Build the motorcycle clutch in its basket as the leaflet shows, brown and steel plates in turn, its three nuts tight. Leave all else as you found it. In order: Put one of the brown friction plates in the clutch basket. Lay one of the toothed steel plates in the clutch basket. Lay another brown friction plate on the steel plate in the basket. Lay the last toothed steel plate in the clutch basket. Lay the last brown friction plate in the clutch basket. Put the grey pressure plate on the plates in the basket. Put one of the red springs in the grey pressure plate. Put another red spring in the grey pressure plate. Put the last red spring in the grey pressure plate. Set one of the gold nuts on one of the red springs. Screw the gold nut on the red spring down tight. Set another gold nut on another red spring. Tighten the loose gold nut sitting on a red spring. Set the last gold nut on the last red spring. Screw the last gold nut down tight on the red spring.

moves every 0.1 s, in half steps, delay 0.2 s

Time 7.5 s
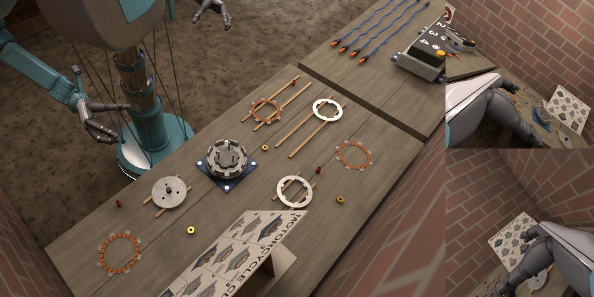C556 R433660378599510492492491401096t515488623i521606624m504606625e334623435 L492658490481522404402497519096t515512623i521394624m504394625e419642583

hold
Lm500502500
Li498500500m500519499
Li496500500m500544485
Li495500500m501554462
Lm502540457
Li498500500m502517470
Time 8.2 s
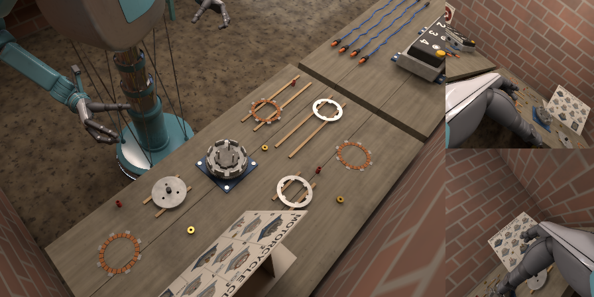C556 R433660378599510492492491401096t515488623i521606624m504606625e334623435 L492658490481522404402497519085t515512623i518395624m504429617e419642583

hold
Lm500501493
Lm500500495
B501501497
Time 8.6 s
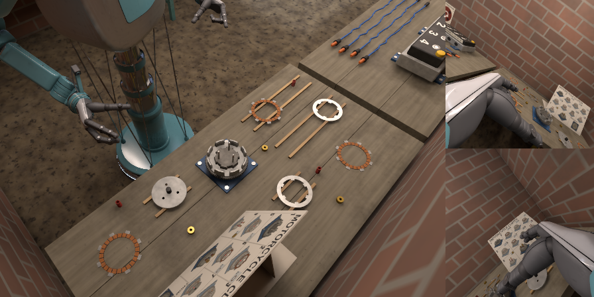C556 R433660378599510492492491401096t515488623i521606624m504606625e334623435 L492658490481522404402497519071t515512623i516395624m506456579e419642583

B504502489
B508504477
B513506466
B517507456
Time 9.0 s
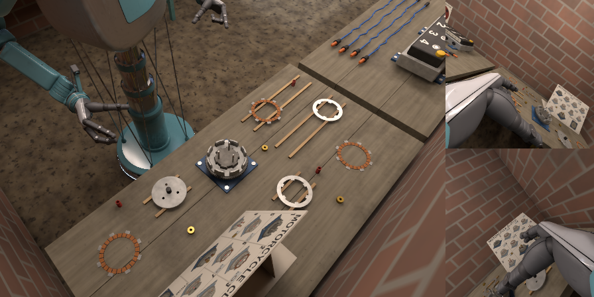C556 R431660378599510489490491401096t515488623i521606624m504606625e334623436 L492658488478522405402498521072t515512623i516395624m506456574e421642583

B520509447
B522510439
B524511433
B526511428
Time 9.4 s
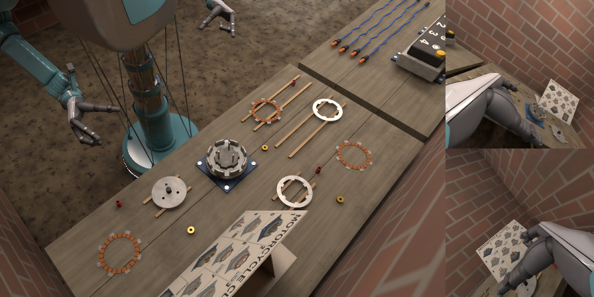C556 R422660376596510475476491403096t515488623i521606624m504606625e334623447 L499658476465522409407497535072t515512623i516395624m506456574e440642580

B528511425
B529512423
B528512424
B527512426
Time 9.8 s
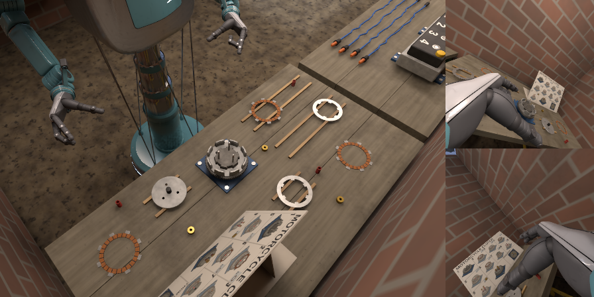C556 R407660375588510454455491411096t515488623i521606624m504606625e338623464 L505658455445522419417497556072t515512623i516395624m506456574e470642571

B526511430
B524510435
B521509442
B518508451
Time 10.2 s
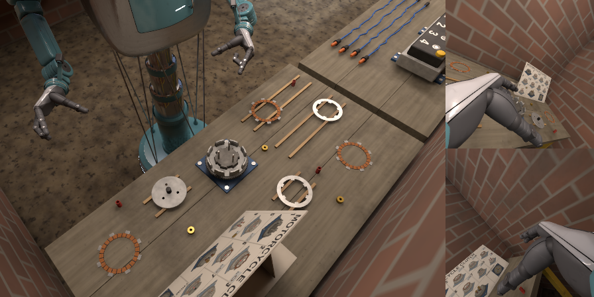C556 R393660378576510435436491424096t515488623i521606624m504606625e345623480 L507658434429522434432497573072t515512623i516395624m506456574e499642554

B515507460
B511505470
B507503481
B503501492
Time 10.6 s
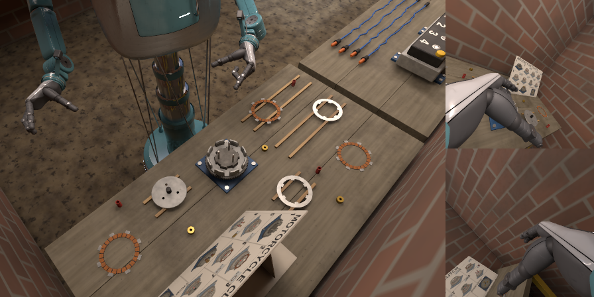C556 R385660381566510425426491434096t515488623i521606624m504606625e353623490 L505658421420522445443497582072t515512623i516395624m506456574e516642539

hold
hold
hold
hold
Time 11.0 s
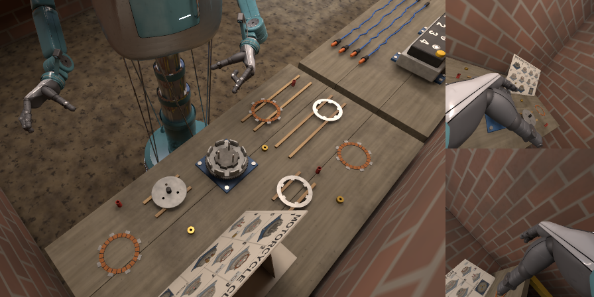C556 R383660382564510424424491435096t515488623i521606624m504606625e354623492 L504658418418522447445497583072t515512623i516395624m506456574e519642535

L504506498502506496500t500498501i500502501
L510512499507512490500t500493501i500507501
L518520499509516483500t500488501i500512501
L522526497511520479500t500487501i500511500
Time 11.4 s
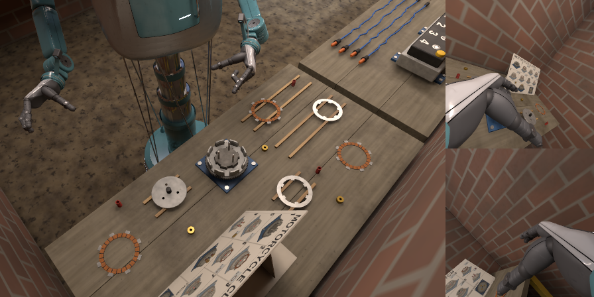C556 R383660382564510424424491435096t515488623i521606624m504606625e354623492 L505658418417524449447497585070t515511623i516396624m506456574e520642535

L522530497512524475500t500490501i500508498
L522530497512526475500t500495499i500509490
L522532497510526473500t500499497i500512482
L524530498508524472500t500495493i500510485
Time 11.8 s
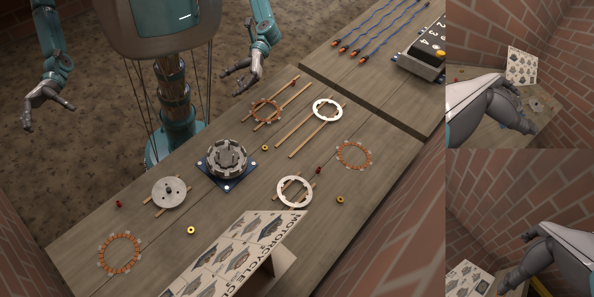C556 R383660382564510424424491435096t515488623i521606624m504606625e354623492 L509665419416541464460498592048t515497626i516411625m506456574e531641530

L522530497508524472500t500490486i501509492
L522530497508524472500t500490484i500503498
L522530497506526472500t501490488i501504499
L522530499504526472500t501490494i500504500
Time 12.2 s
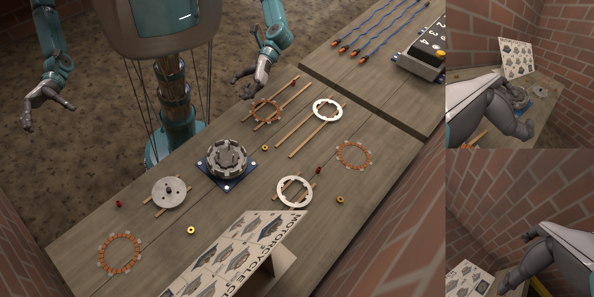C556 R383660382564510424424491435096t515488623i521606624m504606625e354623492 L514672419421559483477498597032t516488615i516426608m506456574e541639524

L520532499502524472500t500497501i501507499m500500499
L520532499500524472500t500500499i500502500m500501500
L520532499500526472500t500498499m500500501
L520530499500526472500m500500501
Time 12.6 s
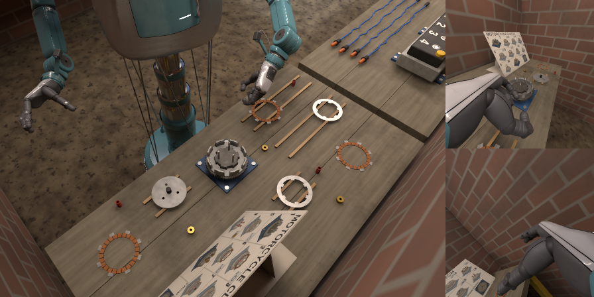C556 R383660382564510424424491435096t515488623i521606624m504606625e354623492 L519679419433574498495499600020t516479608i517431607m506456574e548638517

L518530499498524472500
L518532499496524472500t500495498i501507497m500500498
L518532499494524472500t501499500i500499500m500500499
L520532501494524474500i500498501
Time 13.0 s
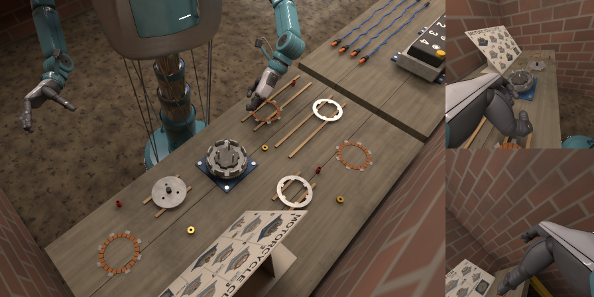C556 R383660382564510424424491435096t515488623i521606624m504606625e354623492 L524686419450586508513499599018t516477606i517430607m506457575e552637511

L520534503492526473500t500502501m500500501
L520534501492526473500
L518532501490524473500
L518532501488524473500
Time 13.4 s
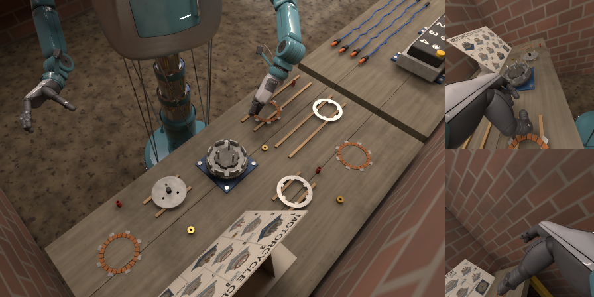C556 R383660382564510424424491435096t515488623i521606624m504606625e354623492 L528694420470595510532500595017t517476606i517430608m506457574e554636508

L518532503488524475500
L518532503489522477500
L514526503489518481500
L510520503491514485500
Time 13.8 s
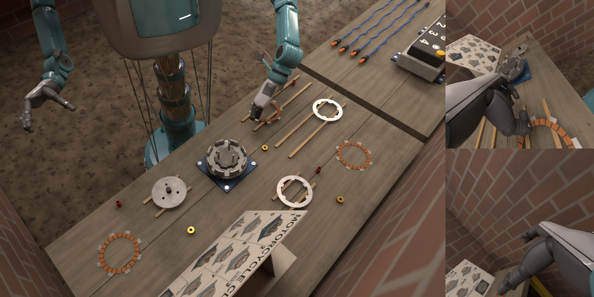C556 R383660382564510424424491435096t515488623i521606624m504606625e354623492 L533701420489599506548500588018t517476606i517430608m506457574e554636506

L508512503495510492500
L504508500496506496500
L502504500
L500502500498500498500
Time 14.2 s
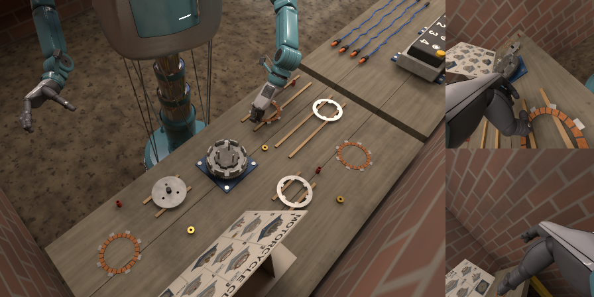C556 R383660382564510424424491435096t515488623i521606624m504606625e354623492 L536704420499600501556500583018t517476606i517430608m506457574e554635506

hold
L500500500500500500500
hold
hold
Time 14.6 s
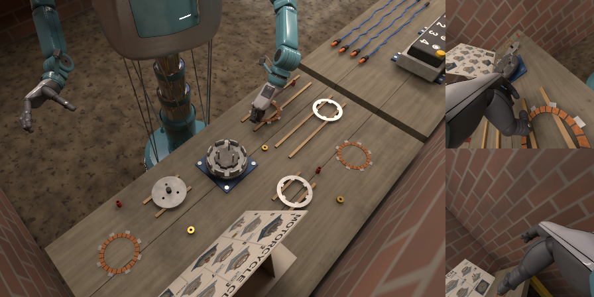C556 R383660382564510424424491435096t515488623i521606624m504606625e354623492 L536705420500600500556500583018t517476606i517430608m506457574e554636507

hold
L499510510500498500500
L497522518500496500500
L497532518
L497534510500498500500
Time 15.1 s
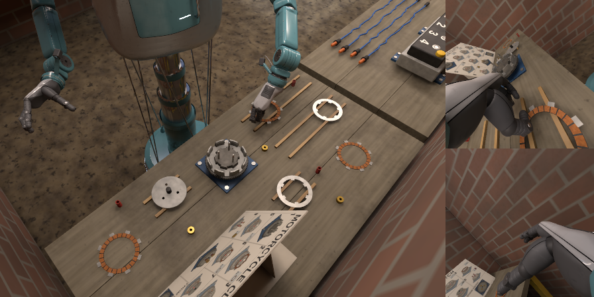C556 R383660382564510424424491435096t515488623i521606624m504606625e354623492 L536706421500600500556500583018t517476606i517430608m506457574e554636507

L500530504
L500524500t500497500i500503500
L500514500t500495500i500505500
L500506500t501496500
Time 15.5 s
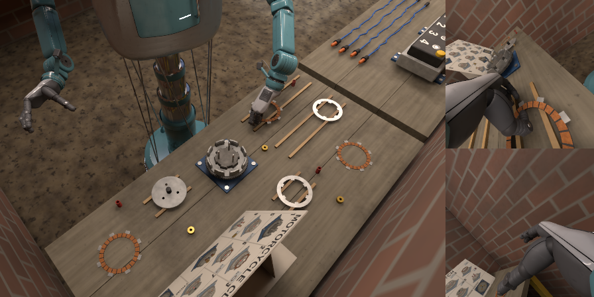C556 R383660382564510424424491435096t515488623i521606624m504606625e354623492 L535713423500600500554500584018t517476606i517430608m506457574e552637508

Lt501497500i501505500
Li501505500
Lt500498500i501505500
Lt500498500i500505500
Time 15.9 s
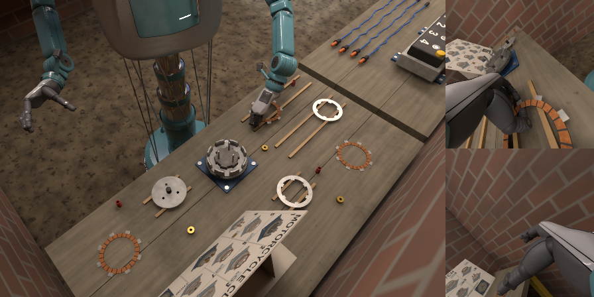C556 R383660382564510424424491435096t515488623i521606624m504606625e354623492 L535714423500600500554500584010t518472606i518436608m506457574e551638507

Lt499500500i500501500
Lt500498498i500503498m500500499
Lt501495497i501505496m500500497
Lt501493497i501507496
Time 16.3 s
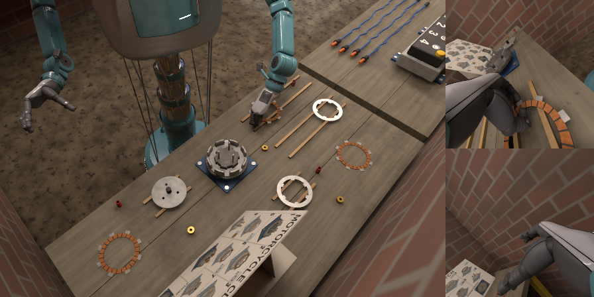C556 R383660382564510424424491435096t515488623i521606624m504606625e354623492 L535714423500600500554500584008t517471607i518439608m506457574e551638507

Lt501495498i501506497m500500497
L500488500t500497499i501505499m500500497
L498466498500498500500t500499500i501504500m500500497
L495440488500494500500i501504499m500500497
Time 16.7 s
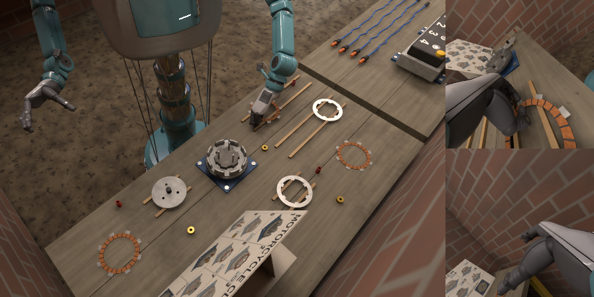C556 R383660382564510424424491435096t515488623i521606624m504606625e354623492 L535714423500600500554500584005t518468606i518440607m506456571e551638507

L488418473500486500500
L481404461500482500500e499502492
L479398454500480500500
L477402450500478500500
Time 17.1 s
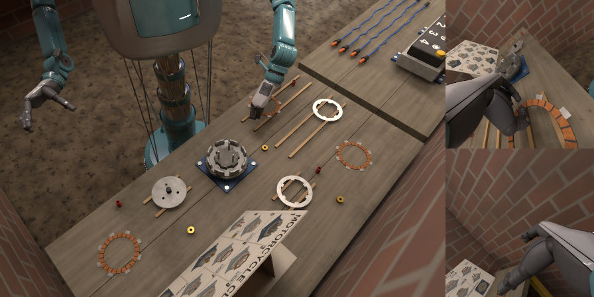C556 R383660382564510424424491435096t515488623i521606624m504606625e354623492 L534700420500600500549500587005t518469607i519440608m506456567e554636509

L474406444500476500500
L468418432500474500500
L461434419500474500500
L456456409500476500500
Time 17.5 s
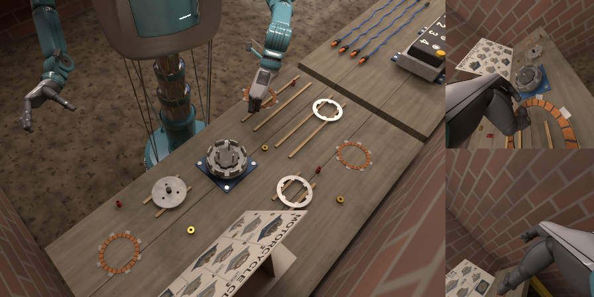C556 R383660382564510424424491436096t515488623i521606624m504606625e354623492 L529680408500600500534500594005t518469607i519440608m506456567e552638502

L454480403500476500500
L455504401500476500500
L452524403500476500500
L454542407500478500500e451488421
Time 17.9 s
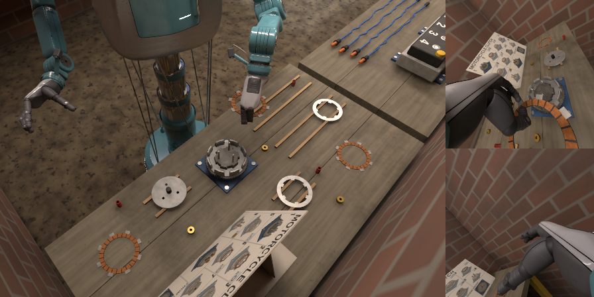C556 R383660382564510424424491436096t515488623i521606624m504606625e354623492 L520672389500600500516500599005t518469607i519440608m506456567e542641483

L458554415500478500500e469476426
L467558428498480500500e468478438
L474552444498484500500
L482542463498488500500
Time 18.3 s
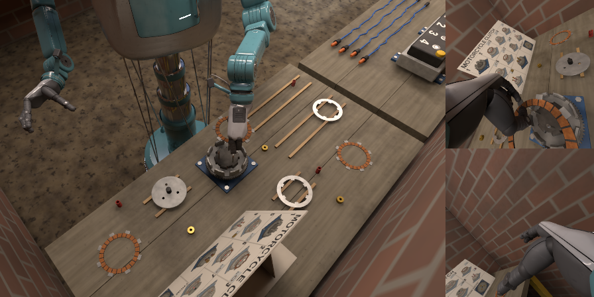C556 R383660382564510424424491436096t515488623i521606624m504606625e355623492 L510681370500600501499499600005t518469607i519440608m506456567e532639465

L489528477
L495518488498496500500
L498508494
L498504498
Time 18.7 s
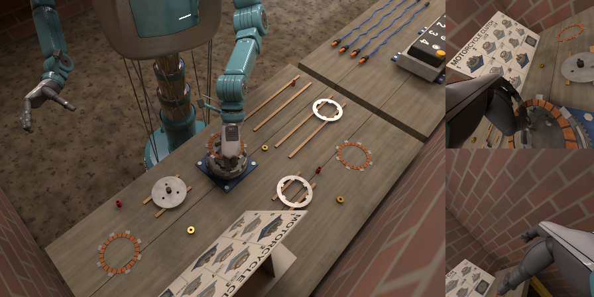C556 R383660382564510424424491436096t515488623i521606624m504606625e354623492 L507688362500600500492500600005t518469607i519440608m506456567e525637457

hold
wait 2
Lt500498498i500503499m500500501
hold
hold
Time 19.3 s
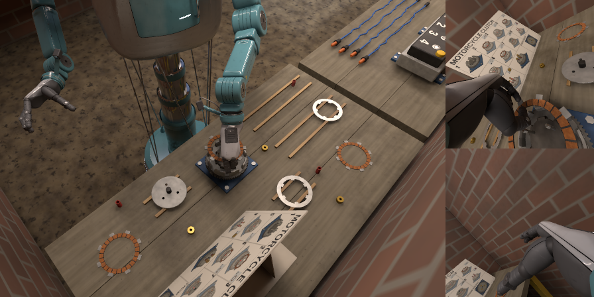C556 R383660382564510424424491435096t515488623i521606624m504606625e354623492 L507689362500600500491500600005t518469607i519440608m506456567e524637457

L500506500506502496500
L502512500511506493500
L502520498511508491500
L502528500511508491500
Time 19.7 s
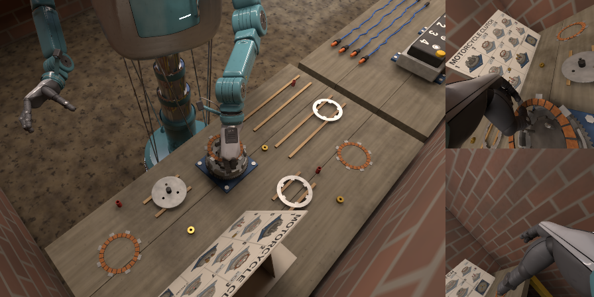C556 R383660382564510424424491435096t515488623i521606624m504606625e354623492 L507690362501600501491499600005t518469607i518440608m506457568e523636456

L500538500
L498544500e493494489
L500542502e501492490
L500532500500500500500i500502499e505490488
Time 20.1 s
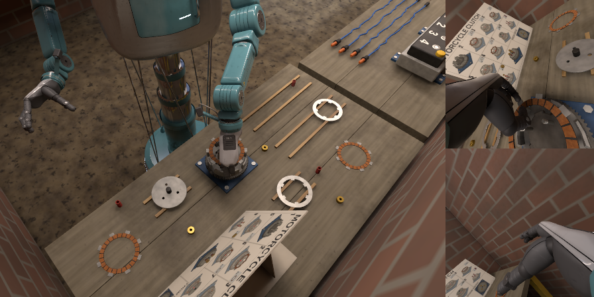C556 R383660382564510424424491435096t515488623i521606624m504606625e354623492 L507695362507599508496492600005t518469607i518440608m506457568e521634452

L502520500t500499500i500501500
Lt500501500i500499500
L500502500t500502500i500499500
Lt500502500i500498500
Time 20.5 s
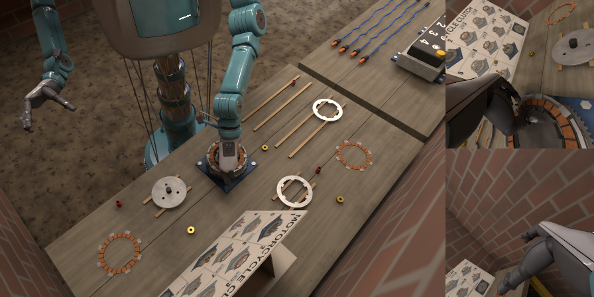C556 R383660382564510424424491435096t515488623i521606624m504606625e354623492 L507703362507599508496492600005t518469607i518440608m506457568e521632450

Lt500503500i500497500
Lt499506501i499493500m500500501
Lt499509500i499492499m500500503
Lt499508500m500500504
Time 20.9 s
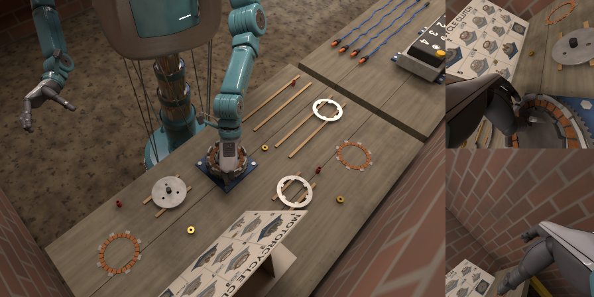C556 R383660382564510424424491435096t515488623i521606624m504606625e354623492 L507703362507599508496492600009t518471607i518438608m506456568e521632450

L500500500t499504499m500500504
Lt500498499m500500503
hold
L500488500t500497500m500500501
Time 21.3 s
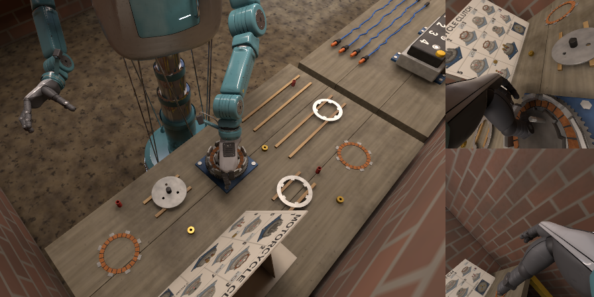C556 R383660382564510424424491435096t515488623i521606624m504606625e354623492 L507703362507599508496492600022t517480607i517430607m506457572e521632450

L500466500i500503500
L502442502t500498500i500501500
L506424502i500502500
L525430516500496500500t500495499i500504499m500500497
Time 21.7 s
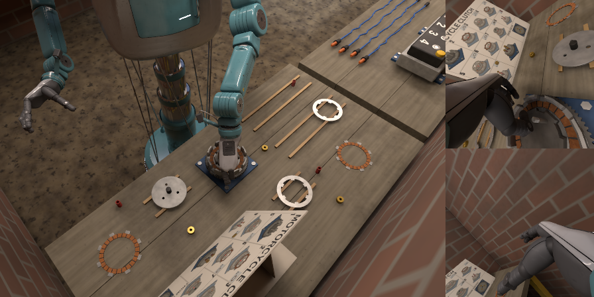C556 R383660382564510424424491435096t515488623i521606624m504606625e354623492 L507700362507599508496492600018t517477606i517430607m506457574e522632451

L556458534498490500500t500499500i500500501m500500501
L581490551498484502500m500500501
L590508558498482502500t500502501
L590516558498484502500i500499500e556512566
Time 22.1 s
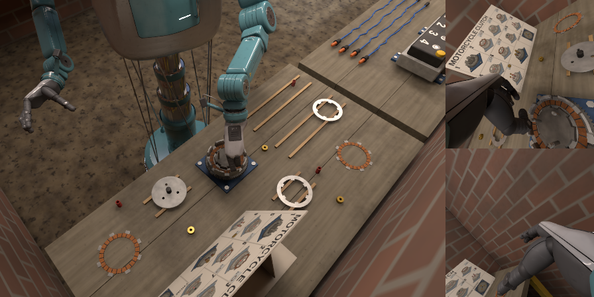C556 R383660382564510424424491435096t515488623i521606624m504606625e354623492 L513687366507600507493493600013t517473606i517433607m506457573e531634456

L588518556498484502500e554506566
L590518558498482502500
L590518558498482500500
L590518558496484500500
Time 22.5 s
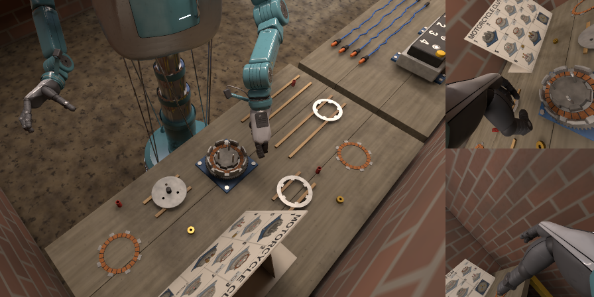C556 R383660382564510424424491435096t515488623i521606624m504606625e354623492 L532689378504600506481495598016t517475607i517431608m506457574e542637470

L590518558496484500500
L590518558498484500500
L590518558498482502500
L590518558496482502500
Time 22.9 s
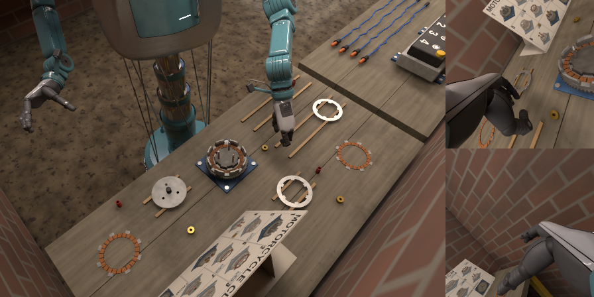C556 R383660382564510424424491435096t515488623i521606624m504606625e354623492 L551693390503600504469498595016t517475607i517431608m506457574e551637484

L590518558496484500500
L590518558498484498500e527478546
L590518558498484500500
L590516556496482500500
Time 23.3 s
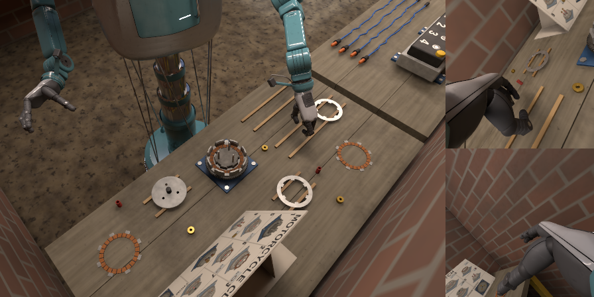C556 R383660382564510424424491435096t515488623i521606624m504606625e354623492 L570696402502600502457500590016t517475607i517431608m506457574e557634495

L588518558496482500500
L588516558496484500500
L586516556496484500500
L577514549498486500500
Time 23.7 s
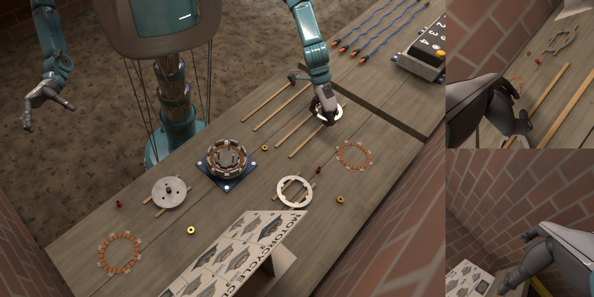C556 R383660382564510424424491435096t515488623i521606624m504606625e354623492 L589700414502600499446502584016t517475607i517431608m506457574e561630503

L561512540498488498500
L544508527498492498500
L527506518
L513502509500498500500
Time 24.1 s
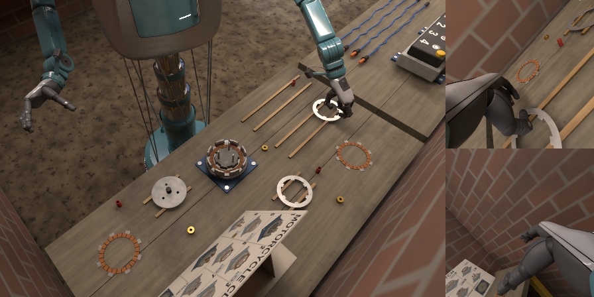C556 R383660382564510424424491435096t515488623i521606624m504606625e354623492 L605703425503600498438503578016t517475607i517431608m506457574e564627507

L508502505500498500500
hold
hold
hold
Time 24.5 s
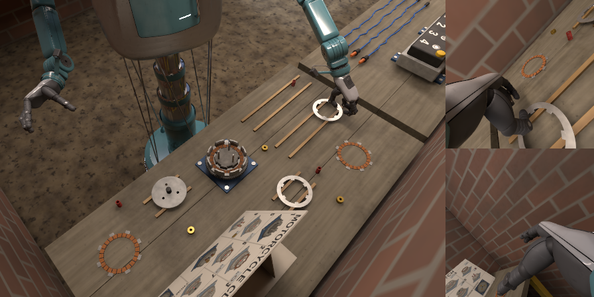C556 R383660382564510424424491435096t515488623i521606624m504606625e354623492 L609704428503600497436504577016t517475607i517431608m506457574e564626507

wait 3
L500514498
L500528498500498500500
L498536496
L500538498
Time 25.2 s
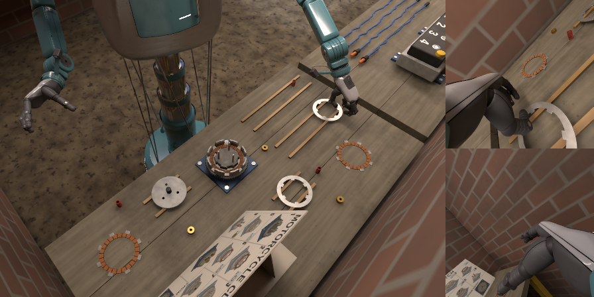C556 R383660382564510424424491435096t515488623i521606624m504606625e354623492 L609705427503600497436504577016t517475607i517431608m506457574e564626506

L500532498
L500524500t500497500i500503500
L500514500t501495500i501505500
L500506500i501505500
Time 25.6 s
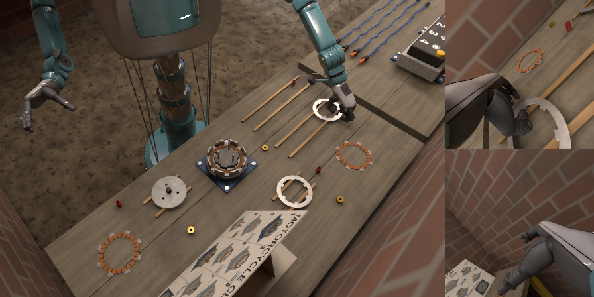C556 R383660382564510424424491435096t515488623i521606624m504606625e354623492 L609712427503600497436504576016t517475607i517431608m506457574e561630502

Li501505500
Li500505500
Lt500498500i500505500
L500506500t500497501i500505500
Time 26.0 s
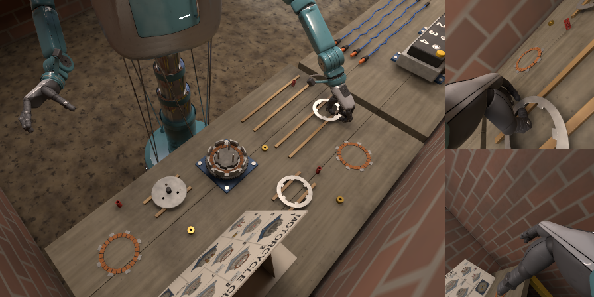C556 R383660382564510424424491435096t515488623i521606624m504606625e354623492 L609713427503600497435504576010t517472606i518437608m506457574e561630501

Lt500496501i500499500
Lt500499501i500501500
Lt501498499i501504498m500500499
Lm500500497
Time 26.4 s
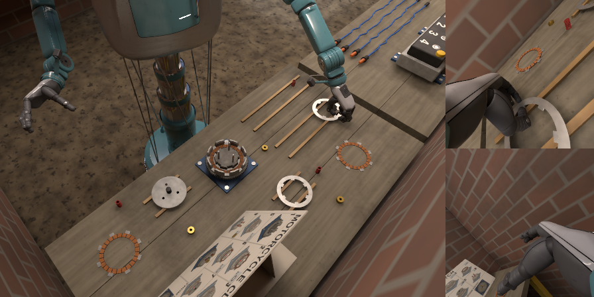C556 R383660382564510424424491435096t515488623i521606624m504606625e354623492 L609713427503600497435504576005t517469606i518440608m506457574e561630501

Lt501497499i501505498
L498494500i501506498m500500497
L496474498500502500500t500496498i501507497m500500497
L485448491498508500500m500500497
L465430482498516500500t500495496i501507496m500500497
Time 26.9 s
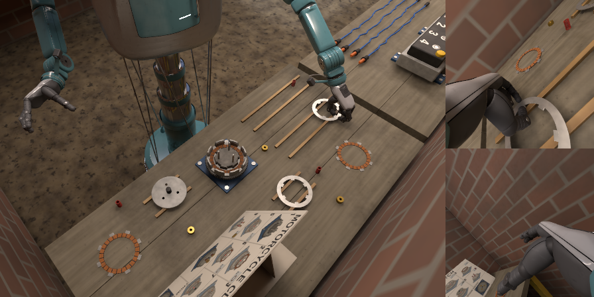C556 R383660382564510424424491435096t515488623i521606624m504606625e354623492 L609713427503600497436504576005t518469607i518441608m506457571e561630501

L446422472500524500500m500500497
L438420466500528500500t500493496i501508496m500500497
L436420466500530502500i502509496m500500497e529460514
L434422466502530502500t500492495i502509495m500499498e530460506
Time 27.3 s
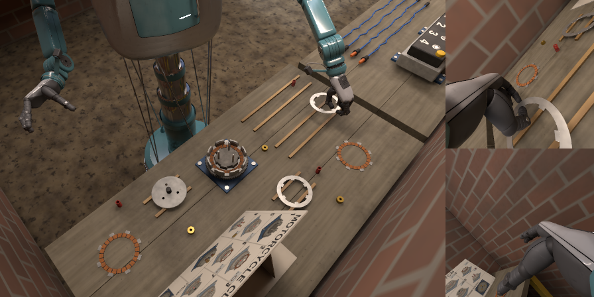C556 R383660382564510424424491435096t515488623i521606624m504606625e354623492 L601698422503600496446505584005t518469607i518441608m507456567e565625508

L432426463502530500500
L427432459500532500500t501491494i502510495m500499499
L423442457500532502500t501490494
L417452454500532502500t500490494i501511494
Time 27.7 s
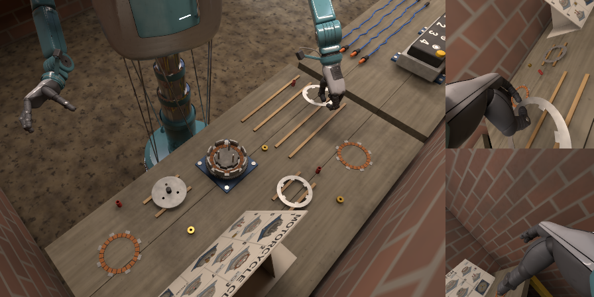C556 R383660382564510424424491435096t515488623i521606624m504606625e354623492 L587682415502600496466504594005t518469608i519441608m507456564e570618510

L411464452500532502500
L407476450500532500500
L407486450500530500500
L407492448500530500500
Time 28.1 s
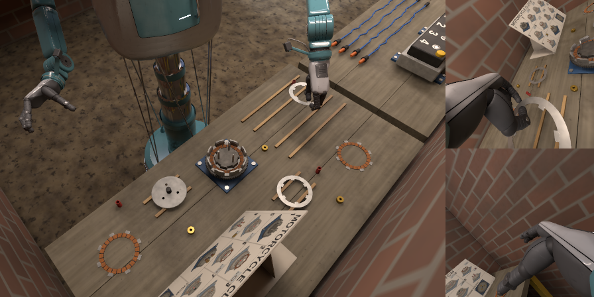C556 R383660382564510424424491436096t515488623i521606624m504606625e354623492 L569673405501600496488505599005t518468607i518441609m507455564e571618504

L405498448500530502500
L405502448500530502500
L407506450500530500500
L407510450500530500500
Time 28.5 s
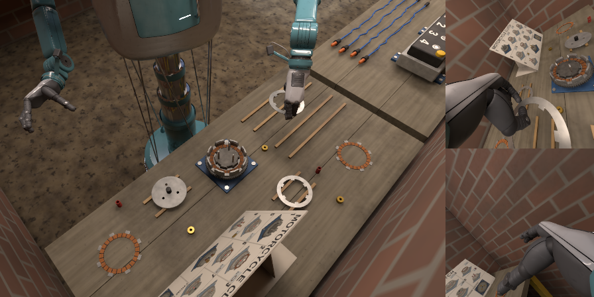C556 R383660382564510424424491436096t515488623i521606624m504606625e354623492 L549672394500600495511505599005t518468607i518441609m507455564e567623492

L407516450500530500500t500493495i502508496m500500499
L409522450500530500500t500496496i501505497
L409528452500530500500t500495496i501506497
L411536452500530500500t500494495i501507496
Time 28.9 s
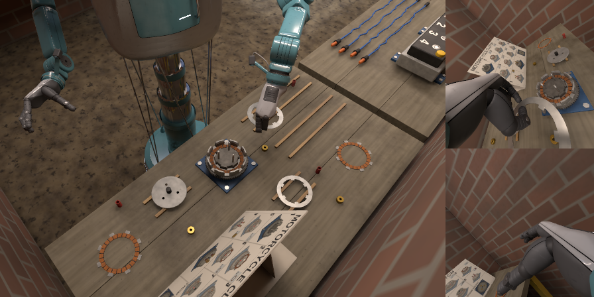C556 R383660382564510424424491436096t515488623i521606624m504606625e354623492 L529674383499600496532504595005t518468607i518441609m507455563e560627478

L415540454500528502500t500493495i502509496
L421542457500528502500t500492495i502510495
L430538461500524500500t500491494
L444532470498520500500i502511494
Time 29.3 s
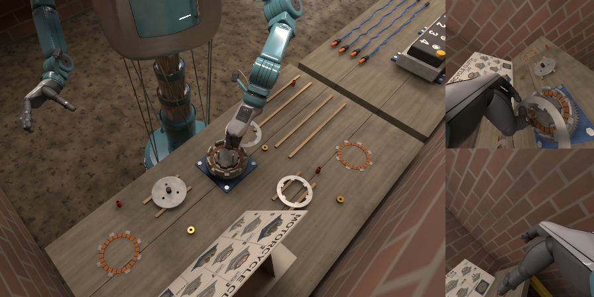C556 R383660382564510424424491436096t515488623i521606624m504606625e355623492 L511682373497600497552504586005t518468607i518441609m507455563e549629464

L461522479498514500500
L477514488500508500500
L486506493500504500500t500492495i502510495
L494504496t500495496i501507496
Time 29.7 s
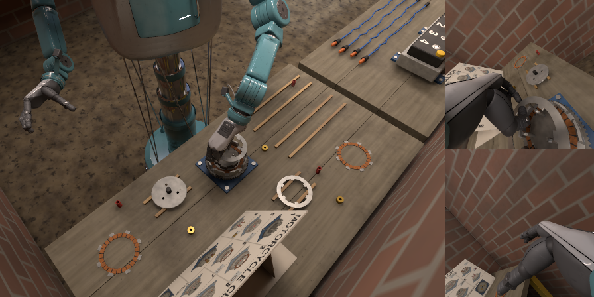C556 R383660382564510424424491436096t515488623i521606624m504606625e355623492 L500688367497600497563504578005t518468607i518441609m507455563e538629454

Lt500497497i501506497
L500500500
Lt500497500i500504499
Lt500496500i500504499
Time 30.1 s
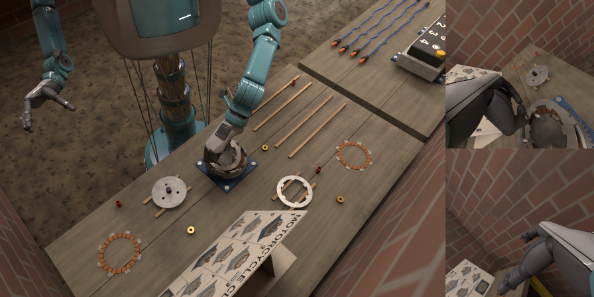C556 R383660382564510424424491435096t515488623i521606624m504606625e354623492 L498689367497600497564505577000t518465604i519446606m507455563e536629453

Lt500498502i500502502m500501512
Lt500497502
hold
Lt500496500
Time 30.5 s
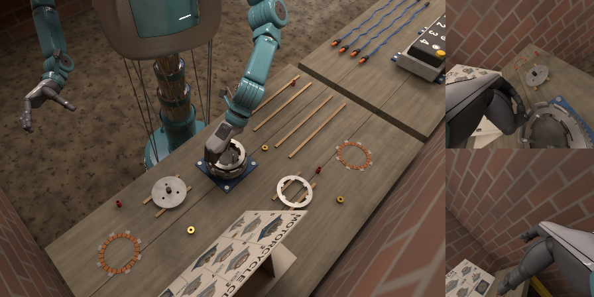C556 R383660382564510424424491435096t515488623i521606624m504606625e354623492 L499689367497600497564504577000t518462606i519449607m507457569e536629453

Lt500499499i500501499
Lt500498498i500503498m500500498
Lm500500497
Lt500498499m500500497
Lm500500497
Lm500500497
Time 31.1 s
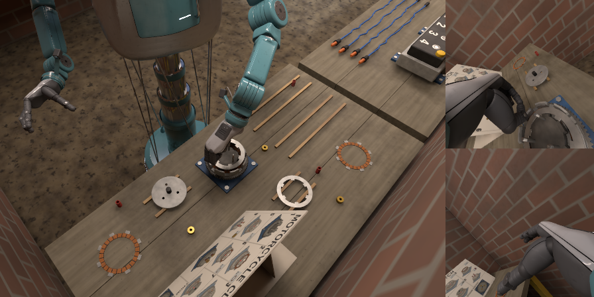C556 R383660382564510424424491435096t515488623i521606624m504606625e354623492 L499689367497600497564504577000t518461606i519449607m507456573e536629453

hold
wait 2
L515500517m500500499
L534500536t500501500i500498500m499500500
L554500556t500508501i499489501m499500502
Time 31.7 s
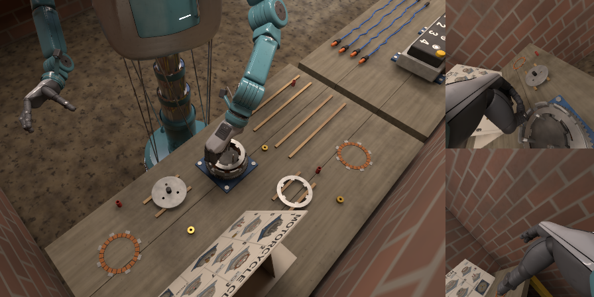C556 R383660382564510424424491435096t515488623i521606624m504606625e354623492 L499689367497600497564504577000t517461606i519449607m507456569e536629453

L566500567500502500500t500511499i498483501m500501504
L560502562t500513501i498485500m500501504
L547506549502500500500m500500502
L528512530t500504500m500499502
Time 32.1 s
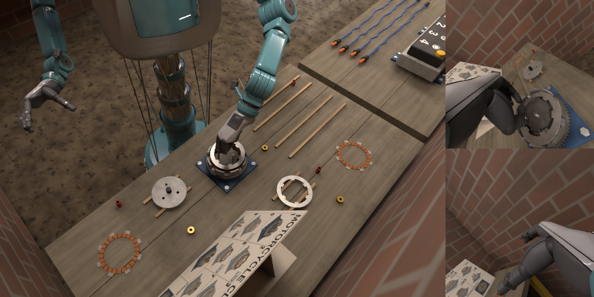C556 R383660382564510424424491435096t515488623i521606624m504606625e354623492 L509689377497600496564504577004t517467606i518439608m506457571e546631464

L513514513
L506512502
L502506500
hold
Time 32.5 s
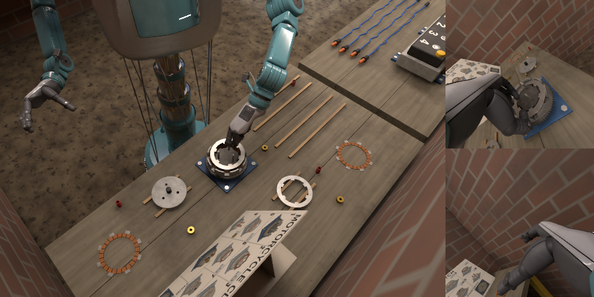C556 R383660382564510424424491435096t515488623i521606624m504606625e354623492 L515691384497600497564504577016t517475606i517431608m506456574e551631471

hold
hold
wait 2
L500514500502502498500
L500528500502502496500
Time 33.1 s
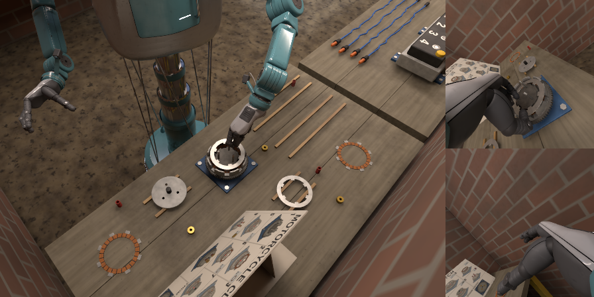C556 R383660382564510424424491435096t515488623i521606624m504606625e354623492 L516692384497600497564504577016t517475606i517431608m506456574e551631471

L498536500502500496500
L498534500502500496500
L500528502
L500522500t500498500i500503500
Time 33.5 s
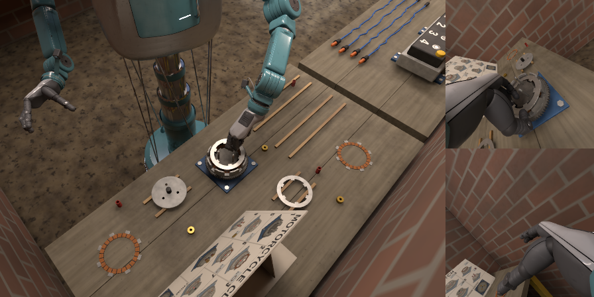C556 R383660382564510424424491435096t515488623i521606624m504606625e354623492 L516697384499600499564501577016t517475606i517431608m506456574e549632469

L500514500t500495500i500505500
L500506500
Li501505500
Li501505500
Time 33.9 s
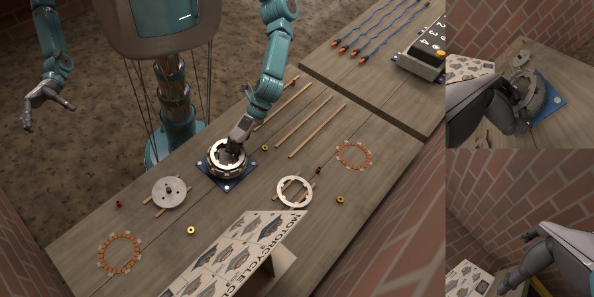C556 R383660382564510424424491436096t515488623i521606624m504606625e354623492 L516701385500600499565500576012t517472606i517434608m506456574e547633469

Lt500499500i500505500
Lt500498500i500505500
Lt500497501i500499500
Lt500501500i500501499
Lt501498499i501504498m500500499
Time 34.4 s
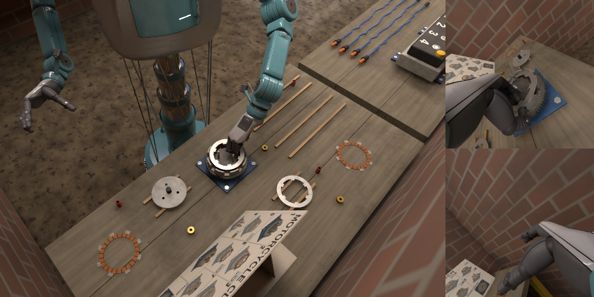C556 R383660382564510424424491436096t515488623i521606624m504606625e354623492 L516701384500600499565501576006t517469606i518440608m506456574e547633469

Li501505498m500500497
hold
L500502500500498500500t500497499m500500497
L500500500500496500500
L498500498500494500500
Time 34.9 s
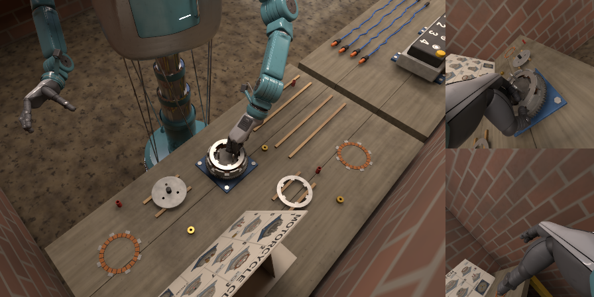C556 R383660382564510424424491435096t515488623i521606624m504606625e354623492 L516701384500600499564500577005t518468606i518440608m506456571e547633468

L496502496500492500500t500498499i501505498
L496502496500492500500
L498502496
L500504498500498500500
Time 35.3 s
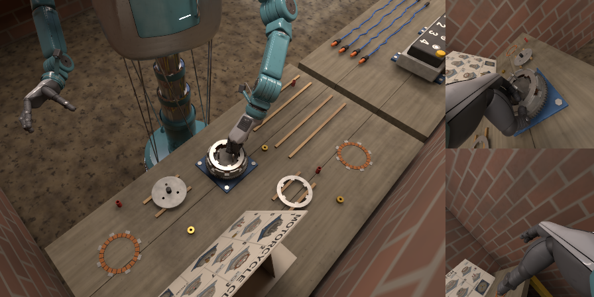C556 R383660382564510424424491435096t515488623i521606624m504606625e354623492 L515702384500600500561500580005t518468606i518440608m506456570e547634469

L500506498
hold
L498504500
hold
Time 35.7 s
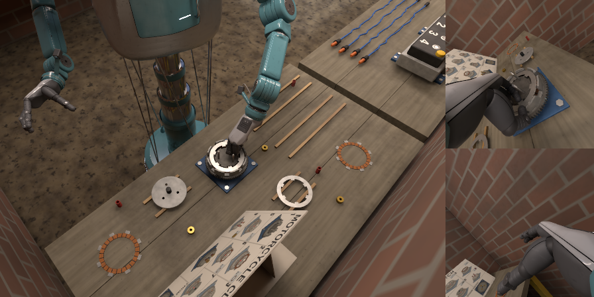C556 R383660382564510424424491435096t515488623i521606624m504606625e354623492 L515702383500600500559500581004t518468606i519440608m506456570e546634468

hold
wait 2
L500502502500500500500t500499499i500502499
Lt501500500i500501500
Lt500501500i500499500
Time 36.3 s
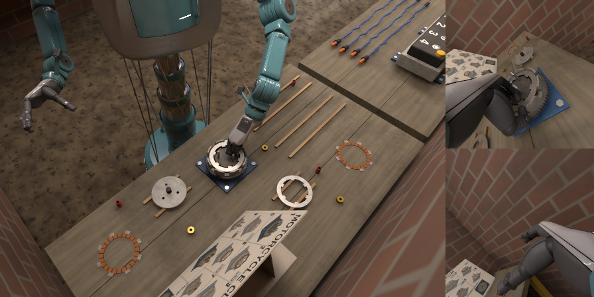C556 R383660382564510424424491435096t515488623i521606624m504606625e354623492 L515702383500600499559500581004t518468606i519440608m506456570e546634468

L500504502t500502500i500498500
Lt500503501i500497500
Lt500504501i500496500
Lt499509500i498489500m500500502
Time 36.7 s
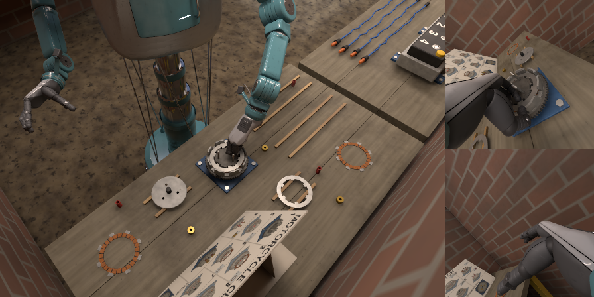C556 R383660382564510424424491435096t515488623i521606624m504606625e354623492 L515703383500600499559501581006t518468606i519439608m506456570e546634469

Lt499511500i498489500m500500503
Li498490500m500500503
Lt500501501m500500502
Lt500497500i499496501
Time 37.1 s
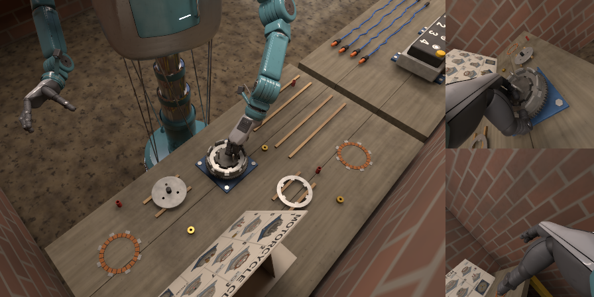C556 R383660382564510424424491435096t515488623i521606624m504606625e354623492 L515703384500600499559500581018t517477606i517431607m506456572e546634469

Lt500497500i499498501m500500501
Lt500498500i499499502
Li499500502
Li499501502
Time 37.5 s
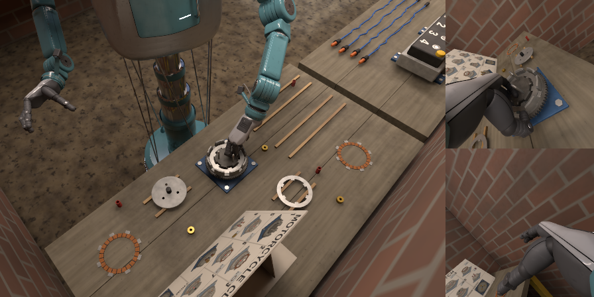C556 R383660382564510424424491435096t515488623i521606624m504606625e354623492 L515703384500600499559501581020t517477606i517427607m506456574e546634469

R504502496500498500500 L502496500
R521506483502492500500 L502478500i500501501
R540514469506484500500 L502456500
R559520454510474503500 L500434498i500502499
R574524445512468505500 L498430500
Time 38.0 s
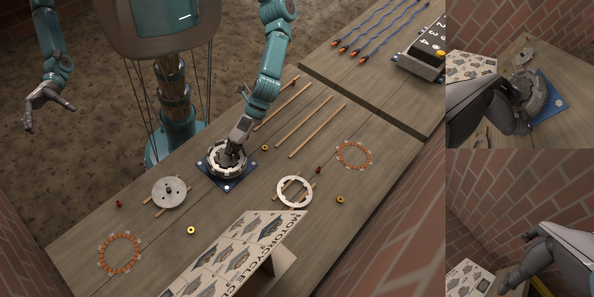C556 R385661381566511425426492434096t515488623i521606624m504606625e354624491 L515701384500600499559500580019t517476607i516428609m506456574e547634469

R578524439514466507500 L500442500
R576522439513464509500 L500460498
R572518441513464511500 L500480498
R566516442513466513500
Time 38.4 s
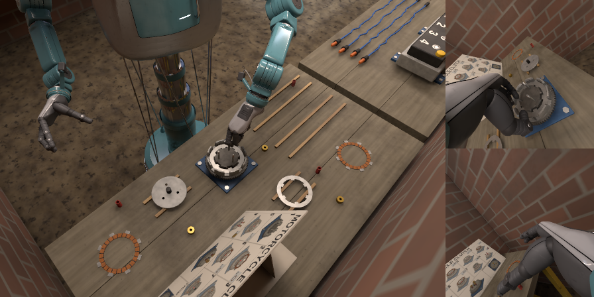C556 R400666370579518442442495419096t515488623i521606624m504606625e352631477 L515688384501600499559500581018t517476606i517429608m506456574e551631470

R558512442515468515500
R552506441517470517500
R542500443517470519500
R530496444517472519500
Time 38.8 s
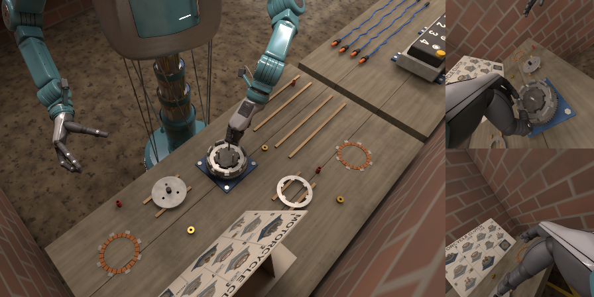C556 R415670359589530465464500407096t515488623i521606624m504606625e349634458 L515685384500600499559500581018t517476606i517429608m506456574e552630470

R516490443516474523500
R506480442516476525500
R490468439514478527500
R478456434510484525500
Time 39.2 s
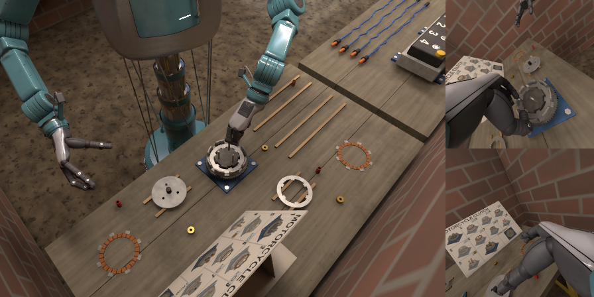C556 R422670348588545489483508402096t515488623i521606624m504606625e346630436 L515685384500600499559500581018t517476606i517429608m506456574e552630470

R470440432503492518500
R471426430493498512500
R468420432487502507500
R466420438488504505500
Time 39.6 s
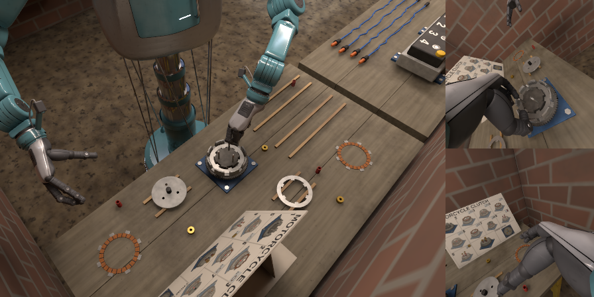C556 R418661335580560503493513401096t515488623i521606624m504606625e344619419 L515685384500600499559500581018t517476606i517429608m506456574e552630470

R466428444488504505500
R471436454490504503500
R478452466492504501500
R486468477494504502500
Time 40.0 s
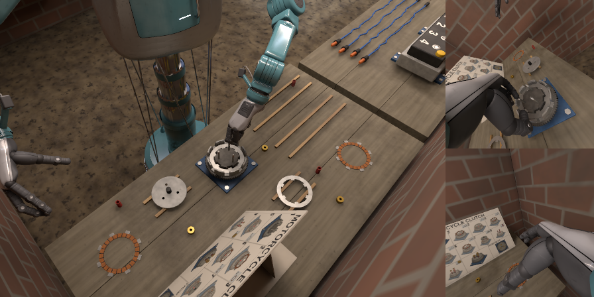C556 R411645321577564496491504400096t515488623i521606624m504606625e344613413 L515685384500600499559500581018t517476606i517429608m506456574e552630470

R493486489
hold
hold
hold
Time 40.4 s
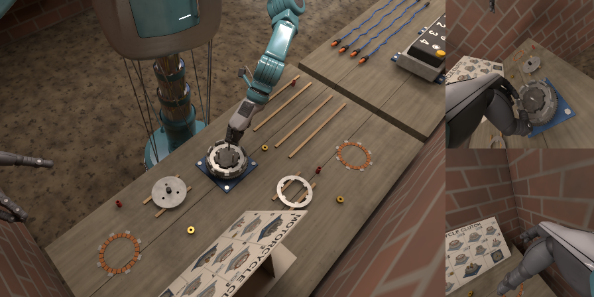C556 R408638316576564491489500401096t515488623i521606624m504606625e344611410 L515685384500600499559500581018t517476606i517429608m506456574e552630470

hold
R500506500
R500510500e502512500 L500498500e508504499
R500516500e502520500 Le512510499
R502518500e502524498 Le510514499
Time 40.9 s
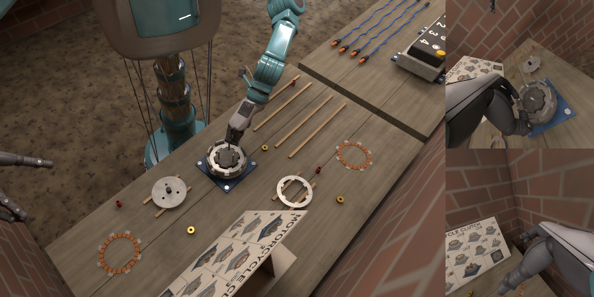C556 R408638316576564491489500401096t515488623i521606624m504606625e344611411 L515685384500600499559500581018t517476606i517429608m506456574e552630470

R500520498e502524498 Le510516499
R500526500e502528500 Le510520499
R500530500e500532500 Le512524499
R500532500e500536500 L500498500e512526497
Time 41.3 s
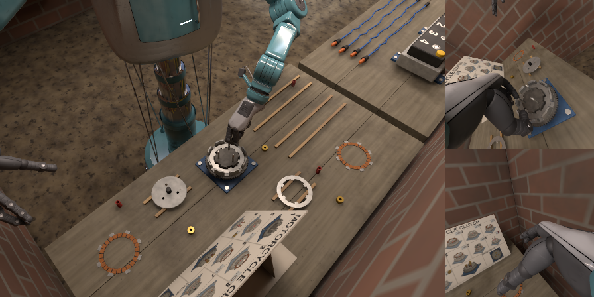C556 R408643315576564491489500401096t515488623i521606624m504606625e344616411 L515685384500600499559500581018t517476606i517429608m506456574e554633470

R500534500e500538500 Le512528497
R500538500e500540498 Le514528495
R500542500e500542498 Le515530493
R500544500e500544498 Le515532493
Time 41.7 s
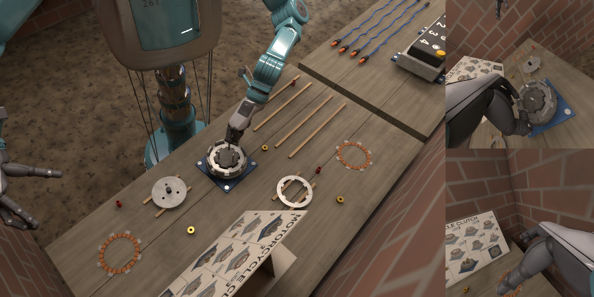C556 R408650316576564491489500401096t515488623i521606624m504606625e345623411 L515685384500600499559500581018t517476606i517429608m506456574e556638469

R500544500e500544498 Le515532491
R500544500e500544498 Le515532491
R500546500e500544498 Le513532489
R500546500e500544498 Le513532489
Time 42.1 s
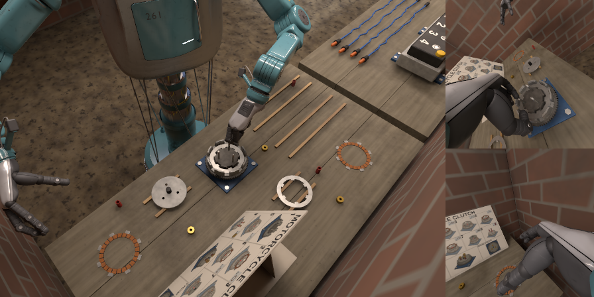C556 R408659316576564491489500401096t515488623i521606624m504606625e344633410 L515685384500600499559500581018t517476606i517429608m506456574e559645467

R500546500e500546498 Le513532487
R500546500e500546498 Le513532487
R500546500e500544498 Le513532485
R500544500e498542498 Le513530485
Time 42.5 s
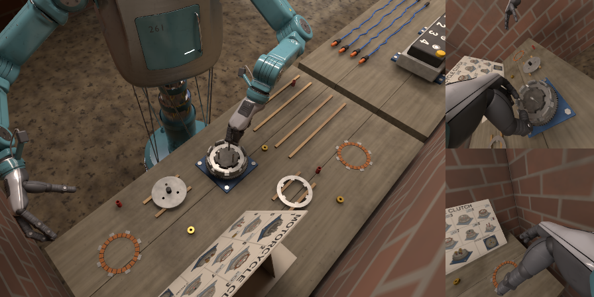C556 R408669315576564491489500401096t515488623i521606624m504606625e344642410 L515685384500600499559500581018t517476606i517429608m506456574e562652465

R500540500e498542498 Le511530483
R500538500e498540498 Le511530483
R500538500e498540498 Le511530483
R500534500e498538498 Le511530481
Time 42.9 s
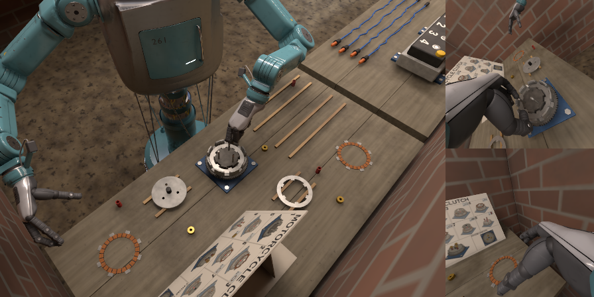C556 R408678315576564491489500401096t515488623i521606624m504606625e344651410 L515685384500600499559500581018t517476606i517429608m506456574e565658461

R500530500e496536498 L500502500e509528481
R500526500e498530498 Le507524484
R500522500e500526500 Le507518488
R500518500e502522500 Le505514490
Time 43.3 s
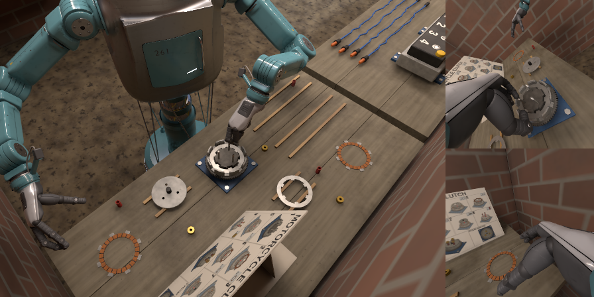C556 R408685315576564491489500401096t515488623i521606624m504606625e343659410 L515685384500600499559500581018t517476606i517429608m506456574e567665458

R500516500e502518500 L500502500
R500510500e502514500
R500506502e502510500
hold
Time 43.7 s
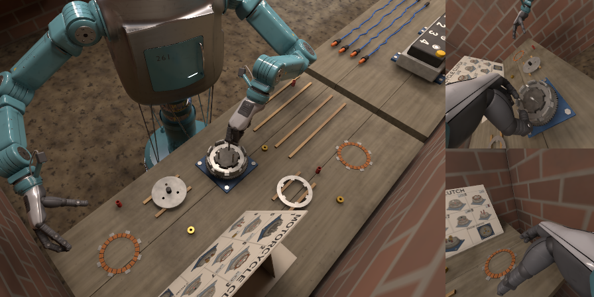C556 R408689315576564491489500401096t515488623i521606624m504606625e343664410 L515685384500600499559500581018t517476606i517429608m506456574e568668455

hold
L518506499500492500500
L538510499500482500500
L560512498500472500500
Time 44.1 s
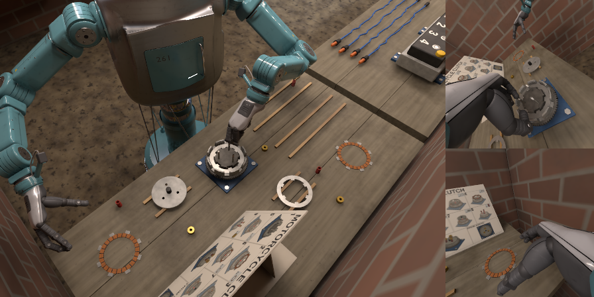C556 R408689316576564491489500401096t515488623i521606624m504606625e343665410 L515685384500600499559500581018t517476606i517429608m506456574e568668455

L574514497500468500500
L584518498500464500500
L586518498500462500500
L586518498500460500500
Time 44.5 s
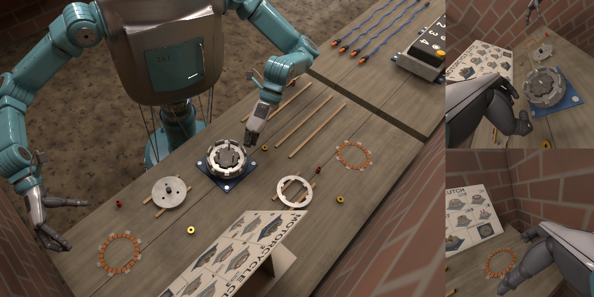C556 R408689316576564491489500401096t515488623i521606624m504606625e344665410 L529688383500600499541500591018t517476606i517429608m506456574e571668461

L586518496500460500500
L586518496500462500500
L586518496500462500500
L586518498500462500500
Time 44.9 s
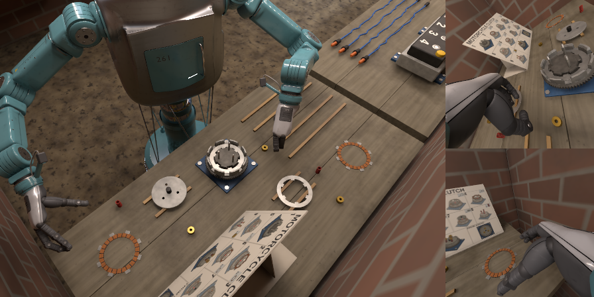C556 R408689316576564491489500401096t515488623i521606624m504606625e344665410 L547691383500600500513500599018t517476606i517429608m506456574e575667469

L586516498500462498500
L586516498500462498500
L586518496500460500500
L586518496500460500500
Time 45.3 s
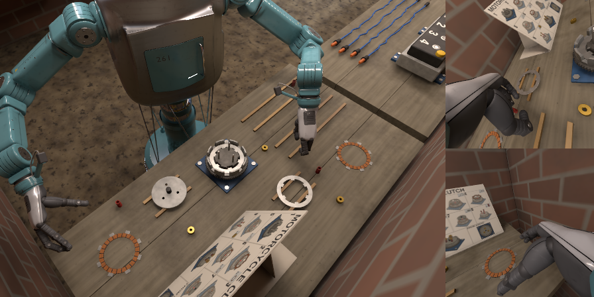C556 R408689316576564491489500401096t515488623i521606624m504606625e344665410 L565695382500600500486500599018t517476606i517429608m506456574e576667474

L586516498500462500500
L586516498500462498500
L586516498500462498500
L586518496500462500500
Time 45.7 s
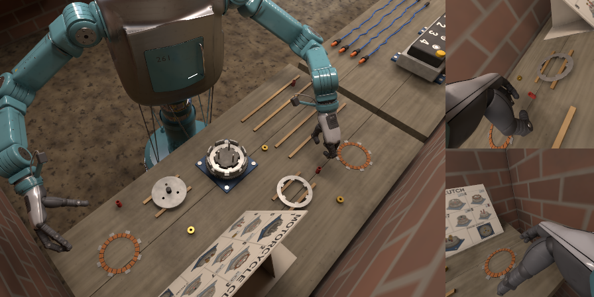C556 R408689316576564491489500401096t515488623i521606624m504606625e344665410 L584699381499600500458500591018t517476606i517429608m506456574e577667475

L586518496500462500500
L584518496500462498500
L584516498500462498500
L582516497500462498500
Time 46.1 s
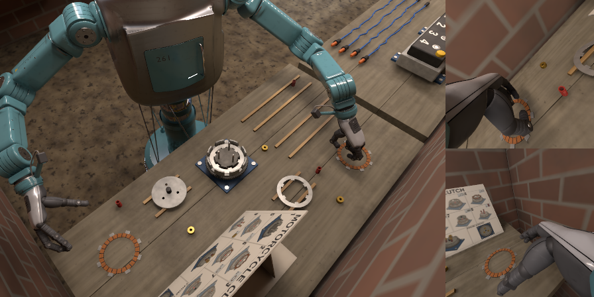C556 R408689316576564491489500401096t515488623i521606624m504606625e344665410 L602702381499600500435499576018t517476606i517429608m506456574e576666471

L580516497500464498500
L568512497500470498500
L552510495498476498500
L534506498498484498500
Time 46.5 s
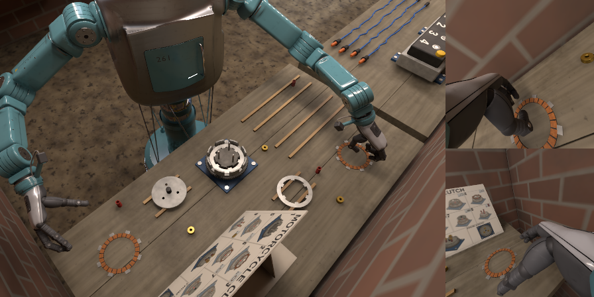C556 R408689316576564491489500401096t515488623i521606624m504606625e344665410 L620706380499600501417499556018t517476606i517429608m506456574e574665463

L520504499500490500500
L510502499
L504500498500498500500
L502500500
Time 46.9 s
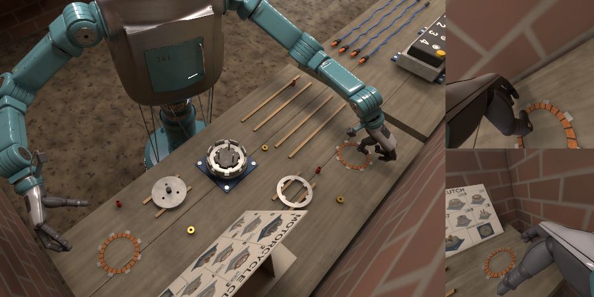C556 R408689316576564491489500401096t515488623i521606624m504606625e344665410 L626707380499600500411499547018t517476606i517429608m506456574e573663458

hold
hold
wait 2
L500514500500500498500
L502528500
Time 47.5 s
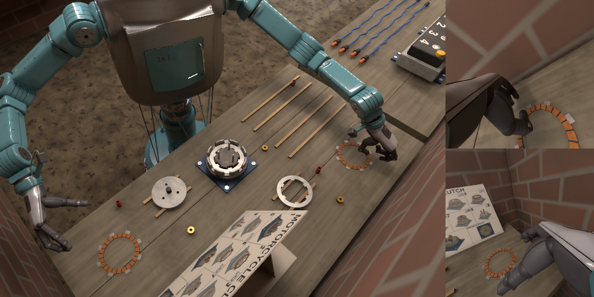C556 R408689316576564491489500401096t515488623i521606624m504606625e344665410 L627707380499600500411499546018t517476606i517429608m506456574e573662457

L502536498
L502536498
L500530498
L500522500t500498500i500503500
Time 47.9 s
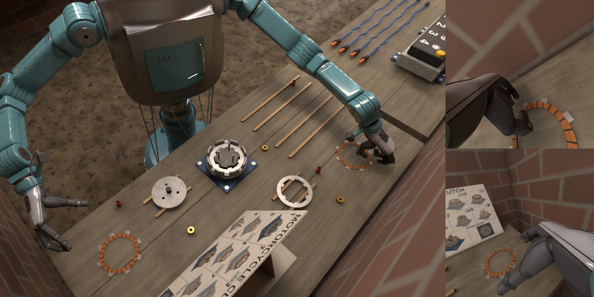C556 R408689316576564491489500401096t515488623i521606624m504606625e344665410 L627712380500600500411500546018t517476606i517429608m506456574e572663456

L500512502t501496500i501505500
L500508502
Lt500497500i500505500
Lt500498500i500504500
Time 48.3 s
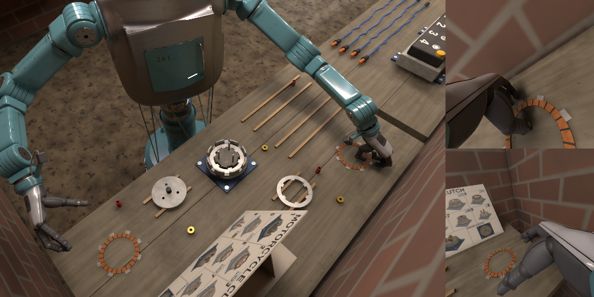C556 R408689316576564491489500401096t515488623i521606624m504606625e344665410 L627716380500600500411500546014t517474606i517433607m506456574e571665456

Lt500498500i500504500
Lt500497500i500504501
Lt500497500i500504501
Lt500496501i500504501
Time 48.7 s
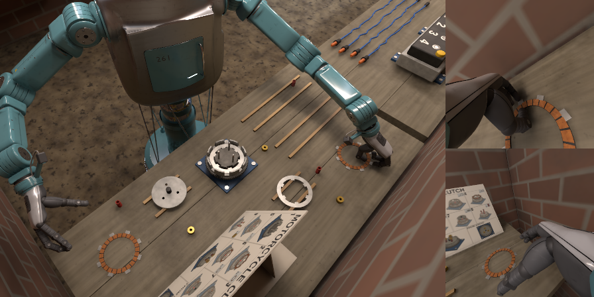C556 R407689316576564491489500401096t515488623i521606624m504606625e344665410 L627716380500600500411500546009t517471606i518437607m506456574e571665456

L498508502t501500500i500501500
Lt501497498i501503498m500500498
Lt501494497i501506497m500500497
L496496500t500493497i501507497m500500497
L494472500t500493497i501508497m500500497
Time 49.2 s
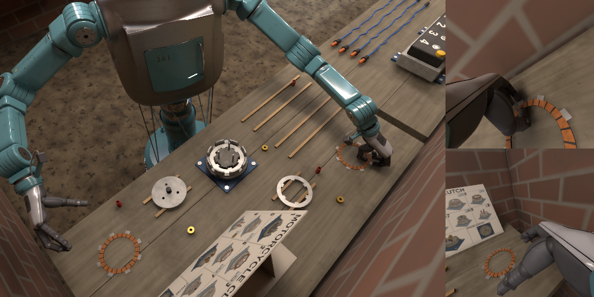C556 R408689316576564491489500401096t515488623i521606624m504606625e344665410 L627716379500600499411501546007t517470606i518439607m506456574e571665456

L480444497500506500500t500492496i501509496m500500497e517488519
L458422495500514500500m500500497
L438416492500520500500
L430414491500522500500i502509496m500500497
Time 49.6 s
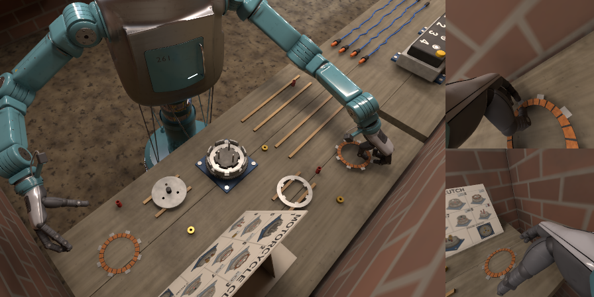C556 R408689316576564491489500401096t515488623i521606624m504606625e344665410 L625710379500600500412500547007t518470607i518439608m506456569e572664458

L427414489502522500500
L425412489502524500500m500500497
L419418489500524502500
L415426488500524502500m500499498
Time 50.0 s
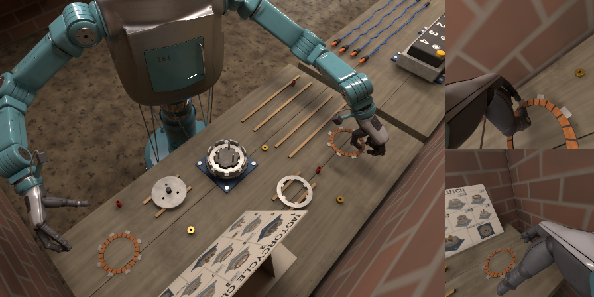C556 R408689316576564491489500401096t515488623i521606624m504606625e344665410 L612692377501600500420501560007t518470607i518439608m507456566e575662462

L407438486502526502500
L399452483502526502500e495490478
L393466485500524500500
L391480485500524500500
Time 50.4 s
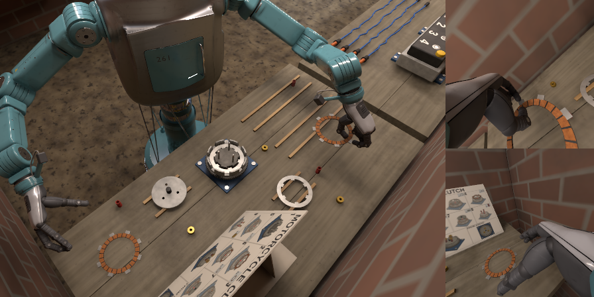C556 R408689316576564491489500401096t515488623i521606624m504606625e344665410 L594677375501600500432501573007t518470607i519439608m506455564e576659460

L389490485502524502500
L389496485502524502500
L389502485500524500500
L389508483500522500500
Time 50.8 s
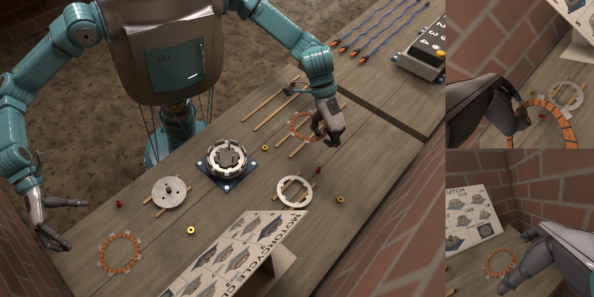C556 R408689316576564491489500401096t515488623i521606624m504606625e343665410 L571672372501600500446501584007t518470607i519439608m506455563e573660454

L389514483502522502500
L391520485500524502500
L393528485500524500500
L395534485500524500500e462516473
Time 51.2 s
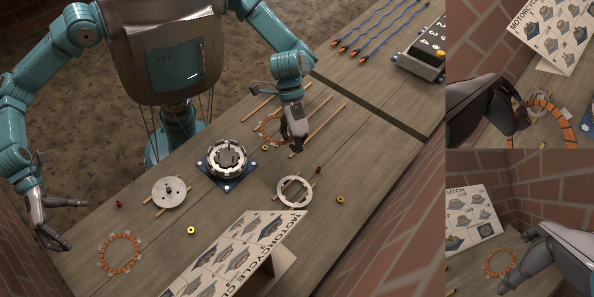C556 R408689316576564491489500401096t515488623i521606624m504606625e343665410 L547673368501600500461500592007t518470607i519439608m506455563e566663446

L397540485500522502500
L403546485500522502500
L413546488500520502500
L431538489500516500500
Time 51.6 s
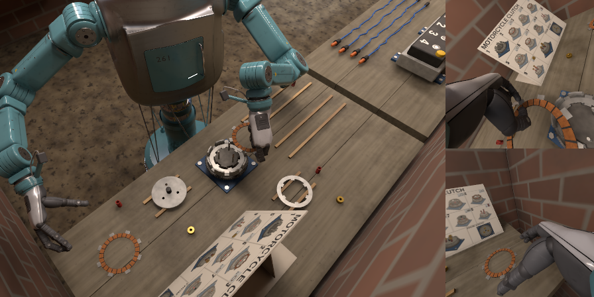C556 R408689316576564491489500401096t515488623i521606624m504606625e344665410 L525680365501600500477500597007t518470607i519439608m506455563e557667440

L450526493500512500500
L468516496500508500500
L482510499
L492506499500502502500
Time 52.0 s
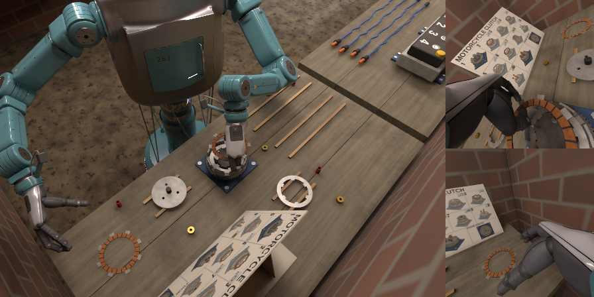C556 R408689316576564491489500401096t515488623i521606624m504606625e344665410 L509688363501600500489500599007t518470607i519439608m506455563e550671437

L496502500
L500500500
hold
hold
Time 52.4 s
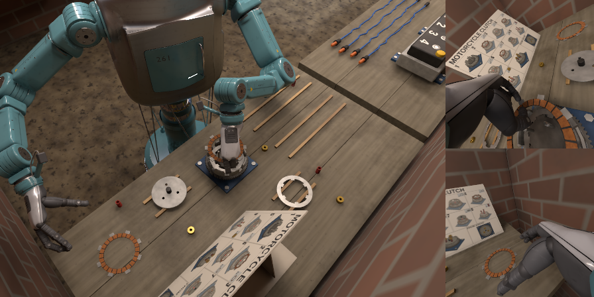C556 R408689316576564491489500401096t515488623i521606624m504606625e344665410 L507690363500600500491500600007t518470607i519439608m506455563e549672437

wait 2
L504516498502504498500
L506534498504506498500
L504546498504504500500
L502546500
L500540500
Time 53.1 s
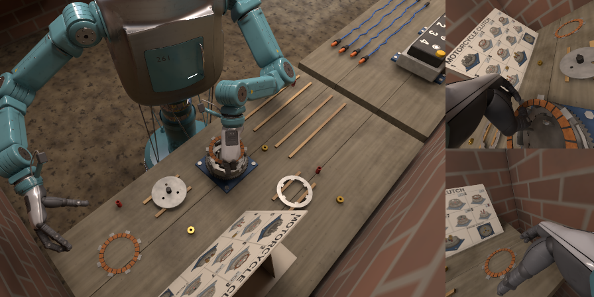C556 R408689316576564491489500401096t515488623i521606624m504606625e344665410 L507693362501600501493499600007t518470607i519439608m506455563e549672438

L500530500t500494496i501506497
L500518500t500498499i500502499
Lt500501500i500499500
Lt500502500
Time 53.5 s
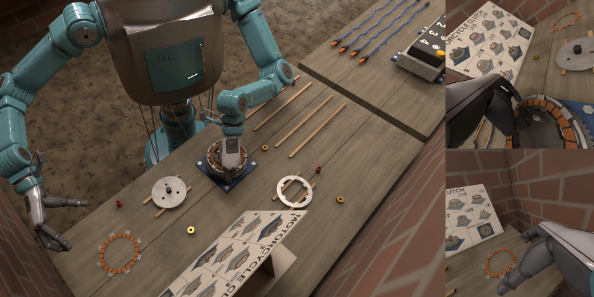C556 R408689316576564491489500401096t515488623i521606624m504606625e344665410 L508702362501600502494498600007t518469607i519439608m506455563e548676441

L500500500t500503500i500498500
Lt499506500i499493500m500501504
Li499492500m500501507
Li499494500m500501507
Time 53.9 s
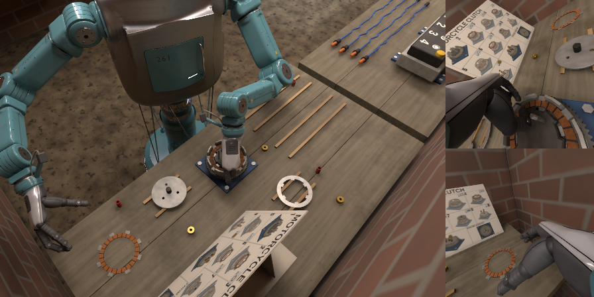C556 R408689316576564491489500401096t515488623i521606624m504606625e344665410 L508702362501600502494498600010t518471607i519437608m506455563e548676441

Lm500500506
Lm500500504
hold
hold
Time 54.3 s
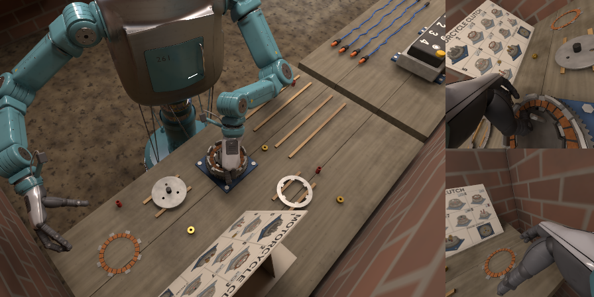C556 R408689316576564491489500401096t515488623i521606624m504606625e344665410 L508703362501600502494498600018t517476607i517430608m506456571e548676441

L500478500t500499500i500501500m500500501
L500454500
L504428498e510466475
L514422495500496500500
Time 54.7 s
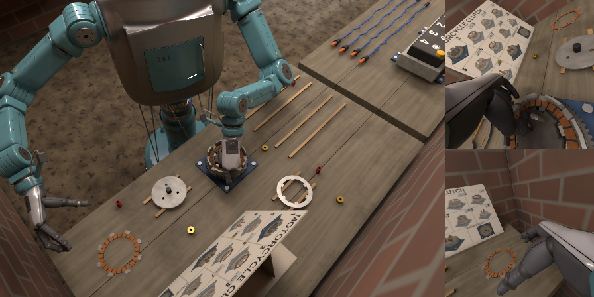C556 R408689316576564491489500401096t515488623i521606624m504606625e344665410 L508701362501600502494498600018t517476607i517430608m506456574e548676441

L547450485500482500500
L578488475498470500500
L596516470498466500500
L598528468496464500500
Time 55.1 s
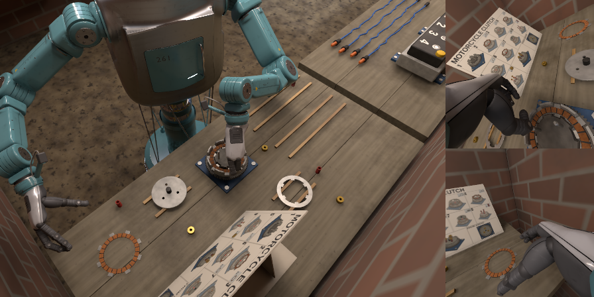C556 R408689316576564491489500401096t515488623i521606624m504606625e343665410 L512687361500600502489498599017t517475607i517431608m506456574e551669436

L598534468496462498500
L600534469496464498500
L598532468496464498500
L598532468496464498500
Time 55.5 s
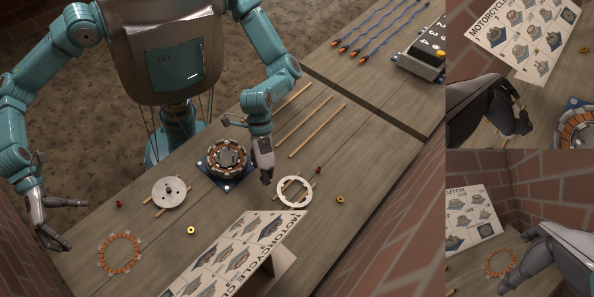C556 R408689316576564491489500401096t515488623i521606624m504606625e343665410 L532692354500600500463500593017t517475607i517431608m506456574e554669439

L594532470496464498500
L590530472496466498500
L576526475496472498500e495482484
L557518480498478496500e495482484
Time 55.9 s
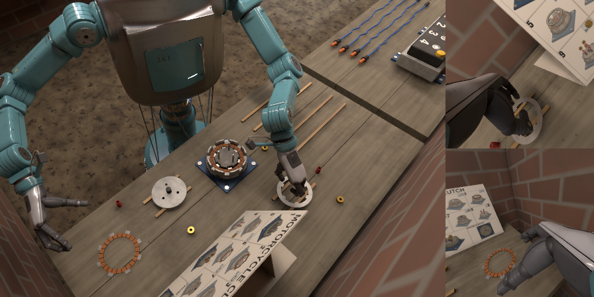C556 R408689316576564491489500401096t515488623i521606624m504606625e343665410 L553699348501600498440502580017t517475607i517431608m506456574e554668438

L537512488498486498500e495488488
L521506491498492498500e497494492
L512504495
L506502498500498500500
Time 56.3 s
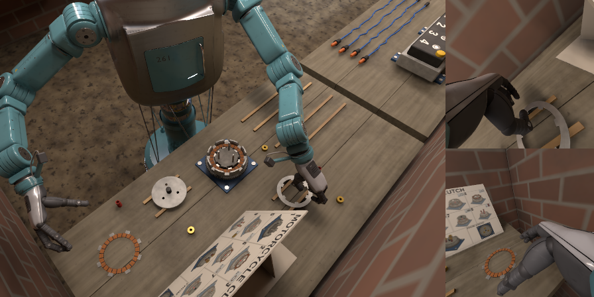C556 R408689316576564491489500401096t515488623i521606624m504606625e344665410 L566704344503600498428504569017t517475607i517431608m506456574e553665435

L502500500500498500500
L500500500
hold
hold
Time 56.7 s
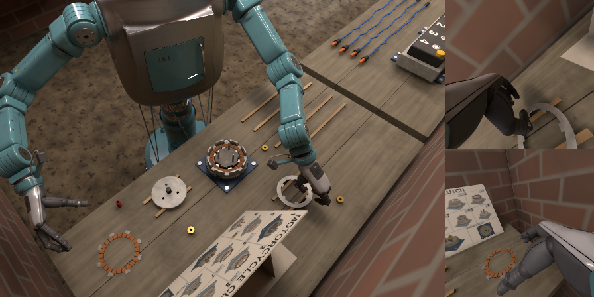C556 R408689316576564491489500401096t515488623i521606624m504606625e343665410 L568704343503600497426504567017t517475607i517431608m506456574e553664434

hold
L502502502500492500500
L504504504500484500500
L505506508500478500500
L505506510500474500500
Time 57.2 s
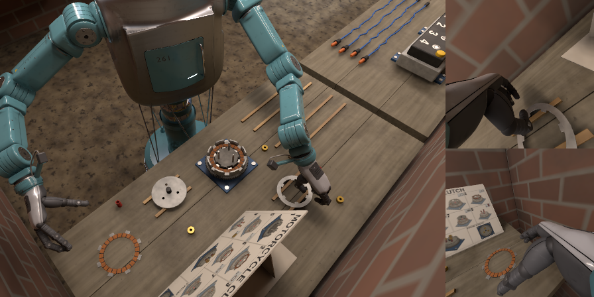C556 R408689316576564491489500401096t515488623i521606624m504606625e343665410 L568704343504600497425505566017t517475607i517431608m506456574e552664434

L505508510500472500500
L505510508500472500500
L504522506500478500500
L504532504500486500500
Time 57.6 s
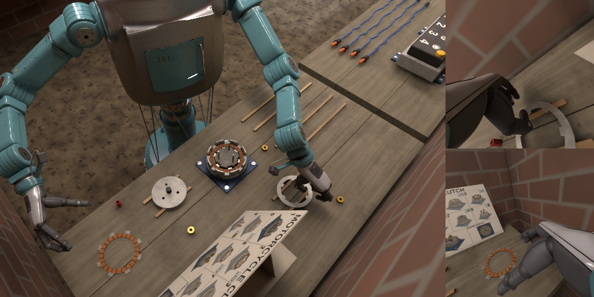C556 R408689316576564491489500401096t515488623i521606624m504606625e343665410 L569706345504600498414505551017t517475607i517431608m506456574e550664432

L502536504
L500532502500498500500t500498500i500503500
L500520500t500496500i500505500
L500508500i500505500
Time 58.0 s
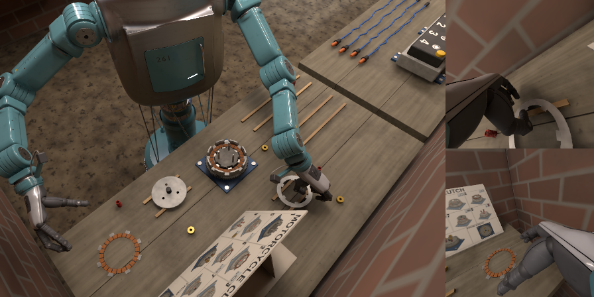C556 R408689316576564491489500401096t515488623i521606624m504606625e343665410 L570711346504600498409504541017t517475607i517431608m506456574e547665431

Lt501496500i501505500
Li501505500
L504506500t501497500i500505500
Lt501497500i500501500
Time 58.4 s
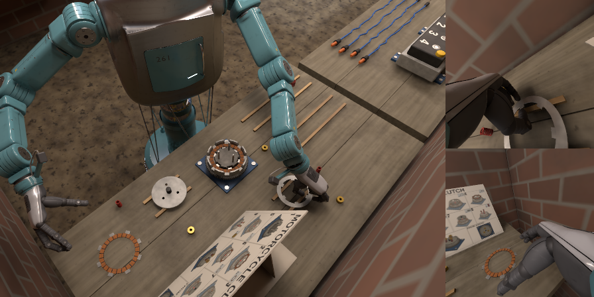C556 R407689316576564491489500401096t515488623i521606624m504606625e343665410 L569713346504600498409504541012t516473606i518436608m506456574e546666431

Lt501497501i500499500
Lt501496501
Lt501496501
Lt500496501
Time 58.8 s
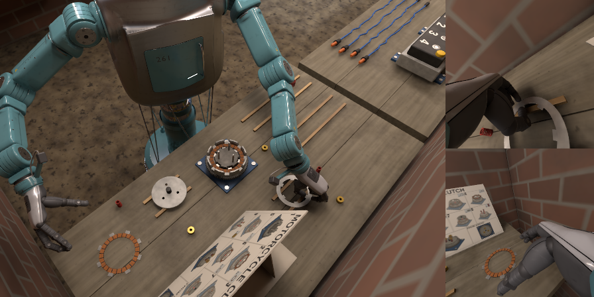C556 R408689316576564491489500401096t515488623i521606624m504606625e343665410 L570713346504600498409504541006t517469606i518439608m507456574e546666431

Lt500498501
L502494500t500498499i500504498m500500499
L498474502500502500500t501495497i501508496m500500497
L480452507500508500500t501492495i502511495
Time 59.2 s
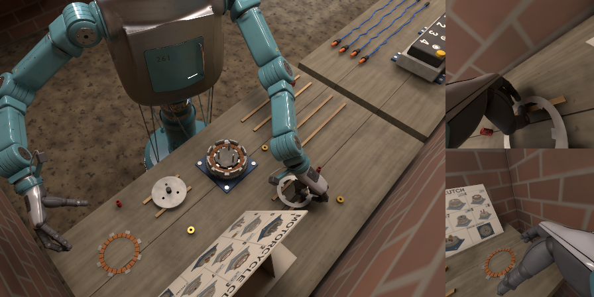C556 R407689316576564491489500401096t515488623i521606624m504606625e343665410 L570713346504600498409504541004t517466607i518438608m507456574e546666431

L451440517500520500500t501492495i501508496m500500497
L426438523500528500500t501494496i501504498m500500497
L418438529502532500500t501492495i501505498m500500497e521508521
L414440528502532500500t501491495i501506498m500500497e515502513
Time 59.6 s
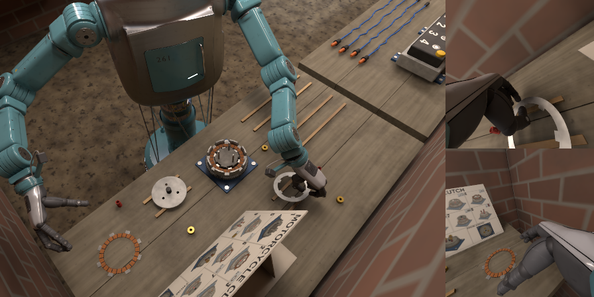C556 R408689316576564491489500401096t515488623i521606624m504606625e344665410 L565705348504600498412505547004t518468607i518440607m507456571e549667433

L414440528502534500500t500490495i501507497m500500497
L412440528502534500500t501489494i502508496m500500497
L412440528502534500500i502509496m500500497
L412440528500534502500m500500497
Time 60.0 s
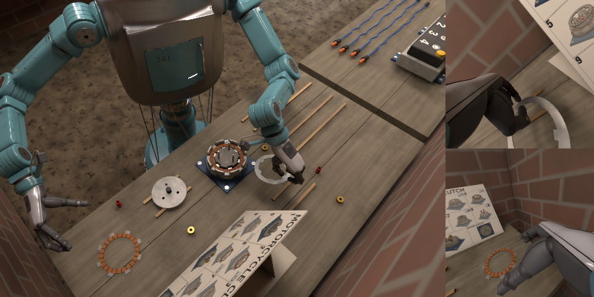C556 R408689316576564491489500401096t515488623i521606624m504606625e343665410 L547692354504600497425505566004t518468607i518440608m507456567e552668437

L414440528500534502500m500499498
L412442528502534500500
L408450528502534500500e492474475
L416484524502532500500e499480486
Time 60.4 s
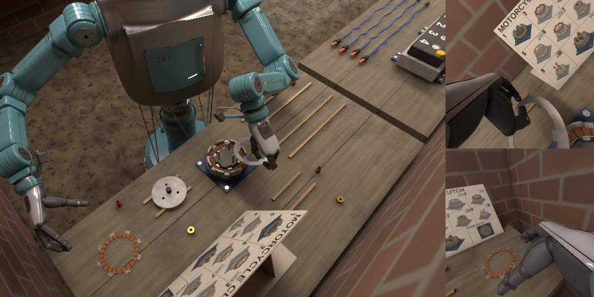C556 R408689316576564491489500401096t515488623i521606624m504606625e343665410 L529680360503600496443505582004t518467607i519440608m507456564e551668435

L437532518502526502500e500508506
L459562509502516502500e497528518
L482566503
L496550500t500492496i500506497m500500499
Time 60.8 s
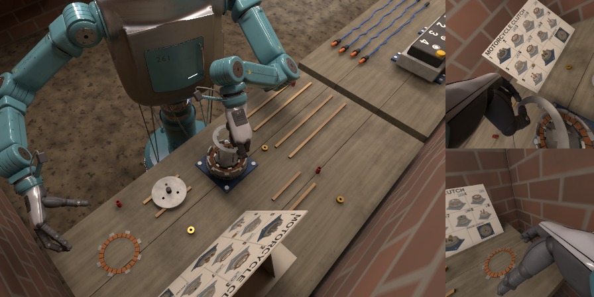C556 R408689316576564491489500401096t515488623i521606624m504606625e343665410 L512677365502600496463505593005t518467607i519440608m507455563e549665433

L500532498t500495497i500504498
L500518498
hold
L502504500t501497499i501504499
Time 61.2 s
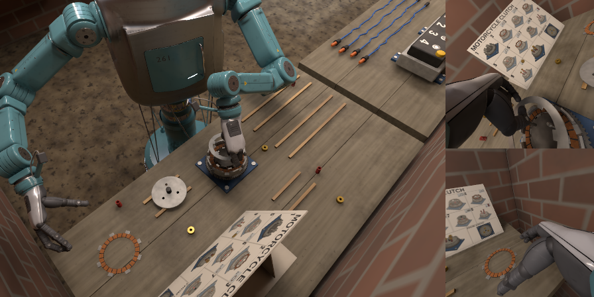C556 R408689316576564491489500401096t515488623i521606624m504606625e343665410 L510688365502600496465504594005t517467607i518440608m507455563e549670436

Lt500497500i500504499
Lt500500503i500502502m500501512
Lt499499502i500503502
Lt499498501i500503501
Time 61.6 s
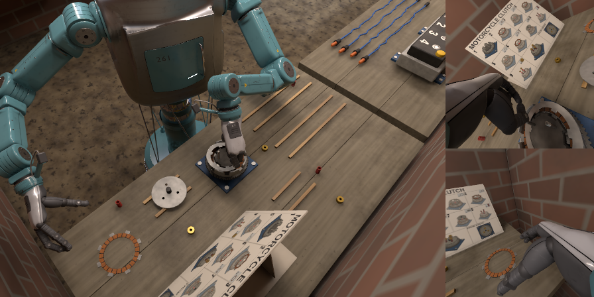C556 R408689316576564491489500401096t515488623i521606624m504606625e343665410 L510689365502600496465504594000t518462604i519445606m507455562e549671437

Lt500496500
Lt500496500
Lt501498499i501503499
Lm500500497
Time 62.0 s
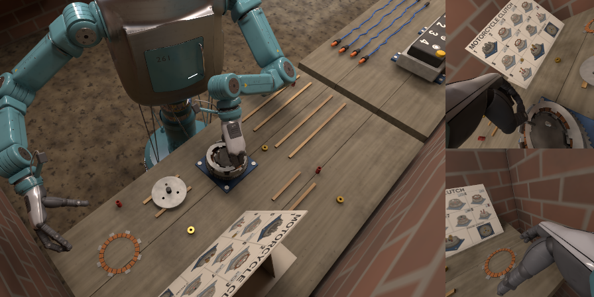C556 R408689316576564491489500401096t515488623i521606624m504606625e344665410 L510689365502600496465504594000t517460606i519448608m507457574e549671437

hold
Lm500500497
Lt500498499m500500497
hold
hold
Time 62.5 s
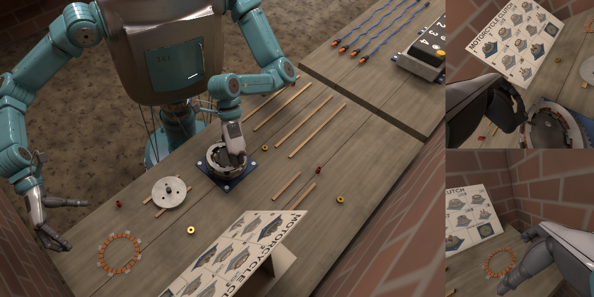C556 R408689316576564491489500401096t515488623i521606624m504606625e344665410 L510689365502600496465504594000t518460606i520449608m507456570e549671437

Lm500500499
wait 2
L496500500500508500500
L494500502500516500500t500502500i499498499m500500501
L490500501500524500500t499509501i498489500m500500504
L488502501500532500500t500513501i498484500m499500505
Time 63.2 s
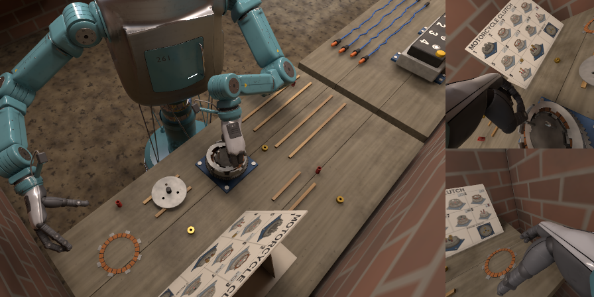C556 R408689316576564491489500401096t515488623i521606624m504606625e344665410 L510689365502600496467504594000t518460606i520449608m507456568e549671437

L488502501500536500500t499511500i498487500m499500502
L488502501502536500500t500507500m500500502
L486500501502536500500
L486500501502536500500t500501500
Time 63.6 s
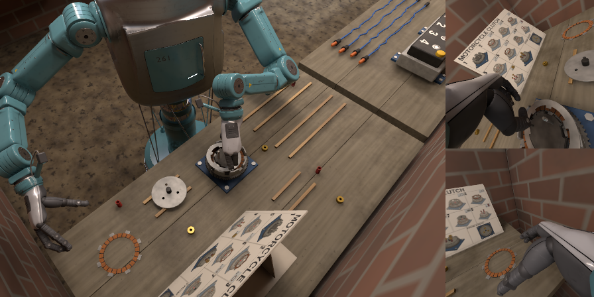C556 R408689316576564491489500401096t515488623i521606624m504606625e344665410 L507689365501600496488504599011t517471607i518434608m506456573e552671439

L486500501502536502500
L486502499500536502500
L486502501500536500500
L486502501502536500500
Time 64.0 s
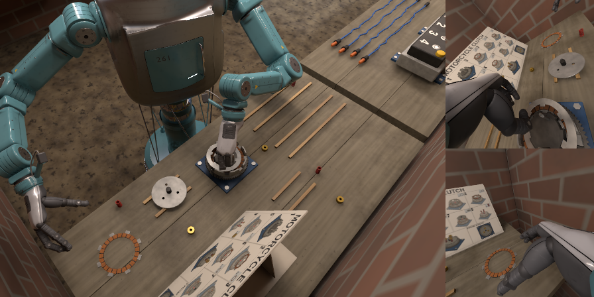C556 R408689316576564491489500401096t515488623i521606624m504606625e344665410 L504689365500600498515502599015t517474607i517432608m507457574e554669440

L486500501502536500500
L486500501500536500500
L486500501500538500500
L486502501502536500500
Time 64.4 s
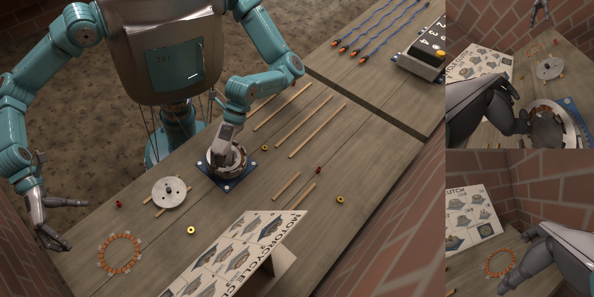C556 R408689316576564491489500401096t515488623i521606624m504606625e344665410 L501690366499600498540502591015t517474607i517432608m507457574e556668440

L486502501502534500500
L488502501500532498500
L490500501500528498500e499486490
L492500499500520500500e499488490
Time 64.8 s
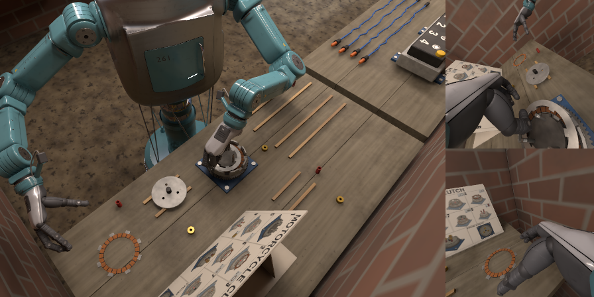C556 R408689316576564491489500401096t515488623i521606624m504606625e344665410 L498690366499600499563501578015t517474607i517432608m507457574e555666438

L494500500500514500500
L498502500502508500500
L498500502
L498500500500502500500
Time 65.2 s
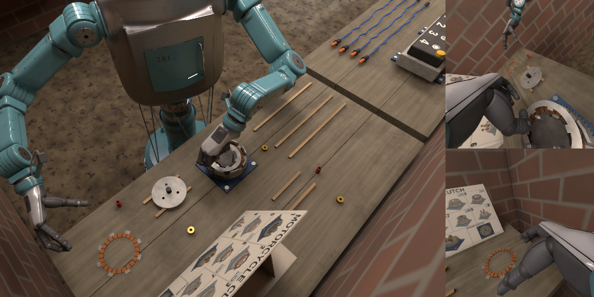C556 R408689316576564491489500401096t515488623i521606624m504606625e344665410 L497690366500600499575501567015t517474607i517432608m507457574e555664436

hold
hold
hold
hold
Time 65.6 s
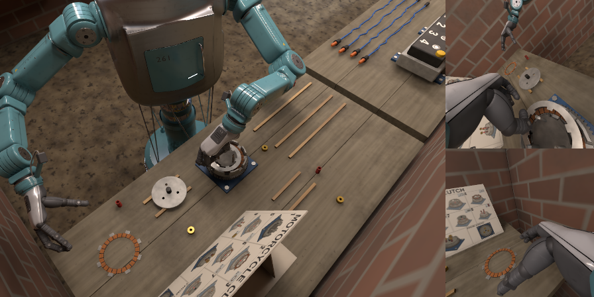C556 R408689316576564491489500401096t515488623i521606624m504606625e343665410 L496690366500600500576500565015t517474607i517432608m507457574e555664436

hold
L502516502
L502532502
L502540502500498500500
L500538500
L500532500
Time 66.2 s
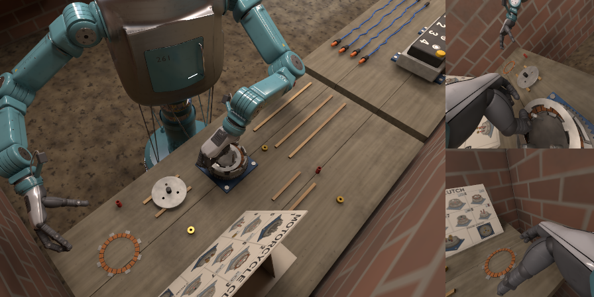C556 R408689316576564491489500401096t515488623i521606624m504606625e343665410 L496694366500600500576500565015t517474607i517432608m507457574e555665437

L500526500t500497500i500503500
L500516500t501495499i501505500
L500508500
Lt500497500i500505500
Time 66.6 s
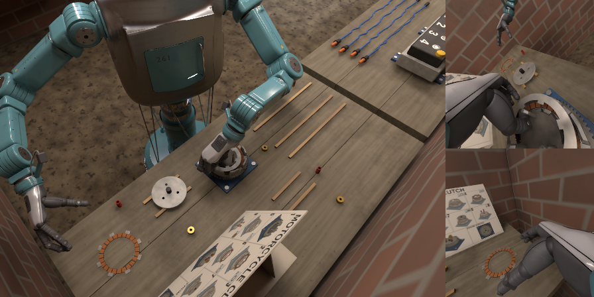C556 R408689316576564491489500401096t515488623i521606624m504606625e343665410 L496701366500600500576500565012t517473607i517434608m507457574e554668439

L500500500i500505500
Lt500498500i501505500
Lt500500499i500501499
Lt501496497i501504497m500500498
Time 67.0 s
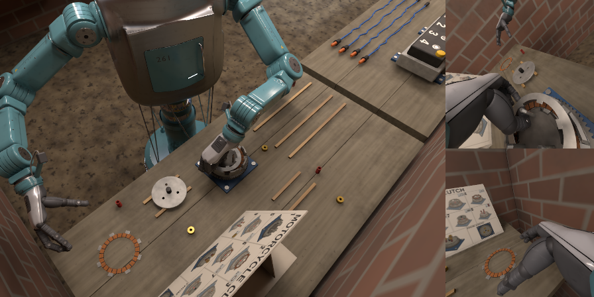C556 R408689316576564491489500401096t515488623i521606624m504606625e343665410 L496701366500600500576500565006t517469607i518439608m507457574e554669439

Lt501492496i501507495m500500497
Lm500500497
Lt501492497i502509496m500500497
Lt501494498i501506499m500500497
L502502500t500498499i500503500m500500497
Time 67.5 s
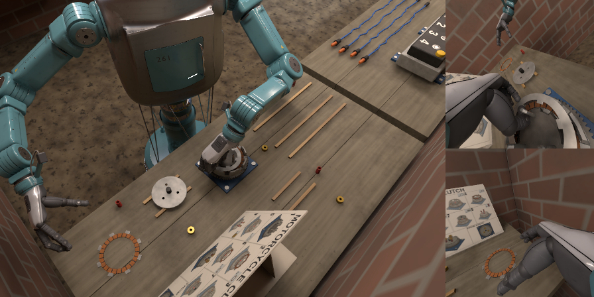C556 R408689316576564491489500401096t515488623i521606624m504606625e344665410 L496701366500600499576500565004t518467605i518441606m507456571e554669439

L504502502502502500500t500499499m500500497
L506502502m500500499
L508504503500502500500
L508506503m500500502
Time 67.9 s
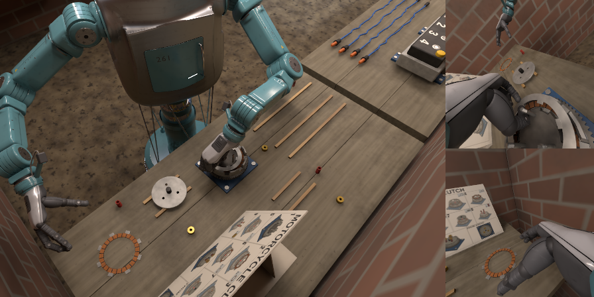C556 R408689316576564491489500401096t515488623i521606624m504606625e343665410 L497701366500600500576500565003t518467606i518441607m507456567e554669439

L506504502500502500500
L504506500
L502506500
L500508500
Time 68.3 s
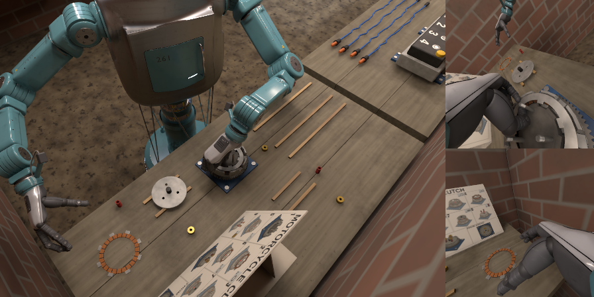C556 R408689316576564491489500401096t515488623i521606624m504606625e343665410 L498702367500600500577500564003t518467606i518441607m507456569e555669440

L500506500
L498504500
hold
hold
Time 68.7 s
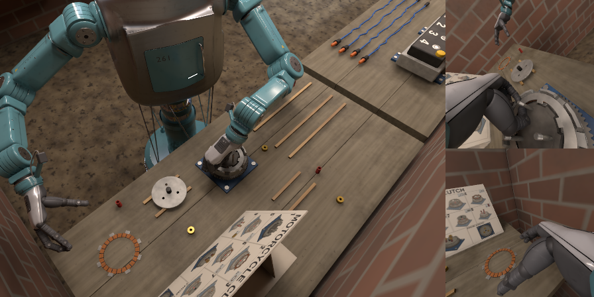C556 R408689316576564491489500401096t515488623i521606624m504606625e343665410 L498703367500600500577500564003t518467606i518441607m507456569e555669440

hold
Lt500499500i500501500
L498502502t501500500i500501500
Lt500501500i500499500
L498504502t500502500i500498500
Lt500503500i500497500
Lt500504500i499496500
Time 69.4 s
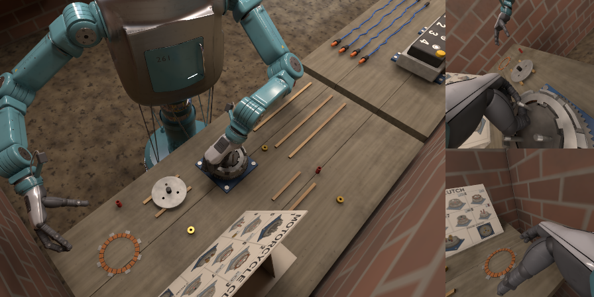C556 R408689316576564491489500401096t515488623i521606624m504606625e343665410 L498703367500600500577500564004t518468606i518441607m507456569e555669440

Lt499510502i498490500m500500502
Lt499511502i498489500m500500504
Lt499510502i498490500
L502504500t500507501i500498500m500500503
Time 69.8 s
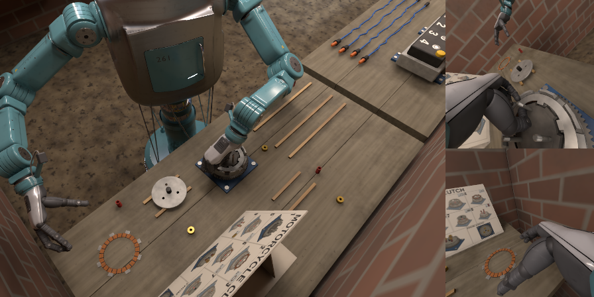C556 R408689316576564491489500401096t515488623i521606624m504606625e343665410 L498703367500600500577500564010t517472605i518435607m507456569e555669440

Lt500505501i500502501
Rm500499500 Li500503500
Ri498500500m500485500 Lt500502500
Ri496500500m500453485 Lt500501500
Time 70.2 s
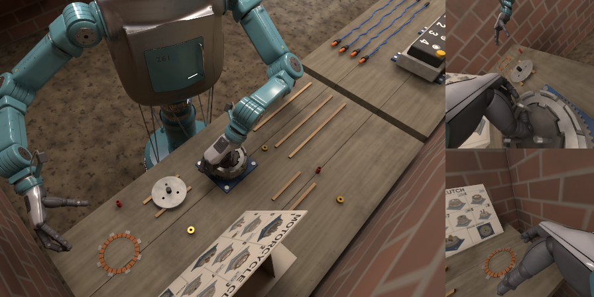C556 R408689316576564491489500401096t515488623i521606624m504606625e343665410 L498703367500600500577500564022t517480606i517428608m507457573e555669440

Ri495500500m501445465 Lt500500501
Rm502460454 Lt501500500
Ri498500500m502483465 Lt501499500
Lt501499501
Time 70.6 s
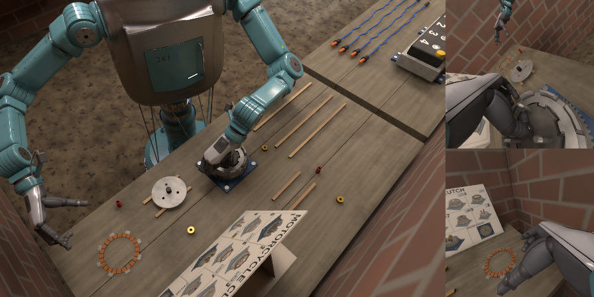C556 R408689316576564491489500401080t515488623i517606624m504560610e344665410 L498703367500600500577500564022t516480606i517430607m507457574e555669440

hold
Lt500499501
R504502496500496502500t500505501i500495501 L500492500t500499501
R510504495502490506500t500511501i500489501 L500472500t500499501
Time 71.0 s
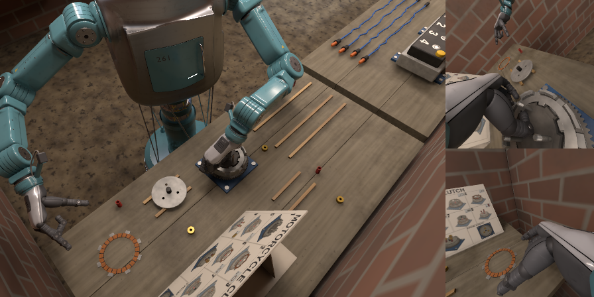C556 R408689316576564491489500401072t515488623i516605624m506543575e344665410 L498703367500600500577500564020t517479606i517430607m507457574e555669440

R519506491501482512500t500512501i500488501 L504446504502500502500t500498500
R525508488499474516500t500511499i500487495 L513426515506498504500
R531510486499468520500t500511493i500487487 L528430534513496511500
R533512486499466522500t500512485i500487483 L546450555521492519500
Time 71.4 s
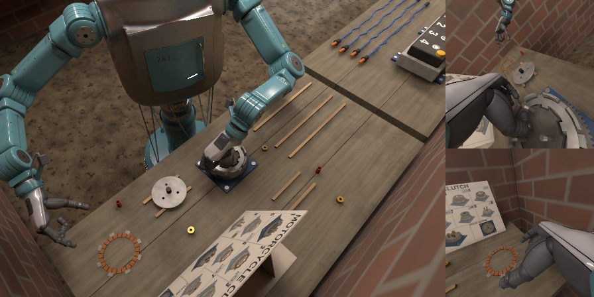C556 R410690315574568497496500400056t515498624i516595625m506543575e345664407 L498697368500600501577500564019t517478607i517430607m507457574e556667439

R533512484497466522500t501511484i501490488 L557468570526490524500
R535510486497468520500t501509489i501490495 L561476574528490524500
R533512486495468520500t501510495i501497499 L561478574528490526500
R533512486493466522500t500506499i500498500 L561478574526490526500
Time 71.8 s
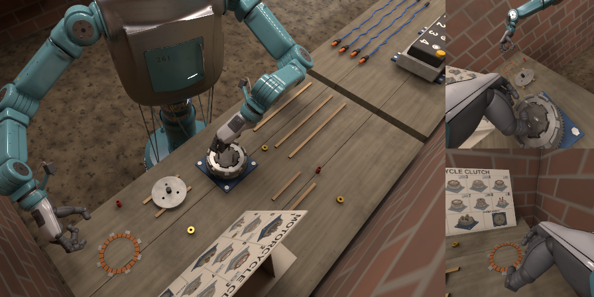C556 R416693312562578512520500402032t516513611i516577609m506543575e353665396 L506685378487598513573500568018t517477607i517430607m507457574e564664445

R535512486491466521500t500504499i501493498m500500498 L561480576526490526500
R535512488491468519500t500498500i500498500m500500499 L561480576526490528500
R533514488491468517500t500501499 L561480576526490528500
R533512488489468517500i500498499 L561480574526490528500e533486580
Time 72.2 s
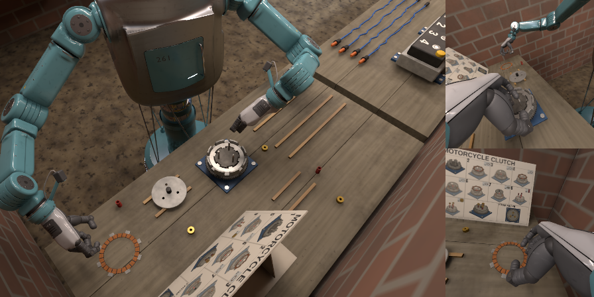C556 R422696310545587521543500410020t517522607i517571607m506543574e363664387 L519680395468590529568500573018t517477607i517430607m507457574e573665459

R535512488487466517500t501510497i502489496m500500498 L557482572524492528500
R533514488485466517500t500501500i500499500m500500501 L554484566520492525500
R533514488485468515500t500499501i499505502 L543486553517494521500
R533514490485468515500 L532490538513496515500
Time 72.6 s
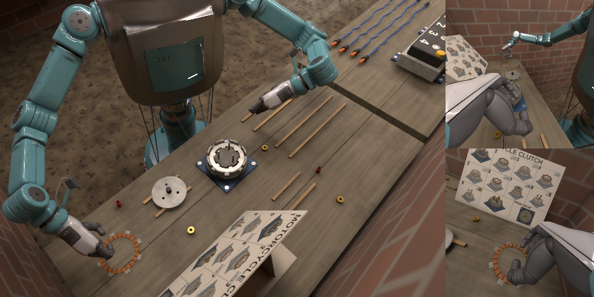C556 R429699307528593523564500423015t517525605i518566606m506543573e373663380 L530676411449575541562500578018t517477607i517430607m507457574e580662476

R533512490483468513500 L518494523507498509500
R533512490483466513500
R533514492481466513500 L500500502502500500500
R533514492481468511500
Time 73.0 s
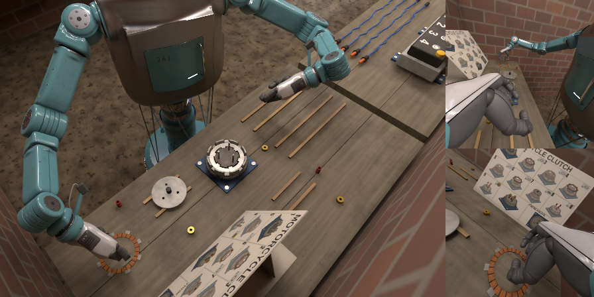C556 R435702305513598517580500440018t517524606i517570608m506543575e382661375 L537673420439565545559500580018t517477607i517430607m507457574e582660486

R529512492484472507500 L500502500500500500500
R522510493486476505500
R516508495490482505500
R510504497494488504500
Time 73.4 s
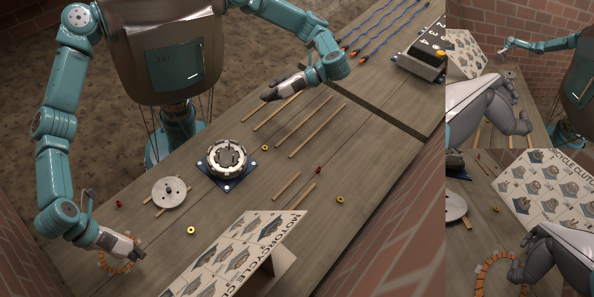C556 R441705303503600506592500461018t517524606i517570608m506543575e390659372 L537673421439564546559500580018t517477607i517430607m507457574e582660486

R506502498496494502500
hold
R500502500
hold
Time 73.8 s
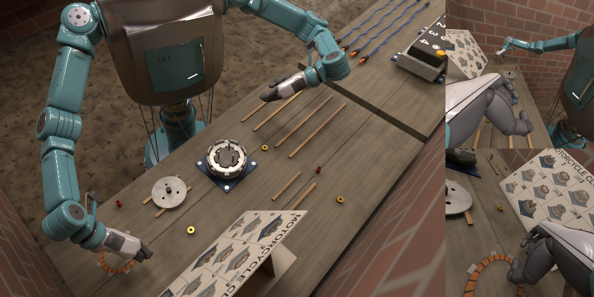C556 R444706302500600501595500470018t517524606i517570608m506543575e393659371 L537673421439564545559500580018t517477607i517430607m507457574e582660486

hold
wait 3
R502514498500498500500
R502528494
R502538494
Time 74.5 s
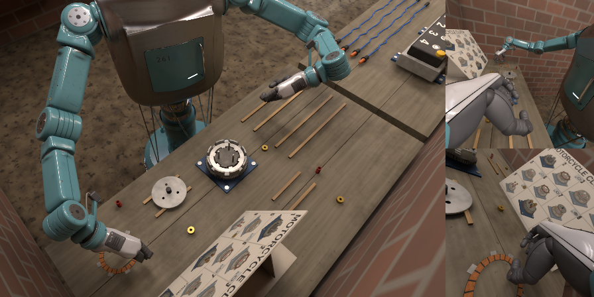C556 R444706302500600500595500470018t517524606i517570608m506543575e393659371 L537673421439564545559500580018t517477607i517430607m507457574e582660486

R502538496
R502534498
R502524498498500498500t500503500i500497500
R500514500t501505500i501495500
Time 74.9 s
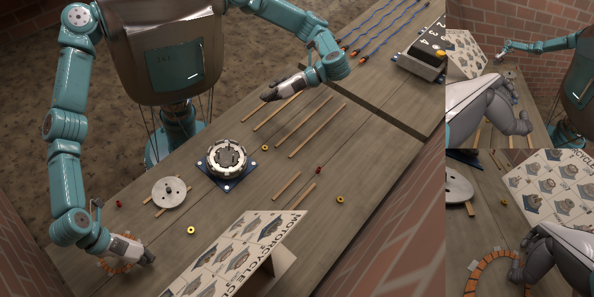C556 R444714301500600500596500471018t517524606i517570608m506543575e397659371 L537673421439564545559500580018t517477607i517430607m507457574e582660486

Ri501495500
R498506500i501495500
Ri500495500 L500500498
Rt500502500i500496500
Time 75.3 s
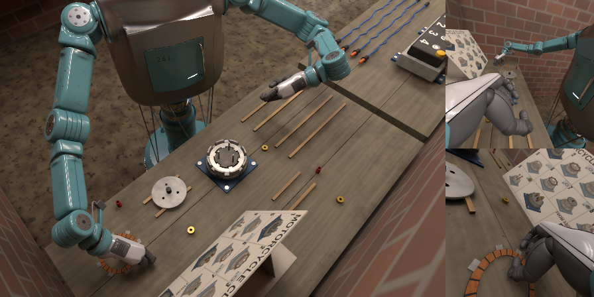C556 R445716301501600500596499471011t517528606i518566607m506543575e398660371 L537673421439565545559500580018t517477607i517430607m507457574e582660486

Rt500503500i500496500
Rt500503501i501496501
Rt500499500i500499500
Rt500503498i500497498m500500498
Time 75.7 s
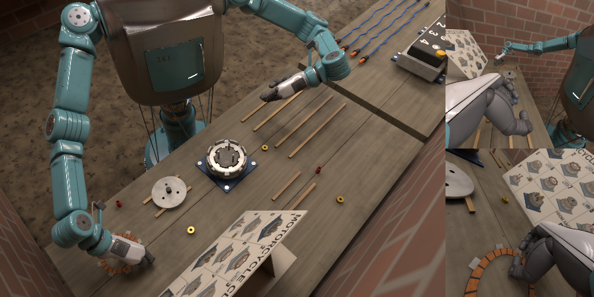C556 R445716301501600500596499471008t518530606i518561607m506543575e398660371 L537673420439564545559500580018t517477607i517430607m507457574e582660486

Rt500506497i501495497m500500497
Rt500507497i501494497m500500497
R500494502t500507497i501492497m500500497
R502472504t500507497m500500497
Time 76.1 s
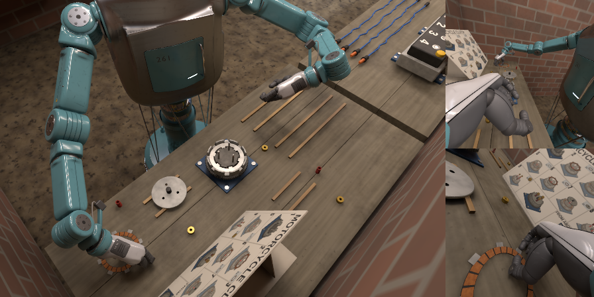C556 R445716301501600500596499471007t518531606i518561607m506543572e398660371 L537673420439564545559500580018t517477607i517430607m507457574e582660486

R511442511500498500500m500500497
R526420528500496500500
R539412541500496500500m500500497
R545410545502496500500e480484497
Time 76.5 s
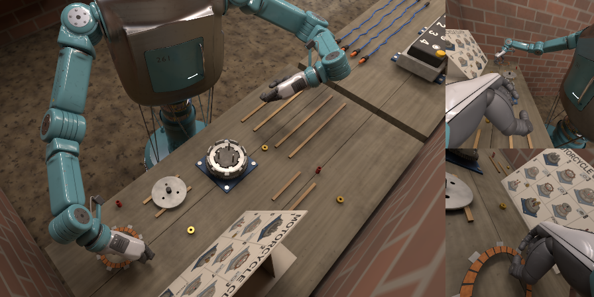C556 R446708302501600500596499472006t518531607i518561608m507543569e396660371 L537673420439564545559500580018t517477607i517430607m507457574e582660486

R547410547502494500500m500500497
R551412549500494500500
R555420554500494500500m500501498
R558428558502494500500
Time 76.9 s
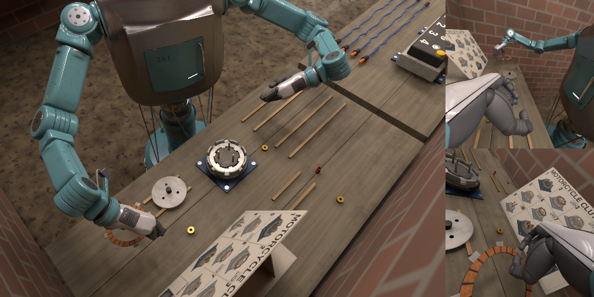C556 R456689312500600500597500475006t518531607i518561608m507543565e391658371 L537673420439564545559500580018t517477607i517430607m507457574e582660486

R566440567502494500500
R571454571500494500500m500501499
R575470575500494500500
R577482577502494498500
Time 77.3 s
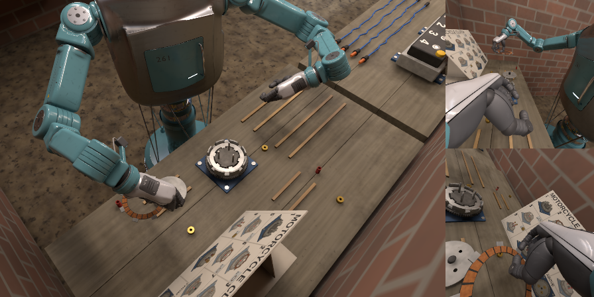C556 R469675325500600500598500479006t518531607i518561608m507544564e394655370 L537673420439564545559500580018t517477607i517430607m507457574e582660486

R579494577502494498500
R579502577500494500500
R579510579500494500500
R577516577500494500500
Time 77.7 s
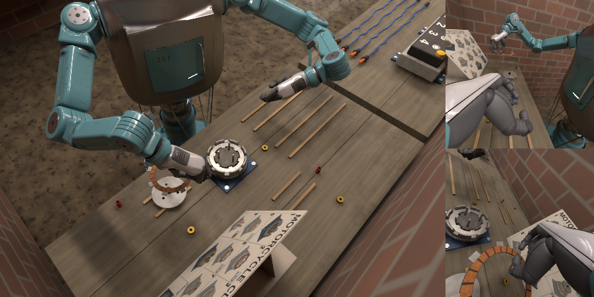C556 R485672341500600500599500483007t518531607i518561608m506545563e402656370 L537673420439564545559500580018t517477607i517430607m507457574e582660486

R575526577502494500500
R575534575
R573542573500496498500
R568546569500494498500
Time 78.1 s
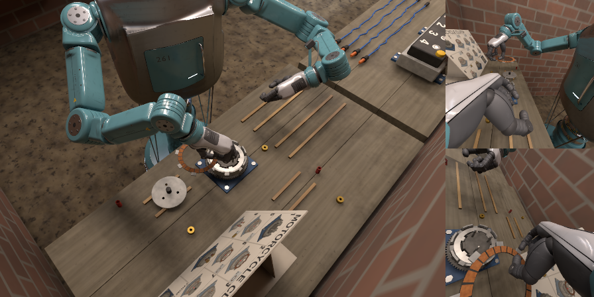C556 R501676358500600500599500487007t518531607i518561608m506545563e414659372 L537673420439564545559500580018t517477607i517430607m507457574e582660486

R558546560500494500500
R547538547500496500500
R534528534
R521518521
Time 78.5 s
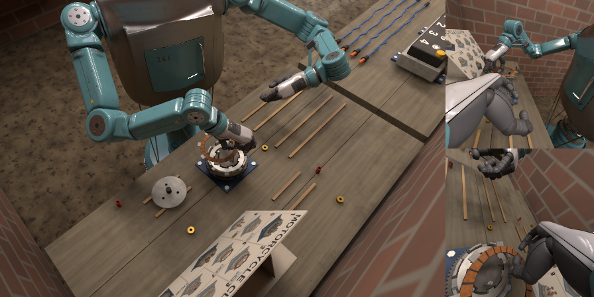C556 R515685371500600500600500491007t518531607i518561608m506545563e424664377 L537673420439564545559500580018t517477607i517430607m507457574e582660486

R511510509500498500500
R506506504
hold
R500500502
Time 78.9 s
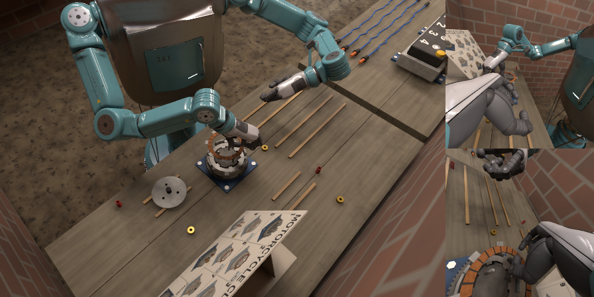C556 R519689375500600500600500492007t518531607i518561608m506545563e428666379 L537673420439564545559500580018t517477607i517430607m507457574e582660486

hold
R500500500
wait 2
R502506498498494498500
R502514496496490498500
R502524496496488498500
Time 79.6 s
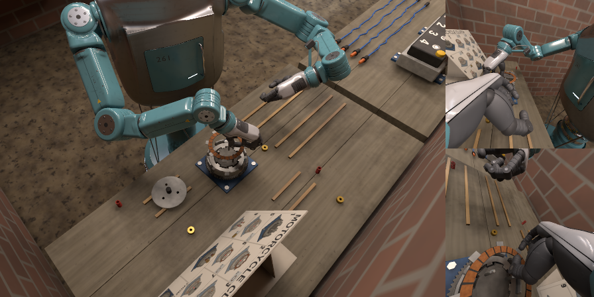C556 R519689376500600500600500492007t518531607i518561608m506545563e428666380 L537673420439564545559500580018t517477607i517430607m507457574e582660486

R502532498496488500500
R502540498498492500500
R502544500
R500540500
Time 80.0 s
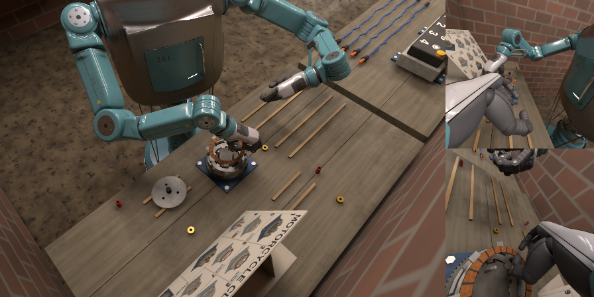C556 R520693375501600497600499500007t518531607i518561608m506545563e427667380 L537673420439564545559500580018t517477607i517430607m507457574e582660486

R500530500t499505497i501494497
R500518498t500502499i501498499
R500508500t500499500i500501500
Rt500498500
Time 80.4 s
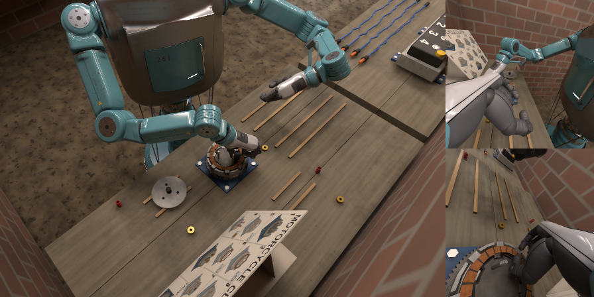C556 R520701375501600497600499502007t518531607i518561608m506545563e426671382 L537673420439564545559500580018t517477607i517430607m507457574e582660486

Rt500497500i500502500
Rt500497500i500503500
Rt499494501i499507500m500499502
Rt499493500i499507500m500499505
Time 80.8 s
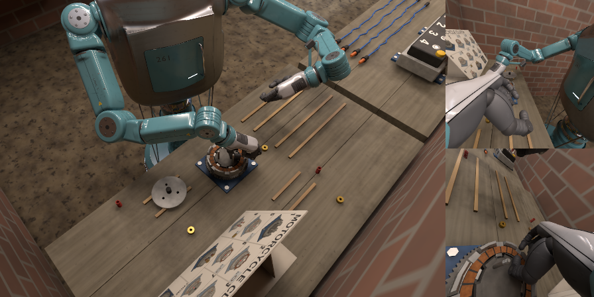C556 R520702375502600497600499502009t518529607i518562608m506545563e426671382 L537673420439564545559500580018t517477607i517430607m507457574e582660486

Rt499493500i499505500m500498507
Rt499495500m500499507
Rt499499500m500500505
Rm500500504
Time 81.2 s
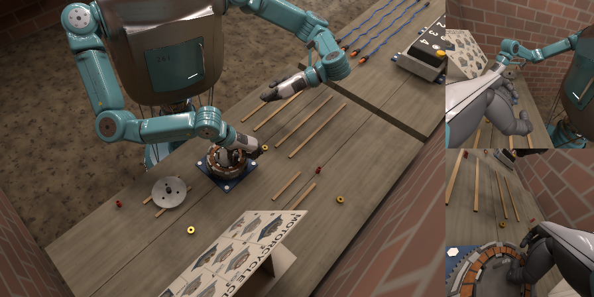C556 R520702375501600497600499502019t517522607i517569608m506544568e426671382 L537673420439564545559500580018t517477607i517430607m507457574e582660486

R500490500t500502500
R500470500m500500501
R500446500t500502500e503472482
R500430500
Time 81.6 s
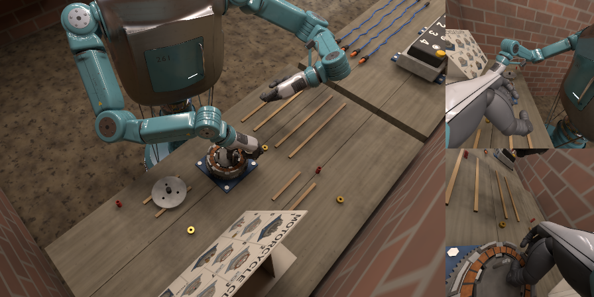C556 R520702375501600497600499501020t516521607i517570608m506543574e426671382 L537673420439564545559500580018t517477607i517430607m507457574e582660486

R500432500
R500448500
R500468500
R500486500
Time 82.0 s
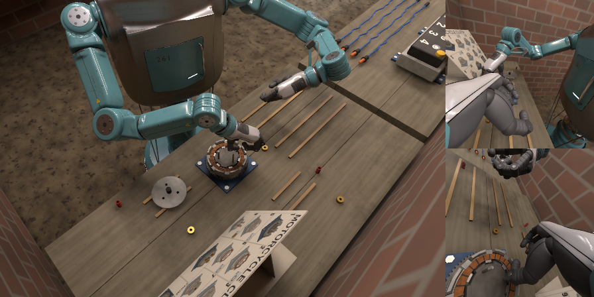C556 R520689375502600497600498501019t517523607i517570608m506543574e428665379 L537673420439564545559500580018t517477607i517430607m507457574e582660486

R500496500
hold
hold
Rt501500501i500501502
Rt501495508i498508510
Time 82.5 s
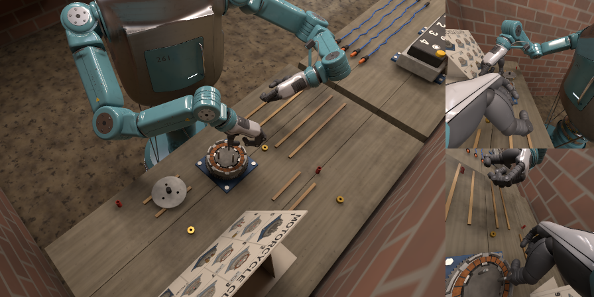C556 R520685375501600497600499502019t517523607i517570608m506543574e429663378 L537673420439564545559500580018t517477607i517430607m507457574e582660486

Rt502483516i497521516
Rt499471515i499528513
Rt500472507i501522505
Rt498482500i501511500
Rt498492499i501506499
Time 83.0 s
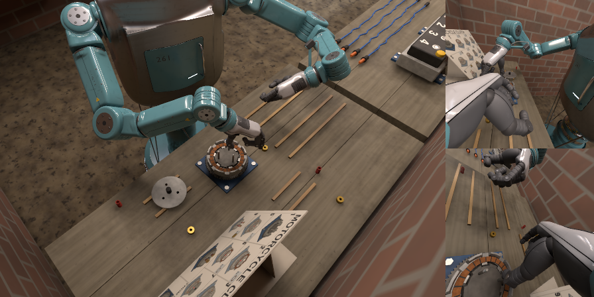C556 R520685375501600497600499502055t517500624i514597625m506543574e429663378 L537673420439564545559500580018t517477607i517430607m507457574e582660486

Ri500503499
hold
hold
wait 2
R487494491506502500500t500505501i500496501
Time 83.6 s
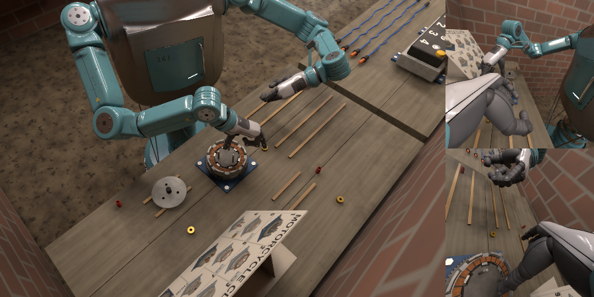C556 R520685375501600497600499502071t515488623i515605624m506543574e429663378 L537673420439564545559500580018t517477607i517430607m507457574e582660486

R471490482512506499500t500511501i500487502
R446500466522510499500t500515501i500482502
R427514455530514500500t500513500i500485500
R415520448532516498500t500512500i500489500
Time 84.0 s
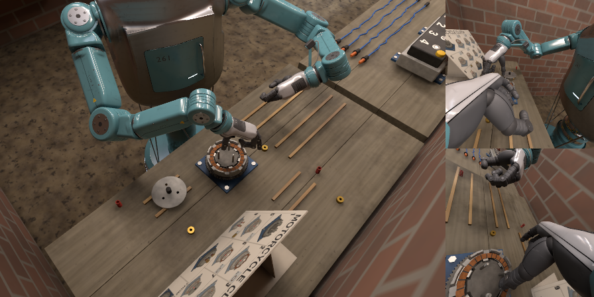C556 R516684373502600503600498499059t515496624i515596625m506543574e426663377 L537673420438564545559500580018t517477607i517430607m507457574e582660486

R413522446534518496500t500513500i500489500
R413524446534518496500t500513500i500487500
R413524446534518496500t500511500i500488500
R413524448534516494500t500509500i500495500
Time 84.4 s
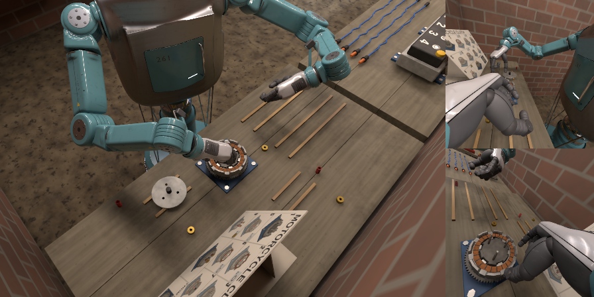C556 R498688363506596527599498486034t515512624i515579625m506543574e412668376 L537673420438564545559500580018t517477607i517430607m507457574e582660486

R411524448534516494500t500498500
R411526448533518492500t500503499i500493499m500500499
R413526448533518492500t500503500i500498500m500501500
R415526450533516490500t500505499i500496499
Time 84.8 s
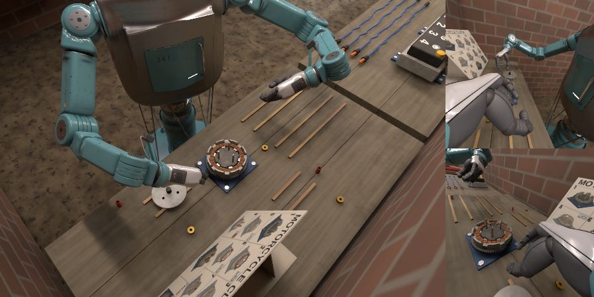C556 R480692352514586549596499474023t515519625i515572625m506543574e399671378 L537673420438564545559500581018t517477607i517430607m507457574e582660486

R417524452531516490500t500501500i500502500m500500501
R431520459525514492500t500501500
R446516468518510493500
R465510480512506495500
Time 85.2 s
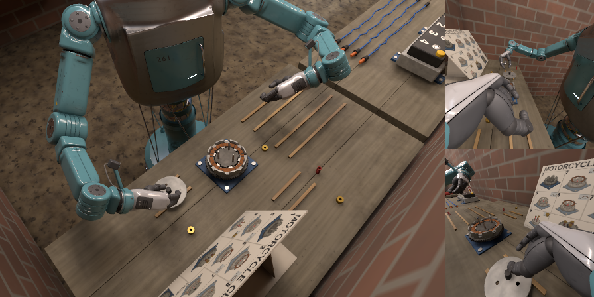C556 R463697343527572564592499461018t516524624i515569625m507544574e391672379 L537673420438564545559500580018t517477607i517430607m507457574e582660486

R479506489508504499500
R490504495504502500500
R494502498
R498500498500500500500
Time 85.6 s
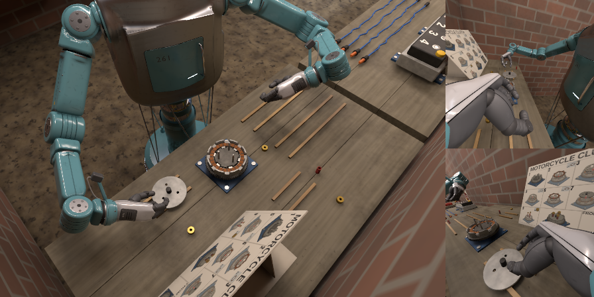C556 R456699339533565569590500457018t516524624i515570625m507543574e389671379 L537673420439564545559500580018t517477607i517430607m507457574e582660486

hold
hold
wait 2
R507512515
R514524529
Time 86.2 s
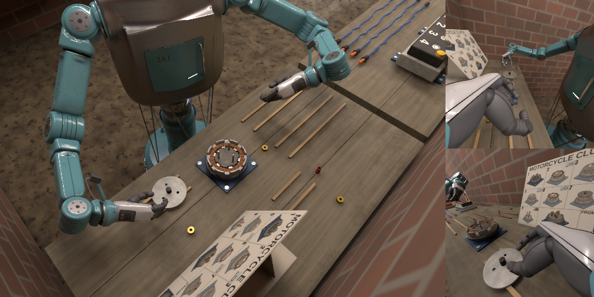C556 R456699339533565569590500457018t516524624i515570625m507543574e389671379 L537673420439564545559500580018t517477607i517430607m507457574e582660486

R518530537
R518530535
R516528531
R511520523t500502500i500499500
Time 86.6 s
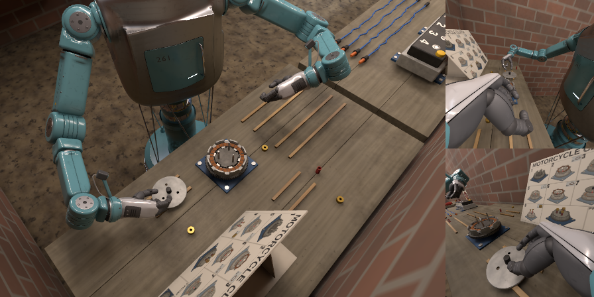C556 R458703344533565569590500457018t516524624i515570625m507543574e388675382 L537673420439564545559500580018t517477607i517430607m507457574e582660486

R507512513t500504500i500497500
R504506506
Rt499504500i499497500
Rt499503500i499496500
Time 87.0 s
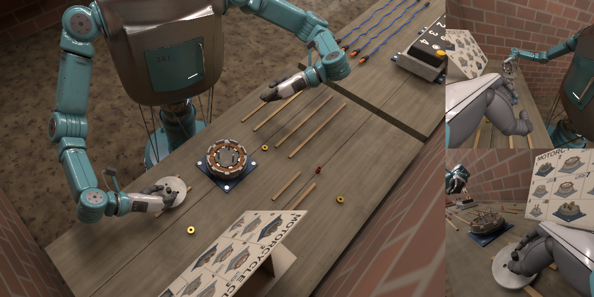C556 R461707348533565569590500457015t516526624i516569625m507543574e387678385 L537673420439564545559500580018t517477607i517430607m507457574e582660486

Rt500503500i500496500
Rt500503500i500496500
Rt500503500i500496500
Rt500503500i501496500
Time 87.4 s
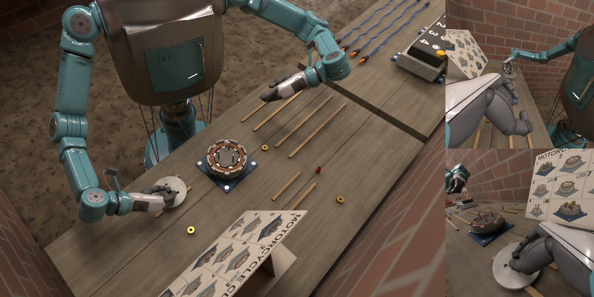C556 R461707349533565569590500457009t515530624i515564625m507543574e387678385 L537673420439564545559500580018t517477607i517430607m507457574e582660486

Rt500503500i501496500
Rt500501500i500498500
Rt501505498i501494498m500500498
Rt501510497i502489496m500500497
Rt501512496i502488496m500500497
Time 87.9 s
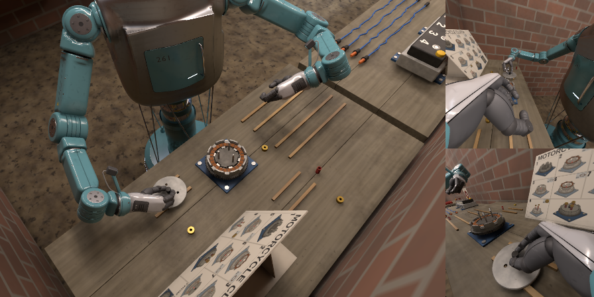C556 R461707349533565569590500457004t515533624i516560625m507543573e387678385 L537673420439564545559500580018t517477607i517430607m507457574e582660486

Rt501513496m500500497
Rm500500497
Rm500500497
Rt501512497m500500497
hold
R500496500m500500497
R500478500
R504454502500504500500t502511496i502488496m500500497
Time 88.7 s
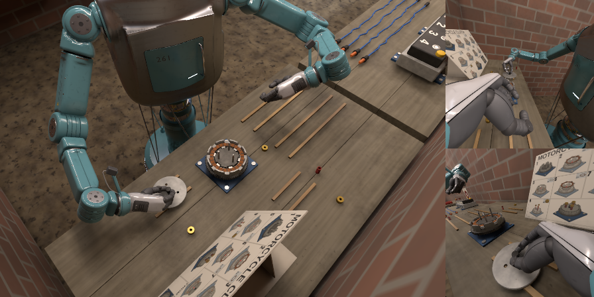C556 R461707349533565569590500457003t515534624i516560625m507544567e387678385 L537673420439564545559500580018t517477607i517430607m507457574e582660486

R517428511500514500500e472492502
R531412522500522500500e463494508
R540406531502528498500m500501499
R548410533502534498500
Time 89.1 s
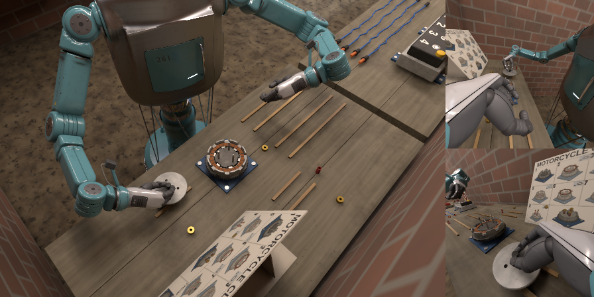C556 R463699349536565567588500453003t515534624i516560625m507544564e384677385 L537673420439564545559500580018t517477607i517430607m507457574e582660486

R561424540500536500500
R575444551500536500500
R584470556502534498500
R588492558502534498500
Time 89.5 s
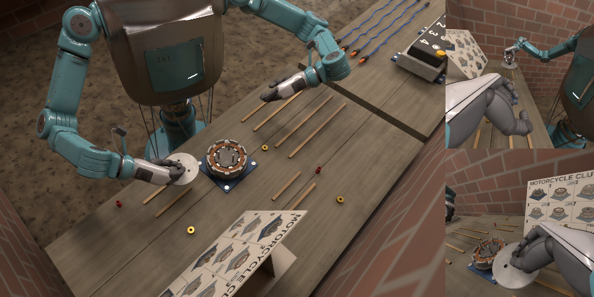C556 R473681356550565557575500434003t515534624i516560625m507545563e379677387 L537673420439564545559500580018t517477607i517430607m507457574e582660486

R586512558502532498500
R583522554500532498500
R567524545500526500500
R550522533500520500500
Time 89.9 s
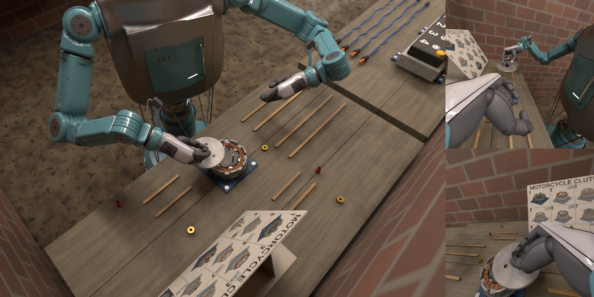C556 R492678368562564544557500418003t515534624i516560625m507545563e387682389 L537673420439564545559500580018t517477607i517430607m507457574e582660486

R531518520500514500500
R517512511500508500500
R510506505500504500500
hold
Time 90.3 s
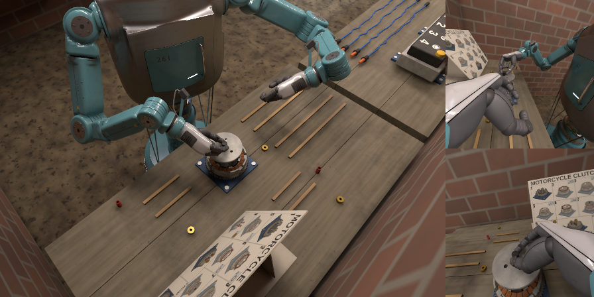C556 R504683375569564534544500410003t515534624i516560625m507545563e398690396 L537673420439564545559500580018t517477607i517430607m507457574e582660486

hold
R500500500
hold
hold
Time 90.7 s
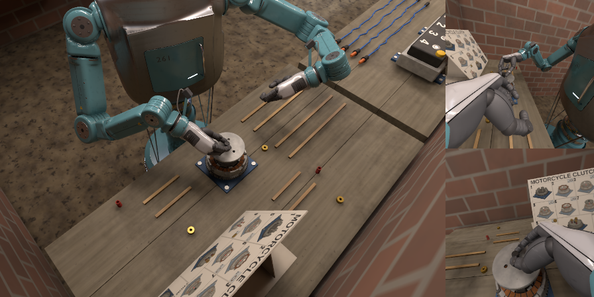C556 R505683376569564533542500409003t515534624i516560625m507545563e399690397 L537673420439564545559500580018t517477607i517430607m507457574e582660486

hold
R498500500500504498500
R498502500500506496500
R498508500
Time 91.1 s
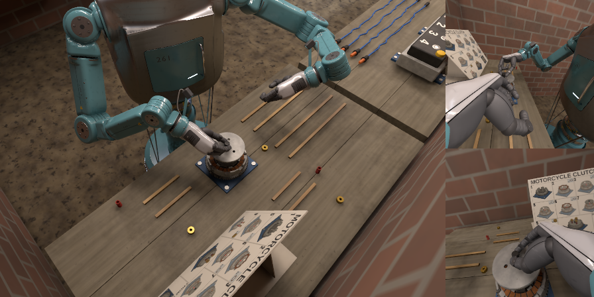C556 R505684376569564533542500409003t515534624i516560625m507545563e400690397 L537673420439564545559500580018t517477607i517430607m507457574e582660486

R498516500
R500520500500502500500t503511497i501488496
R500518500
R500512500
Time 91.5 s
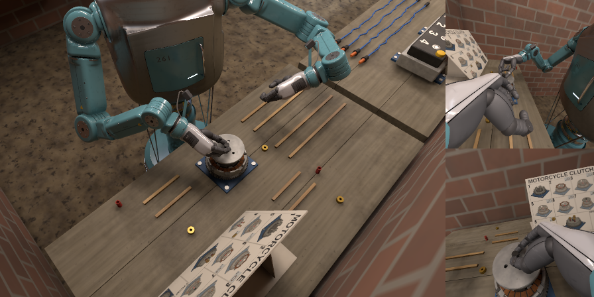C556 R505686375571563531540500408003t515534624i516560625m507545563e399692399 L537673420439564545559500580018t517477607i517430607m507457574e582660486

hold
hold
hold
R500516500
R500534500
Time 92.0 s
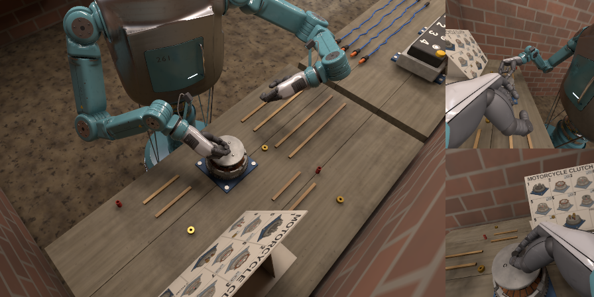C556 R505688375572563530539500408003t516534624i516560625m507545563e398693400 L537673420439564545559500580018t517477607i517430607m507457574e582660486

R500540500
R500532500t501509497i501491497
R500520500t500503499i500497499
R500508500t500499500i500501500
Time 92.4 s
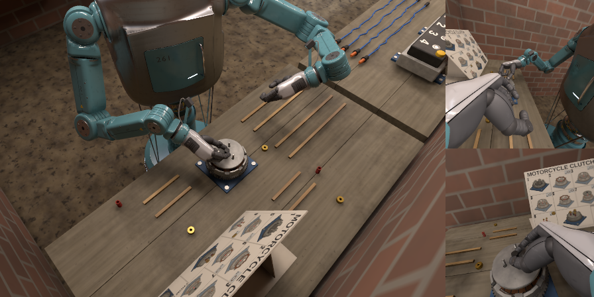C556 R505694375571563530539500408003t517534624i516560625m507545563e397694403 L537673420439564545559500580018t517477607i517430607m507457574e582660486

Rt500499500i500501500
Rt501498500i500502500
Rt501498500i500502500
Rt500496500i500504500m500500502
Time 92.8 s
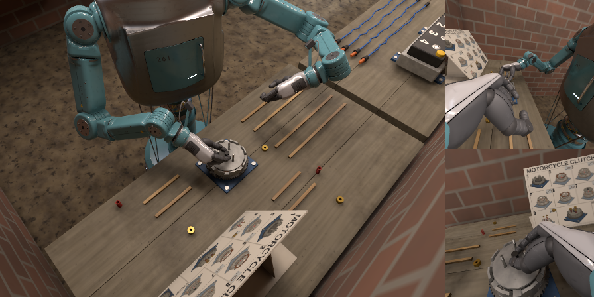C556 R505696375572563530539500408007t516532624i516562625m507545563e396695404 L537673420439564545559500580018t517477607i517430607m507457574e582660486

Rt499496500i500504500m500499505
Rm500499504
Rm500497505
R498488500t499498500i499502500m500498504
R498466500m500499504
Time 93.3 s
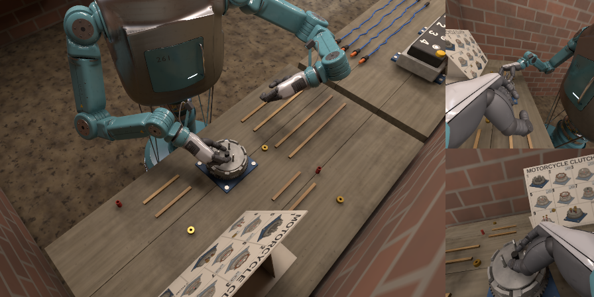C556 R505696375572563530539500408012t516528624i516566625m507544567e396695404 L537673420439564545559500580018t517477607i517430607m507457574e582660486

R479458489498498500500i500501500
R448466472500492500500
R420484461500490500500m499501502
R407500454500488500500
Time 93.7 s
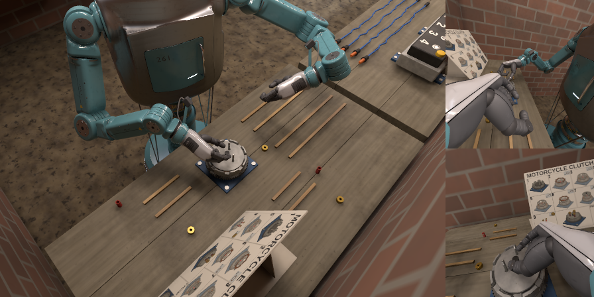C556 R503691375571563530540499408014t515526624i515568625m507542572e396693402 L537673420438564545559500580018t517477607i517430607m507457574e582660486

R403512451500488500500
R403516449500488500500m500501501
R403516449500488502500m500501501
R403514449500488502500
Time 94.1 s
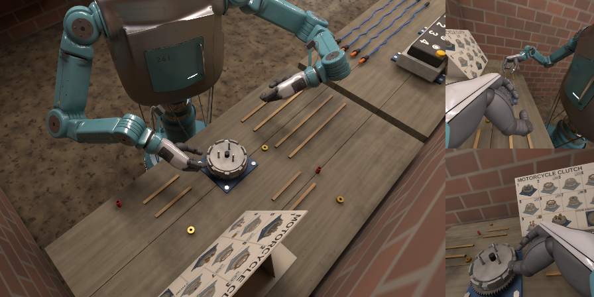C556 R485690366569563536547499412015t515526624i515568625m506543573e377685397 L537673420438564545559500580018t517477607i517430607m507457574e582660486

R403514451500488500500
R403514451500488500500
R403512449500488500500
R403514451500486500500
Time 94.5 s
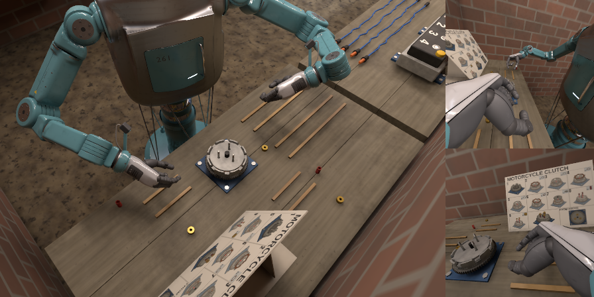C556 R464693355565564541554499416015t515526624i515568625m506543574e361674397 L537673420438564545559500581018t517477607i517430607m507457574e582660486

R403514451500486500500
R403514451500488500500
R405514452500488502500
R407514454500488502500
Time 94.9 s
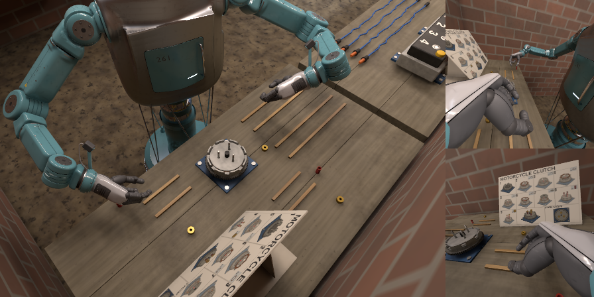C556 R443696345561564547562499421015t515526624i515568625m506543574e355670398 L537673420438564545559500580018t517477607i517430607m507457574e582660486

R419512458500488502500
R434510466500490502500
R452508475500494500500
R469506486500496500500
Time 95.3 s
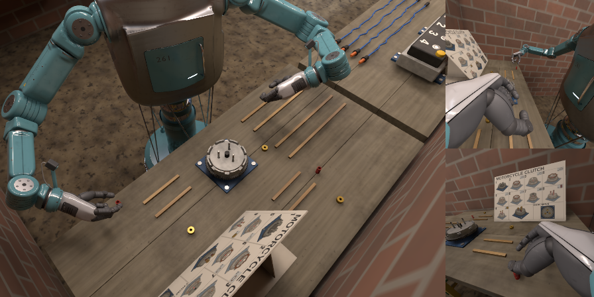C556 R424699335557564552568499427015t515526624i515568625m506543574e357668394 L537673420439564545559500580018t517477607i517430607m507457574e582660486

R482504493
R492502495
hold
hold
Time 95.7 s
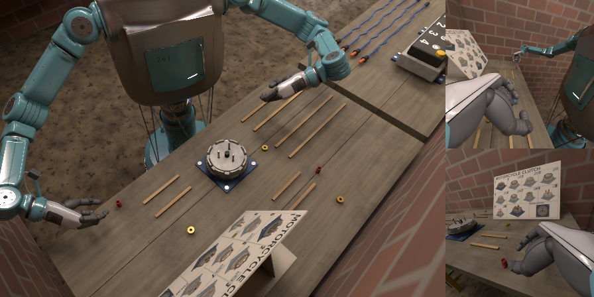C556 R416700331555564554571499429015t515526624i515568625m506543574e359667391 L537673420439564545559500580018t517477607i517430607m507457574e582660486

hold
hold
R498500500
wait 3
R511512511
R523524522500498502500
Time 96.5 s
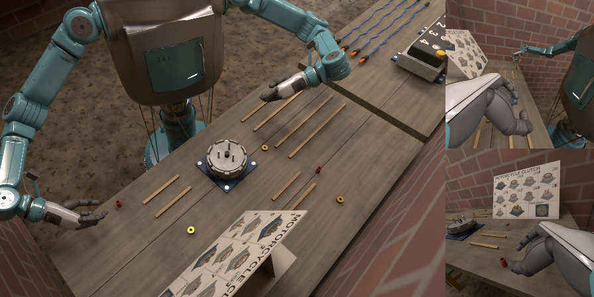C556 R415700331555564554571499429015t515526624i515568625m506543574e359667391 L537673420439564545559500580018t517477607i517430607m507457574e582660486

R530532528
R530532526
R524528524
R519522517t500502500i500497500
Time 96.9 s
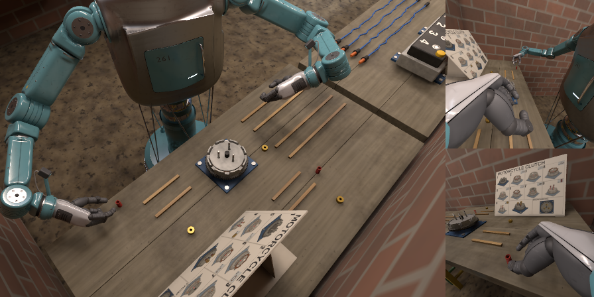C556 R420705336554565554571500430015t515526624i515568625m506543574e359669393 L537673420439564545559500580018t517477607i517430607m507457574e582660486

R511512511t500504500i500495500
Rt500504500i500495500
Rt500504500i500495500
R500500500t500503500i500495500
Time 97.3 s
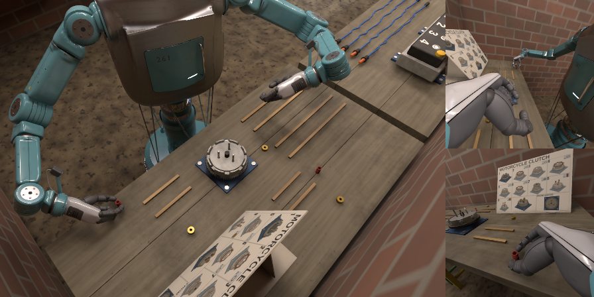C556 R424709339554565554571500430011t515528624i516565626m506543574e359672396 L537673420439564545559500580018t517477607i517430607m507457574e582660486

Rt499503500i500494500
Rt500504500i501494500
Rt500504500i501494500
Rt500501500i500497499
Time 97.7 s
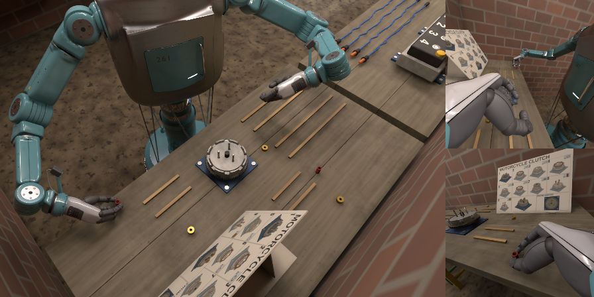C556 R424709339554565554571500430004t515532624i516559626m506543574e359672396 L537673420439564545559500580018t517477607i517430607m507457574e582660486

Rt500503499i500495498m500500498
Rm500500497
Rt501507499i501494499m500500497
R500490500m500500497
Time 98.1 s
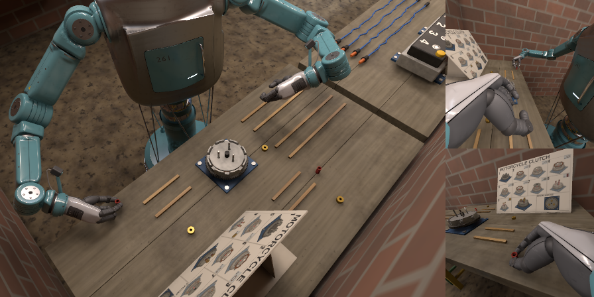C556 R424709339554565554571500430003t515532625i516557626m506544573e359672396 L537673420439564545559500580018t517477607i517430607m507457574e582660486

R504470502
R522448507500494500500
R547436515500488500500t500505498m500500498
R569434521500482500500
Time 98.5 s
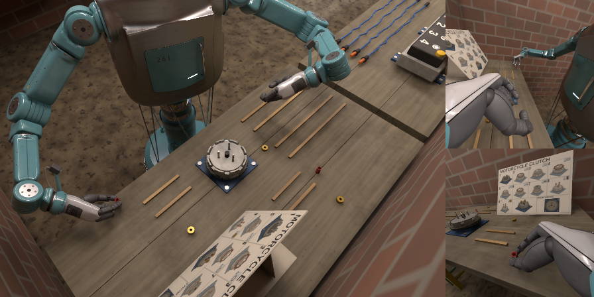C556 R424705339553565554571500430002t515533625i516557626m506544570e358671396 L537673420439564545559500580018t517477607i517430607m507457574e582660486

R580436525500480500500
R588442530502478500500e539492462
R594452532502478500500
R598464533500476500500
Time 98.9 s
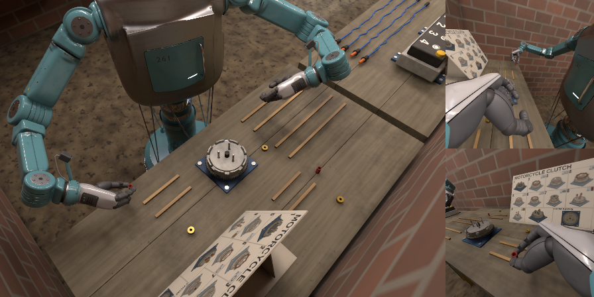C556 R439691344546565561580500440003t515533624i516557626m506544568e361669391 L537673420439564545559500580018t517477607i517430607m507457574e582660486

R600476533500476498500
R602484533500478498500
R604492535500480500500
R604498537500480500500
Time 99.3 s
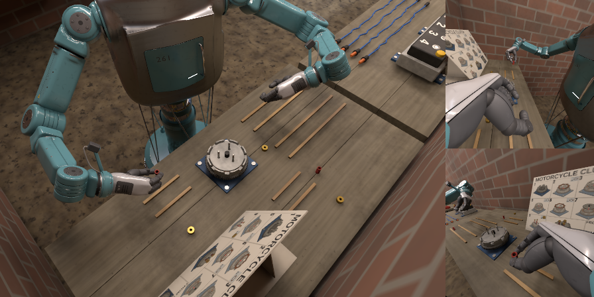C556 R459684352534564568589500455003t515533624i516557626m506544568e374669383 L537673420439564545559500580018t517477607i517430607m507457574e582660486

R604500535500478500500
R604500535500478500500
R604500535500480500500
R602500535498480498500
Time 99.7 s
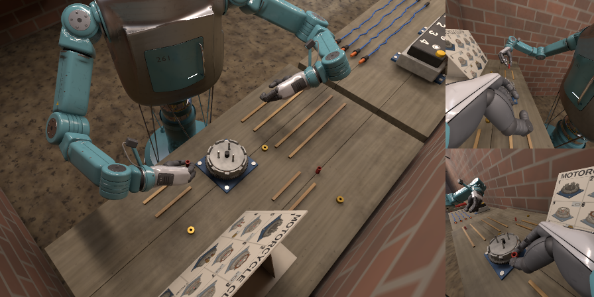C556 R481684359523564573595501470003t515533624i516557626m506544568e392670378 L537673420439565545559500580018t517477607i517430607m507457574e582660486

R598500535498480498500
R586500530500482500500
R569500525500486500500t502505499
R547500517500492500500
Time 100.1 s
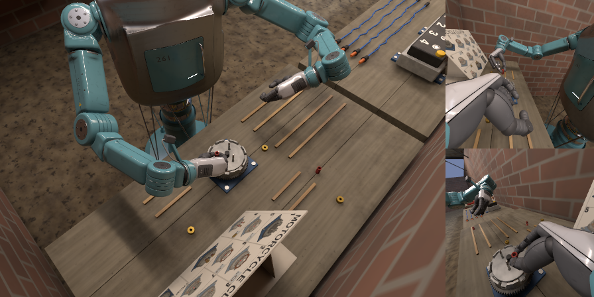C556 R501684367512564576599500485003t515533624i516557626m506544568e414667376 L537673420439565545559500580018t517477607i517430607m507457574e582660486

R529500510498496500500
R516500503498498500500
R508500501
hold
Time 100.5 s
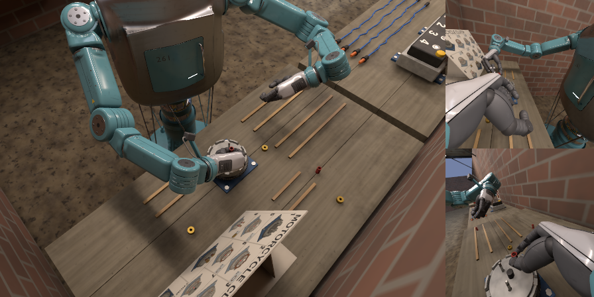C556 R510684370507564576600501491003t516532625i516556626m506544568e427663377 L537673420439565545559500580018t517477607i517430607m507457574e582660486

hold
R500500500
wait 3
R502512498502498498500
R502526496
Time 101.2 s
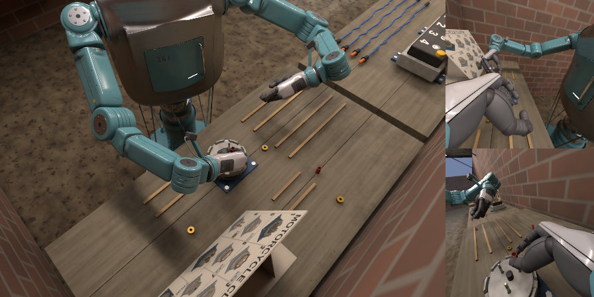C556 R511684370507565576600500491003t516532625i516556626m506544568e428662377 L537673420439564545559500580018t517477607i517430607m507457574e582660486

R502534498
R500538500
R500534500
R500526500t500504499i501496498
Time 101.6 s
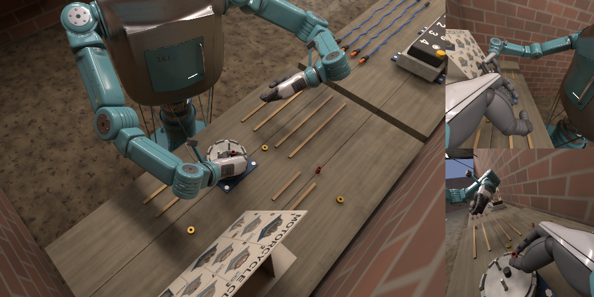C556 R511689370507564577600500492003t516532625i516556626m506544568e429663378 L537673420439564545559500580018t517477607i517430607m507457574e582660486

R500514500t500501500i500499500
R500506500t500499500i500501500
R500502500t500499500i500501500
Rt500498500i500502500
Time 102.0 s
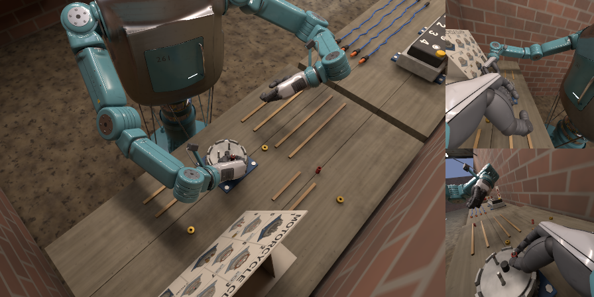C556 R511694370507564577600500492004t516532625i516557627m506544568e430664379 L537673420439564545559500580018t517477607i517430607m507457574e582660486

Rt500498500i499503500
Rt500495500i499507500m500500501
Rt500493500i499510499m500500502
Rt500495500m500499503
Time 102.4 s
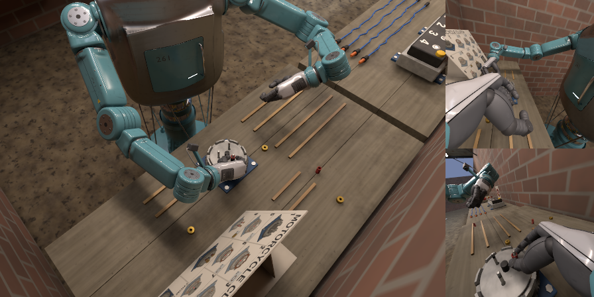C556 R511694370507564577600500492007t516529625i516560626m506544568e430664379 L537673420439564545559500580018t517477607i517430607m507457574e582660486

Rt500499499i500504499m500499503
Rt500501500i500501500m500500502
Rm500500502
Rm500500502 Lt500500501i500499503
Rm500501502 Lt501505508i499492511
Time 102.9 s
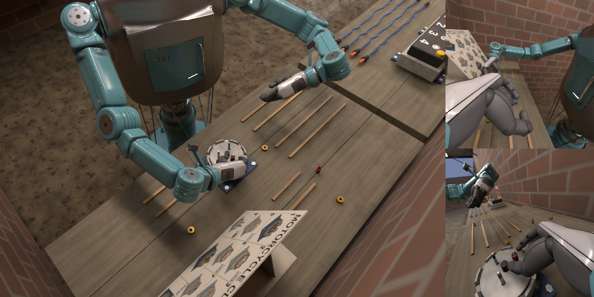C556 R511694370507564577600500492016t516525625i515568626m506543572e430664379 L537673420439564545559500580018t517477607i517430607m507457574e582660486

Lt502518516i498479517
Lt499529515i499472513
Lt500528508i500479505
Lt498518500i501487498
Lt498508498
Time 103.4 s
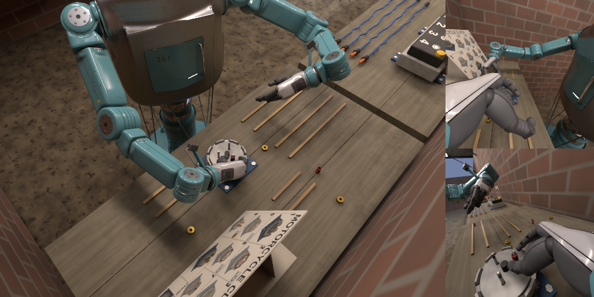C556 R511694370507564577600500492016t516525625i515568626m506544574e430664379 L537673420439564545559500580047t518494623i515407625m507457574e582660486

Lt498503499i500497499
hold
hold
hold
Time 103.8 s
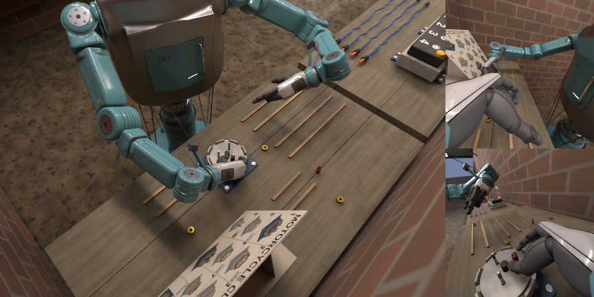C556 R511694370507564577600500492016t516525625i515568626m506544574e430664379 L537673420439564545559500580069t516512623i515398625m507457574e582660486

hold
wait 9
R500478500 L513506513500504498500t500490502i500505502
R494456498500502500500e479490487 L528516528498508498500t500484502i500510502
R469444490500512500500 L543526545496512496500t500484501i500511501
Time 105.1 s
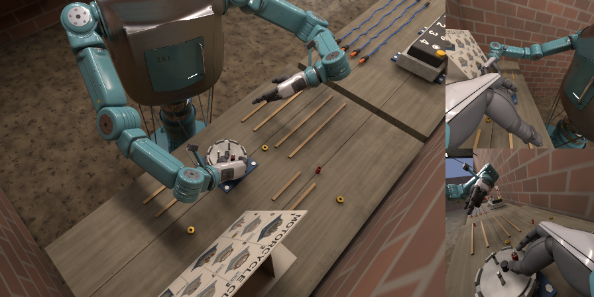C556 R511694370507564577600500492016t516525625i515568626m506544574e430664379 L537673421439565546560500580071t515512623i515395624m507457574e582660486

R437444484500522500500 L554532556494516494500t500489500i500512500
R411454478500532500500 L560536562495518492500t500490500i500510500
R401464475502536500500 L564538564495518492500t500488500i500511500
R397472477502538500500 L566538567492520493500t500487500i500511500
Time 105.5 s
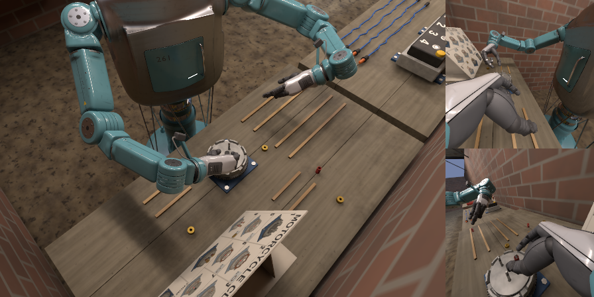C556 R503682367515565575598500480016t516525625i515568626m506544574e419665376 L547679431446568549567500574045t516494625i515410626m507457574e582658492

R399472477502536500500 L566538567492520493500t500490500i500511500
R407474480500534498500 L564538564494520494500t500491500i500512500
R419478481500530498500 L564538564494520494500t500501500i500502500
R437484486502522500500 L562536562492518493500t500494498i500508498m500500499
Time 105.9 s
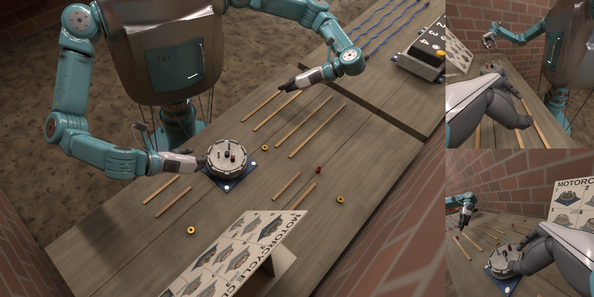C556 R482676362535564568589500454016t516525625i515568626m506544574e391670378 L562687445456573552576501565025t516480625i515424626m507457574e583653500

R459488489502514500500 L556534558492516493500t500497500i500505500m500500501
R480494495 L547528547494514496500t500497499i500505499m499500500
R494498498500502500500 L536520534496512496500t500491498i501509498m500500498
L523514522t499500500i500501500m500500501
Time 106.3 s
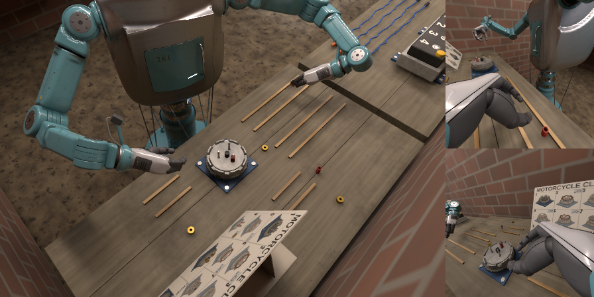C556 R471673359545564562581500441016t516525625i515568626m506544574e376670383 L574695458465577553584501555016t516475624i515432625m507457574e583649505

L513508513500504498500t500495499i500505499m500500499
L508504507t500503501i499496501m500500502
L504502502
L500500500500502500500
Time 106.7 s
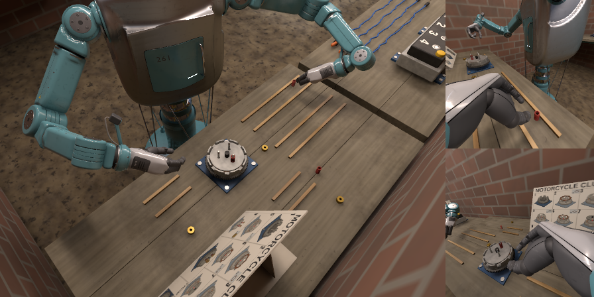C556 R471673358546564562581500441016t516525625i515568626m506544574e375669383 L579697462468579553586500551009t515471623i516437624m506457573e583649506

hold
L500500500
hold
hold
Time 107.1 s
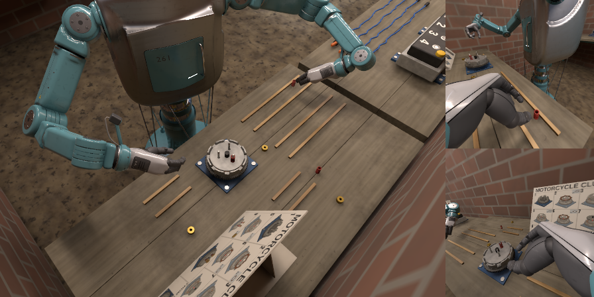C556 R471673358546564562581500441016t516525625i515568626m506544574e375669383 L579698462469579554587500550014t515474624i515433625m507457575e583649506

hold
L493516512e501484512
L486532523e501478520
L482538529498500500500e499480522
L482538529
L486534523
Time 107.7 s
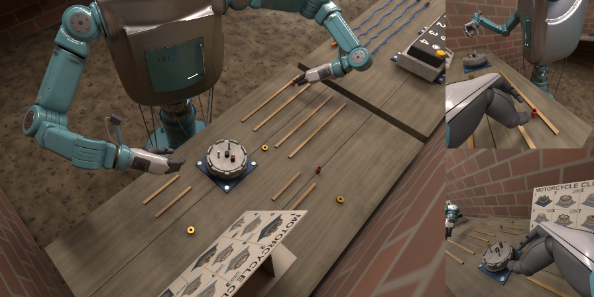C556 R471673358546564562581500441016t516525625i515568626m506544574e375670383 L578701464469579554586500550014t515474624i515433625m507457575e584647508

L491528517t500498500i500501500
L495516510t500496500i500503500
L498506506
Lt500496500i500503500
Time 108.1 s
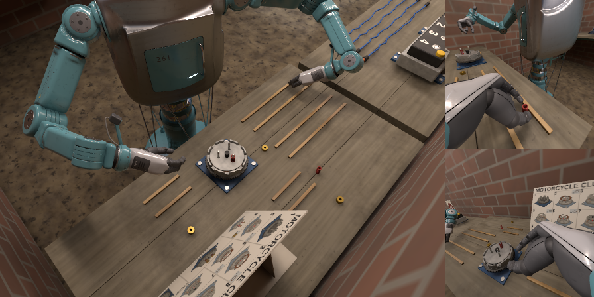C556 R471673358546564562581500441016t516525625i515568626m506544574e375669383 L575708469469579553586500550014t515473624i515433625m507457575e583645511

Li500504500
Lt500497500
Lt499497500i500504500
Li500504500
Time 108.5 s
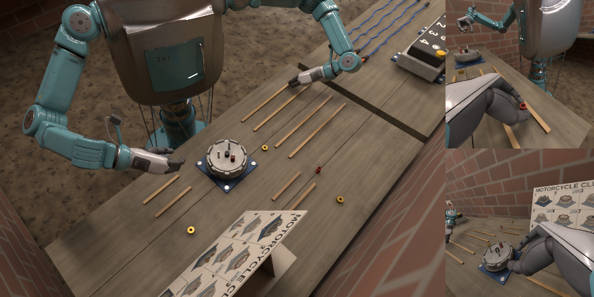C556 R471673358546564562581500441016t516525625i515568626m506544574e375669383 L575709470469579553586500550007t515469624i515436625m507457575e583644511

Lt500497500i501504500
Lt500499500i500502500
Lt501497499i501503499m500500499
Li500503499m500500497
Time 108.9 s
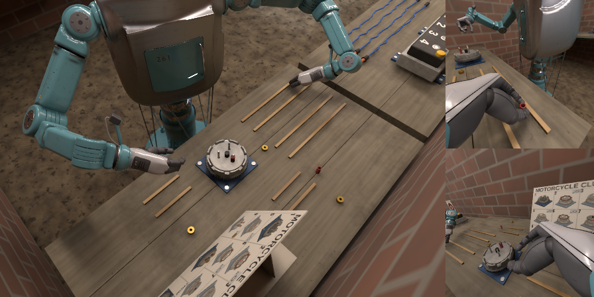C556 R471673358546564562581500441016t516525625i515568626m506544574e375669383 L575709470469579553586500550003t515466624i516440625m507457575e583644511

L498490498t500496499i500504499
L494470494m500500497
L482460475m500500497
L459464447m500500497
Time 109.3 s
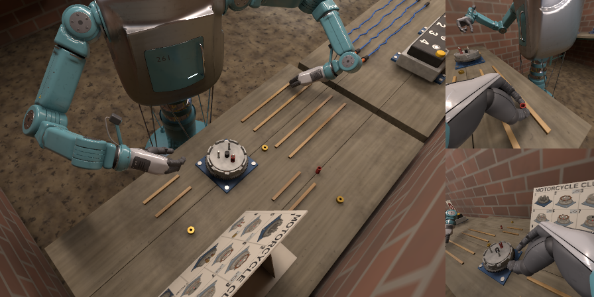C556 R471673358546564562581500441016t516525625i515568626m506544574e375669383 L575708470469579553586500550002t515466624i516441625m507457572e583644511

L445472426500502500500t501496499
L437478416
L436480414500502500500
L436482414500502500500
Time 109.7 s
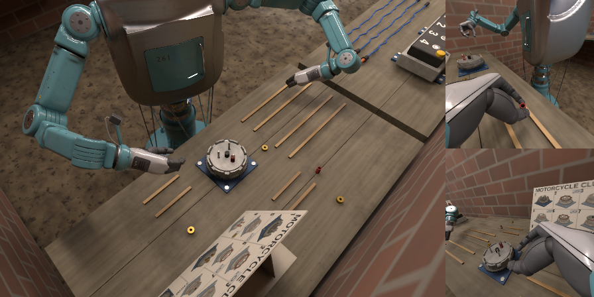C556 R471673359545564562581500441016t516525625i515568626m506544574e375669383 L567701460470579553587500550002t515466624i516441625m507456569e583647508

L436482414500502500500
L436482414
L436480414500502502500
L435480416
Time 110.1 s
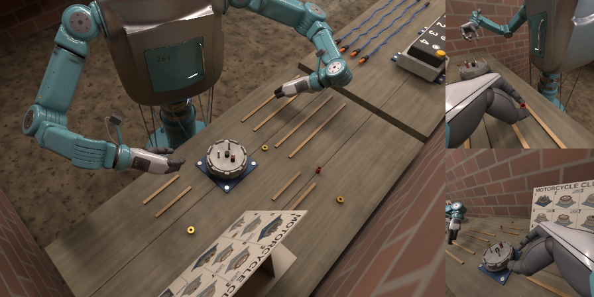C556 R471673359545564562581500441016t516525625i515568626m506544574e375669383 L554697442471579554588499548002t515466624i516441625m507456569e581660495

L435482416498502500500e486508413
L436482414498502500500e484498411
L436482414
L436482414500502500500
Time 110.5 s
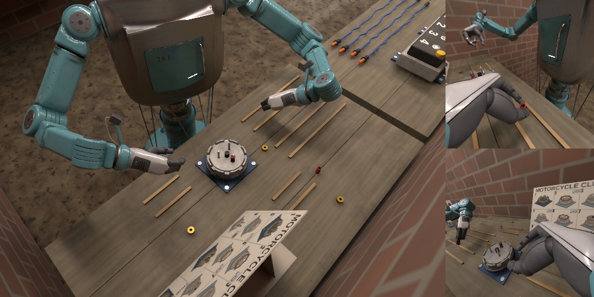C556 R471673358545564562581500441016t516525625i515568626m506544574e375669383 L540693424472579555589500546002t515466624i516441625m507456569e577667476

L435480416
L435480416498502500500
L437482416498502500500
L439482418
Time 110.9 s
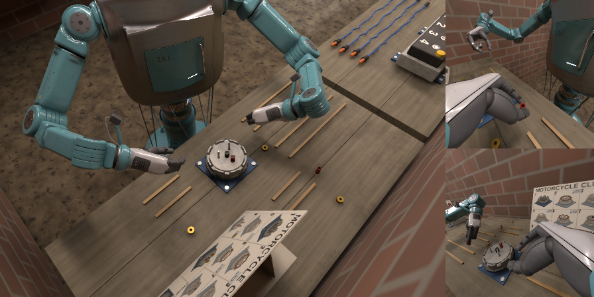C556 R471673358545564562581500441016t516525625i515568626m506544574e375669383 L526688405473579556589499545002t515466624i516441625m507456569e570667456

L445484428498502500500
L456488441
L469492458
L480494475500500500500
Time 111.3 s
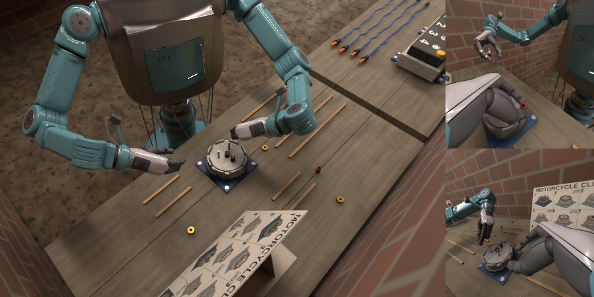C556 R471673358545564562581500441016t516525625i515568626m506544574e375669383 L514685388474579556590500543002t515466624i516441625m507456569e558663438

L489496485
hold
L498500496
hold
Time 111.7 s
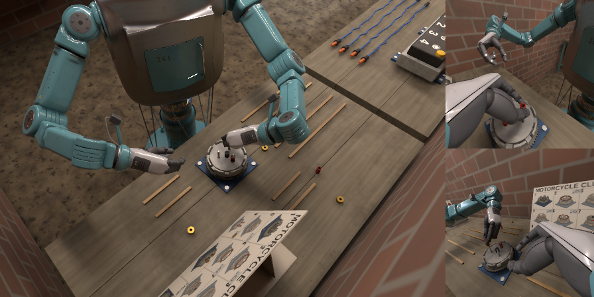C556 R471673358545564562581500441016t516525625i515568626m506544574e375669383 L509683382474579556591500542002t515466624i516441625m507456569e553660432

hold
hold
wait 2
L500512502
L500526504500502502500
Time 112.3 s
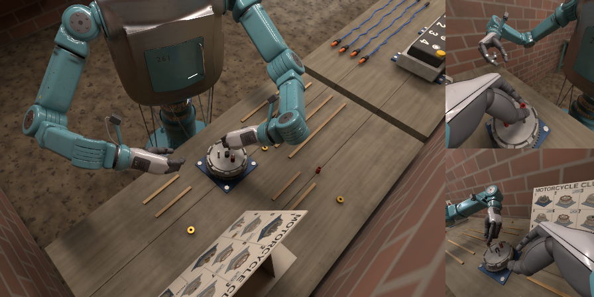C556 R471673358546564562581500441016t516525625i515568626m506544574e375669383 L509683381474579556590500543002t515466624i516441625m507456569e552659431

L500538504
L498540502
L500534500
L500526500t500497499i500503499
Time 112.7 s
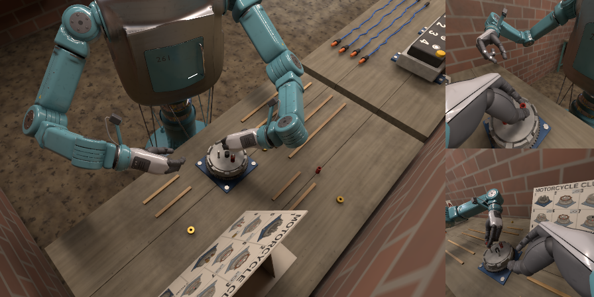C556 R471673358546564562581500441016t516525625i515568626m506544574e375669383 L508688382474579556591501542002t515466624i516441625m507456569e552661432

L500516500t500499500i500501500
L500508500t500501500i500499500
Lt500501500i500499500
Lt500502500i500498500
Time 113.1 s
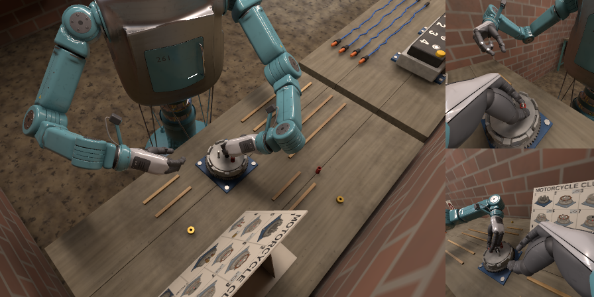C556 R471673358546564562581500441016t516525625i515568626m506544574e375669383 L508694382474579556591501542002t515466624i516441626m507456569e551664433

Lt500503500i499497500
Lt500506500i499493500m500500501
Lm500500502
Lt500504500i500495500m500501503
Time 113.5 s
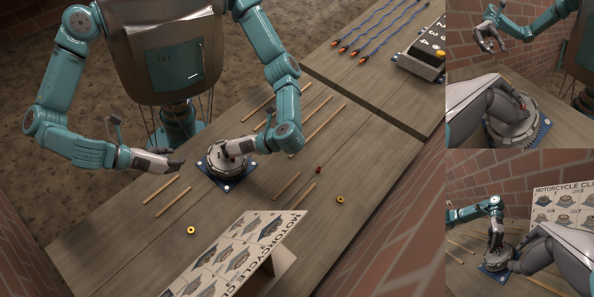C556 R471673358546564562581500441016t516525625i515568626m506544574e375669383 L508694382474579556591501542005t515468624i516439626m507456569e551664433

Lm500501503
Lm500500502
Lm500499502
L500488500
L502466500
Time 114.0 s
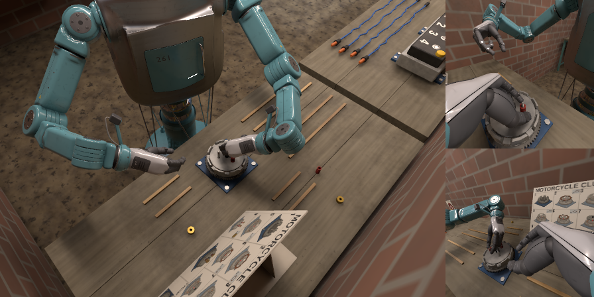C556 R471673358546564562581500441016t516525625i515568626m506544574e375669383 L508694382474579556591500542014t515474624i515432626m507457572e551664433

L516456499500492500500
L538462499502478500500e539488521
L558480496504468502500
L568498497504464504500
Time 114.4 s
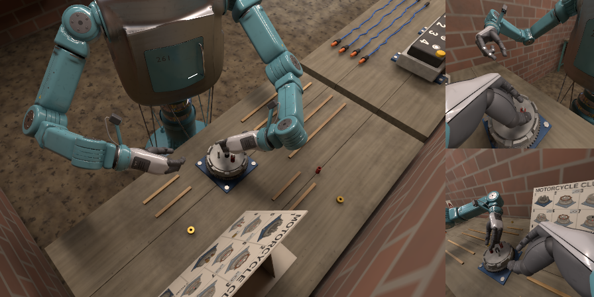C556 R471673358546564562581500441016t516525625i515568626m506544574e375669383 L510688382473579555590500544014t515474624i515432626m507456574e552662433

L570512497504462504500
L570514497504460502500
L570514497504460502500
L570514499504462504500
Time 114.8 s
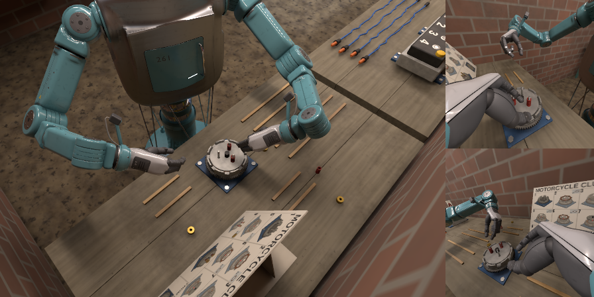C556 R471673358546564562581500441016t516525625i515568626m506544574e375669383 L522687381458577548576501565014t515474624i515432626m507456574e562662441

L570514499504462504500
L570514499504462504500
L568514499502462504500
L568514499502460504500
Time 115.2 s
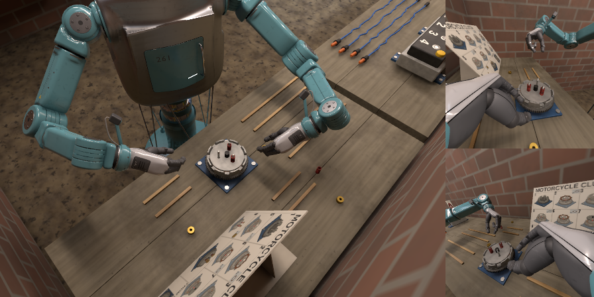C556 R471673358546564562581500441016t516525625i515568626m506544574e375669383 L537689380444574536555500584014t515474624i515432626m507456574e568664451

L568514499502460504500
L568514499502462504500
L568514499500462504500
L568514499500462504500e515500539
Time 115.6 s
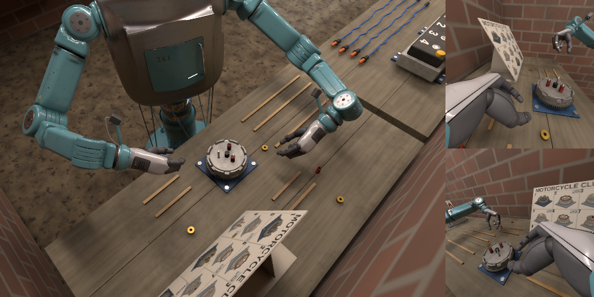C556 R471673358546564562581500441016t516525625i515568626m506544574e375669383 L551692379433572520528500596014t515474624i515432626m507456574e572666460

L568514499500462506500
L568514499500460506500
L566514498500460504500
L566512500500462504500
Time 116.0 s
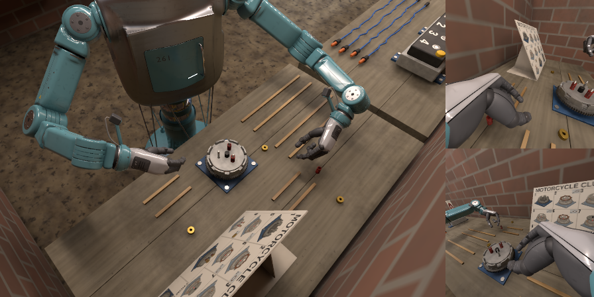C556 R471673359546564562581500441016t516525625i515568626m506544574e375669383 L565695378428569500501500600014t515474624i515432626m507456574e575666468

L564512500500462504500
L564514500500462504500
L558512498498466504500
L546510499498472504500
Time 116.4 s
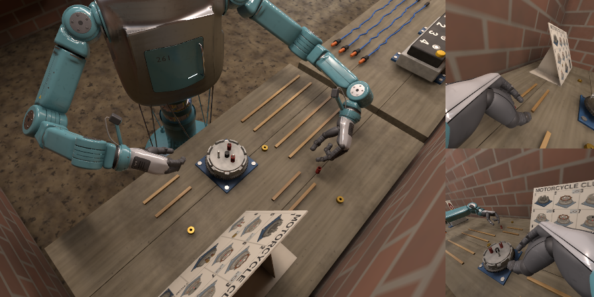C556 R471673358546564562581500441016t516525625i515568626m506544574e375669383 L579698377428566480473500596014t515474624i515432626m507456574e576667474

L532508500500480502500
L520504499500486500500
L512502499
L506502500500496500500
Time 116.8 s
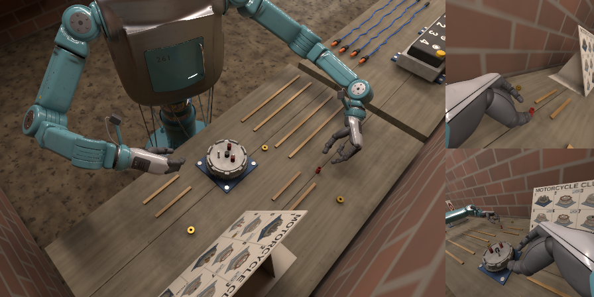C556 R471673358546564562581500441016t516525625i515568626m506544574e375669383 L590700376432564464453500589014t515474624i515432626m507456574e576668477

L502502500
hold
hold
hold
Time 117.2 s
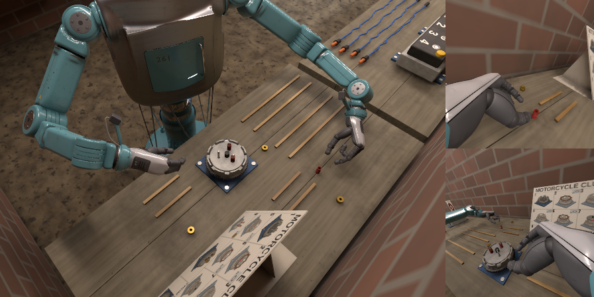C556 R471673358546564562581500441016t516525625i515568626m506544574e375669383 L591700376434564462450500587014t515474624i515432626m507456574e576668478

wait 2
L487512491
L473524484
L465532482
L465530482
L471526482
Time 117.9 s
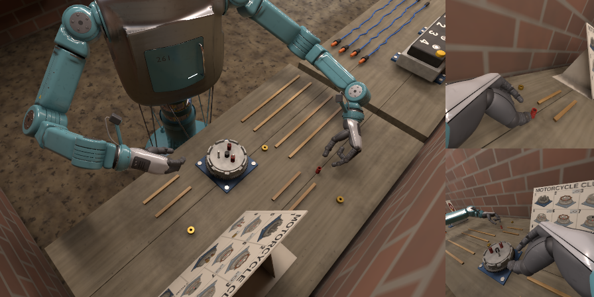C556 R471673358546564562581500441016t516525625i515568626m506544574e375669383 L589702374434564462450500587014t515474624i515432626m507456574e575670477

L479520487t500498500i500503500
L488514493t500495500i500506500
hold
L498502500t500496500i500506500
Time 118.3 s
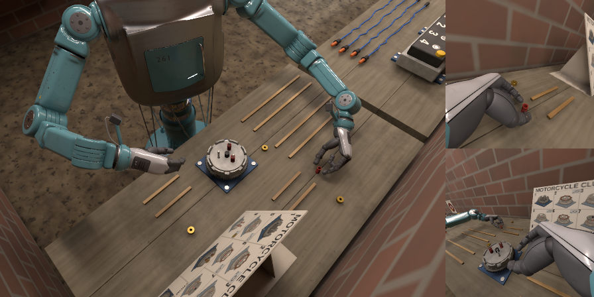C556 R471673358546564562581500441016t516525625i515568626m506544574e375669383 L583708371434564462450500587014t515474624i515433626m507456574e573673475

Lt500496500i500506500
Lt500496500i501506500
Lt500496500i501507500
Lt501499500i501504499
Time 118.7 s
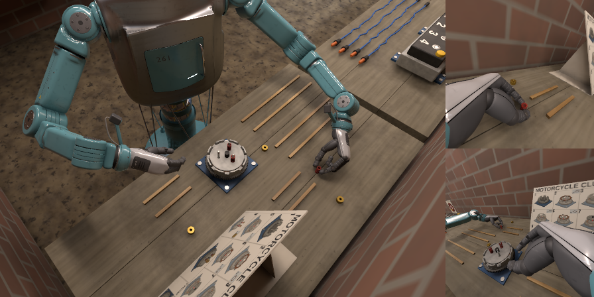C556 R471673358546564562581500441016t516525625i515568626m506544574e375669383 L582709371434564462450500587005t515468624i515440626m507456574e572673475

Lt501497499i501505498m500500498
Lm500500497
Lt500492498i500506498m500500497
Lt500493499m500500497
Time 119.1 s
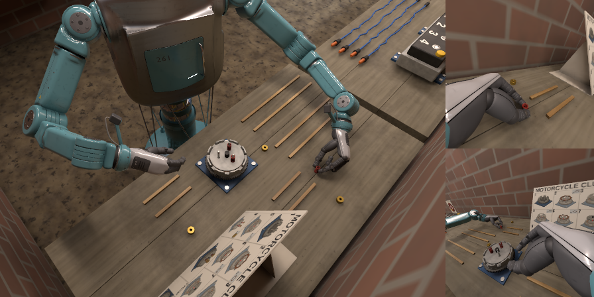C556 R471673358546564562581500441016t516525625i515568626m506544574e375669383 L582709371434564462450500587003t515468625i516443626m507456573e572673475

L498488500e508490505
L496466500498502500500
L484440501498508500500
L460422499500520500500
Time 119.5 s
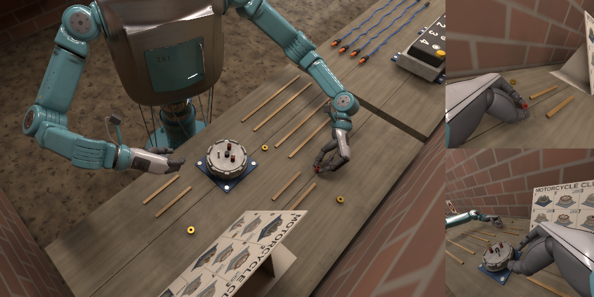C556 R471673358546564562581500441016t516525625i515568626m506544574e375669383 L582708371433564462450500587002t515467625i516443626m507456570e573673476

L440414500500528500500
L430414499500532500500
L422422501500534500500
L414432500500536500500
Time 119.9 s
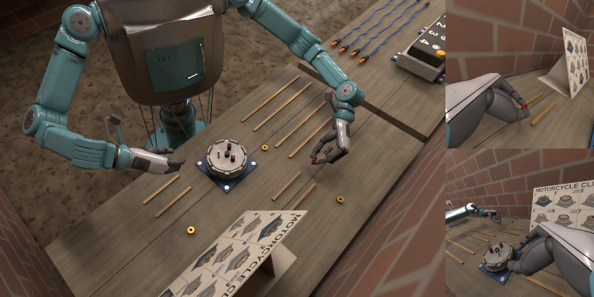C556 R471673358546564562581500441016t516525625i515568626m506544574e375669383 L574693371429564470461501592002t515467625i516443626m507456569e576668476

L404446502500538500500
L396462501500538502500
L390478501500536502500e489500461
L388492501500534500500
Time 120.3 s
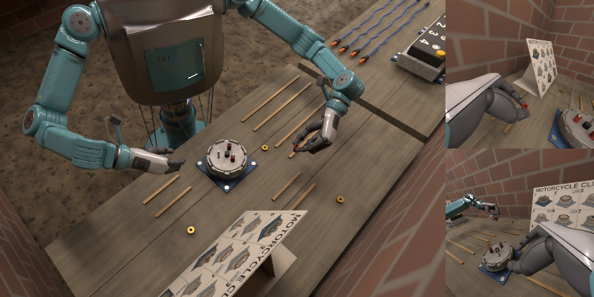C556 R471673359545564562581500441016t516525625i515568626m506544574e375669383 L556679372425565489486501599002t515467625i516443626m507456569e577665470

L388502501500532500500
L388512501500534500500
L388518501500534500500
L392522501500532500500
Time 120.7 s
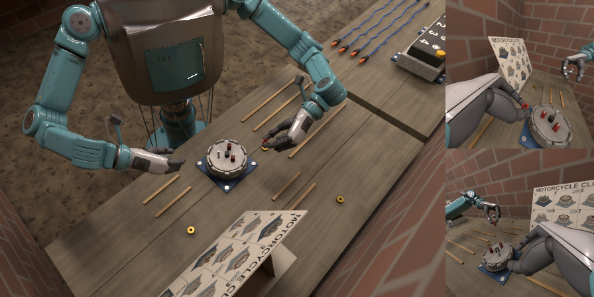C556 R471673359545564562581500441016t516525625i515568626m506544574e375669383 L532676373424565508511500599002t515467625i516443626m507456569e573666462

L404522502500528500500
L422520501500524500500
L444516500500516502500
L466512500500510502500
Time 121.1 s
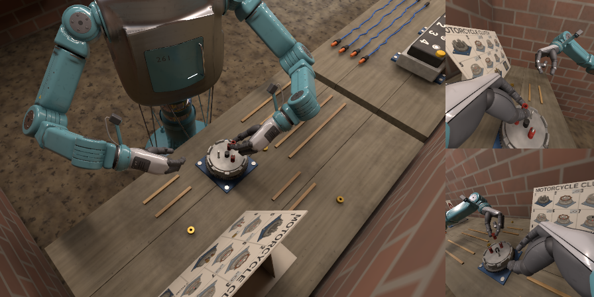C556 R471673358545564562581500441016t516525625i515568626m506544574e375669383 L510681374428565526534500594002t515467625i516443626m507456569e565670452

L482508501500506500500
L492504501
L496500500
L498500500
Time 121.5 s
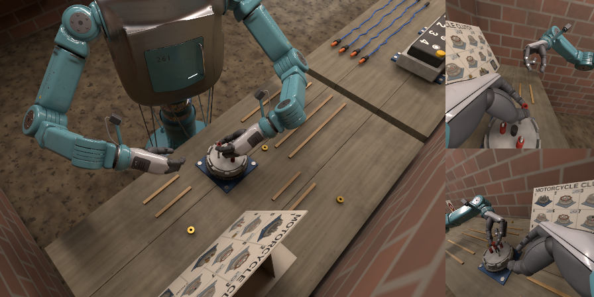C556 R471673358545564562581500441016t516525625i515568626m506544574e375669383 L501683374430564532542501591002t515467625i516443626m507456569e561671448

hold
hold
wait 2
L500512498
L500526496502500500500
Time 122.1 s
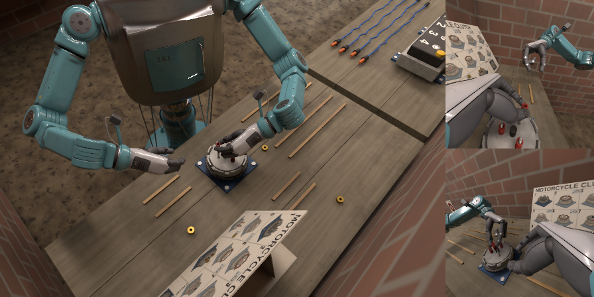C556 R471673358546564562581500441016t516525625i515568626m506544574e375669383 L501683374431564532542501591002t515467625i516443626m507456569e561671448

L500536496
L500540498
L502536500
L500526500t501495499i501504499m500500499
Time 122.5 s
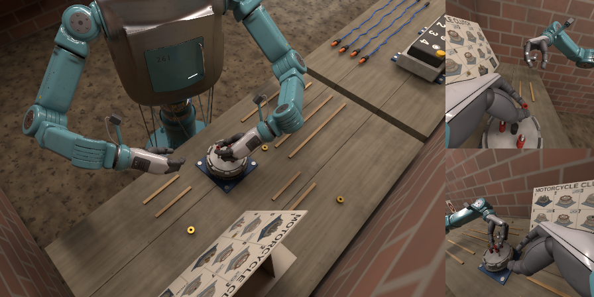C556 R471673358546564562581500441016t516525625i515568626m506544574e375669383 L501688373430564533542500591002t515467625i516443626m507456569e559673448

L500516500t500498500i500501500
Lt500501500i500499500m500500501
L500502500t500502500m500500501
Lt500502500i500499500
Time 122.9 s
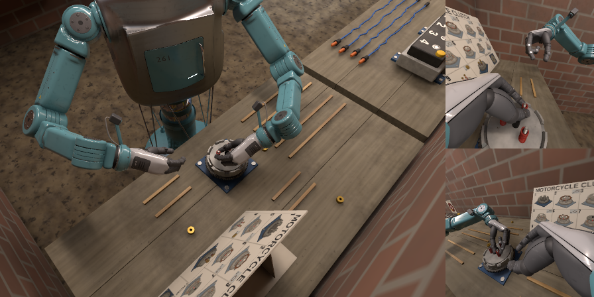C556 R471673358546564562581500441016t516525625i515568626m506544574e375669383 L501694373430564533542500591003t515467625i516442626m507456569e558675449

Lt500503500i500498500
Lt500505499i499494499
Lt500506499i499491499m500500502
Lt500504500
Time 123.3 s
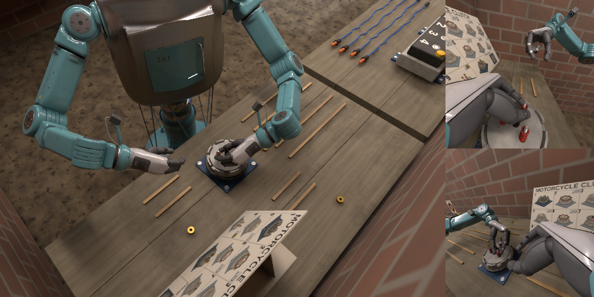C556 R471673358546564562581500441016t516525625i515568626m506544574e375669383 L501694373430564533542500591006t515470625i516441626m507456570e558675449

Li500496500m499500502
Lt501500500m499500502
hold
L500492500m500500502
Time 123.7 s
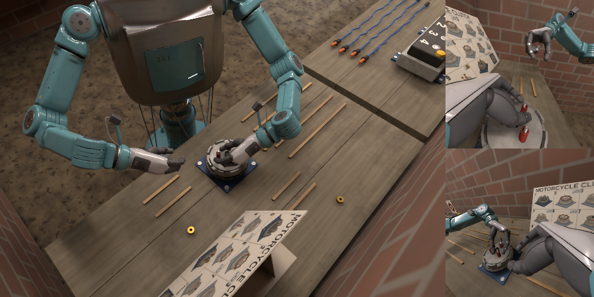C556 R471673358546564562581500441016t516525625i515568626m506544574e375669383 L501694373430564533542500591015t515475625i515432625m506456572e558675449

L500478500
L500466500
L500458500
L500460500
L502466500e511482493
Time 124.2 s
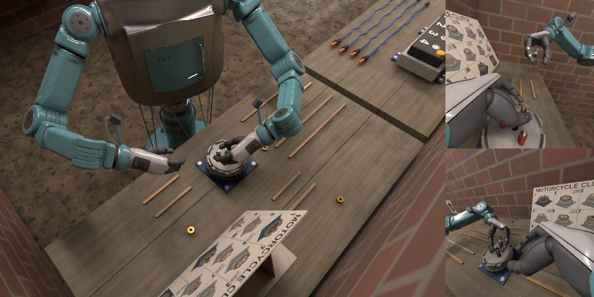C556 R471673358546564562581500441016t516525625i515568626m506544574e375669383 L501690373431564533542500591015t515474624i515432625m506456574e559674448

L502480500
L500490500
hold
hold
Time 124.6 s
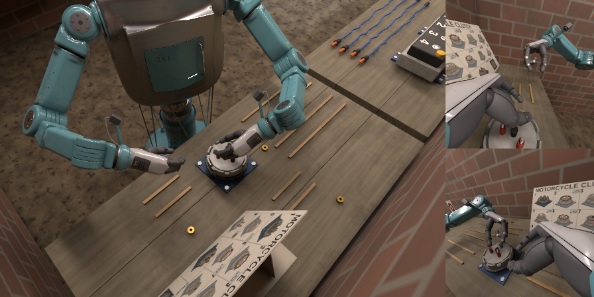C556 R471673358546564562581500441016t516525625i515568626m506544574e375669383 L501683373431564532542500591015t515474624i515432625m506456574e561670447

hold
Lt500501500i500498501m500500501
Lt500509501i500489502m499499510
Lt500522502i501477502m498487534
Lt500531499i504472499m499457547
Lt500528497i507475497m499443537
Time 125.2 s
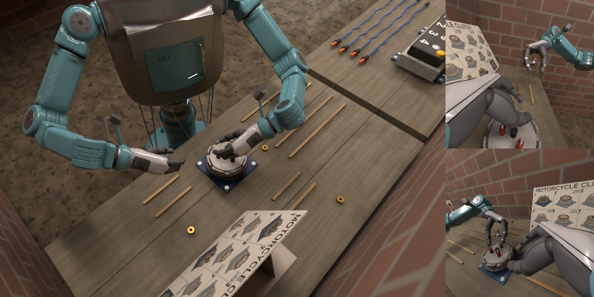C556 R471673358546564562581500441016t516525625i515568626m506544574e375669383 L501683373430564533542500591019t515477625i515428627m506457577e561670447

Lt500518497i507485497m502457516
Lm502476502
Lm502490499
hold
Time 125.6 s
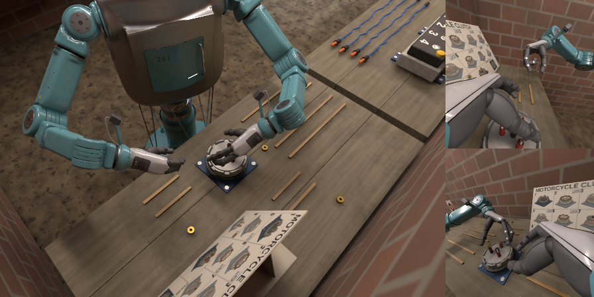C556 R471673358546564562581500441016t516525625i515568626m506544574e375669383 L501683373430564533542500591094t515510624i522396625m505404626e561670447

L508500503498500496500t500495501i500505501m500507500
L519498511495498490500t500489501i500511501m500512500
L537498520491496479500t500485501i500512500m500512500
L552498530488494471500t500487500i500511500m500512500
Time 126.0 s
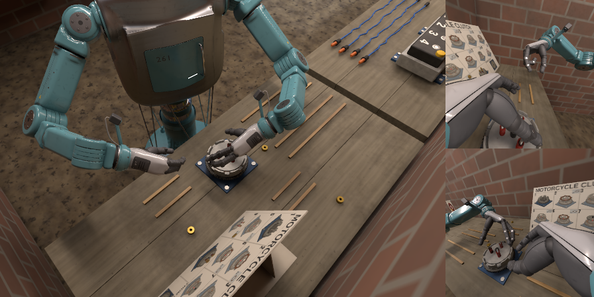C556 R471673358546564562581500441016t516525625i515568626m506544574e375669383 L501683374431565532542500591096t515511623i523396625m507397625e561670447

L562496534486494467500t500488500i500512500m500512500
L564496536486492465500t500487500i500513500m500512500
L564498534486492465500t500487500i500511500m500512500
L562502534486494465500t500489500i500512500m500511500
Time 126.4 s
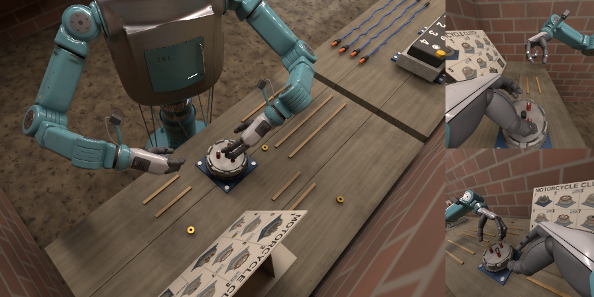C556 R471673358546564562581500441016t516525625i515568626m506544574e375669383 L512683379444579524539500592066t515494624i523412625m507413625e569667455

L558512534486494465500t500492500i500505500m500505500
L552522532488492463500t500498500i500505500m500504500
L546534527488492463500t500498500
L542542525488494465500i500503500m500503500
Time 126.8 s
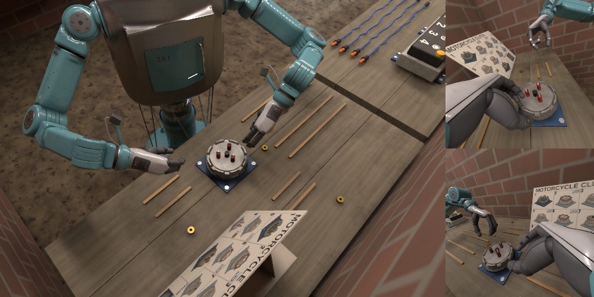C556 R471673358546564562581500441016t516525625i515568626m506544574e375669383 L526684386465593512533500594039t515480624i523426625m506426625e577662466

L537542522490494469500i500501500m500501500
L529536518494494474500
L517528511495496482500
L512520507497498488500
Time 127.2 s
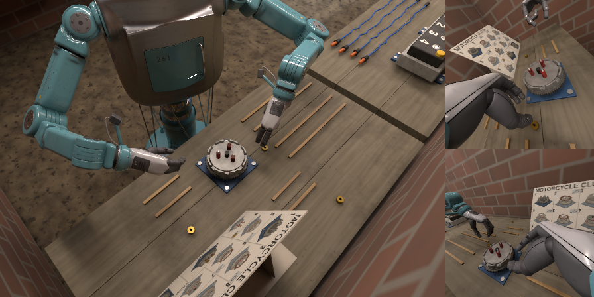C556 R471673359546564562581500441016t516525625i515568626m506544574e375669383 L536692391489599503528500596034t515479624i523429625m506429625e580661475

L506512504
L504506502500500496500
hold
hold
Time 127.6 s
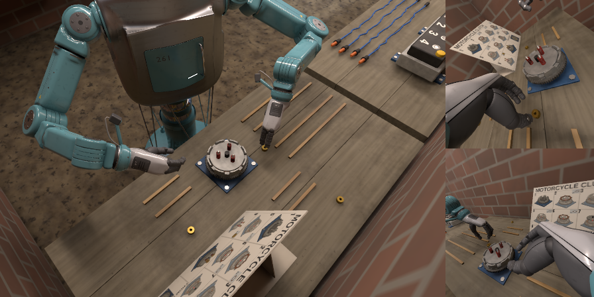C556 R471673359546564562581500441016t516525625i515568626m506544574e375669383 L539697393499600500526500597034t515478624i523429625m506429625e580661478

hold
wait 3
L500520500
L500540500500498500500
L498550500
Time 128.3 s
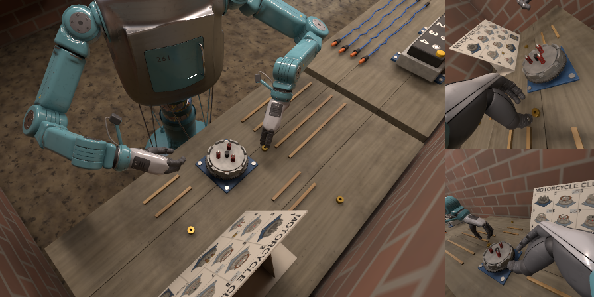C556 R471673358546564562581500441016t516525625i515568626m506544574e375669383 L539697393500600500526500596034t515478624i523429625m506429625e580661478

L498550500
L500544500498500500500
L500532500t500497500i500503500m500503500
L500518500t500495500i500505500m500505500
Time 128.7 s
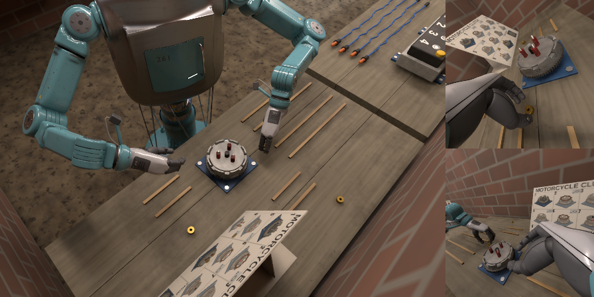C556 R471673358546564562581500441016t516525625i515568626m506544574e375669383 L539706393500600500525500597034t515478624i523429625m506429625e579665480

L500508500i500505500m500505500
Lt500495500i500505500m500505500
Lt500496500i500505500m500505500
Lt500495500i500505500m500505500
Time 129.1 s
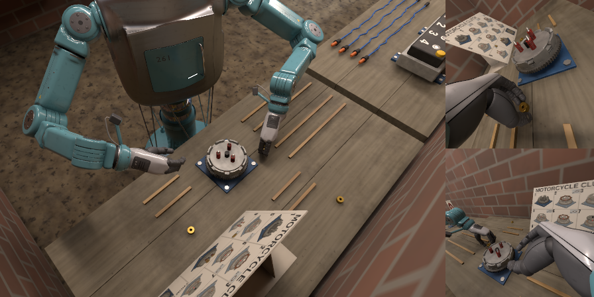C556 R471673358546564562581500441016t516525625i515568626m506544574e375669383 L539711392500600500525500597026t515474624i523433625m506433625e578666481

Lt500495500i500505500m500505500
Lt500495500i500506500m500505500
Lt500499500i500506500m500501500
Lt500496499i500502499m500502499
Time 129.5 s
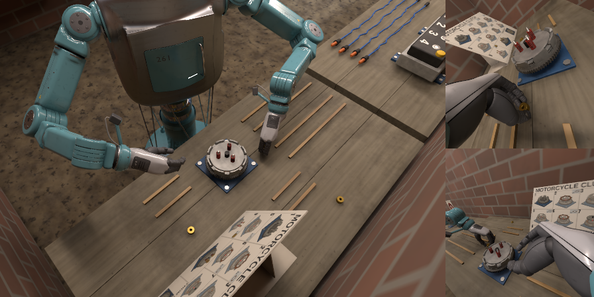C556 R471673359546564562581500441016t516525625i515568626m506544574e375669383 L539711393500600500525500597016t515470625i523439626m506439626e578666481

Lt500491497i499502498m500504498
L500502500t501486496i499504498m500506497
L500490500t501485496i499506498m499507497
L498470500
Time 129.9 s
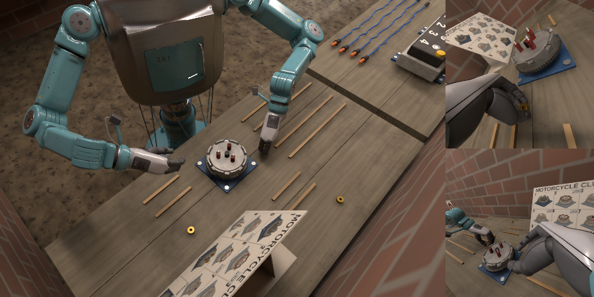C556 R471673359546564562581500441016t516525625i515568626m506544574e375669383 L539711393500600500525500597014t515470625i524441625m507440626e578666481

L490444495500494500500t501487496e509482483
L479422491500484500500i499507498m500507497
L469410484500478500500
L461406481500474500500
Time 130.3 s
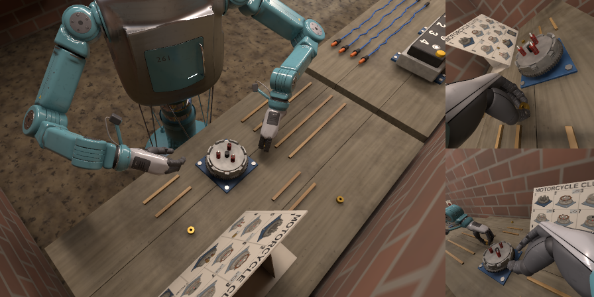C556 R471673359546564562581500441016t516525625i515568626m506544574e375670383 L538705392500600500524500597011t516468624i524441625m506441625e579664479

L453412479500472500500
L440422472500468500500
L426444465500468500500
L414472460500470500500
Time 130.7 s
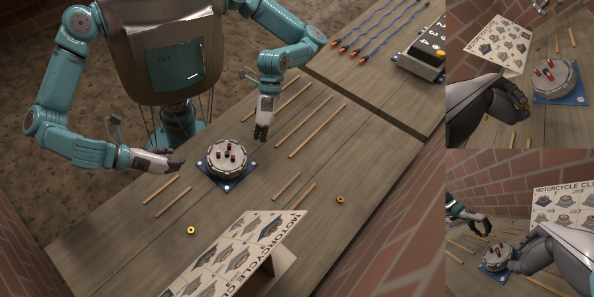C556 R471673359545564562581500441016t516525625i515568626m506544574e375670383 L531686389500600500506500600011t516468624i524442625m506441625e577663466

L412500460500472500500
L414518462500474500500
L428526467500478500500
L444528474500482500500e448508462
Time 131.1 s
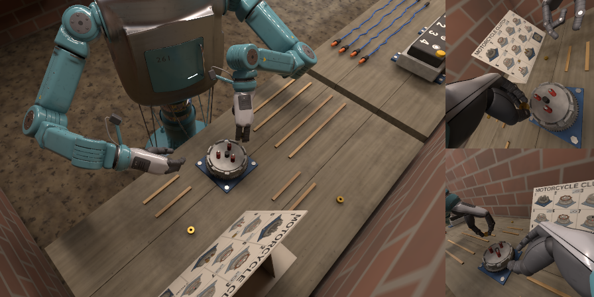C556 R471673358545564562581500441016t516525625i515568626m506544574e375670383 L514679381500600500483500599011t516468624i524442625m506441625e563664443

L463522483500488500500
L479514491500492500500
L488508495
L494506498
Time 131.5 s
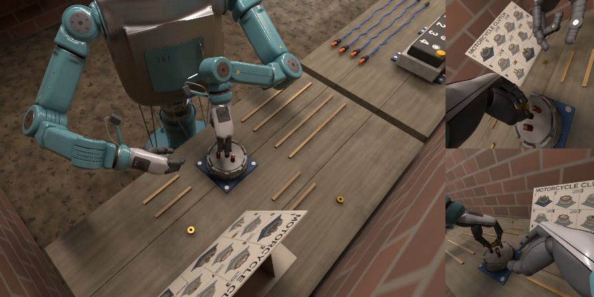C556 R471673358545564562581500441016t516525625i515568626m506544574e375669383 L501684375500600500470500595011t516468624i524442625m506441625e551665434

L498502498498500500500
hold
L500500500
hold
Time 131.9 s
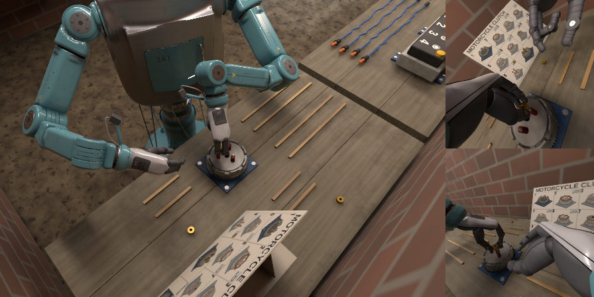C556 R471673358546564562581500441016t516525625i515568626m506544574e375669383 L500686374500600500468500595011t516468624i524442625m506441625e549666433

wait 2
L500508498502500500500
L502514498
L500518498
L500518498
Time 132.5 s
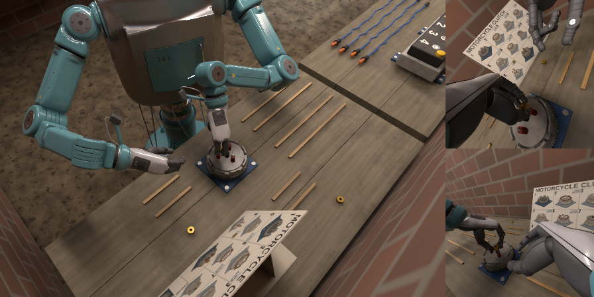C556 R471673359546564562581500441016t516525625i515568626m506544574e375669383 L500687374500600500468500595011t516468624i524442625m506441625e549666433

L500512500
hold
hold
L500502502500510500500t502481494i498509497m500509497
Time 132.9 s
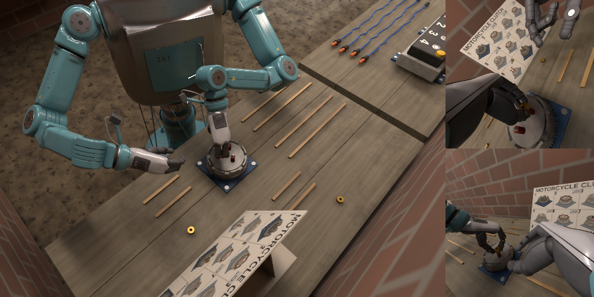C556 R471673359546564562581500441016t516525625i515568626m506544574e375669383 L500689374500600500468500595011t516468624i524442625m506441625e549668435

L500500504500524500500t502480493i497509496m500509496
L500500504502542502500i497510496
L500502502502556502500m499510495
L500502502500574500500t501481493
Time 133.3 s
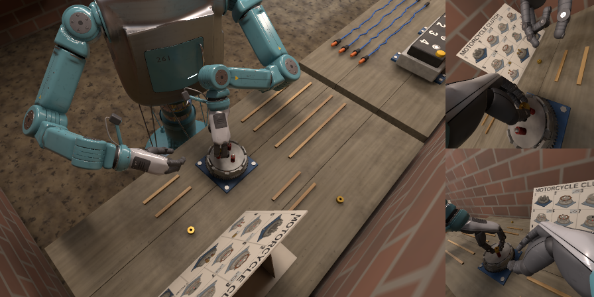C556 R471673358546564562581500441016t516525625i515568626m506544574e375669383 L500689374500600500479500598011t516467624i524442625m506441625e551667436

L500502504500590500500
L500502502500600500500
L500502502502602502500
L500500502502600502500
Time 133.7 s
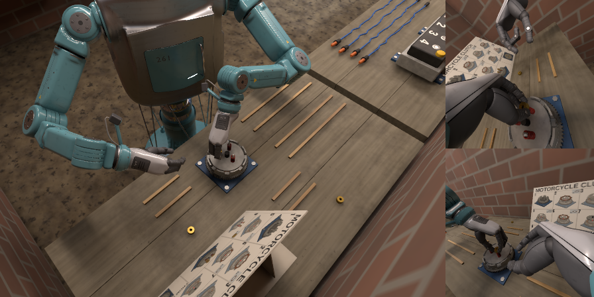C556 R471673358546564562581500441016t516525625i515568626m506544574e375669383 L500689374500600500535500594011t516467624i524442625m505441625e560665441

L500500502500600502500
L500500502500600500500
L500500502500600500500
L500500502500600500500
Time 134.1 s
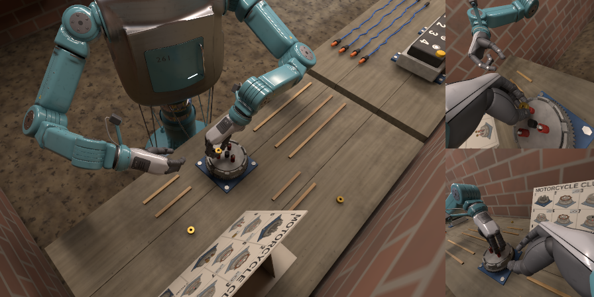C556 R471673358546564562581500441016t516525625i515568626m506544574e375669383 L500689374500600500588500547011t516467624i524442625m505441625e563660440

L500500502500600500500
L500500502500600500500
L498500502500598500500t500486496i499508497m500508497e432446441
L498500502500584500500t500495499i500503499m500503499e443438452
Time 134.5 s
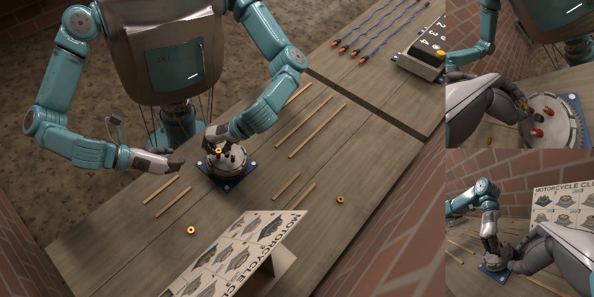C556 R471673358545564562581500441016t516525625i515568626m506544574e375669383 L500689374500600501597500477011t516467624i523442625m505441625e553655429

L500500502498560500500t500499500i500499500m500499500e460446465
L500500500498510500500t500500499i500497500m500497500
L500500500500458498500t500500499i500497500m500497500e543500521
L500502500500418498500t500501499i500497500m500497500
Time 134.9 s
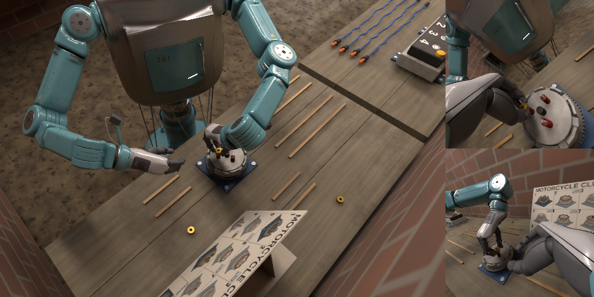C556 R471673358545564562581500441016t516525625i515568626m506544574e375669383 L500689375499600501573501432014t516470625i524442625m505441625e541644419

L500502500500396498500t500502500i500496500m500496500
L502500500500388500500t501502500
L502498500498388500500i500497500
L500500500498392500500t500499500i500498500m500498500
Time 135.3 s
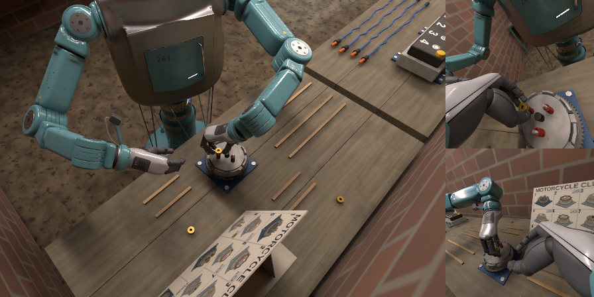C556 R471673358546564562581500441016t516525625i515568626m506544574e375669383 L500689375501600501599499486020t515472624i524437625m505437625e554646427

L498500500500398502500t499499500m501499500
L498500502500400502500e524522534
L498500502500398502500e497556522
L500500500500394500500e478560507
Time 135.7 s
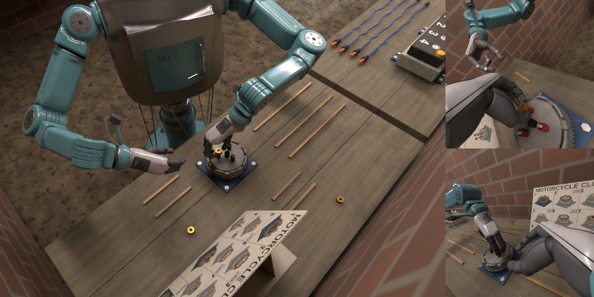C556 R471673359546564562581500441016t516525625i515568626m506544574e375669383 L500689375501600501581499558022t515472624i524435625m506435625e567647439

L502498496500390500500
L500498496498386500500t500496500i500504500m500504500
L500500498500384498500
L500500500500396498500t500496500i500504500m500504500
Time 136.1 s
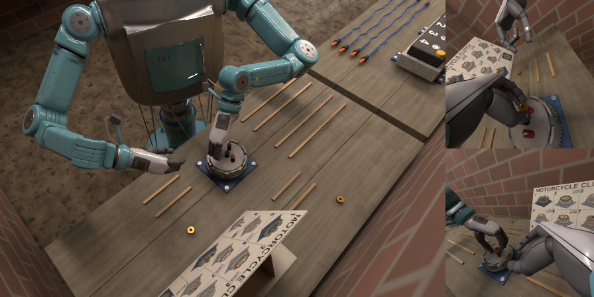C556 R471673359546564562581500441016t516525625i515568626m506544574e375669383 L500689375499600501518499598022t515472624i524435625m506435625e564657440

L500502500500414498500t500497500i500499500m500499500e435508456
Lt501498500i499501500m500501500e472484470
L500500500500512498500t501491497i499505498m500505498
R500500500 L502500500500562498500t502484494i499509497m499510496e554476526
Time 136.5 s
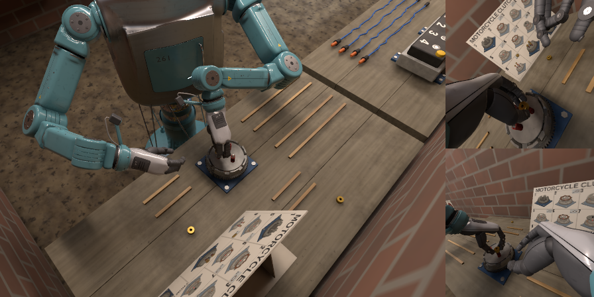C556 R471673359545564562581500441016t516525625i515568626m506544574e375669383 L500689375499600500452500588016t515468624i524437625m506437625e551661431

L502500500502594500500t502481493i499510497m499510496e567486547
L500500500502610500500
L500500500500614502500i498510497
L500498500500612502500t500483494
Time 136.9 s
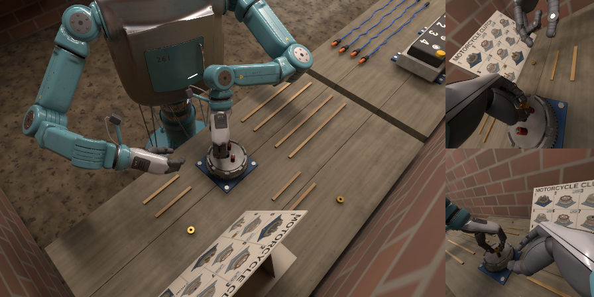C556 R471673359546564562581500441016t516525625i515568626m506544574e375669383 L500690375500600501497499600011t517466623i524439625m505440624e559657435

L500498500500608502500
L498498500500606502500
L498498500500606502500
L498498500500608502500
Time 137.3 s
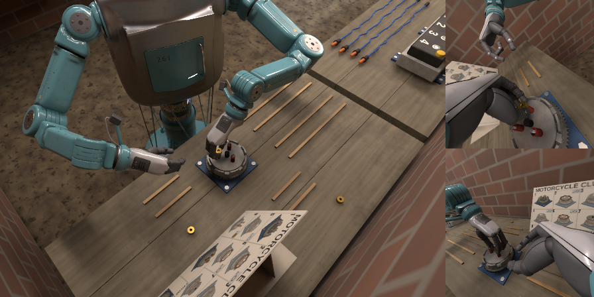C556 R471673358546564562581500441016t516525625i515568626m506544574e375669383 L500690375501600501570499572011t517466623i524440625m505440624e567653441

L498498500498612502500t499483494m501507497
L498498502498614502500
L496498502500614500500e420470431
L496498504500610500500t499489496i499506498m500505498
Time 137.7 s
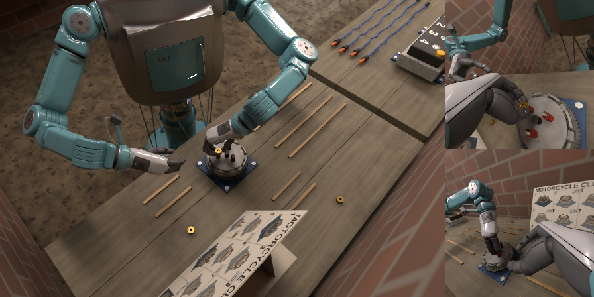C556 R471673358545564562581500441016t516525625i515568626m506544574e375669383 L500690374500600500600500501011t517466624i524440625m506440625e560651434

L496498504500594500500t500497499i500501499m500501499
L498498504500562498500t501500500i500499500m500499500e444464466
L498498504500506496500t500500499i500498500m500498500
L500500502500452498500t499500499i500497500m500497500e549500523
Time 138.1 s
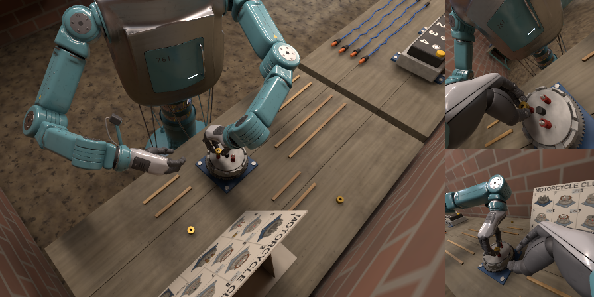C556 R471673358545564562581500441016t516525625i515568626m506544574e375670383 L500690374498600500577501436013t517468624i524440625m506441624e544646421

L502502502502414498500t499500499i500497500m500497500
L502500502502394498500
L500500502500388500500
L500500502500388500500
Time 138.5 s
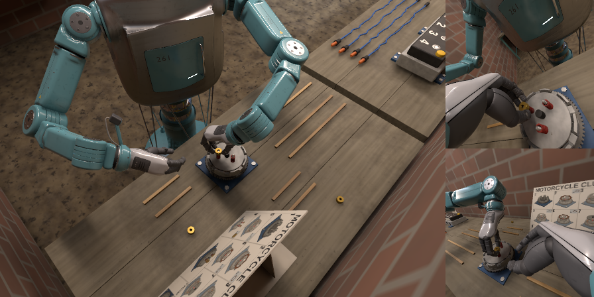C556 R471673358546564562581500441016t516525625i515568626m506544574e375669383 L500690374501600501595500470018t516470623i524437625m506437624e550644424

L500500502500394500500
L500500502500398502500
L498500500500400502500i500499500m500499500e520526531
L498500500500398500500t499501501e493560518
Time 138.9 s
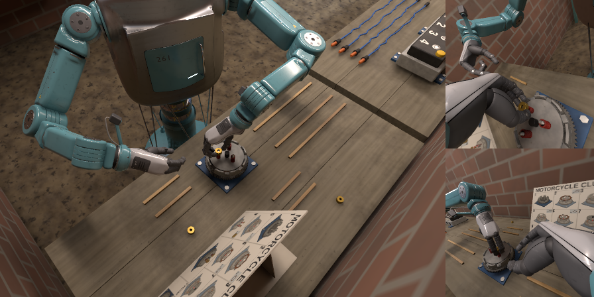C556 R471673358546564562581500441016t516525625i515568626m506544574e375669383 L500690375501600501589499546018t517470623i524436625m506436625e566646437

L500500498500394500500
L502498498500388500500t499502501i499499501m500500501
L500500498500386500500t499496501i499503501m500504501
L500502498500386498500t499496500i500504500
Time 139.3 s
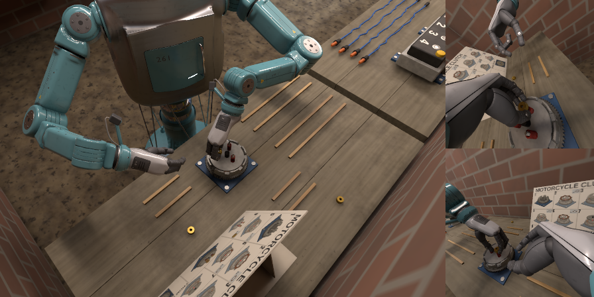C556 R471673359546564562581500441016t516525625i515568626m506544574e375669383 L500689375500600501533499594020t516471624i524435625m506435625e566654441

L500500500500398498500t500495500i500506500m500506500
L500500502500416498500t500499500i500506500m500499500
L500500502500446498500t501497499i500501499m500502498e458498471
Lt502489497i499504498m500506497
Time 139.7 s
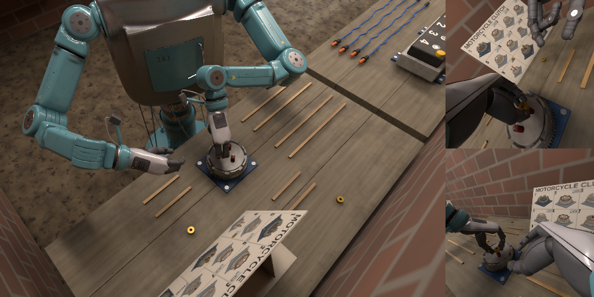C556 R471673358545564562581500441016t516525625i515568626m506544574e375669383 L500689374499600500459500591015t514469625i524438626m506438626e554659433

Lt502482494i498507497m500511496
L502500500502500498500t502485495i499506498m500509497
Li499507498
Lt501484495m499510496
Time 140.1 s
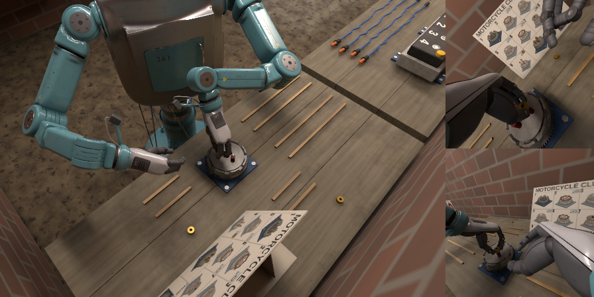C556 R471673358546564562581500441016t516525625i515568626m506544574e375669383 L500689375499600500445500583012t515466624i524439625m507438626e549659429

L502500500500508500500t500487496i498506498m499508497
L502500500500532500500t500486495
L502502500500560500500t501483494i498507497m500509496
L502502500500588500500t501481493i499508497m500510495
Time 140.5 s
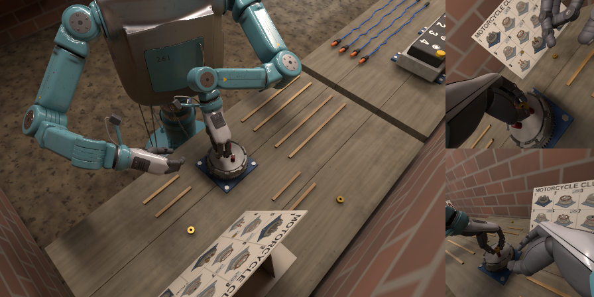C556 R471673358546564562581500441016t516525625i515568626m506544574e375669383 L500689374500600500449500586012t516467624i524439625m506439626e549659429

L500500500502606500500t501480493i499509497
L500500502500614502500t500480493e565472546
L500500502500614502500
L500500502500610502500
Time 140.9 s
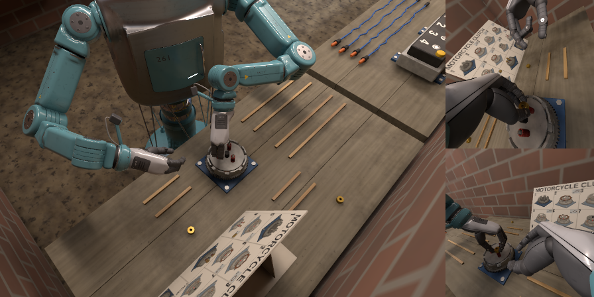C556 R471673359546564562581500441016t516525625i515568626m506544574e375669383 L500690375501600501511499599012t516467624i524440625m507439625e561656437

L500500500500606502500e512472501
L500500500500604504500
L500500500500604502500
L498500500500608502500
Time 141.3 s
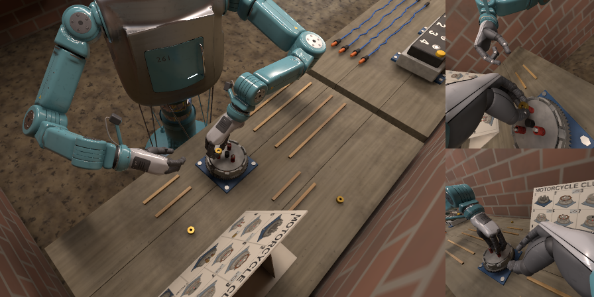C556 R471673358546564562581500441016t516525625i515568626m506544574e375669383 L500690375501600501578499562012t515466624i524440625m507439625e568650441

L498500500500612502500
L498500500500614502500
L498500502498614500500t501483494i499506498m499509496e414466432
L496500502498600500500t500493498i499503499m500504499
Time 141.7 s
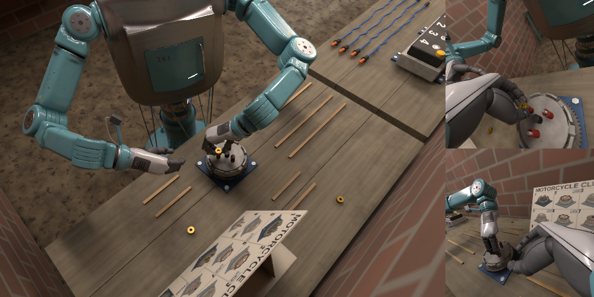C556 R471673358545564562581500441016t516525625i515568626m506544574e375669383 L500690374500600501599501489012t515466624i524440625m507439625e559649431

L496498502500578500500t501500500i500499500m500499500
L498498502500528498500t500501500i500498500m500498500
L498500502500472498500i500498500m500497500
L500502502500426498500t499500499i500497500m500497500e571518541
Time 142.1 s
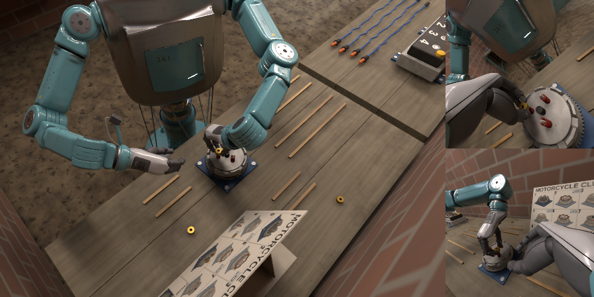C556 R471673358545564562581500441016t516525625i515568626m506544574e375669383 L500689374499600501574501432015t516470625i524440625m507439625e542643420

L502502500500400498500t499500499i500497500m500497500
L502500500500388498500i500498500
L500500500500386500500e582510568
L500500500498390502500t500501500
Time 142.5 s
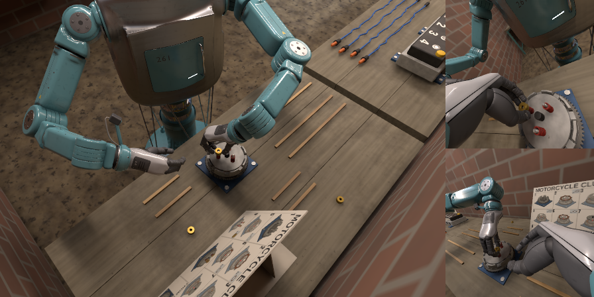C556 R471673358546564562581500441016t516525625i515568626m506544574e375669383 L500690374501600501598499481020t515471624i524436625m506435625e553646426

L500500500498396502500i500499500
L498500502500400500500e530508536
L498500502500400500500e505538522
L500500500500396500500
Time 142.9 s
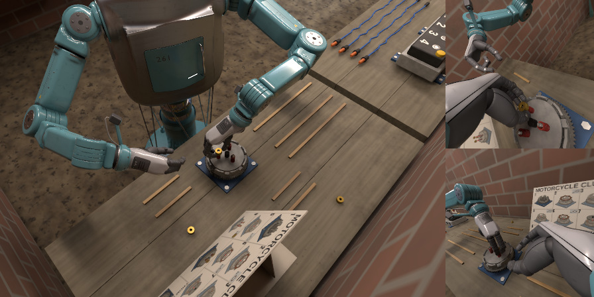C556 R471673359546564562581500441016t516525625i515568626m506544574e375669383 L500690375501600500583499556021t515471624i524436625m506434625e567647439

L500498498500390500500
L500498498498386500500t500497500i500502500m500504500
L500500498498386500500t500496500i500503500m500505500
L500500498500392500500m500505500
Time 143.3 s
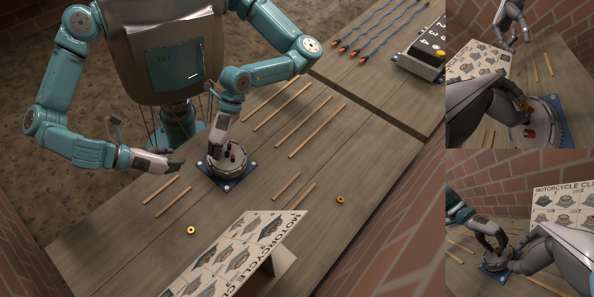C556 R471673359545564562581500441016t516525625i515568626m506544574e375669383 L500690375500600501521499598021t515471624i524435625m506435625e566653440

L500500500500410498500t500497501i500503501m500499500
L500500500500444498500t500502501i500503501m500499500e460494467
L500500500500502498500t501499499i500499500m500503499
L502502500502554498500t501491497i499503498m500507498e547474521
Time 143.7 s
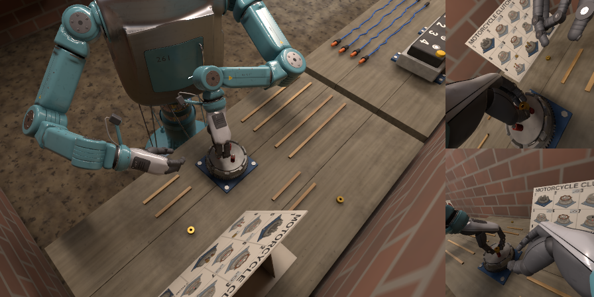C556 R471673358545564562581500441016t516525625i515568626m506544574e375669383 L500689375499600500453500588016t515468625i524438626m507437626e553658431

L502502502502590500500t502487496i499504498m499508497
L500500502500606502500i499505498e567488553
L500500500500614502500t500487496i499506498m500507497
L500500500500614502500t500486495i499507498m500508497
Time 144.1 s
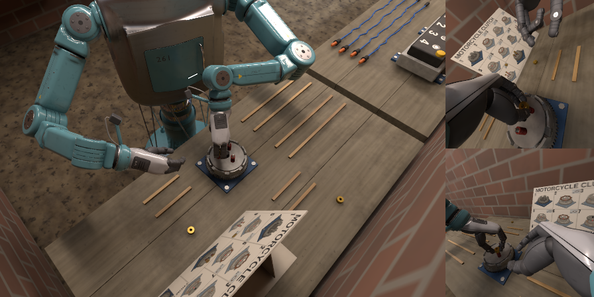C556 R471673359546564562581500441016t516525625i515568626m506544574e375669383 L500690375500600501493499600012t516466624i524439625m506439625e559654434

L500500500500608502500t500484494m500509496
L498500500500604502500t500483494i499508497
L498498500500604502500
L498498500498604502500
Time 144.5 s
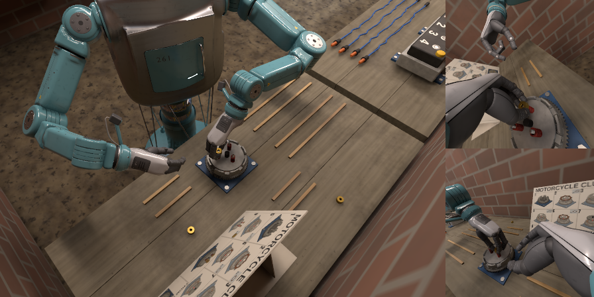C556 R471673359546564562581500441016t516525625i515568626m506544574e375670383 L500690375500600501567499574011t516466624i524439625m506439625e568650441

L498498502498608502500
L498498502500612500500
L496498502500614500500
L496498502500612500500t500486495i499505498m500508497e410466432
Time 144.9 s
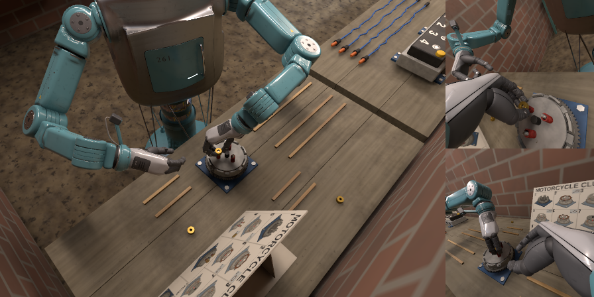C556 R471673358545564562581500441016t516525625i515568626m506544574e375670383 L500690374500600500600500508011t515466624i524440624m506439625e563649435

L496498504500598500500t500495499i499502500m500503499
L498498504500576500500t500500499i500499500m500499500
L498498504500524498500t500500499i500498500m500498500
L500500502500468496500t500500499i500497500m500497500
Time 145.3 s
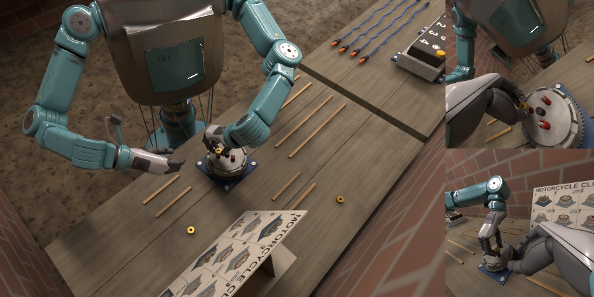C556 R471673358545564562581500441016t516525625i515568626m506544574e375669383 L500690374499600500579501439013t515468624i524440624m506440625e545644421

L502502502500422498500t499500500m500497500e573516541
L502502502500398498500t500499500i500499500
L502500502500388500500
L500500502500386500500
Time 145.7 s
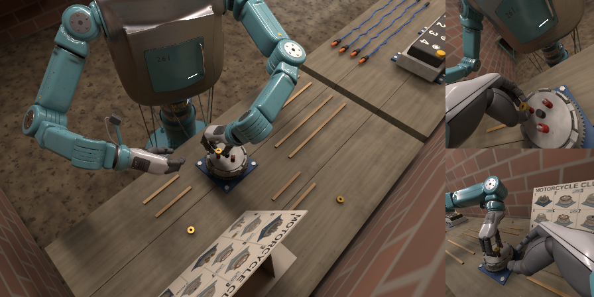C556 R471673358546564562581500441016t516525625i515568626m506544574e375669383 L500690374500600500593500464018t515470624i524437624m506436625e549645424

L500500500500392500500e564496556
L500500502500398502500t500501500i500499500m500499500
L498500502500400502500e528512534
L498500502500400502500e503544522
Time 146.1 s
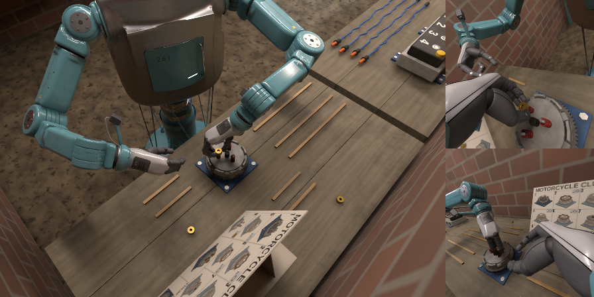C556 R471673359546564562581500441016t516525625i515568626m506544574e375669383 L500690374501600500591499542018t515470624i524437624m506436625e565647437

L500500500500396500500t500501500i500499500
L500498498500390500500i500499501
L500500498500386500500t500496500i500502501m500499500
L500500498500384500500t500496501
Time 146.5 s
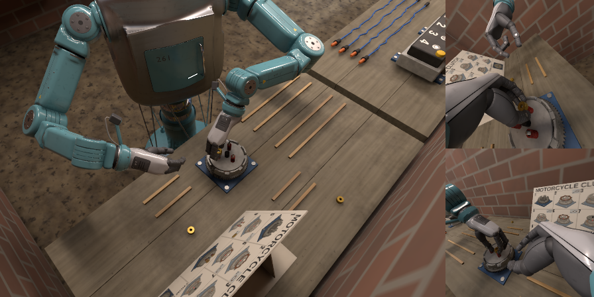C556 R471673359546564562581500441016t516525625i515568626m506544574e375669383 L500690375500600501539499592020t515471624i524436624m506435625e567652441

L500500498500394498500i500504500
L500500500500412498500t500496500i500505500
L502500500500438498500i500501500m500501500e450500467
L502500500500468498500t502489496i499505498m500505498
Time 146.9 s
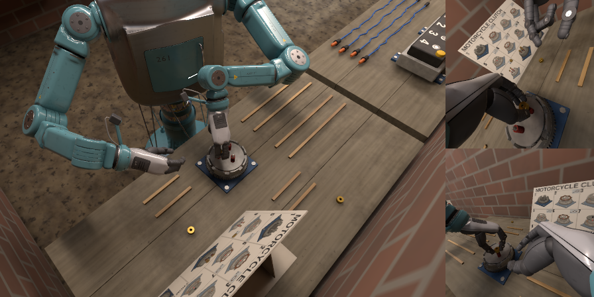C556 R471673358545564562581500441016t516525625i515568626m506544574e375669383 L499690375499600500463499593017t515468625i524438626m506434625e556657433

Lt503482493i498508496m500508497
Lt503482493i498509496
Lt502481493i498510496m500505498
L502500498502504498500i498510497
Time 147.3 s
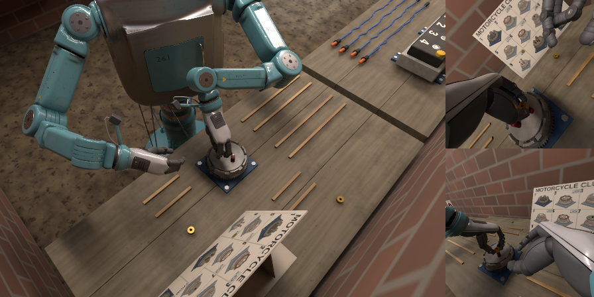C556 R471673359546564562581500441016t516525625i515568626m506544574e375669383 L499690375499600500444500583012t515465624i524439625m506438623e549658429

L502500498502526500500
L502500498500552500500
L502500498500582500500e568482539
L502500498500604500500
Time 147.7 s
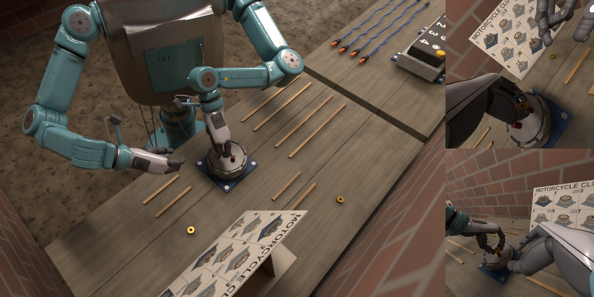C556 R471673359546564562581500441016t516525625i515568626m506544574e375669383 L499690375500600501455499589011t515465624i524439625m506438623e551657429

L502500500500614502500
L502500500500614502500
L500500498500610502500e535466522
L498500498500604502500
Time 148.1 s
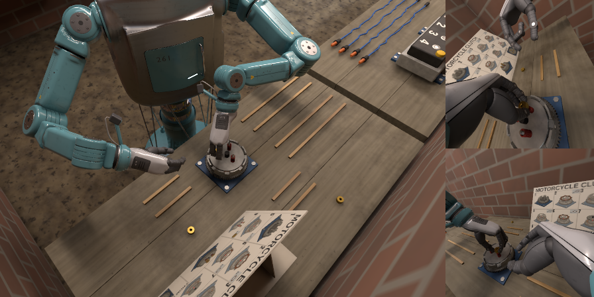C556 R471673359546564562581500441016t516525625i515568626m506544574e375670383 L500690375500600501525499597011t515465624i524439625m506438623e564654438

L498500498498600502500
L498500498498600502500
L498500498500602502500
L496500500500606502500
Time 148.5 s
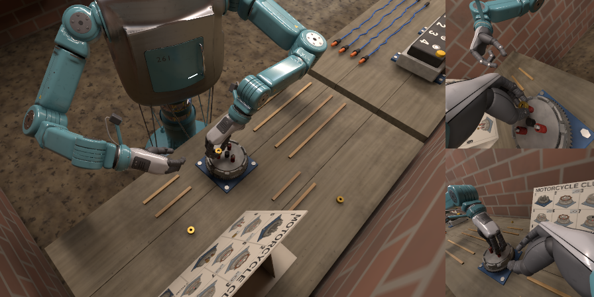C556 R471673359545564562581500441016t516525625i515568626m506544574e375670383 L500690375501600500584499553011t515465624i524439625m506438623e568648440

L496500500500612502500
L494500502500614500500e415472428
L494498502500608500500t501489496i499506498m500503499
L494498504500592500500t500498500i500501500m500501500
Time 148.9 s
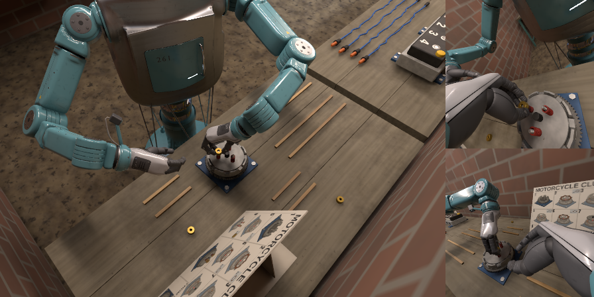C556 R471673358545564562581500441016t516525625i515568626m506544574e375670383 L501690374499600500598501479011t515465624i524440625m506438623e557648430

L496498504502556500500t500501500i500499500m500499500
L496500504502498498500i500498500m500497500e500494498
L498502502500448498500t499500499i500497500m500496500
L500502502500412498500i500497500m500498500
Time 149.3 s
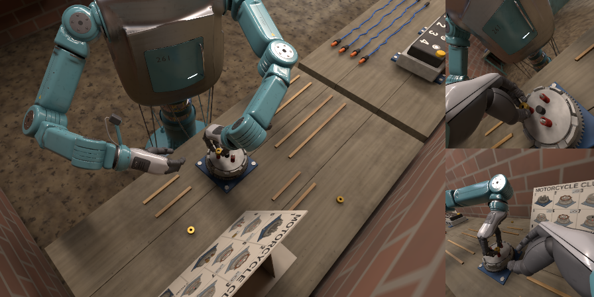C556 R471673358545564562581500441016t516525625i515568626m506544574e375669383 L500690374499600501575501433015t516469625i524439625m506438623e542643420

L500500502500394498500m500501500
L500500502500386500500t501498499m500503500e588510568
L500500500500388502500t501497499
L500500500500396502500
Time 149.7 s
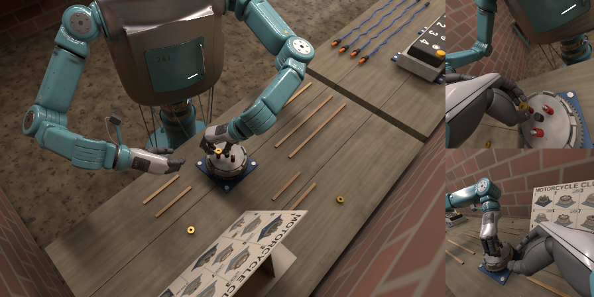C556 R471673358546564562581500441016t516525625i515568626m506544574e375670383 L500690374501600500600499492019t515470624i524436625m506436623e556646428

L500500502500402502500
L498498502500404500500e518518527
L500500500502404500500e497544516
L502500498500398500500
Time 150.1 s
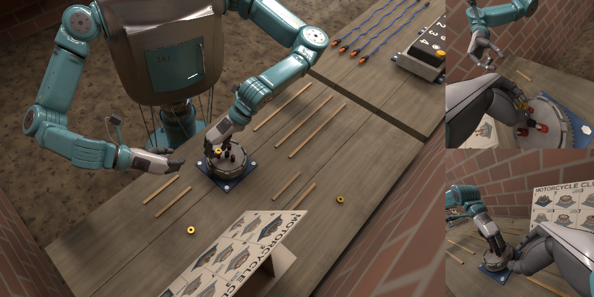C556 R471673358546564562581500441016t516525625i515568626m506544574e375669383 L500690375501600500579499562017t515469623i524436625m506437624e568645439

L500500498500390500500t500502501i499499500m500498501
L500500500500386500500t500503501i499503501
L500500498500384500500
L500500498500396498500i500505500m500499501
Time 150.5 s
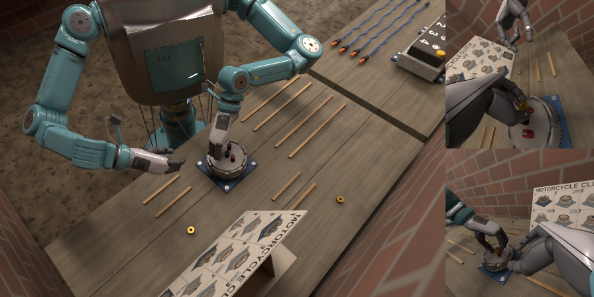C556 R471673359545564562581500441016t516525625i515568626m506544574e375669383 L500690375500600501516499599018t515469624i524436625m506436624e566652439

L500500500500414496500t500496499i500502499m500501500e435510454
L502502502500462498500t501488497i499505498m500505499e476482474
L502502500500520498500t502481494i498509497m500508497
L502500500500566500500t502482494i498510497m500508497
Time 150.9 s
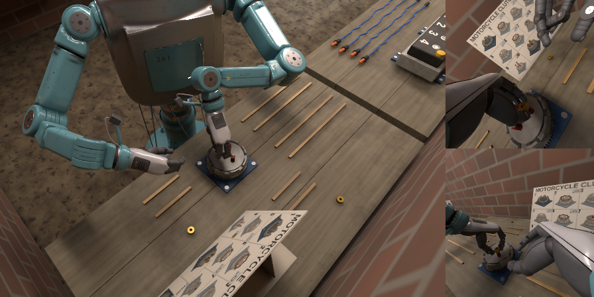C556 R471673358545564562581500441016t516525625i515568626m506544574e375669383 L499690375499600500451500587017t515469624i524438626m506435625e552656430

L502500500500596500500t501482494i499510497
L504500500500612500500
L502500500500616500500
L502500500500612502500m500507497
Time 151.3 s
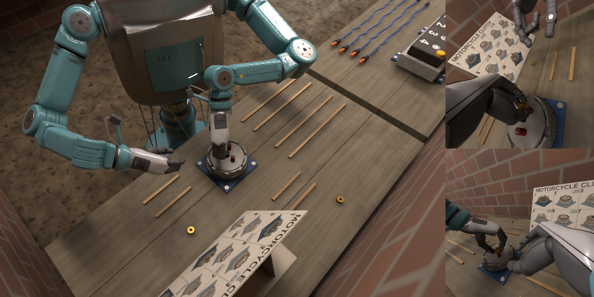C556 R471673359546564562581500441016t516525625i515568626m506544574e375669383 L499690375500600501499499600012t516466623i524440625m506438624e561652434

L502500498500606502500
L502500498500600502500
L500498498500598502500
L500498498500600502500
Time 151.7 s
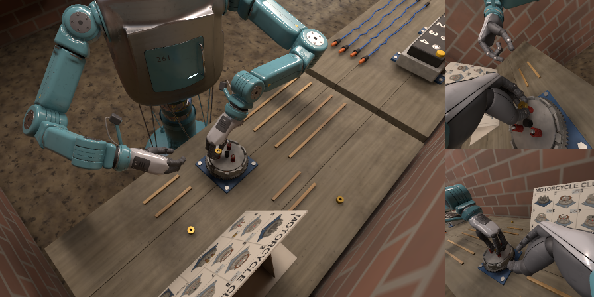C556 R471673359546564562581500441016t516525625i515568626m506544574e375669383 L500690375501600501570499571011t516465623i525440625m507438624e569648441

L498500498498606502500
L498500498498610502500
L496498500500614502500
L496498500500612500500t501487496i498507498m499505498e408470430
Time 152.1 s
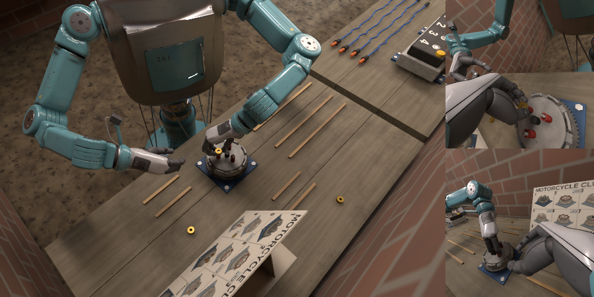C556 R471673359545564562581500441016t516525625i515568626m506544574e375669383 L500690375500600500600500505011t516466624i524441625m507438624e562648434

L496498500500596500500t500495498i499502499m500502499
L496498502500570500500t500500499i500499500m500499500
L496500502500516498500t500501500i500498500m501498500
L498500500500462498500m500497500e537506518
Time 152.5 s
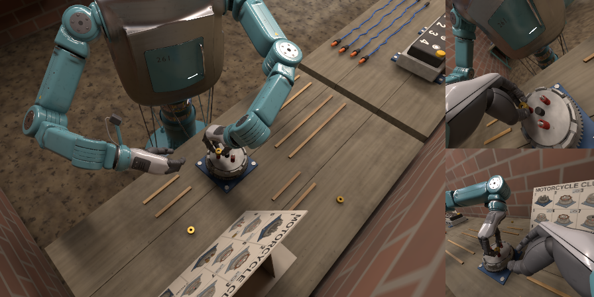C556 R471673358545564562581500441016t516525625i515568626m506544574e375670383 L500690374499600501578501438013t516468624i524440625m506438624e545644421

L500502500500420498500t499499499i500497500m500497500
L500502500500398498500t499499499m500499500
L500500502500388498500m500501500e590514568
L500498502500386500500
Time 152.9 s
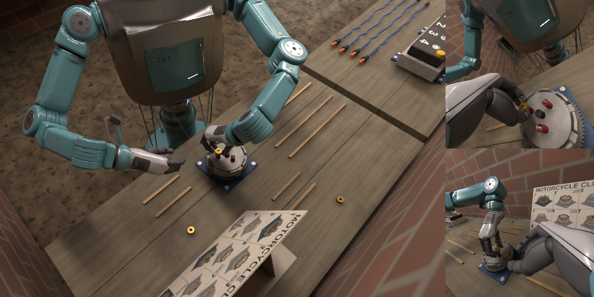C556 R471673358546564562581500441016t516525625i515568626m506544574e375670383 L500690374500600501594500466018t516470624i524438625m507435624e550644424

L500500502500394502500
L500500500500402502500
L500500500500404500500t500500501i500498500e526506532
L498500500500404500500e503542522
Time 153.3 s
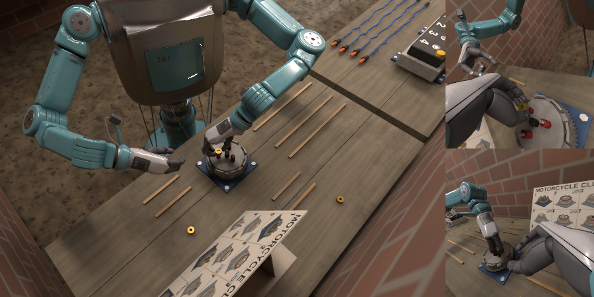C556 R471673359546564562581500441016t516525625i515568626m506544574e375670383 L500690375500600501591499542018t515470623i524437625m507436624e566646437

L500500500500400500500t500501500m500499500e481566509
L500500498500392500500m500499501
L502500498500386500500t500496500i500504500m500498501
L500500498500384498500t500497501
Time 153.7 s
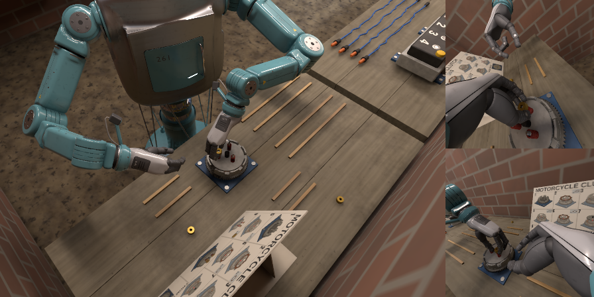C556 R471673359546564562581500441016t516525625i515568626m506544574e375669383 L500690375500600501541499591020t515470624i524435625m507435624e567653441

L500500500500392498500i500505500
L500500500500410498500t500499500i499501500m500501500
L502500500500434498500t501492497i499503499m500505499e450498465
L502500500500466498500t501484494i498507497m499508497
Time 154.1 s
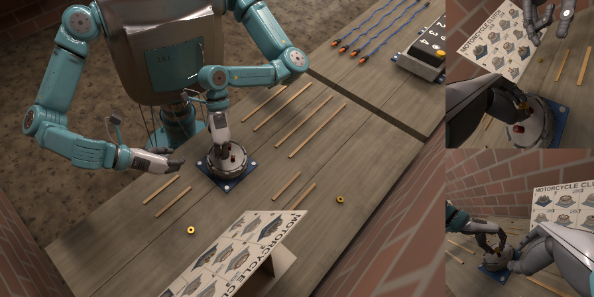C556 R471673358545564562581500441016t516525625i515568626m506544574e375669383 L499690375499600500465499593016t515468625i524439625m507434625e555659433

L502500500500488498500t501489496i499505498m499505498
Li499505498
Lt501488496i499507498
L502500500500502498500t501485495i498508497m500505498
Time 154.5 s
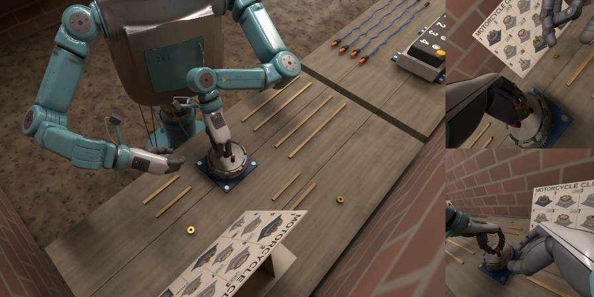C556 R471673358546564562581500441016t516525625i515568626m506544574e375669383 L499690375499600500444500583012t515465623i524439625m506438624e549659429

L502500500500524500500t502483494i498509497m500506498
L504500498502552500500
L504500498502580500500i498510497m500506498
L502500500500600500500t501483494e573476547
L502500500500612500500
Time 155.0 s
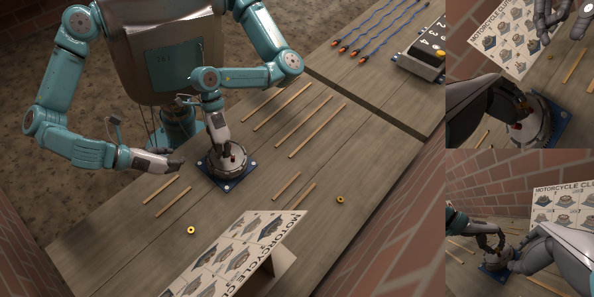C556 R471673359546564562581500441016t516525625i515568626m506544574e375669383 L499690375500600500459500591011t516465623i524439625m506438624e553658431

L502500500500616502500
L500500500500610502500
L500500500500604502500e520468507
L500500498500602502500
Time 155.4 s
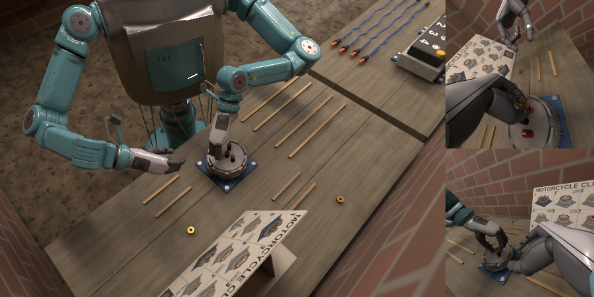C556 R471673359546564562581500441016t516525625i515568626m506544574e375670383 L500690375501600501533499594011t516465624i523439625m506438624e566653440

L498500498500602502500
L498500500498604502500
L498500500500608502500
L496500500500614500500
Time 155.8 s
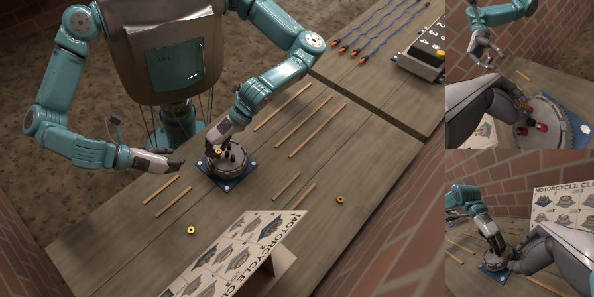C556 R471673359546564562581500441016t516525625i515568626m506544574e375669383 L500690375500600501588499547011t515465624i523440625m505438624e566649439

L496500500500616500500e415472428
L496498502500608500500t500489497i499506499m500503499
L496498502500590500500t500498500i500501500m500501500
L496498504500556500500t500500499i500499500m500499500
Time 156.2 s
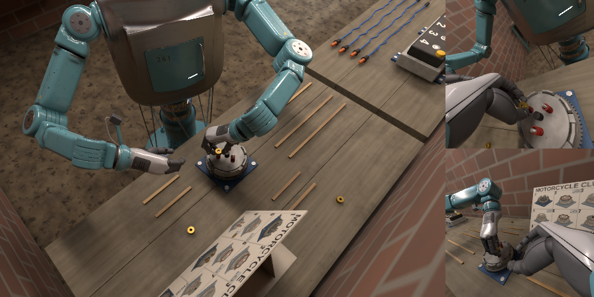C556 R471673358545564562581500441016t516525625i515568626m506544574e375670383 L500690374500600500595500469011t515466624i523440625m506439624e553647426

L496500502500500498500t500500499i500498499m500498500
L498502502500448498500t499500499i500497500m500497500e550508527
L500502502500410498500i500497500
L502500502500394498500m500499500
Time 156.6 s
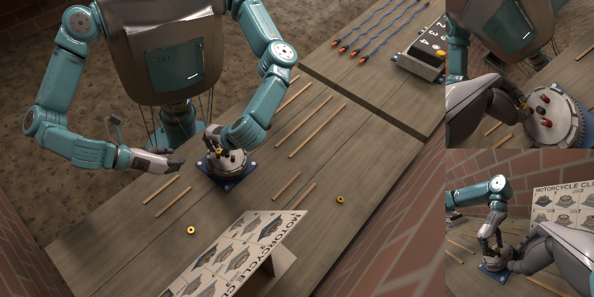C556 R471673358546564562581500441016t516525625i515568626m506544574e375670383 L500690374499600500577501436016t516470624i523439625m505438624e543644420

L502500500500388500500m500501500
L500500500500388500500m500501500e574504565
L500500500500394502500t501499500
L500500502500398502500
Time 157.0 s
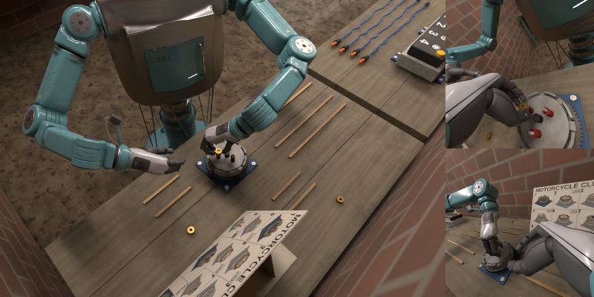C556 R471673358546564562581500441016t516525625i515568626m506544574e375669383 L500690374501600500600499502018t514470624i523436625m505436624e560647432

L498500502500400502500e518526529
L498498500500398500500e495548516
L500500498500392500500
L500498498500388500500m501498501
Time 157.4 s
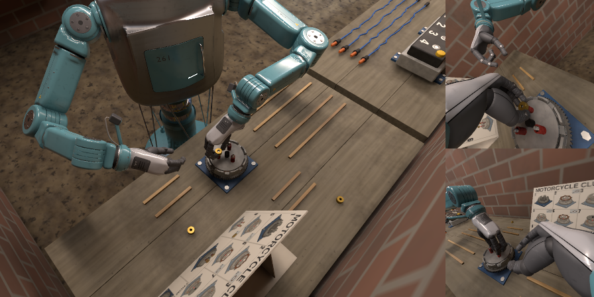C556 R471673359546564562581500441016t516525625i515568626m506544574e375669383 L500690375501600500572499570017t515469624i523436625m505436624e569648441

L500500498500386500500t500497501i500503501
L500500498500386498500
L500500500500400498500t500496500i500505500
L500500500500422498500t500497499i500502499m500501500e443502458
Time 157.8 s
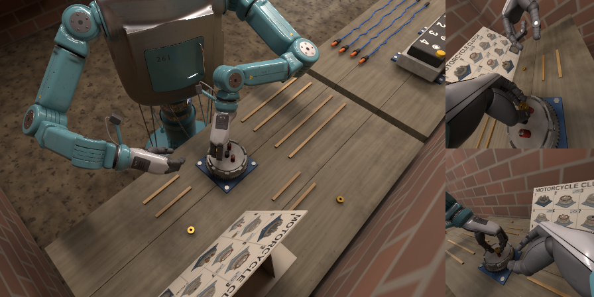C556 R471673359545564562581500441016t516525625i515568626m506544574e375669383 L500690375499600501501499600017t515468624i523437625m506435625e562656437

L502502500500472498500t501490497i499506498m500505498e487478479
L502502500500528498500t503483494i498509497m500509497
L504500500500574500500t503480492i498510496m499509496
L502500500502602500500m499507497
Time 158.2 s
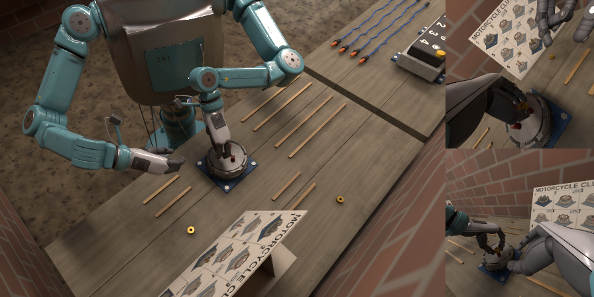C556 R470673358546564562581500441016t516525625i515568626m506544574e375669383 L499690375499600500451500587014t514467624i524439626m506436625e552656429

L502500500500612500500t501480492i499511496
L502500500500614502500t501481493
L500498498500612502500
L500498498498606502500
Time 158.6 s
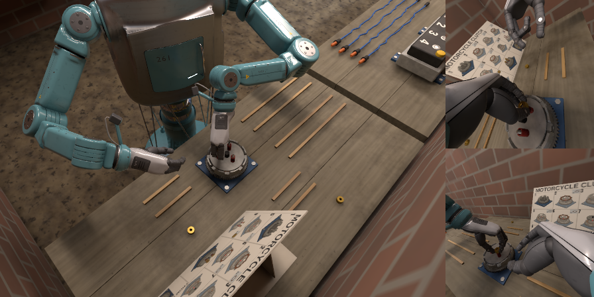C556 R471673359546564562581500441016t516525625i515568626m506544574e375669383 L500690375500600501513499599011t516465624i524439625m505438624e564653438

L500498498498602502500
L498498498500602502500
L498498498500604502500
L496498498500608502500
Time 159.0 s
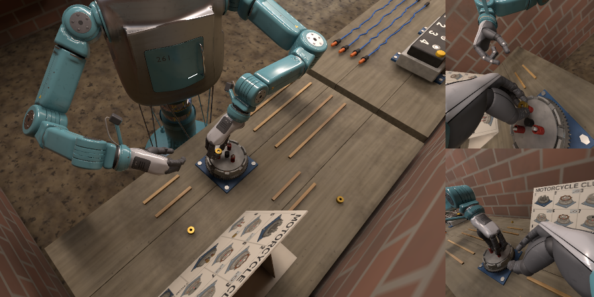C556 R471673359546564562581500441016t516525625i515568626m506544574e375669383 L500690375501600501579499562010t516465624i525440625m505438624e568649440

L496498500500612502500
L496498500500614500500e414476430
L494498502500608500500t500488496i498506498m500504498
L494498502500592500500t500498500i500501500m500501500
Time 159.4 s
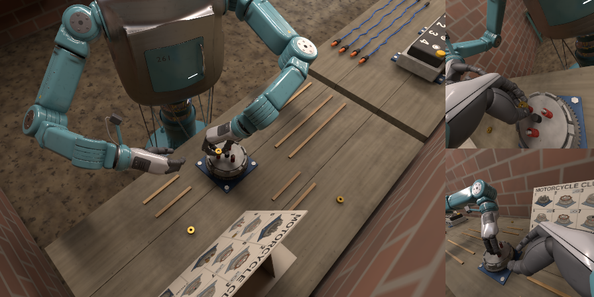C556 R471673358545564562581500441016t516525625i515568626m506544574e375669383 L500690374500600501599500489010t516465624i525441625m505438624e557648430

L496498504500556500500t500501500i500499500m500499500
L496498504500500498500i500498500m500497500e502494500
L498502502500448498500t499499499i500497500e552508528
L500502500500412498500t499499499i500496500m500497500
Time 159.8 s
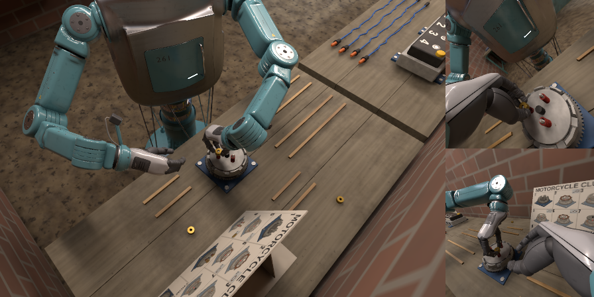C556 R471673358545564562581500441016t516525625i515568626m506544574e375669383 L500690374499600501575501433014t517469625i525441625m505438624e542644420

L502500500500394498500m500499500
L502500502500386500500m500501500
L500500502500388500500t501498499m500502500e576502565
L500500500500394502500
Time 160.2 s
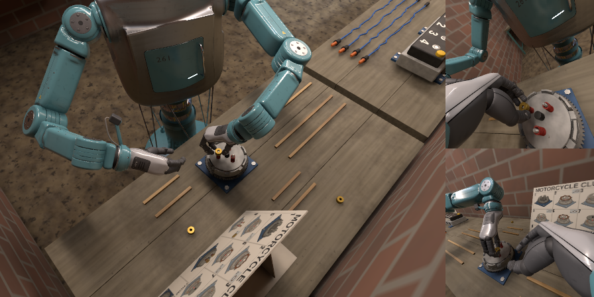C556 R471673358546564562581500441016t516525625i515568626m506544574e375670383 L500690374501600500598499481019t515470624i524437625m505435624e556646428

L500500500500398502500
L498500502500400502500e516526529
L498500502500398500500e495548516
L500500498500392500500t500500501
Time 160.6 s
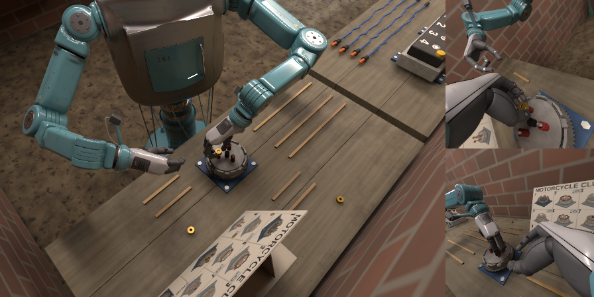C556 R471673358546564562581500441016t516525625i515568626m506544574e375670383 L500690375501600501583499556017t516469623i524436625m505437624e568646439

L500500498500388500500t499502501m501498501
L500500498500386500500t499498501i499503501
L502500498500386498500t499496500
L502500498500400498500t500495500i500505500
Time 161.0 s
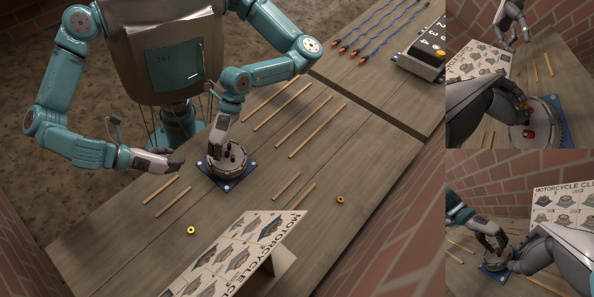C556 R471673359545564562581500441016t516525625i515568626m506544574e375669383 L500690375500600501522499598018t516469624i524436625m506436624e565654439

L500500500500418498500t500499500i500502500e439506458
L500500500500450498500t502493498i499504498m500503499
L502500500500480498500t503485495i498508497m500506498
Lt503479492i498511496m500509497
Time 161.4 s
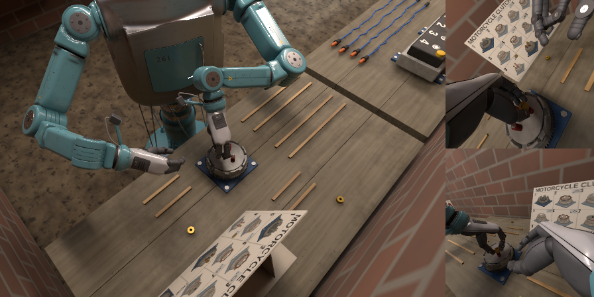C556 R471673359545564562581500441016t516525625i515568626m506544574e375669383 L500690375499600500452499588016t514468625i525438626m506434625e552658430

L502500500
Li498512496
L502500500502510500500
L502500498502536500500
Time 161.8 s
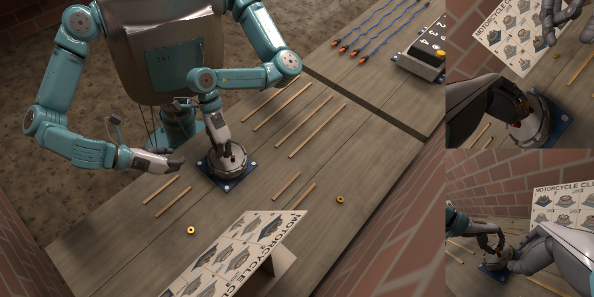C556 R471673359546564562581500441016t516525625i515568626m506544574e375669383 L499690375500600500445500583011t515465624i524439625m506438624e549658429

L502500498500564500500e554482530
L502500500500592500500
L502500500500608500500
L500500500500614502500
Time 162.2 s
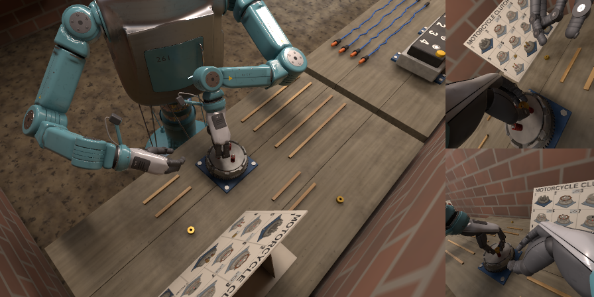C556 R471673359546564562581500441016t516525625i515568626m506544574e375669383 L500690375500600500466500594011t515465624i525440625m506438624e555656432

L500500500500612502500
L500500500500608502500e529464514
L498500498500602502500
L498500498500598502500
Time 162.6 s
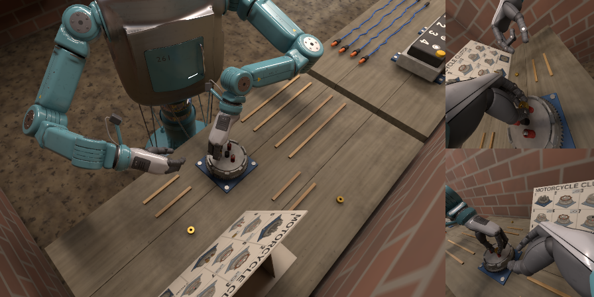C556 R471673359546564562581500441016t516525625i515568626m506544574e375669383 L500690375500600501543499590011t515465624i525440625m506438624e567652441

L498500500500598502500
L498500500500604500500
L496500500500610500500
L496500502500614500500
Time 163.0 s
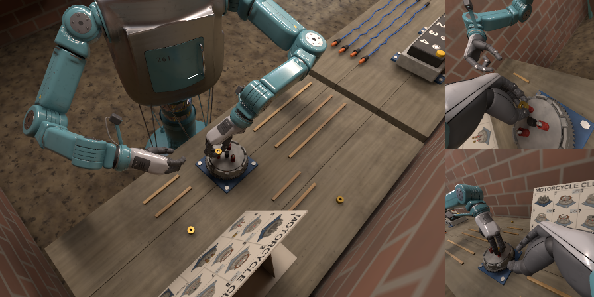C556 R471673359545564562581500441016t516525625i515568626m506544574e375670383 L500690375500600501592500540011t515465624i525440625m506438624e566648438

L496500502500616502500t503482494i497509497e410470432
L496498504500602500500t501492498i499504499m500502499
L496498504500582500500t499500500i501500500m500499500
L496500504500534498500t499500500i501499500m500498500
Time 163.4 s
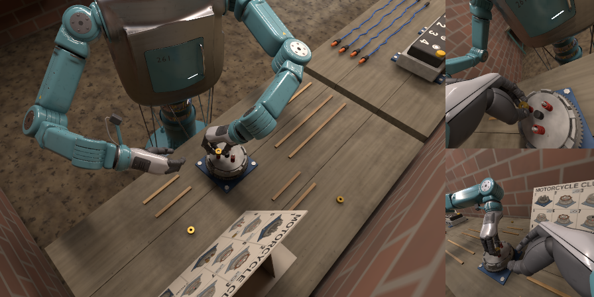C556 R471673358545564562581500441016t516525625i515568626m506544574e375670383 L500690374499600500592501461011t515466624i524440625m506439624e551645425

L498500502500478498500t499500499i500498500m500497500
L500502502500430498500t499500499i500497500m500497500e566514536
L502502502502402498500t499500499i500497500m500497500
L502500504502390498500m500500501
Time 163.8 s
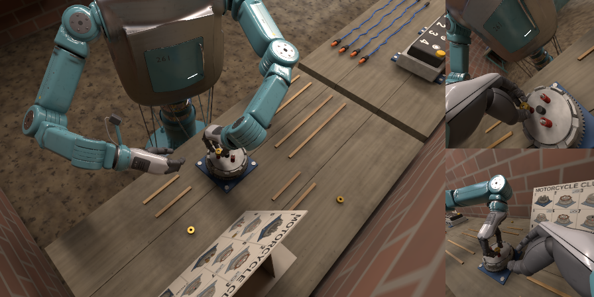C556 R471673358546564562581500441016t516525625i515568626m506544574e375669383 L500690374499600500580500440016t515470625i525439625m506437624e544643421

L500500502500386500500m500502500e584506568
L500500502500392502500t501500500
L500500502500400502500t501501500i500498500m500501500
L498500502500404500500e532500534
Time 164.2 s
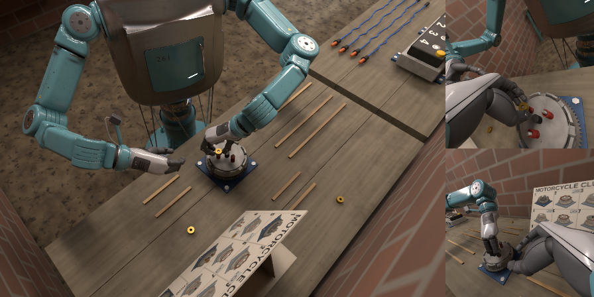C556 R471673359546564562581500441016t516525625i515568626m506544574e375669383 L500690374501600500599499511018t514470624i525436625m506436624e562646433

L498500500500404500500t500501500i500499500e511532523
L500500500500402502500e487564513
L502500498500394500500
L502500498500388500500t500498501i499503500m500499501
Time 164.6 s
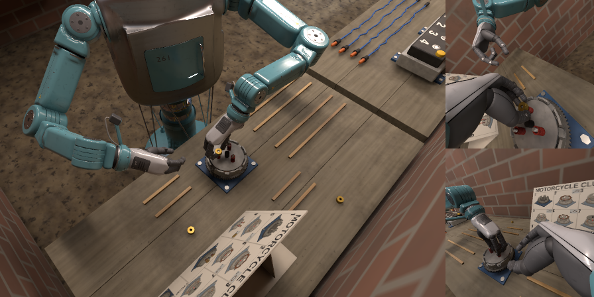C556 R471673359546564562581500441016t516525625i515568626m506544574e375669383 L500690375501600501568499573020t515471624i525435625m506436624e569647441

L500500498500386498500t500496501i499505500
L500500498500388498500t500496500i499505500
L500500500500404498500t500494500i499505500m500499500
L500500500500430498500t500498500i499501500m500501500e446504462
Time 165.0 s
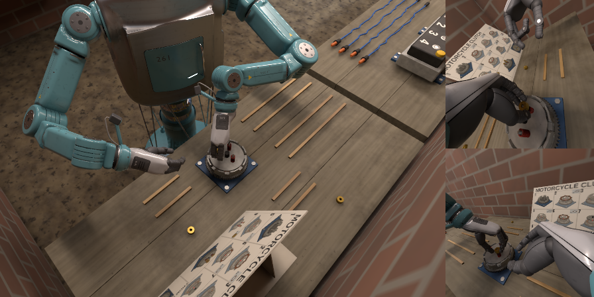C556 R471673359545564562581500441016t516525625i515568626m506544574e375669383 L500690375499600501497499600018t515469625i524437625m506435625e561656437

L500500500500484498500t502490497i499504498m500505498e493480485
L502502500500538498500t503483494i498508497m500508497
L502502500500580500500t504478491i498511496m499509496
L502500500500604500500t503479492m499507497
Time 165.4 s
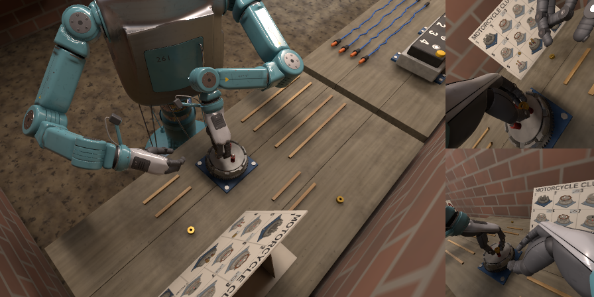C556 R471673358546564562581500441016t516525625i515568626m506544574e375669383 L499690374499600500452500588015t514467625i524439626m506436625e552657430

L502500500500614500500i498512496
L500498500500616502500t500481493
L500498500500612502500t499481493
L498498500500608502500e516460499
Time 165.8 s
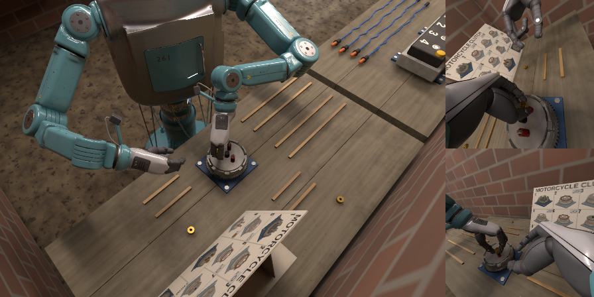C556 R471673359546564562581500441016t516525625i515568626m506544574e375669383 L500690375501600501517499599011t517465624i524439625m505439624e564653439

L498498498500602502500e499462482
L498498498500598502500
L498498500498602502500
L496498500498610502500
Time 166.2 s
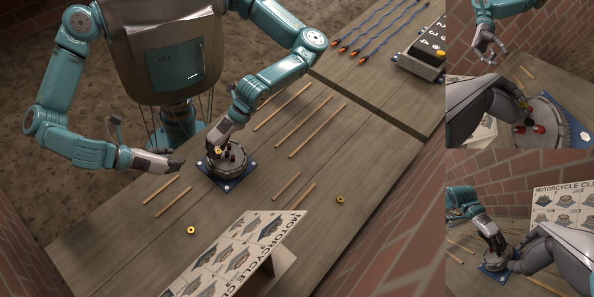C556 R471673359545564562581500441016t516525625i515568626m506544574e375669383 L500690375500600501582499558011t517465624i524439625m505439624e568646440

L496498502500614500500t497481493m501506498
L496498502500616500500
L496498504500606500500t498490497i499506498m500502499
L496498504500588500500t500499500i500501500m499500500e419472451
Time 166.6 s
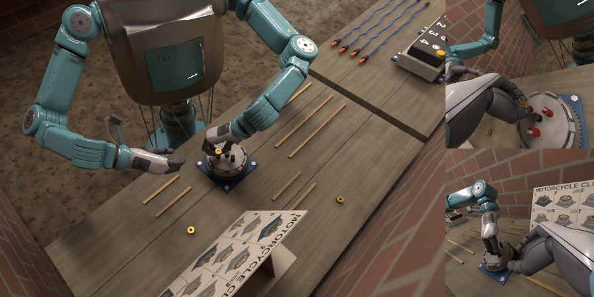C556 R471673358545564562581500441016t516525625i515568626m506544574e375669383 L500690374500600500599500485010t518465624i523439625m505440624e557646429

L498498506502546498500t499500500i500499500m500498500
L498498504502488498500t498501499i500498500m500497500
L498500502500438498500t498501499i500497500m500497500
L500502500500406498500t498501499i500496500m500497500
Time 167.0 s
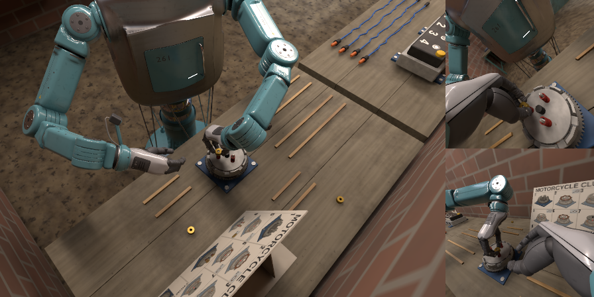C556 R471673358545564562581500441016t516525625i515568626m506544574e375669383 L500690374499600500574501433013t520468625i523439625m505439624e542642419

L502500502500390498500m500499500e594518566
L502500502500386500500m500501500
L500500502500390502500
L500500500500396502500t499501500m501500500
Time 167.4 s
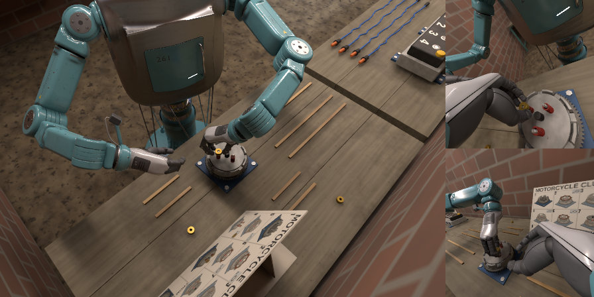C556 R471673358546564562581500441016t516525625i515568626m506544574e375669383 L500690374501600500599499487020t518470624i523435625m505436624e557646429

L500500500500402500500t498502500m501499501
L498500502500404500500m501498501e514522525
L498500502500402502500t498500500i500501500m501499501e489562515
L500500498500394502500t499496501i500505500m501503501e472566498
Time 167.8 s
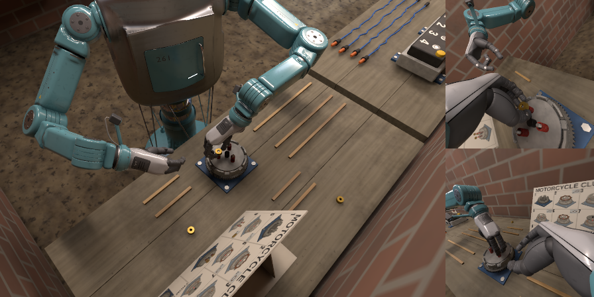C556 R471673359546564562581500441016t516525625i515568626m506544574e375669383 L500690375501600500581499559020t517471624i523434625m506437624e568645440

L502500496500388500500
L502500498500398500500t500496500i500505500m500499500
L500500500500418498500t500494500i501500500
L500500500500450498500t501493498i500503499m499505498
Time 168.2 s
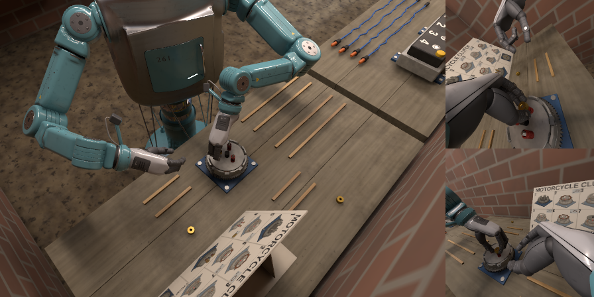C556 R471673359545564562581500441016t516525625i515568626m506544574e375670383 L500690375499600501520499598016t515469625i524438626m507437626e564656439

Lt501486495i499507497m499510497
Lt502484494i498509497m499511497
L502500500500500500500t501486495i498507498m500508497
Lt501484495i498507498m500508497
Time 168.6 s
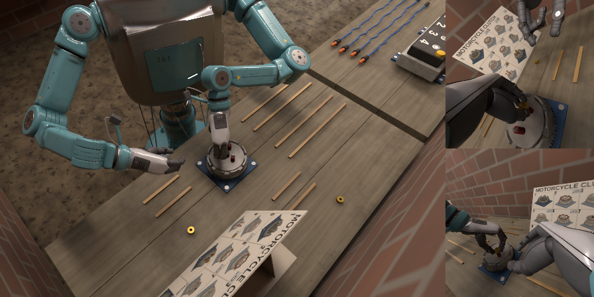C556 R471673358546564562581500441016t516525625i515568626m506544574e375670383 L500690375500600500480500598013t515466624i524439625m506438625e557659435

L502500500500510500500t502478491i498511496m500511495
L502500500500536500500t503470486i498515494m499515493
L502500500500564500500
L502500500502592500500t502470486i497515494m499515493
L502500498500608500500
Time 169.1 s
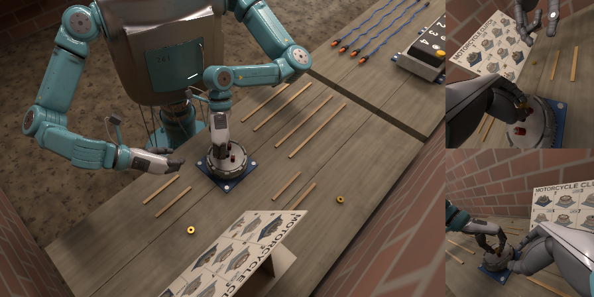C556 R471673358546564562581500441016t516525625i515568626m506544574e375670383 L500690375500600500491500600011t517465624i524440625m506439625e559659436

L500500498500610502500t498472487e531462516
L500498500500608502500t494474488i497515494
L500498500500606502500
L500498500500604502500t489482492i498512495m502509496
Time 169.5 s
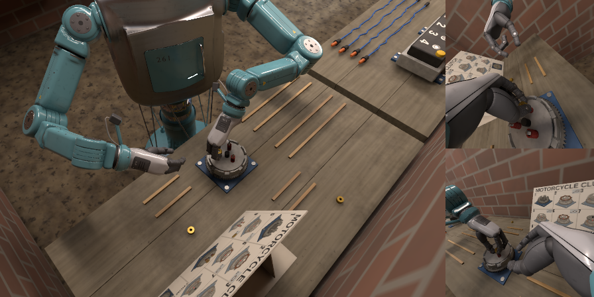C556 R471673358546564562581500441016t516525625i515568626m506544574e375669383 L500691375501600501558499582005t524462623i524441625m504442624e567653441

L498498500498608502500t488481492
L498498500498614502500t488478490i497514495m501511495
L498498502500618502500t488474487i497515494m500512494e422474431
L498498502500616500500t487474487i497514495
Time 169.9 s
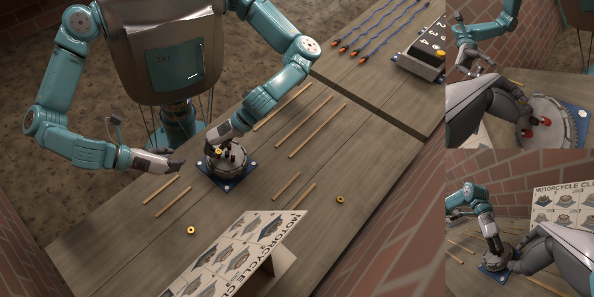C556 R471673358545564562581500441016t516525625i515568626m506544574e375669383 L500691374500600501598500520006t524462623i524441625m505441624e562651435

L498498502498600500500
L498496502498580500500t486474488e429470457
L498496502500548500500
L496498498498520498500t495474487i497511495m500513493
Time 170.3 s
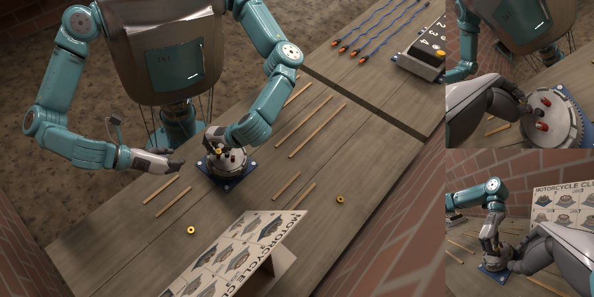C556 R471673358545564562581500441016t516525625i515568626m506544574e375669383 L500691374499600501583501444005t525462623i524442625m505442624e545646422

Lt496477488i498510496m500515493
L494498494
Lt495479489
Lt494478489m499515493
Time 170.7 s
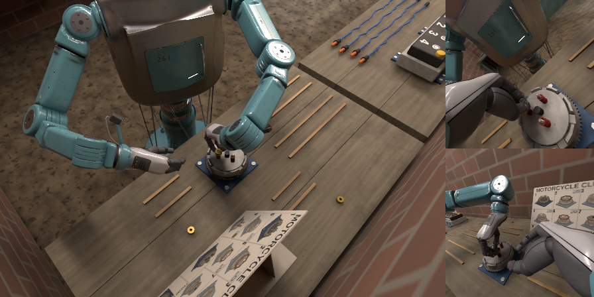C556 R471673359545564562581500441016t516525625i515568626m506544574e375669383 L500690375500600501569501427000t525456621i523446623m505441624e540643419

L496500494498494500500t496481491i497509496m499513494
L496500494498482500500t494495497i499500499m499504497
L496500494498472500500t491512502i500490501m500493500
L496500494498464498500t490520503i501485502m500489501
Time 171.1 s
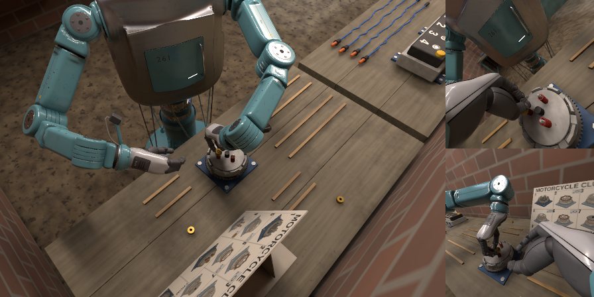C556 R471673359546564562581500441016t516525625i515568626m506544574e375669383 L500690375499600501570501429000t526456621i523446624m506442625e540643419

L496500494498464498500t488521503i501486502m501489501
L498500496500470500500t487516501i500493500m500494500
L502500500500480500500t495506500i500498500
Lt500499500
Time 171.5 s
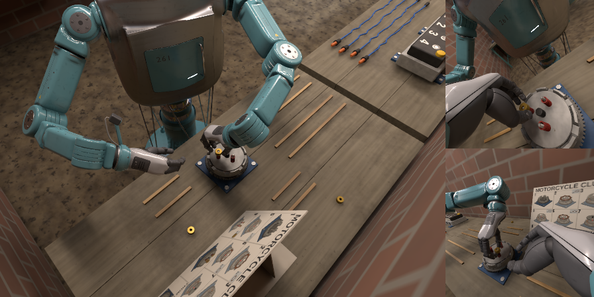C556 R471673358546564562581500441016t516525625i515568626m506544574e375669383 L499690374500600500585501447029t516475624i524431626m507431625e546645422

hold
Lt502497500
hold
hold
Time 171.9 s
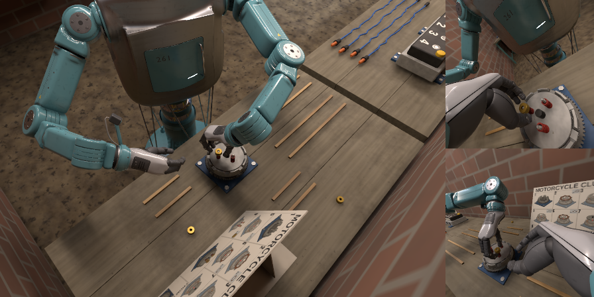C556 R471673358546564562581500441016t516525625i515568626m506544574e375669383 L500690375500600500588501452031t514477624i524430625m506430625e548646423

hold
L502478498500498500500t500502500i500498500m500498500
L508458497500492500500
L525460492500480500500
L541476487500470500500e537484520
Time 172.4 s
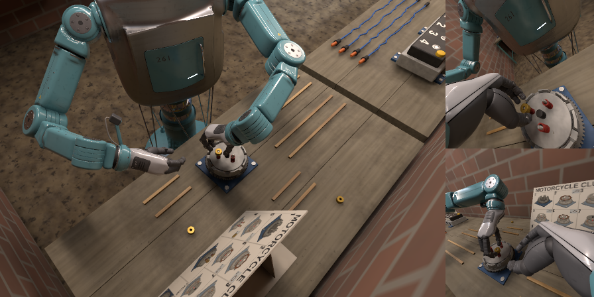C556 R471673358546564562581500441016t516525625i515568626m506544574e375670383 L500687374500600501589501454032t515477624i524429625m506429625e548645423

L551486483500462500500
L553488484500460500500
L551490483500460500500
L551490483500460500500
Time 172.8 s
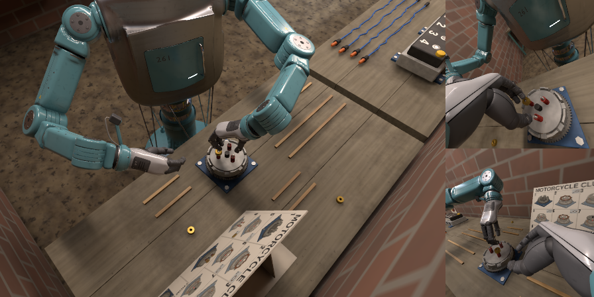C556 R471673358546564562581500441016t516525625i515568626m506544574e375669383 L509682372500600500597500475034t515478624i524428625m506428625e555642426

L551490483500462500500
L553492484500462500500
L553494484498460500500
L551494483498460500500
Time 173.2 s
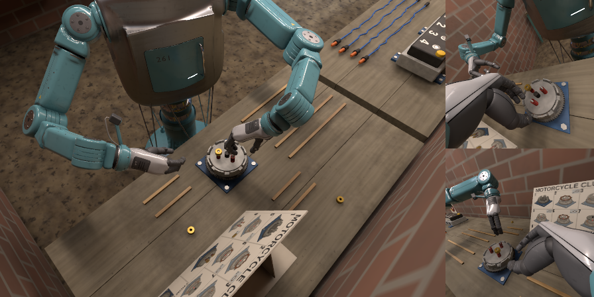C556 R471673359546564562581500441016t516525625i515568626m506544574e375669383 L520680368499600500600501503034t515478624i524428625m506428625e562642432

L551496483500460498500
L551498483500462498500e522490524
L553498484500462500500e522490524
L553498484500462500500e520492523
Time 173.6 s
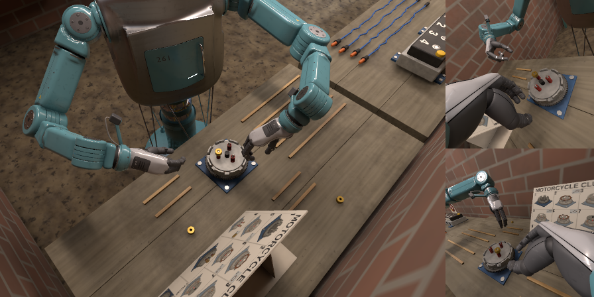C556 R471673359546564562581500441016t516525625i515568626m506544574e375669383 L531679365500600500595500532034t515478624i524428625m506428625e567641437

L553500484500460500500
L553500484500460500500
L551500483500460500500
L553500484498460500500
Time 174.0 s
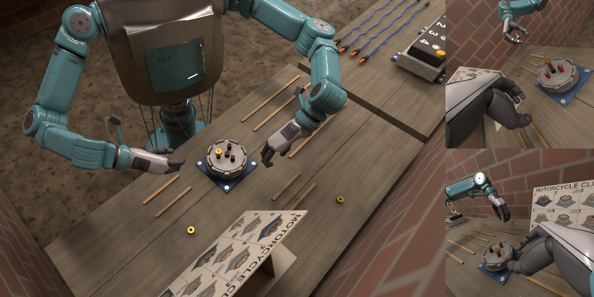C556 R471673358546564562581500441016t516525625i515568626m506544574e375670383 L542679361500600500582500558034t515478624i524428625m506428625e572639442

L553500484498462498500
L553500484500462498500
L551500483500460500500
L551502483500460500500
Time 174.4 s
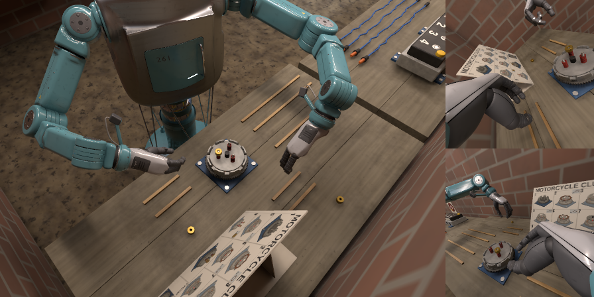C556 R471673359546564562581500441016t516525625i515568626m506544574e375670383 L553679358500600500562500579034t515478624i524428626m506428625e574639445

L551504483500460500500
L549508483500462500500
L549512483498462498500
L547516485498460498500e502494502
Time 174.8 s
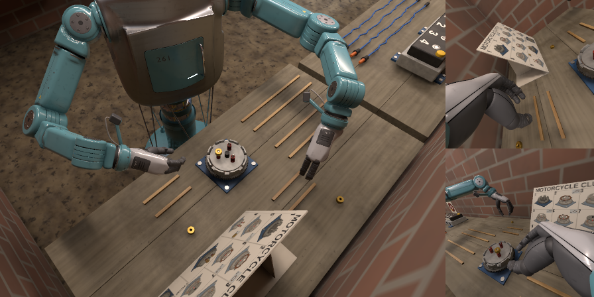C556 R471673359546564562581500441016t516525625i515568626m506544574e375670383 L564679354500600500536500593034t515478624i524428625m506428625e575638446

L547522485500460500500e498498500
L545524485500460500500e496500494
L543530485500462500500
L543530485500462498500
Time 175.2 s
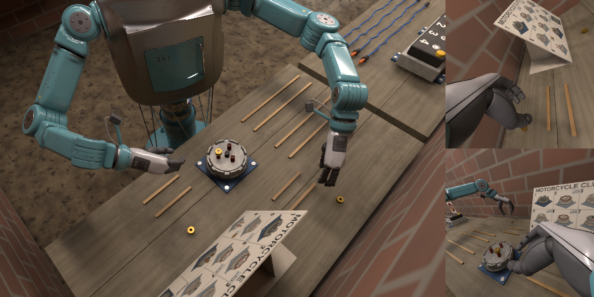C556 R471673359546564562581500441016t516525625i515568626m506544574e375669383 L574683351500600500508500600034t515478624i524428625m506428625e575637446

L543532487500460498500
L543532487498460500500
L543530487498462500500
L541528489500464500500
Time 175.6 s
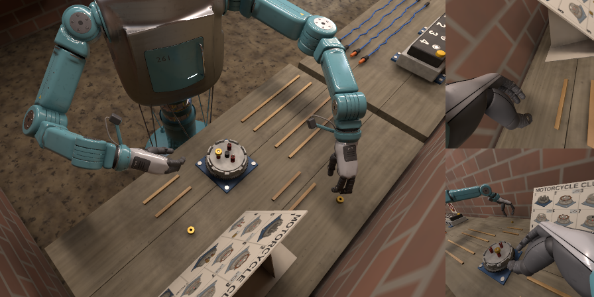C556 R471673359546564562581500441016t516525625i515568626m506544574e375669383 L583690348500600500479500598034t515478624i524428625m506428625e573639444

L533524488500468498500
L527520490500474498500
L518514493500484500500
L512508497500490500500
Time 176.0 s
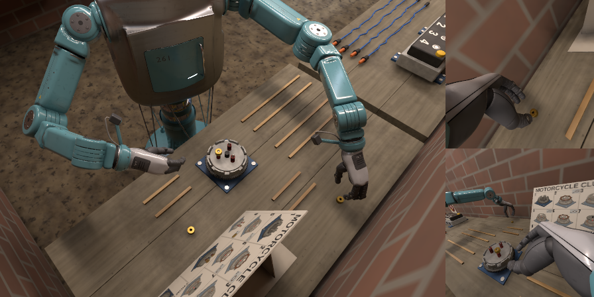C556 R471673358546564562581500441016t516525625i515568626m506544574e375669383 L591695345500600500456500590034t515478624i524428625m506428625e570641439

hold
L502502500
hold
hold
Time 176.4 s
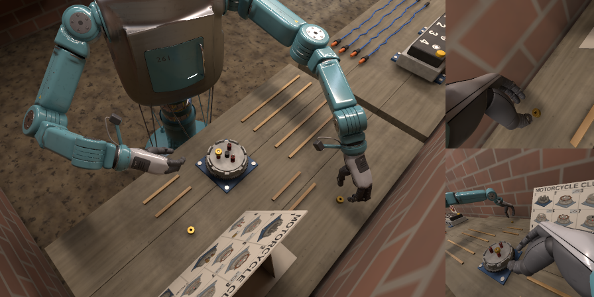C556 R471673358546564562581500441016t516525625i515568626m506544574e375669383 L594697345500600500450500587034t515478624i524428625m506428625e567641437

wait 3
L500520500
L500540500500498500500
L500552498
L500550498
L500542500
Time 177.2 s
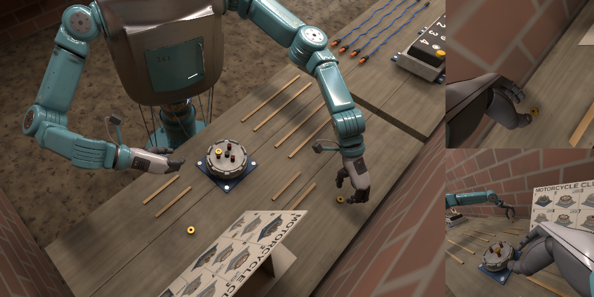C556 R471673359546564562581500441016t516525625i515568626m506544574e375670383 L594701345500600500450500586034t515478624i524428625m506428625e566643436

L500534500t500497500i500503500m500502500
L500520500t500495500i500505500m500504500
L500508500i500505500m500504500
Lt500496500i500506500m500504500
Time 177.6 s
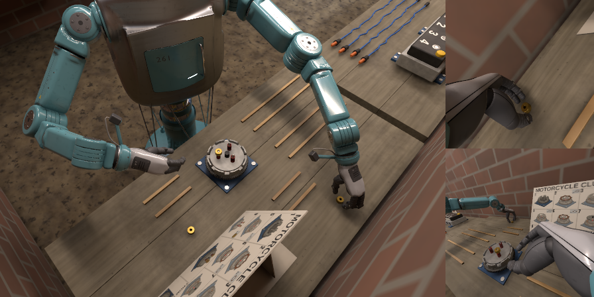C556 R471673359545564562581500441016t516525625i515568626m506544574e375669383 L594710345500600500449500586033t515477624i524429625m506429625e563648434

Lt500496500i500506500m500504500
Lt500496500i500506500m500504500
Lt500496500i500506500m500504500
Lt500496500i500506500m500504500
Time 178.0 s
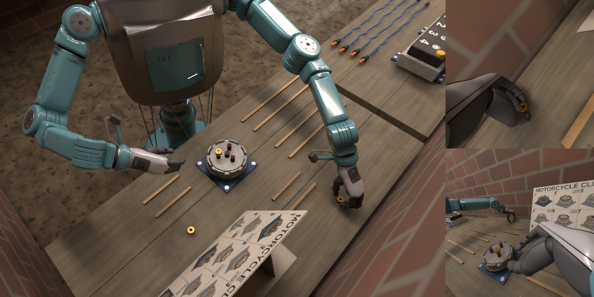C556 R471673359546564562581500441016t516525625i515568626m506544574e375669383 L594711345500600500449500586022t515472624i524436626m506434625e562648434

L500502500t500501500i500502499m500504500
Lm500504500
Lm500504500
Lt501497500i499502500m501500500
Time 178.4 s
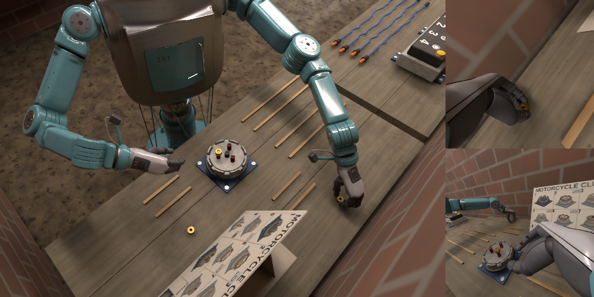C556 R471673359546564562581500441016t516525625i515568626m506544574e375669383 L594711344500600500449500586015t515470625i524441626m506439625e562648434

L498488502t501492498i499504499m500501499
L496468502t501488497i499506499m500503498
L482442507t501490497e536468526
L459424517500498502500i499506498m500504498
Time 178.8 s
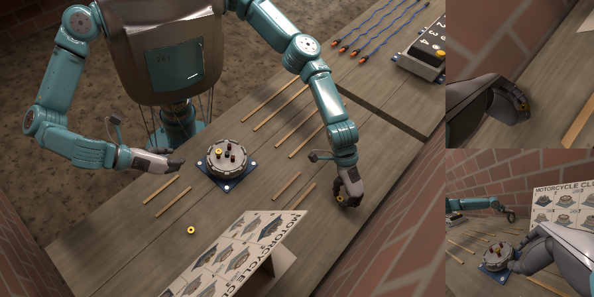C556 R471673358546564562581500441016t516525625i515568626m506544574e375670383 L593710345500600500449500586014t515470624i524441626m507440625e563648434

L440418528500496502500t501490498m500505498
L432418534500496500500t501489497i498507497
L423424535500496500500t502487497m499506498
L417432537
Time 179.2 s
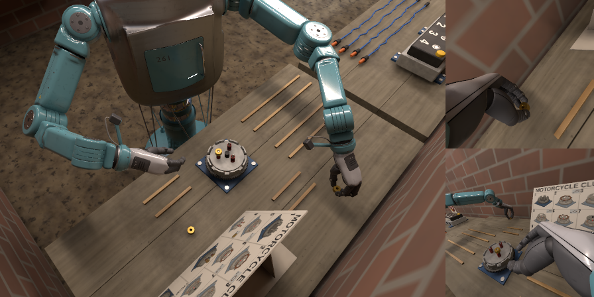C556 R471673359546564562581500441016t516525625i515568626m506544574e375669383 L586696348500600500448500586012t515468624i524442625m507440625e571641442

L409446538502496502500e511472511
L403458542502494502500
L399472543
L397484545502496500500
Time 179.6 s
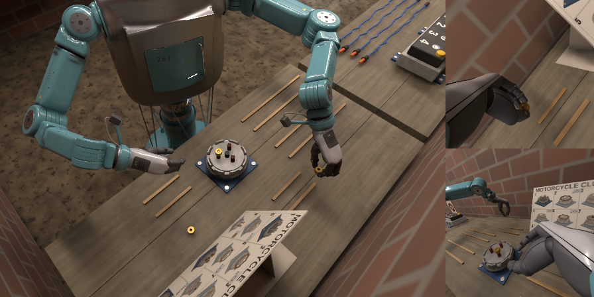C556 R471673359546564562581500441016t516525625i515568626m506544574e375670383 L569682355500600499446501584012t514468624i524441625m506441625e576635447

L395494545502496500500
L395502545500496500500e484500477
L397508543500496502500e478502470
L397512543502496502500e472508464
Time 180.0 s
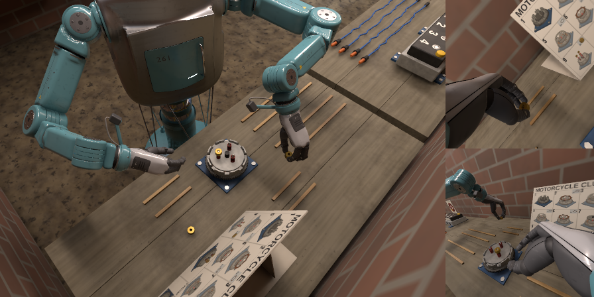C556 R471673359545564562581500441016t516525625i515568626m506544574e375670383 L548678365500600500443501582012t514468624i524441625m506441625e576634446

L397518543e465514458
L401522543502496500500e459518455
L413522538e457518457
L430518531500498500500e460512463
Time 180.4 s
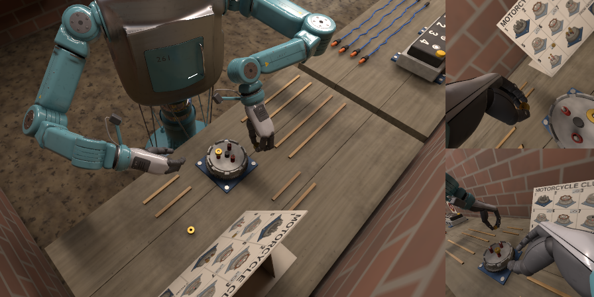C556 R471673358545564562581500441016t516525625i515568626m506544574e375669383 L526681374500600500441500581012t514468624i524441625m506441625e570635439

L448516523e470498472
L467510514e479488481
L484504507502498500500e489488489
L492502503
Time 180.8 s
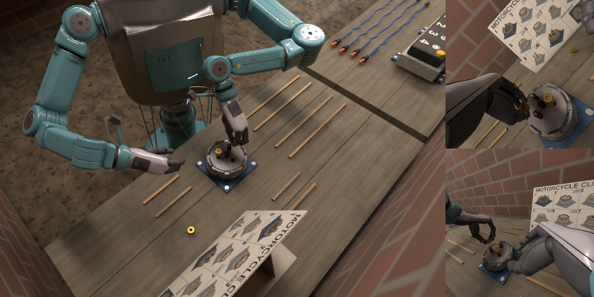C556 R471673358545564562581500441016t516525625i515568626m506544574e375670383 L510685381500600499439500580012t514468624i524441625m506441625e562638431

hold
hold
hold
L500500500
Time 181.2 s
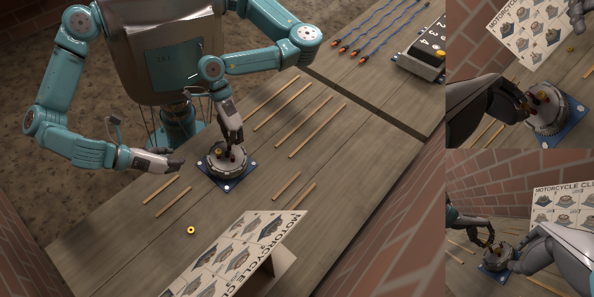C556 R471673358546564562581500441016t516525625i515568626m506544574e375669383 L508686382500600500439500579012t514468624i524441625m506441625e560636430

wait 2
L502508500498502500500
L502516500
L502518500
L502516498
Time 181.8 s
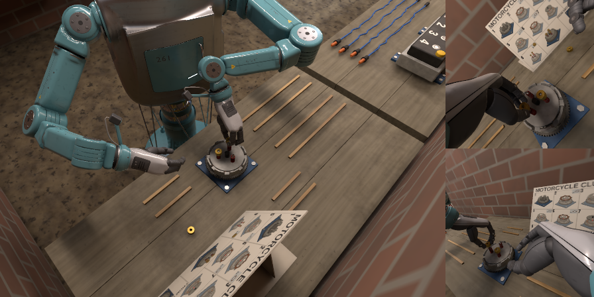C556 R471673358546564562581500441016t516525625i515568626m506544574e375669383 L508687382500600500439500579012t514468624i524441625m506441625e561637430

L500512498
hold
hold
L500502502500512500500t501485495i499507498
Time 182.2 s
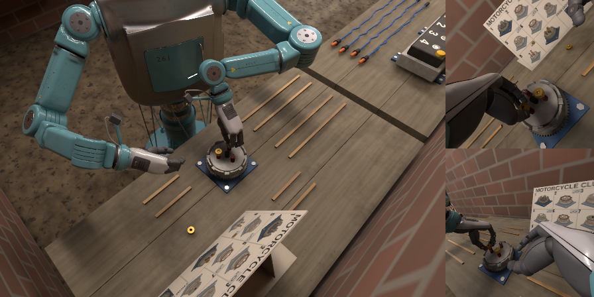C556 R471673359546564562581500441016t516525625i515568626m506544574e375669383 L508689382500600499439501580011t514468625i524442625m506441625e561639430

L500502504500526500500t502480493i498509497m500507497
L500502504500544500500i498510497m500508496
L500502502502560500500t502480493i498512496m500509496e542484539
L500502502502582500500m500510496
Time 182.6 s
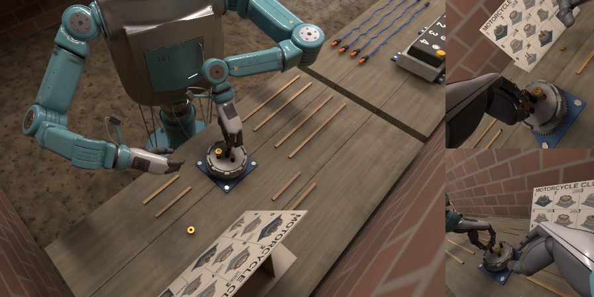C556 R471673358546564562581500441016t516525625i515568626m506544574e375669383 L508689383500600499450501586011t515467624i524441625m506441625e563638432

L500502502500600500500
L500502502500606500500e550478561
L500504502502606500500e535462544
L500502502502596500500
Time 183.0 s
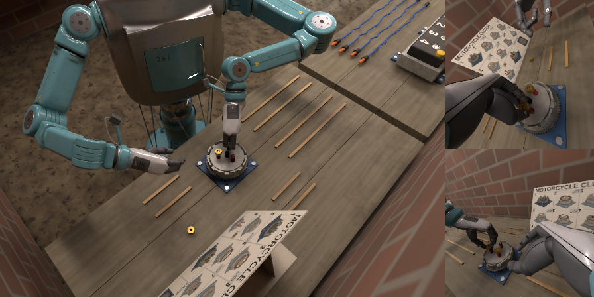C556 R471673359546564562581500441016t516525625i515568626m506544574e375669383 L508689383500600500509500600010t514467624i525442625m506441625e573635442

L500502502500586502500
L500502502500580502500
L500502502500578500500
L498502500500580500500e483544479
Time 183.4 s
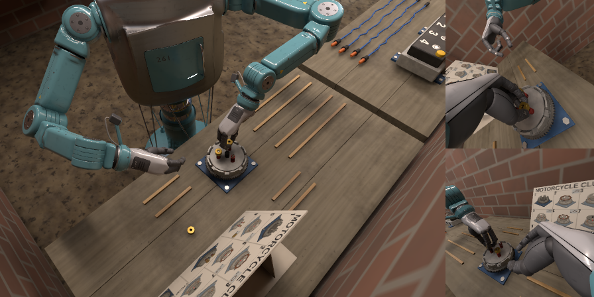C556 R471673358546564562581500441016t516525625i515568626m506544574e375669383 L508689383500600500569500572010t513467624i525442625m506441625e577629448

L500502502500588500500
L500502502500598500500
L500502502500606498500
L500502502500610498500
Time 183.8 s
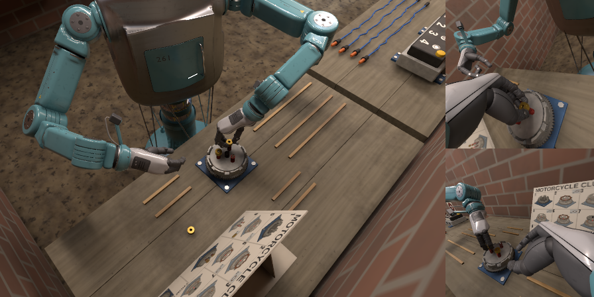C556 R471673358545564562581500441016t516525625i515568626m506544574e375669383 L508689383500600499598500520010t513467624i525442625m506441625e574636444

L498502502500604500500t502489497i498506498m500506497
L498502502500586498500t500499500i500501500m500501500e434494443
L500500502500548498500t500501500i500499500m500499500
L500502500500492498500i500498500m500497500
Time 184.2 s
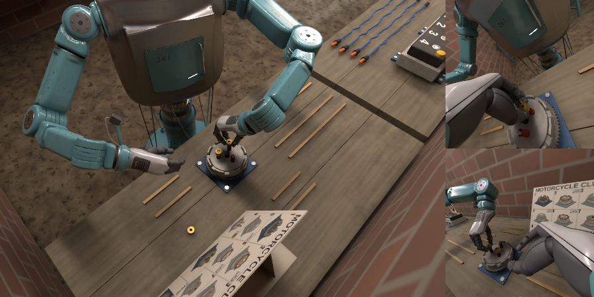C556 R471673358545564562581500441016t516525625i515568626m506544574e375669383 L508689383499600500585501448011t513468624i525443625m506442625e561639430

L502502500500442498500t500500499i500497500m500497500
L502502500500408498500t500501499i500497500m500497500e568500559
L500500500500392500500t501504500i500493500m500495500
L500498500500386500500t502504500
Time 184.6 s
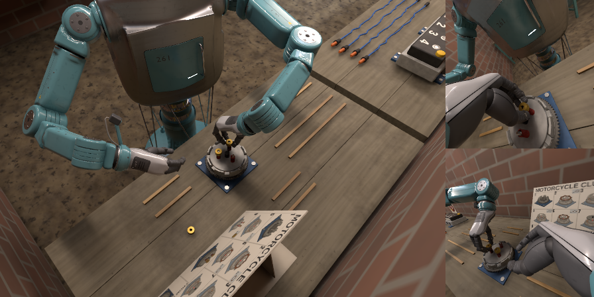C556 R471673358546564562581500441016t516525625i515568626m506544574e375669383 L508690383500600500592500461016t513471624i525440625m506438625e560639430

L500498500500392502500t502501500i499496500e556476566
L500498500498404502500t501499500i499499500
L500500500498412500500
L500500502500414500500e514498523
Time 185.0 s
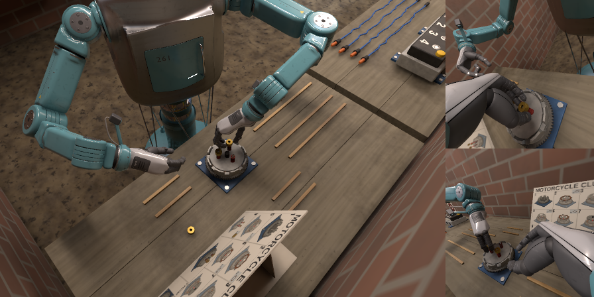C556 R471673359546564562581500441016t516525625i515568626m506544574e375669383 L508690383501600500593499538024t515474624i524434625m506434625e574636444

L498500502500414502500e505538514
L500500500500410502500e494564504
L502500496500400500500
L500498496498390500500t500497500i500504500m500503500
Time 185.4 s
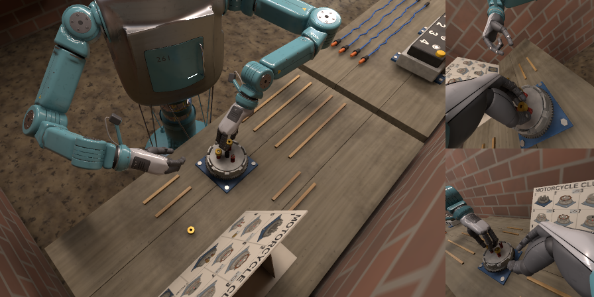C556 R471673359546564562581500441016t516525625i515568626m506544574e375669383 L508690383501600500553499584023t515473624i524434625m506434625e577636449

L498498496498386500500t500495500i500505500m500505500
L500500498498390500500i500505500
L500500500500406500500t500496500i500506500m500502500e436514436
L500500500500434498500t500499500i500501500m500499500e453488451
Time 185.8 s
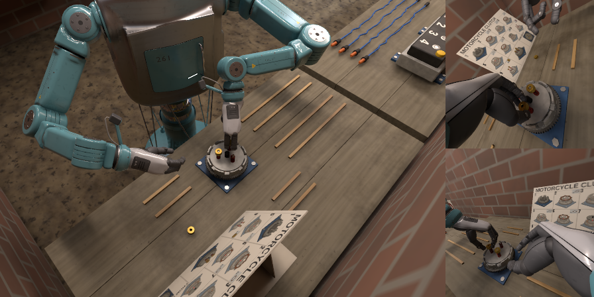C556 R471673359545564562581500441016t516525625i515568626m506544574e375669383 L508689383499600500479500598017t515469624i524438626m506437625e571645442

L502500500500490498500t501493498i499504498m500504498
L502502500500544498500t502486495i498507497m500508496
L502502500502584498500t503480493i498510496m500510496
L502500500502604498500
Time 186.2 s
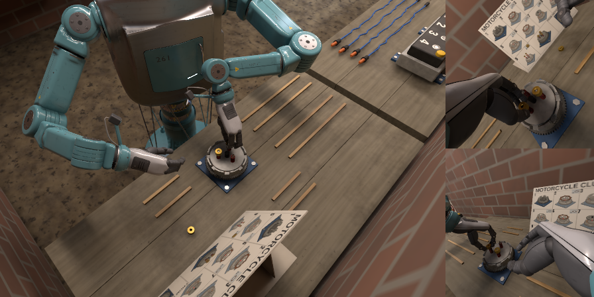C556 R470673358546564562581500441016t516525625i515568626m506544574e375669383 L508689383500600499452500588014t515468624i524439625m506438625e562645433

L502500500500612500500t501481493i498511496
L500500502500610502500i498510497
L500500500500602502500t500482493
L500500500500596502500
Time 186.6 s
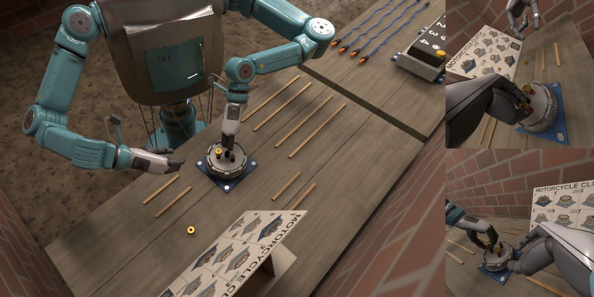C556 R471673359546564562581500441016t516525625i515568626m506544574e375669383 L508690383501600501522499597012t517466624i524440625m506439625e574642445

L500498500500592502500
L500498498498590502500
L500498498498592500500
L500500500500602500500
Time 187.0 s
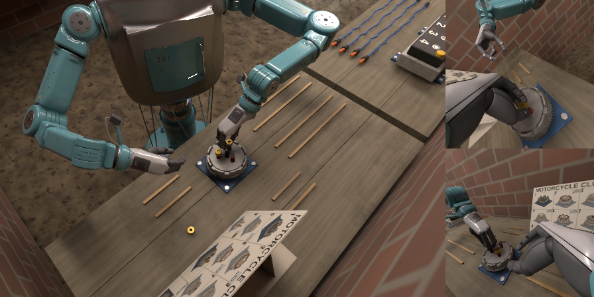C556 R471673358546564562581500441016t516525625i515568626m506544574e375669383 L508690383500600501579499561012t516466624i524440625m506439625e577638449

L498500500500610500500
L498498500500614500500e435502425
L498498500500612500500t500486496i499507498m500506498
L496498500500596500500t500495498i500502499m500502499
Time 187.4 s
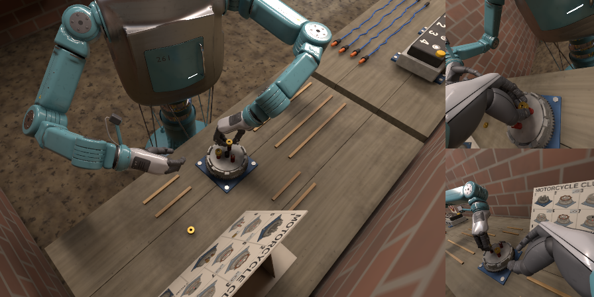C556 R471673358545564562581500441016t516525625i515568626m506544574e375669383 L508690383500600500600500492012t516467624i524440625m506439625e570642440

L496498502500570498500t500500499i500499500m500499500
L498498502500516498500t500500499i500498500m500498500e487492489
L500500502500462498500t499500500i500497500m500497500
L502500502498420498500t499500500i500497500m500497500
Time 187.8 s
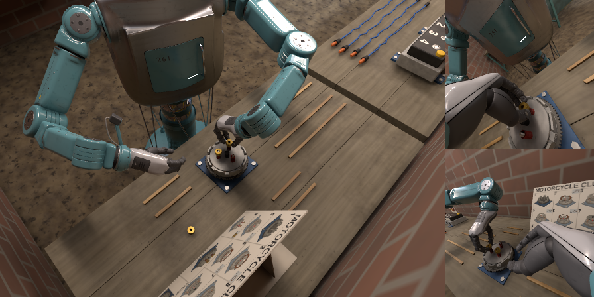C556 R471673358545564562581500441016t516525625i515568626m506544574e375670383 L508689383499600500578501437016t517470624i524440625m506439625e556641427

L500502502500398498500e572502567
L500500500500388500500
L500500500500388500500i500498500m500499500
L500500500498398502500
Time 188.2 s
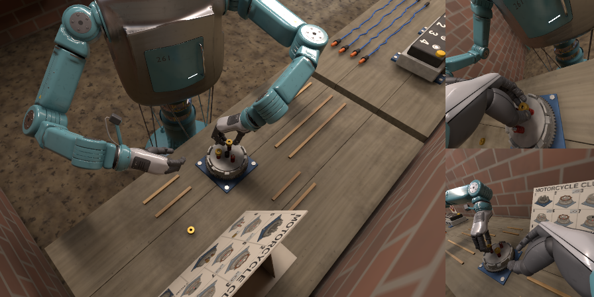C556 R471673359546564562581500441016t516525625i515568626m506544574e375669383 L508690383501600500600499492019t516471624i524436625m507436625e566641436

L500498500498408502500e533476542
L500500502500412502500t500501500e520488527
L500500502502412502500e507528518
L498500500500408500500e491564507
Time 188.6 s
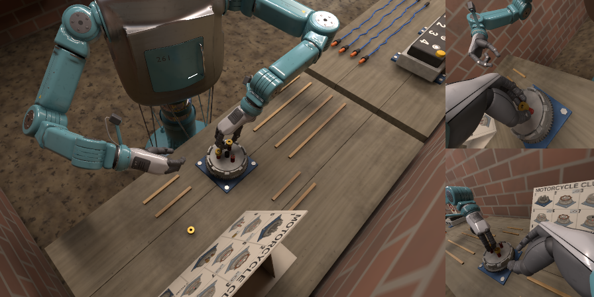C556 R471673359546564562581500441016t516525625i515568626m506544574e375669383 L508690383501600500580500560020t516471624i524435625m507435625e576638448

L500500498500398500500
L500500498498390500500t500499500i500502500m500501500
L500500496498386500500t500497500i500505500m500504500
L502500498500388500500m500499500
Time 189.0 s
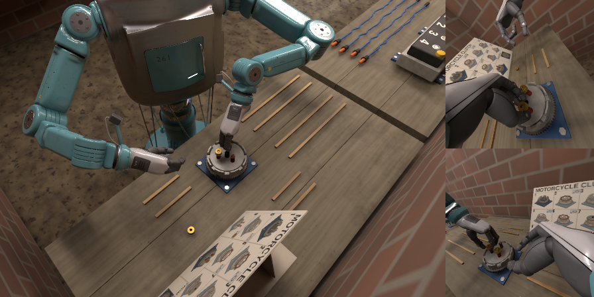C556 R471673359546564562581500441016t516525625i515568626m506544574e375669383 L508690383500600501523499597021t516471624i524435625m507435625e575646449

L500498500500402500500t499497501i500505500
L500500500500422498500t499497501i499500500e444500444
L500500500500454498500t500496501
L502500500500482498500t500497500
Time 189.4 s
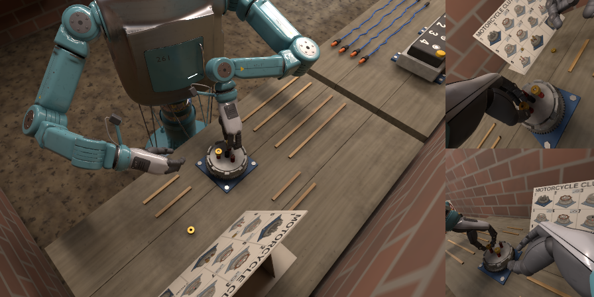C556 R471673358545564562581500441016t516525625i515568626m506544574e375669383 L508689383499600499451500587017t515469624i524439626m507434625e563653437

Lt501493498i500505499m500502500e496492494
Lt501488496i499509498m500505499
Lt502484494i499511497m499507498
Lt502482493
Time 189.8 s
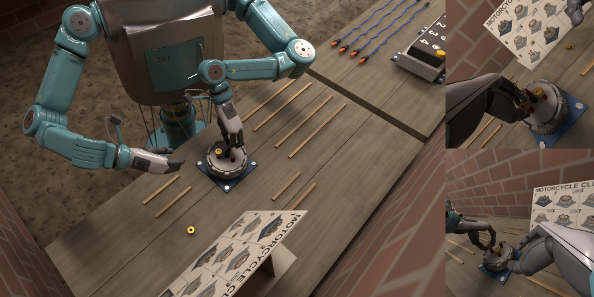C556 R471673359546564562581500441016t516525625i515568626m506544574e375669383 L508689383500600499440501580015t515467625i524439626m507435625e559651433

L502500500500512500500t502480492i498511496m500505497e512486505
L502500498500538500500m500504498e535466518
L502500498500568500500
L502500498502592500500i497511496
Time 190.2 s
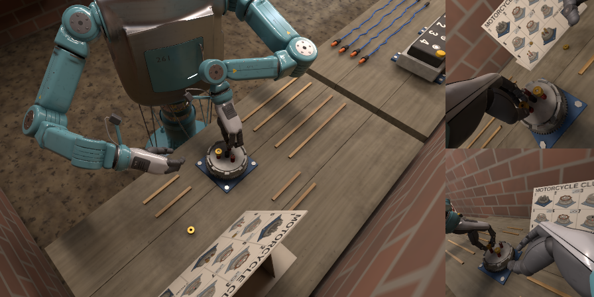C556 R471673359546564562581500441016t516525625i515568626m506544574e375670383 L508690383500600499445500583011t515465624i525440625m506438623e560650433

L502500498500608500500
L500500500500612500500
L500500500500608500500
L500500500500600502500
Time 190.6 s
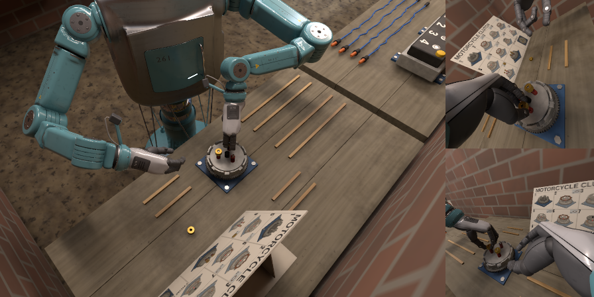C556 R471673359546564562581500441016t516525625i515568626m506544574e375670383 L508690383500600500509500600011t514465624i524440625m506438623e572644443

L500500498500594502500
L500500498498592502500
L498498498498592500500
L498500498500594500500
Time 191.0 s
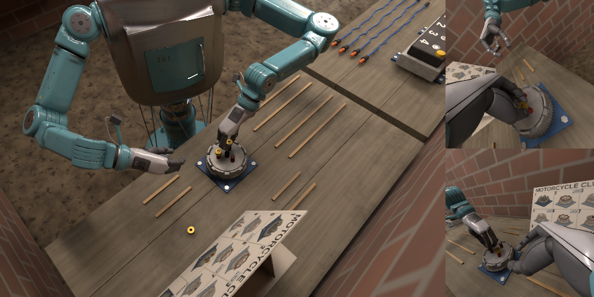C556 R471673359546564562581500441016t516525625i515568626m506544574e375670383 L508690383500600501572499569011t514465624i524440625m506438624e577640450

L496500498500602500500
L496500500500612500500
L496498500500616500500e429498423
L496498502500608498500t502488496i499507497m500502499
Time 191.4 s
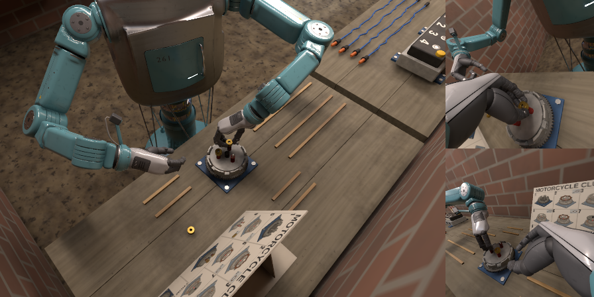C556 R471673359545564562581500441016t516525625i515568626m506544574e375670383 L509690383500600500600500506011t514465624i524440625m506438623e572642443

L496498502500592498500t500498500i500501500m500501500
L496498504500558498500t500501500i500499500m500499500
L496500504500500498500t500501500i500498500m500498500
L498500502500448498500t499500499i500497500m500497500e538502531
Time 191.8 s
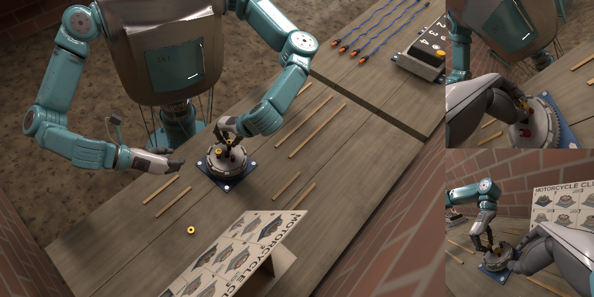C556 R471673358545564562581500441016t516525625i515568626m506544574e375670383 L508690382499600500580500440013t514468625i524440625m506439624e558642428

L500500502502412498500t499500499i500497500m500497500
L502502502502394500500
L502502502500386500500m500501500e571496575
L500500502498390500500m500503500
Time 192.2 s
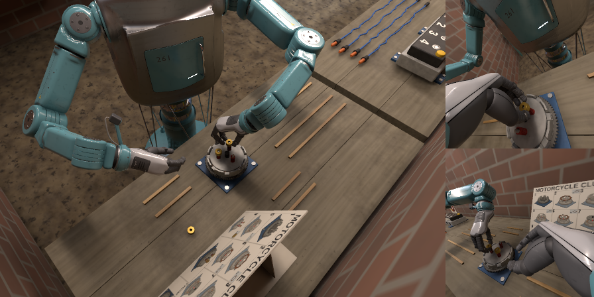C556 R471673358546564562581500441016t516525625i515568626m506544574e375669383 L508690383501600500597499478019t513470624i524437625m506435623e563642433

L500498502498398502500t501501500i500498500m500502500
L500498500500406502500t501502500m500499501
L498500502502408502500e512508525
L498502502500408502500e497548514
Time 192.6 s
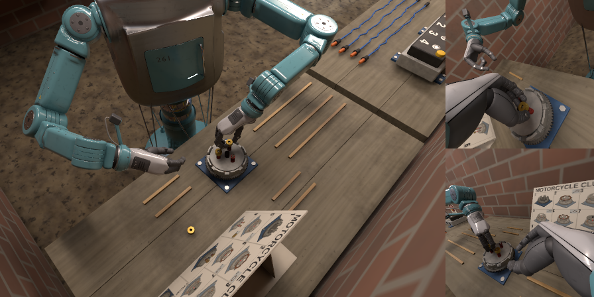C556 R471673359546564562581500441016t516525625i515568626m506544574e375670383 L508690383501600500585499552019t514470624i524435625m506437624e575640447

L500502500498402500500e482566499
L502500496500392500500
L500496496500386500500t501496501i499505500m501499501
L500498498498386500500
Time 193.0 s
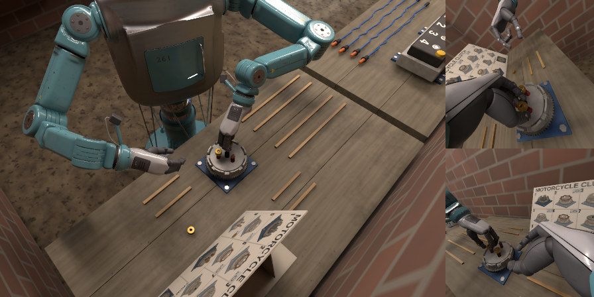C556 R471673359545564562581500441016t516525625i515568626m506544574e375670383 L508690383500600500533499594022t514472624i524434625m506435625e576647450

L500500498498394500500t501495500i500505500
L500500500500412498500t500494500i500501500e436512442
L500500500500450498500t500497499i500502499m500502499
L502500500500506498500t502490497i499506498m499505498
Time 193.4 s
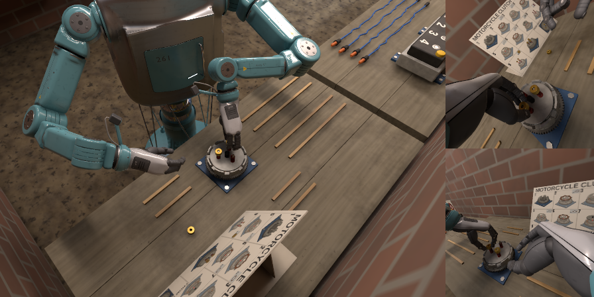C556 R471673358545564562581500441016t516525625i515568626m506544574e375669383 L508690383499600499457500590017t515468625i524438626m507434626e564654439

L502502500502558498500t503488496i499507498m499506498e546480533
L502500500502592498500t502490497i499506498m500504499
L500500500500608500500t501488496i498507498
L500500500500614502500t500487496i498508498m500503499
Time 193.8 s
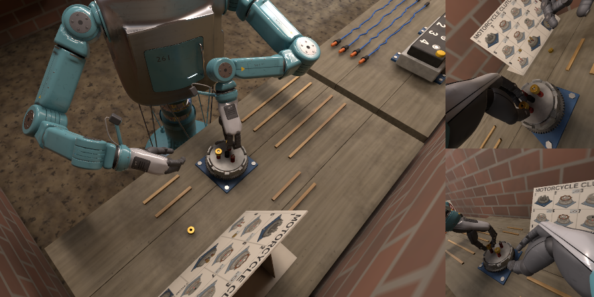C556 R471673359546564562581500441016t516525625i515568626m506544574e375669383 L508690383500600500470500595012t516466624i524439625m506438624e564653438

L500500500500612502500t500485494i498509497m500504498e543466545
L500500498500606502500t501483494i498510497m500506498
L500500498500598502500t501481493i498511496m500507497
L500498498498594502500
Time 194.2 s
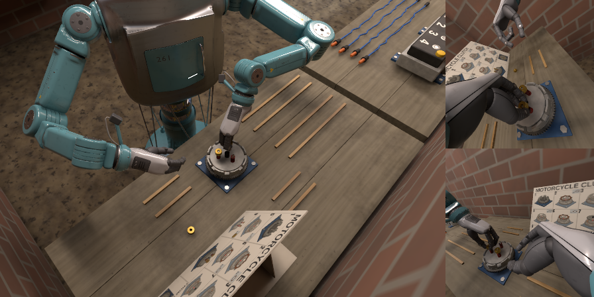C556 R471673359546564562581500441016t516525625i515568626m506544574e375669383 L508690383501600501547499588011t516465624i524439625m506438624e575647449

L498498498498594500500
L498498500500600500500
L498498500500608500500
L496498500500614500500
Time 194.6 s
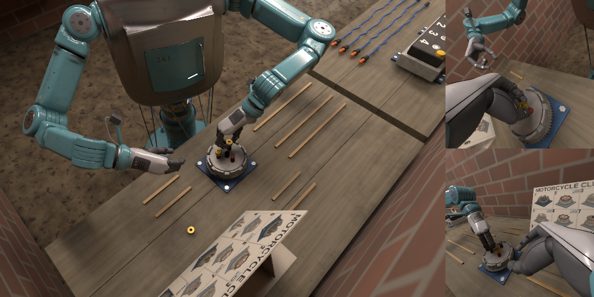C556 R471673359545564562581500441016t516525625i515568626m506544574e375670383 L509690383500600500592500538011t516466624i524440625m506439624e575644448

L496498500500616500500t501482494i498509497m500505498
L496498502500604500500t500491497i499504498m500503499e427486429
L496498502500586498500t500500499i500499500m500499500
L496498504500540498500t500501500
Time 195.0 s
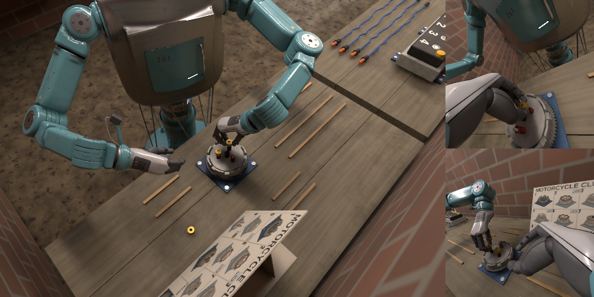C556 R471673358545564562581500441016t516525625i515568626m506544574e375670383 L509690382499600500592501460011t516466624i524440625m506439624e563645434

L498498502500482498500t499501500i500498500m500497500
L500500502500434498500t499500500i500497500m500497500
L500502502500404498500t499500499i500497500m500497500e568508561
L500500502502390500500m500499500
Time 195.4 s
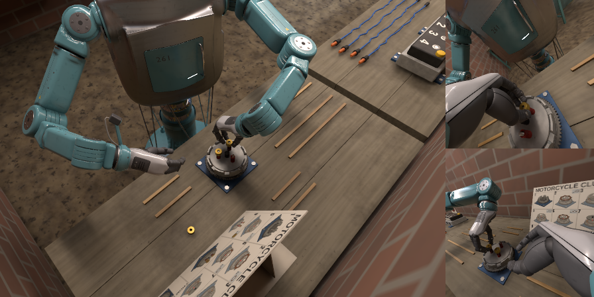C556 R471673358546564562581500441016t516525625i515568626m506544574e375669383 L508690382500600499586500449017t516470624i524438625m506437624e557644429

L502500502500386500500m500501500
L502500502500390502500t501499500
L500500502500398502500t500501500i500499500
L498500502500402502500m500499501e522506538
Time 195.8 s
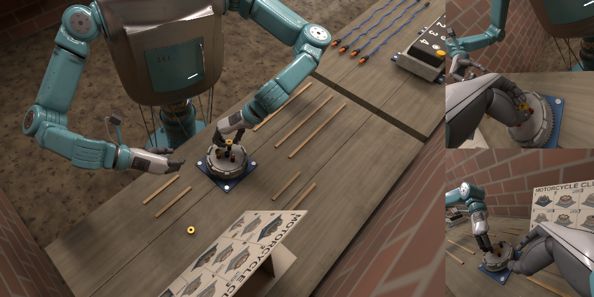C556 R471673359546564562581500441016t516525625i515568626m506544574e375670383 L508690383501600500597499525019t515470624i524436625m506436624e571645442

L496500500500400502500t500502500e500546524
L498500500500396502500e482566507
L502500498500390500500
L502500498500386500500t500498500i500503500m500502500
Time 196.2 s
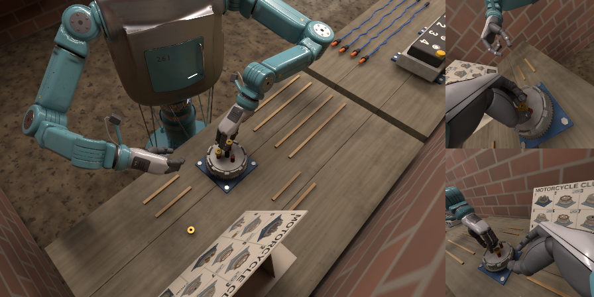C556 R471673359546564562581500441016t516525625i515568626m506544574e375669383 L508690383500600500556500583021t515471624i524435625m506435625e576648451

L500500498500386500500t500497500i500504500m500504500
L500500498500390498500i500504500
L500500500500404498500t500497500i500504500m501499500e434508435
L500500502500426498500t500500501i500499500e453484447
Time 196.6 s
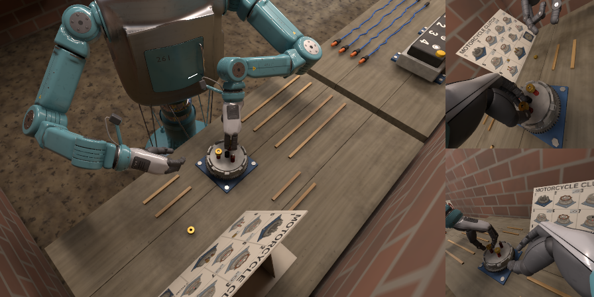C556 R471673359545564562581500441016t516525625i515568626m506544574e375669383 L508690383499600500479500598017t515470624i524438625m506437625e567657444

L502500500500460498500t500495499i499503499m500504499
L502500500502486498500t501487496i498507498m499508498
Li499507498
Lt501488496i499507498m500507498
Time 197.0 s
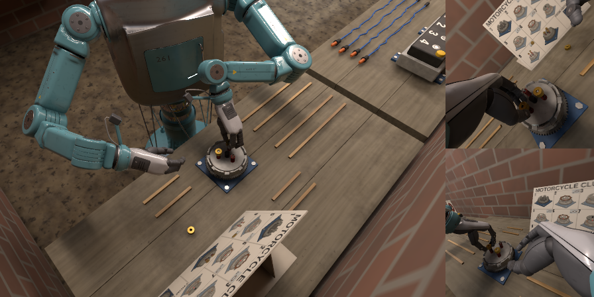C556 R471673358545564562581500441016t516525625i515568626m506544574e375669383 L508690383500600499440501580014t515468624i524439625m506438625e558657434

Lt501485495i499508497m500508497
L500500500500518500500t500487496m500507497e522476505
L500502500500544500500i499507498e545460519
L500502502500574500500t500488496
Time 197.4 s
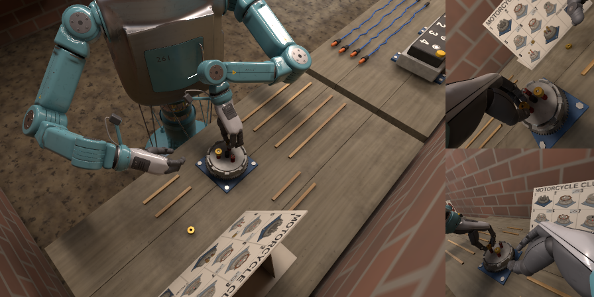C556 R471673358546564562581500441016t516525625i515568626m506544574e375669383 L508690383500600500440500580012t516467624i524440625m506439625e557657434

L500502502502596500500t500487496
L500502502502610500500t501485495i498508498m500508497
L500500502500614502500t501483494i498509497m499509496
L500502502500612502500t501482494
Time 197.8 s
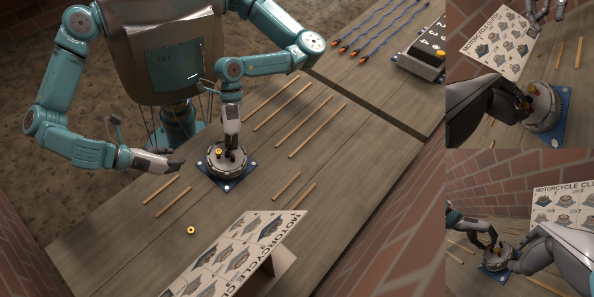C556 R471673359546564562581500441016t516525625i515568626m506544574e375669383 L508690383501600500493500600012t516467624i524440625m506439625e568650441

L500502502500604502500
L500500500500600502500
L500500500500598502500
L500500500500600500500
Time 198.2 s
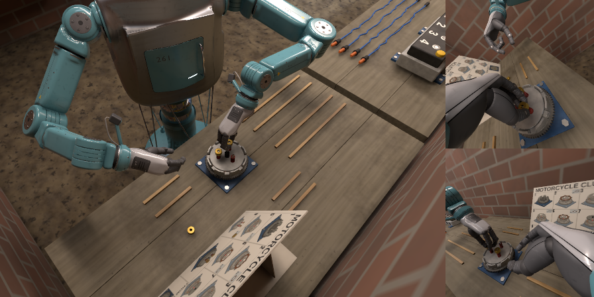C556 R471673358546564562581500441016t516525625i515568626m506544574e375670383 L508690383501600500565500576011t515466624i524440625m505439625e576645450

L500500500500606500500
L498500500500612500500
L498500500500614500500
L498500502498612500500t501487496i499507498m500507498
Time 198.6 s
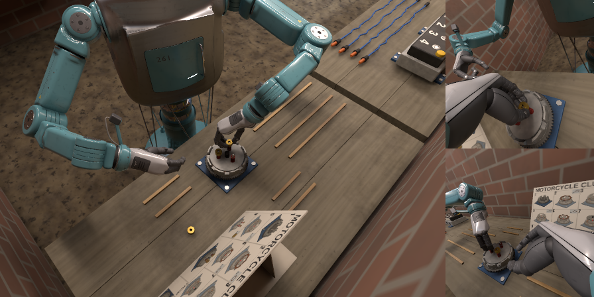C556 R471673358545564562581500441016t516525625i515568626m506544574e375669383 L508690383500600500599500512011t515467624i524441625m505439625e572645444

L498500502498596500500t500495498i500502499m500502499
L498500502500570500500t500500499i500499500m500499500e447482454
L498500502500516498500t500500499i500498500m500498500
L498500500500462498500t500500499i500497500m500497500
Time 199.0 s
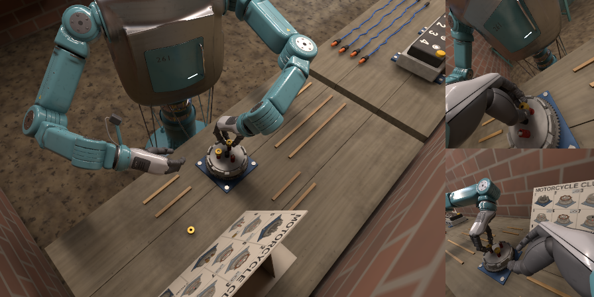C556 R471673358545564562581500441016t516525625i515568626m506544574e375669383 L508690383499600500582501442013t515469624i524441625m505440625e558645430

L500502500500420498500t499500500i500497500m500497500
L502502500500396498500i500497500
L502500500498388500500t501500500e575502577
L500498500498388502500t501500500
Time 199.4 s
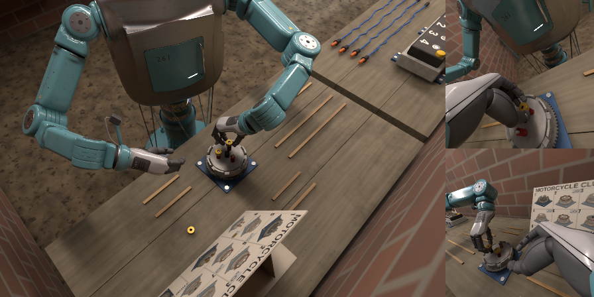C556 R471673358546564562581500441016t516525625i515568626m506544574e375669383 L508690383501600500596500472018t515471624i524438625m505436625e561645432

L500498500500392502500i500499500
L500500502500398502500t500501500i500498500m500499500
L498500502500400502500m501499500e514526533
L498500502500398502500e491564519
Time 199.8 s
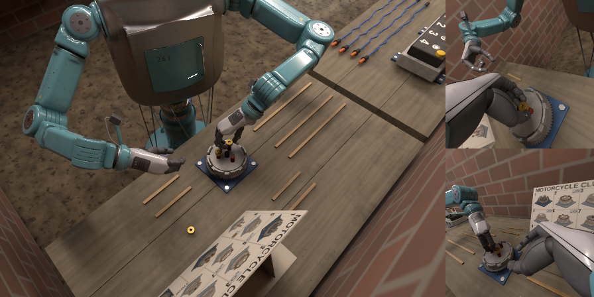C556 R471673359546564562581500441016t516525625i515568626m506544574e375669383 L508690383501600500587499549019t515471624i524436625m505436625e574645446

L500500498500394500500e476566500
L500498498498390500500t500501501
L500500498498386500500t500497501i500504501m500504501
L500500498500384500500m500504500
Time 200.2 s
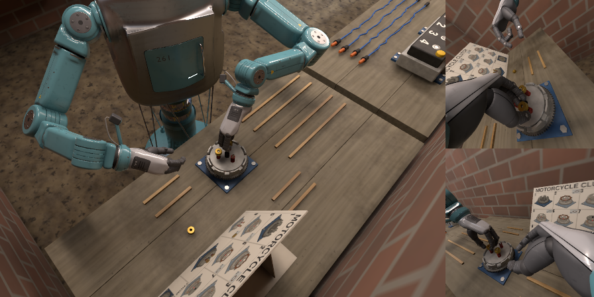C556 R471673359546564562581500441016t516525625i515568626m506544574e375669383 L508690383500600500531500595022t515471624i524434625m506435625e574653451

L500500498500394500500t500495500i500505500m500505500e430522433
L500500500500412498500t500495500i500507500m500501500e444494438
L500500500502456496500t500499500i500507500e481466461
L502500500502514498500t501495499i499503499m500503499
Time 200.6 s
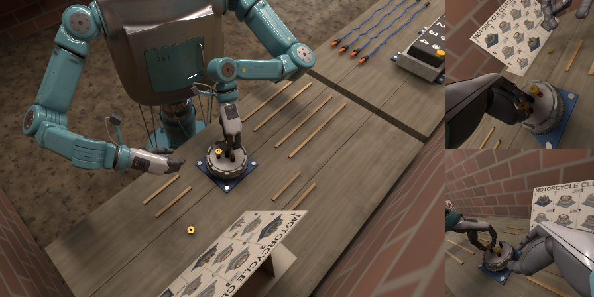C556 R471673358545564562581500441016t516525625i515568626m506544574e375669383 L508690383499600499456500590015t515468625i524439626m506438626e562660440

L502502502502562498500t502488496i498505497m500507497e554468534
L502502502500594500500t502484495i498506497m500508497e566480559
L500500502500610500500t501483494i498508497m499508497
L500500502500614500500t501482493i498509496m499508496
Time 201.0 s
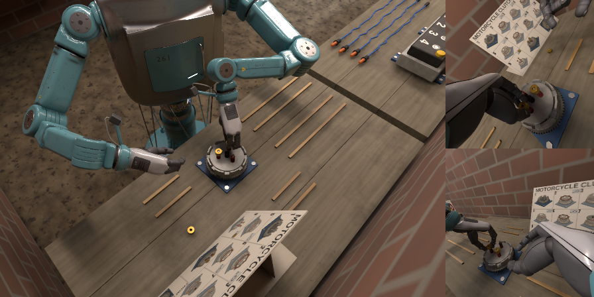C556 R471673359546564562581500441016t516525625i515568626m506544574e375669383 L508690383500600500471500596012t516467624i524440626m507439625e564654438

L500500500500612500500t501481493i498511496m499510496
L500500500500606502500
L500498500500600502500
L500498500500598500500
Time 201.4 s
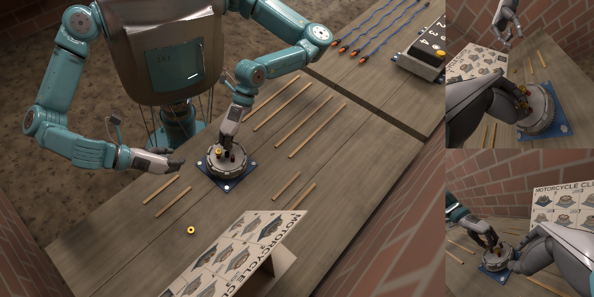C556 R471673359546564562581500441016t516525625i515568626m506544574e375670383 L508690383501600500549499587010t516466624i524440625m505440625e575649450

L498498500500600500500
L498500500500606500500
L498500500500610500500
L498498500500614500500
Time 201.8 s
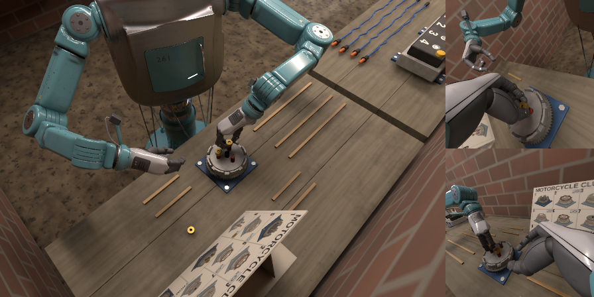C556 R471673359545564562581500441016t516525625i515568626m506544574e375670383 L508690383501600500594499533010t516466624i524441625m505440625e574647447

L498498502500614500500t500484494i498508497m500507497
L498498502500598500500t500494498i499503499m500502499e432480435
L498498502500574500500t499500500i500499500m500499500
L498498502500522498500t500501500i500498500m500498500
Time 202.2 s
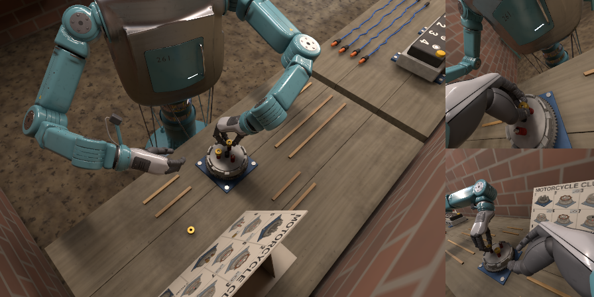C556 R471673358545564562581500441016t516525625i515568626m506544574e375670383 L508690383499600500590500455011t516467624i524441625m505440625e561647433

L498500502500468498500i500498500m500498500
L500502502500424498500t500500499i500497500m500497500
L502502500500398498500t500502499i500496500m500496500e572510567
L502500500500388500500m500497500
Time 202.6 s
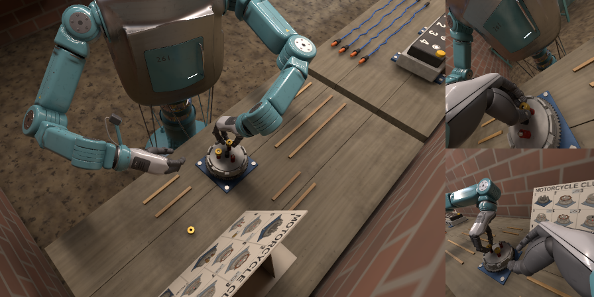C556 R471673358546564562581500441016t516525625i515568626m506544574e375669383 L508690383500600500588500453017t516470625i524439625m505438625e557645429

L500500502500386500500
L500500502500392502500i500499500
L500500502500398502500t499500500i500499500m501499500
L500500502500400502500e514524535
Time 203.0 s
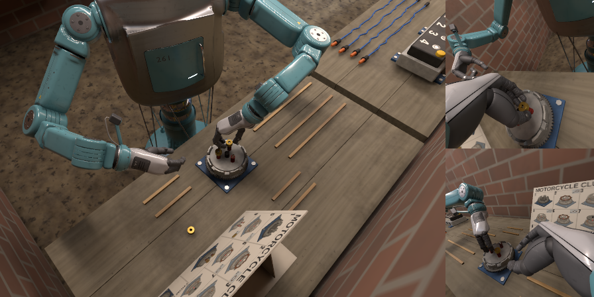C556 R471673359546564562581500441016t516525625i515568626m506544574e375670383 L508690383501600500595499530022t516472624i524435625m505435625e571647443

L498500500500396500500e495548520
L500500498500390500500
L500498498498386500500
L500500498498386500500t500497500i500505500m500504500
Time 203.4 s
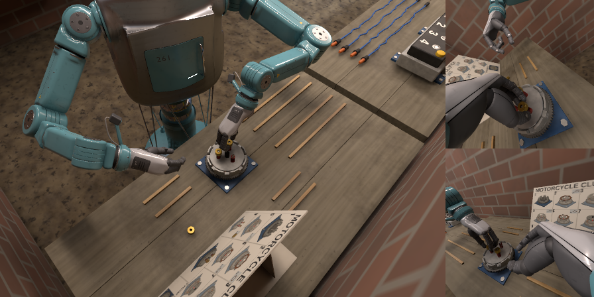C556 R471673358546564562581500441016t516525625i515568626m506544574e375669383 L508690383501600501550499587023t515472624i524434625m506434625e575651451

L500500498500386500500
L500500498500394500500t500497500i500505500m500505500e432522433
L500500500500412498500t500497501i500505500m500505500e444494438
L502500502500440498500i500499500m500499500e465480456
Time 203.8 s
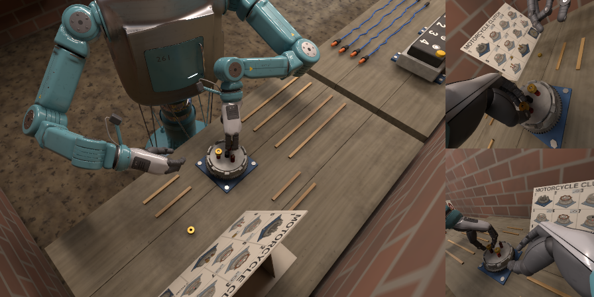C556 R471673359545564562581500441016t516525625i515568626m506544574e375669383 L508690383499600500471500596017t515470624i524438625m506437625e566658443

L500500502500472498500t501497499i499502499m500502499
Lt502489496i499506497m500505497
Lt502483493i498511496m500510495
Lt502482494
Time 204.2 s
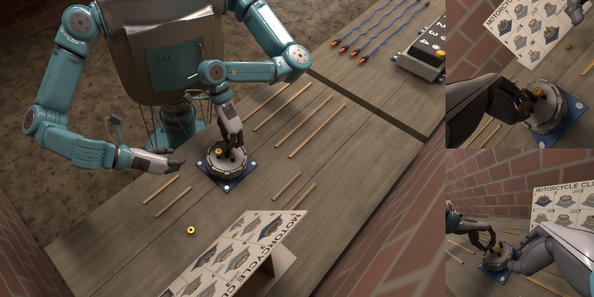C556 R471673359545564562581500441016t516525625i515568626m506544574e375669383 L508690383500600499439501579015t515468624i524439626m506438625e558657434

L500500500500506500500t502482494i498511497m499510497
L500500500500528500500e529468510
L502500500502556500500
L500500502502584500500
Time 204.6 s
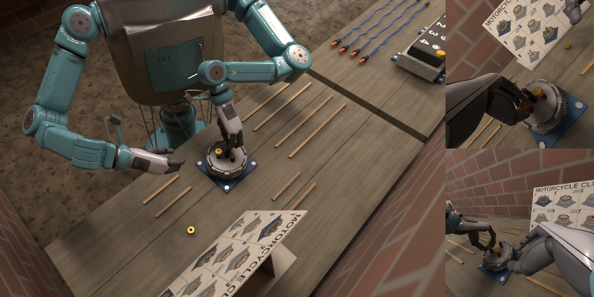C556 R471673358546564562581500441016t516525625i515568626m506544574e375669383 L508690383500600499442501582012t515467624i524440625m506440625e558657434

L500500502502602500500
L500502502500612500500
L500502502500614502500
L500502502500608502500
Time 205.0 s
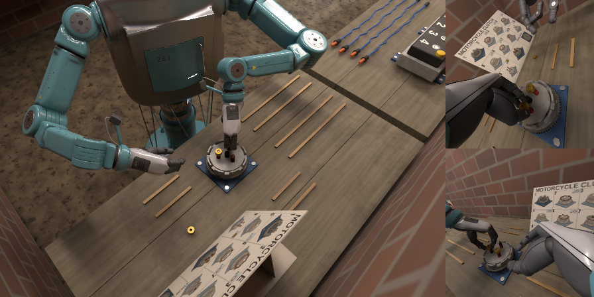C556 R471673358546564562581500441016t516525625i515568626m506544574e375669383 L508690383501600500501500600012t516467624i524440625m506440625e570650443

L500500502500600502500
L500500502500596500500
L500500500500596500500
L500500500502600500500
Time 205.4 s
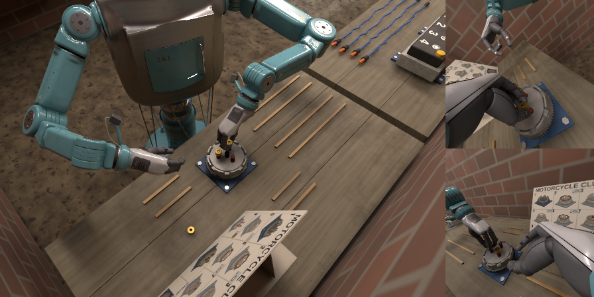C556 R471673358546564562581500441016t516525625i515568626m506544574e375669383 L508690383501600500570500572012t516467624i524440625m506440625e576645450

L500500500502608500500
L500500502500612500500
L498500502500614500500
L498500502500608500500t500489497i499506498m500505498
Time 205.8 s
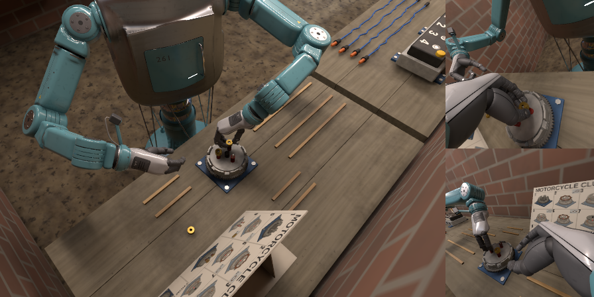C556 R471673358545564562581500441016t516525625i515568626m506544574e375669383 L508690383500600500600500505012t516467624i524441625m506440625e571646442

L498500502500590500500t500498500i500501500m500501500e436482442
L498500502500556500500t500500499i500498500m500499500
L500500500498498498500t500500499i500497500m500498500
L500502500498446498500t500500499i500497500m500497500
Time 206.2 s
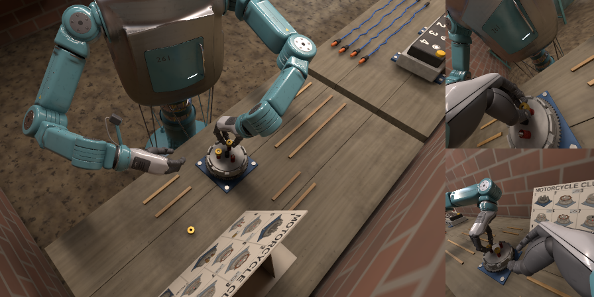C556 R471673358545564562581500441016t516525625i515568626m506544574e375669383 L508690383499600500580501440014t515470625i524441626m506440625e557644429

L502502500500410498500t500501500i500497500m500496500
L502500500500394500500i500497500e573506571
L500500500498388500500i500497500m500497500
L500500500498388502500
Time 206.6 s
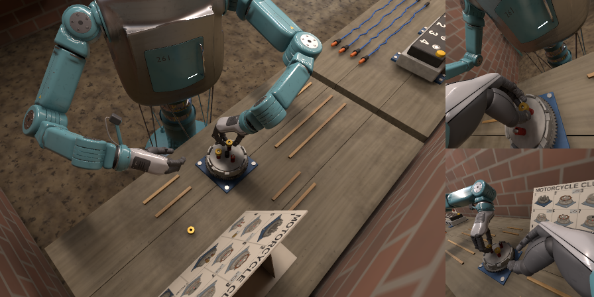C556 R471673359546564562581500441016t516525625i515568626m506544574e375669383 L508690383501600500598499478019t516471624i524437625m506437625e562646433

L500500502500394502500
L500498502500400502500e529500544
L500500500500400502500m500499500e506536528
L498502498500398502500e487566513
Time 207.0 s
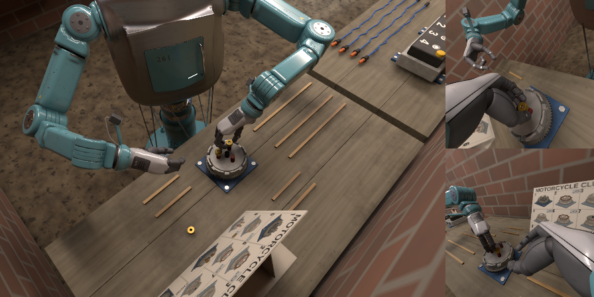C556 R471673359546564562581500441016t516525625i515568626m506544574e375669383 L508690383501600500585499553022t515472624i524435625m506435625e575645447

L500500498498392500500
L500498498498388500500t500499500i500502500m500501500
L500498498500386500500t500495500i500505500m500505500
L500500498500386500500i500505500
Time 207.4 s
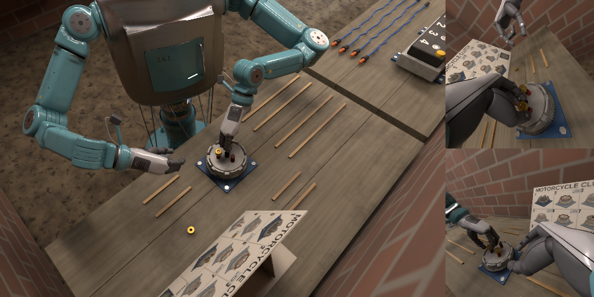C556 R471673359545564562581500441016t516525625i515568626m506544574e375670383 L508690383500600500525500597022t515472624i524435625m506434625e573654450

L500500500500400498500i500505500m500505500e430520437
L500502500500420498500t500501500i500506500m501500500e448490444
L500502500500472498500t500498499i499502499m500502499e492464471
L502502502502530498500t501490497i499504498m500506497
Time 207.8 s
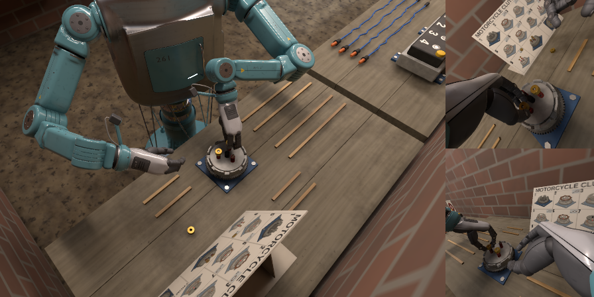C556 R471673358545564562581500441016t516525625i515568626m506544574e375669383 L508690383499600499453500588014t515469624i524440626m506438626e561660439

L502502502502574498500t502482494i498506497m499509496
L500500502502600500500t501481494i498509497m499509496
L500500502500612500500
L502500500500614500500i498510496m500509496
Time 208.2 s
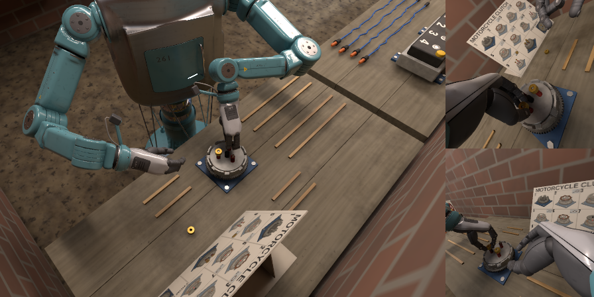C556 R471673359546564562581500441016t516525625i515568626m506544574e375670383 L508690383500600500477500597011t517466623i524441625m506439625e565654439

L502500500500610500500
L500500500500604502500
L500500500500602502500
L500498500500600502500
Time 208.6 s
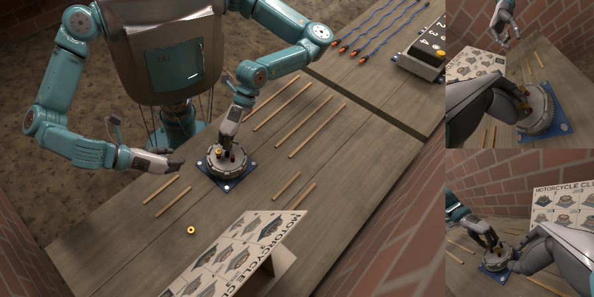C556 R471673358546564562581500441016t516525625i515568626m506544574e375670383 L508690383501600500553499585011t516466624i524441625m506439625e575649450

L500498500500600500500
L500498500498606500500
L498498500498612500500
L498498500500614500500
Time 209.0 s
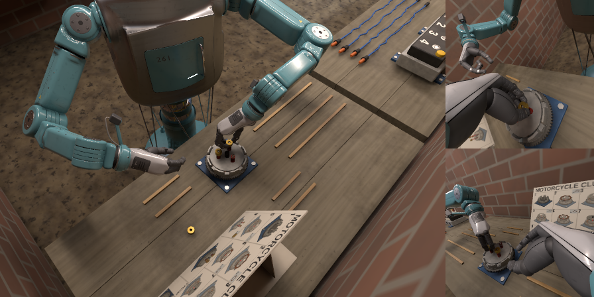C556 R471673358545564562581500441016t516525625i515568626m506544574e375670383 L508690383501600500596499528011t516466624i524441625m506439625e573647446

L498498500500608500500t500488496i499506498m500506498
L498498500500592500500t500497499i500501499m500501499e434482439
L498498502500562500500t500501500i500499500m500499500
L498500502500504498500i500498500m500498500
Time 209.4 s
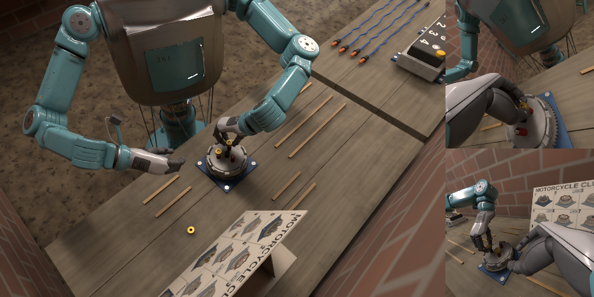C556 R471673358545564562581500441016t516525625i515568626m506544574e375669383 L508690383500600500587500451011t516467624i524441625m506440625e560647432

L498500500500450498500t499500499i500497500m500497500
L500502500498414498500t499500499i500497500m500497500e564510556
L502502500498396500500t500500499
L500500502500388502500
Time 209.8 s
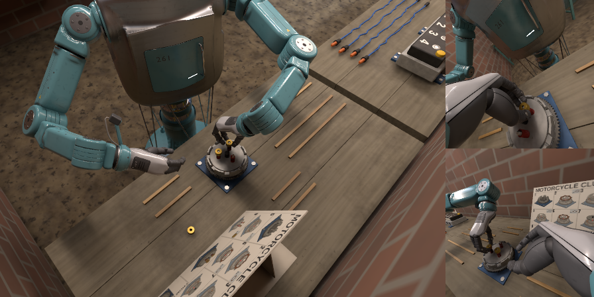C556 R471673358546564562581500441016t516525625i515568626m506544574e375669383 L508690383500600500591500458017t516470624i524439625m506437625e558646430

L500498502500388502500t501500500i500499500
L500498500500392502500
L500500500500398502500i500498500
L498502502500398502500t500501500m500499500e510530531
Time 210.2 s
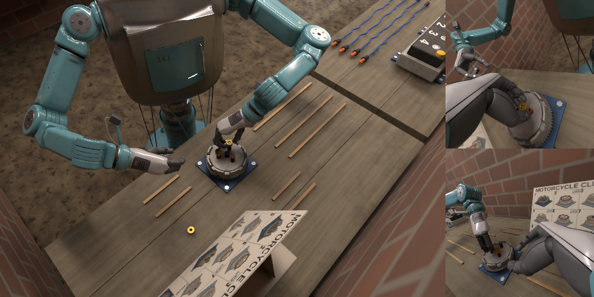C556 R471673359546564562581500441016t516525625i515568626m506544574e375670383 L508690383501600500594499535019t516470623i524437625m506436625e572647444

L498500500500394500500t499501501e491548513
L500500498500390500500i500499501
L502498498498388500500m501500501
L500500498498386500500t500495500i500504500m501504500
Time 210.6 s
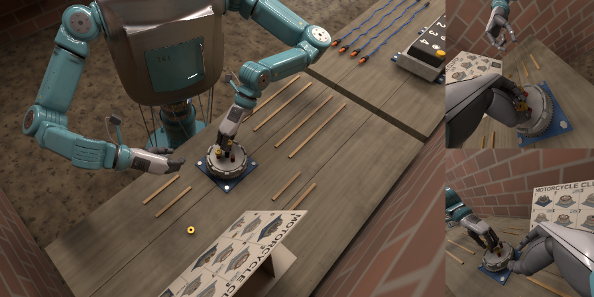C556 R471673358546564562581500441016t516525625i515568626m506544574e375669383 L508690383501600500544499590021t515471624i524435625m506435625e575652451

L500500498500386500500t500494500i500505500
L500500498500400500500i500505500m500505500e432516433
L500500500500418498500t500500499i500505500m500499500e450488441
L502500500502450498500t501494498i499502499m500502499e471478460
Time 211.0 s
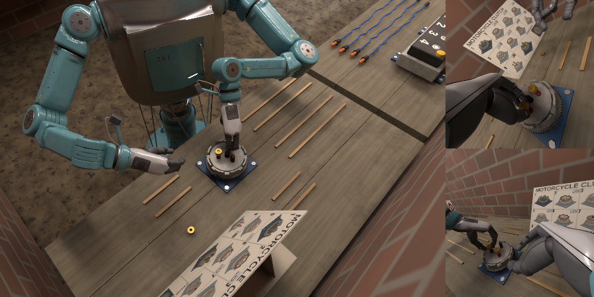C556 R471673358545564562581500441016t516525625i515568626m506544574e375669383 L508690383499600500466500594015t515468625i524438625m507437625e565659442

L502500500502480498500t502487496i499505498m499505497
Lt502484495i498506497m499507497
Lt502484495i498507497
L502500500t502483494i498508497m500506497
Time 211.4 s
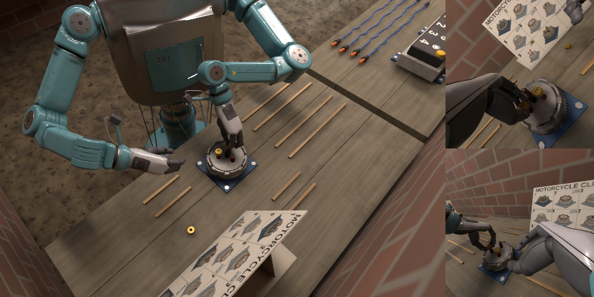C556 R471673359546564562581500441016t516525625i515568626m506544574e375669383 L508690383500600500440500580012t515467624i524439625m506439624e558657434

L502500500500510500500t502480493i498510497m500507497e512486503
L502500500500536500500e537466517
L502500500500564500500t501483494i499509497m500506498
L502500500500590500500t501481493i499510496m500507497
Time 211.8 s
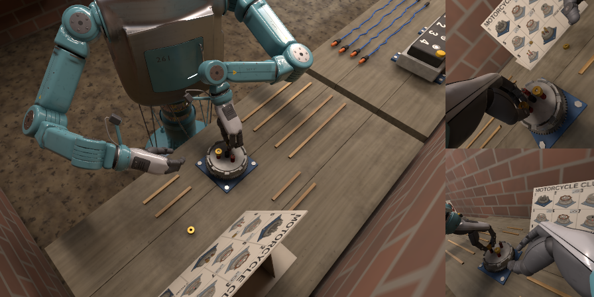C556 R471673359546564562581500441016t516525625i515568626m506544574e375670383 L508690383500600500444500583011t515466624i524439625m506439624e558656434

L502500500500608500500
L500500500500614500500i498509497
L500500500500612500500
L500500500500606502500
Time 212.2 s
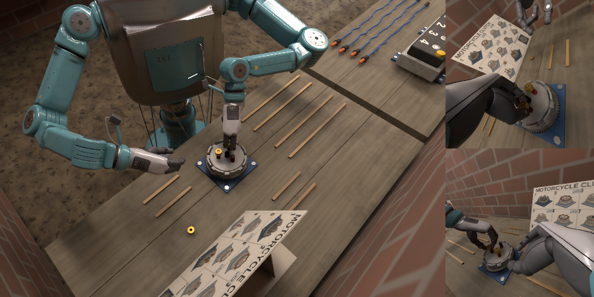C556 R471673359546564562581500441016t516525625i515568626m506544574e375669383 L508690383500600500507500600011t516465624i525440625m506439624e571650444

L500500498500598502500
L498500498498596502500
L498500500498596500500
L498500500500598500500
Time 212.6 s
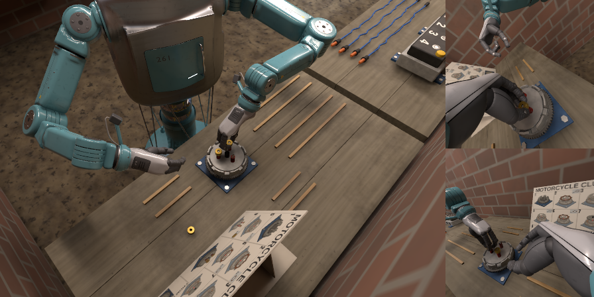C556 R471673359546564562581500441016t516525625i515568626m506544574e375669383 L508690383500600500573499568011t515465624i524440625m506439624e576645450

L496500500500606500500
L496500500500614500500
L496500500500616500500
L496498502500606498500t500490497i499505499m500504499
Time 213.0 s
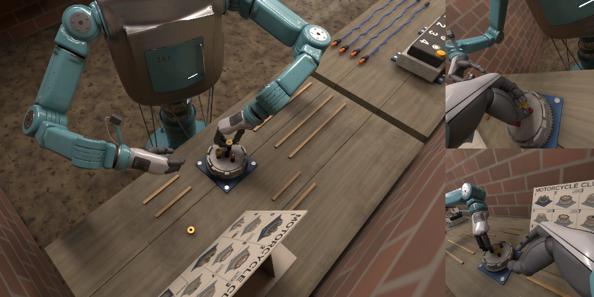C556 R471673359545564562581500441016t516525625i515568626m506544574e375669383 L509690383500600499600500502011t515465624i524440625m506439624e571646442

L496498504500588498500t499500500i500501500m500499500e436482442
Lt500501500i500499500
L498500502500488498500t500500499i500498500m500498500
L500502502500438498500t500500499i500497500m500497500
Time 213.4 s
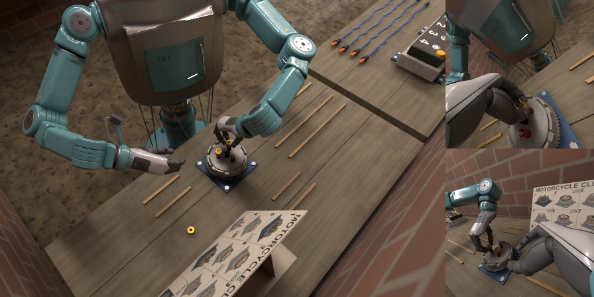C556 R471673358545564562581500441016t516525625i515568626m506544574e375669383 L508690382499600499579500438014t516468624i524440625m506439624e557644428

L500502502502406498500t499500499i500497500m500497500e566510561
L500500502502392500500m500499500
L500500502500386500500
L500500502500388500500
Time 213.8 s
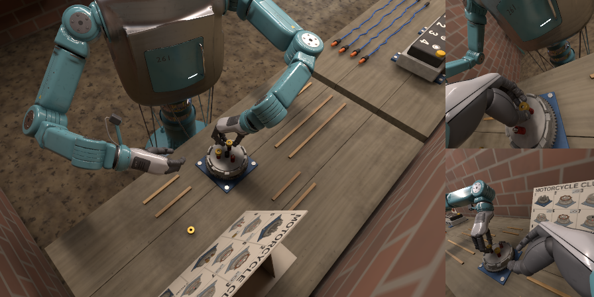C556 R471673358546564562581500441016t516525625i515568626m506544574e375669383 L508690382501600500598499482019t515470624i524437625m506436624e563645434

L500500502500396502500
L500500500498400502500e525504540
L500500500500400502500e504542526
R500500500 L498500500500398502500e483566509
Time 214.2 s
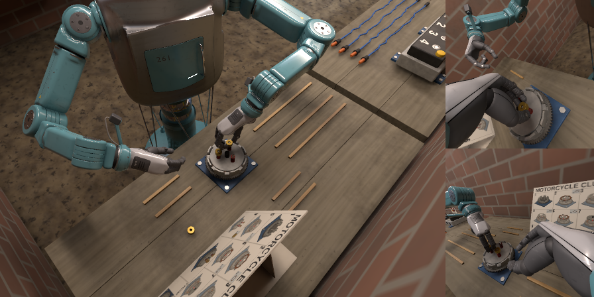C556 R471673359546564562581500441016t516525625i515568626m506544574e375669383 L508690383501600500583499556018t515470624i524436625m506437624e575645448

L500500498500392500500
L502500498500386500500t500500501i500502500m501498501
L500498498498384500500t500497501i500504500
L500500498500388498500i500504501
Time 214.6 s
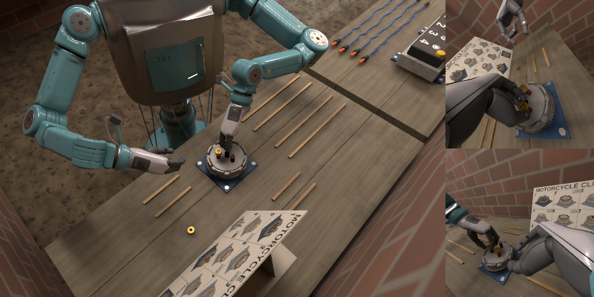C556 R471673359546564562581500441016t516525625i515568626m506544574e375670383 L508690383500600500522500598019t515470624i524436625m506436624e573654450

L500500500500404498500t500495500i499505500e434512437
L500502500500430498500t501498500i499501500m500501500e457482449
L502502500500484498500t502491497i499504498m500504499e501462480
L502502500502538498500t502485495i498507497m499507497
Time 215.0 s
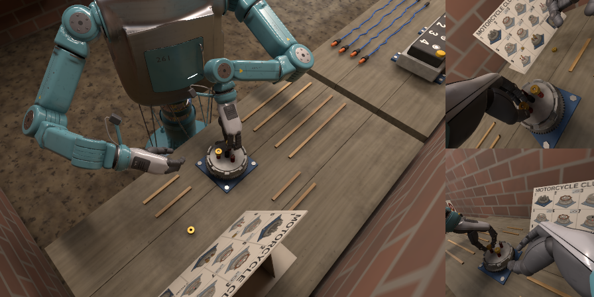C556 R471673359545564562581500441016t516525625i515568626m506544574e375669383 L508690383499600499450500587016t514468625i524439626m507434625e561660438

L502500500502580500500t501488496m499505498
L502500500500604500500t501487495i499508497m500504498
L504500500500614500500t501485495i499509497m500505498
L502500500500616500500t501483494m500506498
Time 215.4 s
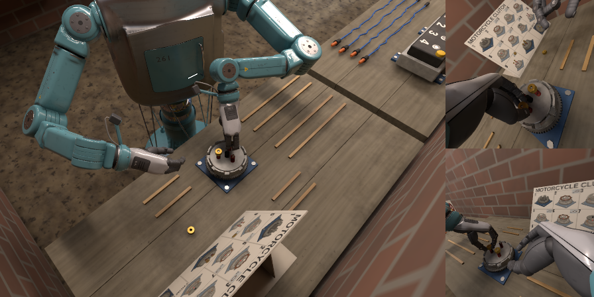C556 R471673359546564562581500441016t516525625i515568626m506544574e375669383 L508690383500600500480500598013t516466624i523439625m506437624e565654440

L502498498500610500500t501482494i498510497m500507498
L502498498498604502500
L502498496498600502500t500482493
L500498496498600502500
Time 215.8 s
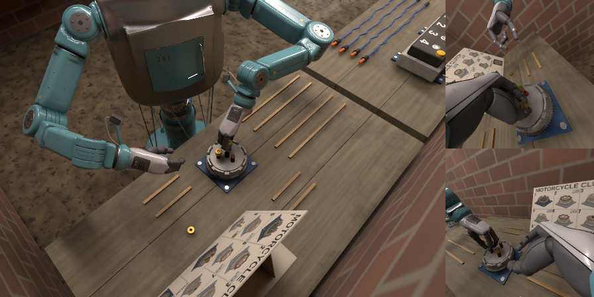C556 R471673359546564562581500441016t516525625i515568626m506544574e375669383 L508691383501600501556499583011t516465624i524441625m506438624e575648450

L498498496500604502500
L498498496500610502500
L496498498500614502500
L496498500500616502500t497482493i498510496
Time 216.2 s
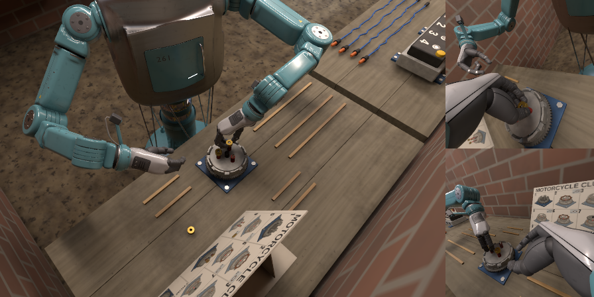C556 R471673359545564562581500441016t516525625i515568626m506544574e375669383 L509691383501600500597499524011t517465624i524440625m506438624e573647446

L496498502500608502500t498490497i499506498m500503499
L496496502500590502500t500499500i500501500m500499500
L496496502500552500500t499501500i500499500m500498500e462484467
L496498500498496500500t499501500i500498500m500498500
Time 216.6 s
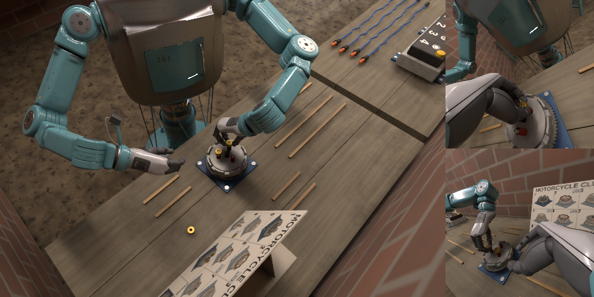C556 R471673358545564562581500441016t516525625i515568626m506544574e375669383 L508691382500600500586500450011t519466624i524440625m506439624e560646431

L496500500498444500500t498501499i500497500m500497500
L500500500500408502500t499501499i500496500m500497500
L500500500500392502500t499501499m500499500e573508573
L500500500500386502500m500501500
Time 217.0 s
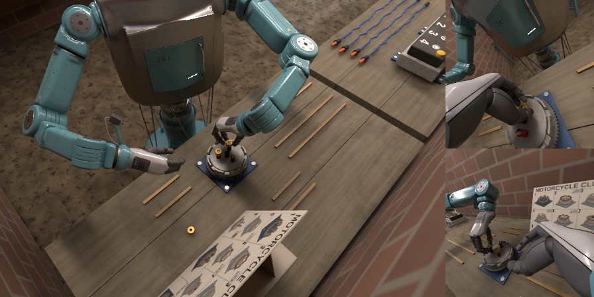C556 R471673359546564562581500441016t516525625i515568626m506544574e375669383 L508690383501600499592499461017t518469624i524438625m506436624e559646431

L500500500500388502500
L500500502500394502500t499501500i500499500
L498498502500398502500t498501501m500499501e523506540
L498500500500398502500i500499500m500498501e502544526
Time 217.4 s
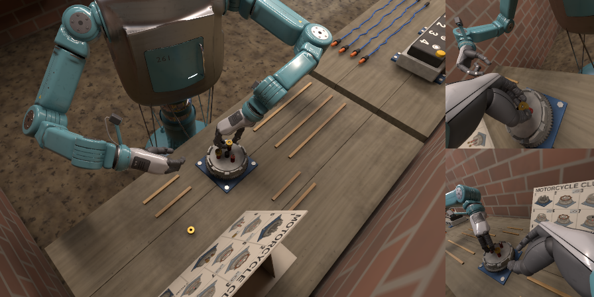C556 R471673359546564562581500441016t516525625i515568626m506544574e375670383 L508691383501600500592499540019t518470623i524436625m506436624e573647445

L500502498500396502500t498500501i500502500m500500501e481570511
L502500498500390500500t499496500i500504500m500504500
L502498498500388500500t499495500i500504500m500505500
L500498498498400500500t500495500i500505500m501500500
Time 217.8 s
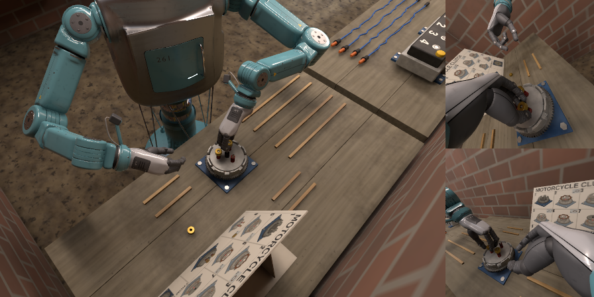C556 R471673359546564562581500441016t516525625i515568626m506544574e375670383 L508691383500600500541500591020t516471625i524436625m506435625e574654451

L500500498500420500500t500498500i499500500
L500500500500452498500t501493498i499503499m500505498
L502502500t502486495i498506498m499509497
Lt502486495i499507498
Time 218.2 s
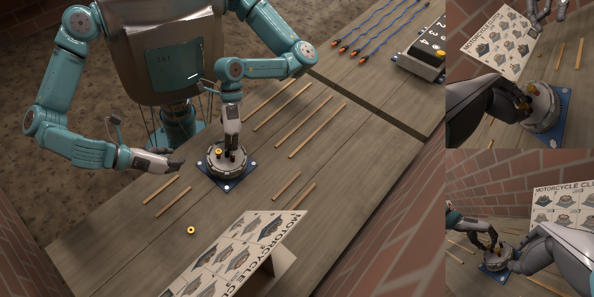C556 R471673359545564562581500441016t516525625i515568626m506544574e375670383 L508690383499600499477500597015t515468625i524439626m507436626e565661444

Lt501486495i499507498m499508497
Lt501484495i499508498m500509497
L502500500502512500500t502477491i498511496m500512495
L502500500502538500500t503470487i497514494m499515493
L500502500500568500500t503470486i497515494
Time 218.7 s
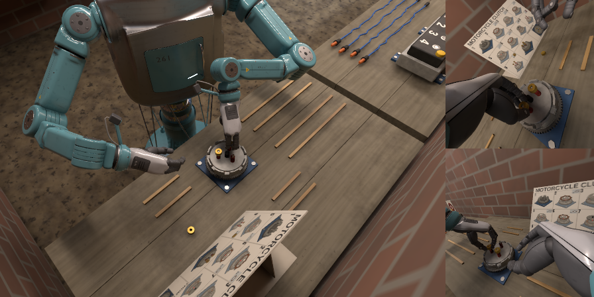C556 R471673359546564562581500441016t516525625i515568626m506544574e375670383 L508690383500600499474501596012t515466624i524440625m506438625e563661442

L500502500500596500500t502469486m499515493
L500500500500608500500t500470486
L502500498500610502500t498472487e531462522
L500500498500608502500t494474488
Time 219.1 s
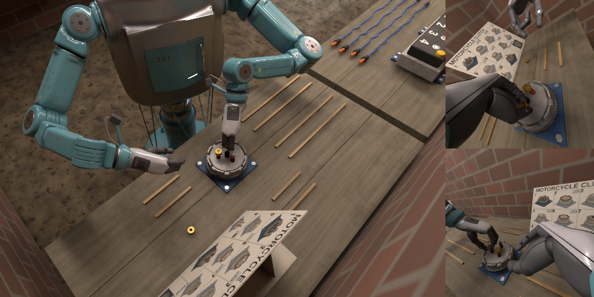C556 R471673359546564562581500441016t516525625i515568626m506544574e375670383 L508690383501600500518500598008t520464623i524441625m505440625e570658449

L500498500500604502500t490482493i497511496m501509496
L498498500500606500500t488480491i497513495m501509496
L498498500500610500500t488477489i497514494m501510495
L498498502498614500500t488474487i497516493m501512494
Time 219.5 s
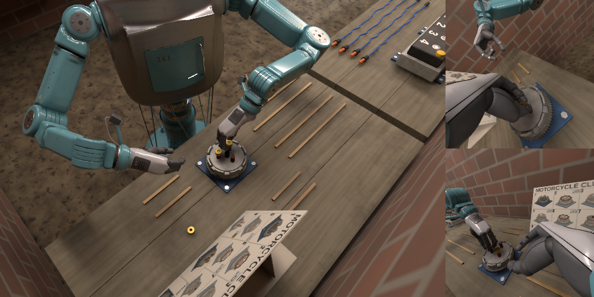C556 R471673359546564562581500441016t516525625i515568626m506544574e375669383 L508691383500600500581499558006t525462623i524440625m505442624e574652450

L498498502498616502500t487474488e441482426
L498498502500616500500t486474487i498516494e433468423
L498498502500600500500t494473487m500513493
L500496496498576500500
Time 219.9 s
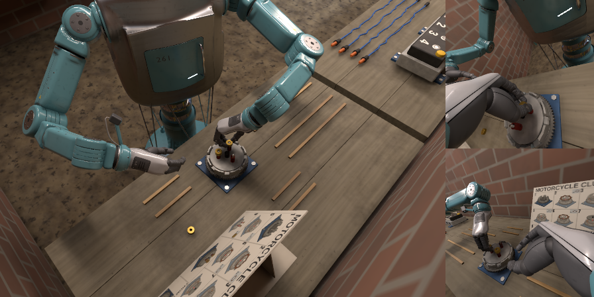C556 R471673358545564562581500441016t516525625i515568626m506544574e375669383 L508691382500600500598500483005t526462623i523440625m505442624e564650437

L500498494498544498500t494480490m499514493
hold
L502496494498502498500t492487493i498510496
hold
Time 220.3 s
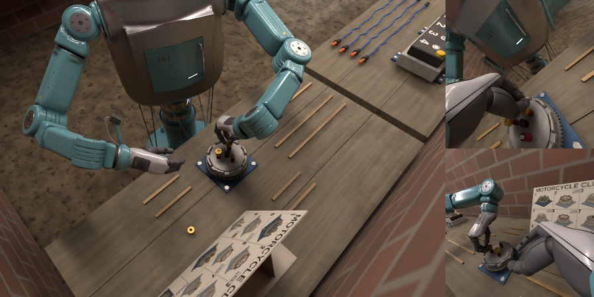C556 R471673359545564562581500441016t516525625i515568626m506544574e375669383 L508691383499600500574501433000t528449618i523446623m506444624e553647427

Lt491486493i498512495m499513494
L504496496498494498500t492490495i498510496m499510495
L504498496498482498500t490504501i499501499m500500498
L504498494498470500500t488521506i501490501m500489501
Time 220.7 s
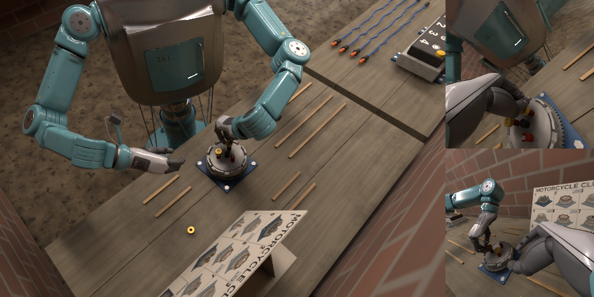C556 R471673359546564562581500441016t516525625i515568626m506544574e375669383 L507691383499600501573501432000t529449618i523445624m506445624e553646426

L504498494498464500500t490527506i501487501m500486501
L504498494498466498500t489527507m500486502e527500520
L505504492498470498500t487529506m500494501
L500506494500480500500t486520502
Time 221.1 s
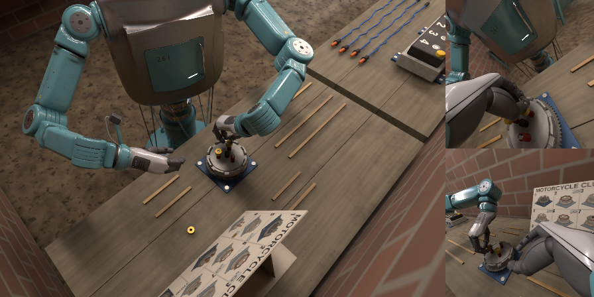C556 R471673359546564562581500441016t516525625i515568626m506544574e375669383 L507690384499600500584501445002t527454619i524436625m506436625e557648429

L500500500t495504500m500501500
Lt500496500
Lt502494500
hold
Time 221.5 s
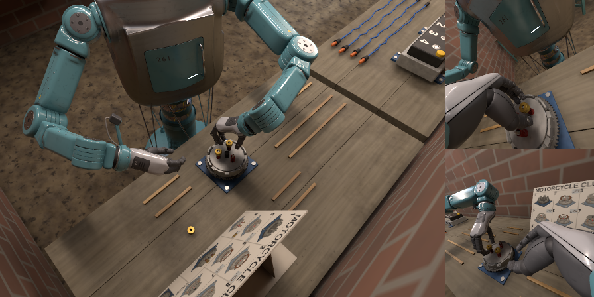C556 R471673359546564562581500441016t516525625i515568626m506544574e375670383 L508690383500600500591500458036t513482625i524431625m506430626e560648431

hold
Rt499497500i500505501m500500504
Rt499485502i500518502m499504522
Rt500472501i503528501m498526543
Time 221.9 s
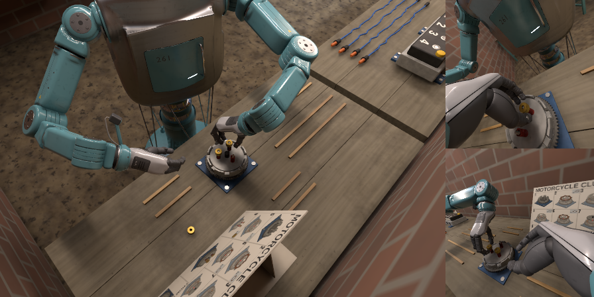C556 R471673359546564562581500441016t516525625i515568626m506544574e375670383 L508690383500600500591500458030t515476625i524431625m506430626e560648432

Rt500468498i506529498m497553544
Rt500478496i506519496m500552526
Rt500489497i506509498m503537507
Rm503517500
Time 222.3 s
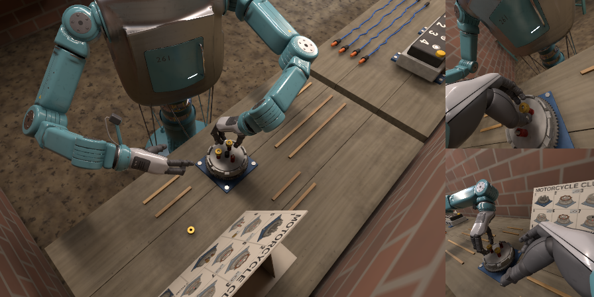C556 R471673359546564562581500441080t515495625i519599626m504580624e375670383 L508690383500600500591500458030t515476625i524431625m506430626e560648432

hold
hold
hold
hold
hold
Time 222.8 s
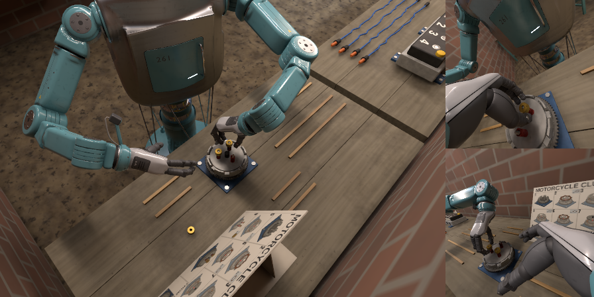C556 R471673359546564562581500441096t515488623i524606624m507606626e375670383 L508690383500600500591500458030t515476625i524431625m506430626e560648432

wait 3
R500502498t500502501i500498501 L500496500
R503506490496504504500t500510501i500491501m500494500 L502478502502498500500
R505512480489506509500t500516501i500486501m500489500 L508460507504494498500
R508518468481510515500t500513501i500488500m500489500 L521464517508484495500
R513524459477514518500i500490500m500489500 L534476530515474493500
R515528455475516520500i500489500m500488500 L542486537520468495500
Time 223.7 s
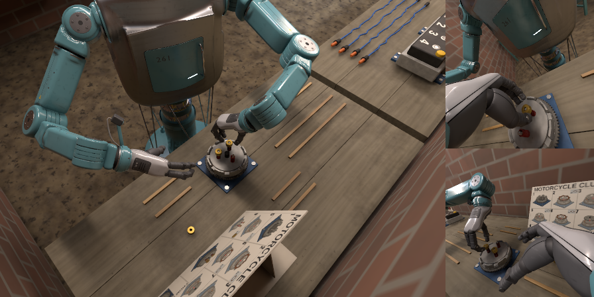C556 R471674356545567559579500439087t515496624i524596626m507600626e375669382 L509686383500600501592500460030t515476625i524431625m506430626e561646432

R515530453474516522500t500501498i500489500m500488500 L544490537520468495500e540490539
R515530453476516524500t500506499i500489500m500488500 L544492537522468497500
R515528451476516524500t500509500i500490500m500488500 L544490537522468497500
R515530453476516524500t500510500i500494500m500493500 L544492537522468497500
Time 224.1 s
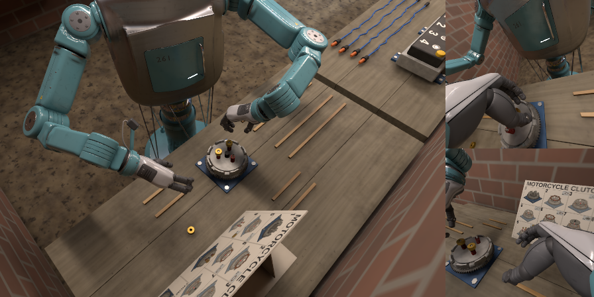C556 R474681346539582541573500431064t515504625i524582626m507585626e379666379 L517682391503599514598500480030t515476625i524431625m506430626e568644439

R515530453476516524500t500511500i500496500m500494500 L544492537522466499500
R517530453478516527500t500505500m500499500 L546492537522466501500
R517530451478516527500i500497499m500496499 L548492537520468503500
R517532453480514527500t500501500i500500499m500498500 L546492537520468503500
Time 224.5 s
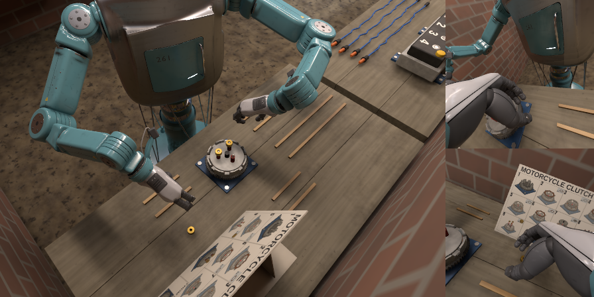C556 R476688336527594523564500423042t515516625i524572626m507574626e386665376 L526680399499596530600500504030t515476625i524431625m506430626e575643448

R515530457482514525500i500500499m500499500 L546492537522468505500
R512524465485512521500t500505499i500499500m500499500 L546492537522468505500e524490556
R510518473489510517500t500503500i500501501m500501500 L548492537520466507500e524488560
R505512482493506512500t500504500m500499500 L548492537519466509500
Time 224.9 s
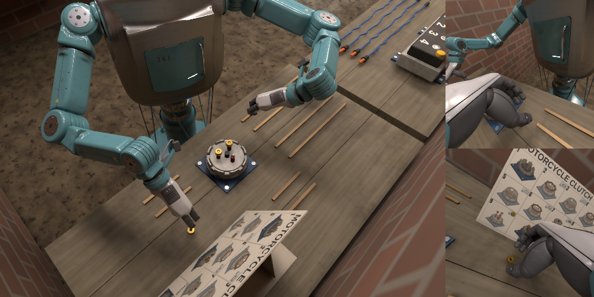C556 R479694325510599507555501417038t515518625i524571625m506571625e397663373 L535678408488590542596500528030t515476625i524431625m506430626e581643459

R505506490496504506500t500501500m500501500 L547494539519468509500
R502504494 L547492539519468509500
R500502498498500502500 L547492539517468511500
L547492541517468513500
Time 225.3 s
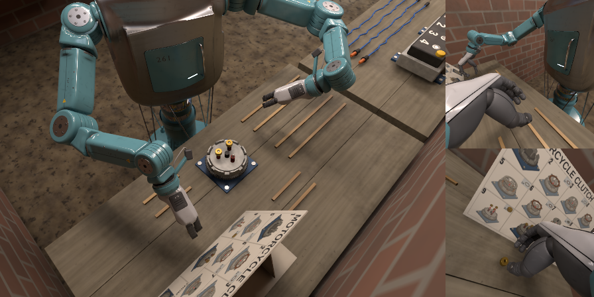C556 R480697320501600501551500414034t515522624i524572626m506571625e402662372 L545676416471582549586500551030t515476625i524431625m506430626e586641472

R500500500 L547494541515468513500
L544494537513470513500
L538494533511474513500
L528496524509480511500
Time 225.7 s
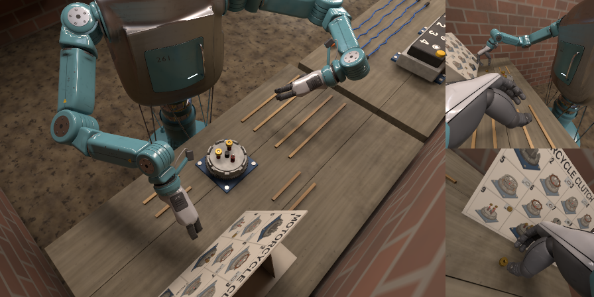C556 R480697320500600500551500414035t515522624i524572626m507572625e403662372 L554674425452572550572500570030t515476625i524431625m506430626e588640486

L521498517508486507500
L511498509
L504500504500498502500
hold
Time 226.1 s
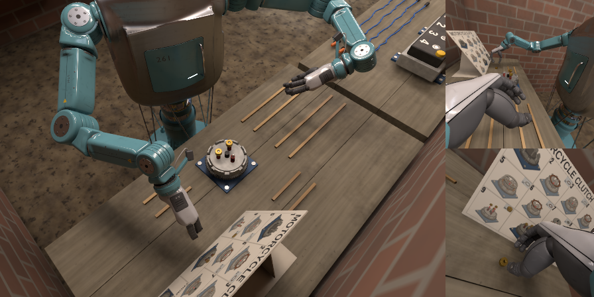C556 R480697320500600500551500414035t515522624i524572626m507572625e403662372 L560673430439565546560500580030t515476625i524431625m506430626e588638494

L500500500500500500500
hold
R500500500500496500500
R500500500500490500500
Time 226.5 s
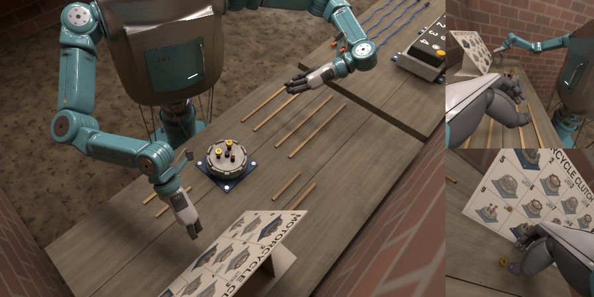C556 R480697320500600500551500414035t515522624i524572626m507572625e403662372 L560673431438564545559500581030t515476625i524431625m506430626e588638495

R500500500500482500500e488490495
R500500500500474500500
R498500498500468500500
R500500500500464500500
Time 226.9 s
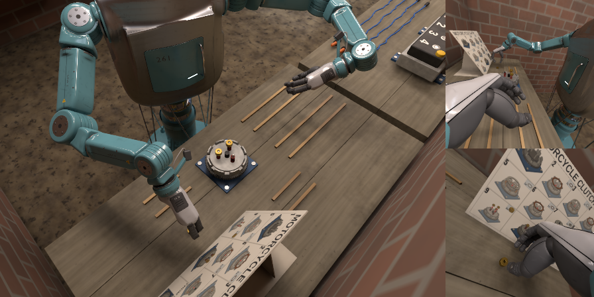C556 R481697320500600500557500418035t515522624i524572626m507572625e402661372 L560673431438564545559500581030t515476625i524431625m506430626e588638495

R500498500500464500500
R498498500500464500500
R498500500500466500500
R500500500500466500500
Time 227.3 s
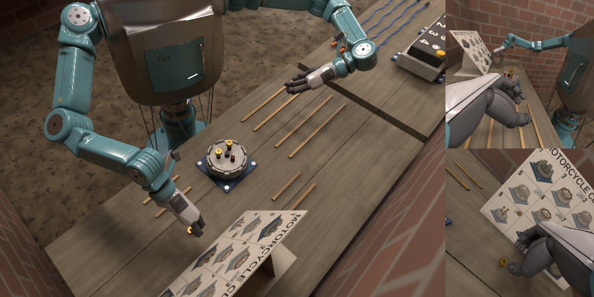C556 R480697320500600500575500434035t515522624i524572626m507572625e400659371 L560673431438564545559500581030t515476625i524431625m506430626e588638495

R500500500500466500500
R500500500500466500500
R500500500500470500500
R500500500500478500500
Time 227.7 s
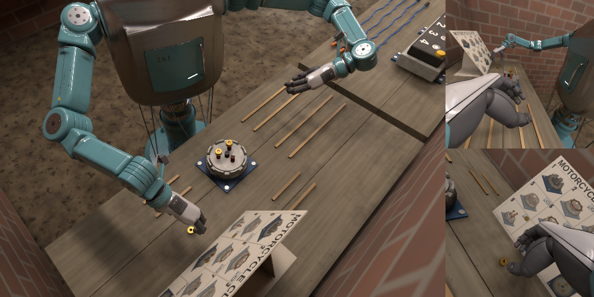C556 R480697320500600500589500455035t515522624i524572626m507572625e400658370 L560673431438564545559500581030t515476625i524431625m506430626e588638495

R500500500500484500500
R500500500500490500500
hold
R500500500500498500500
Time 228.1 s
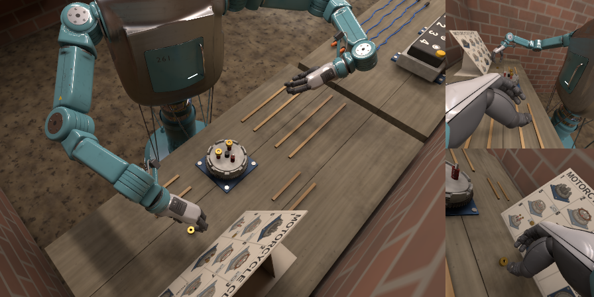C556 R480697320500600500596500472035t515522624i524572626m507572625e402657370 L560673431438564545559500581030t515476625i524431625m506430626e588638495

hold
hold
hold
hold
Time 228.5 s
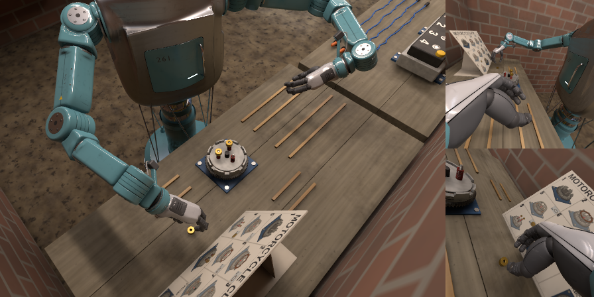C556 R480697320500600500597500474035t515522624i524572626m507572625e403657370 L560673431438564545559500581030t515476625i524431625m506430626e588638495

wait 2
R498518500
R498538500
R500550500
R500550500
R500542500
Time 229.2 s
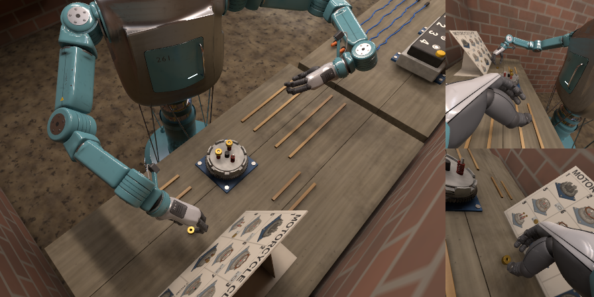C556 R480702320500600500597500474035t515522624i524572626m507572625e403658370 L560673431438564545559500581030t515476625i524431625m506430626e588638495

R500534500t500503500i500496500m500497500
R500520500t500505500i500494500m500495500
Ri500494500m500495500
R500502500t500504500i500494500m500495500
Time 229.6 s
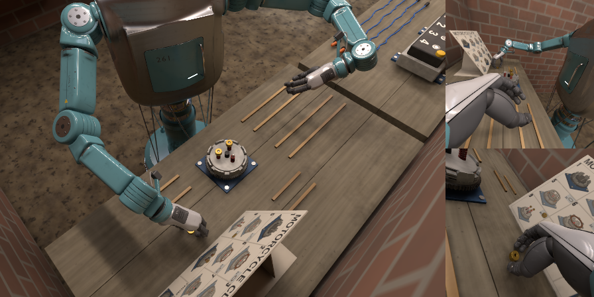C556 R480710320500600500597500474031t515524624i524570626m506570625e404662372 L560673431438564545559500581030t515476625i524431625m506430626e588638495

Rt500504500i500494500m500495500
Rt500504500i500494500m500495500
Rt500504500i500493500m500495500
Rt500504500i500493499m500495500
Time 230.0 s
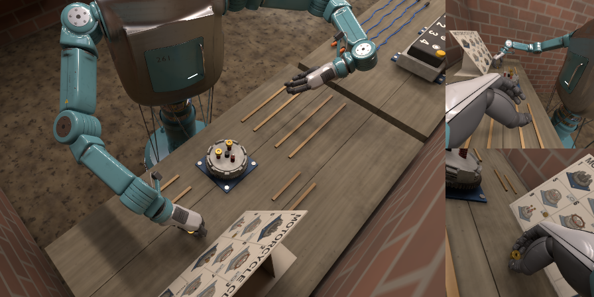C556 R480711320500600500597500474019t515529624i524563626m506564625e404662372 L560673431438564545559500581030t515476625i524431625m506430626e588638495

Rt500499500i500498499m500495500
Rt500503499i499496499m500499499
Rt501509498i499495499m500498499
Rt501514496i498493498m500496498
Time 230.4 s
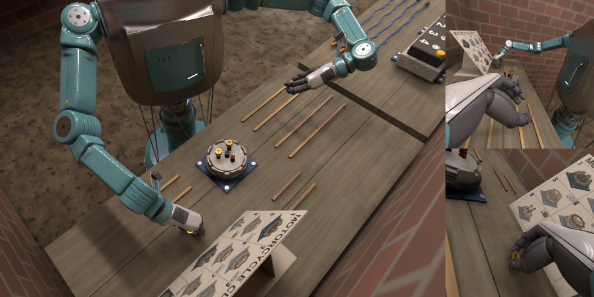C556 R480711320500600500597500474015t515529625i525559626m507559626e404662372 L560673431438564545559500581030t515476625i524431625m506430626e588638495

R500490502500498500500t501515495i498492497m499495497
R502470504t501513496m499494497
R509444513500490500500
R520428529500478500500
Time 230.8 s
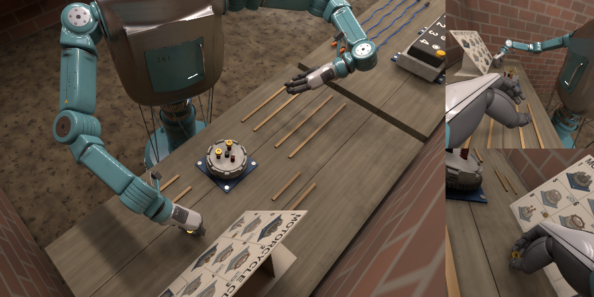C556 R480710320500600500597500475012t515532624i524558626m506559625e404662372 L560673430438564545559500581030t515476625i524431625m506430626e588638495

R529424546500468500500e509466487 L500500500
R532428554500464500500
R536438561502462500500
R540454567502462500500
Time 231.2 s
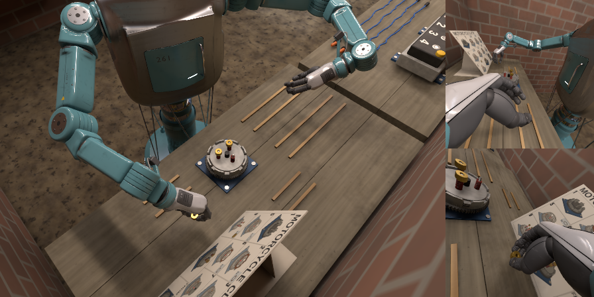C556 R484695327500600500600500491012t515532624i524558626m506559625e404657370 L560673430438564545559500581030t515476625i524431625m506430626e588638495

R543468571500462500500
R547482577500462500500
R551490582502462500500
R551498584502462500500
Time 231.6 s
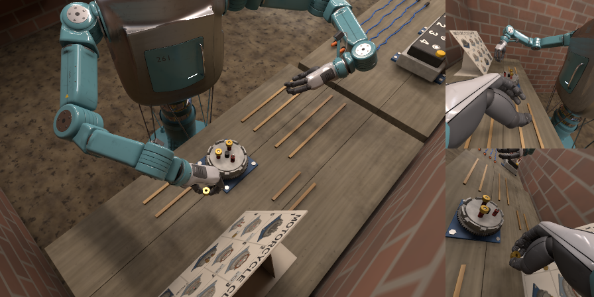C556 R493686342500600500598500519012t515532624i524558626m506559625e409653369 L560673430438564545559500581030t515476625i524431625m506430626e588638495

R551500584500462500500
R547500579500464500500
R541500571500470500500
R534500556502476500500
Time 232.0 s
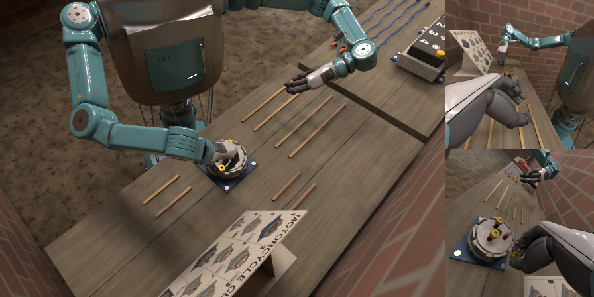C556 R504686359500600500589500546012t515532624i524558626m506559625e419654371 L560673430438564545559500580030t515476625i524431625m506430626e588638495

R523500540502482500500
R514500523500488500500
R507500513
R504500506500498498500
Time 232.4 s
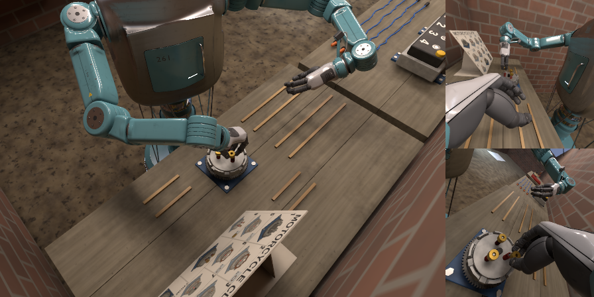C556 R510685370500600500580500560012t515532624i524558626m506559625e427654373 L560673430438564545559500580030t515476625i524431625m506430626e588638495

R502500504
hold
hold
hold
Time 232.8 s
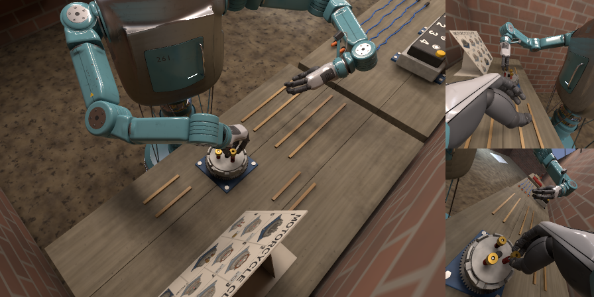C556 R511685371500600500579500561012t515532624i524558626m506559625e428654374 L560673430438564545559500581030t515476625i524431625m506430626e588638495

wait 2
R502508500500500502500
R504516500
R504520500t500512496
R502518498
hold
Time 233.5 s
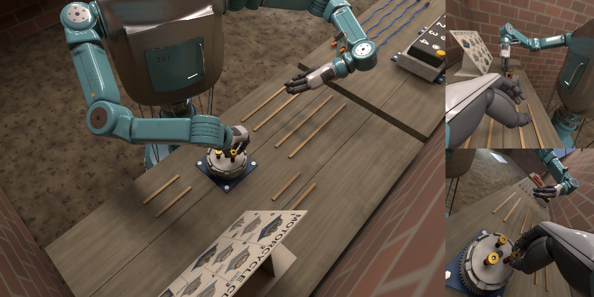C556 R511688371499600500579500561012t515532624i524558626m506559625e428655374 L560673431438564545559500581030t515476625i524431625m506430626e588638495

R500504500
hold
Rm500496499
hold
R500502498500506500500t501519494i498490496m500493497e492496495
R500502498500516500500t501521493i498489496
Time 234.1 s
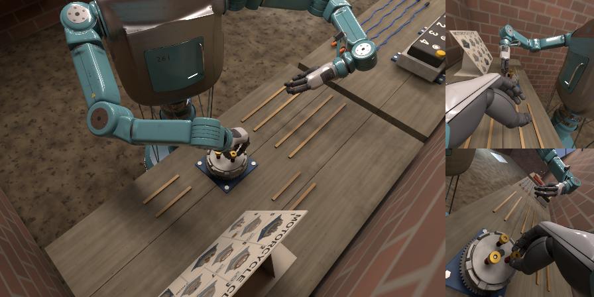C556 R511689372500600500579500561012t515531624i524557626m506558624e428656375 L560673431438564545559500581030t515476625i524431625m506430626e588638495

R500502498500532500500
R500502500500550500500
R500502500500568500500m500492496
R500502498500586500500t503520493
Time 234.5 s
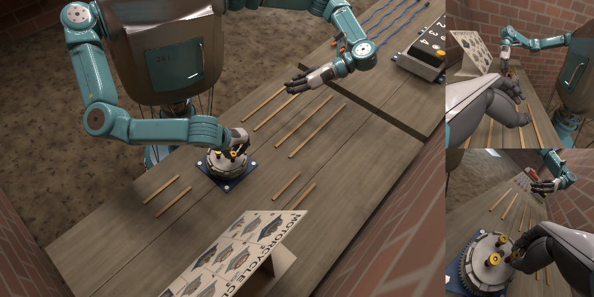C556 R511689371500600500586500551011t514532624i525557625m506559625e425656374 L560673431438564545559500581030t515476625i524431625m506430626e588638495

R500502500500600500500
R500502500500604500500
R500502500500604500500
R500502500500604500500
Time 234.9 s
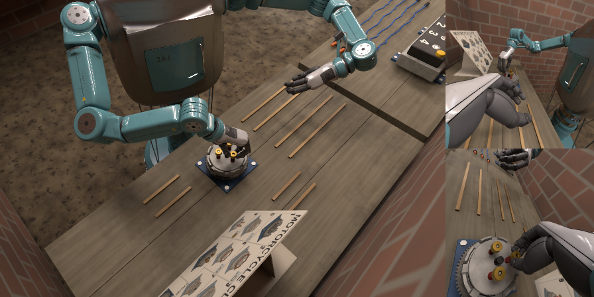C556 R511689371499600500600501495011t513532624i525557625m506559625e418660373 L560673431438564545559500581030t515476625i524431625m506430626e588638495

R500502500500604500500
R500502500500604500500
R500502500500604502500e577480521
R500502502500604502500e578446509
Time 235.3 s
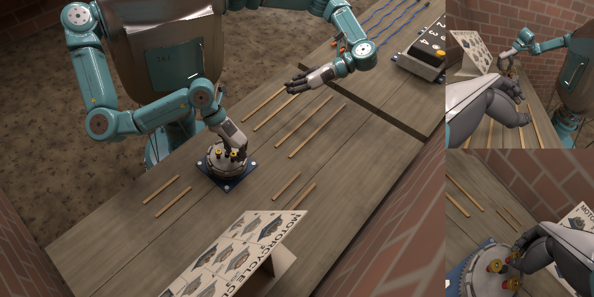C556 R511689371500600500569500428011t513532624i525557625m506559625e425664377 L560673431438564545559500581030t515476625i524431625m506430626e588638495

R500502500500596502500t502510497i498495498m500495498e570434507
R500502502500580500500t500499500i500499500m500499500e558430506
R500500500500538500500i500501500m500501500e527428490
R500500500500484500500t500498500i500501500m500501500e486434471
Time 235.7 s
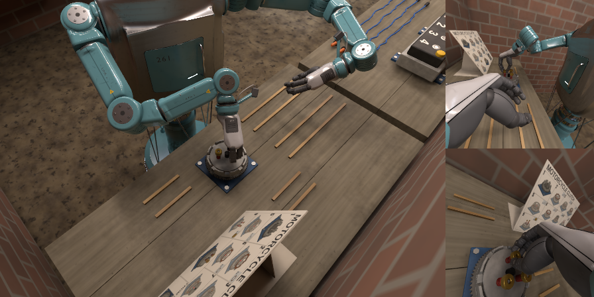C556 R511689371500600500503500400011t513532624i525557626m506560625e441656381 L560673430438564545559500580030t515476625i524431625m506430626e588638495

R498502500502438500500t500498500i500502500m500502500
R498502500502406500500t500498500i500503500m500503500e423474453
R500500500502390500500t500497500i500504500m500504500
R500498500502386500500t500499500
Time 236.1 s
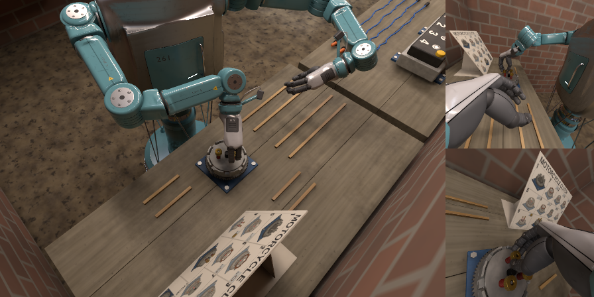C556 R511689371499600500506500400016t513530624i525559626m506562625e440644376 L560673431438564545559500581030t515476625i524431625m506430626e588637495

R500498500502388498500t501500500i500505500m500501500
R500498500500390498500i499503499
R500498500500394498500t502500500
R502496498502402498500
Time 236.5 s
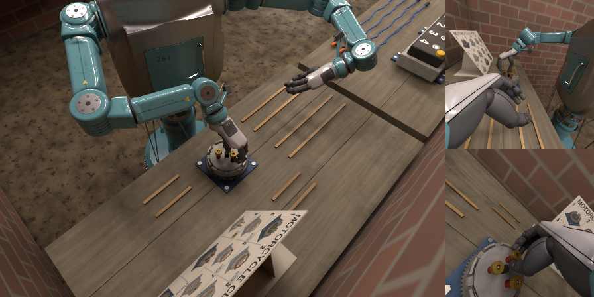C556 R511690372499600500576501435022t513528624i525564626m506565625e422641368 L560673431438564545559500581030t515476625i524431625m506430626e588638495

R502496496502406498500
R502498496500408498500m500501500
R502500498500410498500
R502500500500406500500t500503500i500497500m500495500
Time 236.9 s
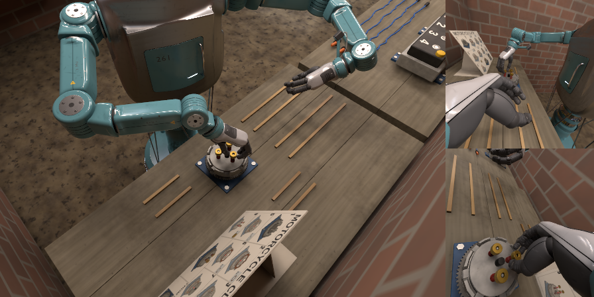C556 R511689371499600500600501502022t515528624i524566625m506565625e416640367 L560673431438564545559500581030t515476625i524431625m506430626e588637495

R500500502500396500500m500495500
R500500502502396500500i500496500m500495500
R500500502500410500500t500503500i500496500m500495500
R500500502498450500500t500498500m500500501e559478524
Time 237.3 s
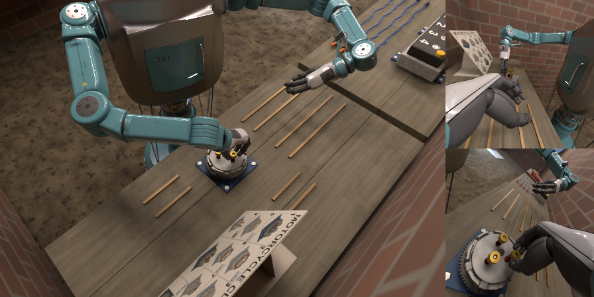C556 R511690371499600500576501565018t515530624i524564625m506562625e427643370 L560673430439564545559500581030t515476625i524431625m506430626e588637495

R500500500498508500500i500496500m500501500
R500500498498558502500i500496500
R498502498500592502500i500498500e402506459
R498500498500602500500t500507499i499498499m500495498
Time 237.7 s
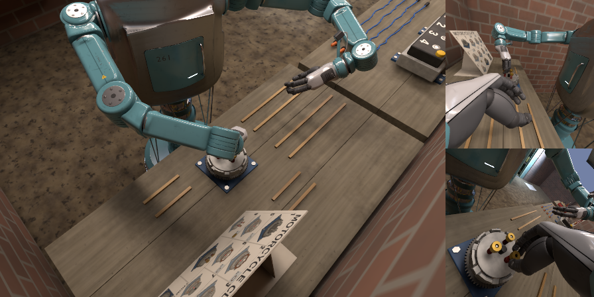C556 R511689371500600500549500587017t515528624i524560625m506561626e437641374 L560673431438564545559500580030t515476625i524431625m506430626e588637495

R500500498498598498500t501515496i498495498m500491497
R500500498498592498500t502520493i498491496m499489495
R500498498500588498500t502519494e467458488
R500498498500582498500i498491497m499489495
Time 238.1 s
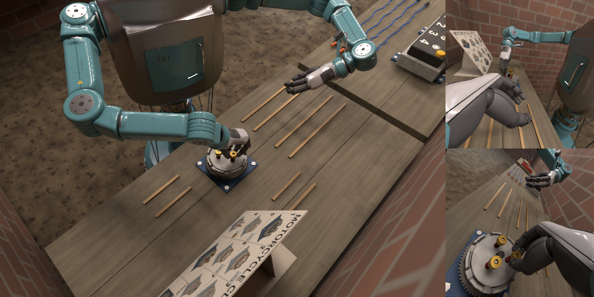C556 R511690372498600500593502537013t515531624i524559625m507560625e420640367 L560673431438564545559500581030t515476625i524431625m506430626e588638495

R500500498500582500500
R500500498500590500500
R500498498500600500500
R500498498498608498500e559502516
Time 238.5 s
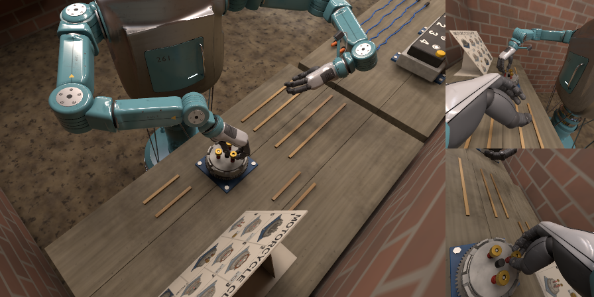C556 R511690372499600500597501478012t516532624i524558625m506560625e416634366 L560673431438564545559500581030t515476625i524431625m506430626e588638495

R500500500498612500500
R500498500500614500500
R498498500500612500500t501515495i498492497m500490496e589512542
R498498500498598500500t500506498i499497499m500496498
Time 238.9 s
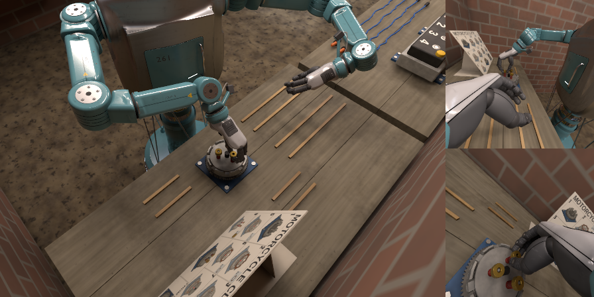C556 R511690371499600500555500417012t516532624i524558625m506560625e428635369 L560673431438564545559500581030t515476625i524431625m506430626e588638495

R498498502498578502500t500499500i500501500m499500500
R498500502500528500500i500501500m499501500
R498500502500470500500t500499500i500502500m500501500
R498500500500424500500t500498500i500502500m500502499e442482462
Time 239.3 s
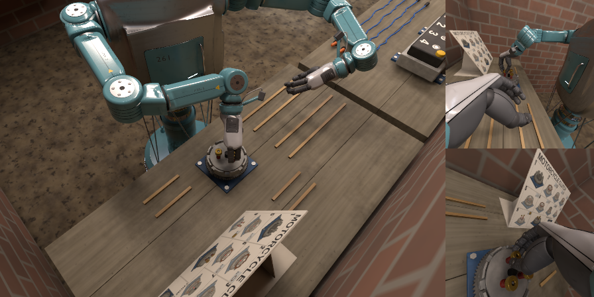C556 R511690371500600500488500401014t515531624i524559625m506561626e444638377 L560673430438564545559500580030t515476625i524431625m506430626e588637495

R500500500500400500500t500497500i500502500m500503500
R500500500502388500500t500497500m500502500
R500500500502386500500t500499500i500503500m500502500e410486466
R498500500502386500500i500503500
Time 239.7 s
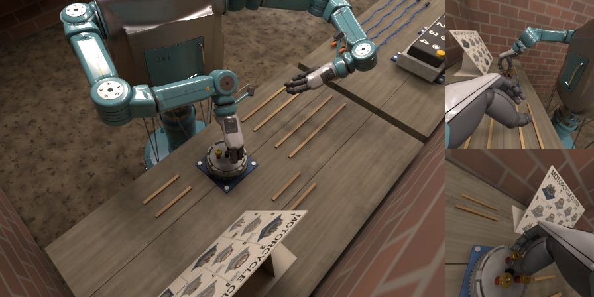C556 R511690371500600500530500405019t516529624i524562625m506563625e434636372 L560673431438564545559500581030t515476625i524431625m506430626e588638495

R498500502502386500500e435482482
R500500500502396498500
R502498498502408498500
R502498496500416498500
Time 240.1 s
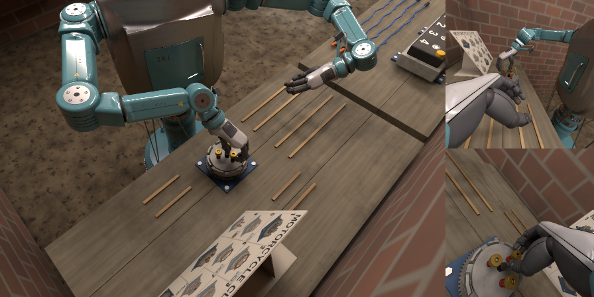C556 R511690372498600500590502457022t516528624i524565625m506565625e419633366 L560673431438564545559500581030t515476625i524431625m506430626e588638495

R500498498500418498500 L500500500
R500500500500418498500
R502500500500410498500t500503501i500495500m500496500e549542517
R500500500500400500500t500504501m500495500
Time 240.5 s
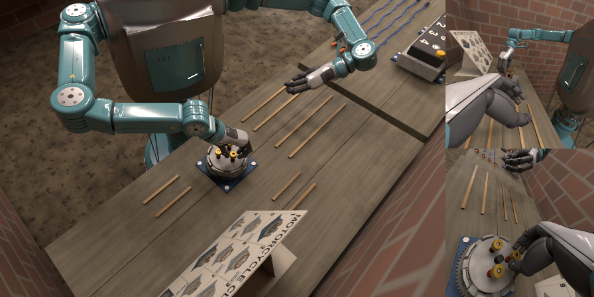C556 R511690371499600500598501519023t516528624i524565625m506565625e417635366 L560673431438564545559500581030t515476625i524431625m506430626e588638495

R500500502502396500500t500504500i500495500m500495500
R502500502500410500500t499506500i500494500m500495500
R500500502498434500500t499501500i500499500m500495500
R500500500498466500500t499502500i499498500m500499500
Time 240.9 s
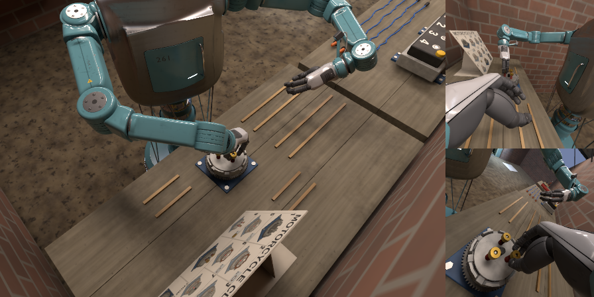C556 R511689371500600501564500577016t516530625i524561626m506561625e431641371 L560673430439564545559500581030t515476625i524431625m506430626e588638495

Rt500510497i499496498m500498498
Rt501517494i498492497m500495497
Rt501518494m500494497
Ri498492497m500493497
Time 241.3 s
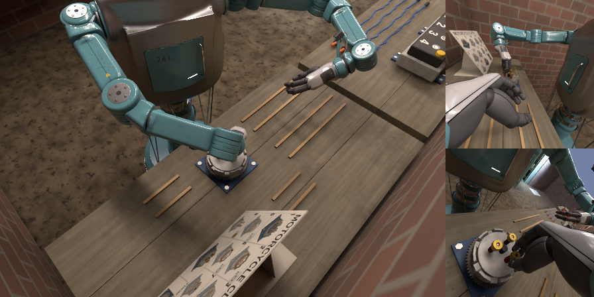C556 R511690372500600501538499593013t516530625i524559626m506558625e442640376 L560673430439564545559500580030t515476625i524431625m506430626e588638495

R500498500500522500500t501517495
R500500500500550500500i499491497
R500500500498580500500t501518494e409504458
R500500500498600500500
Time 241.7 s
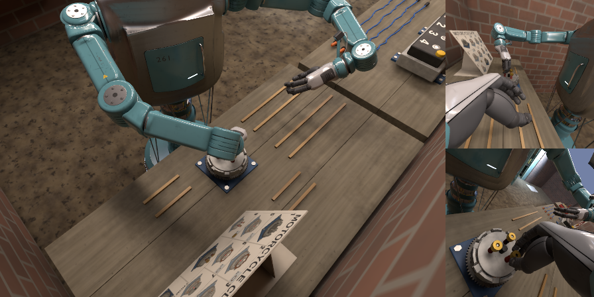C556 R511690371500600500548500588011t516532625i524558625m506558625e440640375 L560673430438564545559500581030t515476625i524431625m506430626e588638495

R500500500500602500500t502520493i497490497m499492496
R500500500502594498500t502522492m499490495
R500500500502588498500t503522492i497490496m500490496
R500500500500586500500m500491496
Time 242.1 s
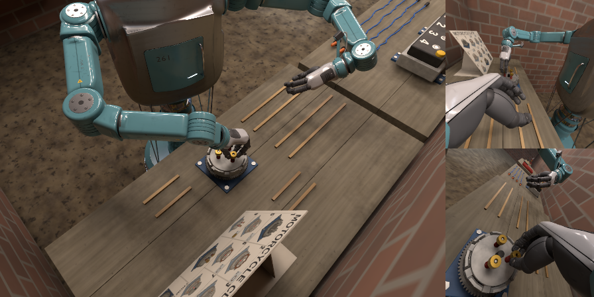C556 R511690371499600499592501538011t515532624i524558626m506558625e421640368 L560673430438564545559500581030t515476625i524431625m506430626e588638495

R500500500500584500500i498489496
R500500500500588500500
R500500500502598500500
R500500500500604500500
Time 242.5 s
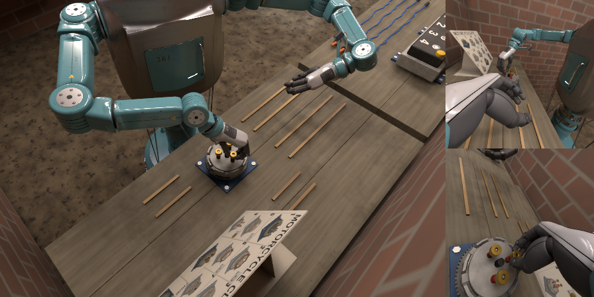C556 R511690371499600500598501478011t515533624i524558625m506558625e416634366 L560673430438564545559500581030t515476625i524431625m506430626e588638495

R502500500500610500500
R502500500500614500500e586510530
R500498500500616500500
R500498502498608502500t502513496i498494498m500494498
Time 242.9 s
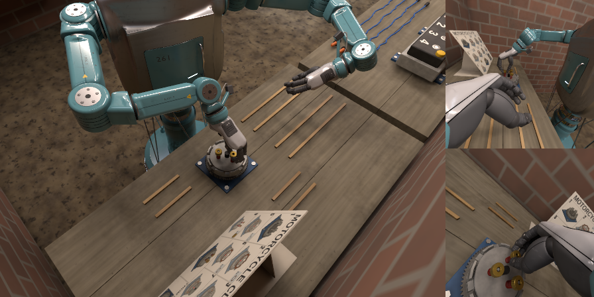C556 R511690371500600501556501417011t515533624i524558625m506558625e425636368 L560673430439564545559500580030t515476625i524431625m506430626e588638495

R500498502500592502500t500502500i500499500m500499500
R500498502500556502500t500499500i500501500m500501500
R500500502500500502500t500499500i500501500m500501500e504494500
R500500502500448502500t501499499i500502499m500501499e462484473
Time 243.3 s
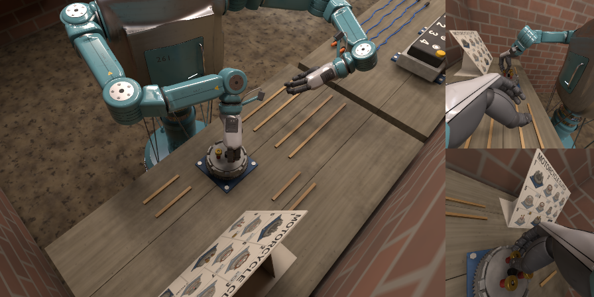C556 R511690371501600500489500401013t514531625i524559626m506560626e442639376 L560673430439564545559500580030t515476625i524431625m506430626e588638495

R500502500502412502500t501498499i500502499m500502499
R500500500502394500500t501496500i500507500m500505500e415484458
R500500500502388500500i499506500m500505499
R498500500502386500500t500499500i499503500m500503500
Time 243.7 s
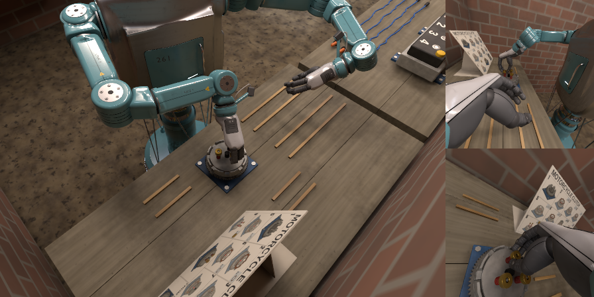C556 R511690371499600500530500405018t515529624i525561625m506562625e437637373 L560673430438564545559500581030t515476625i524431625m506430626e588638495

R498502500502386500500e425490477
R498500500502392500500t500501500e449478485
R500498498502404498500
R502498496502416498500
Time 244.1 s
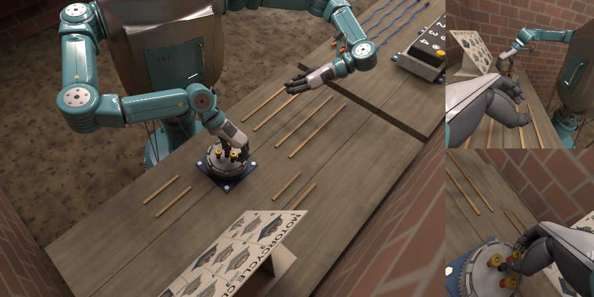C556 R511690372498600500591501458024t515527624i524566625m506566625e419635367 L560673430438564545559500581030t515476625i524431625m506430626e588638495

R502500496502420498500
R502500498500418500500
R500500500500414500500t500501500i500499500m500499500
R500500500500404500500t500505500i500496500m500495500
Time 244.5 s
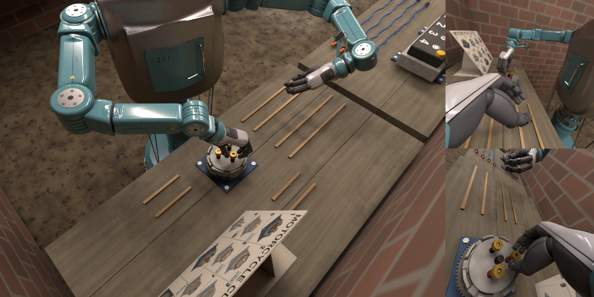C556 R511690371499600500598501518023t515528624i524566625m506566625e416635366 L560673430438564545559500581030t515476625i524431625m506430626e588638495

R500500500500394500500
R502500502500402498500t500504500i500496500m500495500
R502500502500422498500t500499500i500501500m500495500
R500500502500474500500i500501500m500495500
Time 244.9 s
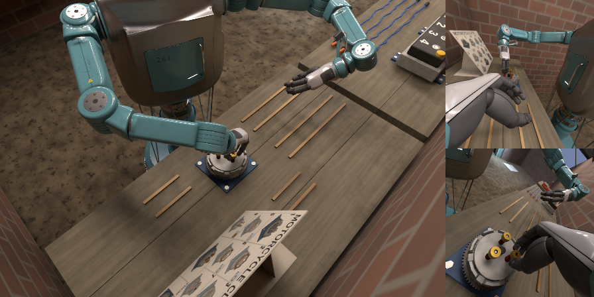C556 R511690371499600500563500577016t515531624i524562625m506562625e429640370 L560673430439564545559500581030t515476625i524431625m506430626e588638495

R500500500498528502500t499505499i500499500m500500499
R498502498498574502500t500515496i499494499m500498498e416502462
R498502498498600502500t501518495i499492498m500496497
R498500502500602500500t502517494i499492497m500494497
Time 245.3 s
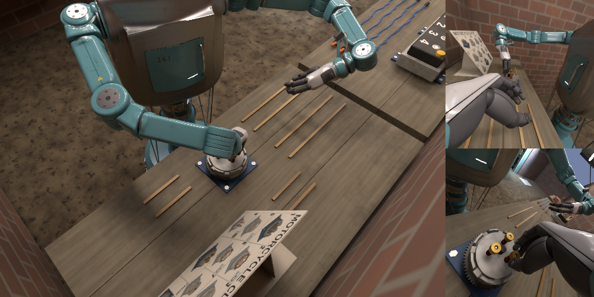C556 R511690371499600500559500581015t515530625i524562625m506559625e436641373 L560673430438564545559500581030t515476625i524431625m506430626e588638495

R500500502500592498500t503518494i499491497m500493497
R502498502500586498500t504519493i498490496m499492496
R502498502500584498500
R502500502502584500500i498491497
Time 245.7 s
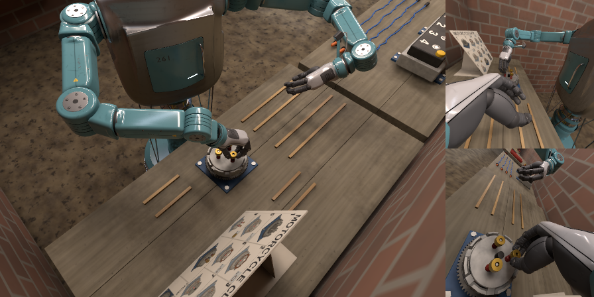C556 R511690371499600499597501524011t514533624i524561625m506559624e418638367 L560673430438564545559500581030t515476625i524431625m506430626e588638495

R502500502502588500500m500492497
R502498502500596500500
R502498502500602498500
R504498500500608500500
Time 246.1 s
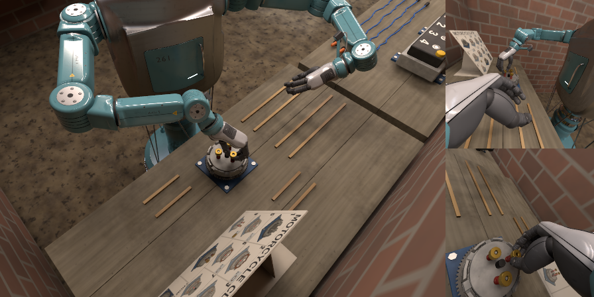C556 R511690371499600500593501463011t515534624i524561625m505559624e417633366 L560673430438564545559500581030t515476625i524431625m506430626e588638495

R504498500498614500500
R504498500498616502500e596510540
R502498500498610502500t503513496i499494498m500495498
R502498500498594502500t501503500i500499500m500499500
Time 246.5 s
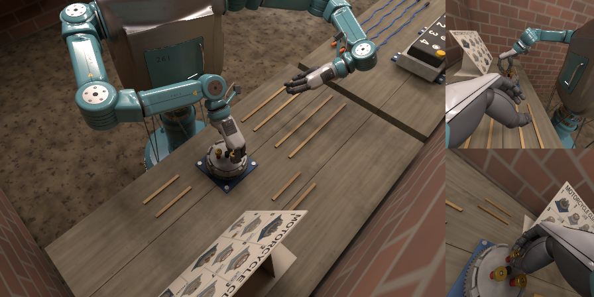C556 R511690371500600500540500408011t514533624i524560625m506559624e429636369 L560673430439564545559500580030t515476625i524431625m506430626e588638495

R502498500500562500500t500499500i500501500m500501500
R500498500500506500500i500502500m500501500
R500500500500452502500t501499500i500503500m500502500e466486476
R500500500500414502500t501498499i500503500m500502499
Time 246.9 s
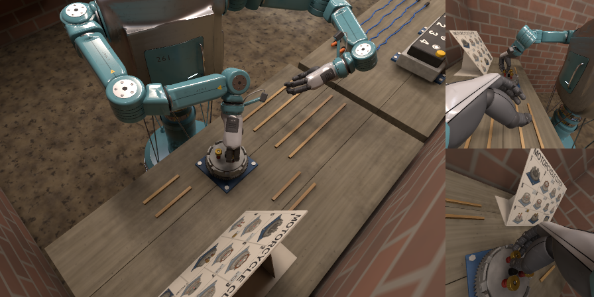C556 R511690371501600500486500401015t513531624i524561625m506560625e444638378 L560673430438564545559500581030t515476625i524431625m506430626e588638495

R500500500502396502500m500503499
R498500500502388502500t500498499e410484462
R498500500502386500500t500499500m500501500
R498500500502386500500
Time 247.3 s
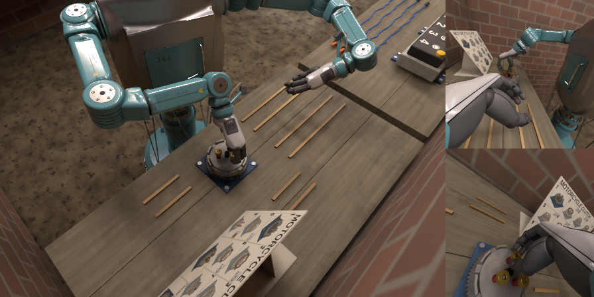C556 R512690371499600500547500412020t515529624i524564625m506563624e432636371 L560673430438564545559500581030t515476625i524431625m506430626e588638495

R498502500502390500500i500501500m500501501e447482486
R500500498502402500500
R502498496502414498500t501500501m501501501
R502498496502420498500m501501500
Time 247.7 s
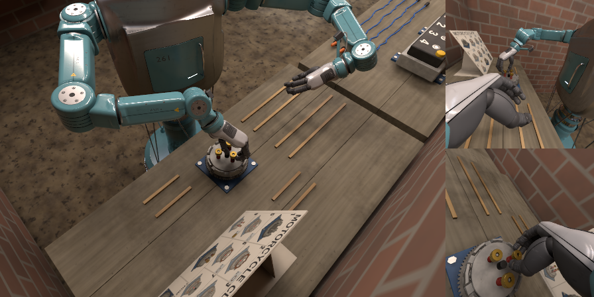C556 R511690372498600500596501473021t514528624i524565625m506564625e417633366 L560673430438564545559500581030t515476625i524431625m506430626e588638495

R500500496500420500500
R500500500500416500500t500501500m500499500
R500500502500406500500t500506500i500496500m500495500e561544520
R502500502500394500500
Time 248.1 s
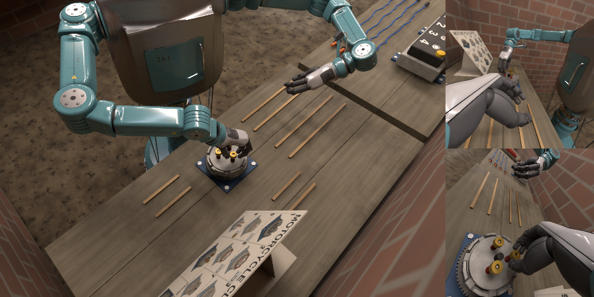C556 R511690371499600500595501532022t515528625i524565625m507565625e418635366 L560673430438564545559500581030t515476625i524431625m506430626e588638495

R500502502502400500500t500505500i500496500m500495500
R502500502502418500500t500499500i500496500m500498500
R500500502500448500500i500496500m500501500
R500500502498476500500i500495500
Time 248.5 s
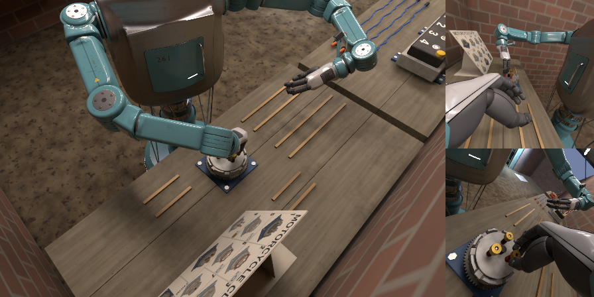C556 R511690371500600501553499585015t516531625i524561625m506561626e434641372 L560673430439564545559500581030t515476625i524431625m506430626e588638495

Ri500495500m500501500
Rt499505499i499499500m500499500
Rt500513496i498496498m500495498
R500500498498508500500t501520494i498493497m499492497
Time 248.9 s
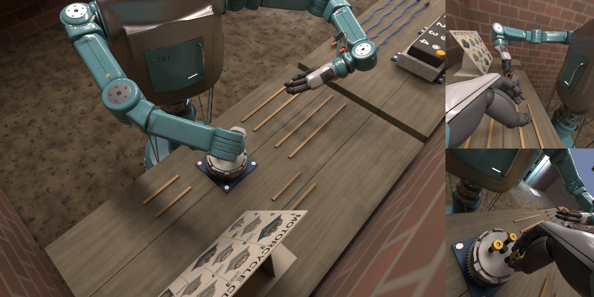C556 R511690372500600501537499593015t516529625i525557626m506561625e442640377 L560673430439564545559500581030t515476625i524431625m506430626e588638495

R500500498498534500500t502523492i498490496m499491496
R502500498500562500500e424506463
R502500500500588500500t502520493
R502500500500602500500
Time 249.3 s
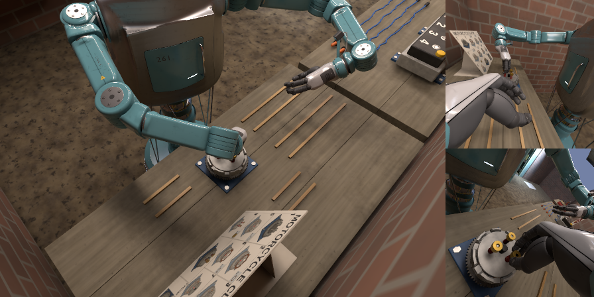C556 R511690371499600500552501585011t516533624i524558625m506559625e438641374 L560673430438564545559500581030t515476625i524431625m506430626e588638495

R500500500500600498500t502521493i497489496
R500500500500592498500e445468482
R502500500502588498500e467472490
R500500500502586500500
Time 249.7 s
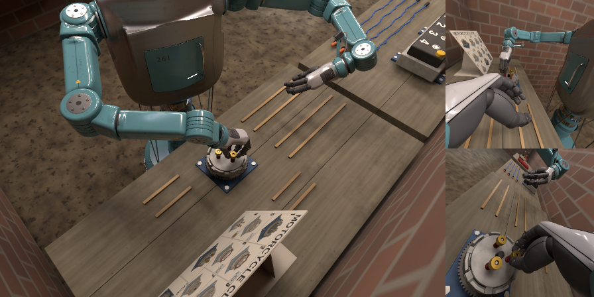C556 R511690371499600499595501532011t515533624i524558625m506559625e420640367 L560673431438564545559500581030t515476625i524431625m506430626e588638495

R500500500500586500500
R502500500500592500500
R502500500500598498500
R500500498500606498500
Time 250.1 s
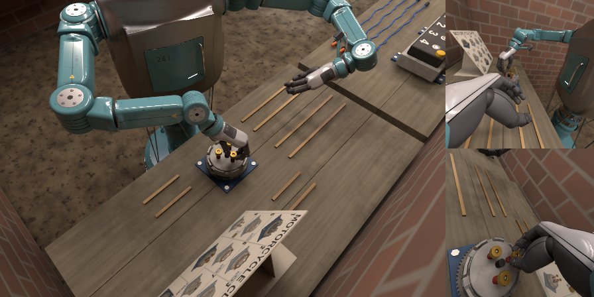C556 R511690372499600500596501471011t514533624i524558626m506560625e416635366 L560673430438564545559500581030t515476625i524431625m506430626e588638495

R500500498500612500500
R500500498500614500500e590508534
R500500498498614500500t503518494i498489496
R500500500498602502500t501508498i499495499m500496499
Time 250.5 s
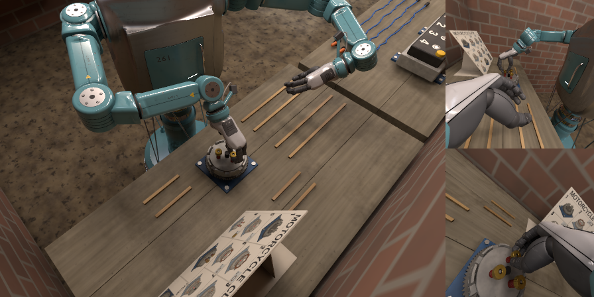C556 R511690371500600501548501412011t514533624i524558626m506560625e427637369 L560673431438564545559500581030t515476625i524431625m506430626e588638495

R500500500500582502500t500500499i500501500m500501500e566504538
R498500500500532500500t500499500i500501500m500501500
R498500500500474500500t501499500i500502500m500502500
R498500500500428500500t501498500i500502500m500502500e446484466
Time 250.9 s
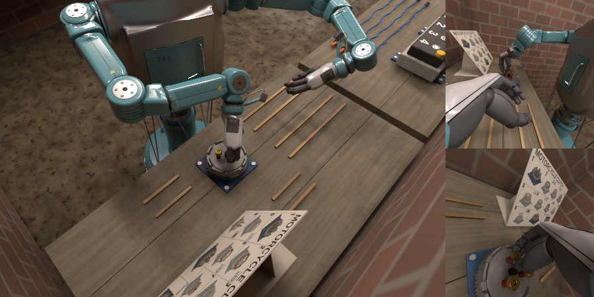C556 R511690371500600500485500401014t514532624i524559626m505561625e444639377 L560673430438564545559500580030t515476625i524431625m506430626e588638495

R500500500500402500500t500497500i499504500m500504500
R500500500500390500500t500496500i500506500m500504500e411482458
R500500500502386500500t500498500i500504500m501502500
R498500502502388500500
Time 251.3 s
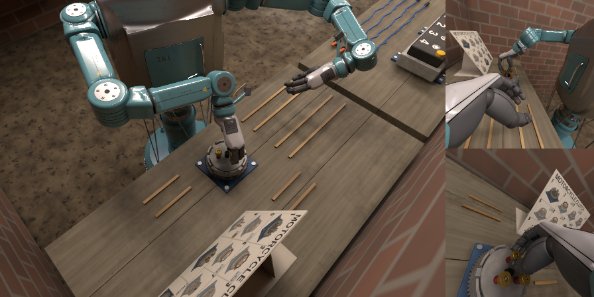C556 R511690371499600500537500407020t515529625i523563626m506564625e435636372 L560673430438564545559500581030t515476625i524431625m506430626e588638495

R500500502502392498500t500501500e433490482
R500500500502398498500
R500498498500408498500
R500498498500416498500
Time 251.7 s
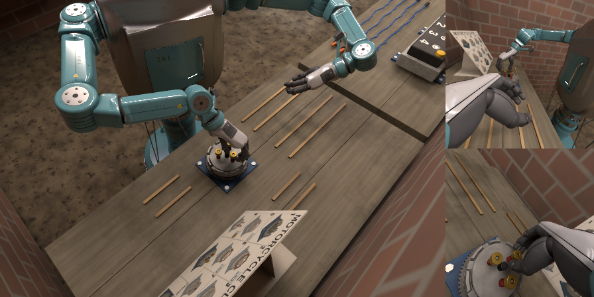C556 R511690372499600500592501461023t515527625i524566626m506566625e419634366 L560673430438564545559500581030t515476625i524431625m506430626e588638495

R502498498502418498500
R502498498502418500500
R502500500500414500500t500503500i500495500m500497500
R500500500500404500500t500506500i500493500m500495500
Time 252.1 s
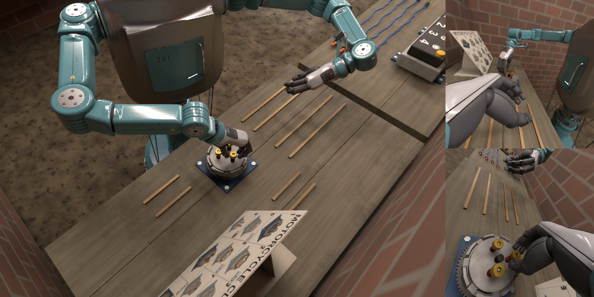C556 R511690371499600500598501522023t515528625i524566626m506566625e417635366 L560673430438564545559500581030t515476625i524431625m506430626e588638495

R500500502500396498500i500493499m500495500
R500500502500404498500t500505500i500498499m500495500
R500500500500428500500t500505498i500496499m500499499
R500500500498484500500t501513496i499494498m500496498
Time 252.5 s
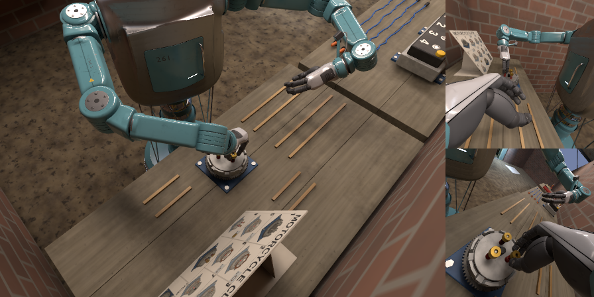C556 R511690371500600500561500579015t515531625i524560626m506561626e430640370 L560673430439564545559500581030t515476625i524431625m506430626e588638495

R502502500498540502500t501521493i498490497m499492496
R500502498498582502500t501523492i498491497e410504460
R500500500498600500500i498490497m499491496
R500500500498600498500
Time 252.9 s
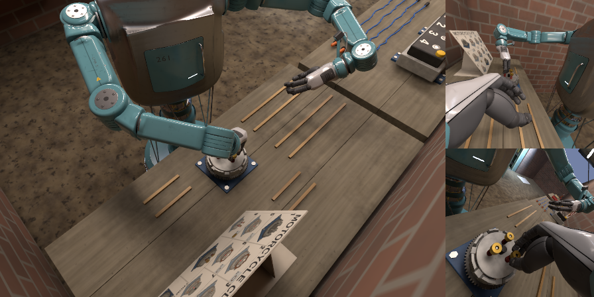C556 R511690371499600500562500579011t514533624i524558625m506560625e435641373 L560673430439564545559500581030t515476625i524431625m506430626e588638495

R502500500500592498500t503521492
R502500500502586498500t504521492
R502500500502584500500
R502500500500584500500
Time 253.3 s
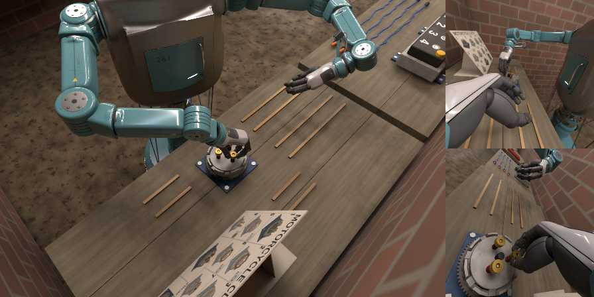C556 R511690371499600499598501521010t514533624i524558626m505559625e418638366 L560673431438564545559500581030t515476625i524431625m506430626e588638495

R502500500500590500500
R502500500500596500500
R502500500500604500500
R502500498500610500500
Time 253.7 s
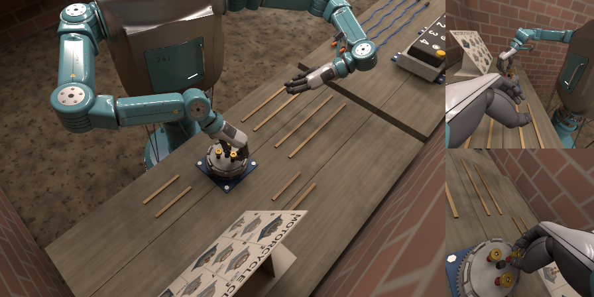C556 R511690371499600500591501460010t514534624i524558626m505560625e417633366 L560673430438564545559500581030t515476625i524431625m506430626e588638495

R502500498498614500500
R500500498498616500500e594512540
R500500500500608502500t503512496i499494498m500495498
R500500500500590502500t500501500i500499500m500499500
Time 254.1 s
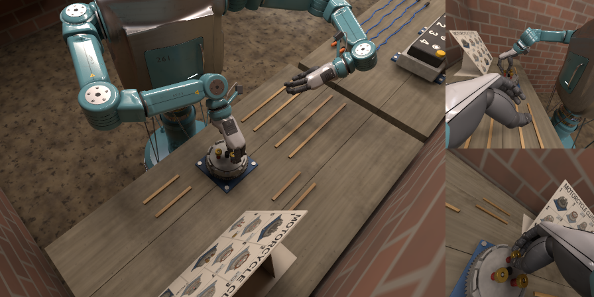C556 R511690371500600500536500407010t513533624i524558626m505560625e430636370 L560673430439564545559500580030t515476625i524431625m506430626e588638495

R500500500500552502500t500499500i500501500m500501500
R498500500500494502500t501499500i500502500m500502500
R498500500500442502500t501499500i500503500e456486471
R498500500502408500500t501498500i500503500m500502500
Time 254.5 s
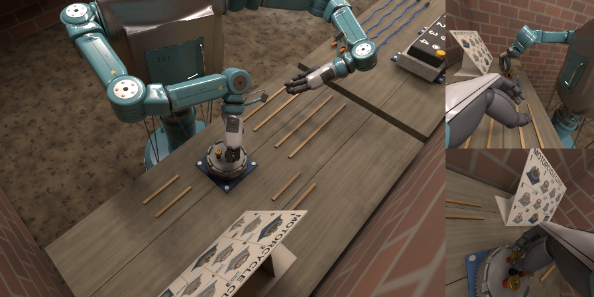C556 R512690371500600500487500401014t512531624i525559626m505561625e444639378 L560673430439564545559500580030t515476625i524431625m506430626e588638495

R500502500502394500500t501496500i499506500m500505500e413482458
R500502500500388500500
R498500500500386500500t501498500m501502500
R498500500502386500500t501500500e429490479
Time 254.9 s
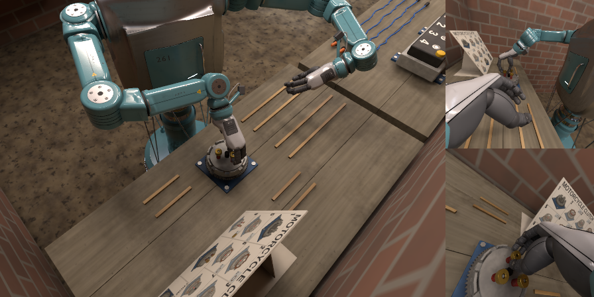C556 R511690371500600500551500414021t514528624i524564626m505565625e431636370 L560673430438564545559500581030t515476625i524431625m506430626e588638495

R500500500502392500500e451478487
R500498498502404500500
R500498496502416498500
R502498496502420498500
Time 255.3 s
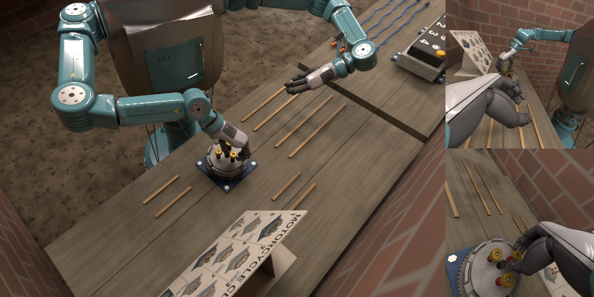C556 R511690372499600499597501476024t515527624i524566626m506566625e417633366 L560673430438564545559500581030t515476625i524431625m506430626e588638495

R500500498500418500500
R502500500500414500500t500503500i500497500m500498500e541544515
R502500500500404500500t500506500i500494500m500495500
R500502502500394500500i500494500
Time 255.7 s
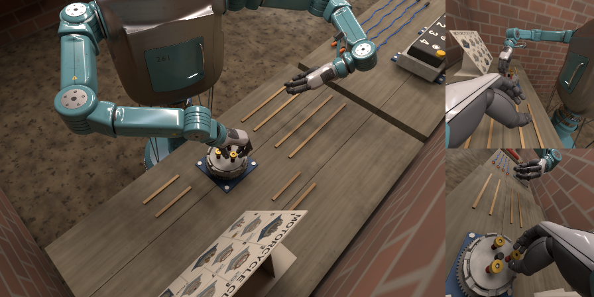C556 R511690371499600500594501535023t515527624i524566626m506566625e418636366 L560673430438564545559500581030t515476625i524431625m506430626e588638495

R500500502500402498500t500505500i500494500m500495500
R500500502500422500500t500500499i500499499m500495500
R500500500500454500500t500505498i500497499m500499499
Rt500514496i499494498m500496498
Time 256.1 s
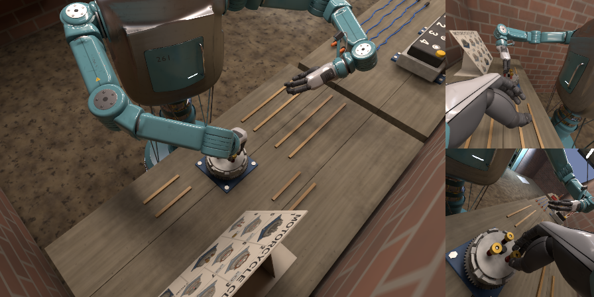C556 R511690371500600501550499586014t516531625i524560626m506561625e434641373 L560673430439564545559500580030t515476625i524431625m506430626e588638495

R500500500498496502500t501522493i498491497m500494496
Rt501522492i498490496m499492496
Rm499491496
R502500500498514500500
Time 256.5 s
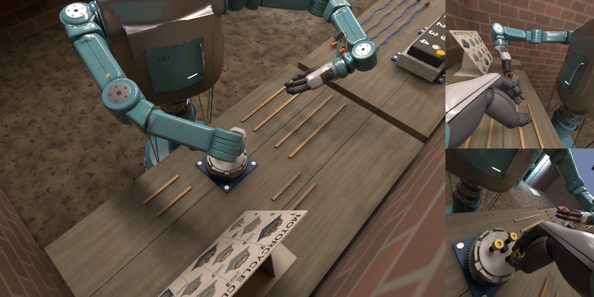C556 R511690371500600501538500593012t516532624i524559625m507560625e442640377 L560673430439564545559500581030t515476625i524431625m506430626e588638495

R502500500498538500500t500521493
R502500500500568500500m500492497e418510460
R502500500500594500500
R502500500500602498500
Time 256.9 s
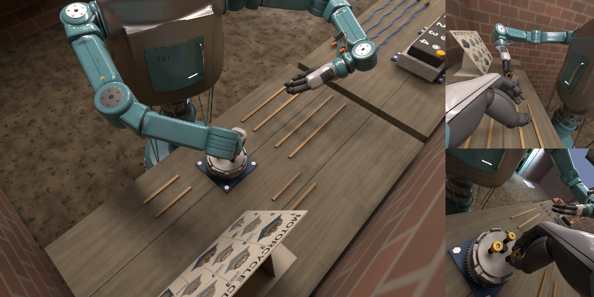C556 R511690371499600500554501584011t515533624i524558625m506559624e438641374 L560673430438564545559500581030t515476625i524431625m506430626e588638495

R502500500500598498500e426478475
R502500500500592498500
R502500500500586498500e469474490
R502500500502584498500t504521492
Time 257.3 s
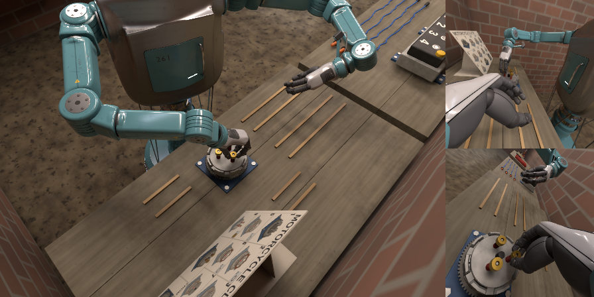C556 R511690371499600499596501529011t514533624i524558625m506560625e419639367 L560673431438564545559500581030t515476625i524431625m506430626e588638495

R502500500502586500500
R502500498500594500500
R502500498500602500500
R502500498500608500500
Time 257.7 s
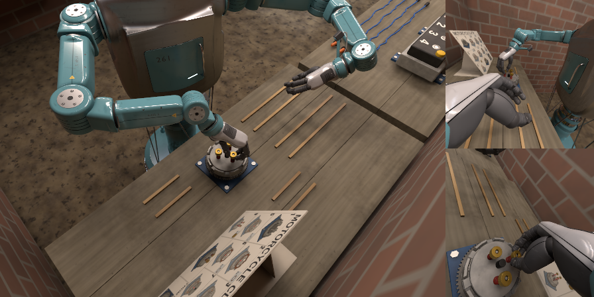C556 R511690372499600500595501468010t513534624i524558625m506560625e416635366 L560673430438564545559500581030t515476625i524431625m506430626e588638495

R502500498500612500500
R500498498498616500500t506520493m500491496e592510536
R500498498498614502500t505517495i498493498m500493497
R500500500500598502500t501506498i499497499m500497499
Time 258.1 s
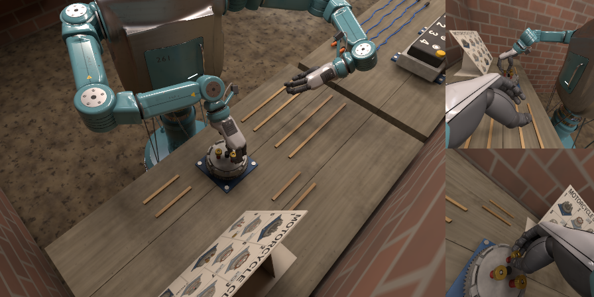C556 R511690371500600501545501411011t513533624i524558625m506560625e428637369 L560673430439564545559500581030t515476625i524431625m506430626e588638495

R500500500500576502500t499500500i500501500m500501500e562500538
R500500500500522502500t500499500m500501500e521478511
R498500500500466502500t500499500i500502500m500502500
R498500500502424500500t501498500i500502500m500502500
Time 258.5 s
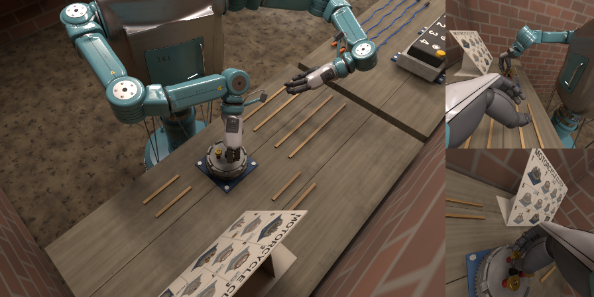C556 R511690371500600500485500401014t513531624i524559625m506562625e444639377 L560673430439564545559500580030t515476625i524431625m506430626e588638495

R498500500502400500500t500497500i500504500m500503500
R498500500500388500500
R498500500500386500500
R500500500500390500500t501499500i500502500e427492477
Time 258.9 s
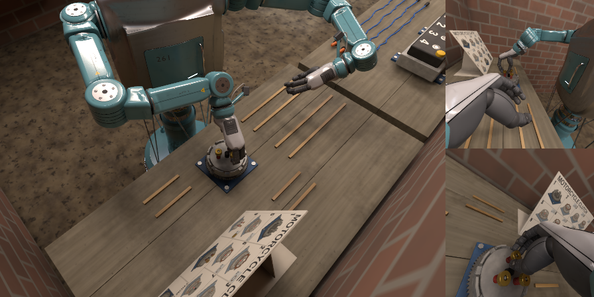C556 R511690371500600500542500409020t513529624i525562625m506565625e434636372 L560673430438564545559500581030t515476625i524431625m506430626e588638495

R500500500502394500500
R500500500502402500500t502500500i499502500
R500498498502410498500
R502498496502416498500
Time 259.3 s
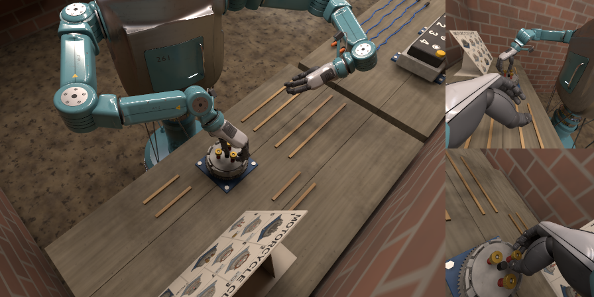C556 R511690372498600500594501465022t514528624i524564625m506565625e418634366 L560673430438564545559500581030t515476625i524431625m506430626e588638495

R502500496500416500500
R500500498500416500500
R500500502500410500500t500505500i500497500m500495500
R500500502500400500500i500496500
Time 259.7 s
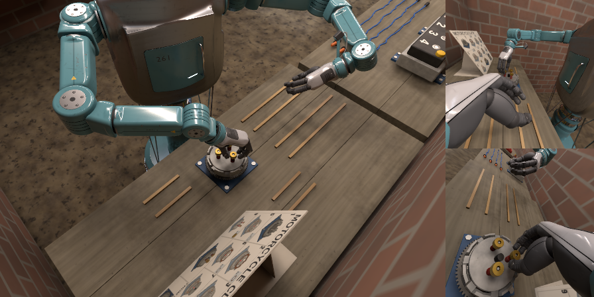C556 R511690371499600500596501526023t515528624i524566625m506565625e417636366 L560673430438564545559500581030t515476625i524431625m506430626e588638495

R502500502502396500500t500505500m500494500
R502500502502410498500t500500499i500496500m500494500
R500500502500444500500t500500499i500496500m500500499
R498500502498502500500i500496500m500501499
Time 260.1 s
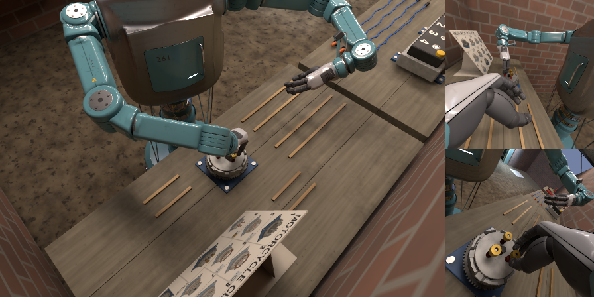C556 R511690371499600501557500582015t515531625i524562625m506560626e432641371 L560673430439564545559500580030t515476625i524431625m506430626e588638495

R498502500498554502500t499500500
R498502498498590502500t500508498m500495499e403502457
R500500498498602500500t502515496i499495498m500491497
R500500498498600498500t502521493i498491496m499488495
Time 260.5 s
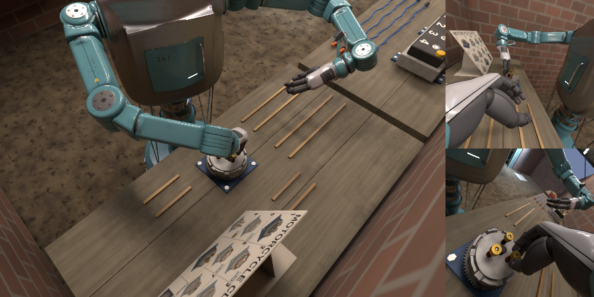C556 R511690371499600500566500575015t515529624i524559625m506561625e433641372 L560673430438564545559500581030t515476625i524431625m506430626e588638495

R500500500500592498500
R500498500500586498500t502519494
R500498500502584500500t502518494
R500500500502586500500e502492500
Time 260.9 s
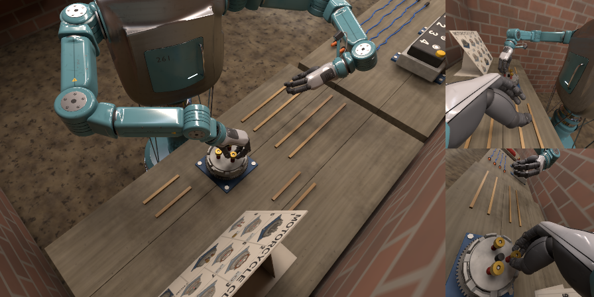C556 R511690371499600499599501515011t515532624i524558625m506558625e417638366 L560673430438564545559500581030t515476625i524431625m506430626e588638495

R500500500500592500500
R500498500498600500500
R500498500500608500500
R500498500500612498500e578508525
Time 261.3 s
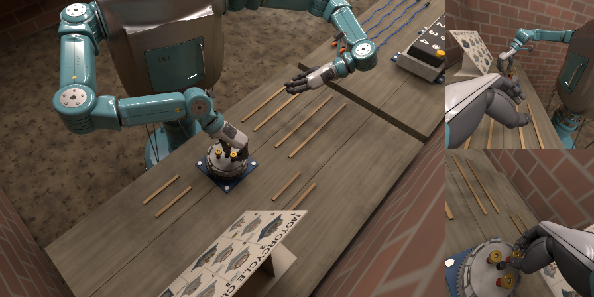C556 R511690371499600500589501453011t515533624i524559625m506558625e417635366 L560673430438564545559500581030t515476625i524431625m506430626e588638495

R500498500498614500500
R500498500498614502500t501515495i498493497m500491496
R500498502500600502500t500507498i499497499m500496499e583514546
R500498502500580502500t500500499i500501500m500501500
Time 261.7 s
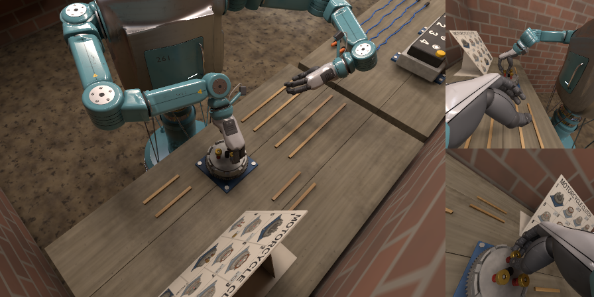C556 R511690371500600500528500404011t515532624i524558625m506558625e432637371 L560673430439564545559500580030t515476625i524431625m506430626e588638495

R500498502500528500500t500499500
R500500502500470500500t501499500i500502500m500501499
R498500500500426500500t501498500i500502500m500501499e444486464
R500500500500400500500t500497500i500503500m500503500
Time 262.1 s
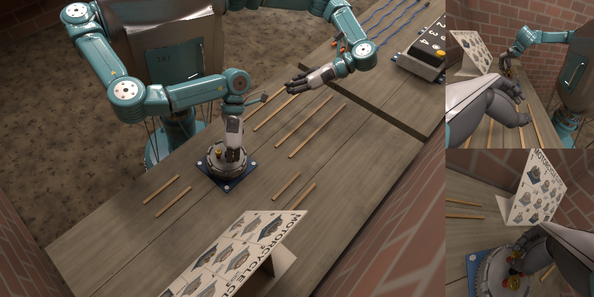C556 R511690371500600500490500400015t515531624i524561625m506561626e444640378 L560673430438564545559500580030t515476625i524431625m506430626e588638495

R500500502500390500500e411482458
R498500500500386500500i500502500m500503500
R498500500502386500500t500500501i500502500
R498502500502388502500m501502500e439482482
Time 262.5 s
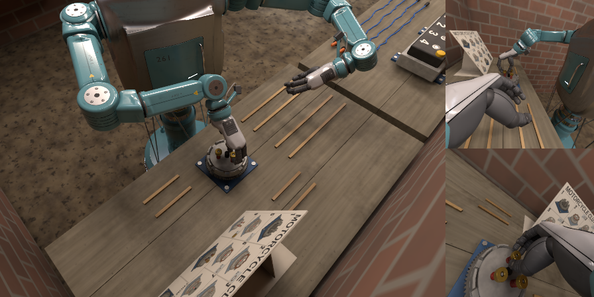C556 R511690371500600500558500418021t515528624i524563625m506563625e429637370 L560673430438564545559500581030t515476625i524431625m506430626e588638495

R500500498502398500500
R502498498502410498500
R502498498502418498500
R500500498500418500500
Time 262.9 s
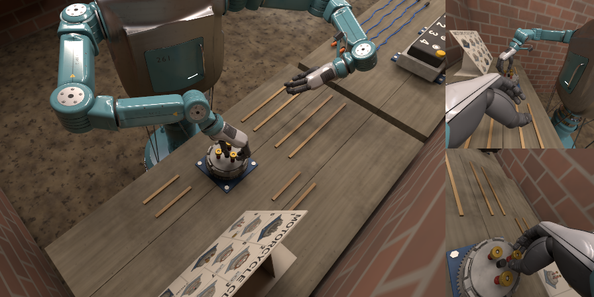C556 R511690372499600500598501482022t515528625i524565625m506565625e417634366 L560673430438564545559500581030t515476625i524431625m506430626e588638495

R502500498500416500500
R502500500500410500500t500506499i500497500m500496500e551540519
R500500500502400500500i500496500m500495500
R500502502502398500500t500506500m500495500
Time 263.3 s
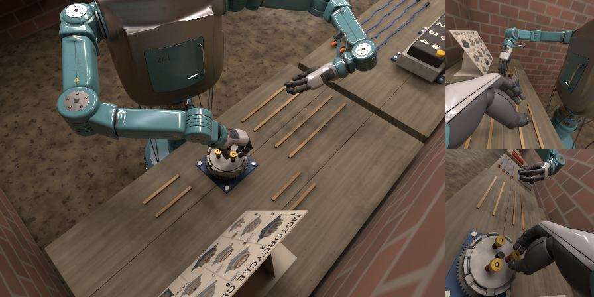C556 R511690371499600500591501541022t515528625i524565625m507565625e419638367 L560673430439564545559500581030t515476625i524431625m506430626e588638495

R500500502500410498500t500499500i500496500m500495500
R500500502498432500500i500496500m500501500
R500500502498464500500i500496500
R500500500i500495500m500501499
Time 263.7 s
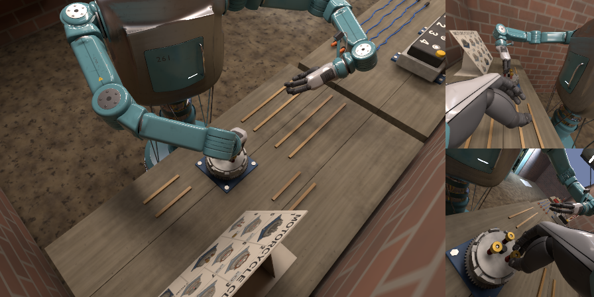C556 R511690371500600501546499589015t516530625i524560625m507560626e436641374 L560673430438564545559500581030t515476625i524431625m506430626e588638495

Ri500499500m500499500
Rt500509498i499497499m500496499
R500500498500502502500t500517495i498494497m499493497
R500500498500522502500t501522493i498490496m499491496
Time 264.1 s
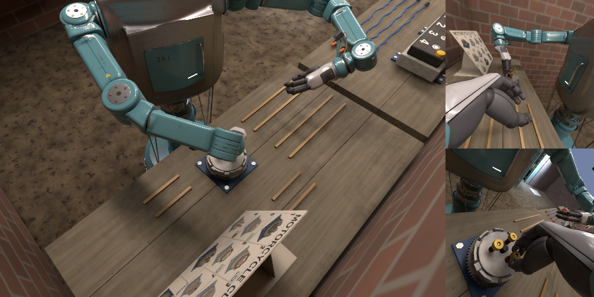C556 R511690372500600500538500593016t516529625i524558626m506561625e442640377 L560673430438564545559500581030t515476625i524431625m506430626e588638495

R502500500498550500500t501519494e436508466
R500500500498580500500
R500500500500600500500
R500500500500602498500e412488470
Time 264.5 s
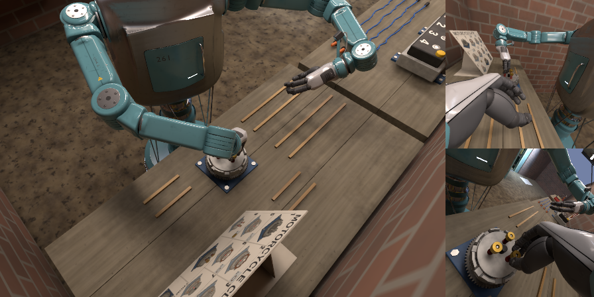C556 R511690371499600499559501581011t515532624i524558625m506559624e436641373 L560673430438564545559500581030t515476625i524431625m506430626e588638495

R500500500500594498500t503519493i497490496
R500500500502588498500
R502500500502586498500
R500500500500586500500e494490498
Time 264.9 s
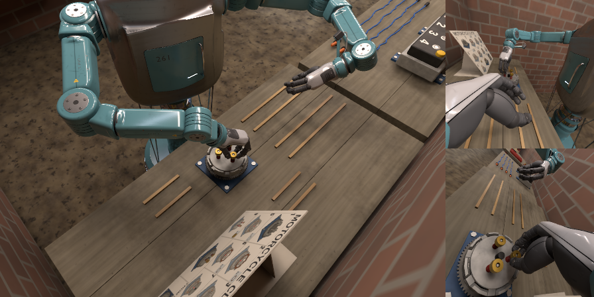C556 R511690371499600499597501523011t515533624i524558625m506559625e418639367 L560673431438564545559500581030t515476625i524431625m506430626e588637495

R500500500500588500500
R502500500500596500500
R502500500500604500500
R500500500500610498500e569504519
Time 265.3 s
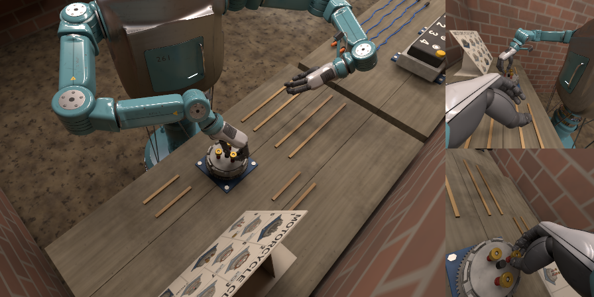C556 R511690371499600500592501462011t515533624i524558625m506560625e416636366 L560673430438564545559500581030t515476625i524431625m506430626e588638495

R500500500500614500500
R500500498500614502500
R500498500498608502500t502511497i499493498m500495498
R500498500498592500500t500502500i500499500m500499500e575502543
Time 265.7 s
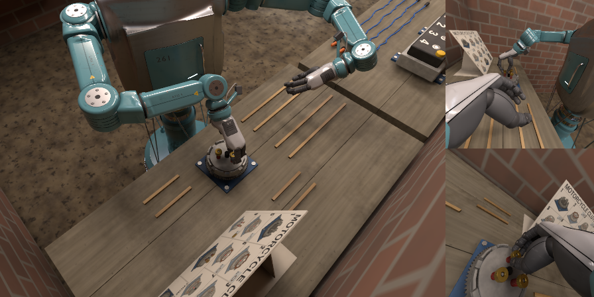C556 R511690371500600501537501407011t514533624i524558625m506560625e430638370 L560673430438564545559500580030t515476625i524431625m506430626e588638495

R500500500500556500500t500499500i500501500m500501500e546482525
R500500500500498500500t500499500i499502500m500501500
R500500500500446500500t501499500i499502500m500502500
R498500500500410500500t501498500i500503500m500502500
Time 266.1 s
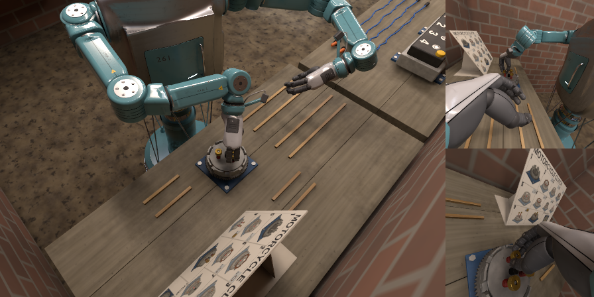C556 R511690371500600500486500401014t514531624i524559625m506561625e444638378 L560673430438564545559500580030t515476625i524431625m506430626e588638495

R498500500500392500500t500497499i500503499m500503499
R500500500502386500500
R500500500502388500500t500499500i500503500m500501500
R500500500500392500500m500501501e429490479
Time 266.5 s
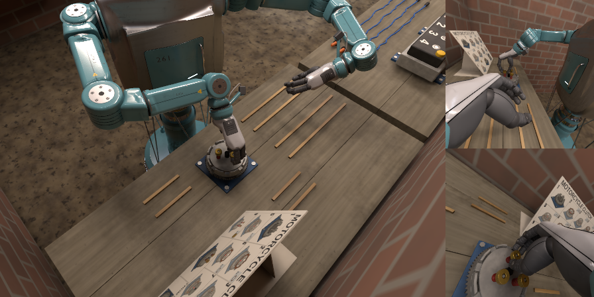C556 R511690371499600500549500413020t515529624i524563625m506564625e432636371 L560673430438564545559500581030t515476625i524431625m506430626e588638495

R500500500500396500500m501501501
R500498500502404498500
R500498498502412498500
R500498498502416498500
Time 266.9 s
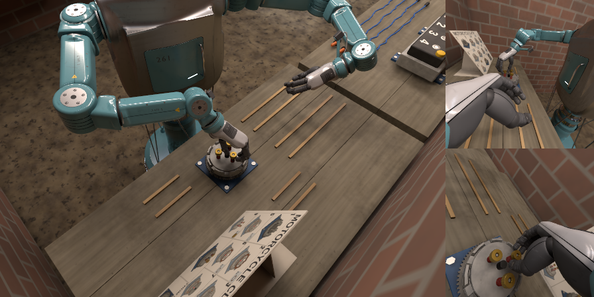C556 R511691372498600499596502472022t515528624i524565625m506565625e418635366 L560673430438564545559500581030t515476625i524431625m506430626e588638495

R500500498502416500500
R502500500500414500500m500499500
R502500500500406498500t501505500i500496500m500495500
R502500500500396498500
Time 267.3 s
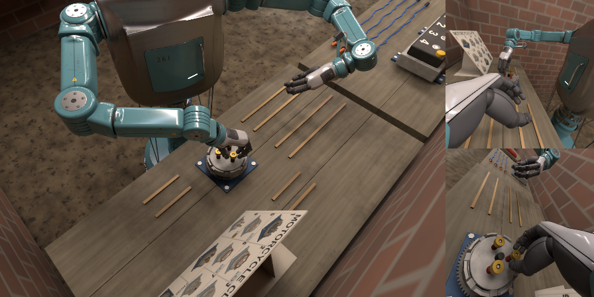C556 R511690371499600500595501532022t515528624i524565625m506565625e418637366 L560673430438564545559500581030t515476625i524431625m506430626e588638495

R500500502500400500500i500496500m500495500
R500500502500418500500t500499500i500495500m500494500
R500500502500468500500m500500499
R500502500498524502500t499502500i500499500m500499499
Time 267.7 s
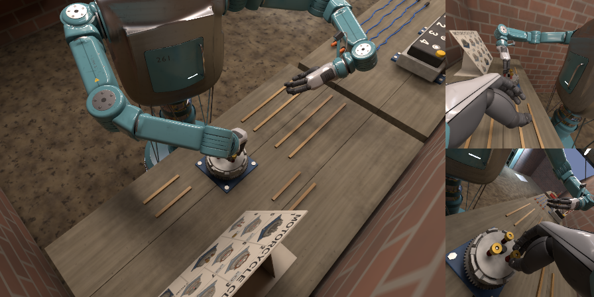C556 R511690371500600500552500585016t516530625i524561625m506561626e434641372 L560673430439564545559500580030t515476625i524431625m506430626e588638495

R498502498498570502500t500512497i499498499m500497498e420506465
R500500498498598500500t502520494i499495498m499491497
R500500500498604500500t503522492i498491496m499489495
R500500500500596498500t503520493m499488495e431474477
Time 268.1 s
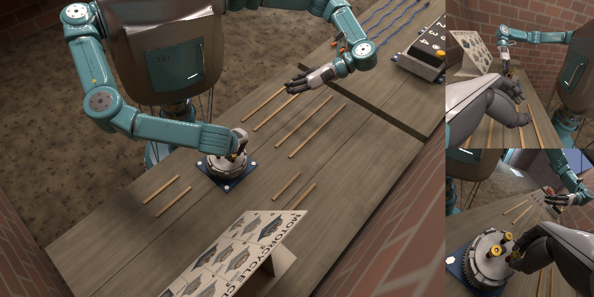C556 R511690371499600500571501571014t515531624i524560625m507560625e432641371 L560673430438564545559500581030t515476625i524431625m506430626e588638495

R500500500500588498500t503520493
R500498500502586498500e474478492
R500500502502586500500
R500500502500588500500
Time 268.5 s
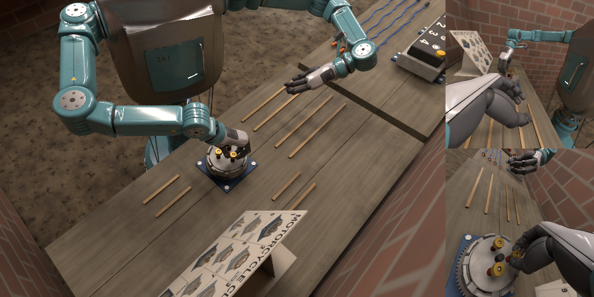C556 R511690371499600499600501510012t516532624i523559625m506559625e417637366 L560673430438564545559500581030t515476625i524431625m506430626e588638495

R500498502500596500500
R500498500500604500500
R502500500500610500500
R502498500498612500500e582508528
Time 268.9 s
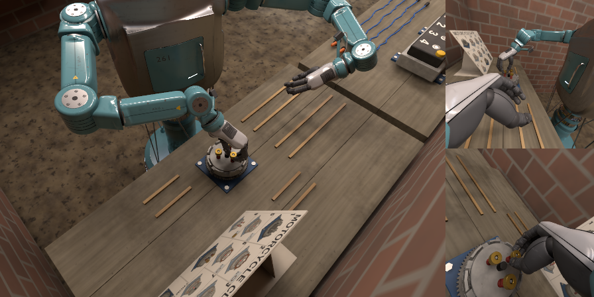C556 R511690371499600500584501446012t515532624i523559625m506559625e418636366 L560673430438564545559500581030t515476625i524431625m506430626e588638495

R500498500498614500500
R500498500500610502500t502513496i499494498m500492496
R500498502500594502500t500503499i500499499m500498499e577512545
R500498502500562502500t500499500i500501500m500501500e552490532
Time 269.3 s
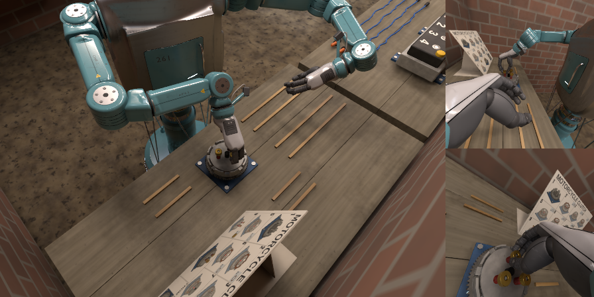C556 R511690371500600500520500402012t515532624i523559625m506559625e434638372 L560673430439564545559500580030t515476625i524431625m506430626e588638495

R500498502500504502500t500499500i500502500m500501500e506476500
R500500502500452502500t501498500i500502500m500501500e466476476
R498502500502414500500t500498500i500503500m500501499
R498500500502394500500t500497500m500502499
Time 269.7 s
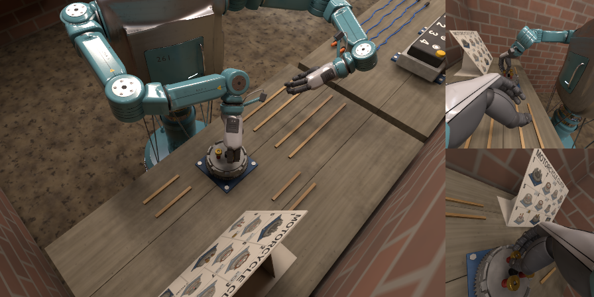C556 R511690371500600500495500400016t515530624i524561625m506562626e443637377 L560673431438564545559500581030t515476625i524431625m506430626e588638495

R498500500500386500500t500499500m500502500
R500500500500388500500i500501500m500503500
R500500500502392500500i500502500
R500500500502398500500i500502501
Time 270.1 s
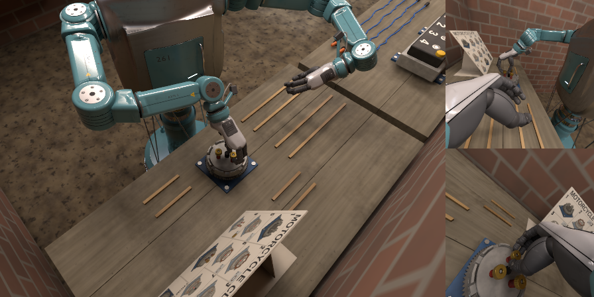C556 R511691371499600500565500424021t515528624i524563625m506564625e427635369 L560673430438564545559500581030t515476625i524431625m506430626e588638495

R500500498502406500500
R500498496502414500500
R500498496500418498500t500503500i500497500m500497500
R500500498500418498500t500505500i500494500m500496500
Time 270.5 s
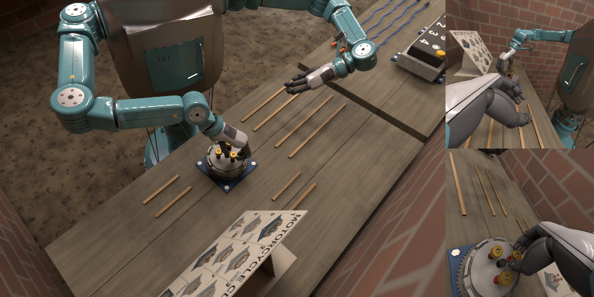C556 R511691372498600500599502486022t515528624i524565626m506566625e416634366 L560673430438564545559500581030t515476625i524431625m506430626e588638495

R502500500500416500500i500494500m500496500
R502500502500416500500t500504500i500494500m500496500e551536517
R500500502502422498500t500499500i500499499m500496500
R500500502502440498500m500495500
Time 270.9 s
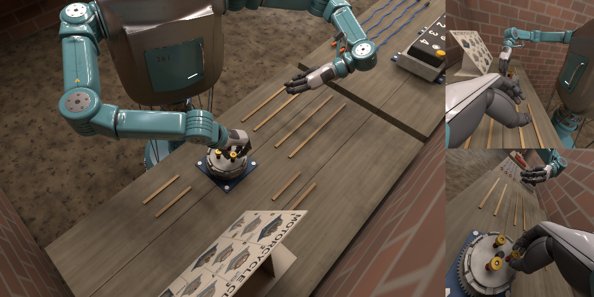C556 R511690371499600500590501544015t516531625i524561626m506561625e419638367 L560673430439564545559500581030t515476625i524431625m506430626e588638495

R500500502500468500500t500508498i499495499m500498499
Rt500517495i499491498m500496497
Rt501519494i499491497m500496497
R500500500t501519494i498491497m500494497
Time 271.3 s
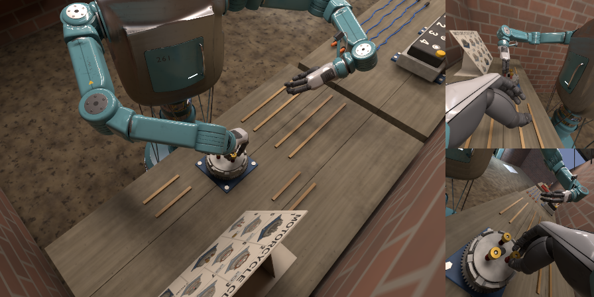C556 R511690371500600501569499572013t516530625i524558625m506559625e429642370 L560673430438564545559500581030t515476625i524431625m506430626e588638495

R500500500498504500500t503523492i497490496m500491496
R500500500498526500500t504531487i497485494m499487494
R500500500500552500500t504531486
R502502500500572500500m499487493
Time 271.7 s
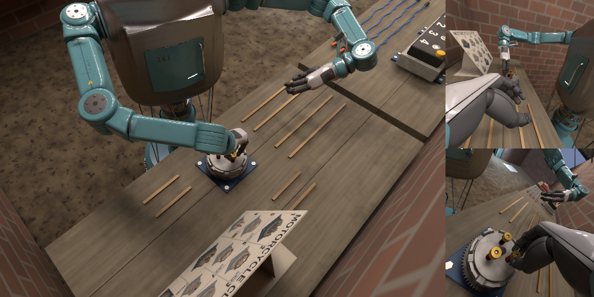C556 R511690371500600500572500570011t515532624i524558625m506559625e429642370 L560673430438564545559500581030t515476625i524431625m506430626e588638495

R502500500500582502500i496485494e449474483
R502500500500586500500
R502500500500586498500e474480492
R502500500500586500500
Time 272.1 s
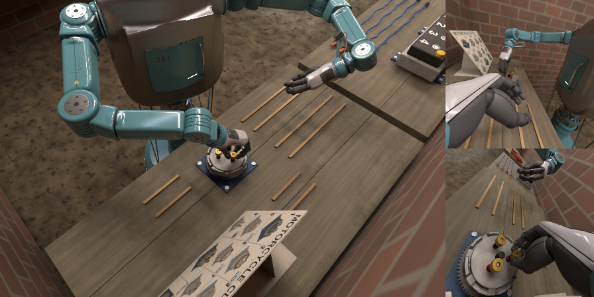C556 R511690371499600500597501524009t514534624i526557625m505558624e418640367 L560673430438564545559500581030t515476625i524431625m506430626e588638495

R502500500500592500500t507530487i495485493
R502500500500600500500
R502500500500606500500
R502500498500612500500
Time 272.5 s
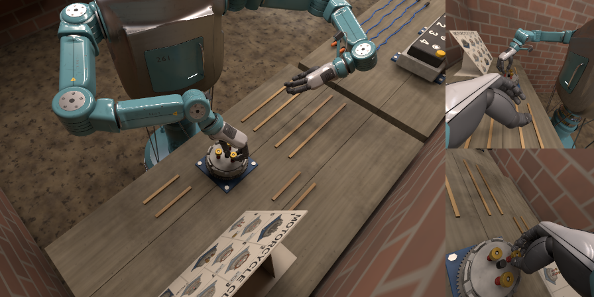C556 R511691372499600500592501461009t513534624i525557625m504559624e416637366 L560673430438564545559500581030t515476625i524431625m506430626e588638495

R502500498498614500500e588512532
R500500498498616502500
R500500498498608502500e591510546
R500500500500592502500t508529487i496483493e577490541
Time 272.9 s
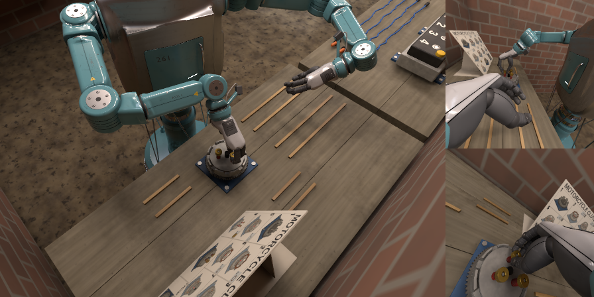C556 R511691372500600501537500407009t513534624i524557625m504559624e430640370 L560673430439564545559500580030t515476625i524431625m506430626e588638495

R498498500500564502500e554476530
R498498500500532502500
hold
hold
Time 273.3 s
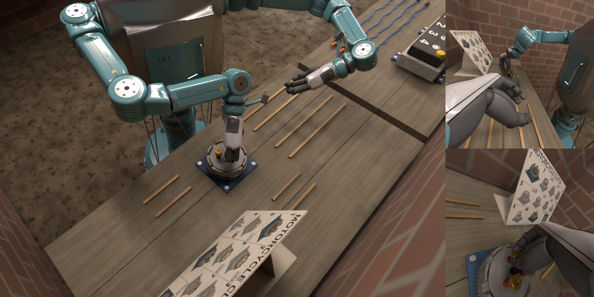C556 R511691371500600500481500402010t514534624i523559626m504559624e445639378 L560673430438564545559500580030t515476625i524431625m506430626e588638495

hold
R498498500500478502500t505524491i498484494m501490496
R498498500500452502500t502509497i499494498m501496498
R500500498500428500500t499500500i499500500m500501500e444484464
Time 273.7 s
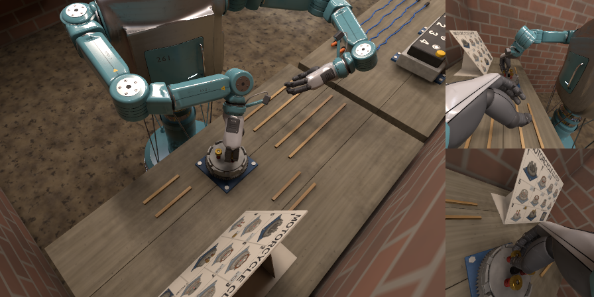C556 R511691371500600500481500402010t515534624i523559626m504559624e446638379 L560673430438564545559500581030t515476625i524431625m506430626e588638495

R500500498500412500500t499499500i499501500m499502500
R500500500502404500500t499499500i499502500m499503500
R500500500502404500500t499499500i500502500m500503500e422488469
R500500500502404500500t499497500i500505500m500505500
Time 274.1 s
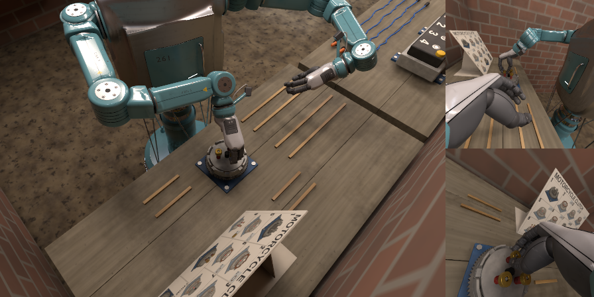C556 R511690371499600500535500406014t516531624i523561626m504560625e435636372 L560673431438564545559500581030t515476625i524431625m506430626e588638495

R500500500502402500500t499497499i501505499m501504500
R500502500502404498500i501503499m502502500e449492487
R500500500502408498500t500503500i501496500m502499501
R500500498500412498500i501496500m502497500e484488495
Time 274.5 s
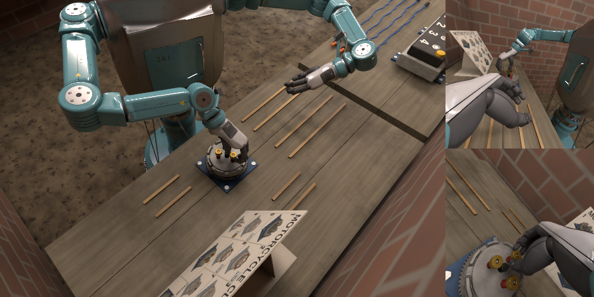C556 R511690372499600500587501451022t515528624i523566625m504565625e421634367 L560673430438564545559500581030t515476625i524431625m506430626e588637495

R500500498500416498500i500495500m501496500
R500498498500424500500t500504500i500494500m500495500
R502498500500432500500t500499500m500496500
Rt500501500i500499500m500499500
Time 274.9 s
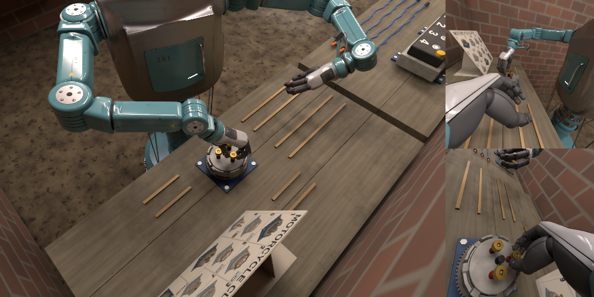C556 R511691371499600500599501511016t515531624i524561626m507562625e416632366 L560673430438564545559500581030t515476625i524431625m506430626e588638495

R500502502500510500500t501513496i499495497m500496497
R498500500500550500500t502526490i498490495m499491495
R498500500500568500500t503532486i497486494m499487493
R500500502500576500500e492488497
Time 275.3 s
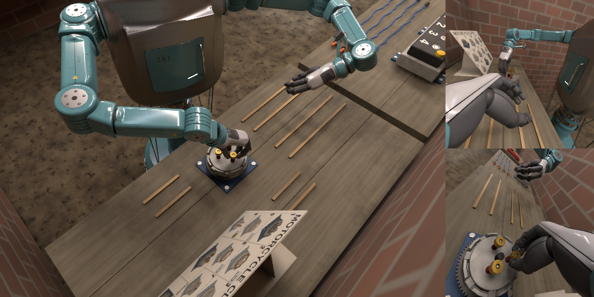C556 R511691371499600500597501523013t515532624i524558625m506560625e418635366 L560673430438564545559500581030t515476625i524431625m506430626e588638495

R502498500500582500500m499487494
R502498500500588498500t505528488
R502498500500592500500t506528488m500486494
R502498498500596500500
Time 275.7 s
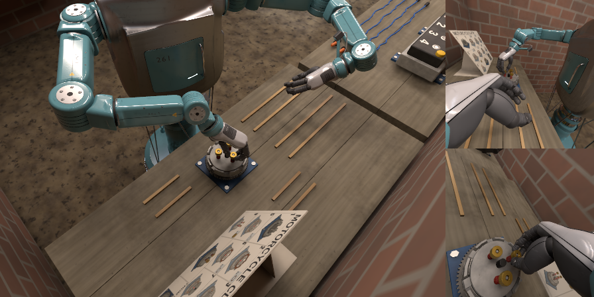C556 R511691372499600500595501468010t513534623i524558625m505560624e416632366 L560673430438564545559500581030t515476625i524431625m506430626e588638495

R502498498500596500500
R502498498498598500500e574506527
R500498498498598500500
R500498498498598500500
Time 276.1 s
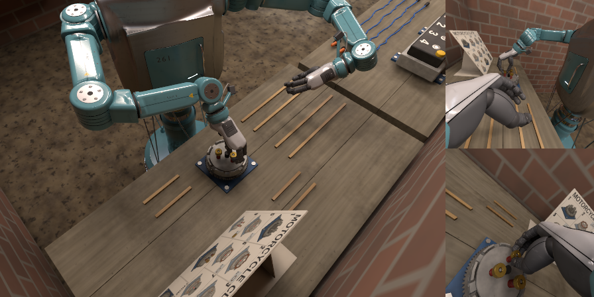C556 R511691372499600501553501415010t512534623i524558625m507560625e426634368 L560673430439564545559500581030t515476625i524431625m506430626e588638495

R500498498500586500500t510529488m498485493e568512539
R498498500500568500500
R496498500500542500500
Rt513529487m500484492
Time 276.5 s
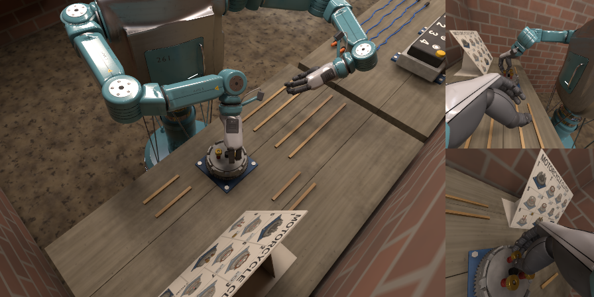C556 R512691371500600500492500400009t509534623i524556624m506560625e442637376 L560673430438564545559500580030t515476625i524431625m506430626e588638495

R496498500500504502500
hold
Rt514529487i496487495
R498498500500492500500t509518494i498492497m498490495
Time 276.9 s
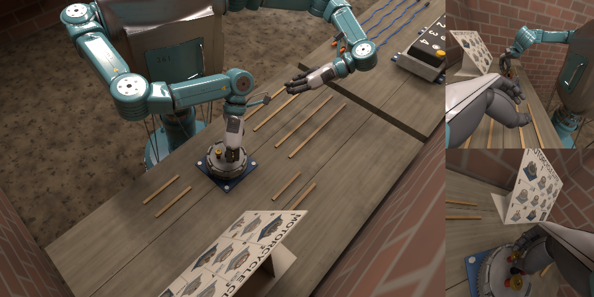C556 R512691371500600500479500402009t510535623i525557624m508561625e446638379 L560673430438564545559500581030t515476625i524431625m506430626e588638495

R498498500502470500500t501503499i500499499m499498499
R498500500502444500500t500499500i500501500m500501500
R498500500502422500500t500499500i500501500e436480462
R498500500500408500500t499499500i500502500m501502500
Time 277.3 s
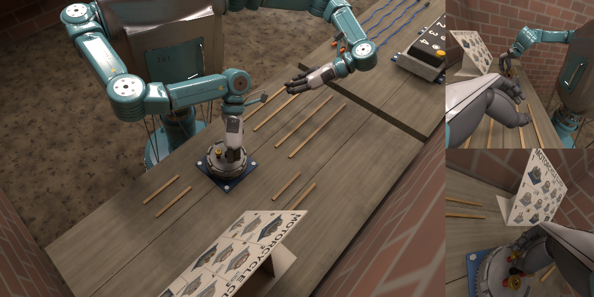C556 R511690371500600500493500400011t510533623i525558625m507561625e444637377 L560673430438564545559500581030t515476625i524431625m506430626e588638495

R498500500500402500500t499499500i500502500m501503500
R498500500502400500500t506510498i498497499m499495498e420490469
R500500500502398500500t507522493i497490497m498489496
R500500502502404498500t507531487i496485494m498484493
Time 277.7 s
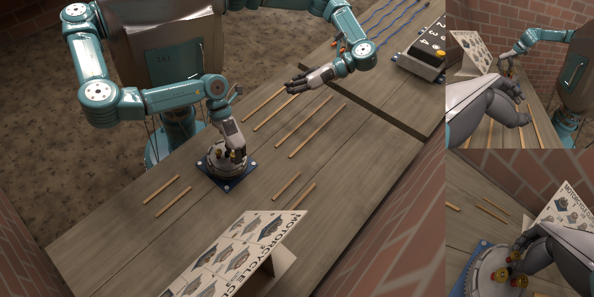C556 R511690371499600500554500416016t510531624i525560625m508564625e430634370 L560673430438564545559500581030t515476625i524431625m506430626e588638495

R500500502500420498500t505531487i497484494m499488495e457492489
R502498502500452498500t502530487
R502498502500500498500
R504500504502544500500t498530487
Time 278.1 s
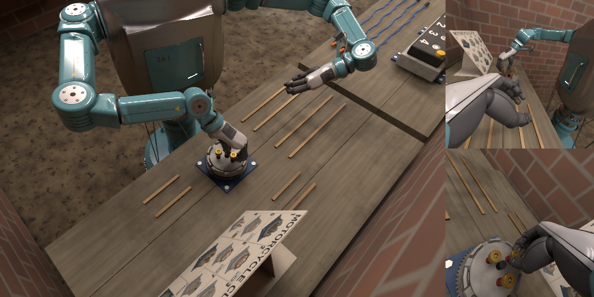C556 R511691371499600499592500462010t517533624i524560625m506558624e418633366 L560673430438564545559500581030t515476625i524431625m506430626e588638495

R504500504502574500500t497530487
R502500502500590500500e559504516
R502500500498598500500
R500500498498600500500i496488495m499487493
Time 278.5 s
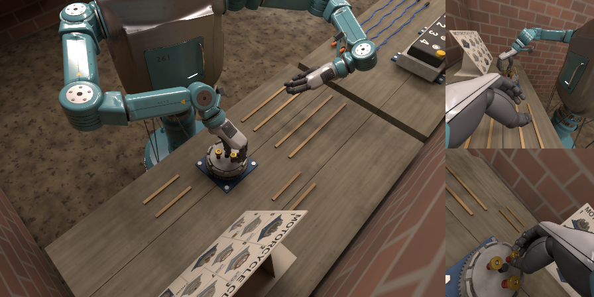C556 R511690371499600501574501433010t511534624i525558625m506559625e421633367 L560673430438564545559500581030t515476625i524431625m506430626e588638495

R498500498500598500500e578512537
R496498498500592500500t512527489i497490496m499484493
R498498500500576500500
R498498502498556502500t514521492m500488495
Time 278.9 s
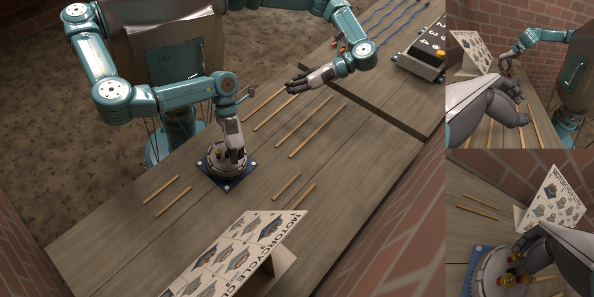C556 R512691371500600501512501401006t503537622i524556624m505559624e437635373 L560673430438564545559500581030t515476625i524431625m506430626e588638495

R498498502500528502500t515524490i497488495m500488494
hold
R498498502500500500500t516526490i496486495m499485494
hold
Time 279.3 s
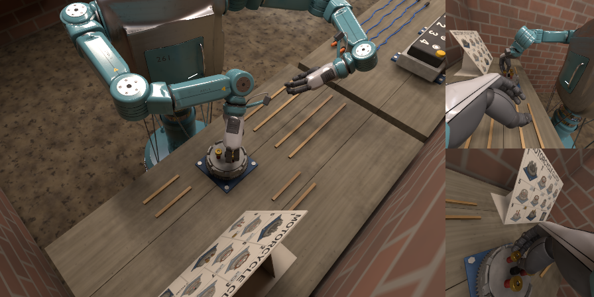C556 R511691371500600500479500402003t501540621i525556624m506559624e446638379 L560673430438564545559500580030t515476625i524431625m506430626e588638495

hold
R498498502502490500500t516518494i497491496m499489495
R498498502502478500500t512501500i499502499m500500498
R500500502500468502500t513486503i499512500m501509500e481488485
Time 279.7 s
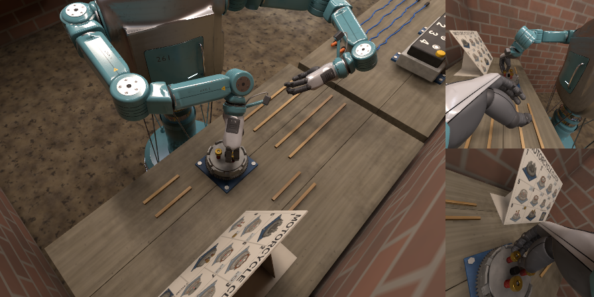C556 R511691371500600500479500402000t501542620i525555625m506559625e446638379 L560673430438564545559500581030t515476625i524431625m506430626e588637495

R500500502500464502500t513483503i499513500m501511500
R502498502502468500500t511484503i499511500
R502500500502476500500t507491501i499505500m500504500
R500500500500484500500t502498500i500501500
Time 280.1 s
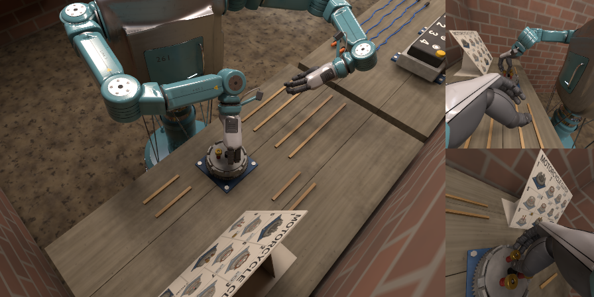C556 R511690371499600500501500400025t513527624i524567625m506568625e442636376 L560673430438564545559500581030t515476625i524431625m506430626e588638495

Rt500501500
hold
Rm500499500
hold
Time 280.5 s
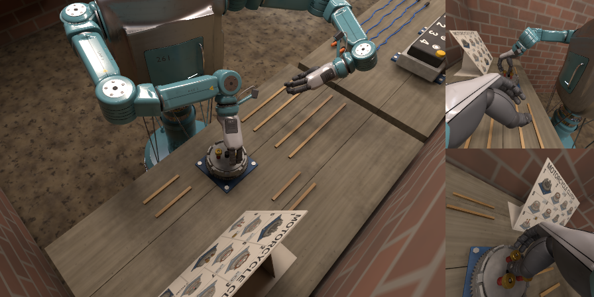C556 R511690371499600500510500401032t516523624i524570625m506570625e439636374 L560673430438564545559500581030t515476625i524431625m506430626e588638495

R500492500i500501500m500501500
R500474500t500507499i499498500m500498500
R491458491500502494500t500501500i500500501m500499500
R468454472503504486500t500504500i500499500m500498500
R447460452504506476500t501514497i499493499m500493498e410484460
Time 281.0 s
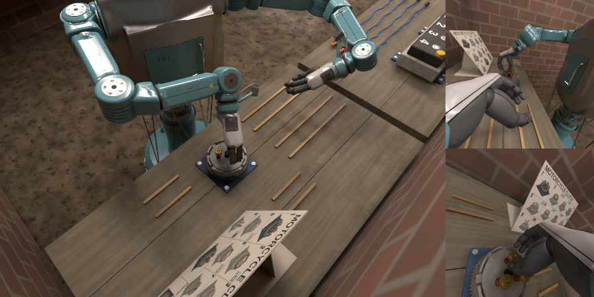C556 R511687371500600500510500401028t516527624i524569625m506569625e439635374 L560673430438564545559500581030t515476625i524431625m506430626e588638495

R432472437502508470500t500499500i500499500m500500501
R426484433502508466500t499490501i500506500m500507501
R422490433502508466500t499481502i501513501m500514501
R422492433500510466500t500481501i500516500m500516500e368518493
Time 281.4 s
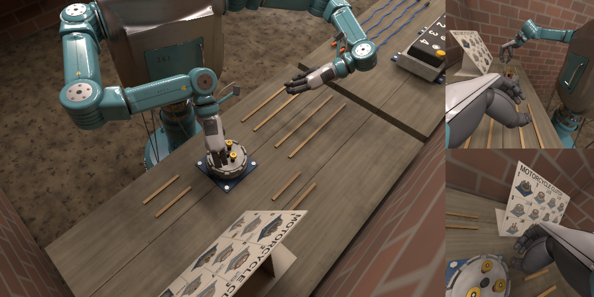C556 R500679361518598501506500400020t516531623i523567625m506566625e423632367 L560673430438564545559500581030t515476625i524431625m506430626e588638495

R424492433500510466500t500481500i500517500m500517500e371514505
R424490433500508464500i500512500m500513500e375518518
R422492433500508466500m500507500e380518526
R422492431498508466500e387514535
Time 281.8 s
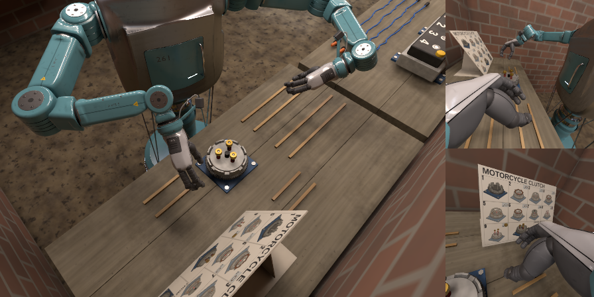C556 R485677346542591500499500400064t515508625i524587626m507586626e395636365 L560673430438564545559500581030t515476625i524431625m506430626e588638495

R424492431498510466500e399512539
R428492435498510466500e411508542
R436494444498508470500
R447494452498506474500
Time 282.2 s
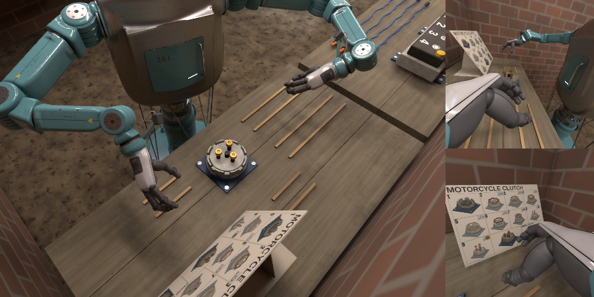C556 R470675332564577496493500400072t515503624i524590626m507590625e371639372 L560673430438564545559500581030t515476625i524431625m506430626e588638495

R460496465497504482500
R476498476499504488500
R489500489
hold
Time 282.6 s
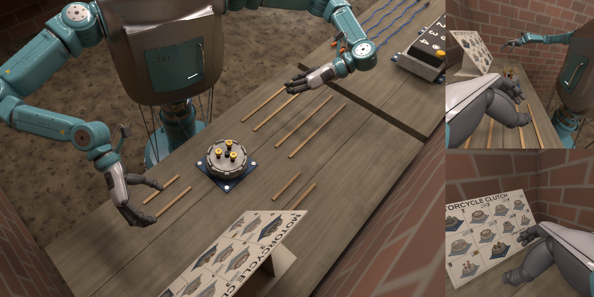C556 R460673323575565492489500401072t515503624i524590626m507590625e360640379 L560673430438564545559500581030t515476625i524431625m506430626e588638495

hold
hold
hold
hold
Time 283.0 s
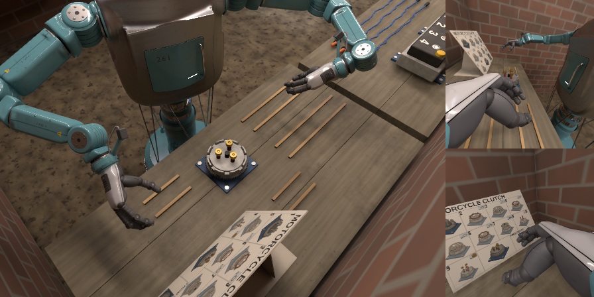C556 R459673322576564491488501401072t515503624i524590626m507590625e358640380 L560673430438564545559500581030t515476625i524431625m506430626e588638495

hold
hold
hold
hold
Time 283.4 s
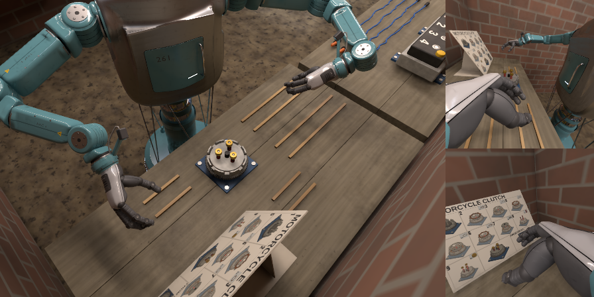C556 R459673322576564491488501401072t515503624i524590626m507590625e359640380 L560673430438564545559500581030t515476625i524431625m506430626e588638495

done
